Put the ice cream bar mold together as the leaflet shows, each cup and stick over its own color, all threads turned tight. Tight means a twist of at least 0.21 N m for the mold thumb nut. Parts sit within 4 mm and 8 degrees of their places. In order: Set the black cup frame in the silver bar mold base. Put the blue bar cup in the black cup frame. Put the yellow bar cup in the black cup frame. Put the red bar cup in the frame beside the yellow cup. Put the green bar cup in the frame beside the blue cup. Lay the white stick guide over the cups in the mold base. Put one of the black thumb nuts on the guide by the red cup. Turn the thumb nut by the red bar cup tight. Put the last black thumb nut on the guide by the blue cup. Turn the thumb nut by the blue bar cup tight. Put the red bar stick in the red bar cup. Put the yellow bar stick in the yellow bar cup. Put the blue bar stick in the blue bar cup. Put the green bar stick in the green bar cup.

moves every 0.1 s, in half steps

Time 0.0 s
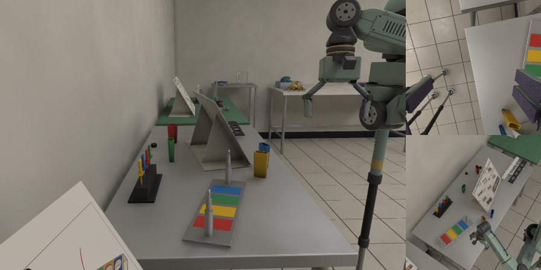C515 R584538426497599483401500516120e667513416

hold
Re492512494
Re482530486
Re480534484
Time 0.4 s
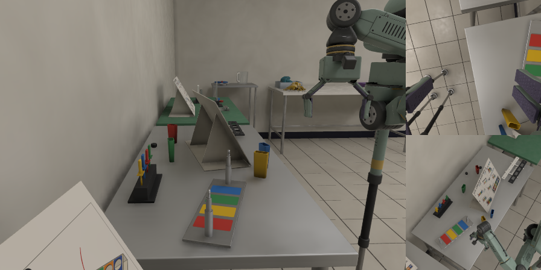C515 R584538426497599484401500516120e666515415

hold
hold
hold
hold
B499500500
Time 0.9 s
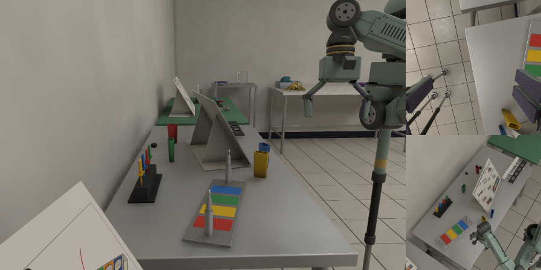C515 R584538426497599484401500516120e664518414

B490497500
B476492500
B461487500
B450484500
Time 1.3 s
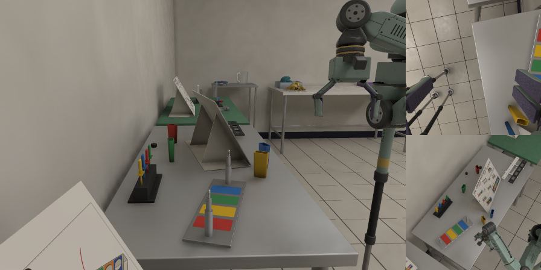C515 R595538431497599484401500516120e672518418

B447483500
B449484500
B459487499
B473491499
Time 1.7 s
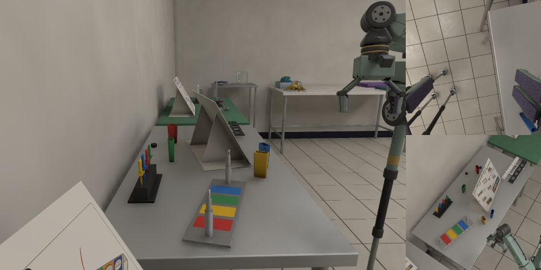C515 R614538440497599483401500516120e692518427

B489496500
hold
hold
hold
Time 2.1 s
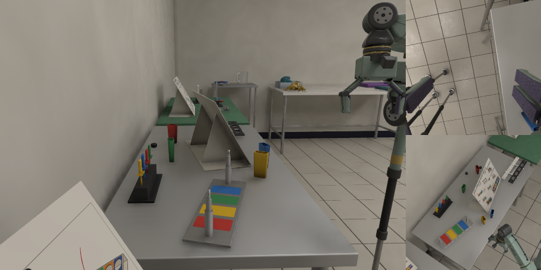C515 R614538440497599484401500516120e695518428

hold
hold
hold
R486506520500506506460e510482508
R472514542500510512460e508478510
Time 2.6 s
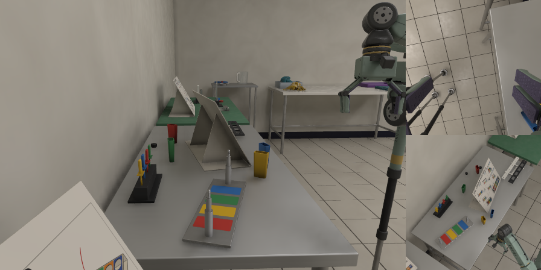C515 R614539441496599484402498517120e695516429

R458518566498514518460e492492502
R448522584498518522460e474508496
R444518592498516524460e464508496
R444516594498514524462e458504498
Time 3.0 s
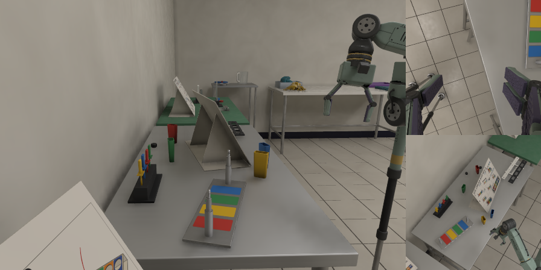C515 R604543457480597483405485528092e691516429

R443512596498514524500
R443514598500512524500e438508500
R443512598500512524500
R443512596500512522500
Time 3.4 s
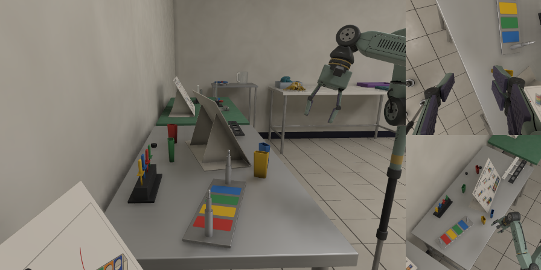C515 R592545477463592484411471536063e679516429

R443512596500512522500e436488516
R445514596500512522500e428496518
R447514598498514522500e418508518
R447516598498514522500e402528519
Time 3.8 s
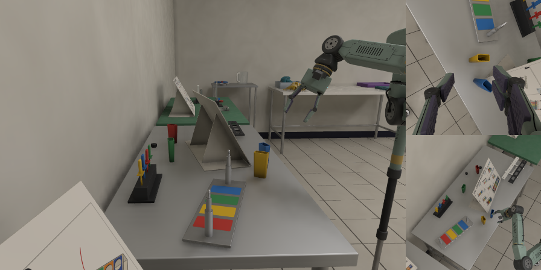C515 R581548497449585487420459544063e663515433

R447516596500516522500e408528524
R449518598500518524500e422514530
R451516598498518524500e432500536
R451516602498520526500e432498542
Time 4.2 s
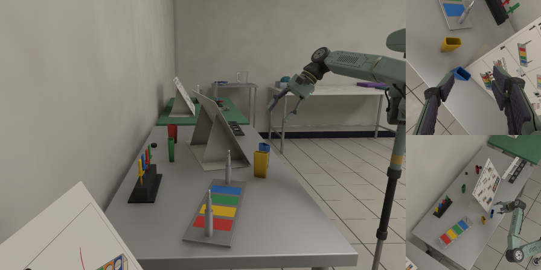C515 R572551515436577492432449552063e646518439

R451516600498522526500e436500542
R453516600498524526500e438504544
R457516600498526528500e442508544
R459514598496526528500
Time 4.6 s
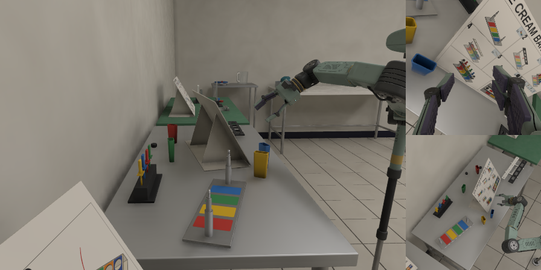C515 R562555535424564501450440562063e633518449

R463512596496526530500
R465512596496528530500
R472510590498528528500
R476506586498528528500
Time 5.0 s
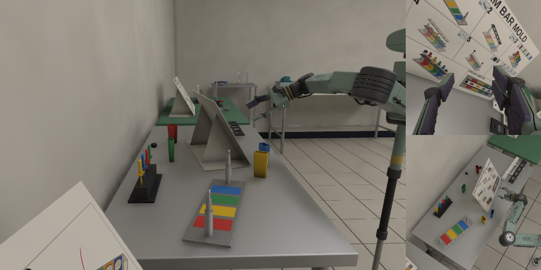C515 R554558558413546517479434572063e622522458

R480502586498528530500e466522532
R484500584498528530500
R488498580498528528500
R490496580498528528500
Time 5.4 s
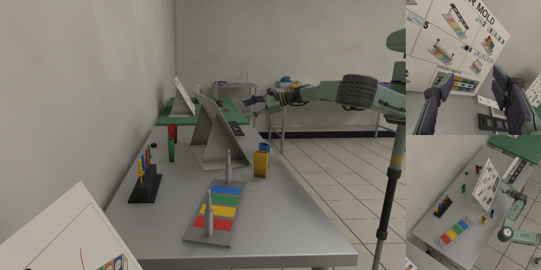C515 R551558575411529534507433574063e615527465

R492494578498528528500
R494492576498530528500
R496492574498530528500
R498492576496530528500e482524524
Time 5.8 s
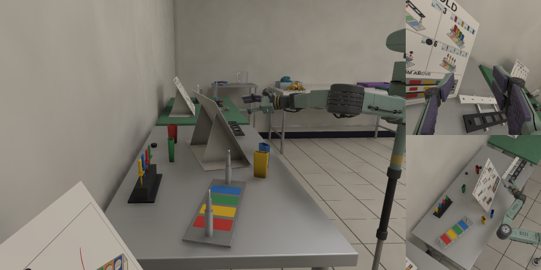C515 R550556592416513552534439571063e610534471

R498494576494530526500
R500492574494530524500
R498494574492532522500
R496498572488532522500
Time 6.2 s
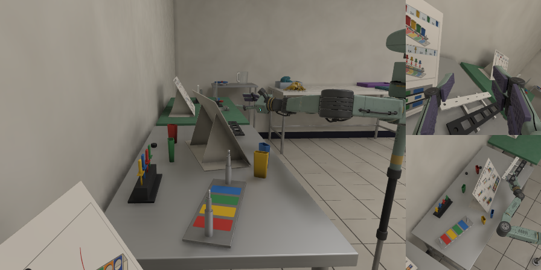C515 R550555608427502569558449563063e606538477

R496504570486532520500
R496508566484532518500
R492512566482532516500
R490516564480530514500
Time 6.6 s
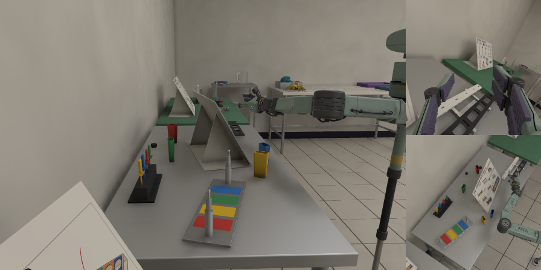C515 R550557622445502583578465552063e603539484

R490520562478530512500
R490524560476530510500
R488526558474528508500
R488530556474528508500
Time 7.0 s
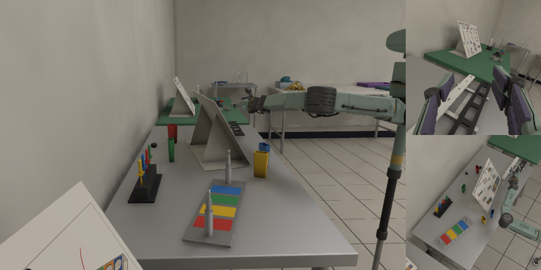C515 R548562636463513592590478539063e601537495

R490532552472528506500
R492536550472526504500
R496534550472524504500
R498540548470524504500
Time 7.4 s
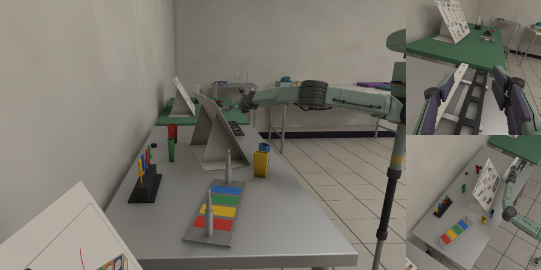C515 R547569647481531593596488524063e599534510

R498544546468524504500e504496590
R498550548466522504500
R502562548466518504500
R504566546468516506500
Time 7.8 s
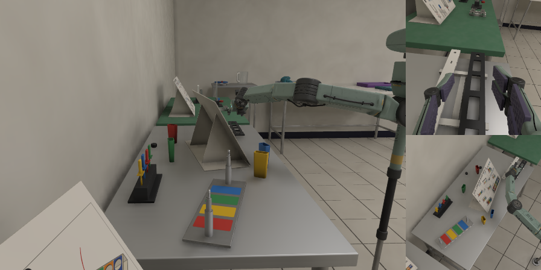C515 R546577655493548587599494511063e601535530

R506558536470512508500
R506542526476508506500
R504520512488504504500
hold
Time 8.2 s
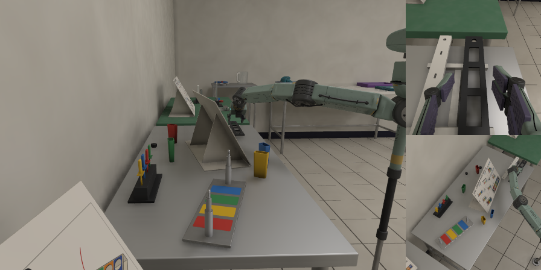C515 R548588662498564577600500503063e605538545

hold
hold
R500512498
R500524498
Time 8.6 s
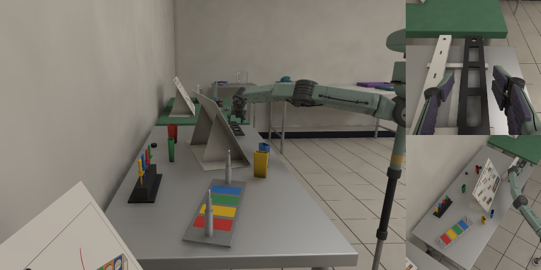C515 R548589662498564577600500503063e605538545

R500536498
R500538498
R500538498
R502530498
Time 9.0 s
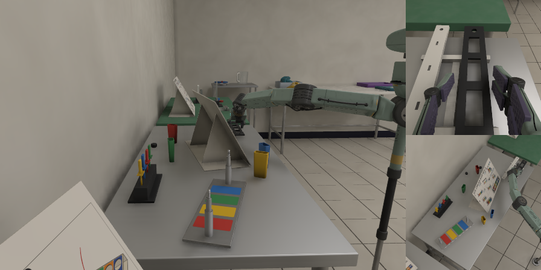C515 R548597662498564577600500503063e604542544

R502518500
hold
hold
hold
hold
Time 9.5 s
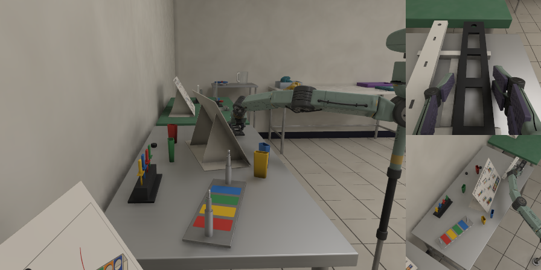C515 R548599662498564577600500503063e604543544

R500500500500500500479
hold
hold
hold
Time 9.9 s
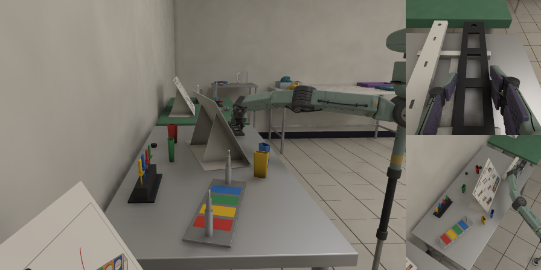C515 R548599662498564577600500503052e604543544

hold
hold
hold
hold
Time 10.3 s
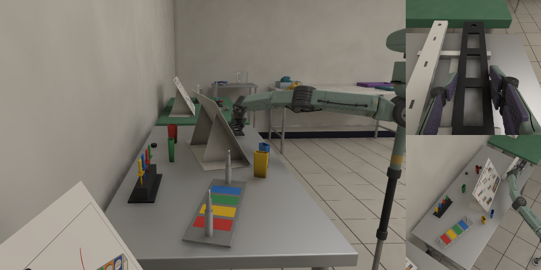C515 R548599662498564577600500503051e604543544

R498484494
R498466488500498500500
R496446470500494500500
R496436454500492500500
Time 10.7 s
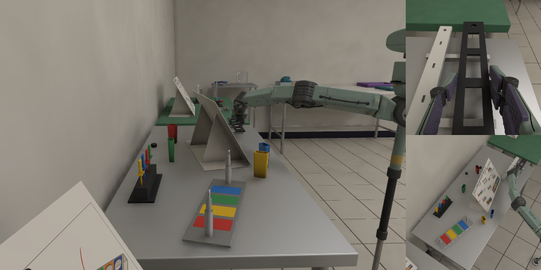C515 R548593659496564577600500505051e603538540

R492422436500492500500
R490414428500490500500
R486412420500488498500e510416428
R484414418498488498500e516422432
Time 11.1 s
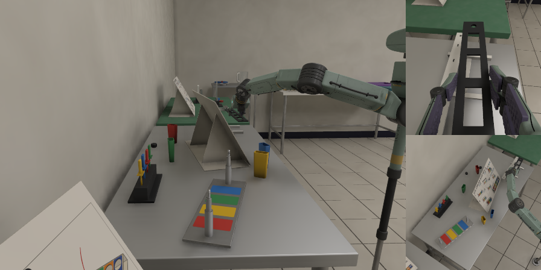C515 R545574642489564576599500514051e603522525

R482420418498486498500e516442428
R480420414500484500500e514456420
R480424410500484500500e512472416
R480424410500484500500e514478416
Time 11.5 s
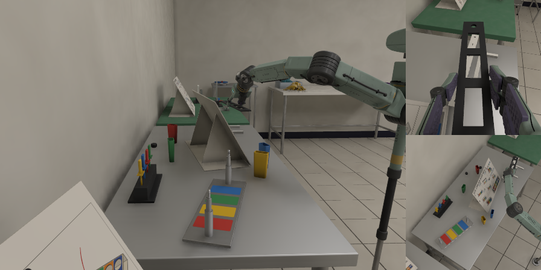C515 R541558624480564574597500526051e607511509

R479428406500482500500e516484416
R481432404500480498500e518488420
R481436402500478498500e522494420
R479438400500476500500e524498422
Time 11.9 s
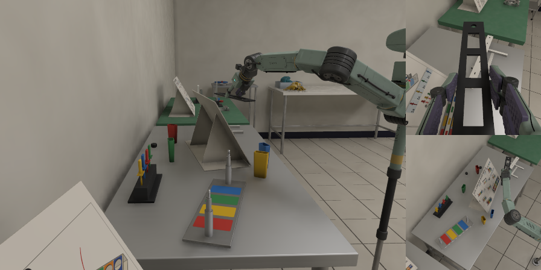C515 R538545604469564570592500540051e611508492

R481444398500474500500e524502426
R483446396500472500500e526506426
R485450394500472500500e526510428
R485452390500470500500e526514432
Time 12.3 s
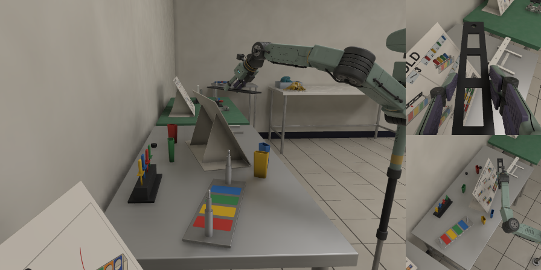C515 R534534583456564563582501557051e617509476

R485458388500466498500e526518436
R487460386500462500500e526522438
R489464384500460500500e524528442
R491470384500460500500e520536446
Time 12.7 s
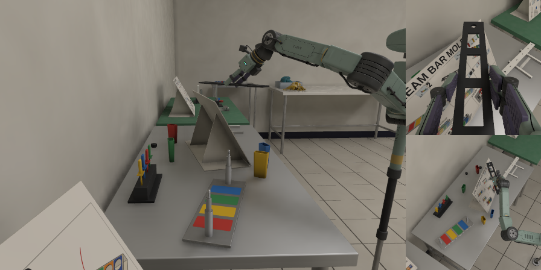C515 R532526559441564549564500577051e622513463

R491478390500460500500e518534454
R493482392500458500500e526512460
R495488398500458500500e528506466
R495492400500458500500e526506470
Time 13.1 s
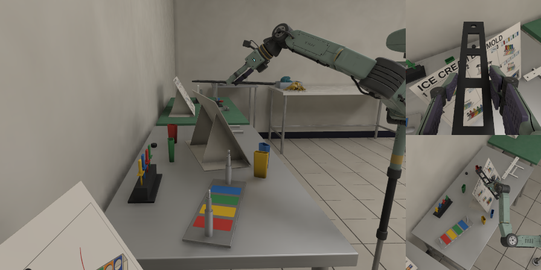C515 R531523538429564530540500592051e627516455

R493500404500460498500e524500476
R494502408500458498500e526490480
R494504412500458500500e516502484
R494508414500458500500e510510486
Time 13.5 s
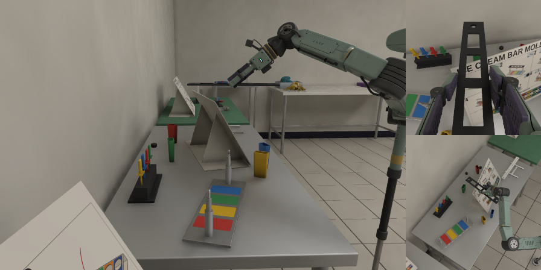C515 R530523519424564509511500599051e632517450

R492514420500460500500e510502490
R490518418498458500500e512492494
R490520420498458500500
R488524424500460500500e496506500
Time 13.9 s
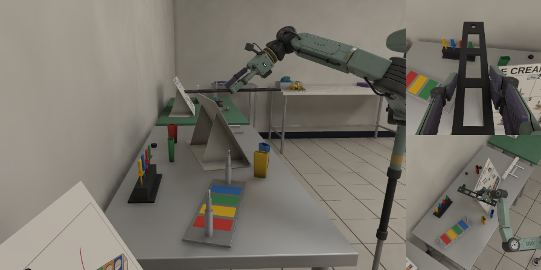C515 R528527502424564486482500598051e634516449

R486526426500460500500e484524502
R484532426500460500500e482520506
R482534430500460500500e484508510
R482536428498458500500
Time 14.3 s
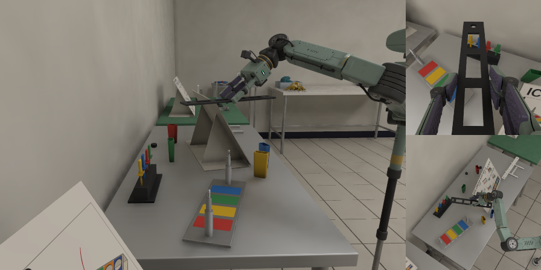C515 R524534487432564465454499589051e631520450

R480540428500460500500
R478544428500460500500
R476548426500460500500
R476550428500460500500
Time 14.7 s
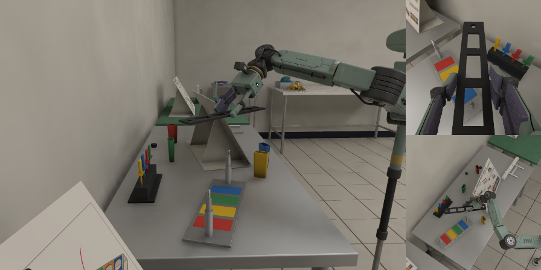C515 R520543471445564447431500572051e627522453

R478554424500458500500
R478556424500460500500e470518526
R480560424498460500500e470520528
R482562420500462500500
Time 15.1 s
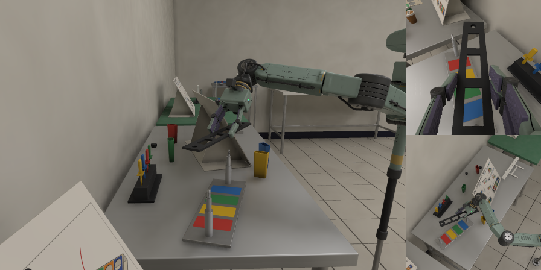C515 R515555455463564433412500548051e620526458

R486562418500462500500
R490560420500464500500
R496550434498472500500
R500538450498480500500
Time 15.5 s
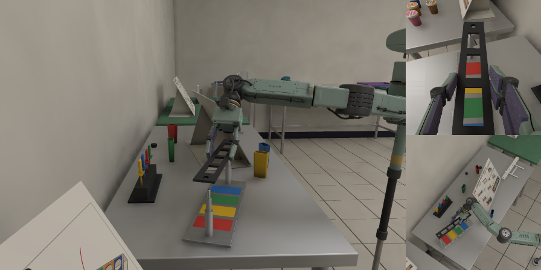C515 R514567440480564426404500526051e614533464

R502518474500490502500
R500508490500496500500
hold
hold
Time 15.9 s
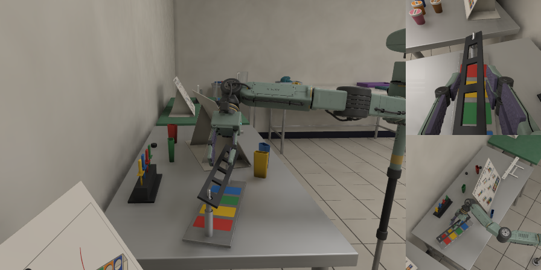C515 R514568438482564425403500523042e613535465

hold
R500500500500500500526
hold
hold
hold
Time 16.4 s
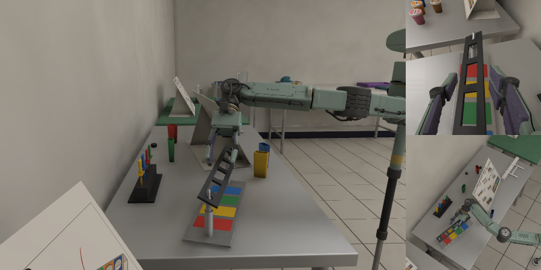C515 R514568438482564425403500523057e613535465

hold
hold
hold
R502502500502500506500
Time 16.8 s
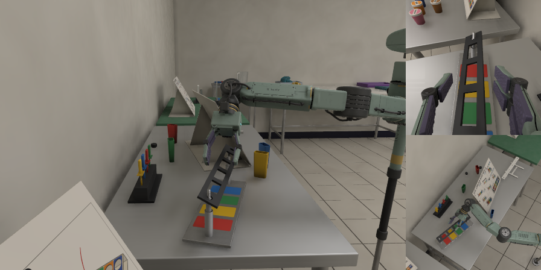C515 R514568438482564425403500523068e613535465

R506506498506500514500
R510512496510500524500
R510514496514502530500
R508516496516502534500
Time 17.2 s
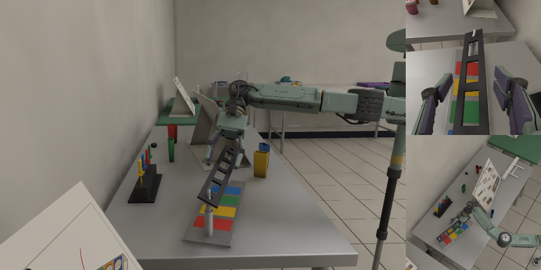C515 R515570437472565429404484523068e619536456

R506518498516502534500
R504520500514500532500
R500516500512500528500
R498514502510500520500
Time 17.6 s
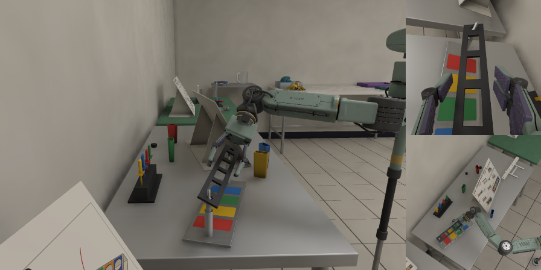C515 R516574437457564436410461521068e628540446

R498510500506500512500
R498506500
hold
hold
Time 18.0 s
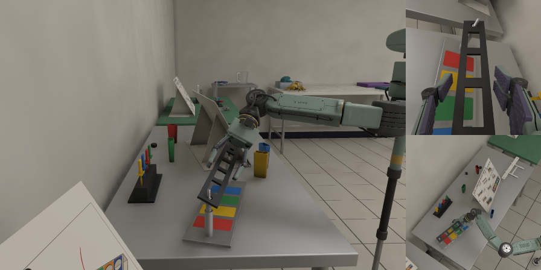C515 R516575437454563438413455520068e629542445

hold
R500500500500502500474
hold
R500500500
hold
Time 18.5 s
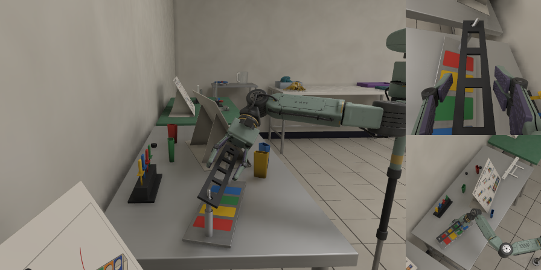C515 R516575437453563438413455521068e630542444

hold
hold
hold
hold
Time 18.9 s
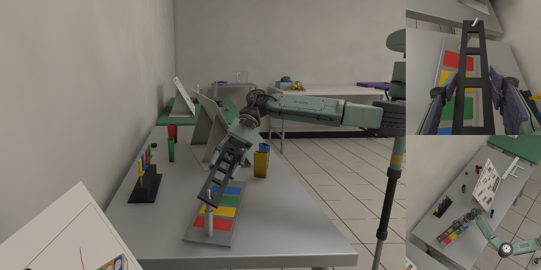C515 R516575437453563438413455520052e629542444

hold
hold
hold
hold
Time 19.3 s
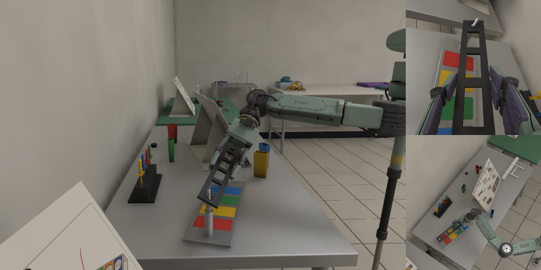C515 R516575437453563438413455520051e629542444

R500500500500498498500
R498500500498498494500
R498498502496500488500
R498498502494500484500
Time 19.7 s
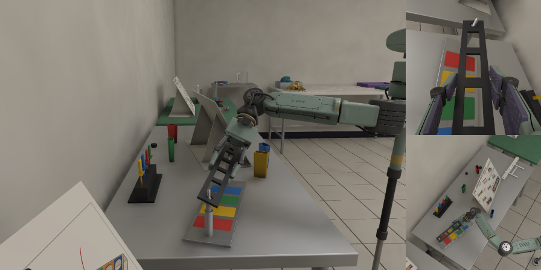C515 R516575437457564437410461521051e628541446

R496496502490500480500
R494492502488500476500
R494490502488500476500
R496488504490500478500
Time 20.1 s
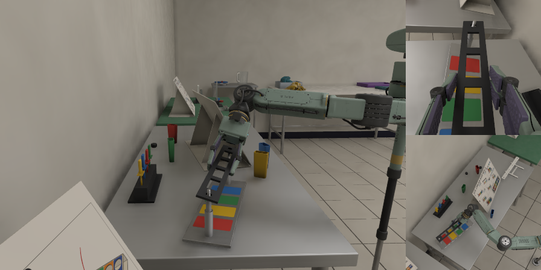C515 R514574438468566432405478523051e621538453

R498488502490500478500
R498486502490500480500
R496488502492500484500
R498488502494500486500
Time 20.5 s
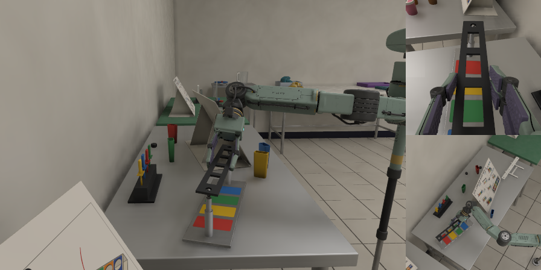C515 R514571438477565428403492524051e616536460

R498488502494500488500
R498488502496500490500
R498490502496500494500
hold
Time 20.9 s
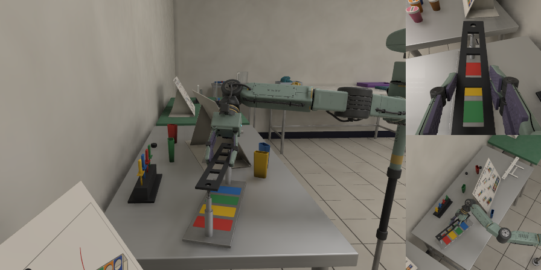C515 R513569438481565426403499524051e613535464

R500498500
hold
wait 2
R500510500
R502522500498500500500
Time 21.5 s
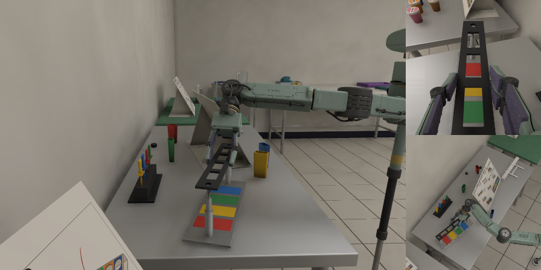C515 R514570438481564426403499524051e613535464

R502532498
R500534500
R500536500
R500538502
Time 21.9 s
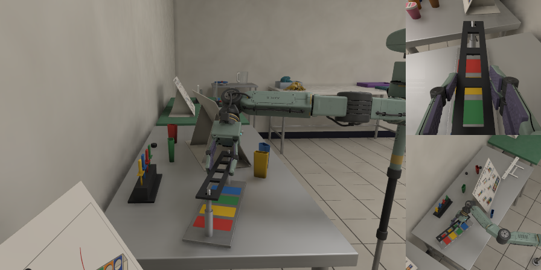C515 R514577438481564425403499524051e613539463

R502536500
R500534500
R500526500
R500518500
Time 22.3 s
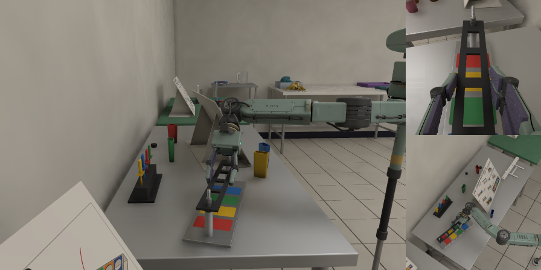C515 R514584438481564425403499524051e613542463

R500510500
hold
hold
R500500500500500498511
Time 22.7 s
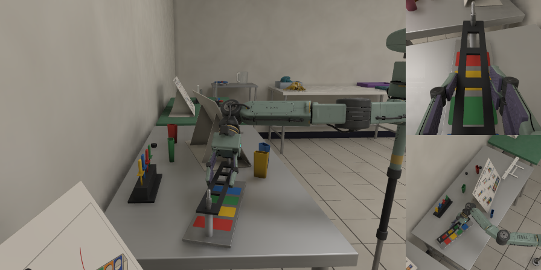C515 R514585438481564425403499524051e613543463

hold
R500500500500500500500
hold
R500500500
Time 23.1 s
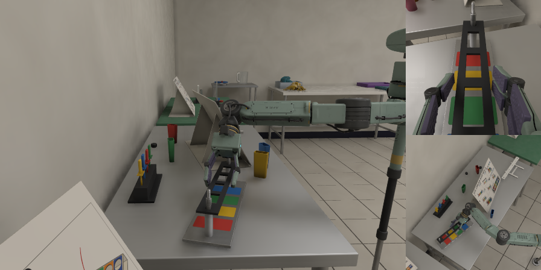C515 R514585438481564425403500524063e613543463

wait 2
R500482500
R500464502
R504454504
R508458510500504500500
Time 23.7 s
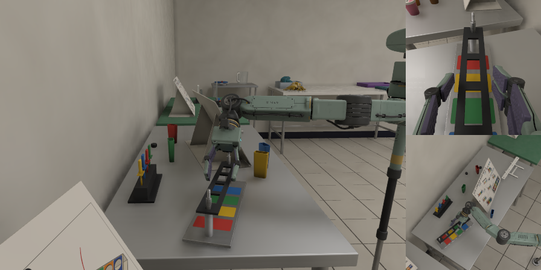C515 R514579438481564425403499524063e613540463

R520460520500510500500
R534456534500514500500
R548452552498520500500
R558454564498524498500
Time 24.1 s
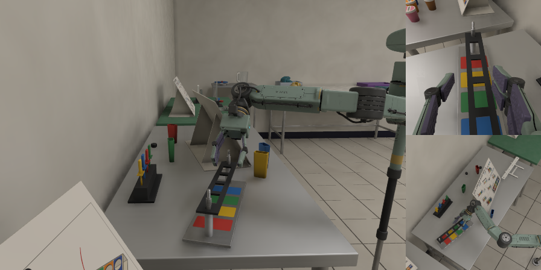C515 R519571444475564427405499532063e620533455

R566464572500528498500
R568472578500528500500
R566482582500528500500
R566490590500530498500
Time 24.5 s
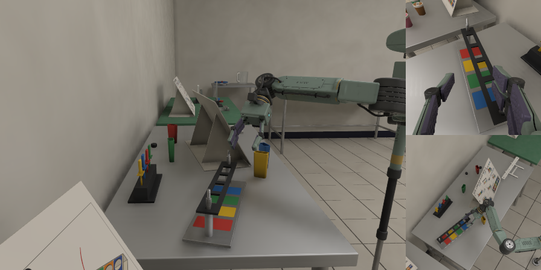C515 R532564459460562433414499550063e631527447

R562498588500530498500
R558502590500530500500
R555508594500530500500
R553512596500530498500
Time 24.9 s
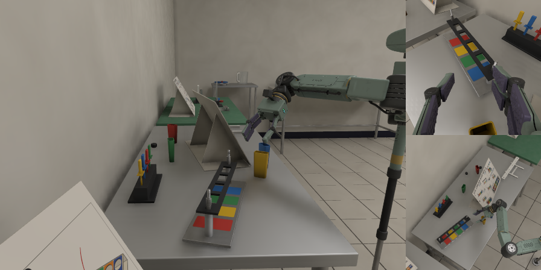C515 R546564480445562444429500570063e636526443

R551516596502530498500
R551518598502530500500
R551520598500530500500
R551520598500530500500
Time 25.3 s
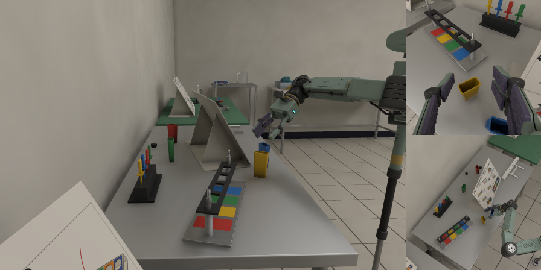C515 R557567500434562457446500584063e635526444

R548520588500528498500
R544522580500526498500
R536518566502522500500
R526514548502516500500
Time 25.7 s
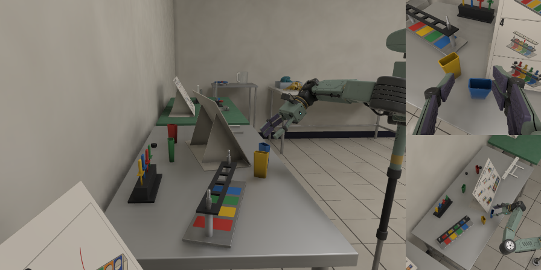C515 R567571517427561470462500592063e630527447

R514508524
hold
hold
hold
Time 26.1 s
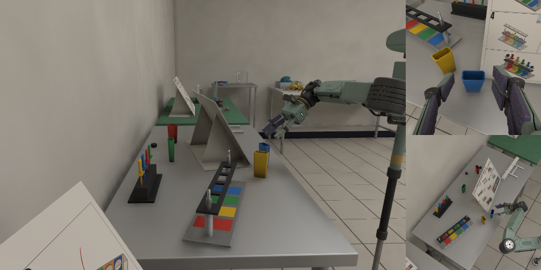C515 R568572520426562472465500594063e629528448

R490510496500502500500
R480522494
R472530490
R470532490500502500500
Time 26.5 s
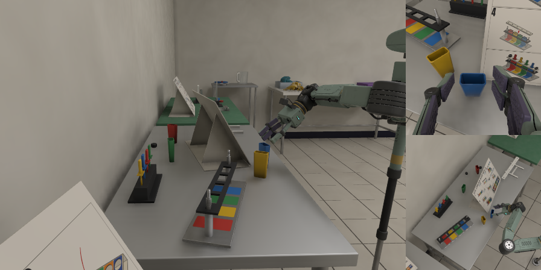C515 R564577518426562473465500594063e629530447

R472532488
R476526490
R486514494
hold
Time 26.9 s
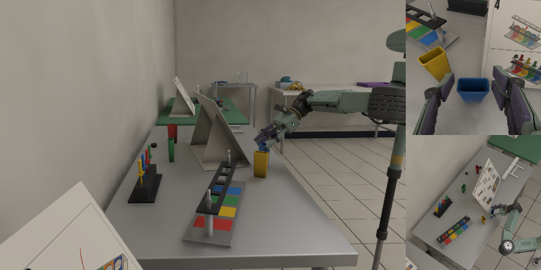C515 R560581517426562473466500594063e629533446

hold
hold
R500500500500500500477
hold
hold
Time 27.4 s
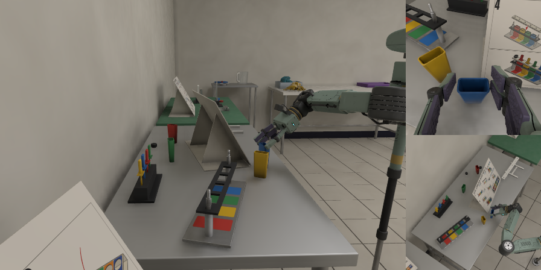C515 R560581517426562473466500594054e629533446

hold
hold
hold
hold
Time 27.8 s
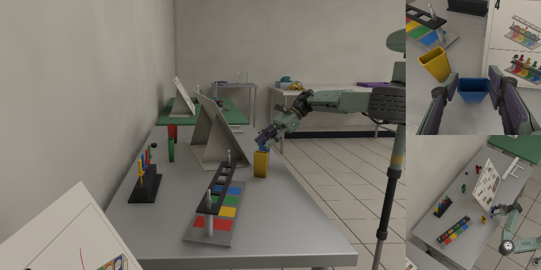C515 R560581517426562473466500594049e629533446

hold
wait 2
R496484498500502500500
R492466494500506500500
R488442490500510500500
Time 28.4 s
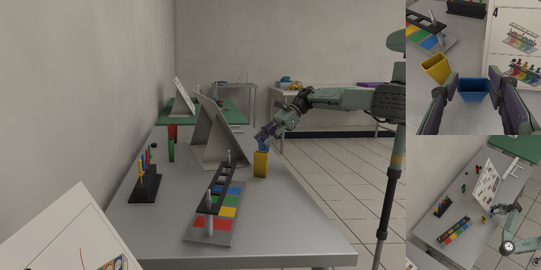C515 R559577516425562475469500595049e631532445

R482426488500516500500
R476412480500520500500
R470408470500524500500
R464412454500526502500
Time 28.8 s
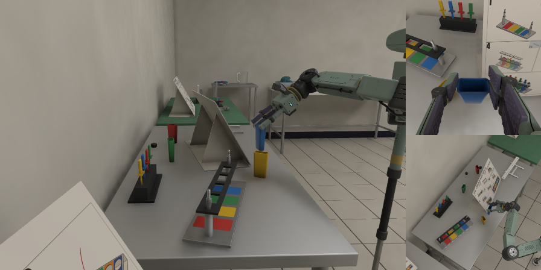C515 R554559511423562486483500599049e640527440

R458422438500526502500
R454442422502526502500
R454464412502524502500
R457488404500520502500
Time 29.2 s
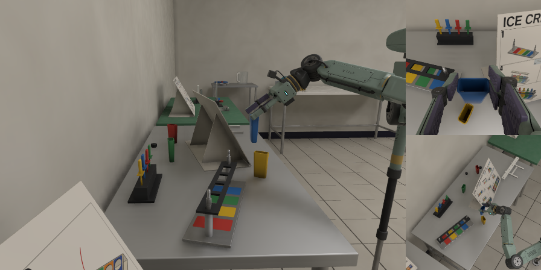C515 R544548495421562501501500600049e653531432

R461502402500518502500
R463514402500516500500
R463522402500512500500
R459528402498512500500
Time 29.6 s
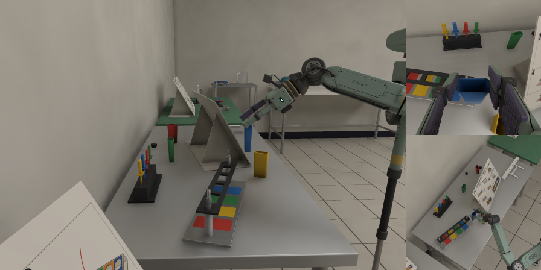C515 R536551474422562509511499599049e660540427

R454530410498512500500
R442528432500514500500
R432524456500514502500
R438518484500510502500
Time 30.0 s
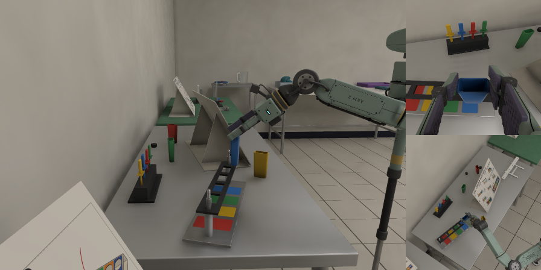C515 R524557461423562517521499598049e655547428

R452512498498506502500
R474506504
R490502502
R500500500500500500500
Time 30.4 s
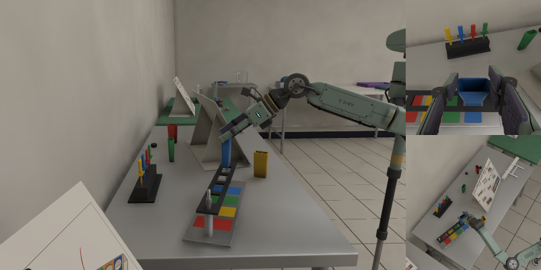C515 R519558461423561518523500597049e650548431

hold
hold
R500516500500500502500
R500536500
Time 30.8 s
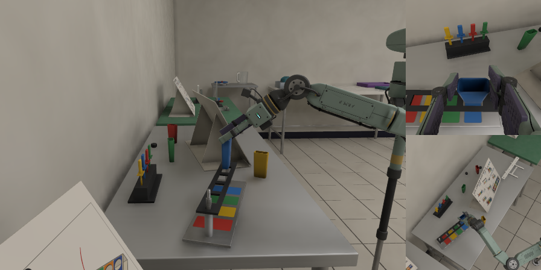C515 R519560461423561518523500597049e650548430

R500558500
R500566500
R502566500
R502558500
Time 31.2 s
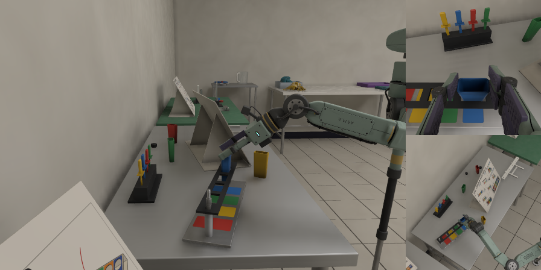C515 R519573461423561518523500597049e652556430

R502544500
R500530500
R500512500
R500504500
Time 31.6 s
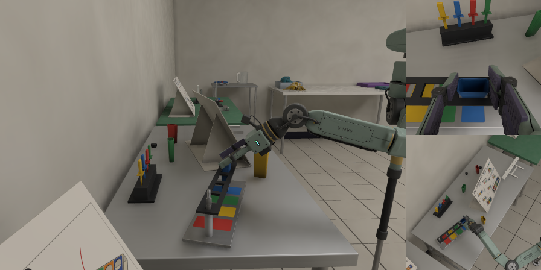C515 R519578461423561518523500597049e653559430

hold
hold
R500500500500500500510
R500500500500500500505
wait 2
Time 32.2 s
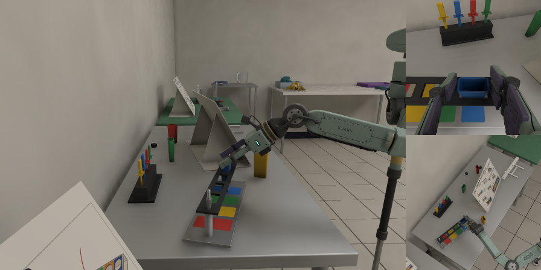C515 R519578461423561518523500597054e653559430

hold
hold
R500480500
R502460500500500500486
R508452496500502500500
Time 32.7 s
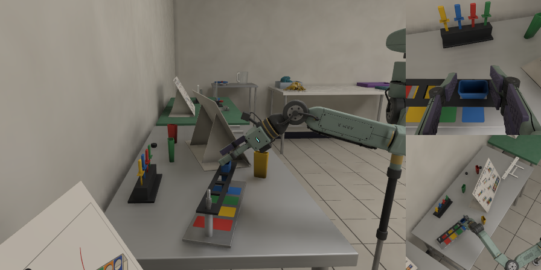C515 R519575461423561518523500597053e653557430

R518458494500504500500
R542472504500508500500
R566478522500510498500
R584486544500512498500
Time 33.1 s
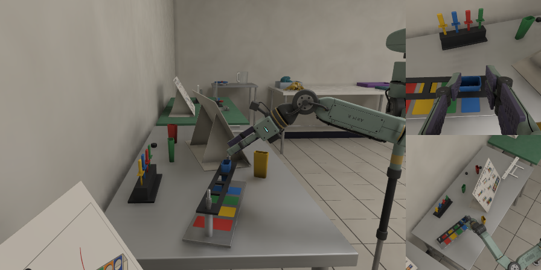C515 R526569462424561521527500596040e659555427

R590496562500514498500
R592506576500516498500
R592512578500514498500
R586518576500514496500
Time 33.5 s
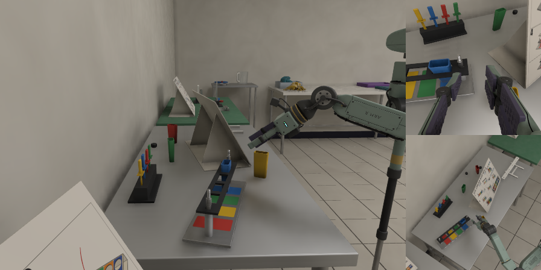C515 R546568476427562528537501593040e670556424

R578522570500512496500
R562520558500510498500
R546514542500508498500
R524508522
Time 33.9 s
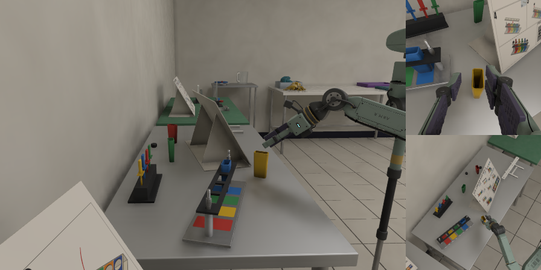C515 R559572488429563533543501590040e677559423

hold
hold
hold
R490510504
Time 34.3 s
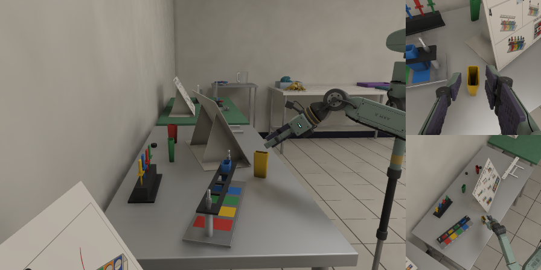C515 R560572489430563534543500590040e677559423

R480520508
R474530512
R472534514
R474532514
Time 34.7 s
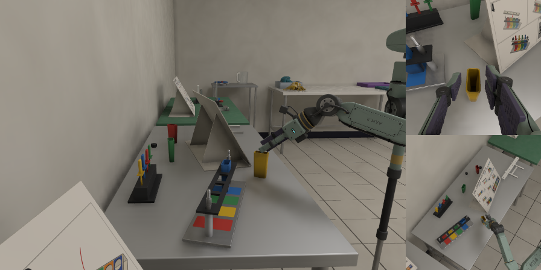C515 R556577491430563534544500590040e673561424

R478526512
R486514504
hold
hold
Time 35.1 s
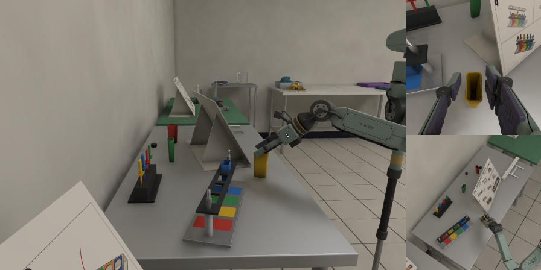C515 R552581493430563534543500590040e670563425

hold
R502500500500502500476
hold
R500500500
hold
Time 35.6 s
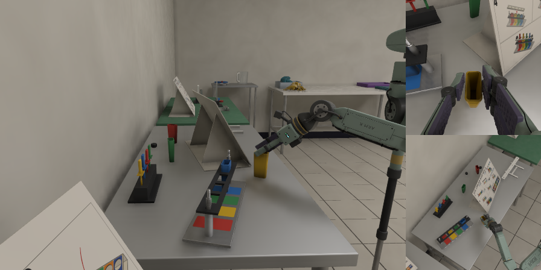C515 R552581493430563534544500590026e670563425

hold
hold
hold
hold
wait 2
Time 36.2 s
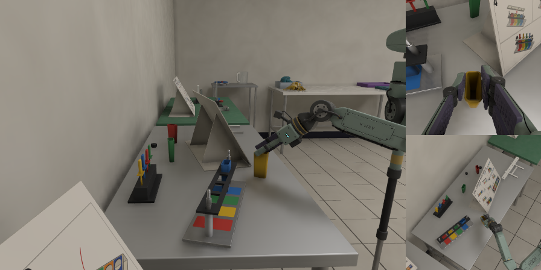C515 R552581493430563534544500590025e670563425

R498492494502494500500
R496482486502488500500
R490474470500480500500
R486470458498474500500
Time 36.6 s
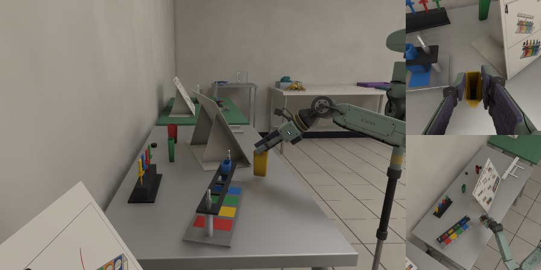C515 R551577488427563527535499594025e670561425

R480464448498466500500
R478462444500462500500
R474460440500460500500
R472460438500458500500
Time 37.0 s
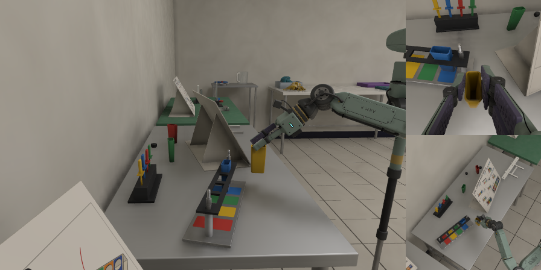C515 R546570477423563507509499600025e668554425

R472462440498458502500
R472464442498460502500
R470464444500460500500
R470466446500460500500
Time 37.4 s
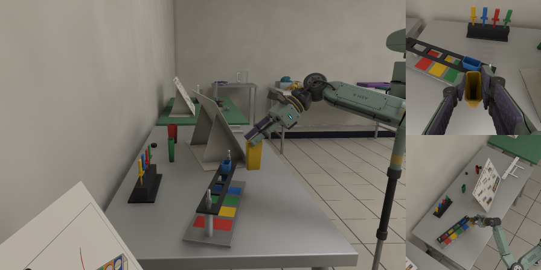C515 R540562465424563485480499598025e662547426

R470470448498460500500
R470474448498460500500
R468476450500458500500
R466480452500460500500
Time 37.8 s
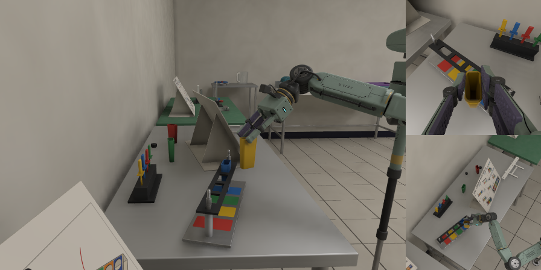C515 R534556454432563464453499588025e652540430

R464482454498460500500
R464486454498460500500
R462490458500460500500
R460496456500460500500
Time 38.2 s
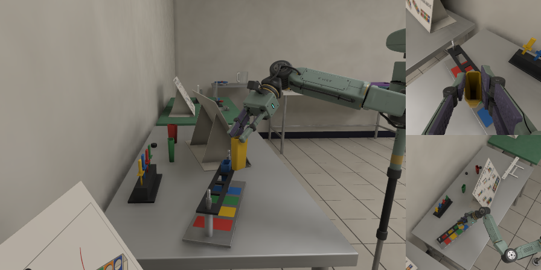C515 R526554445445564446430500571025e641535437

R458500458498460500500
R456506458498460500500
R458508462498460500500
R460512462498460500500
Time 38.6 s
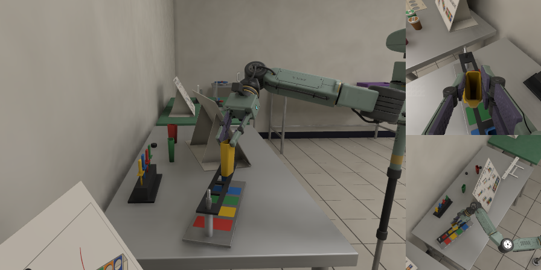C515 R517555436463563432412500548025e626533449

R466514466498462500500
R470514468500466502500
R480514474500474502500
R488510482498480500500
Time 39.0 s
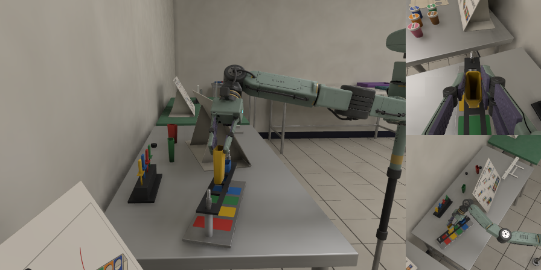C515 R512557430479563426404500526025e614534464

R494508490
hold
R500502498500500500500
hold
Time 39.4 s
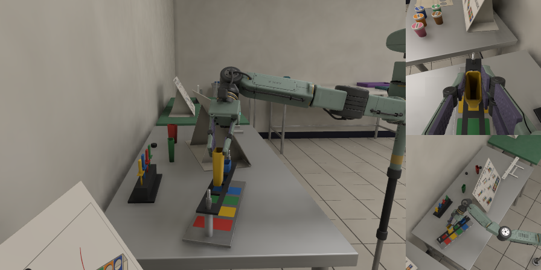C515 R512558429482563424403500523025e612535467

hold
R500518502
R498536504498500500500
R498558502
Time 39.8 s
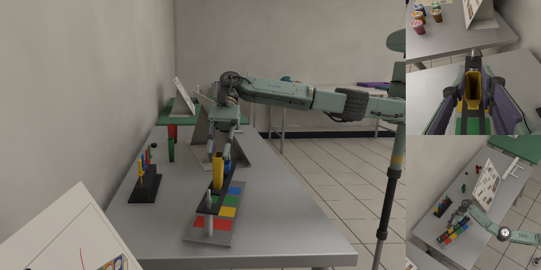C515 R511563429482562424403500523025e612536467

R498568502
R500566500
R500560502
R500544500
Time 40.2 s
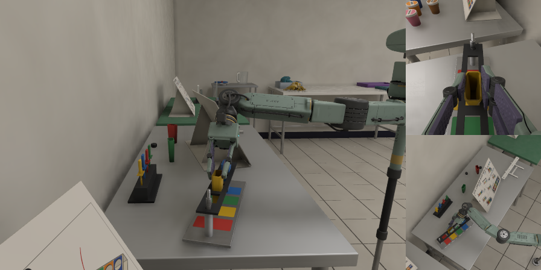C515 R511576430482562424403500523025e612543465

R500530500
R500512500
hold
R500502500
hold
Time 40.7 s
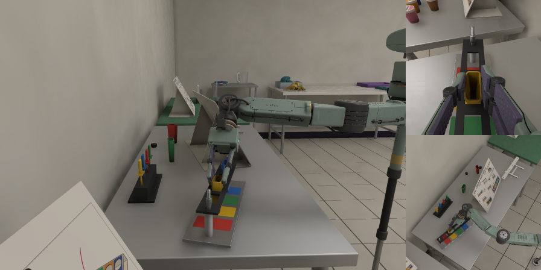C515 R511578429482562424403500523025e612545464

R500502500500500500510
R500502500500500500509
hold
hold
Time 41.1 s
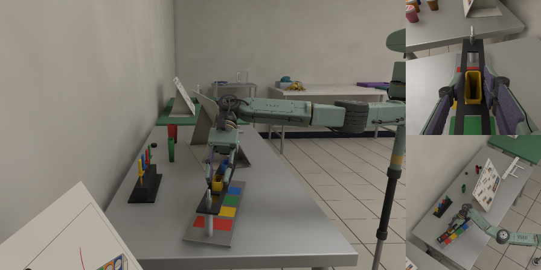C515 R511579429482562424403500523034e612545464

hold
hold
R500480500
R500462502500500500529
R500454508500502500500
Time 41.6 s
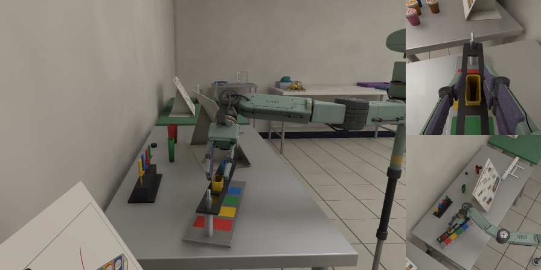C515 R511574430482562424403500524036e612543465

R498458518
R494458538500504500500
R490450558500508500500
R488440576498510500500
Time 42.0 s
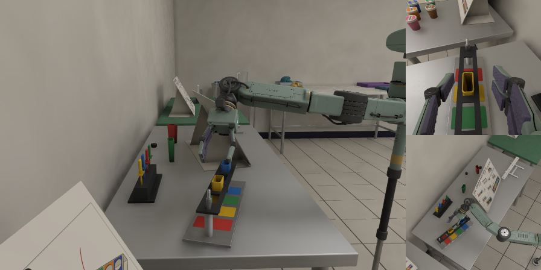C515 R510566437479562425404500527063e611538467

R486434586498510500500
R484434590500510500500
R484436592500510500500
R486436592500510502500
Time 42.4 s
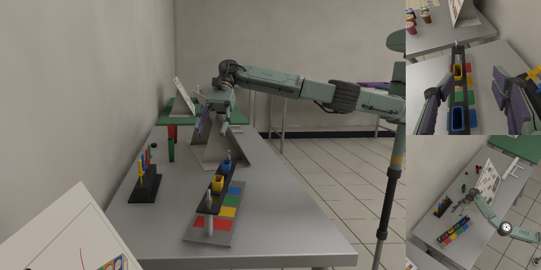C515 R507551458473562426406500535063e609531475

R483434596498512502500
R484436592498512500500
R481436594498512500500
R484440590498512500500
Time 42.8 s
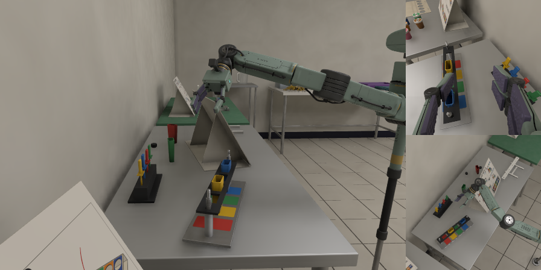C515 R503537477466561428410500543063e606524487

R486444582498510502500
R488456564498508502500
R492468546500506500500
R496484524500504500500
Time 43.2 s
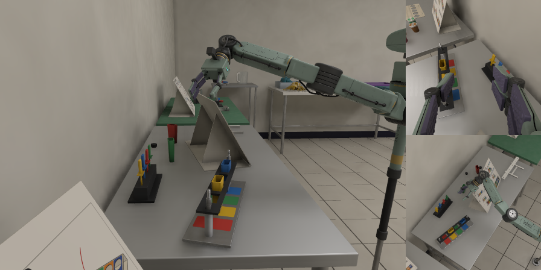C515 R501529489462560430412500547063e604520499

hold
hold
hold
hold
hold
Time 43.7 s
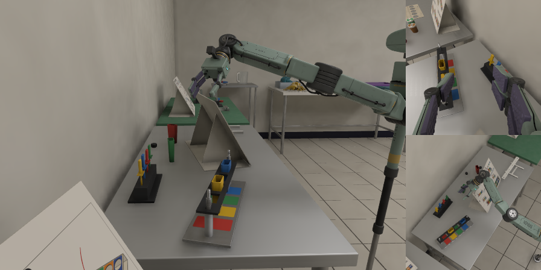C515 R501529490462560430412500548063e604520500

B500498500
B501495500
B502490500
B503486500
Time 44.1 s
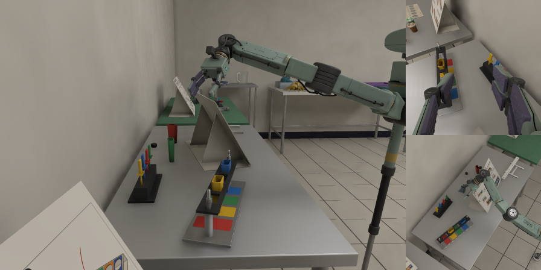C515 R500529492462560430412500548063e604520501

B504482500
B505478500
B506475500
B507472500
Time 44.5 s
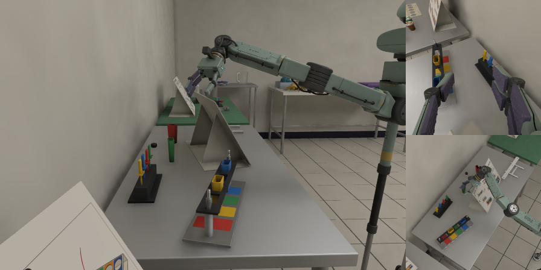C515 R497529501462560430412500548063e601520510

B507469501
B508465501
B508462500
B509460500
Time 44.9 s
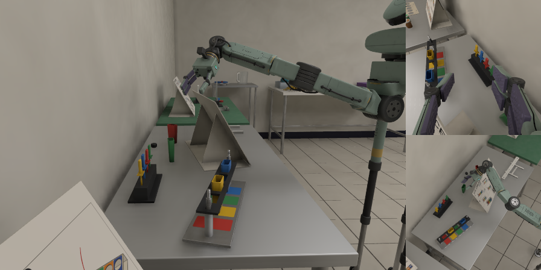C515 R492529515462560430412500548063e596520523

B509458500
B509457500
B510456500
B510454501
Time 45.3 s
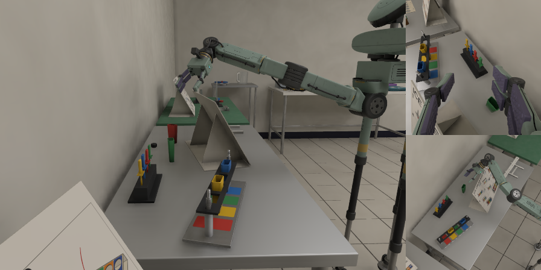C515 R486528532462560430412500548063e589520540

B511453501
B510453500
B510453500
B510455500
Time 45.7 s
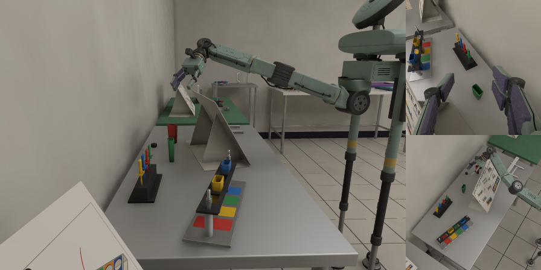C515 R479529551462560430412500548063e583520559

B510456501
B510457501
B509458500
B509459500
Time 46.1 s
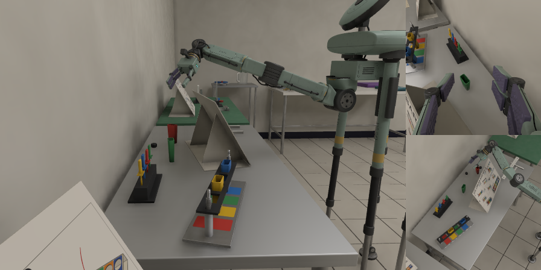C515 R473529565462560430412500547063e576520576

B508462500
B508464501
B507468500
B507471500
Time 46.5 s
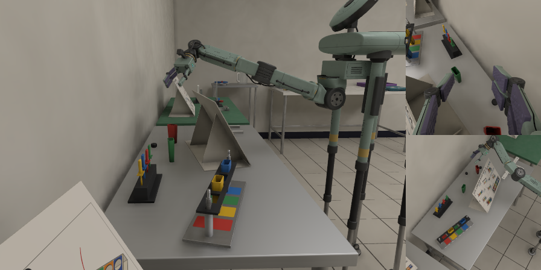C515 R467529581462560430412500547063e571520590

B506474500
B505478500
B504481500
B503486500
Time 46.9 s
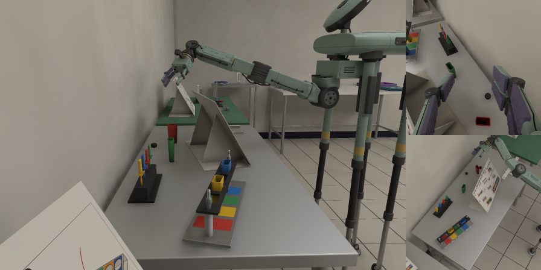C515 R464529590462560430412500547063e567520600

B502490500
B501494500
hold
hold
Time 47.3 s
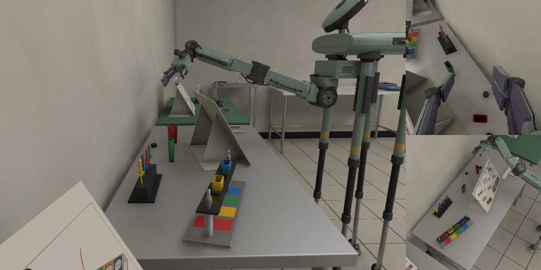C515 R464529592462560430412500547063e567520603

hold
R496514512
R494530526
R490550540498500500500
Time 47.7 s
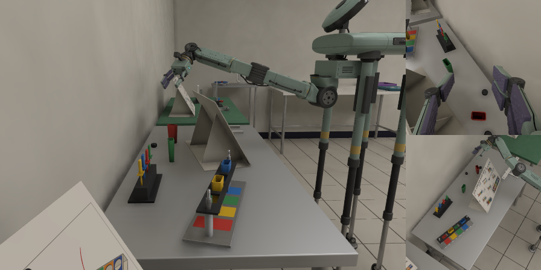C515 R463533595462560430412500547063e566521604

R488564548
R489578554498502502500
R495588552
R504596544498504500500
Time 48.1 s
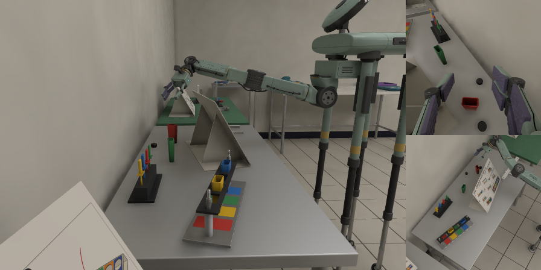C515 R461549606461558429412500548063e563529606

R512596532498504500500
R522594520500504500500e500532458
R526586510500504500500e504520456
R522568506500504500500e504520464
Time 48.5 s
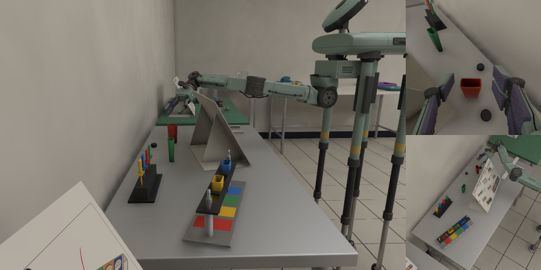C515 R466568610458557430414500551063e563536599

R516548504500504500500
R510526502
R504510498
hold
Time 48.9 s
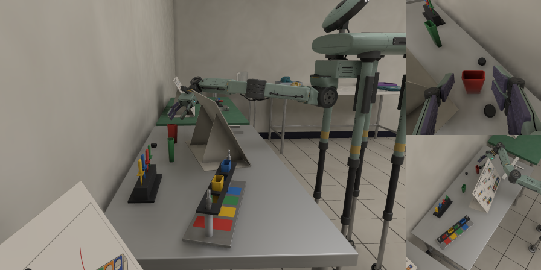C515 R467573610457557430415500553063e563538595

hold
R492508492
R486518480
R482528472
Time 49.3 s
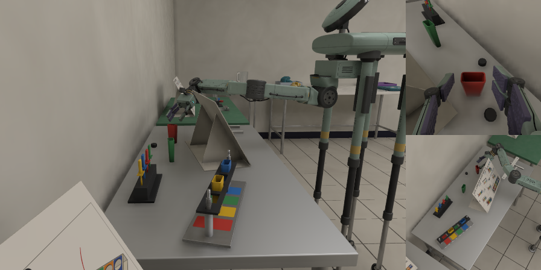C515 R465575608457557430415500552063e563539595

R482532470
R484530474
R486526478
R492514486
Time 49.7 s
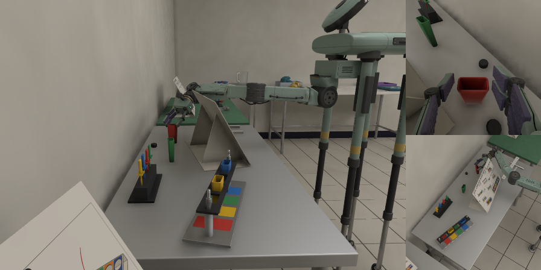C515 R462581602457557430415500552063e563543594

hold
hold
hold
R500500500500498500477
hold
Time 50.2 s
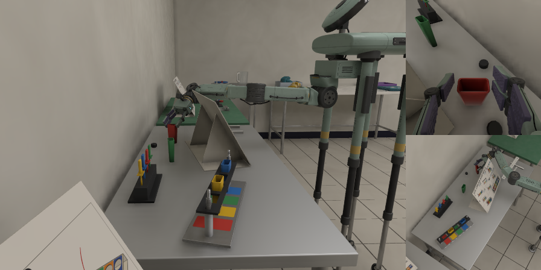C515 R462581602457557430415500552063e563543594

hold
hold
hold
hold
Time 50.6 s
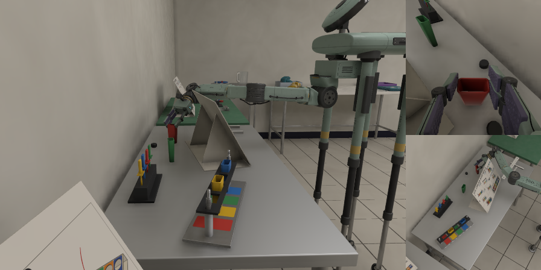C515 R462581602458557430414500552049e563543595

hold
hold
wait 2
R492486500500502500500
R482472498500504500500
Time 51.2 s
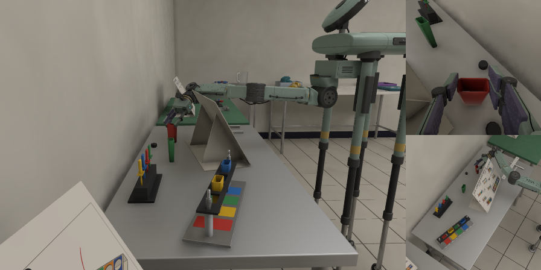C515 R461579602457557430415500552049e563543595

R468452492502506500500
R456438488500510500500
R448422481500514500500
R446414477500518500500
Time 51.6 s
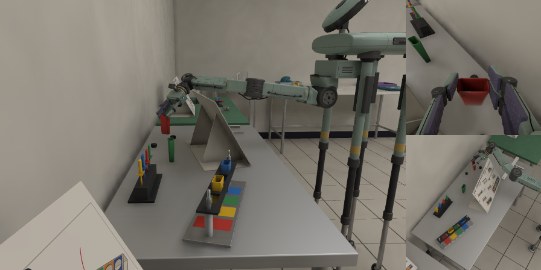C515 R452566599453558434419501558049e562538600

R454406464500522502500
R469406452500524502500
R493414434500528502500
R515430424500530502500
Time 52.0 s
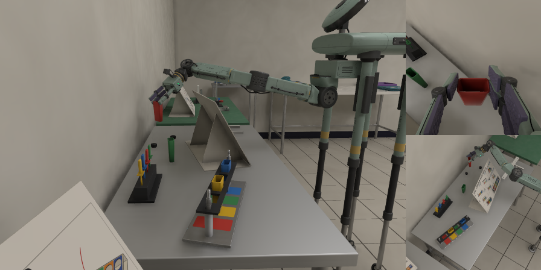C515 R447550590443558442428500570049e565530595

R531444418500530500500
R537458424500526500500
R531470440500520500500
R522480456500514500500
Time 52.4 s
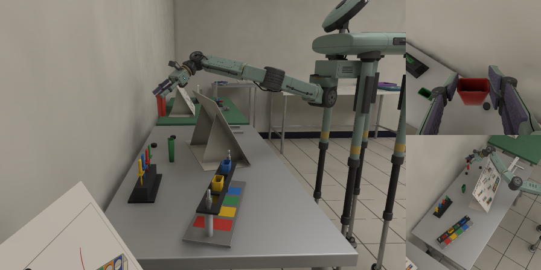C515 R454540574432557454444500583049e576525571

R512490476
R504498492500502500500
hold
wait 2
B500502500
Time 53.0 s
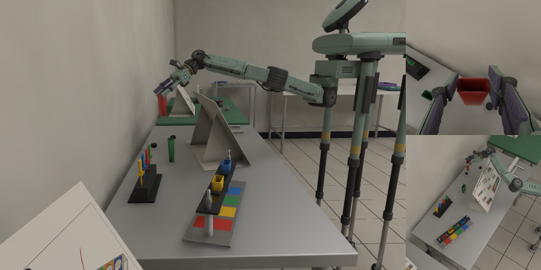C515 R455539572431557455445500584049e579524567

B501506500
B502510500
B503515500
B504519500
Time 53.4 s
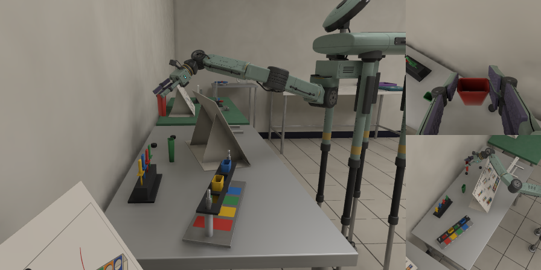C515 R455539569432557455445500584049e579524564

B504523500
B505527500
B505531500
B506534500
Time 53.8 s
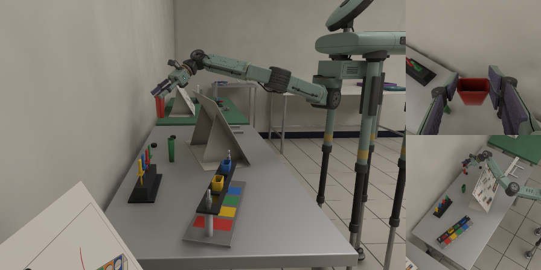C515 R454539558431557455445500584049e578524553

B506537500
B507538500
B508541500
B508543500
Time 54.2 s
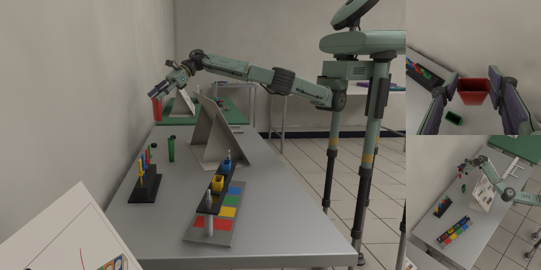C515 R454539542432557455445500584049e578524537

B508545500
B508545500
B509547500
B508547500
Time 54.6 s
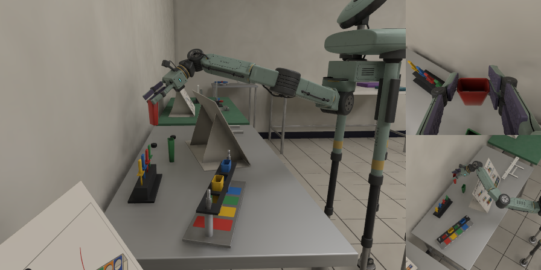C515 R453539522432557455445500584049e577524517

B508546500
B508545500
B508544500
B508543500
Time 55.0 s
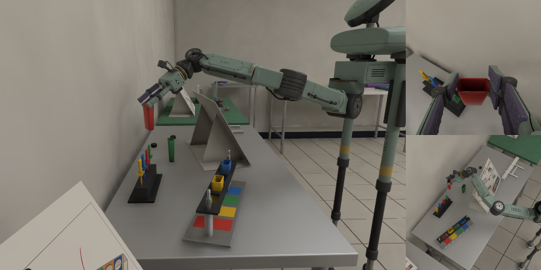C515 R452540503432557455445500584049e576524498

B508542500
B507539500
B506537500
B506533500
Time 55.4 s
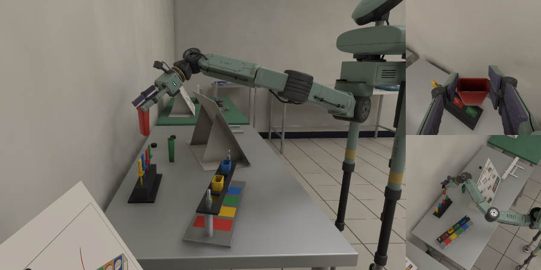C515 R451540486432557455445500584049e575524482

R502498502 B506530500
B505525500
B504521500
B503518500
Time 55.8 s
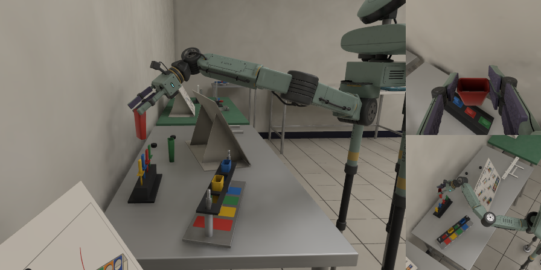C515 R451539475431557455445500584049e575524470

B502514500
B501510500
B501505500
hold
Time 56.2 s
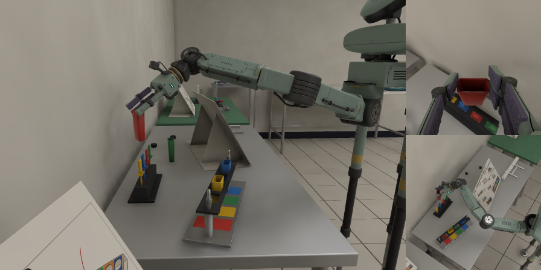C515 R451539471431557455445500584049e575524466

hold
hold
hold
hold
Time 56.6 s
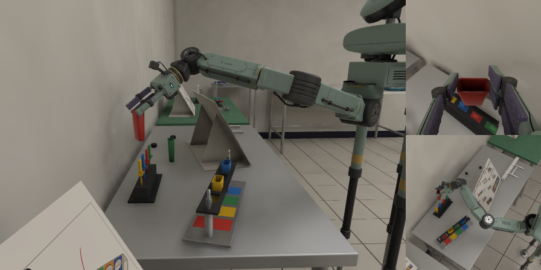C515 R451539471432557455445500584049e575524466

R510502484500506500500
R520506466500512500500
R535510442500518500500
R545514428500524500500
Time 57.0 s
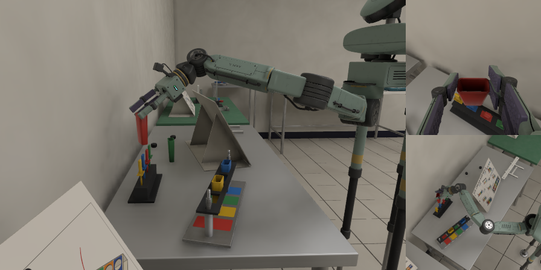C515 R456541463428557461453500588049e580525457

R555514417500528500500
R559516413502530500500
R563518409502530498500
R567520411500530498500
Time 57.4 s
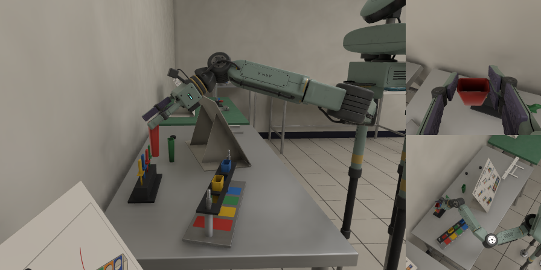C515 R468544445421558477472500596049e599531440

R567520417500530500500
R569522417500530500500
R571524417500530500500
R573526421500530500500
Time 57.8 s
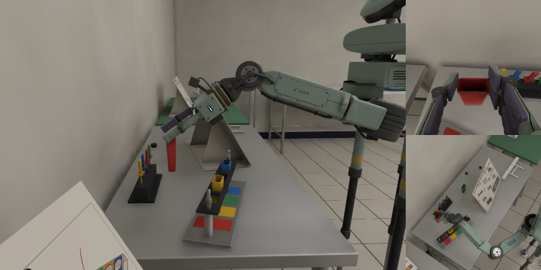C515 R482549428418557494493501600049e617541430

R575526427502528500500
R577530433502528500500
R581530443500528500500
R578530455500528498500
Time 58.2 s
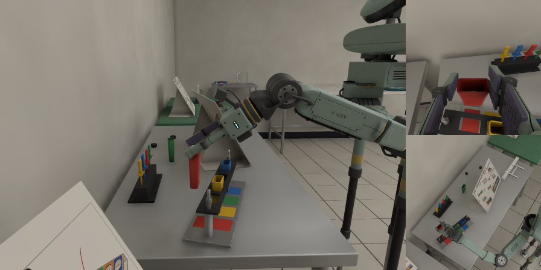C515 R499555415418557510513500599049e630551426

R566526473500524498500
R550522489500518498500
R526512498
hold
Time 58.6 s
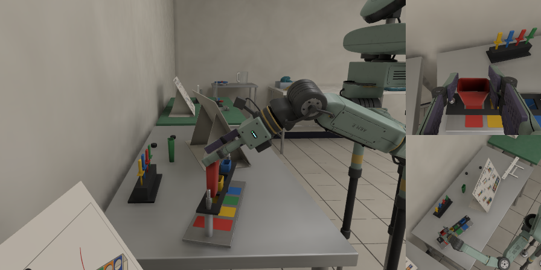C515 R507558413420557519523500597049e637557425

hold
hold
R502512502500500502500
R504526502502500504500
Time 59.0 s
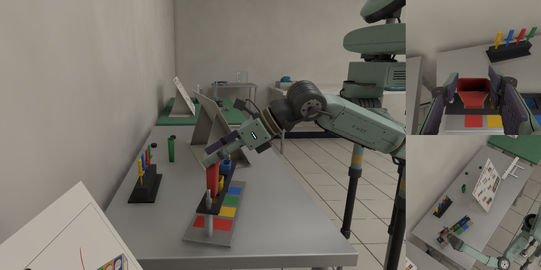C515 R507559413420557519523500597049e637558425

R504542502
R502550502
R500556502
R500556500
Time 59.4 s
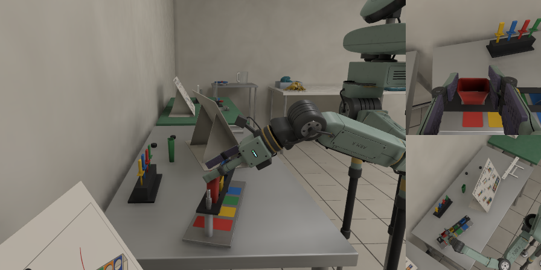C515 R508570413419556519523500597049e639564425

R500552500
R500540500
R500528500
R500522500
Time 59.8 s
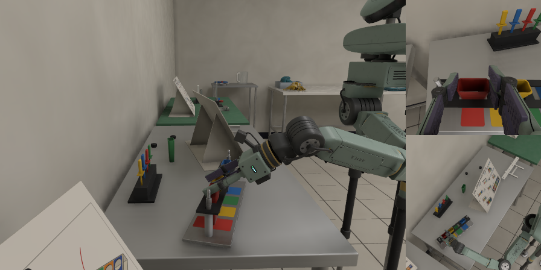C515 R508578413419556519523500597049e640569426

R502512500
hold
hold
hold
R500502500500500500510
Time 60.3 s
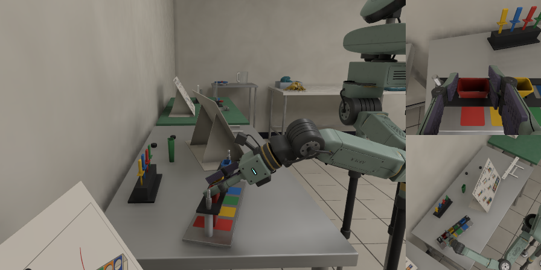C515 R508579413419556519523500597049e640570427

R500502500500500500505
hold
hold
hold
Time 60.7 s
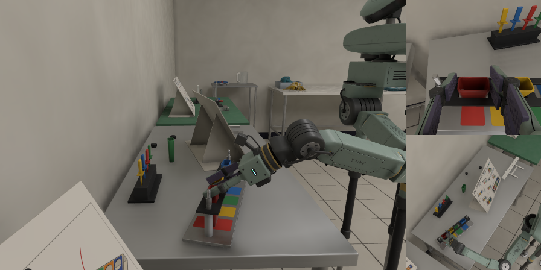C515 R508579413419556519523500597054e641571427

hold
hold
R500480500
R498462502500500500486
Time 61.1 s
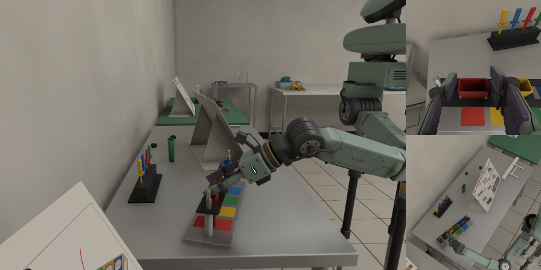C515 R508578413419556519523500597054e640570426

R496456508500502498500
R492466520500506498500
R484470544500512498500
R475474566500520498500
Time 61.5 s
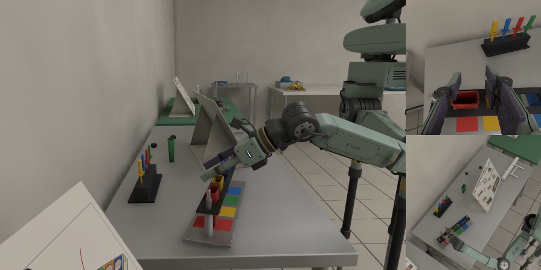C515 R506570417421557522527500596040e637565426

R465478588500526498500
R461486600498530498500
R459490608498530498500
R459494610498532496500
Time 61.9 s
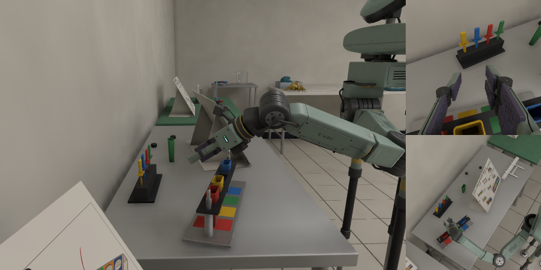C515 R499566437428558537546500589040e627562427

R461500606500530496500
R461504606500532498500
R461506610498532498500
R461504610498532498500
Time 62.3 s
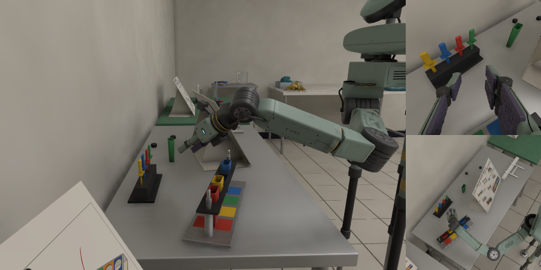C515 R489567463441561553567500574040e613561431

R463506608498530498500
R463506606498530498500
R463506606498530498500
R463506610498530500500
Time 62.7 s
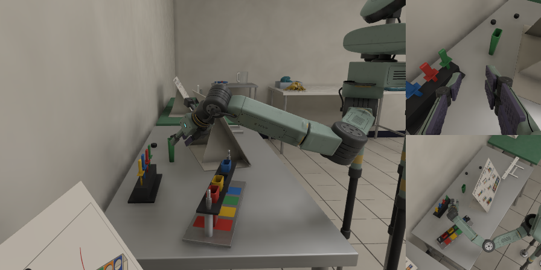C515 R482568485455562564581499558040e597559439

R465508610496530500500
R465508610496530498500
R467508608498530498500
R469508612498530500500
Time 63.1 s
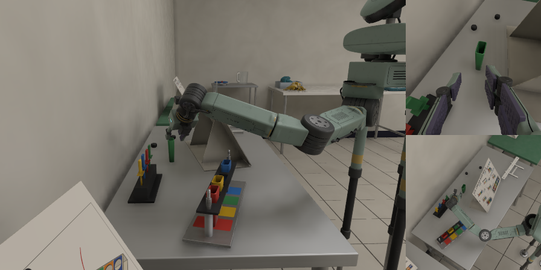C515 R475570508471564571592500538040e581556452

R473510604498528500500
R475508594496524500500
R481506576496520500500
R487504556498514500500
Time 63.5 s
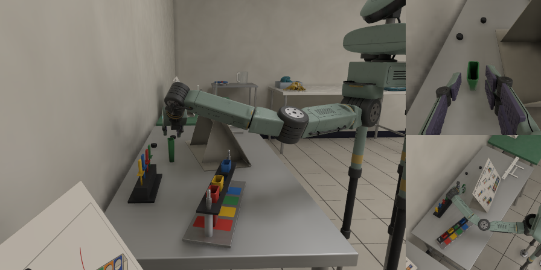C515 R470571526483566574598500522040e569552468

R494504530
R498502510500502500500
hold
hold
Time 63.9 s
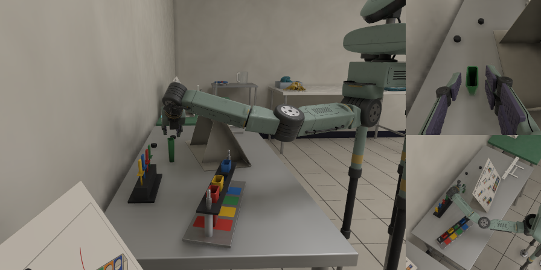C515 R470572528485565574598500520040e566552472

R496510508500502500500
R492522516
R490534526500502500500
R492534528500502502500
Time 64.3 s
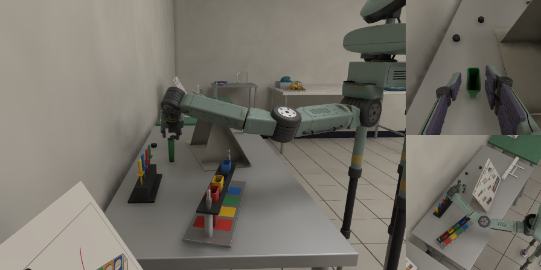C515 R468577532486565574598500519040e565553475

R494532530
R496526522500500500500
R498516514
hold
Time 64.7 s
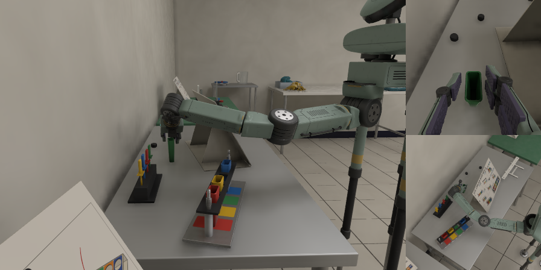C515 R468581536486565574598500518040e564556477

hold
hold
R500500498500500500476
hold
R500500500
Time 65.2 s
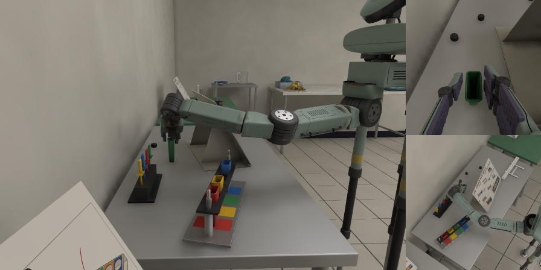C515 R467581536486565574598500518032e564556477

hold
hold
hold
hold
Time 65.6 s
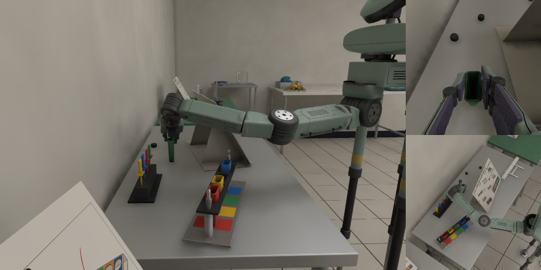C515 R467581536486565574598500518025e564556477

hold
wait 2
R500492496500496500500
R500484488500490500500
R502478476500482500500
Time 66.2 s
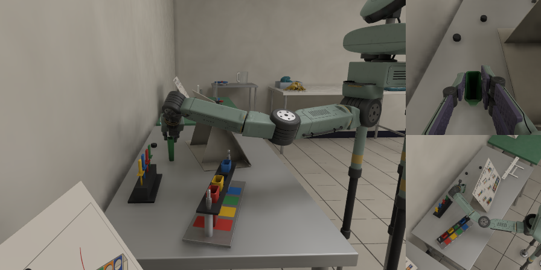C515 R467579534483566573597500523025e565556475

R502476466500474500500
R504472458500468500500
R505470452500464500500
R505468448502462500500
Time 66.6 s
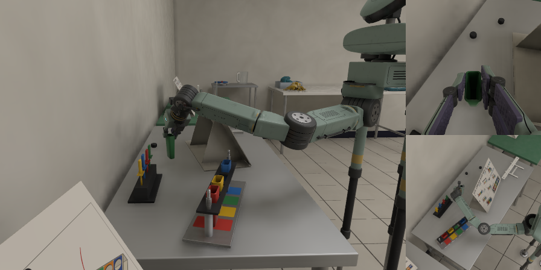C515 R468573525466566567589500545025e573555462

R505470448502462500500
R505472448500462500500
R507472446500462500500
R509474446500462500500
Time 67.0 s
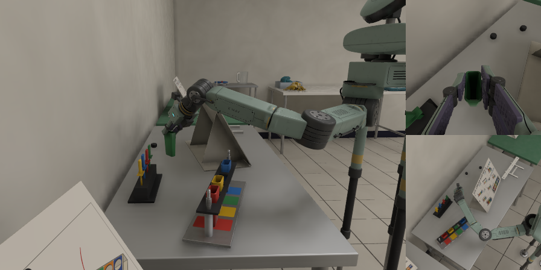C515 R469568515449565556573500568025e582552451

R511476446500462500500
R511478448500462500500
R513482448500462498500
R515482450500460498500
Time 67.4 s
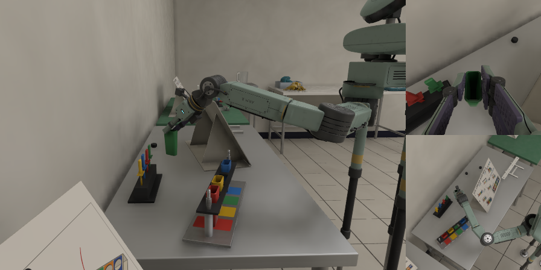C515 R472563504435565539552500586025e590545444

R517482448500460500500
R517484452500462500500e534466480
R517486450500462500500e530470484
R519488452500460498500
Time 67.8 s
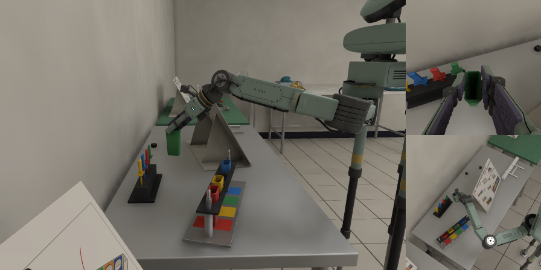C515 R475560493427565520526500596025e598538439

R520486452500460498500
R521488452500460500500
R520490452498460500500
R521490452498460500500
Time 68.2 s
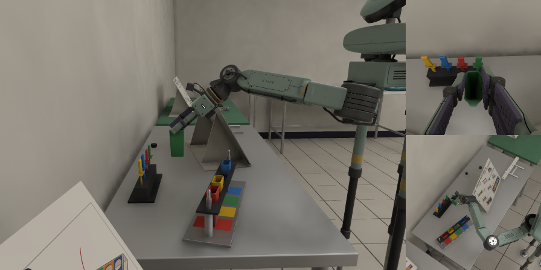C515 R479558485424565501501500600025e602531438

R520490454500462498500
R520490454500462498500
R521492450500460500500
R521492452500460500500
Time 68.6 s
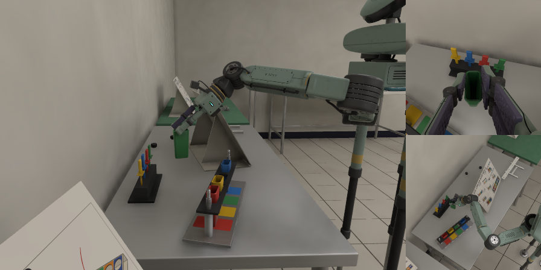C515 R484556474428565478470500596025e604525438

R520492452500460500500
R521492452498462500500
R521494452500462500500
R523494452500462498500
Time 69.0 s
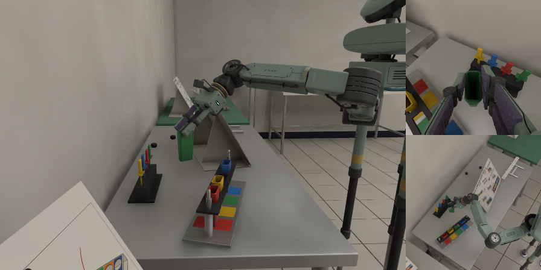C515 R488554463436565459445499584025e604521440

R527494452500460498500
R528496456498460500500e490492510
R532498458500460500500e486514504
R538504460500460500500e488518500
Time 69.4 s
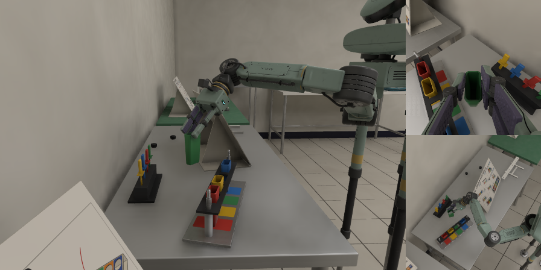C515 R494554454450566443424499565025e602520442

R542504460500460500500
R548508467498462500500
R556510471500460498500e502484506
R562514475500462498500e506482504
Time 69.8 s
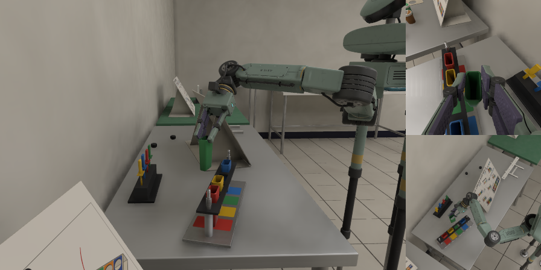C515 R505555447468565432409499542025e601520442

R562514481500464498500
R554514487500470498500
R542512492500478498500
R524508496500488500500
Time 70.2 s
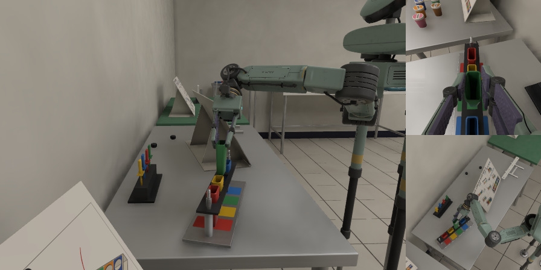C515 R515558445482565427403500524025e603519442

hold
hold
R500500500
R500502500
R500518502
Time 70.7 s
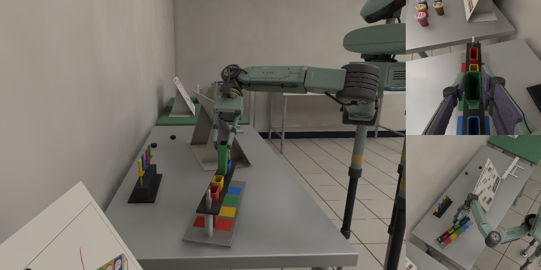C515 R516558445482565427403500524025e603519441

R498538504
R496556504
R498566502
R500566500
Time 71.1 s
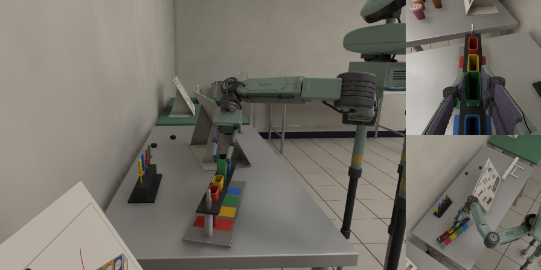C515 R515569445482565426403500524025e601524440

R500558500
R500540502e494512500
R500528502e496498504
hold
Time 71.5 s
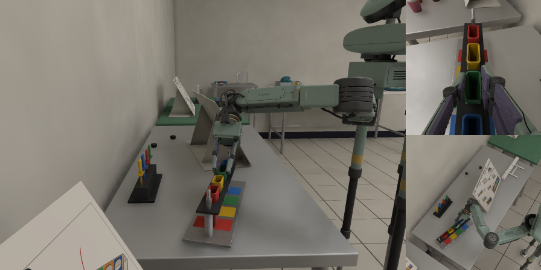C515 R515579445482565426403500523025e600527440

R500504500
hold
hold
R500500502500498500510
R500500502500498500509
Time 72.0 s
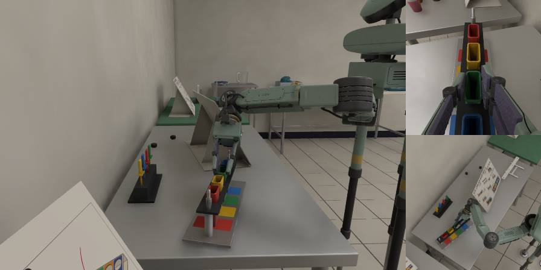C515 R515578445482565426403500523028e600527440

hold
hold
hold
hold
R500480500
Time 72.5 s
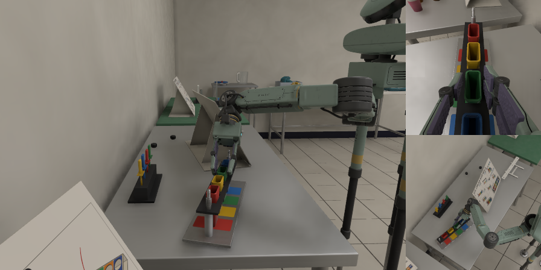C515 R515578446483565426403500523034e600527440

R500462500500502500511
R504456506500504500500
R510460514500506500500
R518456530500514500500
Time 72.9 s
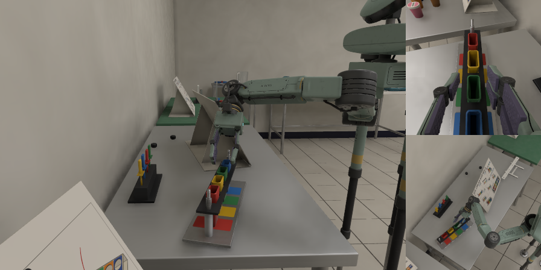C515 R516570448480565427404500526045e602523441

R528450546500522500500
R535440564500530500500
R537436576500534500500
R535436586500538500500
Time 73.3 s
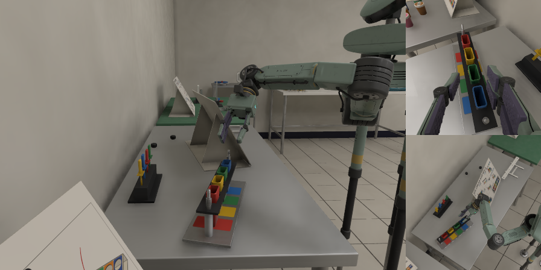C515 R524557462464565433412499547045e610516439

R533440590500538498500
R531444594498538498500
R527452596500540500500
R523458598500540500500
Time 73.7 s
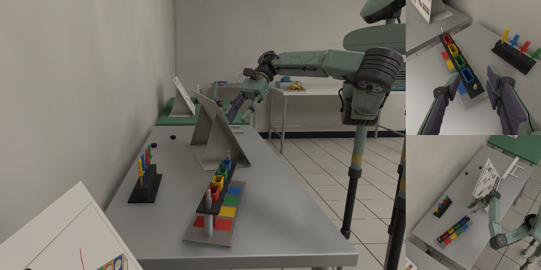C515 R530546481446564446429500570045e614510440

R519464600500540500500
R513470606500540500500
R511476608500540500500
R507482608500540500500
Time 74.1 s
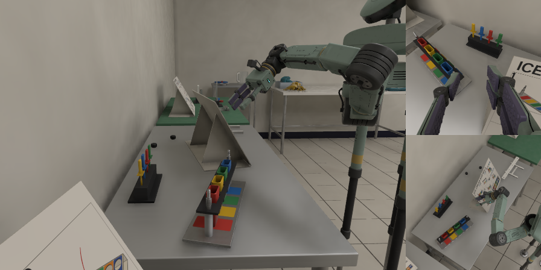C515 R533540503433564462451500587045e611508443

R505488610500542500500
R499494608500540502500e452508521
R497500610502540502500e430534523
R495506612502542500500e426540527
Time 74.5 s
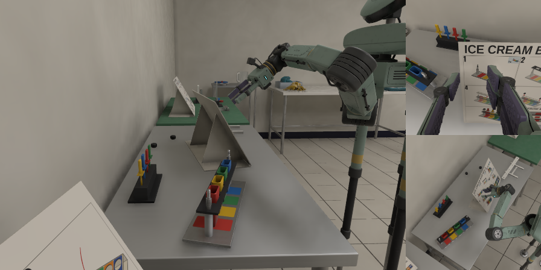C515 R533539526425563483478500598045e600510448

R491510610500540500500e438526531
R489512610500540502500
R489516610502540502500
R489520608502540500500
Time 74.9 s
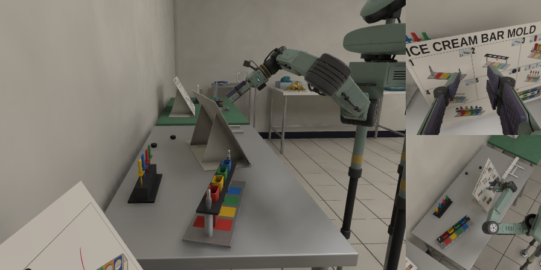C515 R531542548423563505506500600045e589514455

R487524610500542500500
R485526610500542502500
R485530608502540502500
R487532606502540502500
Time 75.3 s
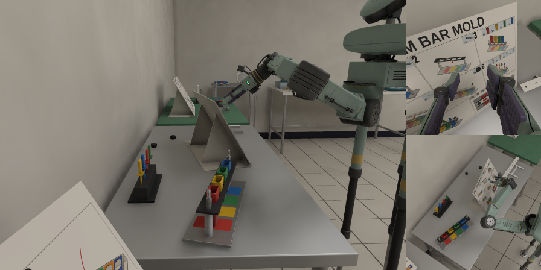C515 R528547571427563526534500594045e578518464

R487534608502542502500
R487536608502542500500
R489538608502542500500
R491540608502540502500
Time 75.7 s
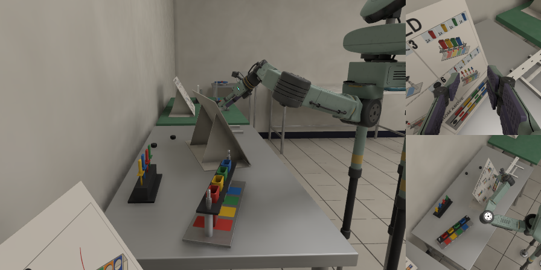C515 R526555594437562547560500580045e569526474

R491542606502540502500
R493542604502540500500
R495544606502542500500
R497546606502542502500
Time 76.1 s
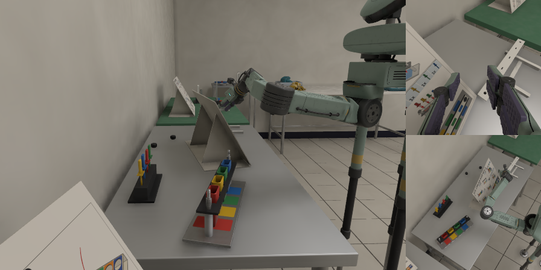C515 R525563616453562563580500560045e562534486

R497550606502542502500
R499550602504540500500
R501552602502540500500
R501554600502538500500
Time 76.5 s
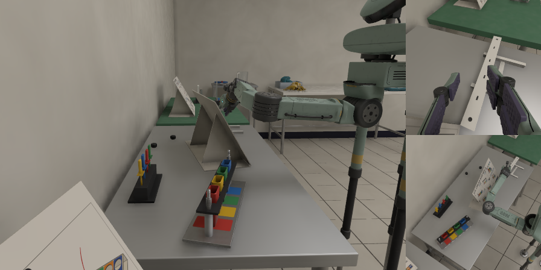C515 R526574637473561574594500534045e557544501

R503554600502538500500
R505558596502536500500
R503556590502534502500
R501546570502526502500
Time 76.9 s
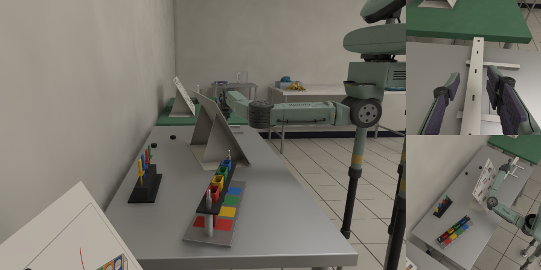C515 R527585657492561579600500509045e556554519

R501536552502520500500
R500520528502510500500
hold
hold
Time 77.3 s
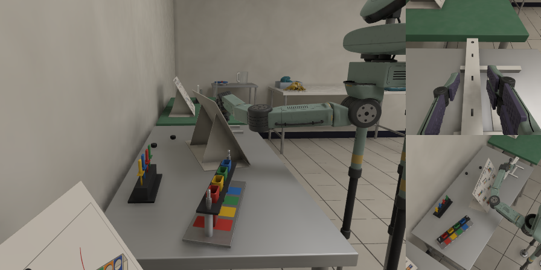C515 R527589662498560580600500503045e557559527

hold
R498512496
R498524494
R498534494
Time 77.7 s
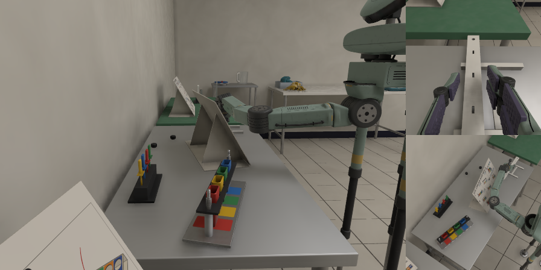C515 R527591661497560580600500503045e557560527

R498538496
R498538498
R498530498
R500518500
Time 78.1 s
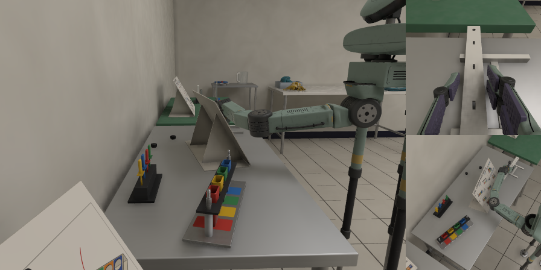C515 R527598661498560580600500503045e558564526

hold
hold
hold
R500500500500500500479
hold
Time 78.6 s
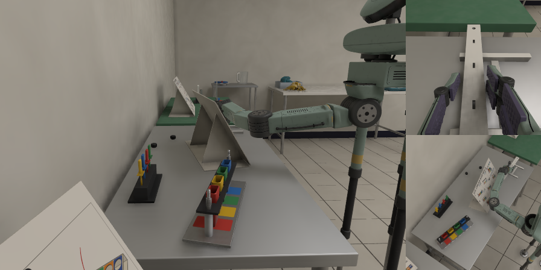C515 R527599661498560580600500503041e558565526

hold
hold
hold
hold
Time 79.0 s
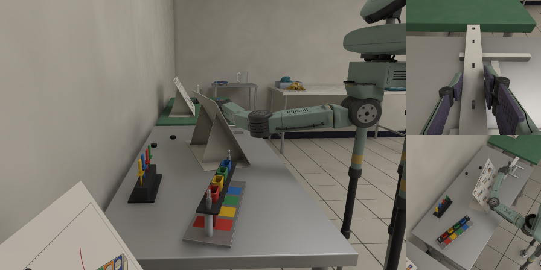C515 R527599661498560580600500503033e558565526

hold
hold
R498486496500498500500
R494468492500494500500
R488448484500488500500
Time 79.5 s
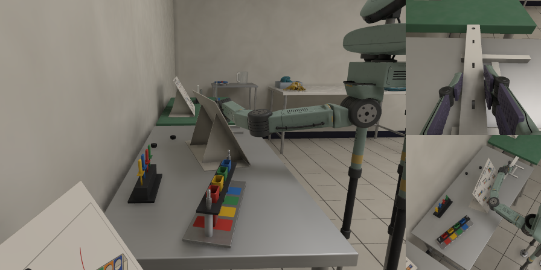C515 R526596660496560580600500505033e557563525

R486434474500482500500
R482416462500474500500
R483404452500468500500
R485400446500466500500
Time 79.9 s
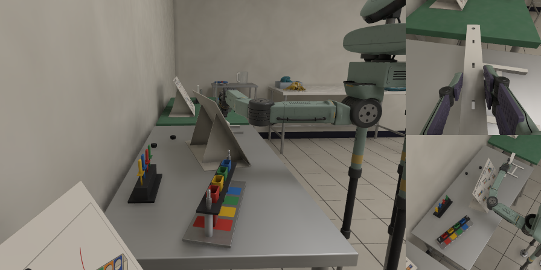C515 R523580653482560578597500523033e556550517

R489400442500466500500
R493404438500466500500
R495404432500464500500
R499408428500464498500
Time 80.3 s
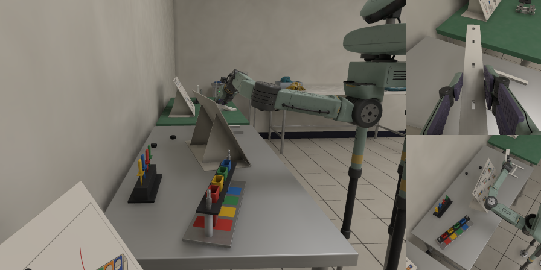C515 R521562642465560572590500543033e558533507

R503408422500464498500
R507416418498464500500
R509424414498464500500e522452458
R509430408500462500500e518470458
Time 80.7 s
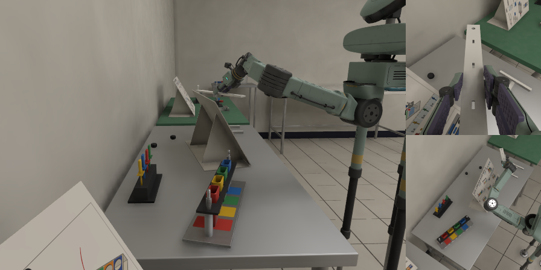C515 R522542623446560559574500567033e563520497

R511436404500462498500e514486460
R513442400498462500500e514490462
R513446396498462500500e518484460
R513452392500462500500e514494462
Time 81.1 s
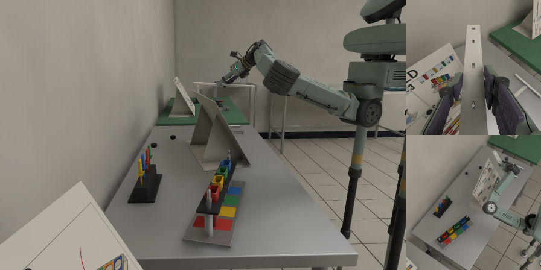C515 R525530602432559543553500585033e566517489

R515458388500462498500e518492458
R515470386498462498500e524486454
R513474386498464498500
R513480384498464498500
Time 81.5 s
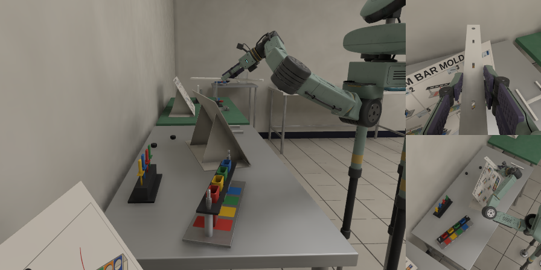C515 R528522579423559524530500596033e571515479

R511486380498462498500
R509492382498462500500
R507496380500462498500e549484441
R507502378500464498500e553488439
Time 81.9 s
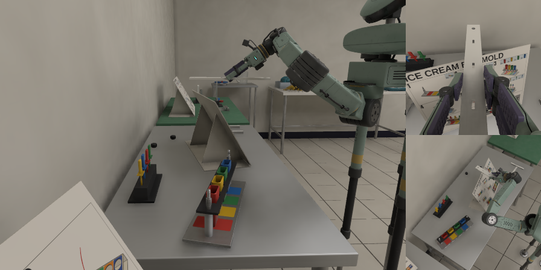C515 R530520555420559503504499600033e580511466

R505508378498464498500e549498443
R503514378498462498500
R499518380500462498500
R497520380500464498500
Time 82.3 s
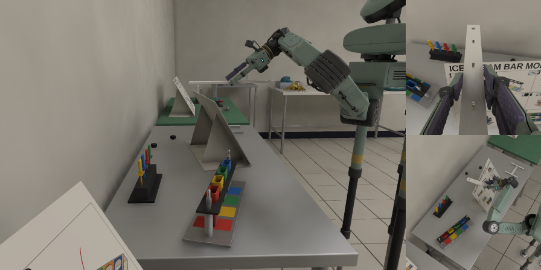C515 R531522530422559482478499597033e590512455

R495526382500464498500e556502453
R491530384500462498500e564488457
R489534386498464498500
R487538386500464500500
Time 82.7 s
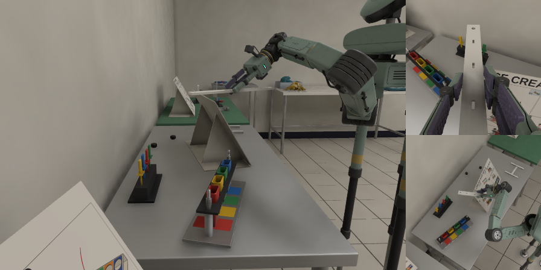C515 R529528506429560463454500589033e602512446

R485542390500464500500
R483544392500464500500
R481548394500464500500
R479552396500464500500
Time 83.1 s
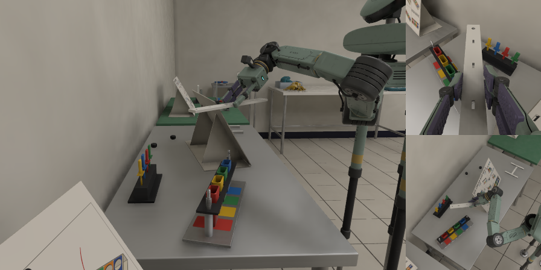C515 R525538483441560446432499574033e608516440

R477554402500464500500
R475556402500464500500
R475560406500464500500
R473566408500464498500e490512500
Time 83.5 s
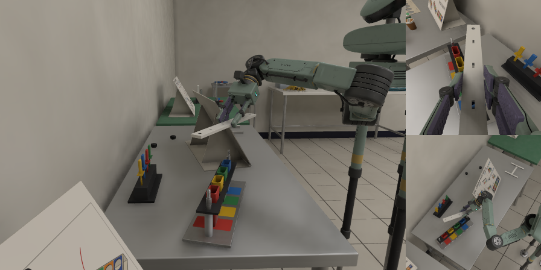C515 R520549462457560433415499553033e608521438

R473568410500466500500e488502506
R475566414498468500500e482510506
R479562424500470500500e476526504
R483554440500476500500
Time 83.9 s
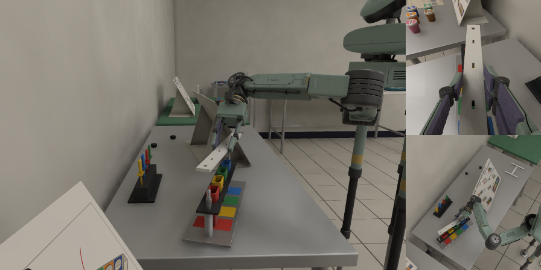C515 R515563444475560424405500531033e605523439

R488540458500484500500
R494522478500492500500
hold
hold
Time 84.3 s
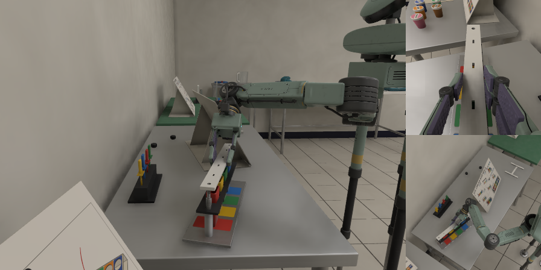C515 R514569438481560422403500523033e603526439

hold
hold
hold
R498498502
hold
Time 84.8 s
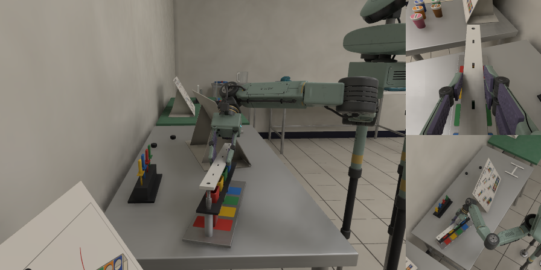C515 R513569438481560423403500524033e602526439

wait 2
R500502500
R500506500498500502500
R502510500
R502512500
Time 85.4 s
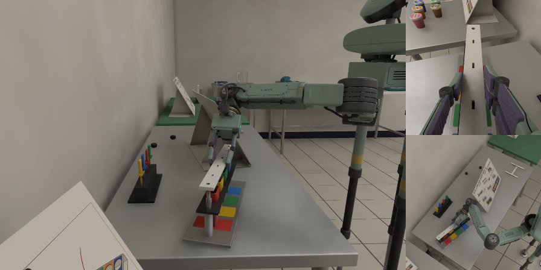C515 R514570438481559422403500524033e602527439

R500512500
R500512500
R500514500
R500512500
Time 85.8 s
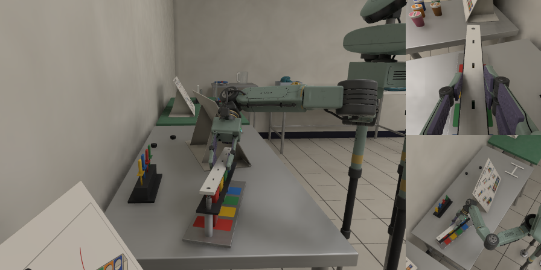C515 R514572438481559422403500524033e602528439

R500510502
R500512502e498494502
R500512500e500486504
R500510500e498484506
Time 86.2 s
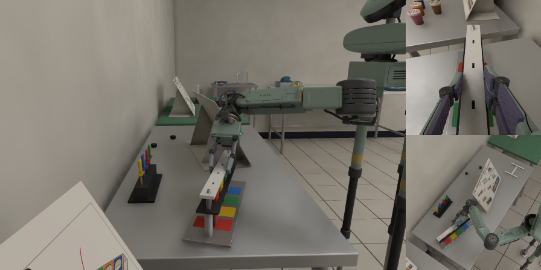C515 R514575438481559422403500524033e602527439

R500508500e500488504
hold
hold
hold
hold
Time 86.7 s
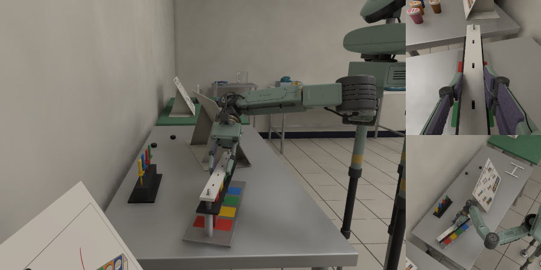C515 R514576438481559422403500524033e602526440

R500502500500500500511
hold
R500500500
hold
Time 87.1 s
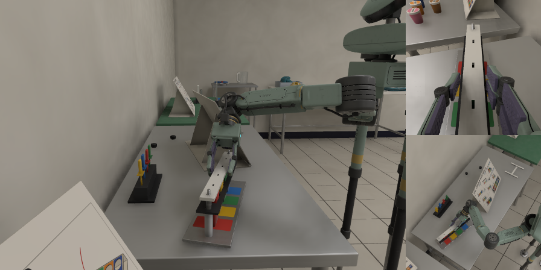C515 R514576438481559422403500524045e602526440

hold
hold
R500480500
R500462500500500500497
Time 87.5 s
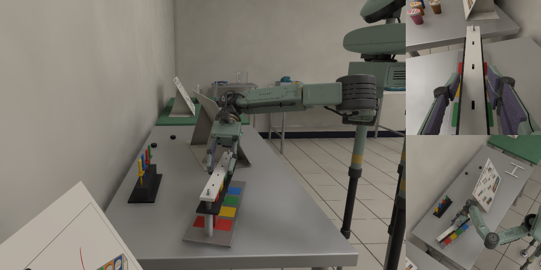C515 R513573438481559422403500524045e602525440

R502458500500502500500
R506466500502506500500
R514474500502514500500
R522474500502524498500
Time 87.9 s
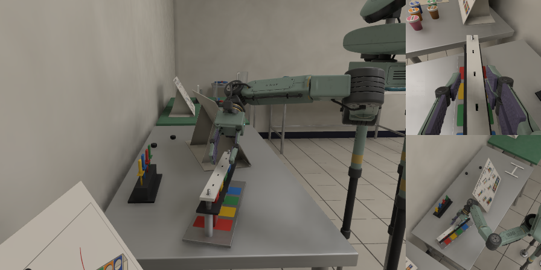C515 R516567438475560424405500531041e606521439

R532472502504530498500
R538466504506534498500
R546462510506538498500e600494469
R550458515506538496500e596520467
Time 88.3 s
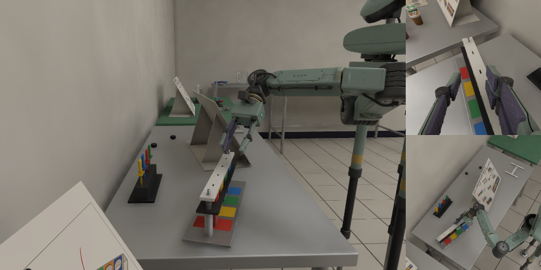C515 R524559440458563435416500554041e624518433

R554456521508536494500e590526473
R556454525510536490500
R562446535514536488500
R566442543516532484500
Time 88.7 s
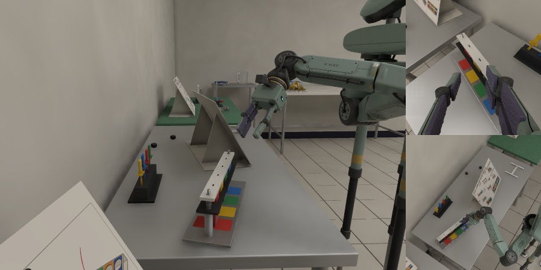C515 R536549446448571452432500573041e642521429

R567436553516528480500
R567432559518526478500
R561432563518520474500
R555430565518518472500
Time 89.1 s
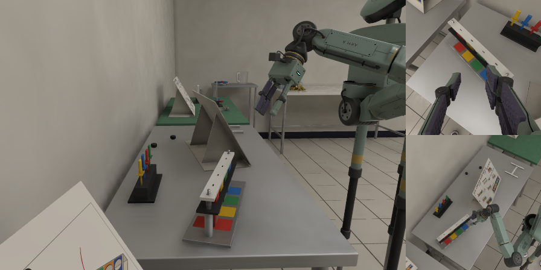C515 R550535458453583469445500584042e649518430

R547430567518514470500
R539434560518510470500e454464516
R527446548514508476500e448478511
R518462534510506482500e452490507
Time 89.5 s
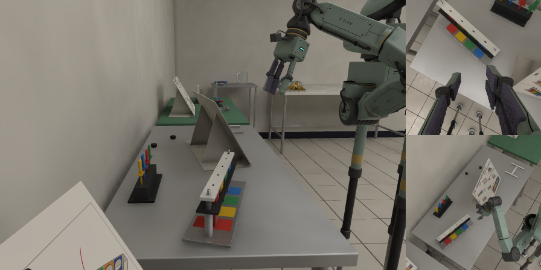C515 R557523469467593482452500588041e642511433

R508480518506502488500e468496504
hold
hold
hold
hold
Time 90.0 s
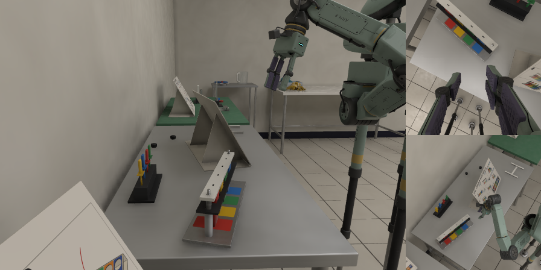C515 R558521471470594484452500588041e638510434

hold
Re494506498
Re480522492
hold
hold
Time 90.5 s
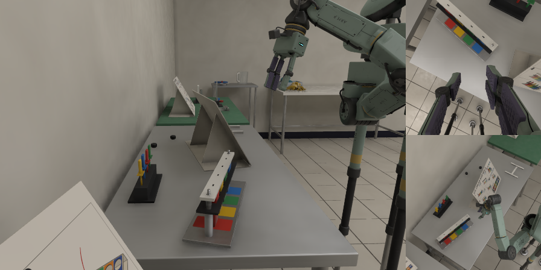C515 R558521471470594484452500588041e635513433

hold
hold
B504497500
B513491500
B523483500
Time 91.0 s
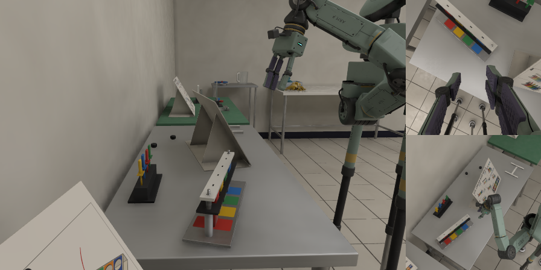C515 R556521471470594484452500588041e633513434

B532476500
R498502502 B540470500
B548465500
B553462499
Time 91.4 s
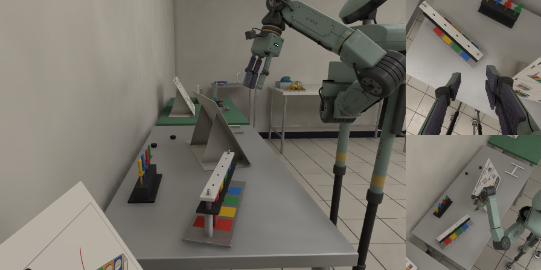C515 R539521481470594484452500588041e616513443

B554461499
B555460500
B553461500
B551463500
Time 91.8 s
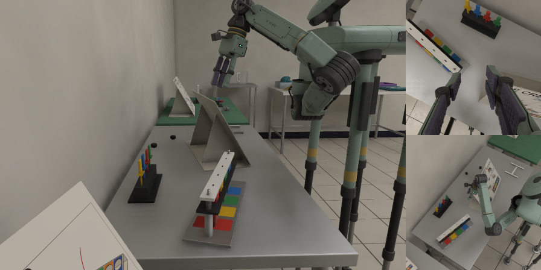C515 R514521495470594484452500588041e591512457

B545467500
B540471500
B531477500
B522484500
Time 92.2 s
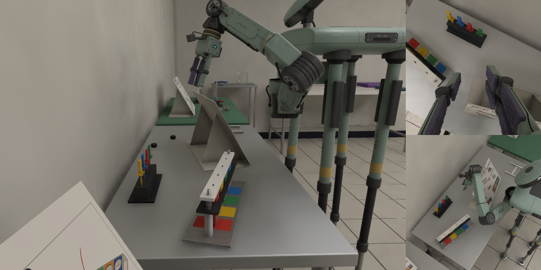C515 R495521505470594484452500588041e573512467

B512491500
hold
hold
hold
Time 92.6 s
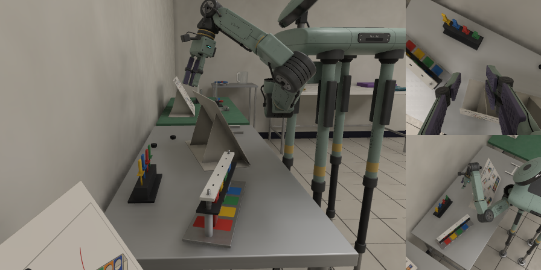C515 R492521507470594484452500588041e570512469

hold
hold
hold
hold
Re508492502
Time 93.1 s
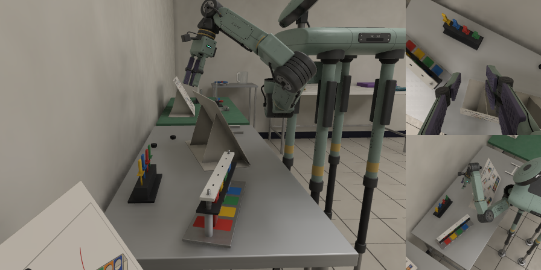C515 R492521507470594484452500588041e570512469

Re522480506
hold
hold
hold
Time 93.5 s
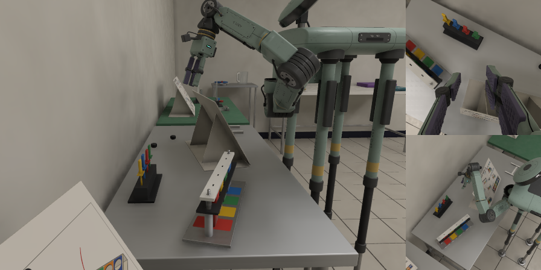C515 R492521507470594484452500588041e572510470

R490512516
R480524534500498498500
R468538552502498498500
R459546564502498498500
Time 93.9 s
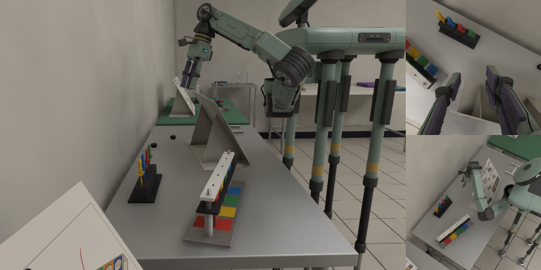C515 R489525513471594484452500587041e568509471

R457552574502496496500
R455556580502496496500
R457558582504494496500
R459558584504494496500e420506527
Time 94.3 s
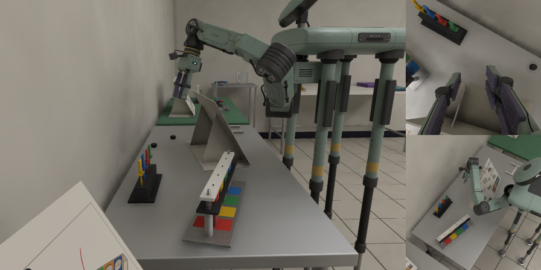C515 R480537528475595484449501586041e555506476

R463560588506492496500e408520529
R467562588506490494500e412520533
R477560586506486492500e426504539
R487562588508482490500e428508541
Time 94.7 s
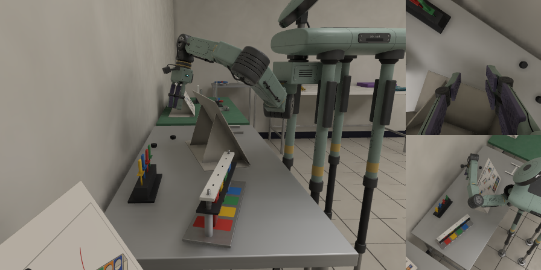C515 R473550546481597486442501582041e537508483

R493560590510476490500e420534539
R493556592512472488500e418542543
R489550596512470490500
R485542600510468492500
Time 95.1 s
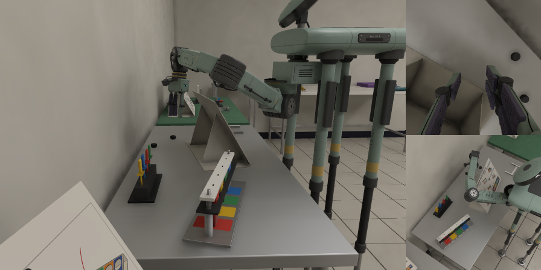C515 R471561565491599490428500569041e521513493

R481536602510466494500
R479532602510466494500
R479530604508464496500
R479526604508464498500e449512580
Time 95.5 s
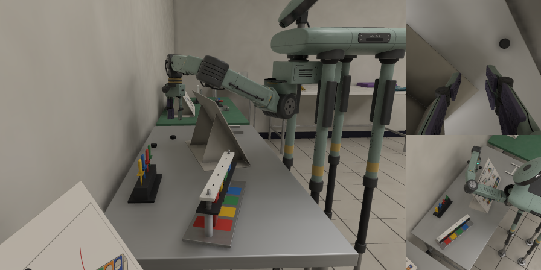C515 R468568584497600494415501552041e509514509

R479524606508464498500
R477524606506464498500
R479522598506466500500
R481520592506470502500
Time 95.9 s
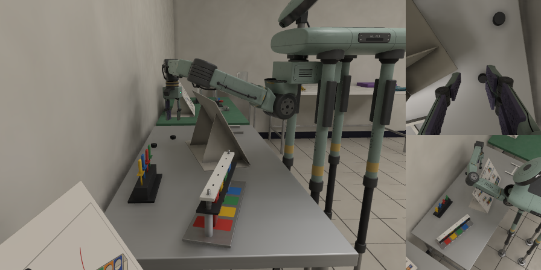C515 R463574608501600498403501525041e500516527

R483516574504476502500
R488510554502482502500
R492506528502490502500
hold
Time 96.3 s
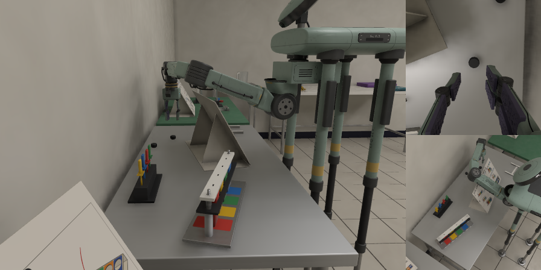C515 R461576620500600499401501512042e497518538

hold
hold
R500498500
hold
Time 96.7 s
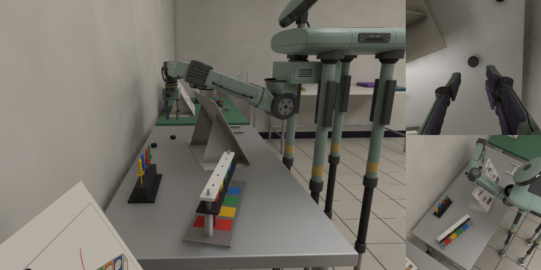C515 R461576620500600500401500512041e497518537

hold
R502500498
hold
hold
hold
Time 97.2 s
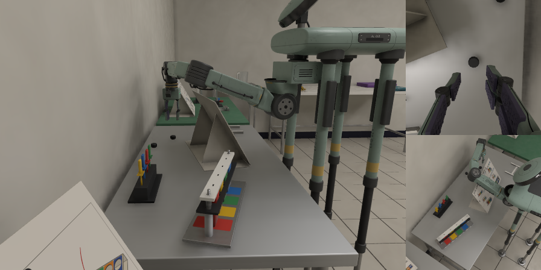C515 R461576620500600500401500512041e497518537

Re504490502
Re512468506
Re520450510
Re526442514
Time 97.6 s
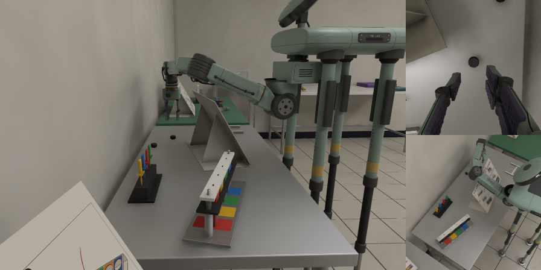C515 R461576620500600500401500512041e499512538

Re526446516
R500498500e524456516
Re514476510
hold
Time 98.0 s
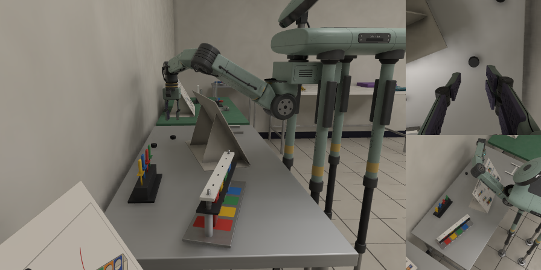C515 R461576620500600500401500512041e504503541

hold
R498516498e490516494
R498534498e480536488
R498552498e470558484
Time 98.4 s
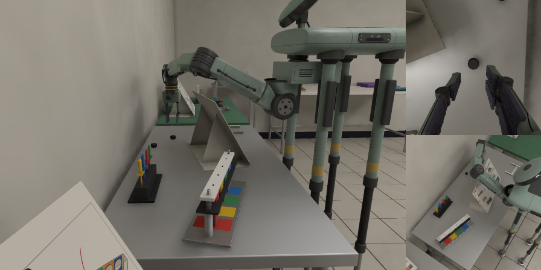C515 R461580620500600500401500512041e502507540

R498558500e470566484
R500556500e472566488
R500552500e482548492
R500548500
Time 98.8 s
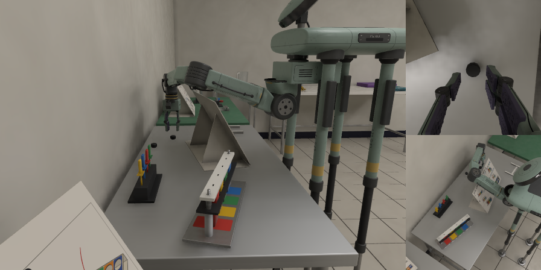C515 R460592620500600500401500512041e497519537

R500548500
R500544500
R500540500
R500524500
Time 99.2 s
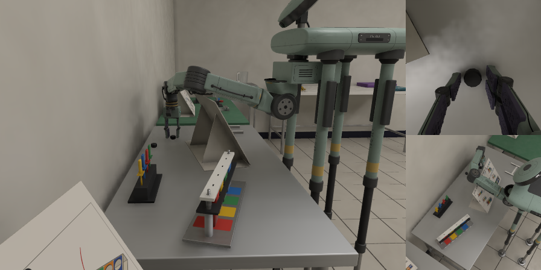C515 R460601619500600500401500512042e495523538

R502510500
hold
R500500500
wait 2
R500500500500500500478
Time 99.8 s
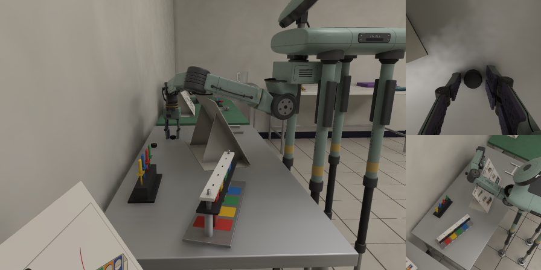C515 R460601620500600500401500512041e495524538

hold
hold
hold
hold
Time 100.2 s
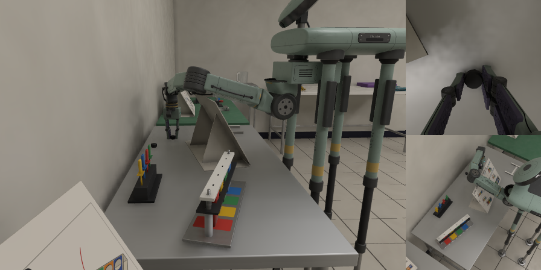C515 R460601620500600500401500512029e495524538

hold
hold
hold
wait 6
R500482500
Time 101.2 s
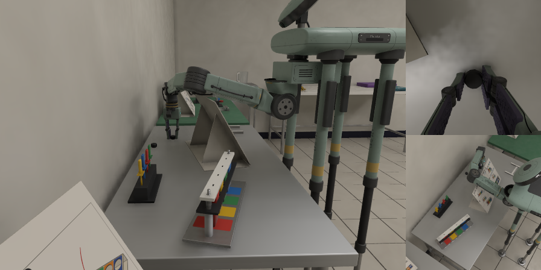C515 R460601619500600500401500512028e495524538

R500462498
R500454492500498500500
R500462482500496500500
R500468462500490498500
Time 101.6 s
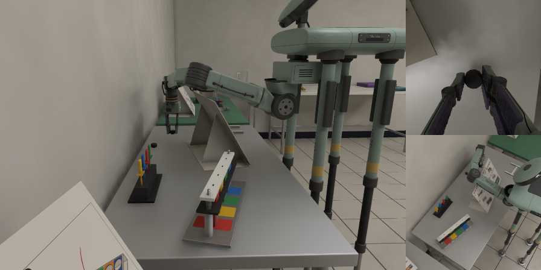C515 R460594618500600500401500511028e497520536

R501464442500486498500
R499458418500482500500e523488428
R501454406500480500500e527498416
R501454400500478498500e535490416
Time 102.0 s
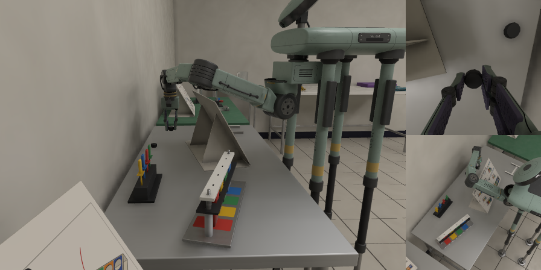C515 R461584600500600501400500497028e501517522

R501452396498478498500e537496420
R501454396498478498500e537506422
R499460394498478498500e543500426
R499462392498476500500e551488432
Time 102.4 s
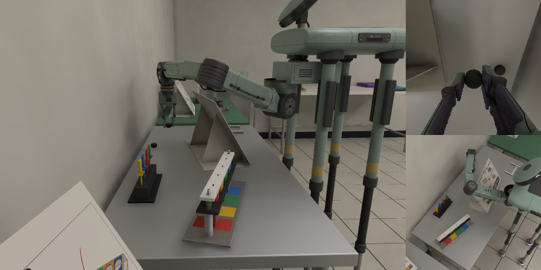C515 R460575578500600500402500481028e510516505

R499464394498476500500
R501466392500476500500
R499470390500476498500
R499474392500476498500
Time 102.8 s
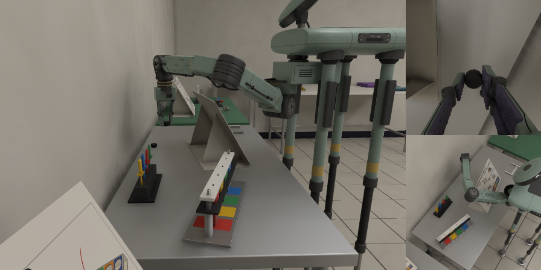C515 R460568556500600501407500464028e522513492

R499478390498476498500
R501482388498476500500
R501484390498478500500e550502460
R499486386500476500500
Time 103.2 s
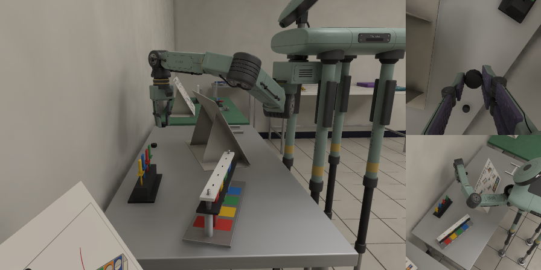C515 R460564532500600500414500449028e534512483

R499490386500476500500
R501494388498476500500
R503496386498476500500
R503498386500476500500
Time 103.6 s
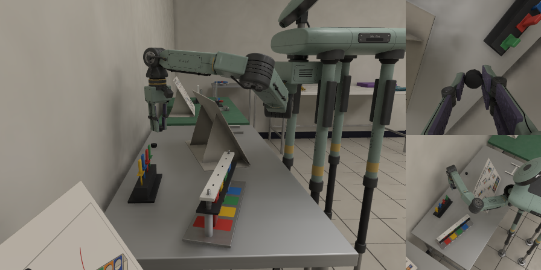C515 R461563509500600500425500434028e543513477

R505500386500476500500
R507502388498476500500
R509504388498474500500e526512482
R511504386498474500500
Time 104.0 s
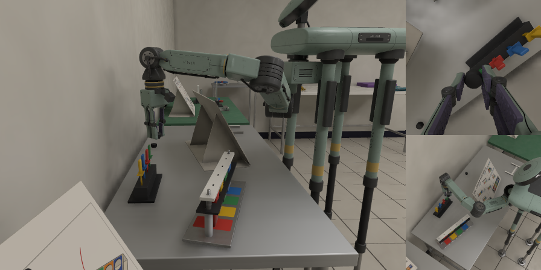C515 R462563485500600501437501422028e550514473

R513504388500474500500
R517504386500474500500
R519504390498476500500
R525502388498474500500
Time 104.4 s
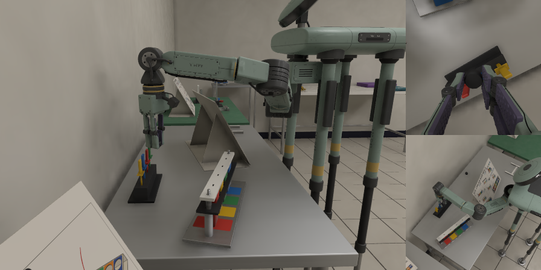C515 R466564462500600501452501412028e554517470

R529502388498472500500
R535500392498472500500
R539500394498474500500
R545498398498474500500
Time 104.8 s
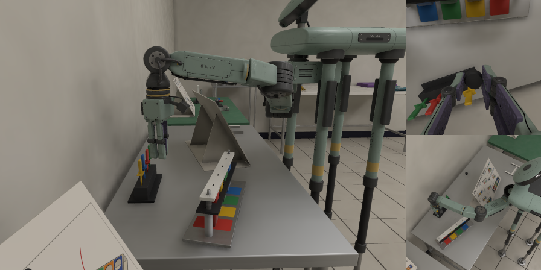C515 R473564439500600501471501404028e557518469

R551500400498472500500
R557500404498472500500
R563500407500472500500
R569502411500472500500
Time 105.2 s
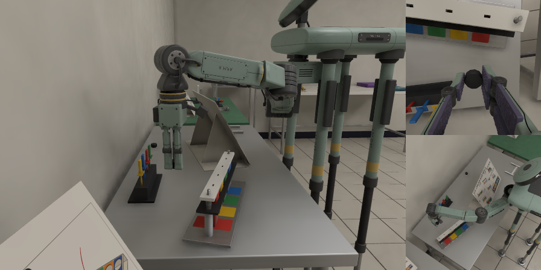C515 R486564419500600501491501400028e559520468

R571504417498472500500
R573508423498474500500
R573512431498476500500
R560514447498480500500
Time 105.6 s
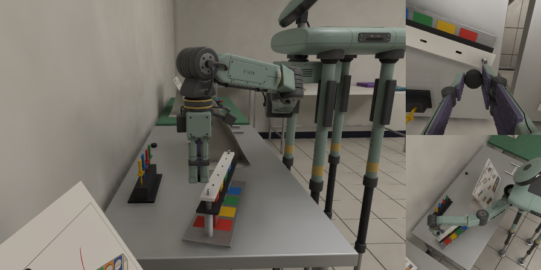C515 R501566404500600500509500400028e564522466

R542510462498484500500
R522506480
hold
R500500500
hold
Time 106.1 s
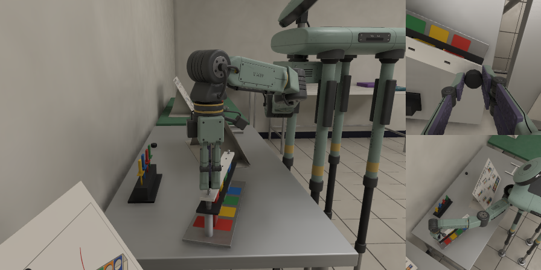C515 R505567400500600500514500401028e566523465

R500500500
R500504500
R500508502
R500510502
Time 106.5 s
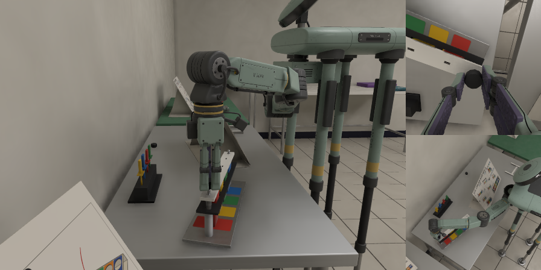C515 R505568400500600500514500401028e566523465

R500510500
R500512500
R500512500
R500510500
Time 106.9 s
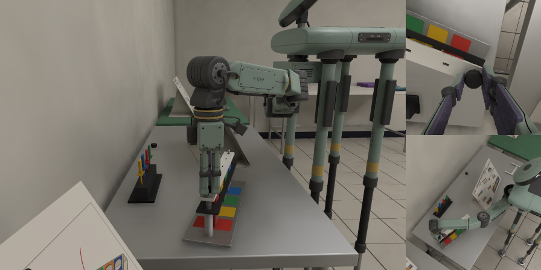C515 R505570401500600500514500401028e567524465

R500508498
hold
hold
R500500500500500500500
hold
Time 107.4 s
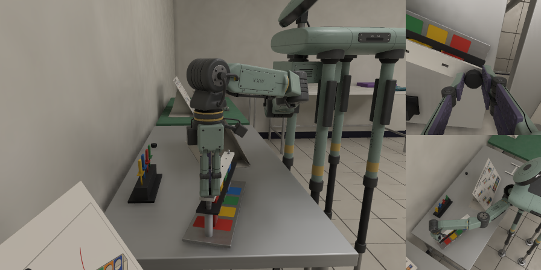C515 R505571401500600500514500401028e567524465

R500500500500506500500
R500500500500542500500
R500500500500582500500
R500500500500604500500
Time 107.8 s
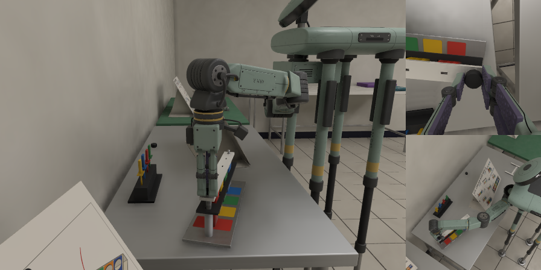C515 R505571401500600500476500403028e567525464

R500500498500608500500
R500500498500608500500
R500500498500610500500
R500500498500608500500
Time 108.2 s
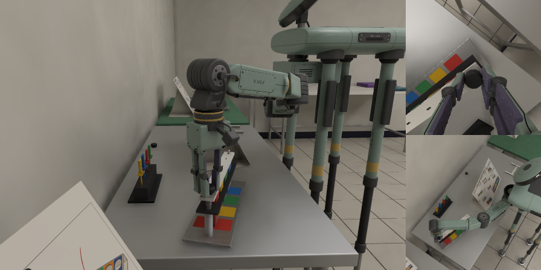C515 R505571401500600500415500447028e567526464

R498500498500608500500
R498500498500608500500
R498500498500610500500
R498500498500608500500
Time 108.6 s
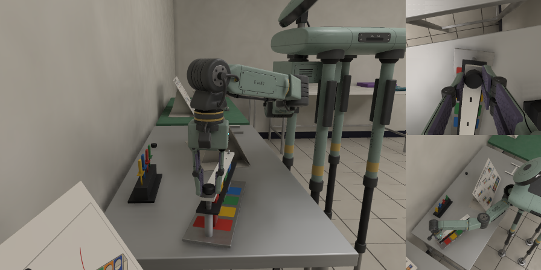C515 R505571401500600500402500522028e567527464

R498500498500606500500
R498500498500608500500
R498500498500608500500
R498500498500608500500
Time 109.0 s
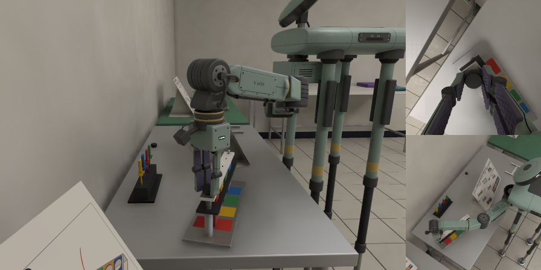C515 R505571400500600500445500584028e567527464

R498500498500610500500
R498500500500608500500
R498500500500608500500
R498500500502606500500
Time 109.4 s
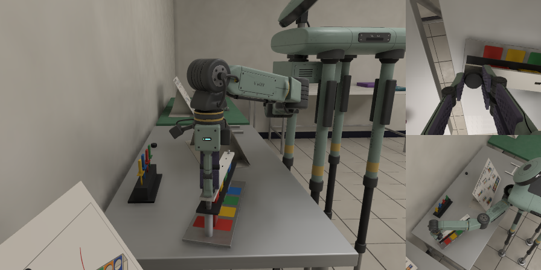C515 R505571400500600500519500598028e567528463

R498500500502608500500
R498500500500610500500
R498500500500608500500
R498500500502606500500
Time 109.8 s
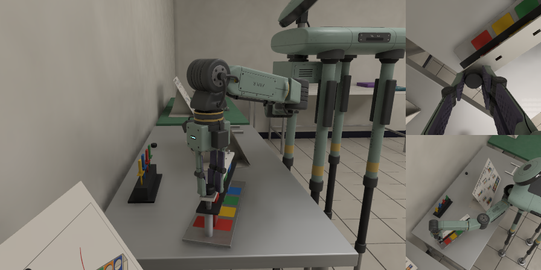C515 R505571400500600500582500557028e567529463

R498500500502608500500
R498500500500608500500
R498500500500608500500
R498500500500608500500
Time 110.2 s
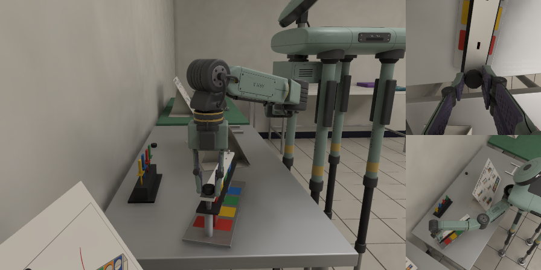C515 R505571400500600500598500482028e567529463

R498500500500602500500
R498500500500564500500
R500500500500528500500
hold
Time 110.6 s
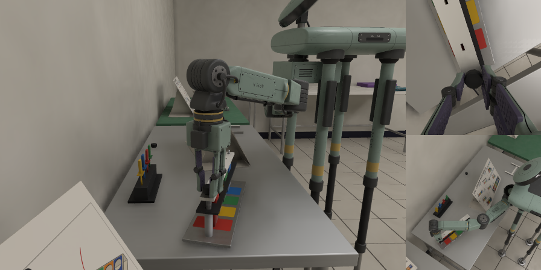C515 R505572400500600500584500446028e567530463

hold
R498500500500500500510
R498500500500500500509
hold
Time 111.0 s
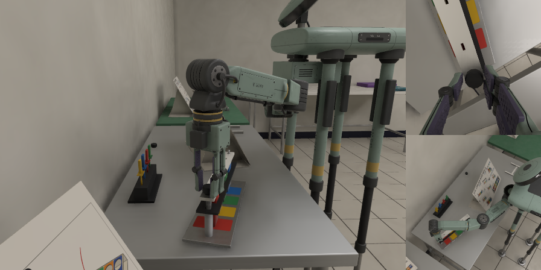C515 R504571400500600500584500446037e566530463

hold
R502500500500492500500
R502500500500454500500
R500500500500414500500
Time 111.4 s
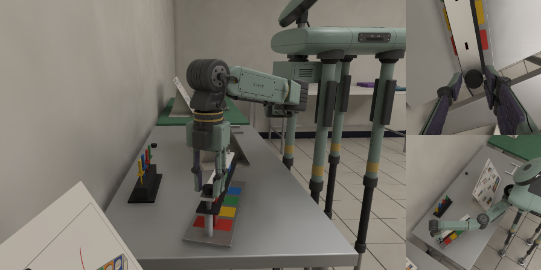C515 R505572400500600500594500466037e567529463

R500498500500392500500
R500498500500388500500
R502500500500388500500
R500500500500388500500
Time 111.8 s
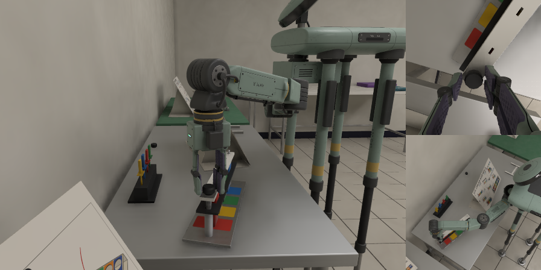C515 R505571400500600500590500543037e567529463

R500500500500386500500
R500500500500386500500
R500500500500388500500
R500500500500386500500
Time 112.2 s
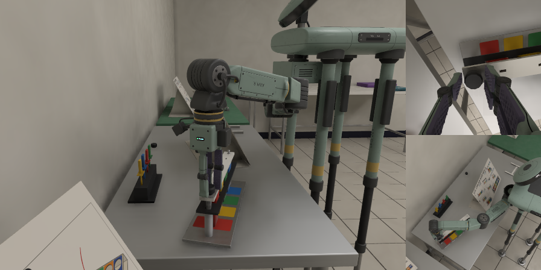C515 R505571400500600500531500595037e567528463

R500500500500386498500
R500500500500386498500
R500500500500386500500
R500500500498388500500
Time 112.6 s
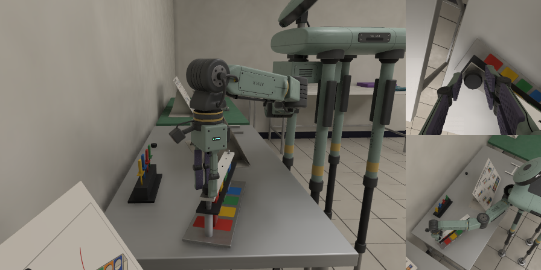C515 R505571400500600500452500588037e567527464

R500500500500388500500
R500500500500388500500
R500500500500388500500
R500500500500386500500
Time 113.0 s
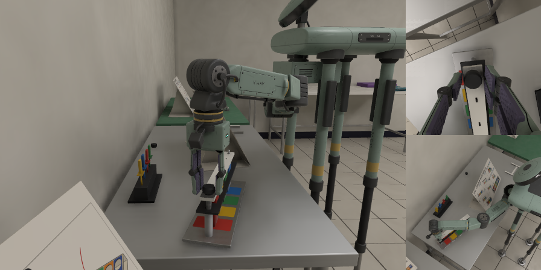C515 R505571400500600500403500526037e567527464

R500500500500388500500
R500500500500388500500
R500500500500386498500
R500500500500384498500
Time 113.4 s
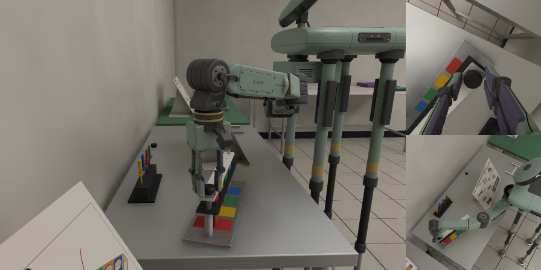C515 R505571400500600500415500447037e567526464

R500500500500388500500
R500500500500388500500
R502500500500386500500
R500500500500386500500
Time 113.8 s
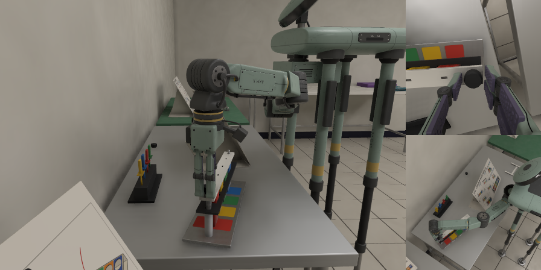C515 R505571400500600500479500402037e566525465

R500500500498386500500
R500498500500394500500
R500498500500434500500
R500500500500472500500
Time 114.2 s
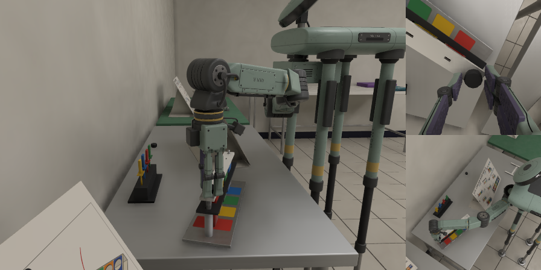C515 R505571400500600500538500407037e567524465

hold
R500500500500500500482
hold
hold
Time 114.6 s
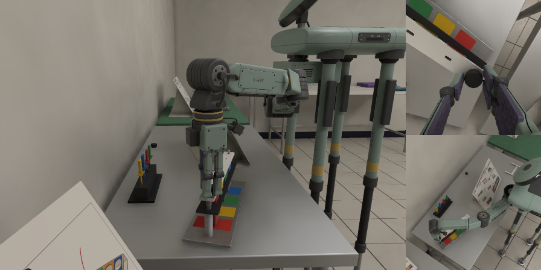C515 R505571400500600500539500408029e567523465

hold
hold
hold
hold
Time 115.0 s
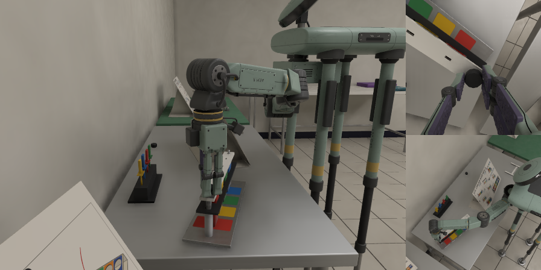C515 R505571400500600500538500408028e567523465

hold
R502502500500544500500
R502502500500590500500
R502502500500612500500
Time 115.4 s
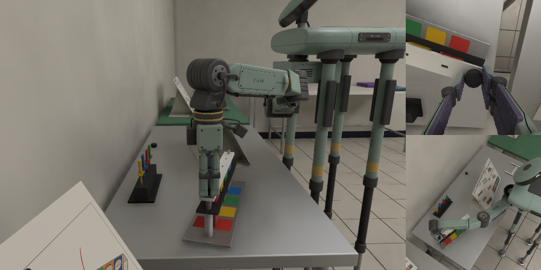C515 R505571401500600500499500400028e567524465

R500502498500612500500
R500502498500614500500
R500502498500614500500
R500502498500614500500
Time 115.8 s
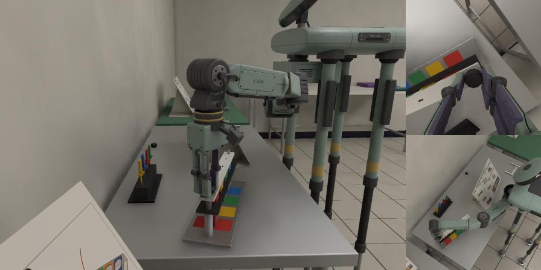C515 R505571401500600500427500432028e567525464

R500502498500614500500
R500502498500614500500
R500502498500614500500
R498502496500614500500
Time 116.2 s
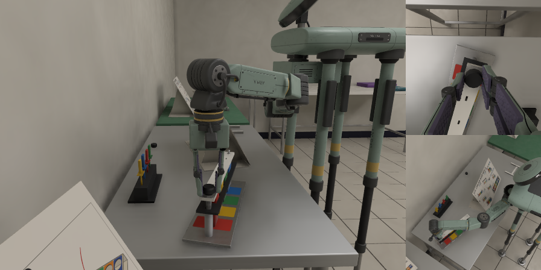C515 R505571401500600500400500506028e567526464

R498502498500614500500
R498502498500612500500
R498502498500614502500
R498502498500614502500
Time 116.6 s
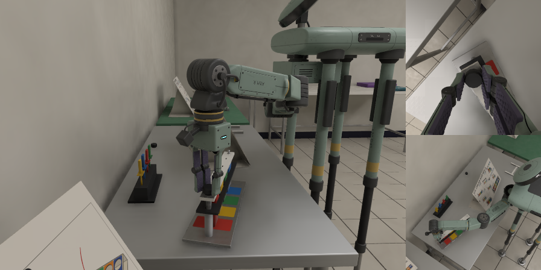C515 R505571401501600500435500576028e567527464

R496502498500614502500
R496502498500614502500
R496502500502614502500
R496502500502614500500
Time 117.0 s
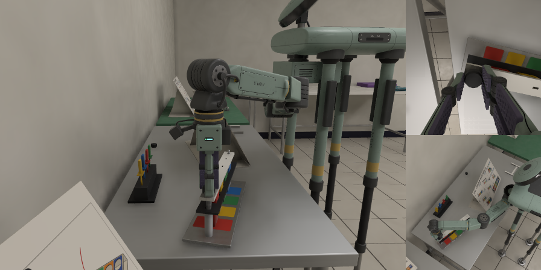C515 R505571400501600500510500599028e567528464

R496502500502612500500
R496502500502614500500
R498502500502614502500
R498502502502616500500
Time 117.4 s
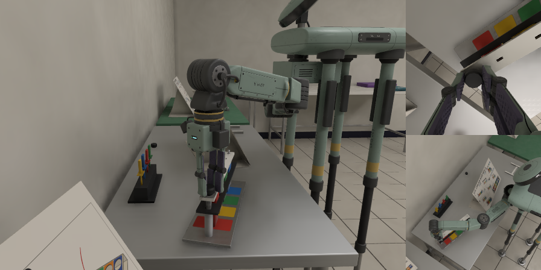C515 R505571400500600500579500561028e567528463

R498502502502614500500
R498502502502614500500
R498502502502614500500
R498502502500614500500
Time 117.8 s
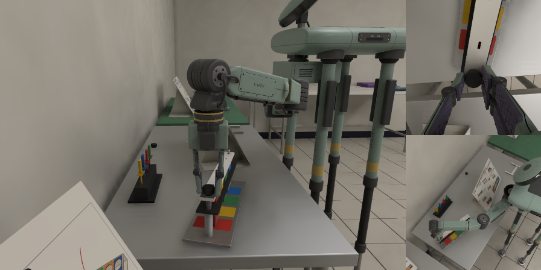C515 R505572400500600500599500485028e567529463

R500502502500606500500
R500502502500570500500
hold
hold
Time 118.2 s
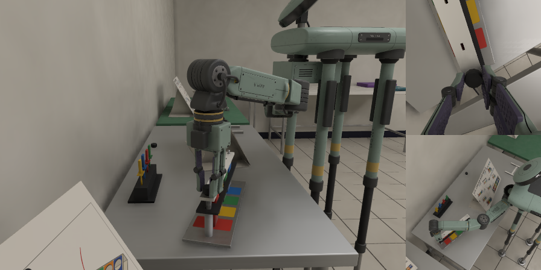C515 R505572400500600500585500447028e567529463

R500502500500500498500
hold
hold
R500502500500500500510
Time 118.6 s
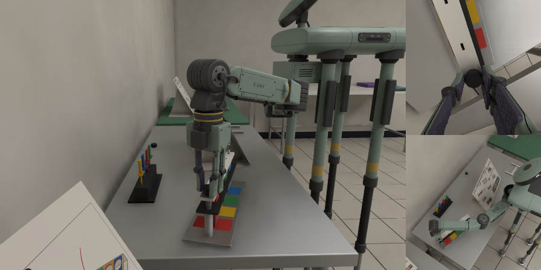C515 R505572400500600500584500447028e567529463

R500502500500500500509
hold
hold
R500498502500492498500
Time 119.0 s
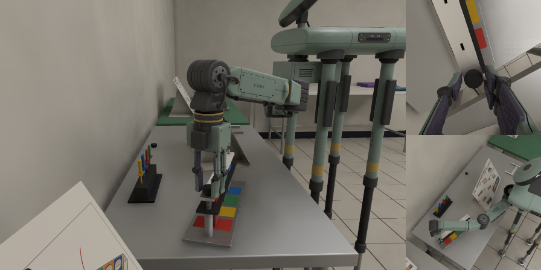C515 R505572400500600500585500447037e567530463

R500500500500454498500
R500500500500414500500
R500500500500392500500
R500500500500390500500
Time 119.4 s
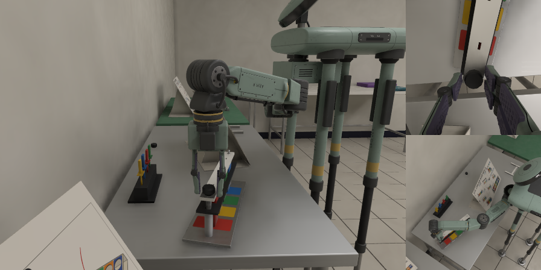C515 R505572400500600500600500505037e567529463

R500500500500388500500
R500500500500388500500
R500498500500388500500
R500500500498386500500
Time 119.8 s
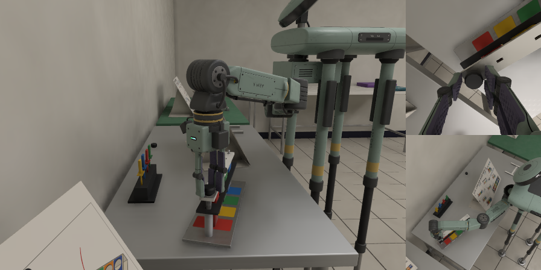C515 R505572400500600500573500568037e567529463

R500500500498386500500
R502500500500388500500
R500500500500388500500
R500500500500386500500
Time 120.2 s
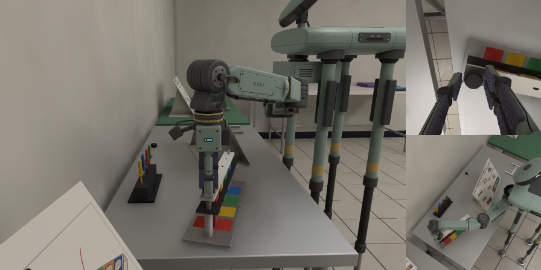C515 R505572400500600500491500600037e567528464

R500500500500386500500
R500500500500386500500
R500500500500386500500
R500500500500386500500
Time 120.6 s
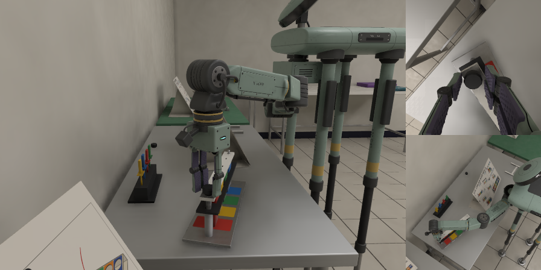C515 R505572400500600500422500562037e567527464

R500500500500386500500
R500500500500384500500
R500500500500388500500
R500500500500388500500
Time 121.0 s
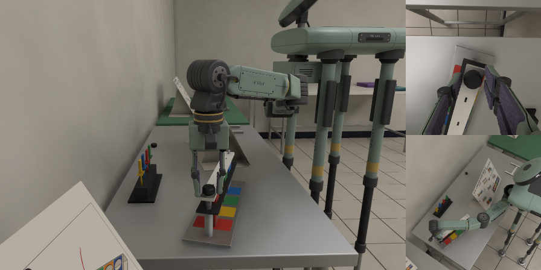C515 R505572400500600500401500485037e567526464

R500500500500388500500
R500500500500388498500
R500500500500386498500
R500500500500388500500
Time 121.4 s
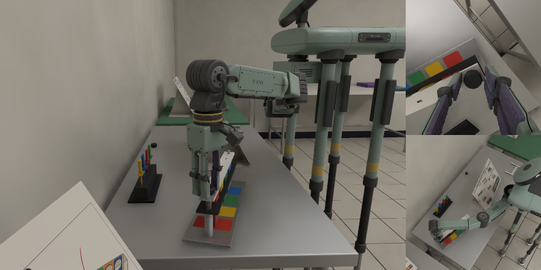C515 R505572400501600500434500424037e566525464

R500500500500388500500
R500500500500384500500
R500500500500388500500
R500498500500394500500
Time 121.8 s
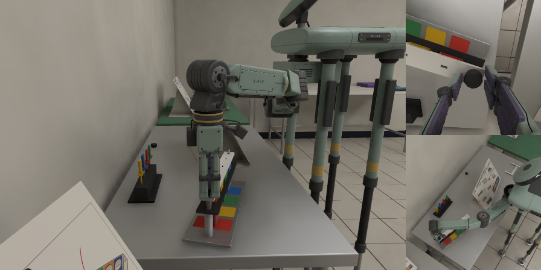C515 R505572400500600500519500402037e567524465

R500500500500432500500
R500500500500474500500
hold
R500500500500500500482
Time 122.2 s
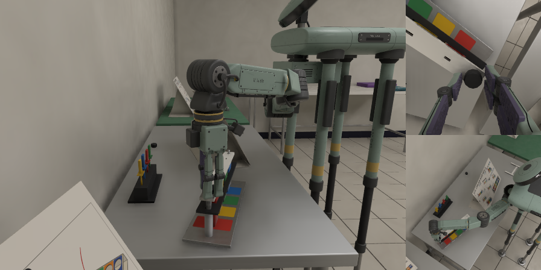C515 R505572400500600500539500408037e566523465

hold
hold
hold
hold
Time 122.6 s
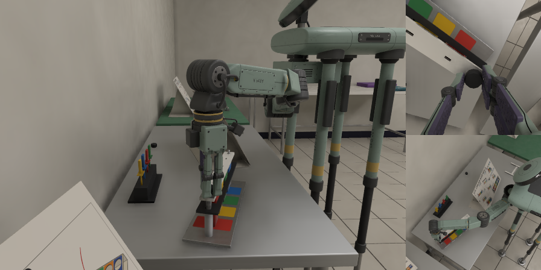C515 R505572400500600500538500408029e566524465

hold
hold
hold
R500500500500544500500
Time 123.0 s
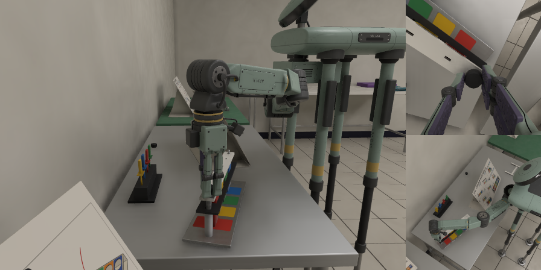C515 R505572400500600500536500407028e566524465

R500500500500590500500
R500500500500610500500
R500500498500614500500
R500500498500612500500
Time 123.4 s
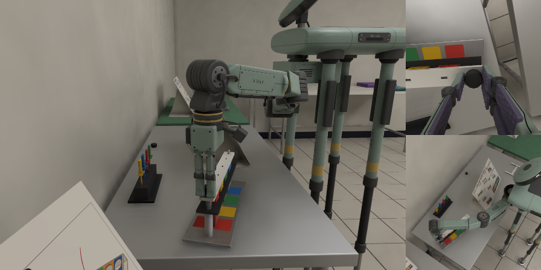C515 R505572401500600500459500409028e567525465

R500500498500614500500
R500500498500612500500
R500500498500614500500
R500500498500612500500
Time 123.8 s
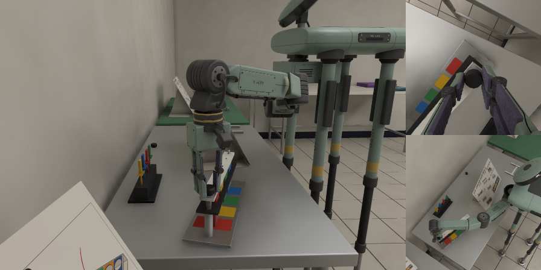C515 R505572401501600500406500466028e567526464

R500500498500612500500
R498500498500614500500
R498500498502616500500
R498500498502612500500
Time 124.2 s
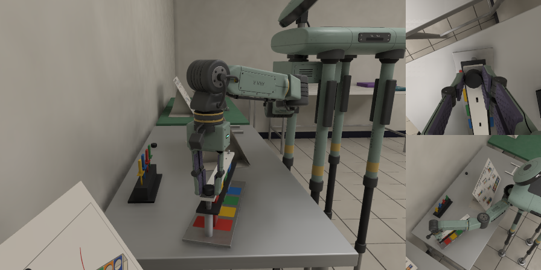C515 R505572401501600500410501544028e567527464

R498500498500614502500
R498500498500614502500
R496500498500614502500
R496500498500614502500
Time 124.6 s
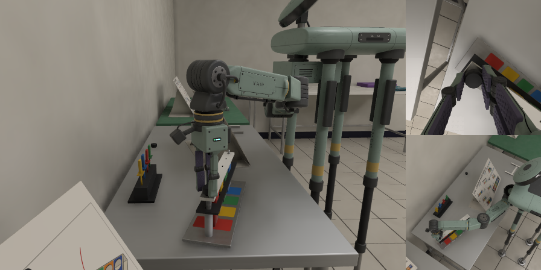C515 R505572400501600500470501595028e567527464

R496500500502616502500
R496500500502614502500
R496500500502614502500
R498500500502614502500
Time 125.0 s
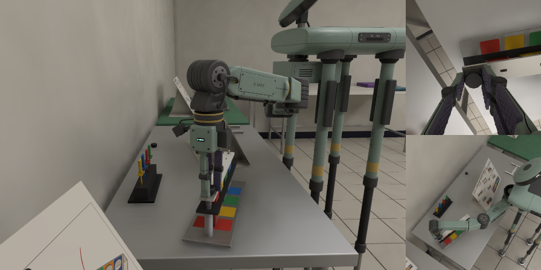C515 R505572400500600499549500587028e567528463

R498500500502612500500
R498500502502612500500
R498500502502614500500
R498500502502614500500
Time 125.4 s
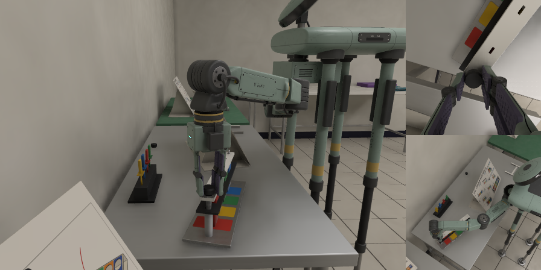C515 R505572400500600500597500525028e567529463

R498500502502614500500
R500500502500614500500
R500500502500604500500
R500500500500566500500
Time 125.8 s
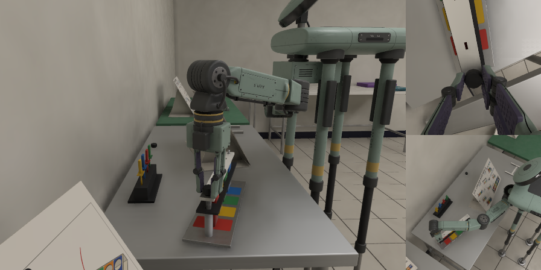C515 R505572400500600500587500451028e567529463

R500500500500526500500
hold
hold
R500500500500500500510
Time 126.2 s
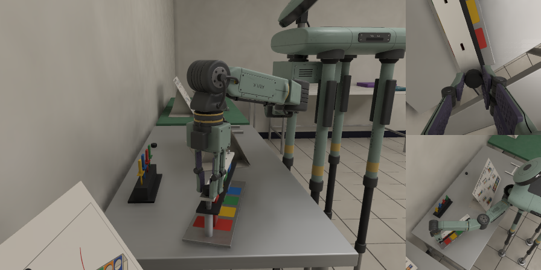C515 R505572400500600500585500447028e567530463

R500500500500500500509
hold
hold
R500500500500492500500
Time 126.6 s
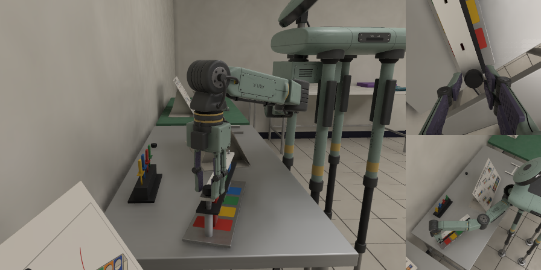C515 R505572400500600500585500447037e567530463

R500500500500456500500
R500500500500418498500
R500500500500396498500
R500500500500392500500
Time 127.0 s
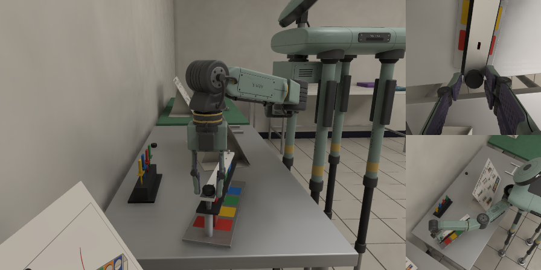C515 R505572400501600500600499492037e566529463

R502500500500392500500
R502500500500392500500
R500500500500390500500
R498500500500390500500
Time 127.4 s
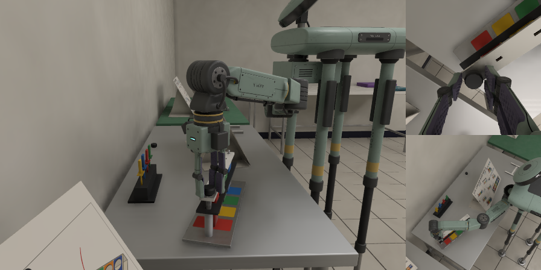C515 R505572400500600500577500564037e567529463

R500500500500390500500
R500500500498392500500
R502500500498392500500
R500500500500394500500
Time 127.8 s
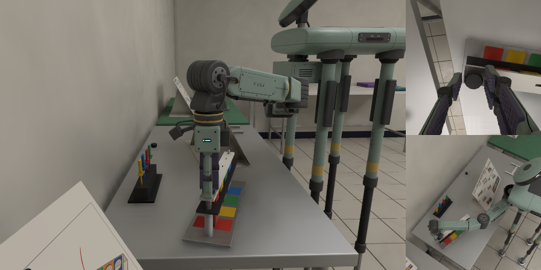C515 R505572400500600500500500600037e567528464

R500500500500394500500
R498500500500390500500
R500500500500392500500
R500500500500390500500
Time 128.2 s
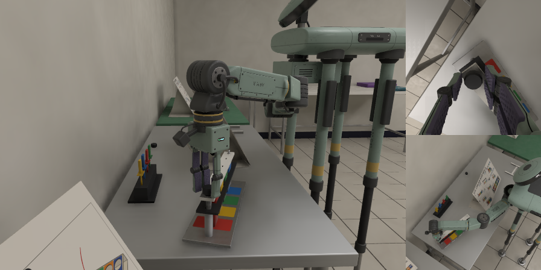C515 R505572400500600500430500572037e567527464

R500500500500390500500
R500500500500390500500
R500500500500392500500
R500500500500390500500
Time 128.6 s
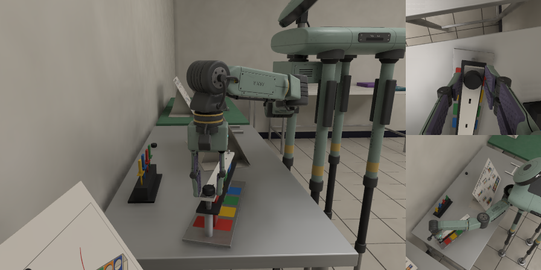C515 R505572400500600500400500501037e567526464

R500498500500390500500
R500498500500392500500
R500500500500394498500
R500502500500398498500
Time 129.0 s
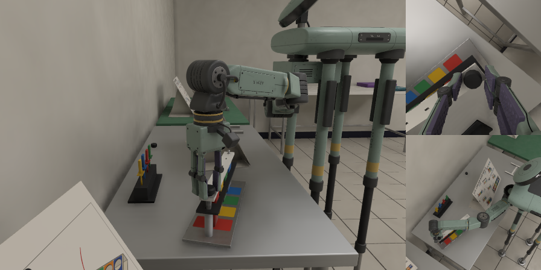C515 R505572400501600500428501431037e567525464

R500500500500436500500
hold
R500500500500496500500
R500500500500500500482
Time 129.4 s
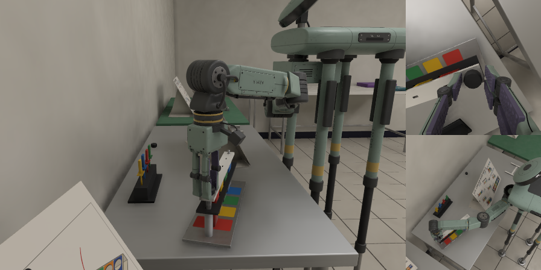C515 R505572400500600500443500418037e567525464

hold
hold
hold
hold
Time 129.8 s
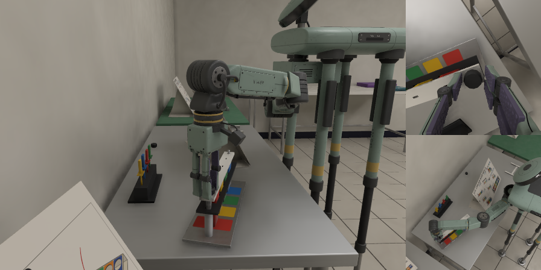C515 R505572400500600500442500418037e567525464

hold
hold
hold
hold
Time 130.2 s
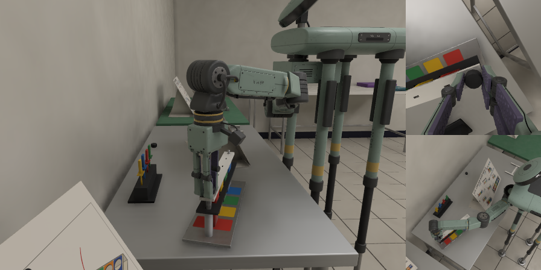C515 R505572401500600500442501418028e567525464

hold
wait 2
R498500498500542500500
R498500498500584500500
R498500498500606502500
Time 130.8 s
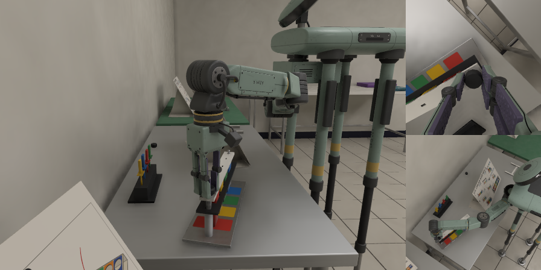C515 R505572401501600500422501437028e567525464

R498500498500606502500
R498500498500606502500
R498500498500608502500
R498500498500608502500
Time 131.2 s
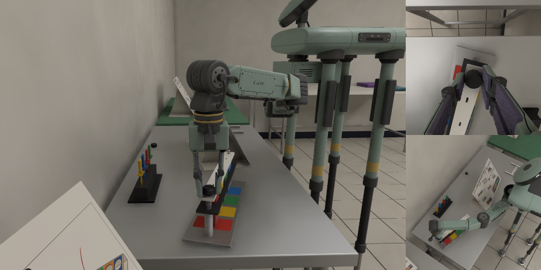C515 R505572400501600500400501508028e567526464

R498500498500606502500
R498500500500608502500
R498500500500608502500
R498500500502608502500
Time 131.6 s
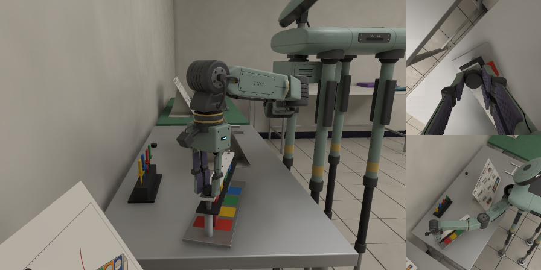C515 R505572400501600500433501574028e567527464

R498500500502602502500
R498500500502590502500
R498500500500576500500
R498500500500556500500
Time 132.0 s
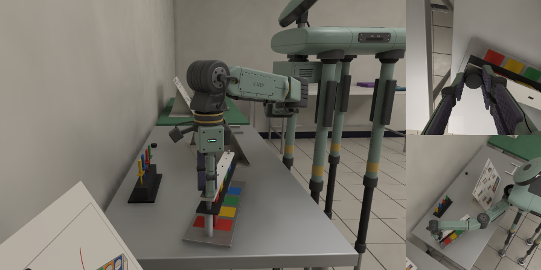C515 R505572400501600500490500599028e567528464

R500500500500540500500
R500500500502522500500
hold
hold
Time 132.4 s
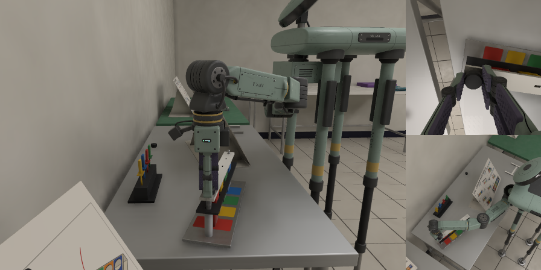C515 R505572400501600500507500600028e566528464

R500500500500502500513
hold
hold
hold
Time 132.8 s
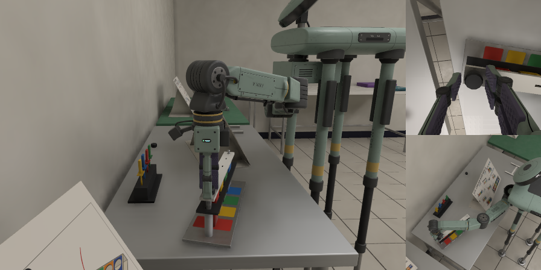C515 R505572400500600500508500600042e567528464

hold
hold
R500482500
R500464502
R490462512500498500500
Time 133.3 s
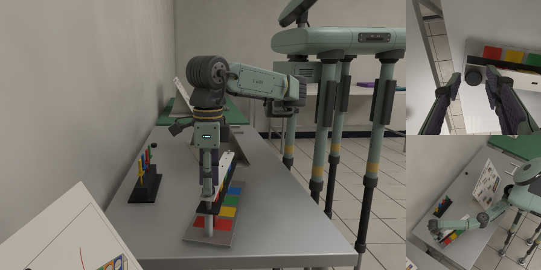C515 R505569400500600500508500600042e566526464

R476472526500494500500
R458474544500488500500
R443470560500484500500
R431466573500482500500
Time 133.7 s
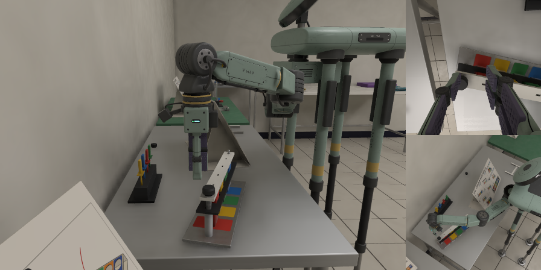C515 R497563409500600500501500600042e564523466

R427468579500480500500
R425472585500478500500
R425476587500478500500
R427480593500480500500
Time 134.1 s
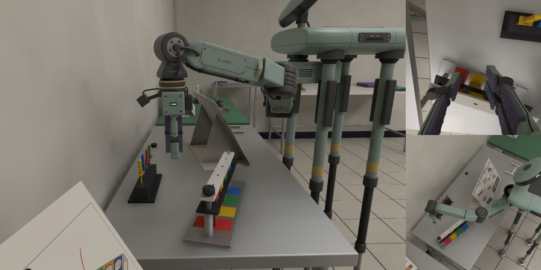C515 R481556426500600499485501599042e558519468

R433486593500480500500
R437492599500478500500
R443498602500476500500
R453508604502476500500
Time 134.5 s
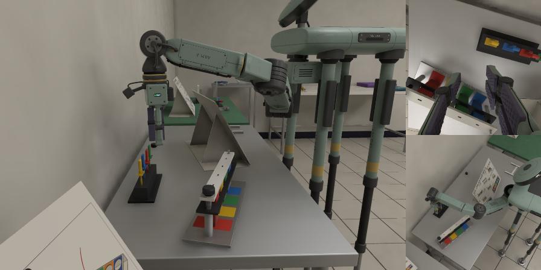C515 R469555446501600499470501595042e552516471

R457514610502476502500e484502506
R469518608500476502500
R475524612502478502500
R481528612502478500500
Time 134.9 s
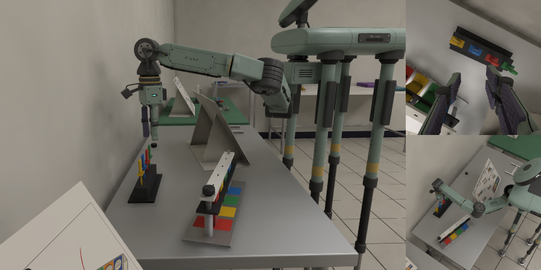C515 R461558469500600499455501589042e550516473

R487532610502478500500
R491536612504478500500
R495536610504478500500
R495538610504476500500
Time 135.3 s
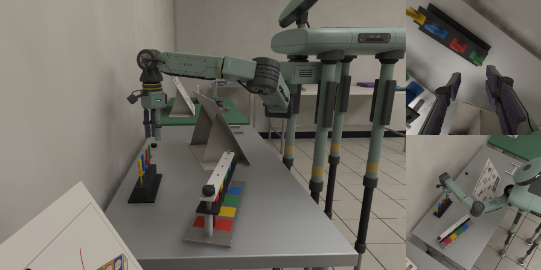C515 R459565492500600500441500581042e547515474

R495538612502476498500e468520506
R495536610502476498500e458532506
R493536610504476498500
R491536608504476498500
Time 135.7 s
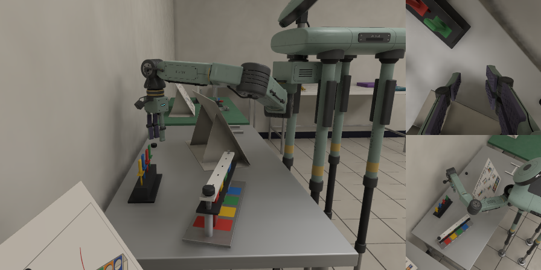C515 R458573515501600501428500569042e539519476

R489536614504474498500
R487536612502472496500
R485534612502470496500
R481532608504468498500
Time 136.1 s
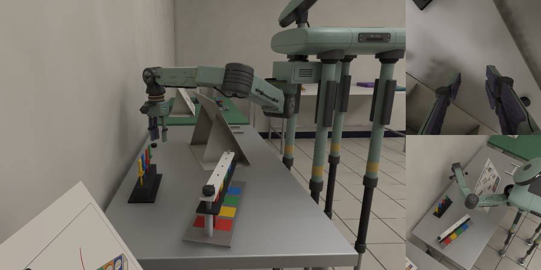C515 R456581539503600503416501554042e527519484

R477532610504464498500
R473530608502462498500
R471528602500460500500
R471526590500460500500
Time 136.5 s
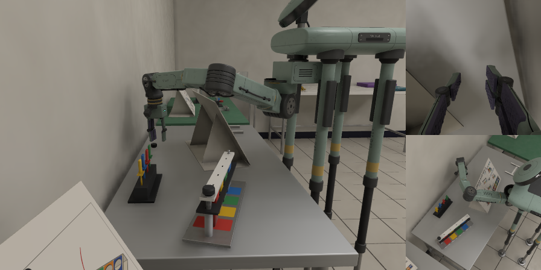C515 R450587561503600505404502529042e514520496

R473522578500460502500e456510556
R473520568498460502500
R473520560496460502500
R476518552494462502500
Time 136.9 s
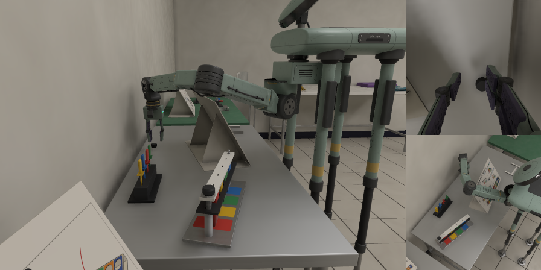C515 R445592576502600504400502501042e506521508

R480516544494464502500
R484512532496470502500
R488508520496478502500
R494504510498488502500
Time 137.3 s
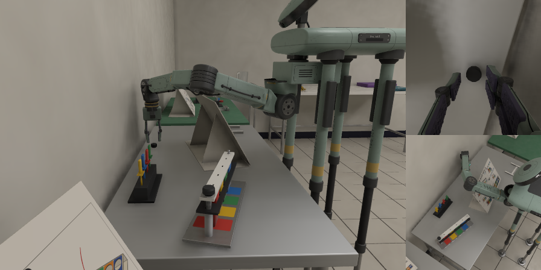C515 R441594583501600500402501479042e502521517

hold
R500500500500500500500
hold
hold
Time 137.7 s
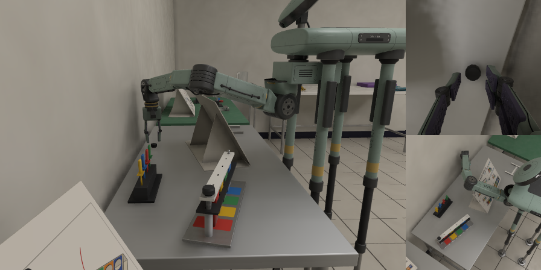C515 R441595583500600500403500477042e501521517

hold
Re504482506
Re506468514
Re508466514
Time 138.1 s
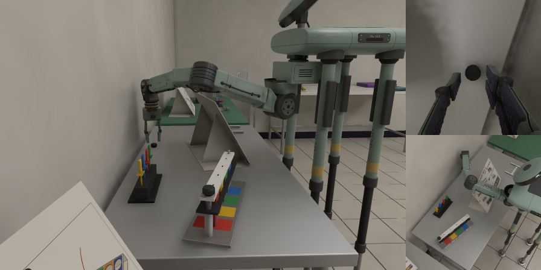C515 R441595583500600500403500477042e502518519

hold
hold
hold
R500512500
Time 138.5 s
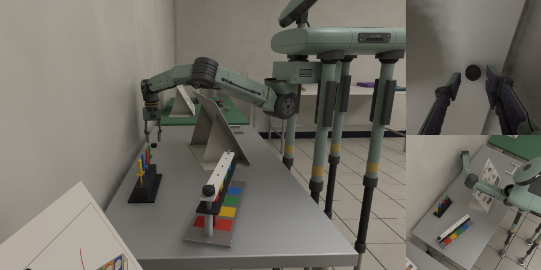C515 R441595583500600500403500477042e503516520

R502526500
R502534500
R500530500
R500518498
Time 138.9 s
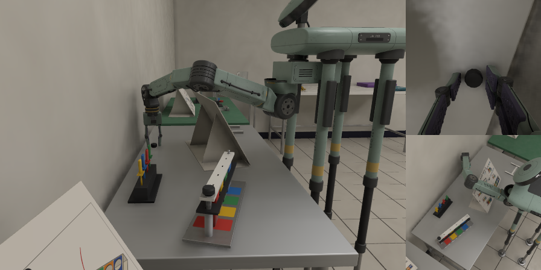C515 R441601583501600500403501477042e502518520

hold
R500500500
hold
R500500500500500500477
R500500500
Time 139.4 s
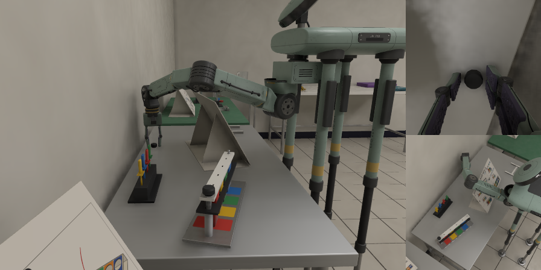C515 R441601583500600500403500477042e502519519

hold
hold
hold
hold
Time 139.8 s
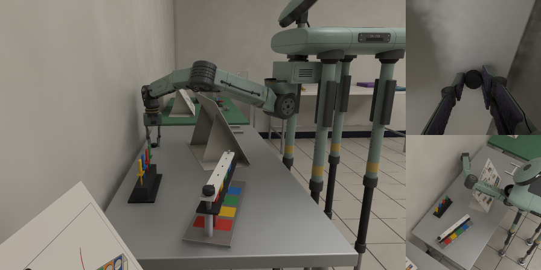C515 R441601583500600500403500477028e502519519

hold
hold
R500482500
R500464498
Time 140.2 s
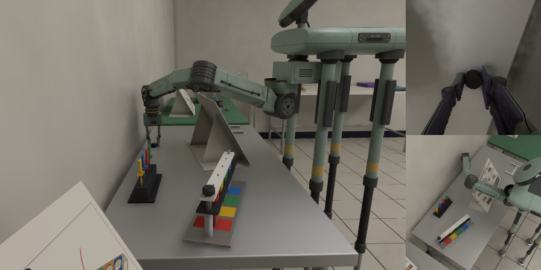C515 R441600583501600500403501477028e502518519

R504454492500498502500e512486486
R510456482500496500500e514494474
R518448470500494500500e518500460
R526432460500494498500e524498450
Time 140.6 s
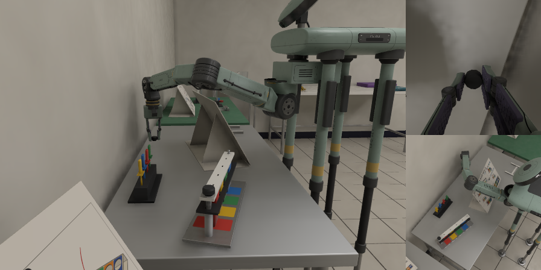C515 R443590580499600500403500475028e505516515

R532420450500492498500e530498444
R536414444500490498500e535500442
R539414436498490498500e539498442
R541418434498490498500e544482450
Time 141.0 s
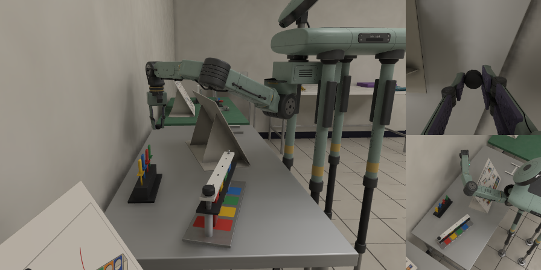C515 R450573569499600500405499469028e512515502

R541424430498490498500
R545432426498488498500
R547440418500488498500
R549448412500488498500
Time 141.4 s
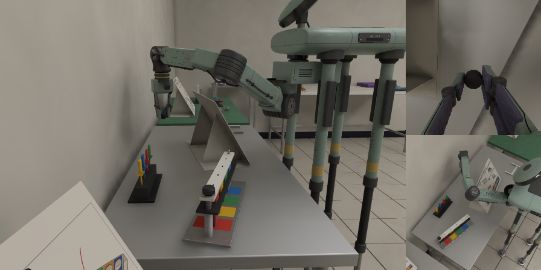C515 R459558553499600500408499461028e525509492

R549460406500488498500
R551472402500488498500e578496447
R553486400500490498500e578506447
R553496400500490498500e580512449
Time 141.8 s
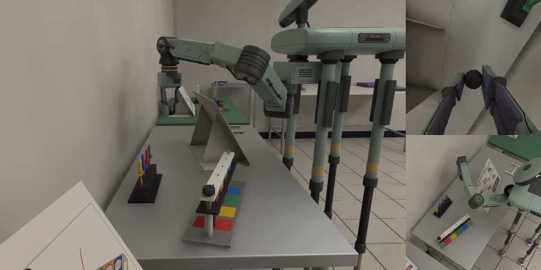C515 R470552534499600500411499454028e542507481

R555504400500488498500
R557510400500488498500
R557516406502488498500
R559520407502488500500
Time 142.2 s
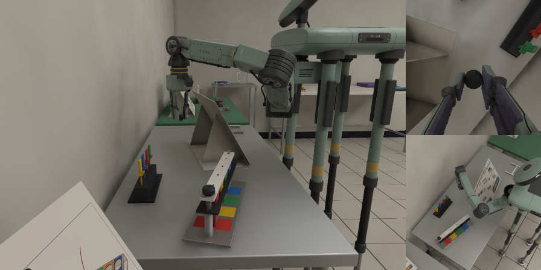C515 R481554513500600501416500446028e560511471

R563524409500488500500
R567524413498486498500e594514483
R571524417498486498500e594514489
R575526419500484498500
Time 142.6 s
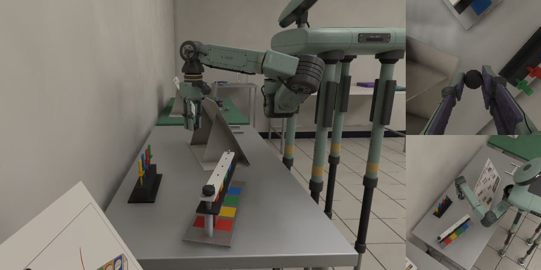C515 R495559495499600500421500438028e580515467

R579526423500484498500
R583526427498484498500
R585524435498484500500
R580522447500486500500
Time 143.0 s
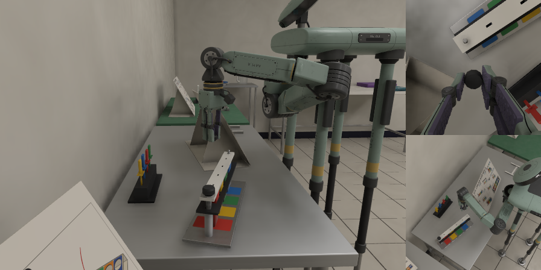C515 R512564480499600500429500430028e600520467

R564518459500488498500
R548514470500492498500
R526508486
hold
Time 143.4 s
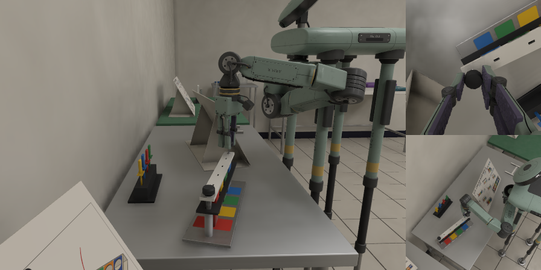C515 R522567473500600501433500426028e611523469

hold
hold
R500502500500498500500
R498504500
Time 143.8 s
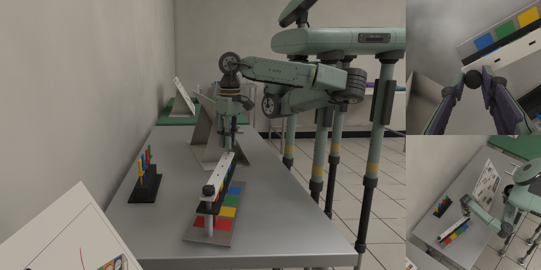C515 R522567473500600500433500425028e611523469

R498508500
R498510500
R500512500
R500512500
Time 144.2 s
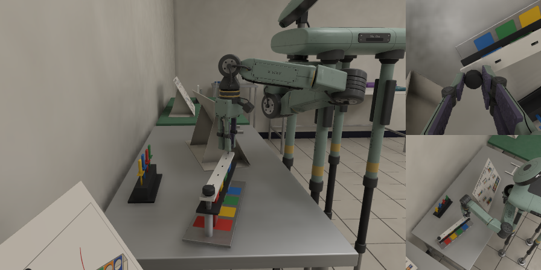C515 R522569473500600500434500425028e611524469

R500512500
R500500500
hold
hold
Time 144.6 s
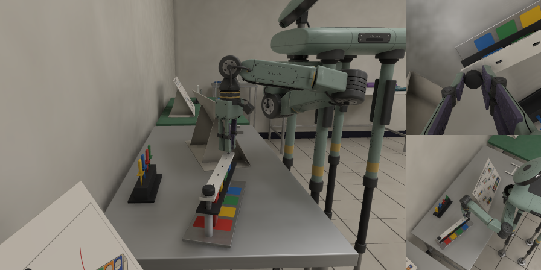C515 R522569473500600500434500425028e611524469

hold
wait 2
R500498500
R500490500
R500484500
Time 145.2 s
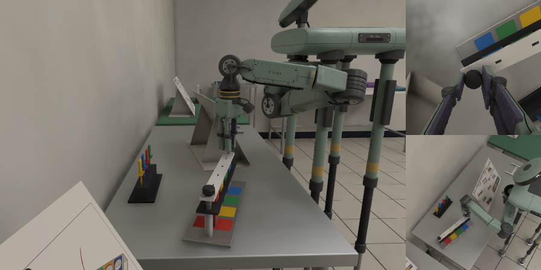C515 R522569473500600500434500425028e611523469

R500486500
hold
hold
hold
R500502500
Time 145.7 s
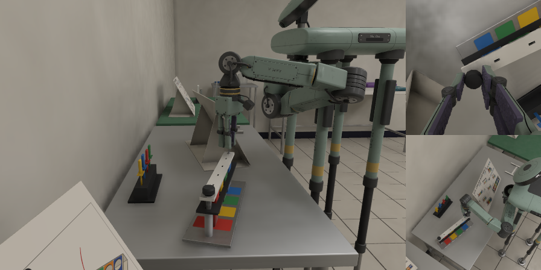C515 R522567473500600500434500425028e611523470

R500508500498500498500
R500510500
R500512500
R500512500
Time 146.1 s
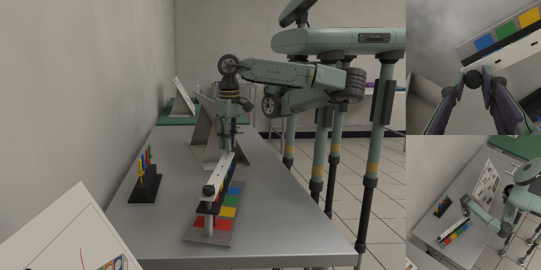C515 R522569473501600500434500425028e611523469

R500512500
R500510500
R500508500
R500506500
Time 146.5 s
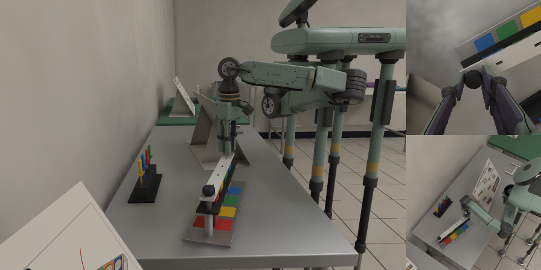C515 R522571473501600500434500425028e611524469

hold
hold
R500500500
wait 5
R498500500500544502500
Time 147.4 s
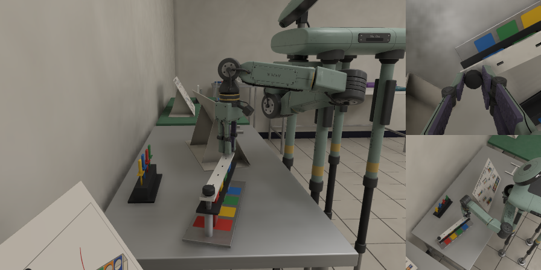C515 R522571473501600500434500425028e611524469

R498500500500586502500e498518494
R498500500500608502500e500508498
R498500500500610502500e500508498
R498500500502608502500e502502500
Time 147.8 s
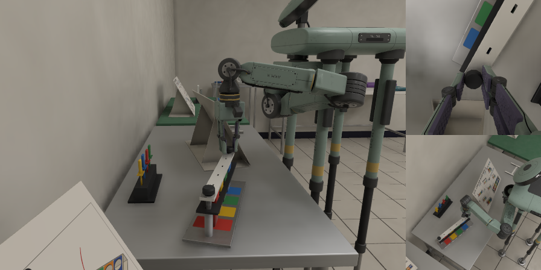C515 R522571473500600499401500484028e611526468

R498500500502608502500
R498500500500608502500e500498502
R496500500500610502500e500502500
R496500500500610502500e502490504
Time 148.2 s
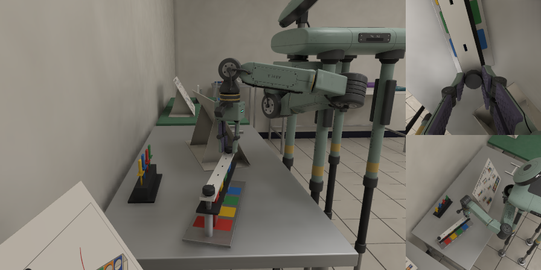C515 R522572473500600499418500558028e611527468

R496500500500610500500e498504498
R496500500500610500500e500498500
R496500500502608500500e500504498
R496502500500610500500e498504498
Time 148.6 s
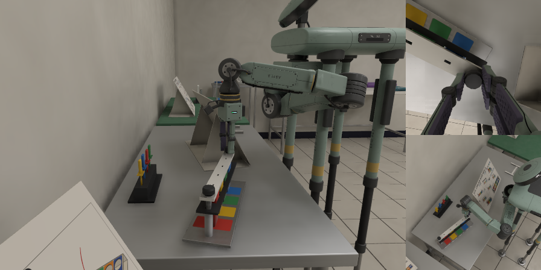C515 R522572473500600500483500599028e611527468

R496502500500608500500e500498500
R496502502502612500500
R496502502500608500500e498498500
R498502502500608500500e500500500
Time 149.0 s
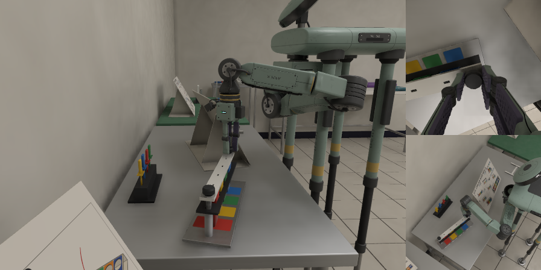C515 R522572473500600499557501582028e611528468

R498502502502608500500e502488504
R498502502502610500500e500500500
R498502502500610500500e498500500
R498502502500610500500e498500500
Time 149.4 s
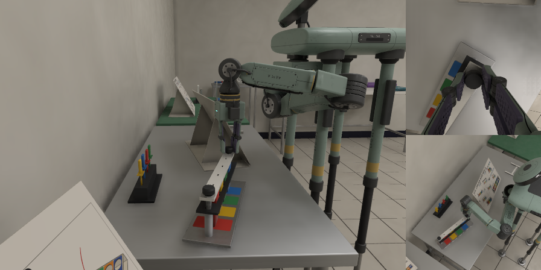C515 R522572473500600499598500518028e611527468

R498502502500608500500e498506498
R498502502500608500500e498500500
R498502502500608500500e496510496
R498502502500610500500e500492502
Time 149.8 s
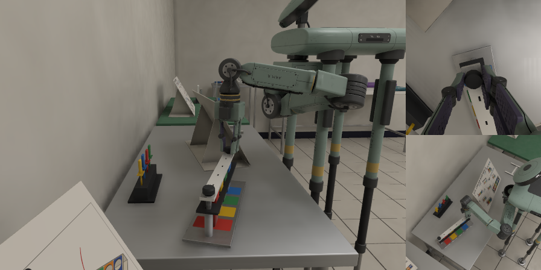C515 R522572473500600500583500444028e611528468

R498502500500610500500
R498502500500608500500e492522492
R498502500500604500500
R498502500500566500500
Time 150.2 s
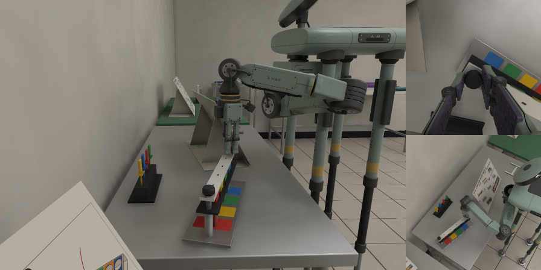C515 R522572473500600500529500404028e610531467

R498502500500526500500
hold
hold
R500500500500500500500
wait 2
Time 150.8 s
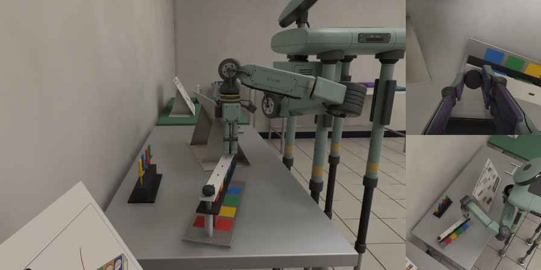C515 R522572473500600500509500400028e610533466

hold
R500500500500500500510
R500500500500500500509
R500500500
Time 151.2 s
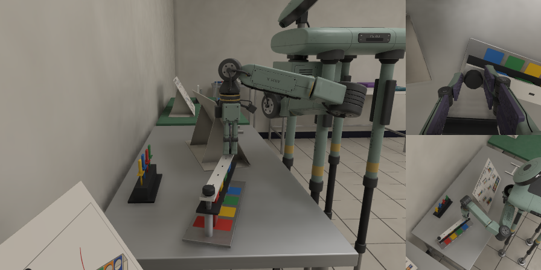C515 R522572473500600500509500400038e610533466

hold
R500500500500496500500
R500500500500464500500
R498500500500422500500
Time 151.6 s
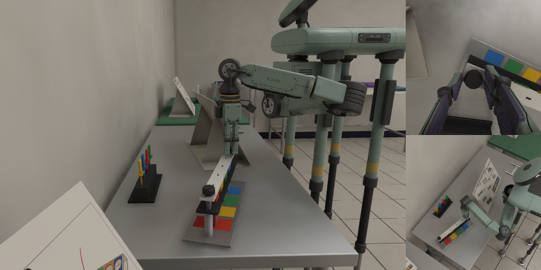C515 R522572473500600500517500402037e610532467

R498498500500396500500
R500498500500392500500e510454516
R500500500500392500500
R500500500500390500500
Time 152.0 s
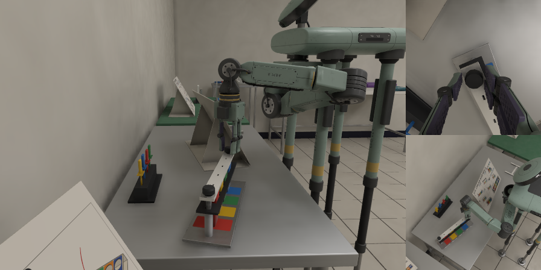C515 R522572474500600500586500448037e611523469

R500500500500390500500
R500500500500390500500e506478510
R500500500500392500500e504488506
R500500500500392502500e502502500
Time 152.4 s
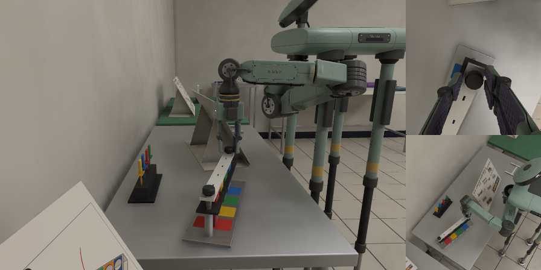C515 R522572474500600500597500524037e612518472

R500500498500390500500e502496502
R500500500500390500500e500504498
R500500500500390500500e502498502
R500500500500394502500e504504500
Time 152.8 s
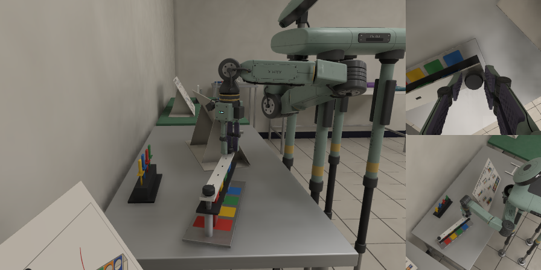C515 R522572473500600500552500585037e612518472

R500500500500392500500e502496502
R500500500500392500500e498504498
R500500500500392500500e500498500
R500500500500392500500e500504498
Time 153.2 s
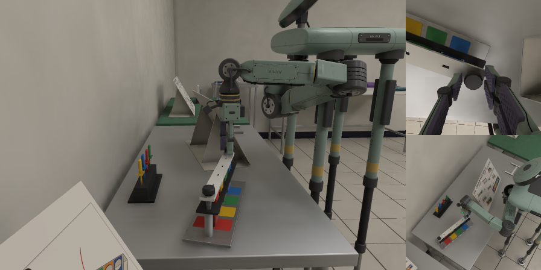C515 R522572473500600500478500598037e612518472

R500500500500390500500e500496502
R500500500500390500500e500506498
R500500500500390500500e502496502
R500500500500392500500e500504498
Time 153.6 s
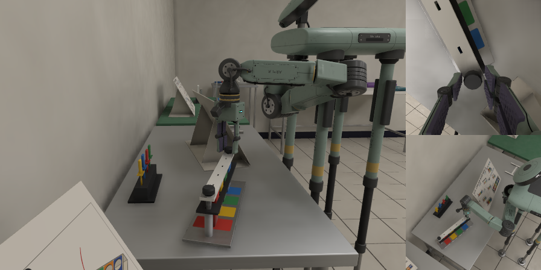C515 R522572473500600500416500554037e612518472

R500500500500388500500e500496502
R500500500500390500500e500504498
R500500500500392500500e502496502
R500500500500392500500e500504498
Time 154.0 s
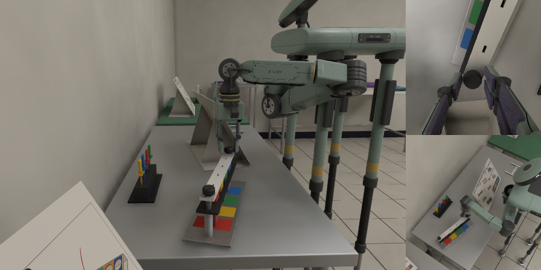C515 R522572473500600500402500479037e612518472

R500500500500392500500e500494502
R500500500500390500500e502494502
R500500500500392500500e502496502
R500500500500394500500e502496502
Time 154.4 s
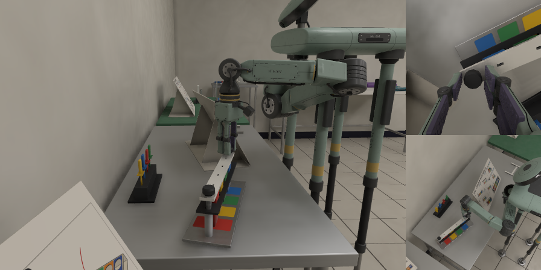C515 R522572473500600500445500416037e612517472

R500500500500424500500e502496502
R500500500500468500500
hold
R500500500500500500482
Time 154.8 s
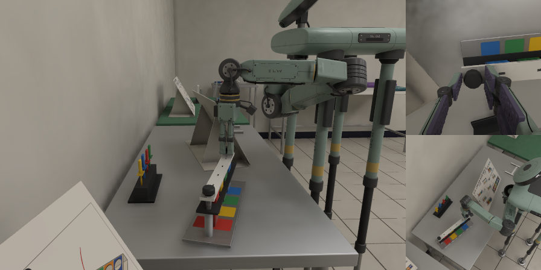C515 R522572473500600500467500406037e612516473

hold
hold
hold
hold
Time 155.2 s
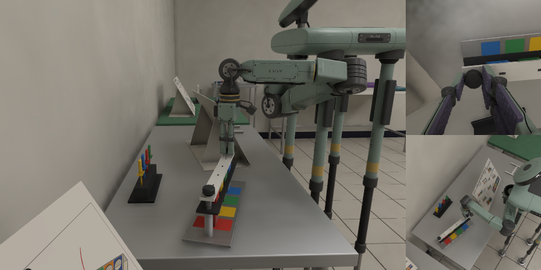C515 R522572474500600500467500406028e612516473

hold
hold
hold
R498500500500544500500
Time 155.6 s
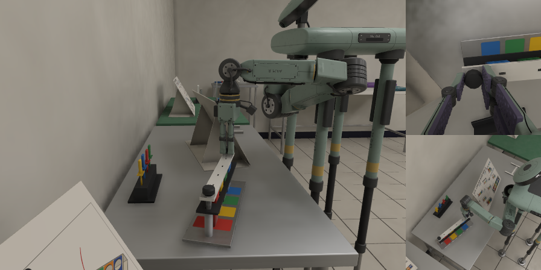C515 R522572474500600500465500407028e612516473

R498500500500588500500
R498500500500608500500e492550478
R498500498500610502500
R498500498500608502500
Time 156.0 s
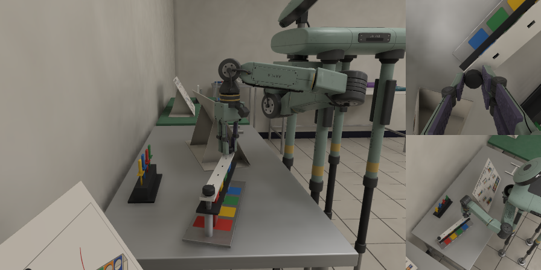C515 R522572474500600500410500456028e611525469

R498500498500610500500e498510496
R498500498500610500500
R498500498500610502500e500496502
R498500498500610502500e500502500
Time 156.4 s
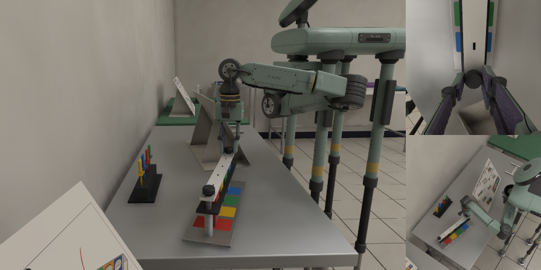C515 R522572474500600500405500531028e611527468

R496500498500608500500e502492502
R496500498500612500500e500498500
R496500500500610502500e502496502
R496500500500610502500e500500500
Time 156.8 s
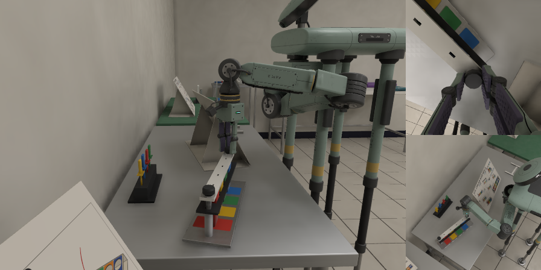C515 R522572473500600500455500589028e611526468

R496500500500610502500e498506498
R496500500500610502500e500500500
R496500500500610502500
R496500500500610502500e498500500
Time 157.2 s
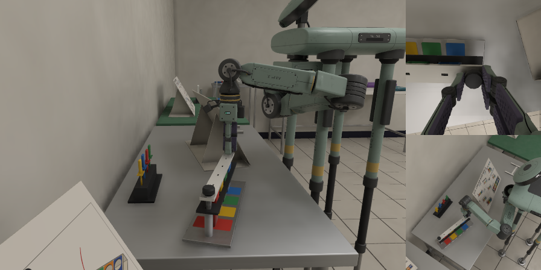C515 R522572473500600500531500595028e611527468

R496500500500610502500e500500500
R496500502500610500500e500492502
R496500502500610500500e500504498
R498500502502610500500e500494502
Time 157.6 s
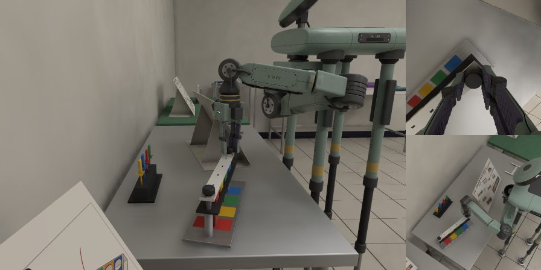C515 R522572473500600499588500547028e611527468

R498500502502610500500e502494502
R498500502502612500500e498504498
R498500502502608500500e498504498
R498500502500610500500e496510496
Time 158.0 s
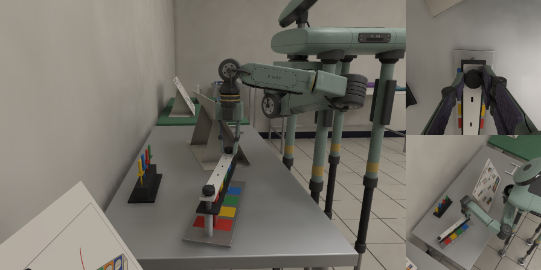C515 R522572473500600500598500480028e611527468

R498500502500610500500e500494502
R498500502500608500500e498500500
R500500502500608500500
R500500500500610500500
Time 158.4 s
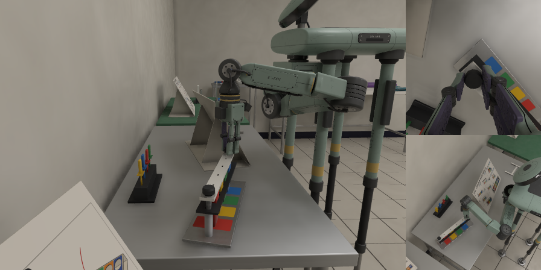C515 R522572473500600500547500412028e611529468

R500500500500602500500
R500500500500566500500
R498500500500526500500
hold
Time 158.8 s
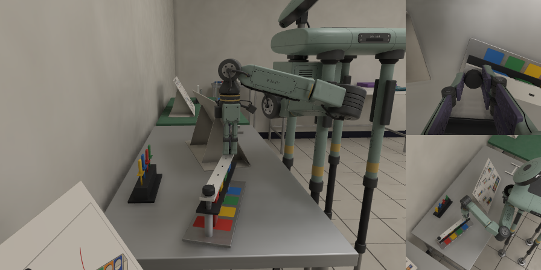C515 R522572473500600500510500400028e609535466

hold
R500500500500500500510
R500500500500500500509
hold
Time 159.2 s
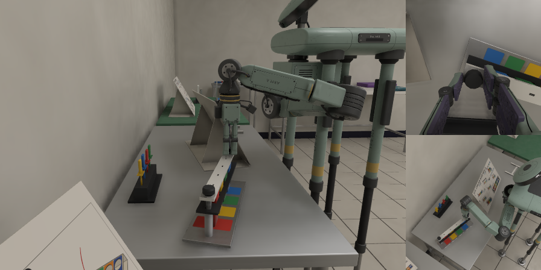C515 R522572473500600500509500400035e609535466

hold
R500500500500492500500
R500500500500456500500e504478506
R500500500500418500500
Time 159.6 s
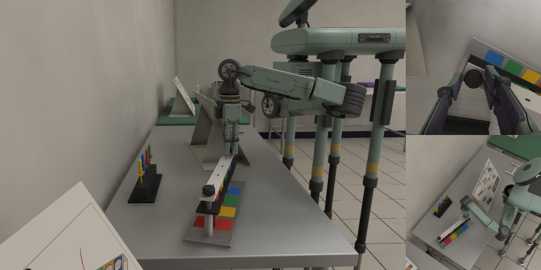C515 R522572473500600500529500404037e609533466

R500500500500394500500
R500500500500390500500e512454516
R500500500500390500500
R500498500500392500500
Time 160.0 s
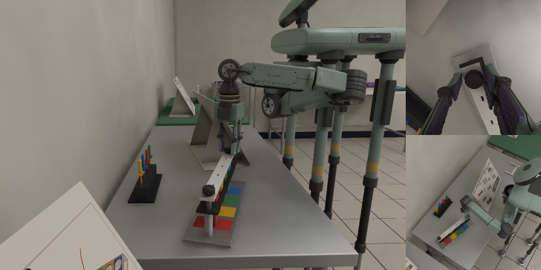C515 R522572474500600499587500452037e611524469

R500500500502392500500
R500500500502390502500
R500500500500390502500e504486508
R500498500500390500500e502496502
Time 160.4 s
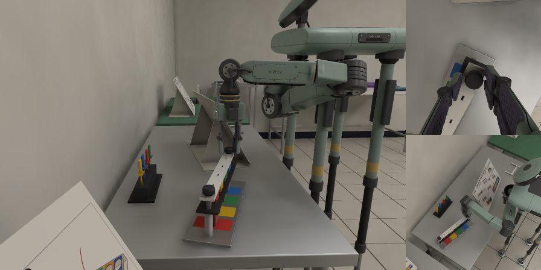C515 R522572474500600500596500528037e612517472

R500500500500392500500e498504498
R500500500500392500500e500498500
R500500500500394500500e500504498
R500500500500392500500e500496502
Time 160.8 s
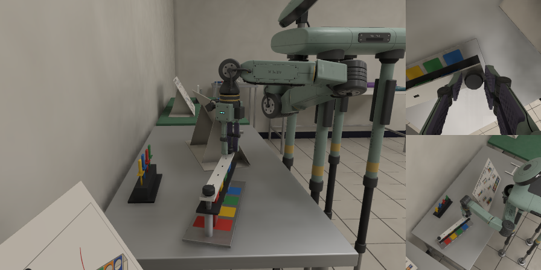C515 R522572473500600500557500582037e612518472

R500500500500392500500e500506498
R500500500500392500500e500498500
R500500500500392500500e500504498
R500500500500394500500e500496502
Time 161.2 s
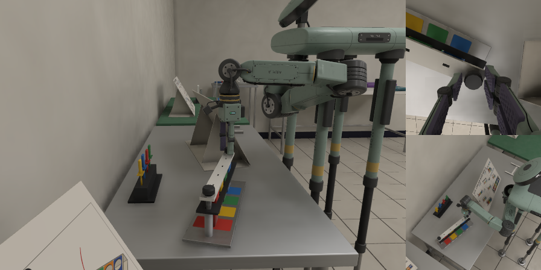C515 R522572473500600500474500597037e612518472

R500500500500392500500e500506498
R500500500500390500500e502496502
R500500500500392500500e502500500
R500500500500390500500e500496502
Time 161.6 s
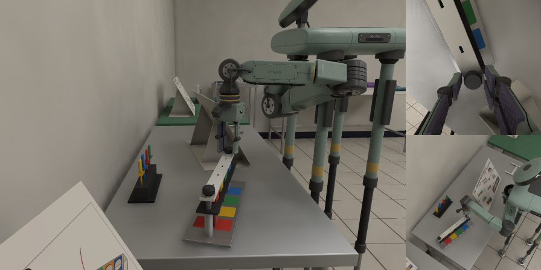C515 R522572473500600500419500559037e612517472

R500500500500390500500e500504498
R500500500500390500500e500500500
R500500500500392500500e500504498
R500500500500392500500e500500500
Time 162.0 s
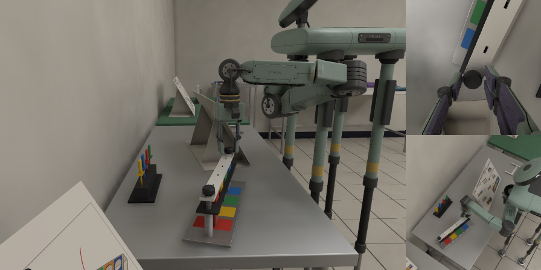C515 R522572473500600500403500474037e612518472

R500500500500392500500e500504498
R500500500500392500500
R500500500500390500500e500500500
R500500500500398500500
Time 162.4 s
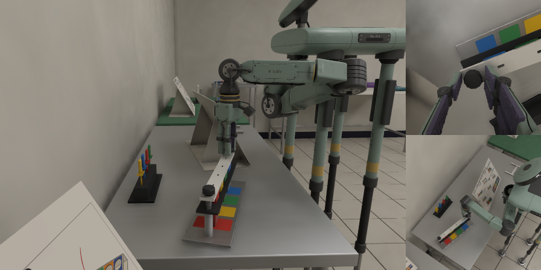C515 R522572473500600500449500414037e612517472

R500500500500436500500e502496502
R500500500500474500500
hold
R500500500500500500482
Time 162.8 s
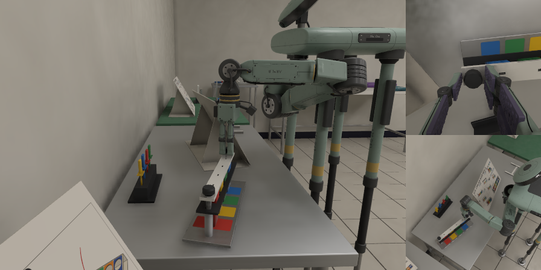C515 R522572473500600500467500406037e612516473

hold
hold
hold
hold
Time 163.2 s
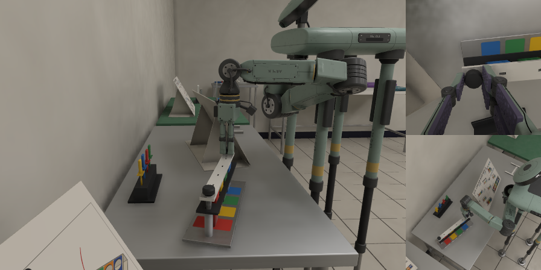C515 R522572474500600500467500406028e612516473

hold
hold
hold
R500500498500544500500
R500500498500586500500
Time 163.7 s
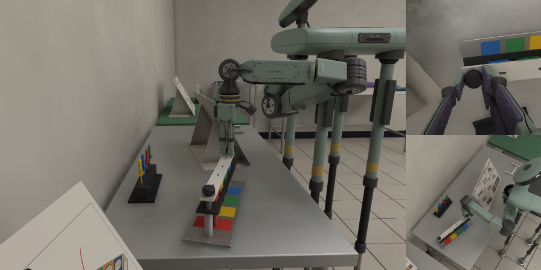C515 R522572474500600500457500410028e612517472

R500500498500608500500
R498500498500608500500
R498500498500608500500
R498500498500612500500e496520492
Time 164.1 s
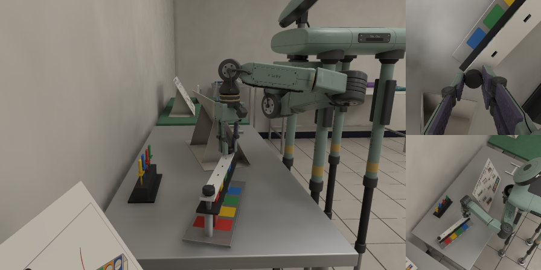C515 R522572474500600500406500465028e611526469

R498500498500610500500e498516494
R498500498500608500500e500504498
R498500498500610500500e500500500
R496500498500610500500e500502498
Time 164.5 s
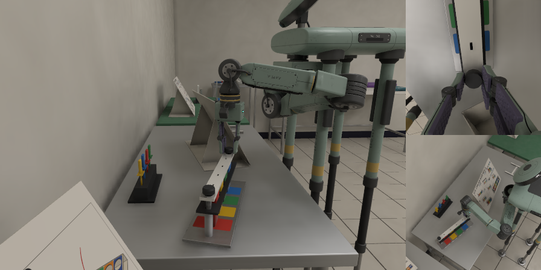C515 R522572474500600500409500541028e611527468

R496500498500608500500e500498500
R496500498500610502500e498500500
R496500500500610502500e502492504
R496500500500610502500
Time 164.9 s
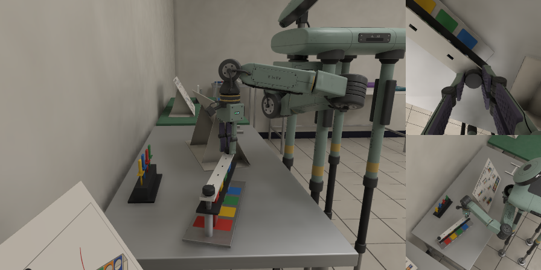C515 R522572473500600500464500593028e611527468

R496500500500610502500e500494502
R496500500500610500500
R496500500500610500500e498498500
R496500502502608502500e500502500
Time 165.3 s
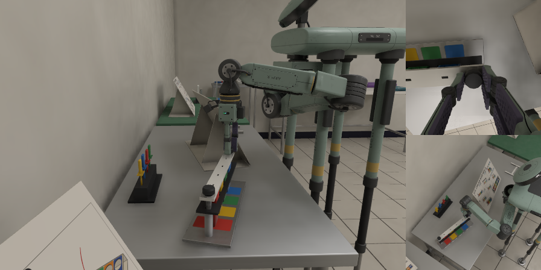C515 R522572473500600499540500592028e611527468

R496500502502608502500e498506498
R496500502502610500500e500496500
R496500502500612500500
R498500502500612500500e500498500
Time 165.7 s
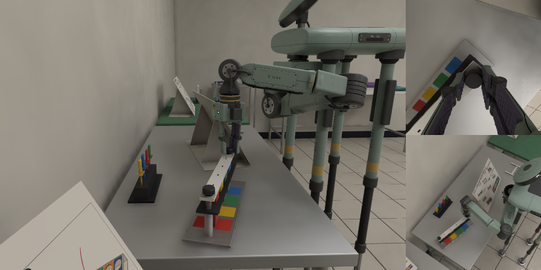C515 R522572473500600499592500538028e611528468

R498500502502612500500e496504498
R498500502502610500500e502494502
R498500502500610500500e498500500
R498500502500610500500e500492502
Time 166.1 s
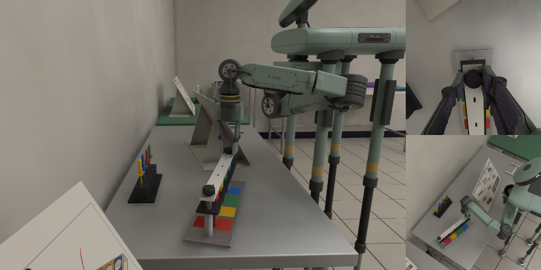C515 R522572473500600500592500462028e611527468

R498500502500610500500e500498500
R500500502500610500500
R500500502500610500500e492530490
R500500500500602500500
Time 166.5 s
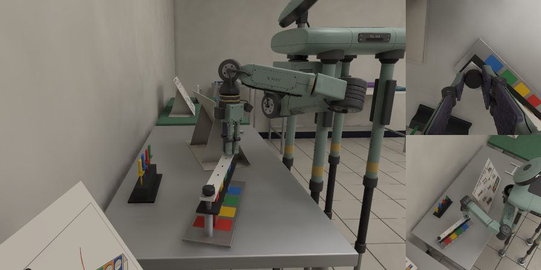C515 R522572473500600500539500408028e610530467

R500500500500566500500
R500500500500528500500
hold
hold
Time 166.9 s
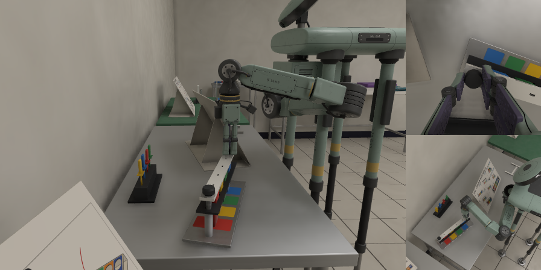C515 R522572473500600500509500400028e610533466

R500500500500500500510
R500500500500500500509
hold
R500500500
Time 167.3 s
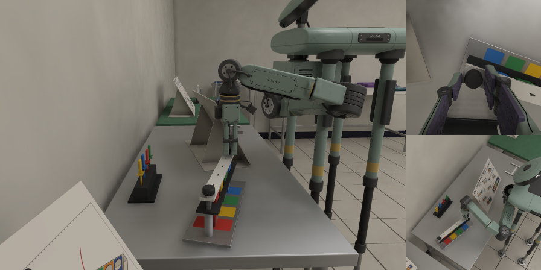C515 R522572473500600500509500400037e610533466

R500500500500492500500
R500500500500454500500
R500500500500412500500
R500500500500392500500e510458514
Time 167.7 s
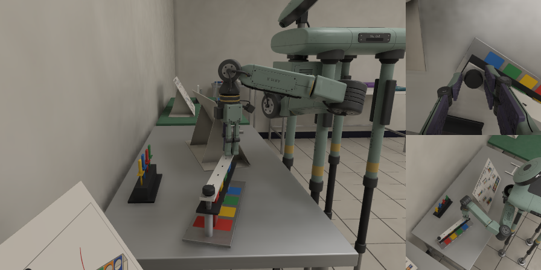C515 R522572473500600500539500408037e610530467

R500500500500386500500
R500500500500386500500
R500500500500386500500e510450520
R500500500500386500500e506458518
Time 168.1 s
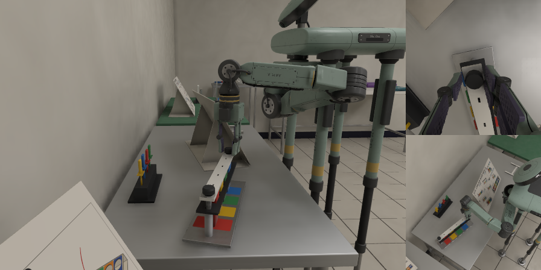C515 R522573473500600500594500466037e612521471

R500498500500388500500e504486506
R500500500500386502500e502496502
R500500500500388502500e502502500
R500500500500384500500e502496502
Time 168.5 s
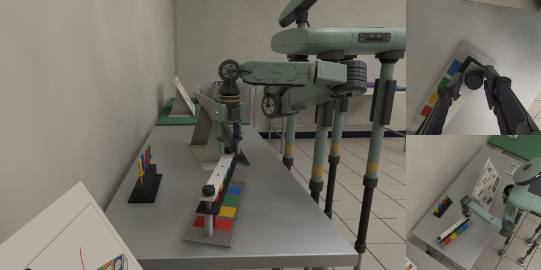C515 R522572473500600499589501545037e612518472

R500500500502388500500e500506498
R500500500500386500500e500496502
R500500500500388500500e500500500
R500500500500388500500e500494502
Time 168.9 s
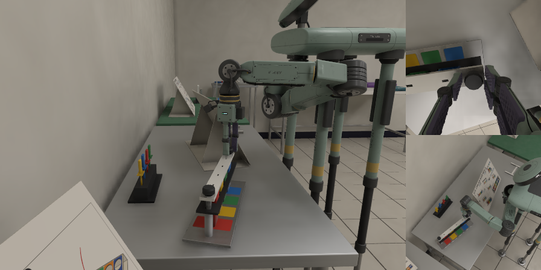C515 R522572473500600500529500596037e612518472

R500500500500386500500e500502498
R500500500500386500500e500496502
R500500500500384500500e500502500
R500500500500384500500e500506498
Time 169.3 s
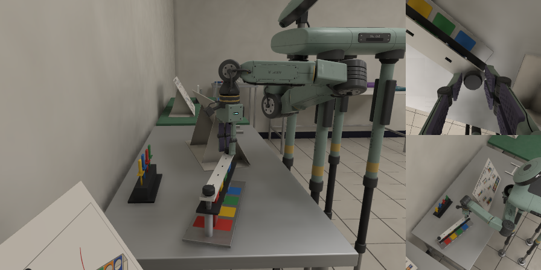C515 R522572473500600500451500587037e612517472

R500500500500384500500e500504498
R500500500500384500500e500504498
R500500500500388500500e500500500
R500500500500386500500e500500500
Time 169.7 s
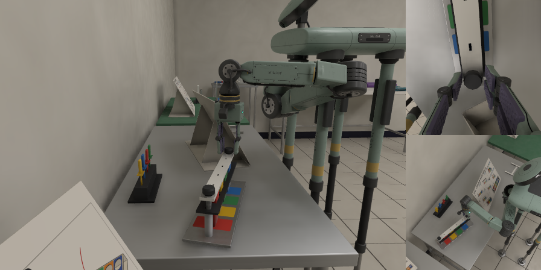C515 R522572473500600500403500524037e612518472

R500500500500384500500e500494502
R500500500500384500500e500500500
R500500500500392500500e500500500
R500500500500432500500
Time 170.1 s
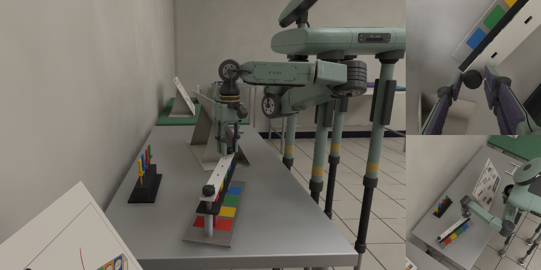C515 R522572473500600500416500446037e612518472

hold
hold
R500500500500500500482
hold
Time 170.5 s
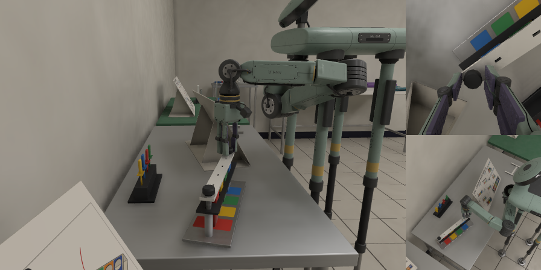C515 R522572473500600500423500436037e612517472

hold
hold
hold
hold
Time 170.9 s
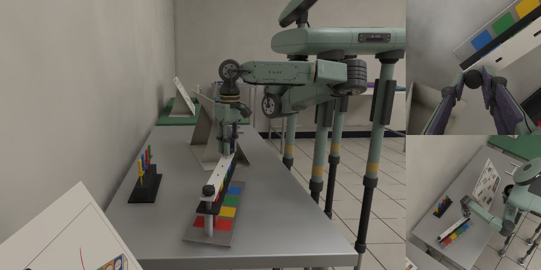C515 R522572474500600500423500436028e612517472

hold
hold
R498500498500540500500
R498500498500578500500
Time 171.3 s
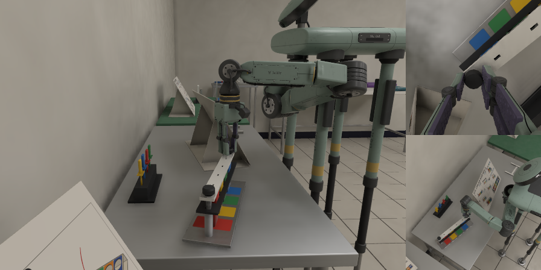C515 R522572474500600500413500451028e612518472

R498500498500598500500
R498500498500602502500
R498500498500600500500
R498500498500598500500e496516494
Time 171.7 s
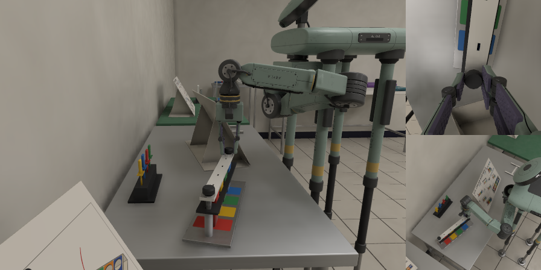C515 R522572474500600500401500510028e611526469

R496500498500600502500e498512496
R496500500500600502500e498512496
R496500500500598500500e500498500
R496500500500596500500
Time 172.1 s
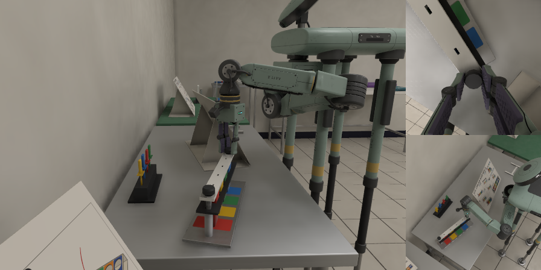C515 R522573473500600500437500578028e611527468

R496500500500590502500e500496502
R496500500500576502500e502488504
R496500500500556502500
R496500500500540500500
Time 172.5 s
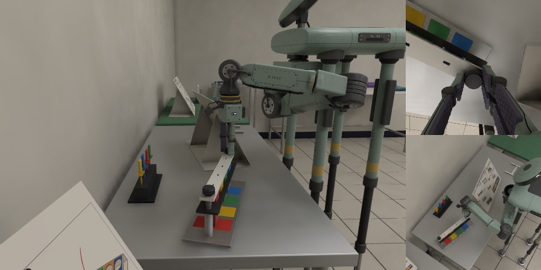C515 R522573473500600500479500598028e611526469

R496500500500522500500
hold
hold
R498500502500504502513
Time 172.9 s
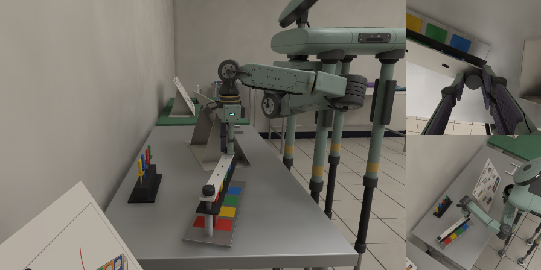C515 R522573473501600500484500599028e611527468

hold
hold
hold
hold
hold
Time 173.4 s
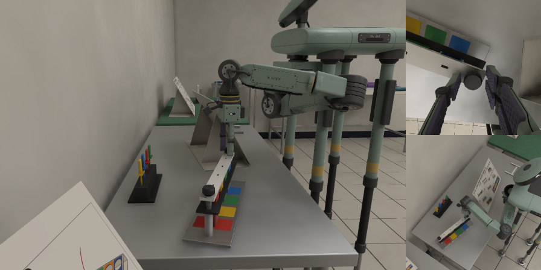C515 R522573474500600500486500599041e611528468

R500482500
R498464500498500500489
R484464500498500504500
R464476502498500508500
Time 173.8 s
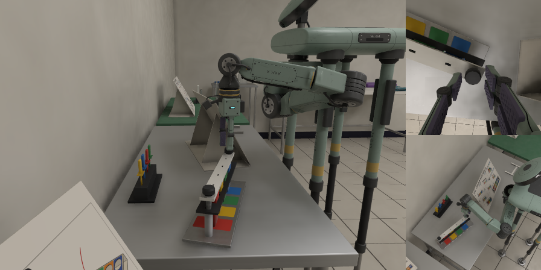C515 R521567474499600499486500599035e610525468

R436484505500502514500
R414484509498502520500
R402488509496502530500
R400492511494502536500
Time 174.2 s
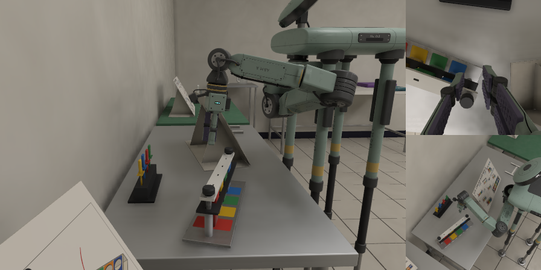C515 R505564475485599498487500599030e601525466

R408496511496500540500
R418500511496500542500
R426506511494502542500
R432508509494502542500
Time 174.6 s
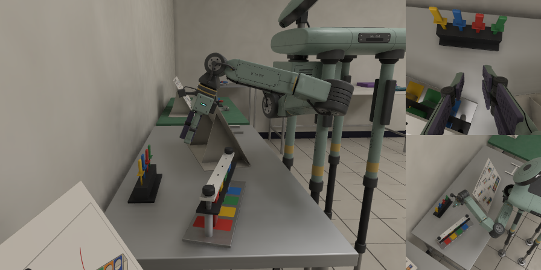C515 R487564477458591495488500599030e598532463

R432510507496502542500
R434510503496504542500
R438510499496506542500
R446510498496506540500
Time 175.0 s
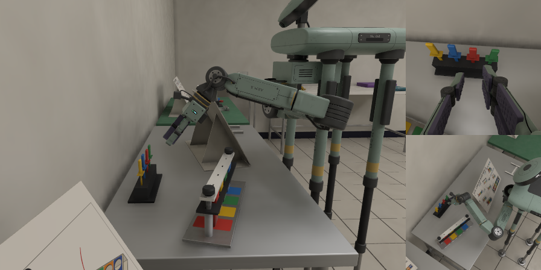C515 R473566478435575494491500600030e598543462

R454510494498508540500
R460508492498508536500
R470506492498506530500
R478504494498504522500
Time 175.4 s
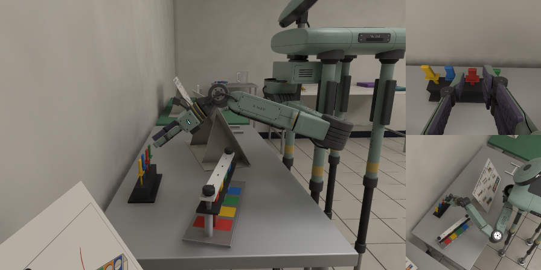C515 R465567477419559496495500600030e600558462

hold
R498500498500502504500
hold
hold
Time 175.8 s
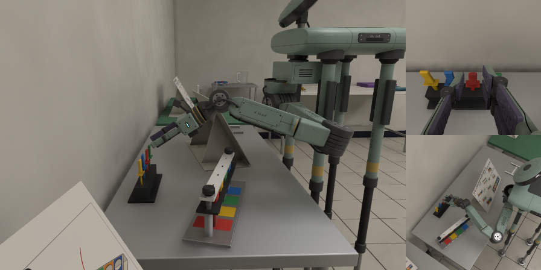C515 R464568477415553498497500600030e601562463

R490512498
R482526498
R474536498
R472536500
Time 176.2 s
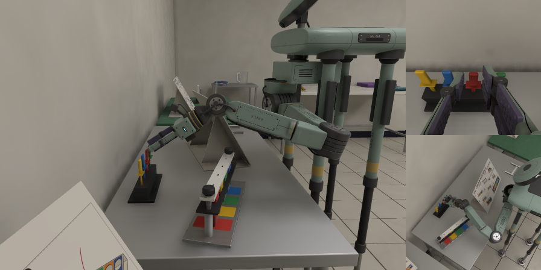C515 R460572476415553498497500600030e598564463

R474532500
R478528500
R486516500
hold
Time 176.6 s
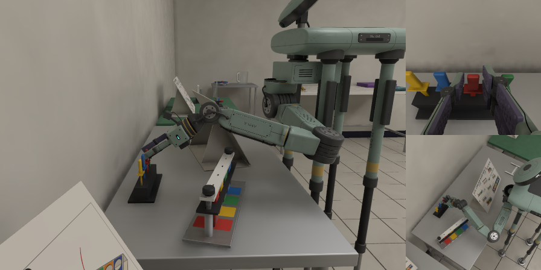C515 R456578476415553498497500600030e594567462

hold
R502500500
R500500500500502500470
hold
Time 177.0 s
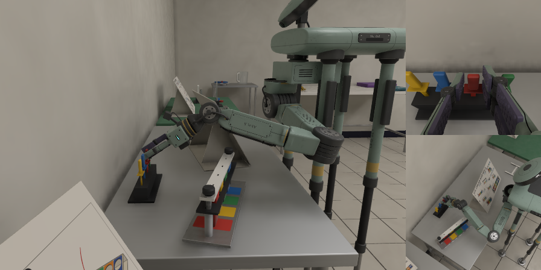C515 R456578476415553498498500600030e594567462

R500500500500500500500
hold
hold
hold
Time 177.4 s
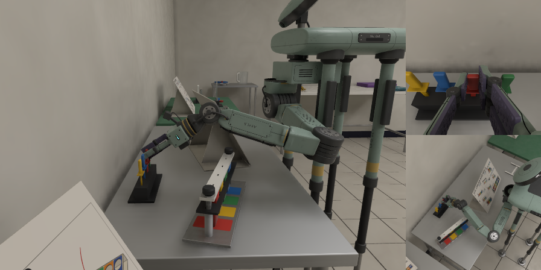C515 R456578476415553498498500600017e594567462

hold
hold
R500480500
R500460500
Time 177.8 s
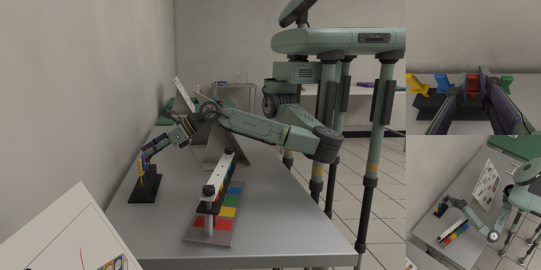C515 R456575476415553498498500600017e594567462

R500442500
R500436500
R502440500
R504448498500504500500
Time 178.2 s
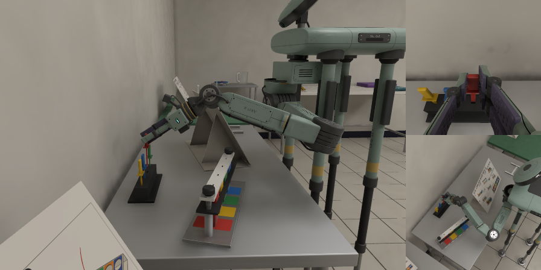C515 R456564476415553498498500600017e593559461

R508444494500508500500
R512432488500510500500
R516422480500512500500
R514424472500514500500
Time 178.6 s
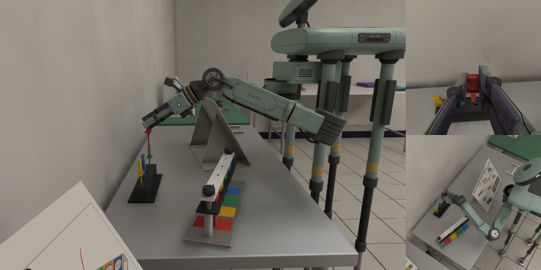C515 R459549473415553505506500600017e593553461

R506438468500514500500
R500458472500510500500
R498480482500506500500
hold
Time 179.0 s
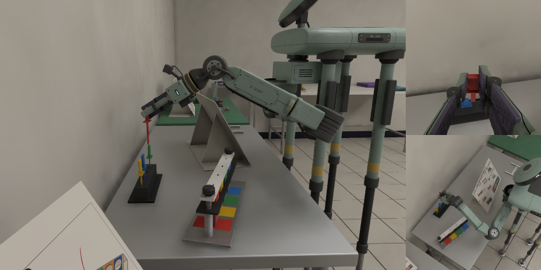C515 R459541468416554511512500599017e591550460

hold
hold
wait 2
B496504500
B488510500
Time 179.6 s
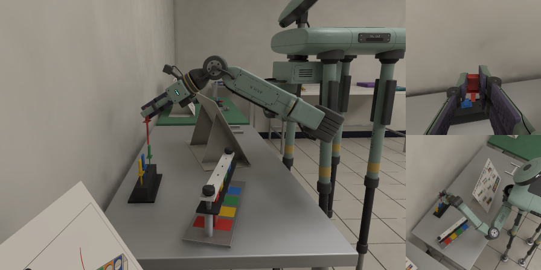C515 R459541468416554510512500599017e591550460

B479519500
B471526500
B464532500
B459536500
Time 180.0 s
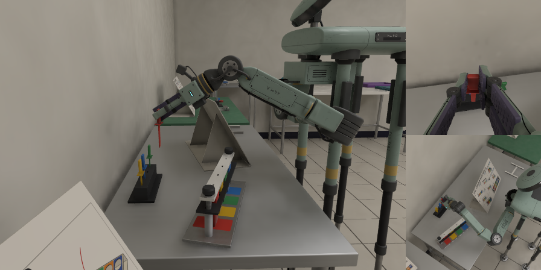C515 R472541460416554510512500599017e604550452

B455539500
B454540500
B455540500
B456540499
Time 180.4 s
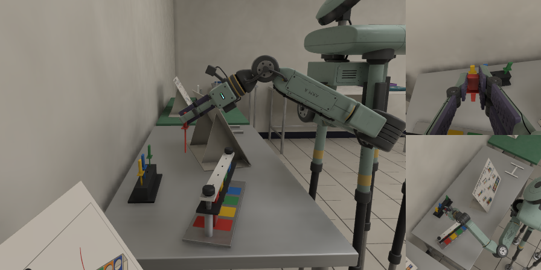C515 R493541446416554510512500599017e625550438

B460536499
B464532500
B471526500
B478519500
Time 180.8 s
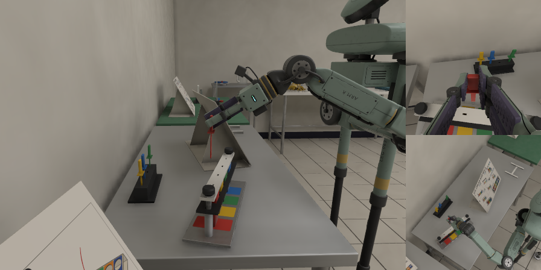C515 R510541434416553511512500599017e642550426

B487511500
hold
hold
hold
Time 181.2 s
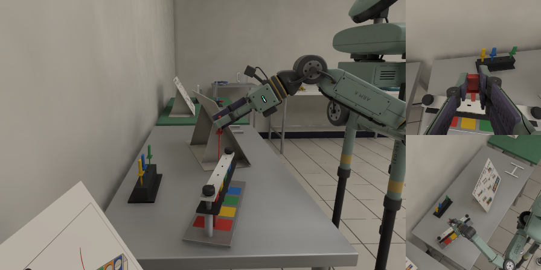C515 R513541432416553510512500599017e645550424

hold
hold
hold
hold
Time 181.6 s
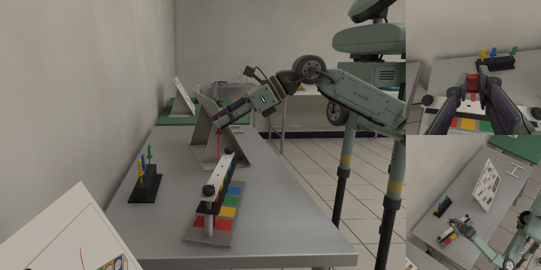C515 R513541432416554510512500599017e645550424

R496504488500502500500
R492510472500504500500
R488518456500508498500
R484520446500508498500
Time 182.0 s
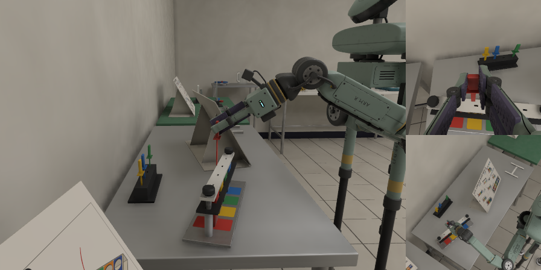C515 R512544426417554514517500599017e643552424

R482522440500510500500
R484520442500508500500
R486516450500506500500
R490512464500504500500
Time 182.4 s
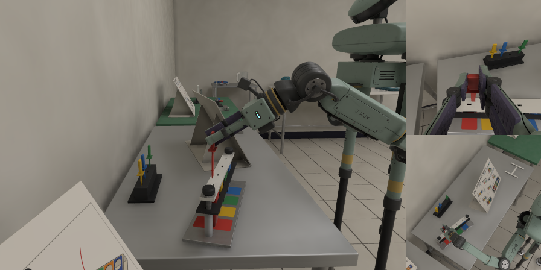C515 R508547415418554519522500598017e637555424

R494508482
hold
R500500498498500500500
hold
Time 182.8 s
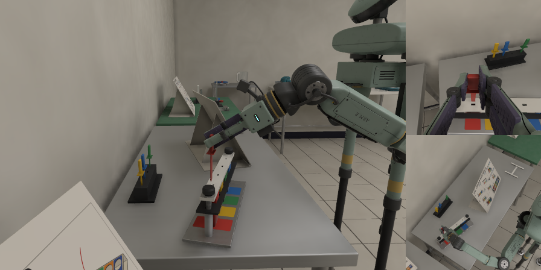C515 R508548413418554519523500597017e636556424

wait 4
R500500502
hold
hold
hold
R504504498
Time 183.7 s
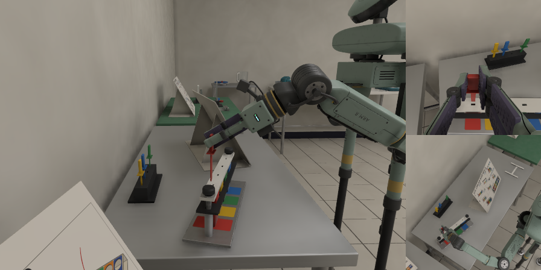C515 R508548413418554519523500597017e636556424

R506508498
R506512498
R502516500
R500528500
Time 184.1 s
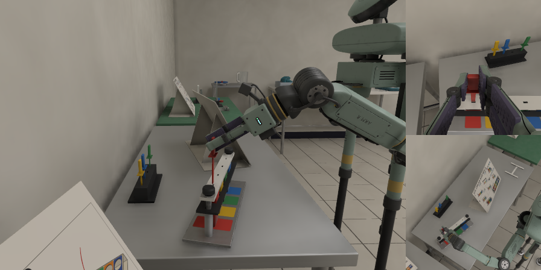C515 R509550413418554519523500597017e637557424

R500542500
R500552500
R500558500
R500556500
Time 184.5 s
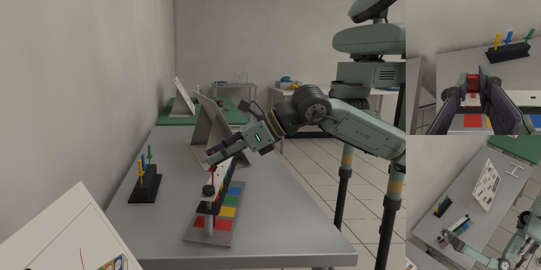C515 R509560413418554519523500597017e639563425

R500550500
R500538500
R502526500
hold
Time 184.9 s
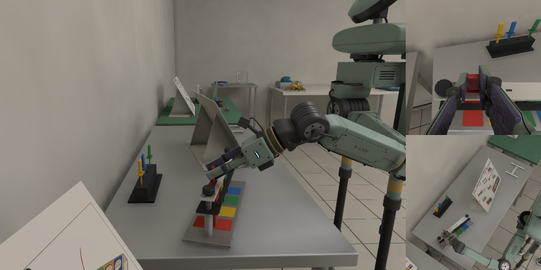C515 R509569413418554519523500597017e640568425

R500504500
hold
hold
R500500500500500500513
hold
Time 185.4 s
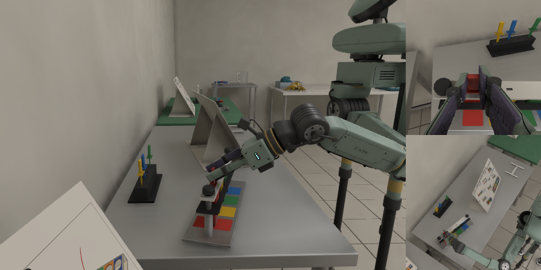C515 R509569413418554519523500597017e640569425

hold
hold
hold
hold
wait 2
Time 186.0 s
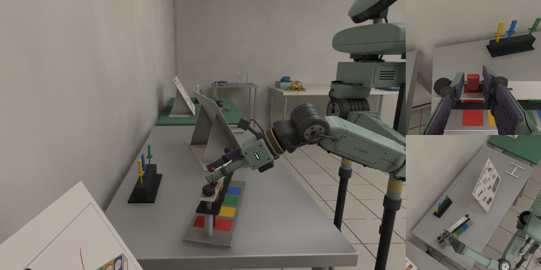C515 R509569413418554519523500597030e640569425

R514484498
R530470494
R538460492
R530460496500498500500
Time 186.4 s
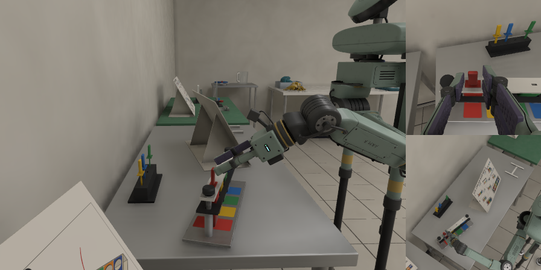C515 R515563412418554519523500597030e643567425

R504458510500496498500
R478460526500494498500
R446470548500492498500
R426484559500488496500
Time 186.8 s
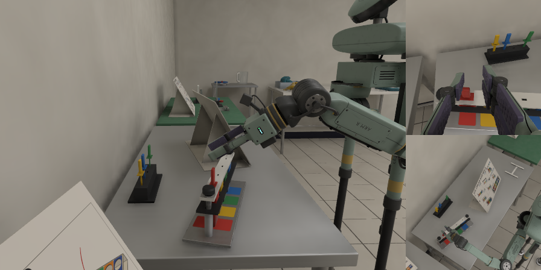C515 R508556418418555515518500598030e641560424

R411500567500488496500
R409510567500488498500
R410520565500488498500
R407524567498488498500
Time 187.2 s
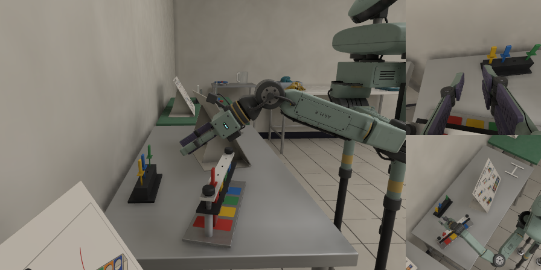C515 R489559432419558508509500600030e627553424

R407528567498488498500
R411530565500488498500
R414528563500490498500
R422526555500490498500
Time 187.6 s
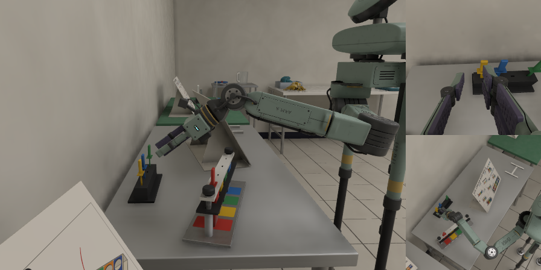C515 R471564446419559502502500600030e610549427

R436522546500492498500
R454518532500494500500
R476510516
R492504506
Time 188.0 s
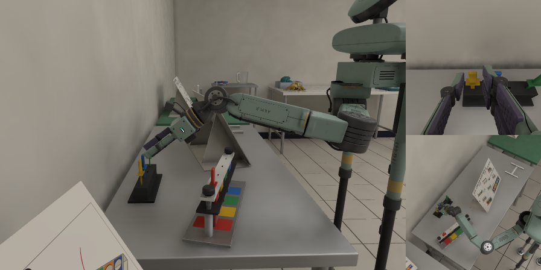C515 R463567451420560499499500600030e599548431

hold
hold
R492514500
R482526500500498500500
R474536500
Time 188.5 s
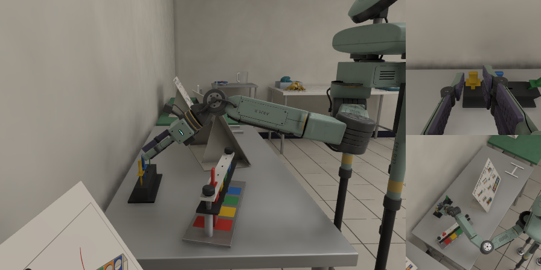C515 R462570451420560499498499600030e597550432

R472538500
R476536498498500502500
R478530500
R486516500
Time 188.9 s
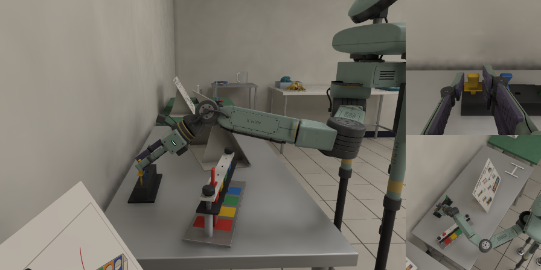C515 R456577451419559498498500600030e593553434

hold
hold
hold
R500500500500500500470
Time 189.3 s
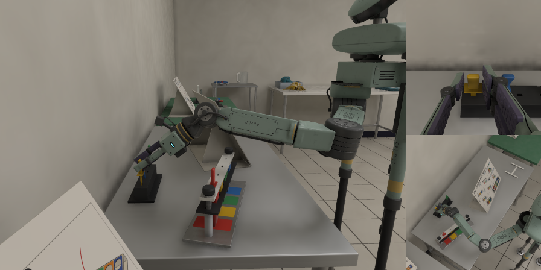C515 R455578451419559498498500600030e593554434

hold
hold
hold
hold
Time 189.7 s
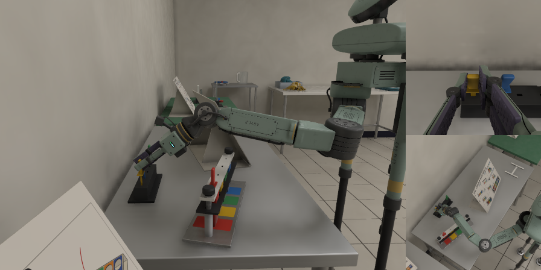C515 R455578451419559498498500600017e593554434

hold
hold
hold
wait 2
R500478500
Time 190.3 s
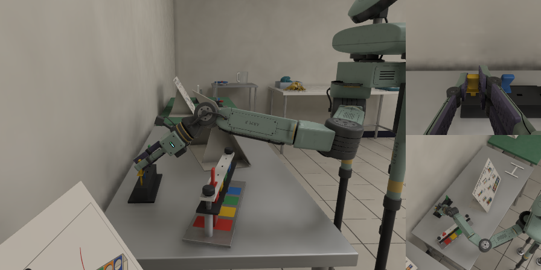C515 R455578451419559498498500600017e593554434

R500456500
R500438500
R502436500
R510444496
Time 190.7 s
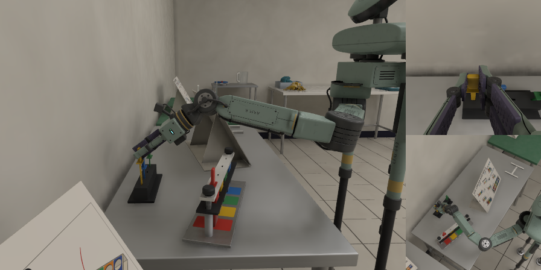C515 R456567451419559498498500600017e592548434

R522454490500502500500
R544456480500506500500
R566456472502510500500
R586456465502512500500
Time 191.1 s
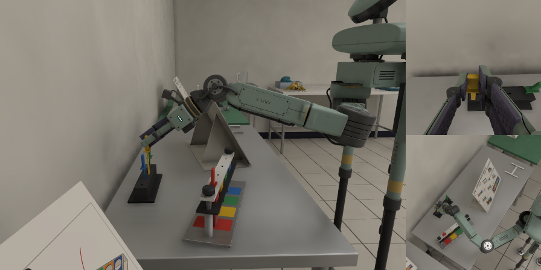C515 R464557448419559501501500600017e599545431

R596460461500514500500
R600466459500514500500
R600470459502514500500
R602476459502514500500
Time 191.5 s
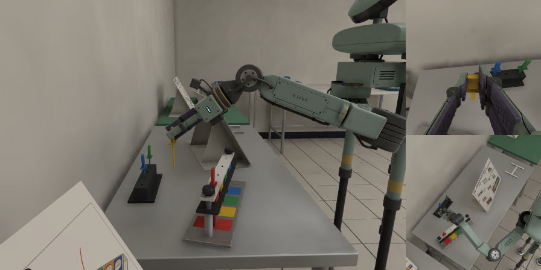C515 R484550440419558508510500599017e618546425

R604480459500516500500
R602490461500516500500
R592498465500514500500
R574506473502510500500
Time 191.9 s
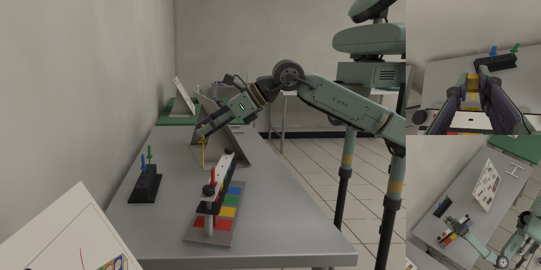C515 R505547432420558516520500598017e635552423

R554508478502506500500
R528508490500504500500
hold
hold
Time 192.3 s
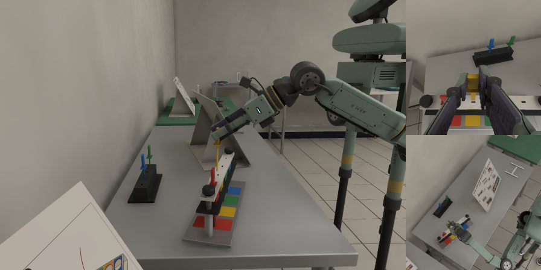C515 R512548429420557519523500597017e641555424

hold
hold
R502504500
R504510500
R504514498
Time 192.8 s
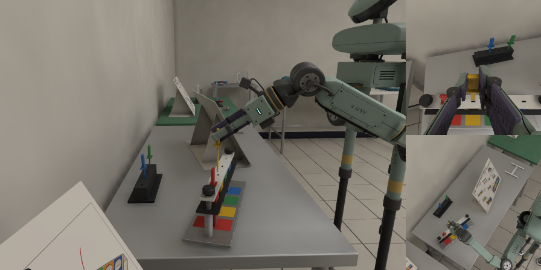C515 R512549429420557519523500597017e641556424

R502518498
R500528500
R500540502
R500552500
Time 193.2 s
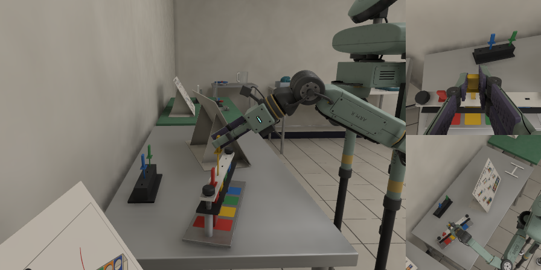C515 R513555429420557519523500597017e643559424

R500558500
R500556500
R500550500
R500536500
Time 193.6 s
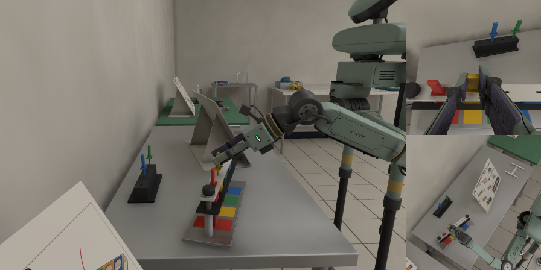C515 R513565429420557519523500597017e644566425

R500526500
hold
hold
R500500500
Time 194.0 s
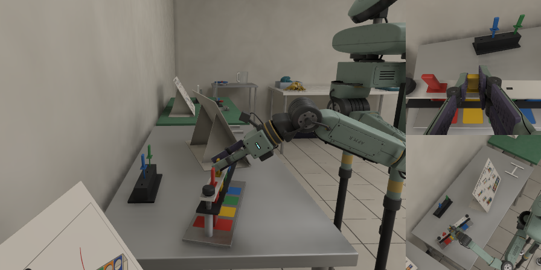C515 R513569429420557519523500597017e645568426

hold
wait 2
R500500500500500500513
hold
hold
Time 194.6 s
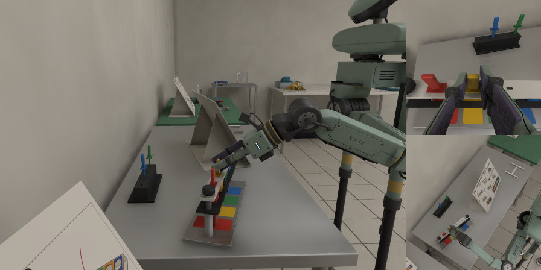C515 R513569429420557519523500597024e645568426

hold
hold
hold
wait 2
R516484498
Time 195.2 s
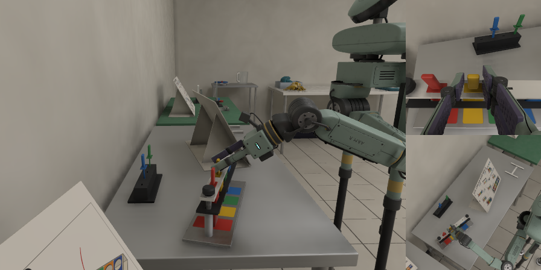C515 R513569429420557519523500597030e645568426

R530468494
R534458492
R526460494
R502460508500496500500
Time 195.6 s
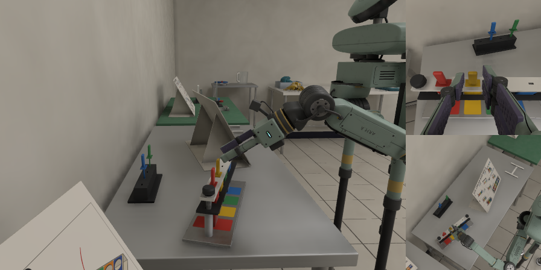C515 R519561428420557519523500597030e649565426

R474460524500492500500
R442472544500490500500
R420486555500488500500
R408506559500488500500
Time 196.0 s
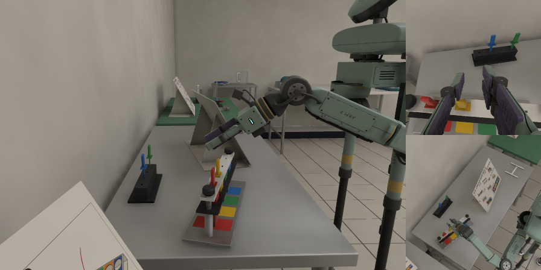C515 R509556435419557513516500599030e641557424

R404516561500488500500
R402524561500488500500
R402528561500488500500
R402530561500488500500
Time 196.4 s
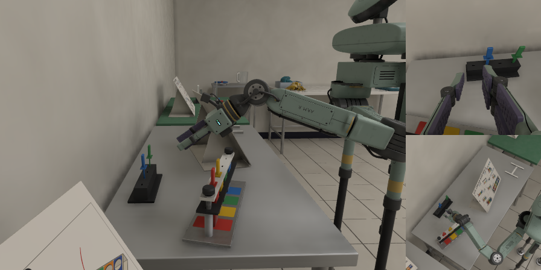C515 R486561449419558506507500600030e622552424

R406528557500488500500
R410526555500488500500
R414526553500488500500
R432520543498490502500
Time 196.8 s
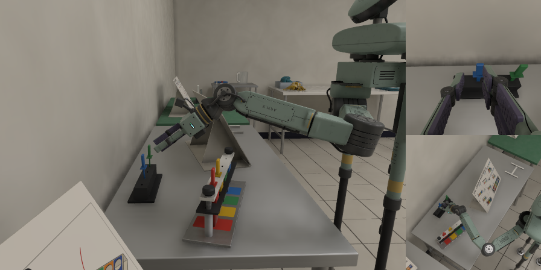C515 R468566461419559500500499600030e602550429

R452512530498492502500
R474506516
R490504506
R500502500500500500500
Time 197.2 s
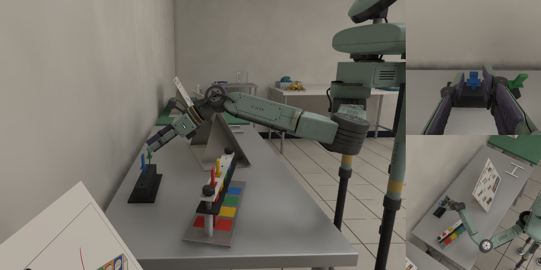C515 R463567464419558498497500600030e595550433

hold
R498502500
R490512500
R482524500500502502500
R476534500
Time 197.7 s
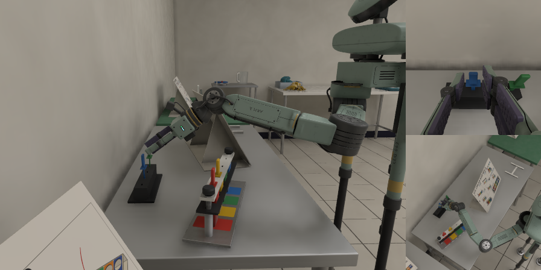C515 R461570464418558498498500600030e594551433

R474538500
R474536500
R476530500
R486518498
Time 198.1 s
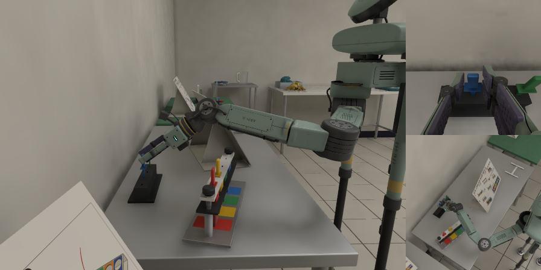C515 R456577464418558498498500600030e590555435

hold
hold
hold
R500500500500500500470
hold
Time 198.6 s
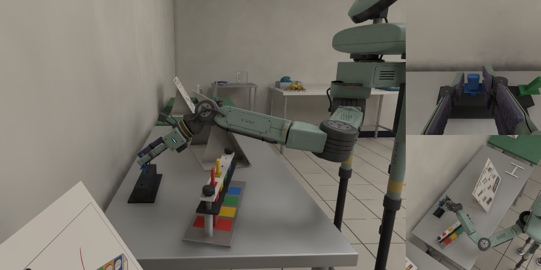C515 R455578464418557498498500600030e590556435

hold
hold
hold
hold
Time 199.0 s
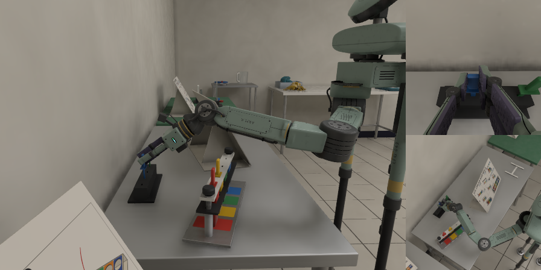C515 R455578464418557498498500600017e590556435

hold
hold
R500480500
R500460500
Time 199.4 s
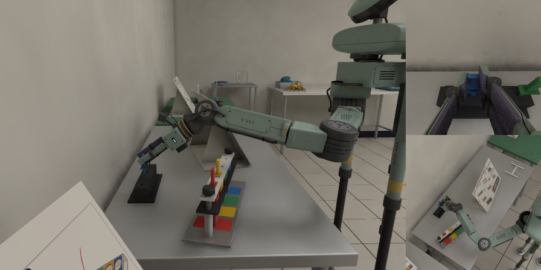C515 R455577464418557498498500600017e590555435

R500440500
R500438500
R506446500
R516458500
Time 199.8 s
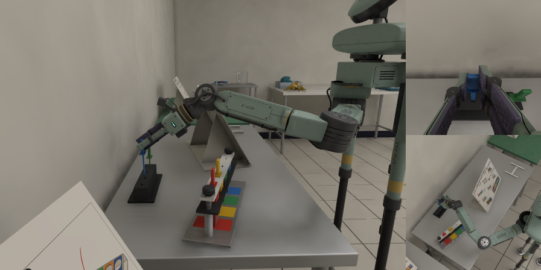C515 R456564464418557498498500600017e589549436

R536462498500504500500
R556458498500506500500
R576458497500508502500
R590460497500510500500
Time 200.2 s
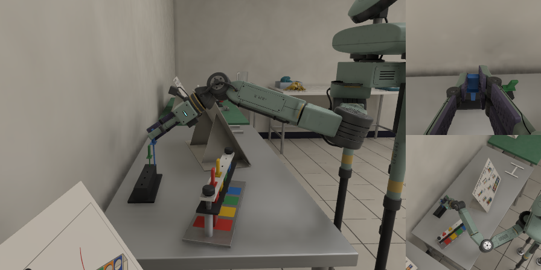C515 R466556464418557501501500600017e598546431

R600466495500512500500
R602468497502514500500
R602474497502514500500
R604478495500514498500
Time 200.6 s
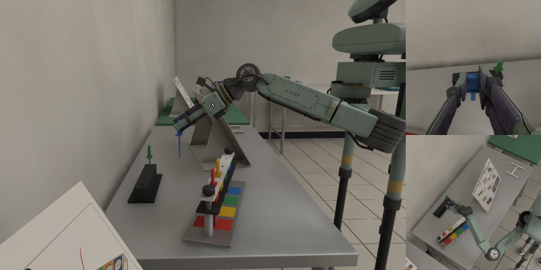C515 R487549463418556508510500600017e616547425

R604482495500514498500
R606488495500514500500
R600496495502512500500
R590502495502510500500
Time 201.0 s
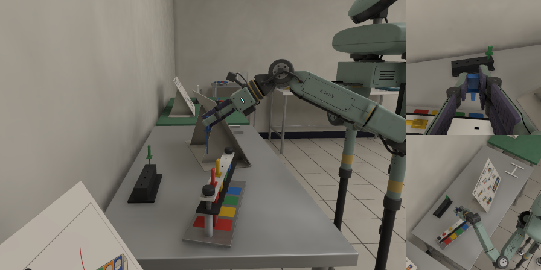C515 R509547461418556515518500598017e635551423

R570506497500510500500
R550508496500508500500
R526506498
hold
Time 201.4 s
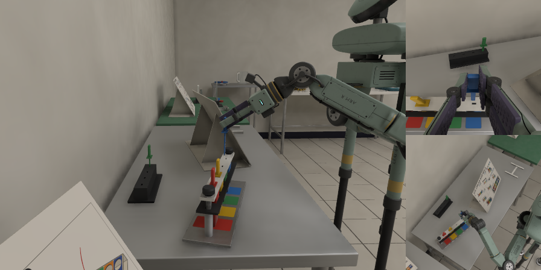C515 R520548461419555519523500597017e645556424

hold
hold
R502506500
R504512502
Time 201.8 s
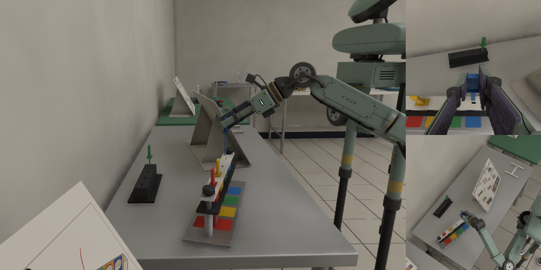C515 R520548461419556519523500597017e645556424

R504514502
R502516500
R500528500
R500540500
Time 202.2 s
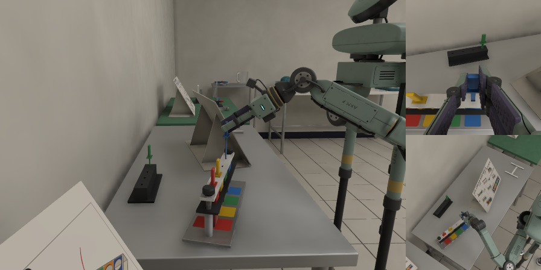C515 R520551461419556519523500597017e647559425

R500552500
R500556498
R500556500
R502550500
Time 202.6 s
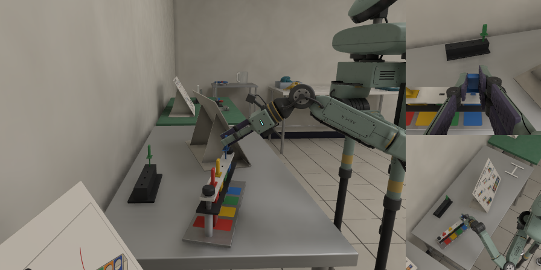C515 R520563461419556520523500597017e649567426

R502538500
R500524500
R500514500
hold
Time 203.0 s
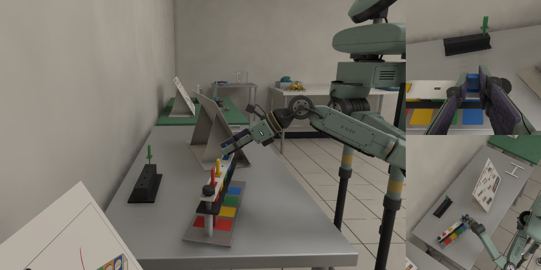C515 R520569461419556519523500597017e650571427

hold
hold
R500500500500498500513
hold
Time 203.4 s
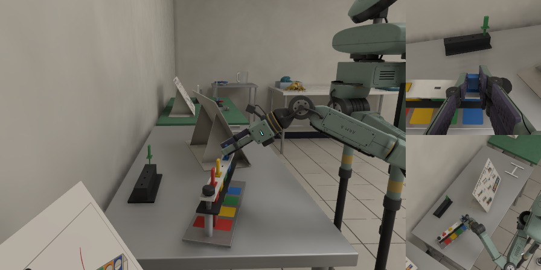C515 R521569461419556519522500597021e651570427

R500500502500500500500
hold
hold
hold
R514486496
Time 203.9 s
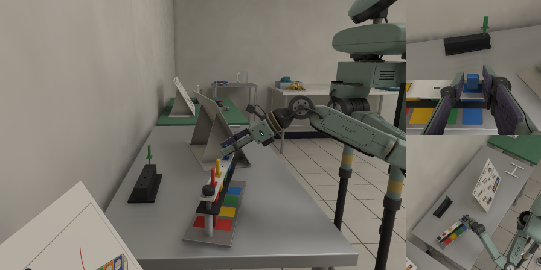C515 R521569461419556519523500597030e650570427

R528472492
R536462490
R530462494
R510460504500498498500
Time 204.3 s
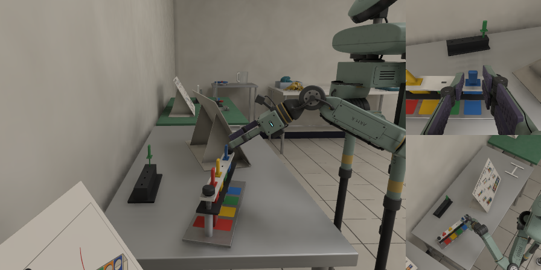C515 R527562460419556519522500597030e655568428

R484460518500496496500
R452466534498494492500
R428476541498490492500
R412490545498490492500
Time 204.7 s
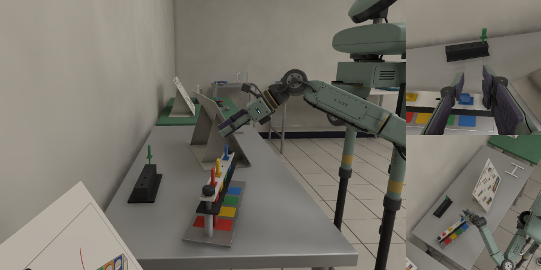C515 R516555467421560514517500599030e643555424

R402502543498490492500
R402512541498490492500
R400518541500488494500
R402520539500488494500
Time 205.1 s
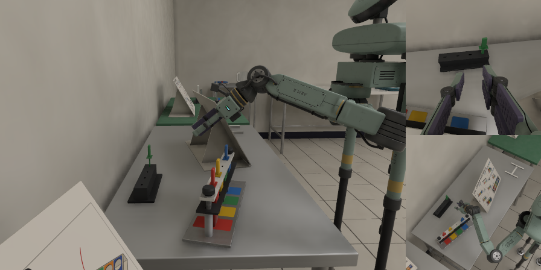C515 R495558475424565508510499599030e619545425

R400522539498488494500
R402524539498490494500
R402526541498490494500
R410526535500488496500
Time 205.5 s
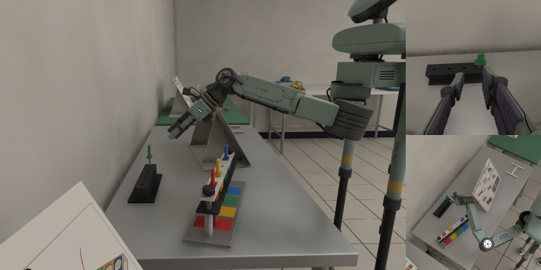C515 R475562484427569502503500600030e596541433

R418524533500490496500
R432520527500492496500
R450514520500494498500
R474510510
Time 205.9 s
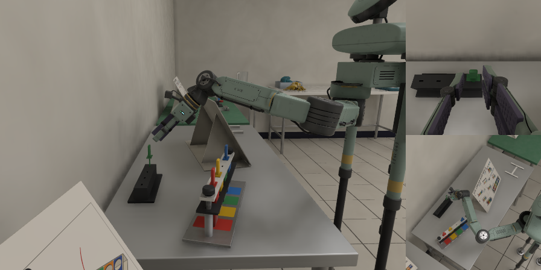C515 R463566489429571498497500600030e581540442

hold
hold
hold
R492514498
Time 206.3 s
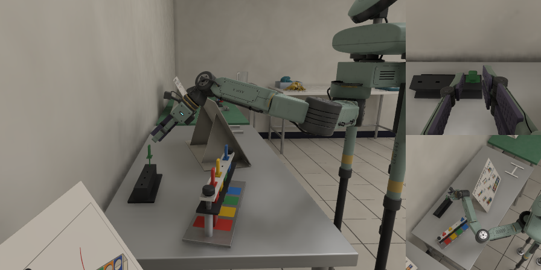C515 R462566489429570498497500600030e581540442

R482528498
R476538498500502498500
R476542498
R478538500
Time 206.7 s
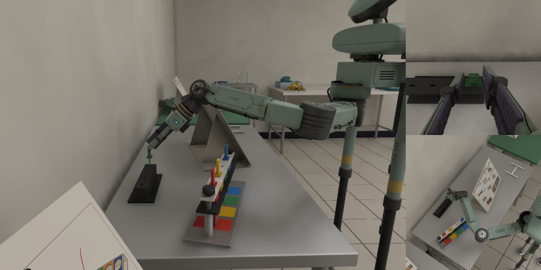C515 R457574489430571499498500600030e578544444

R480534500
R488520500
hold
hold
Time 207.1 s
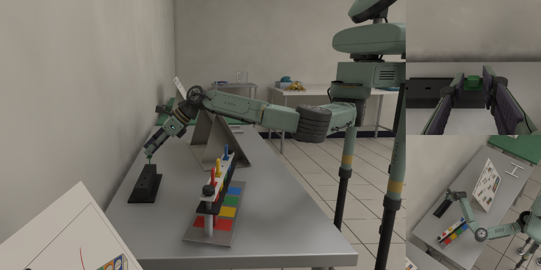C515 R455578489430571499498500600030e576546445

hold
R500500500500500500470
hold
hold
hold
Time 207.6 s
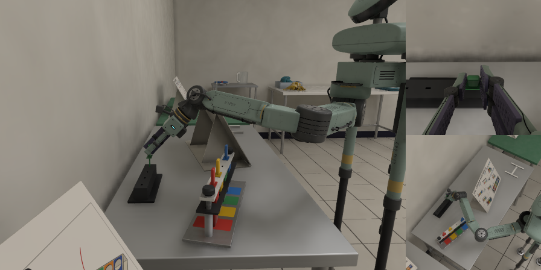C515 R455578489429571499498500600018e576546445

hold
hold
hold
hold
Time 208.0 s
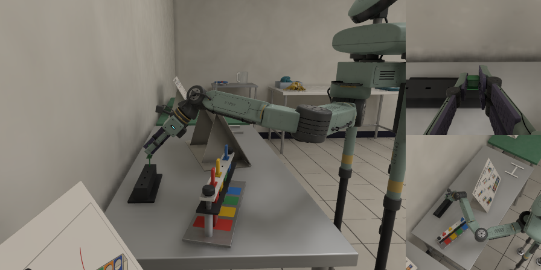C515 R455578489429571499498500600017e576546445

R500478500
R500454500
R500436500
R502436498
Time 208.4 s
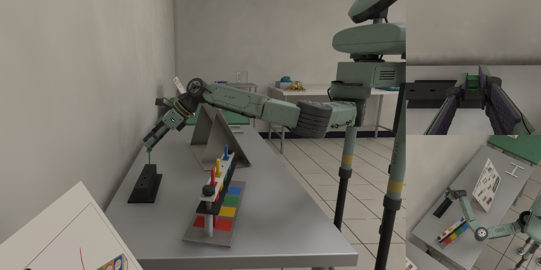C515 R455570489430571499498500600017e576542445

R510444492
R522456482500502500500
R542462468500506500500
R560462452500508500500
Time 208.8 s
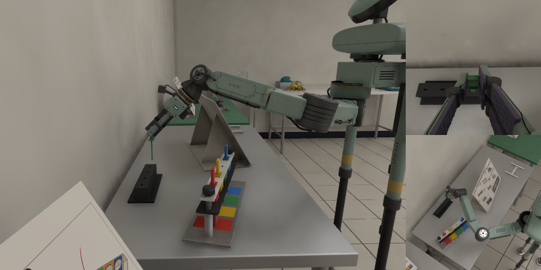C515 R460560485429571500500500600017e580538443

R578462443500510500500
R584466437500510498500
R591470433500510498500
R591474433500512498500
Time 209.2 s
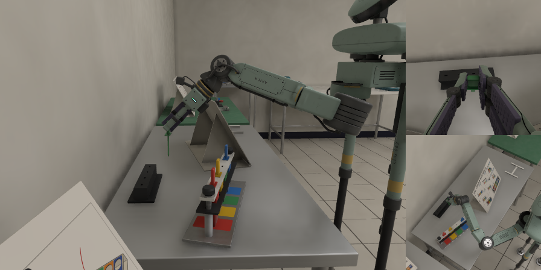C515 R477553473429571504507500600017e597537433

R593476431500512498500
R593478431500512498500
R593482433500512498500
R593486435500512498500
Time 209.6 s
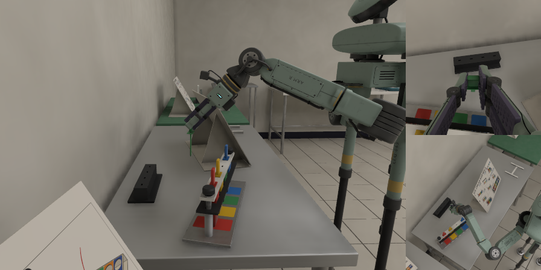C515 R496548459430571510515501599017e617541426

R590494437500512496500
R582500441500510498500
R566506453500508498500
R548508466502506498500
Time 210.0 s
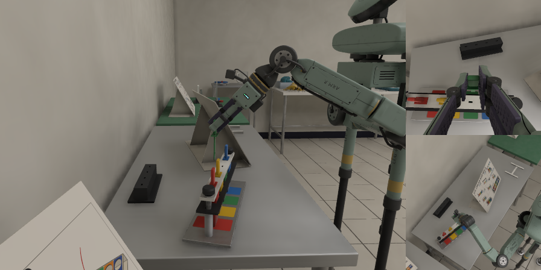C515 R512547447432571515522501598017e633546424

R526508482
hold
hold
hold
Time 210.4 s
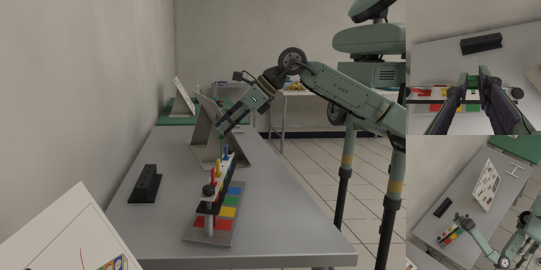C515 R516548445433572516523500597017e635548423

R502506500
R504510500
R502514500
R500516500
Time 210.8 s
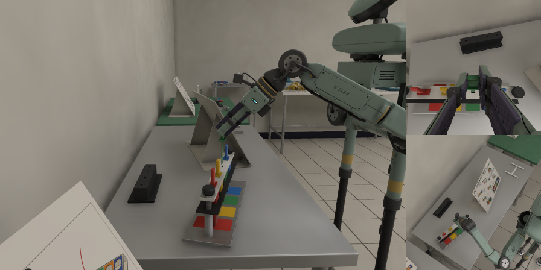C515 R516550445433572516523500597017e636549423

R500528500
R500540500
R500552500
R500560500
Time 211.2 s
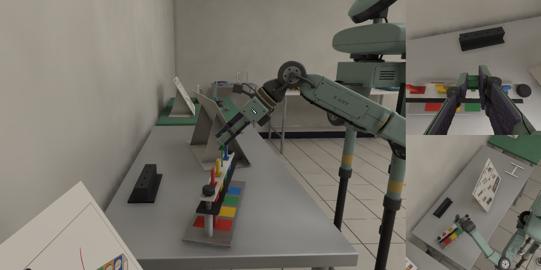C515 R516558445432572516523500597017e638554424

R500556500
R500548500
R500538500
R500526500
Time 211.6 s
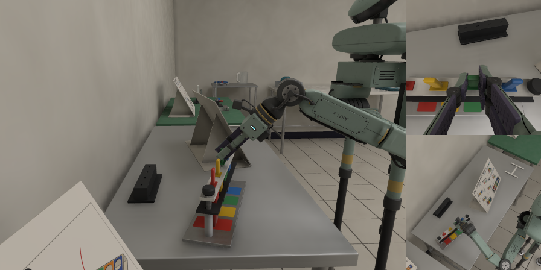C515 R516567445432572516523500597017e640560424

R500514502
hold
hold
R500502500500502500513
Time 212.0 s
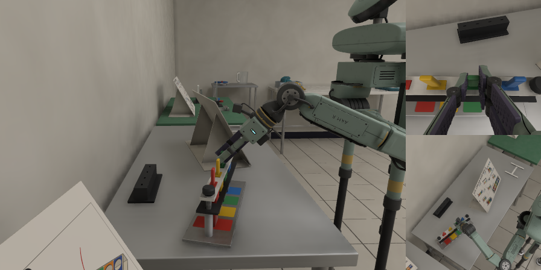C515 R516569445432572516523500597017e640561424

hold
hold
R500498500
hold
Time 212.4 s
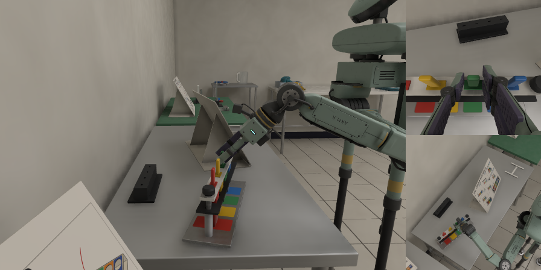C515 R516570445433572517524500597030e640562424

hold
hold
hold
R510486498
R520470494
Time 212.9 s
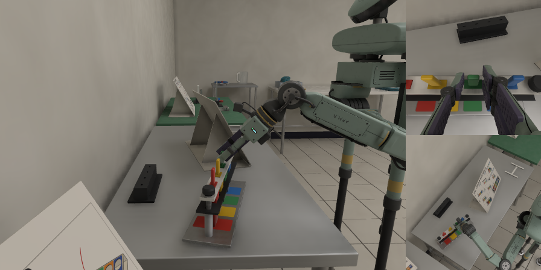C515 R517568445432572517524500597030e640561424

R530454492
R536442490500500500540
R540426490500500500540
R542416490500500498540
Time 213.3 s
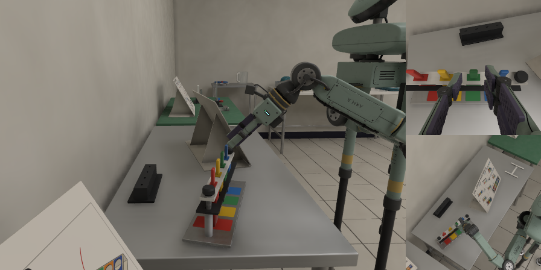C515 R525554443432572516523500597041e645555424

R540418490500500498540
R536424492500500500540
R528438492500500500540
R520454494500500500540
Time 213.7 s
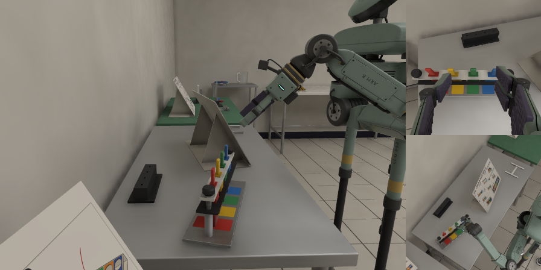C515 R532540441433572516523500597076e648547424

R510476496500500500540
R504492498500500500540
hold
hold
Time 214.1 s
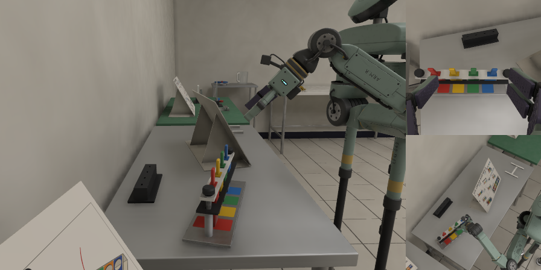C515 R533538441433572516523500597111e648545425

hold
hold
hold
hold
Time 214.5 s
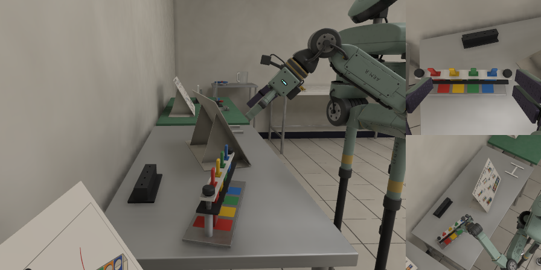C515 R533538441433572516523500597120e648545425

hold
hold
hold
hold
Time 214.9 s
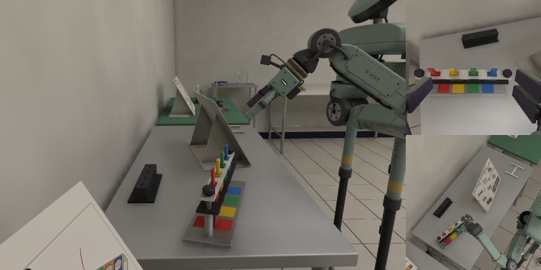C515 R533538441433572516523500597120e648545425

done
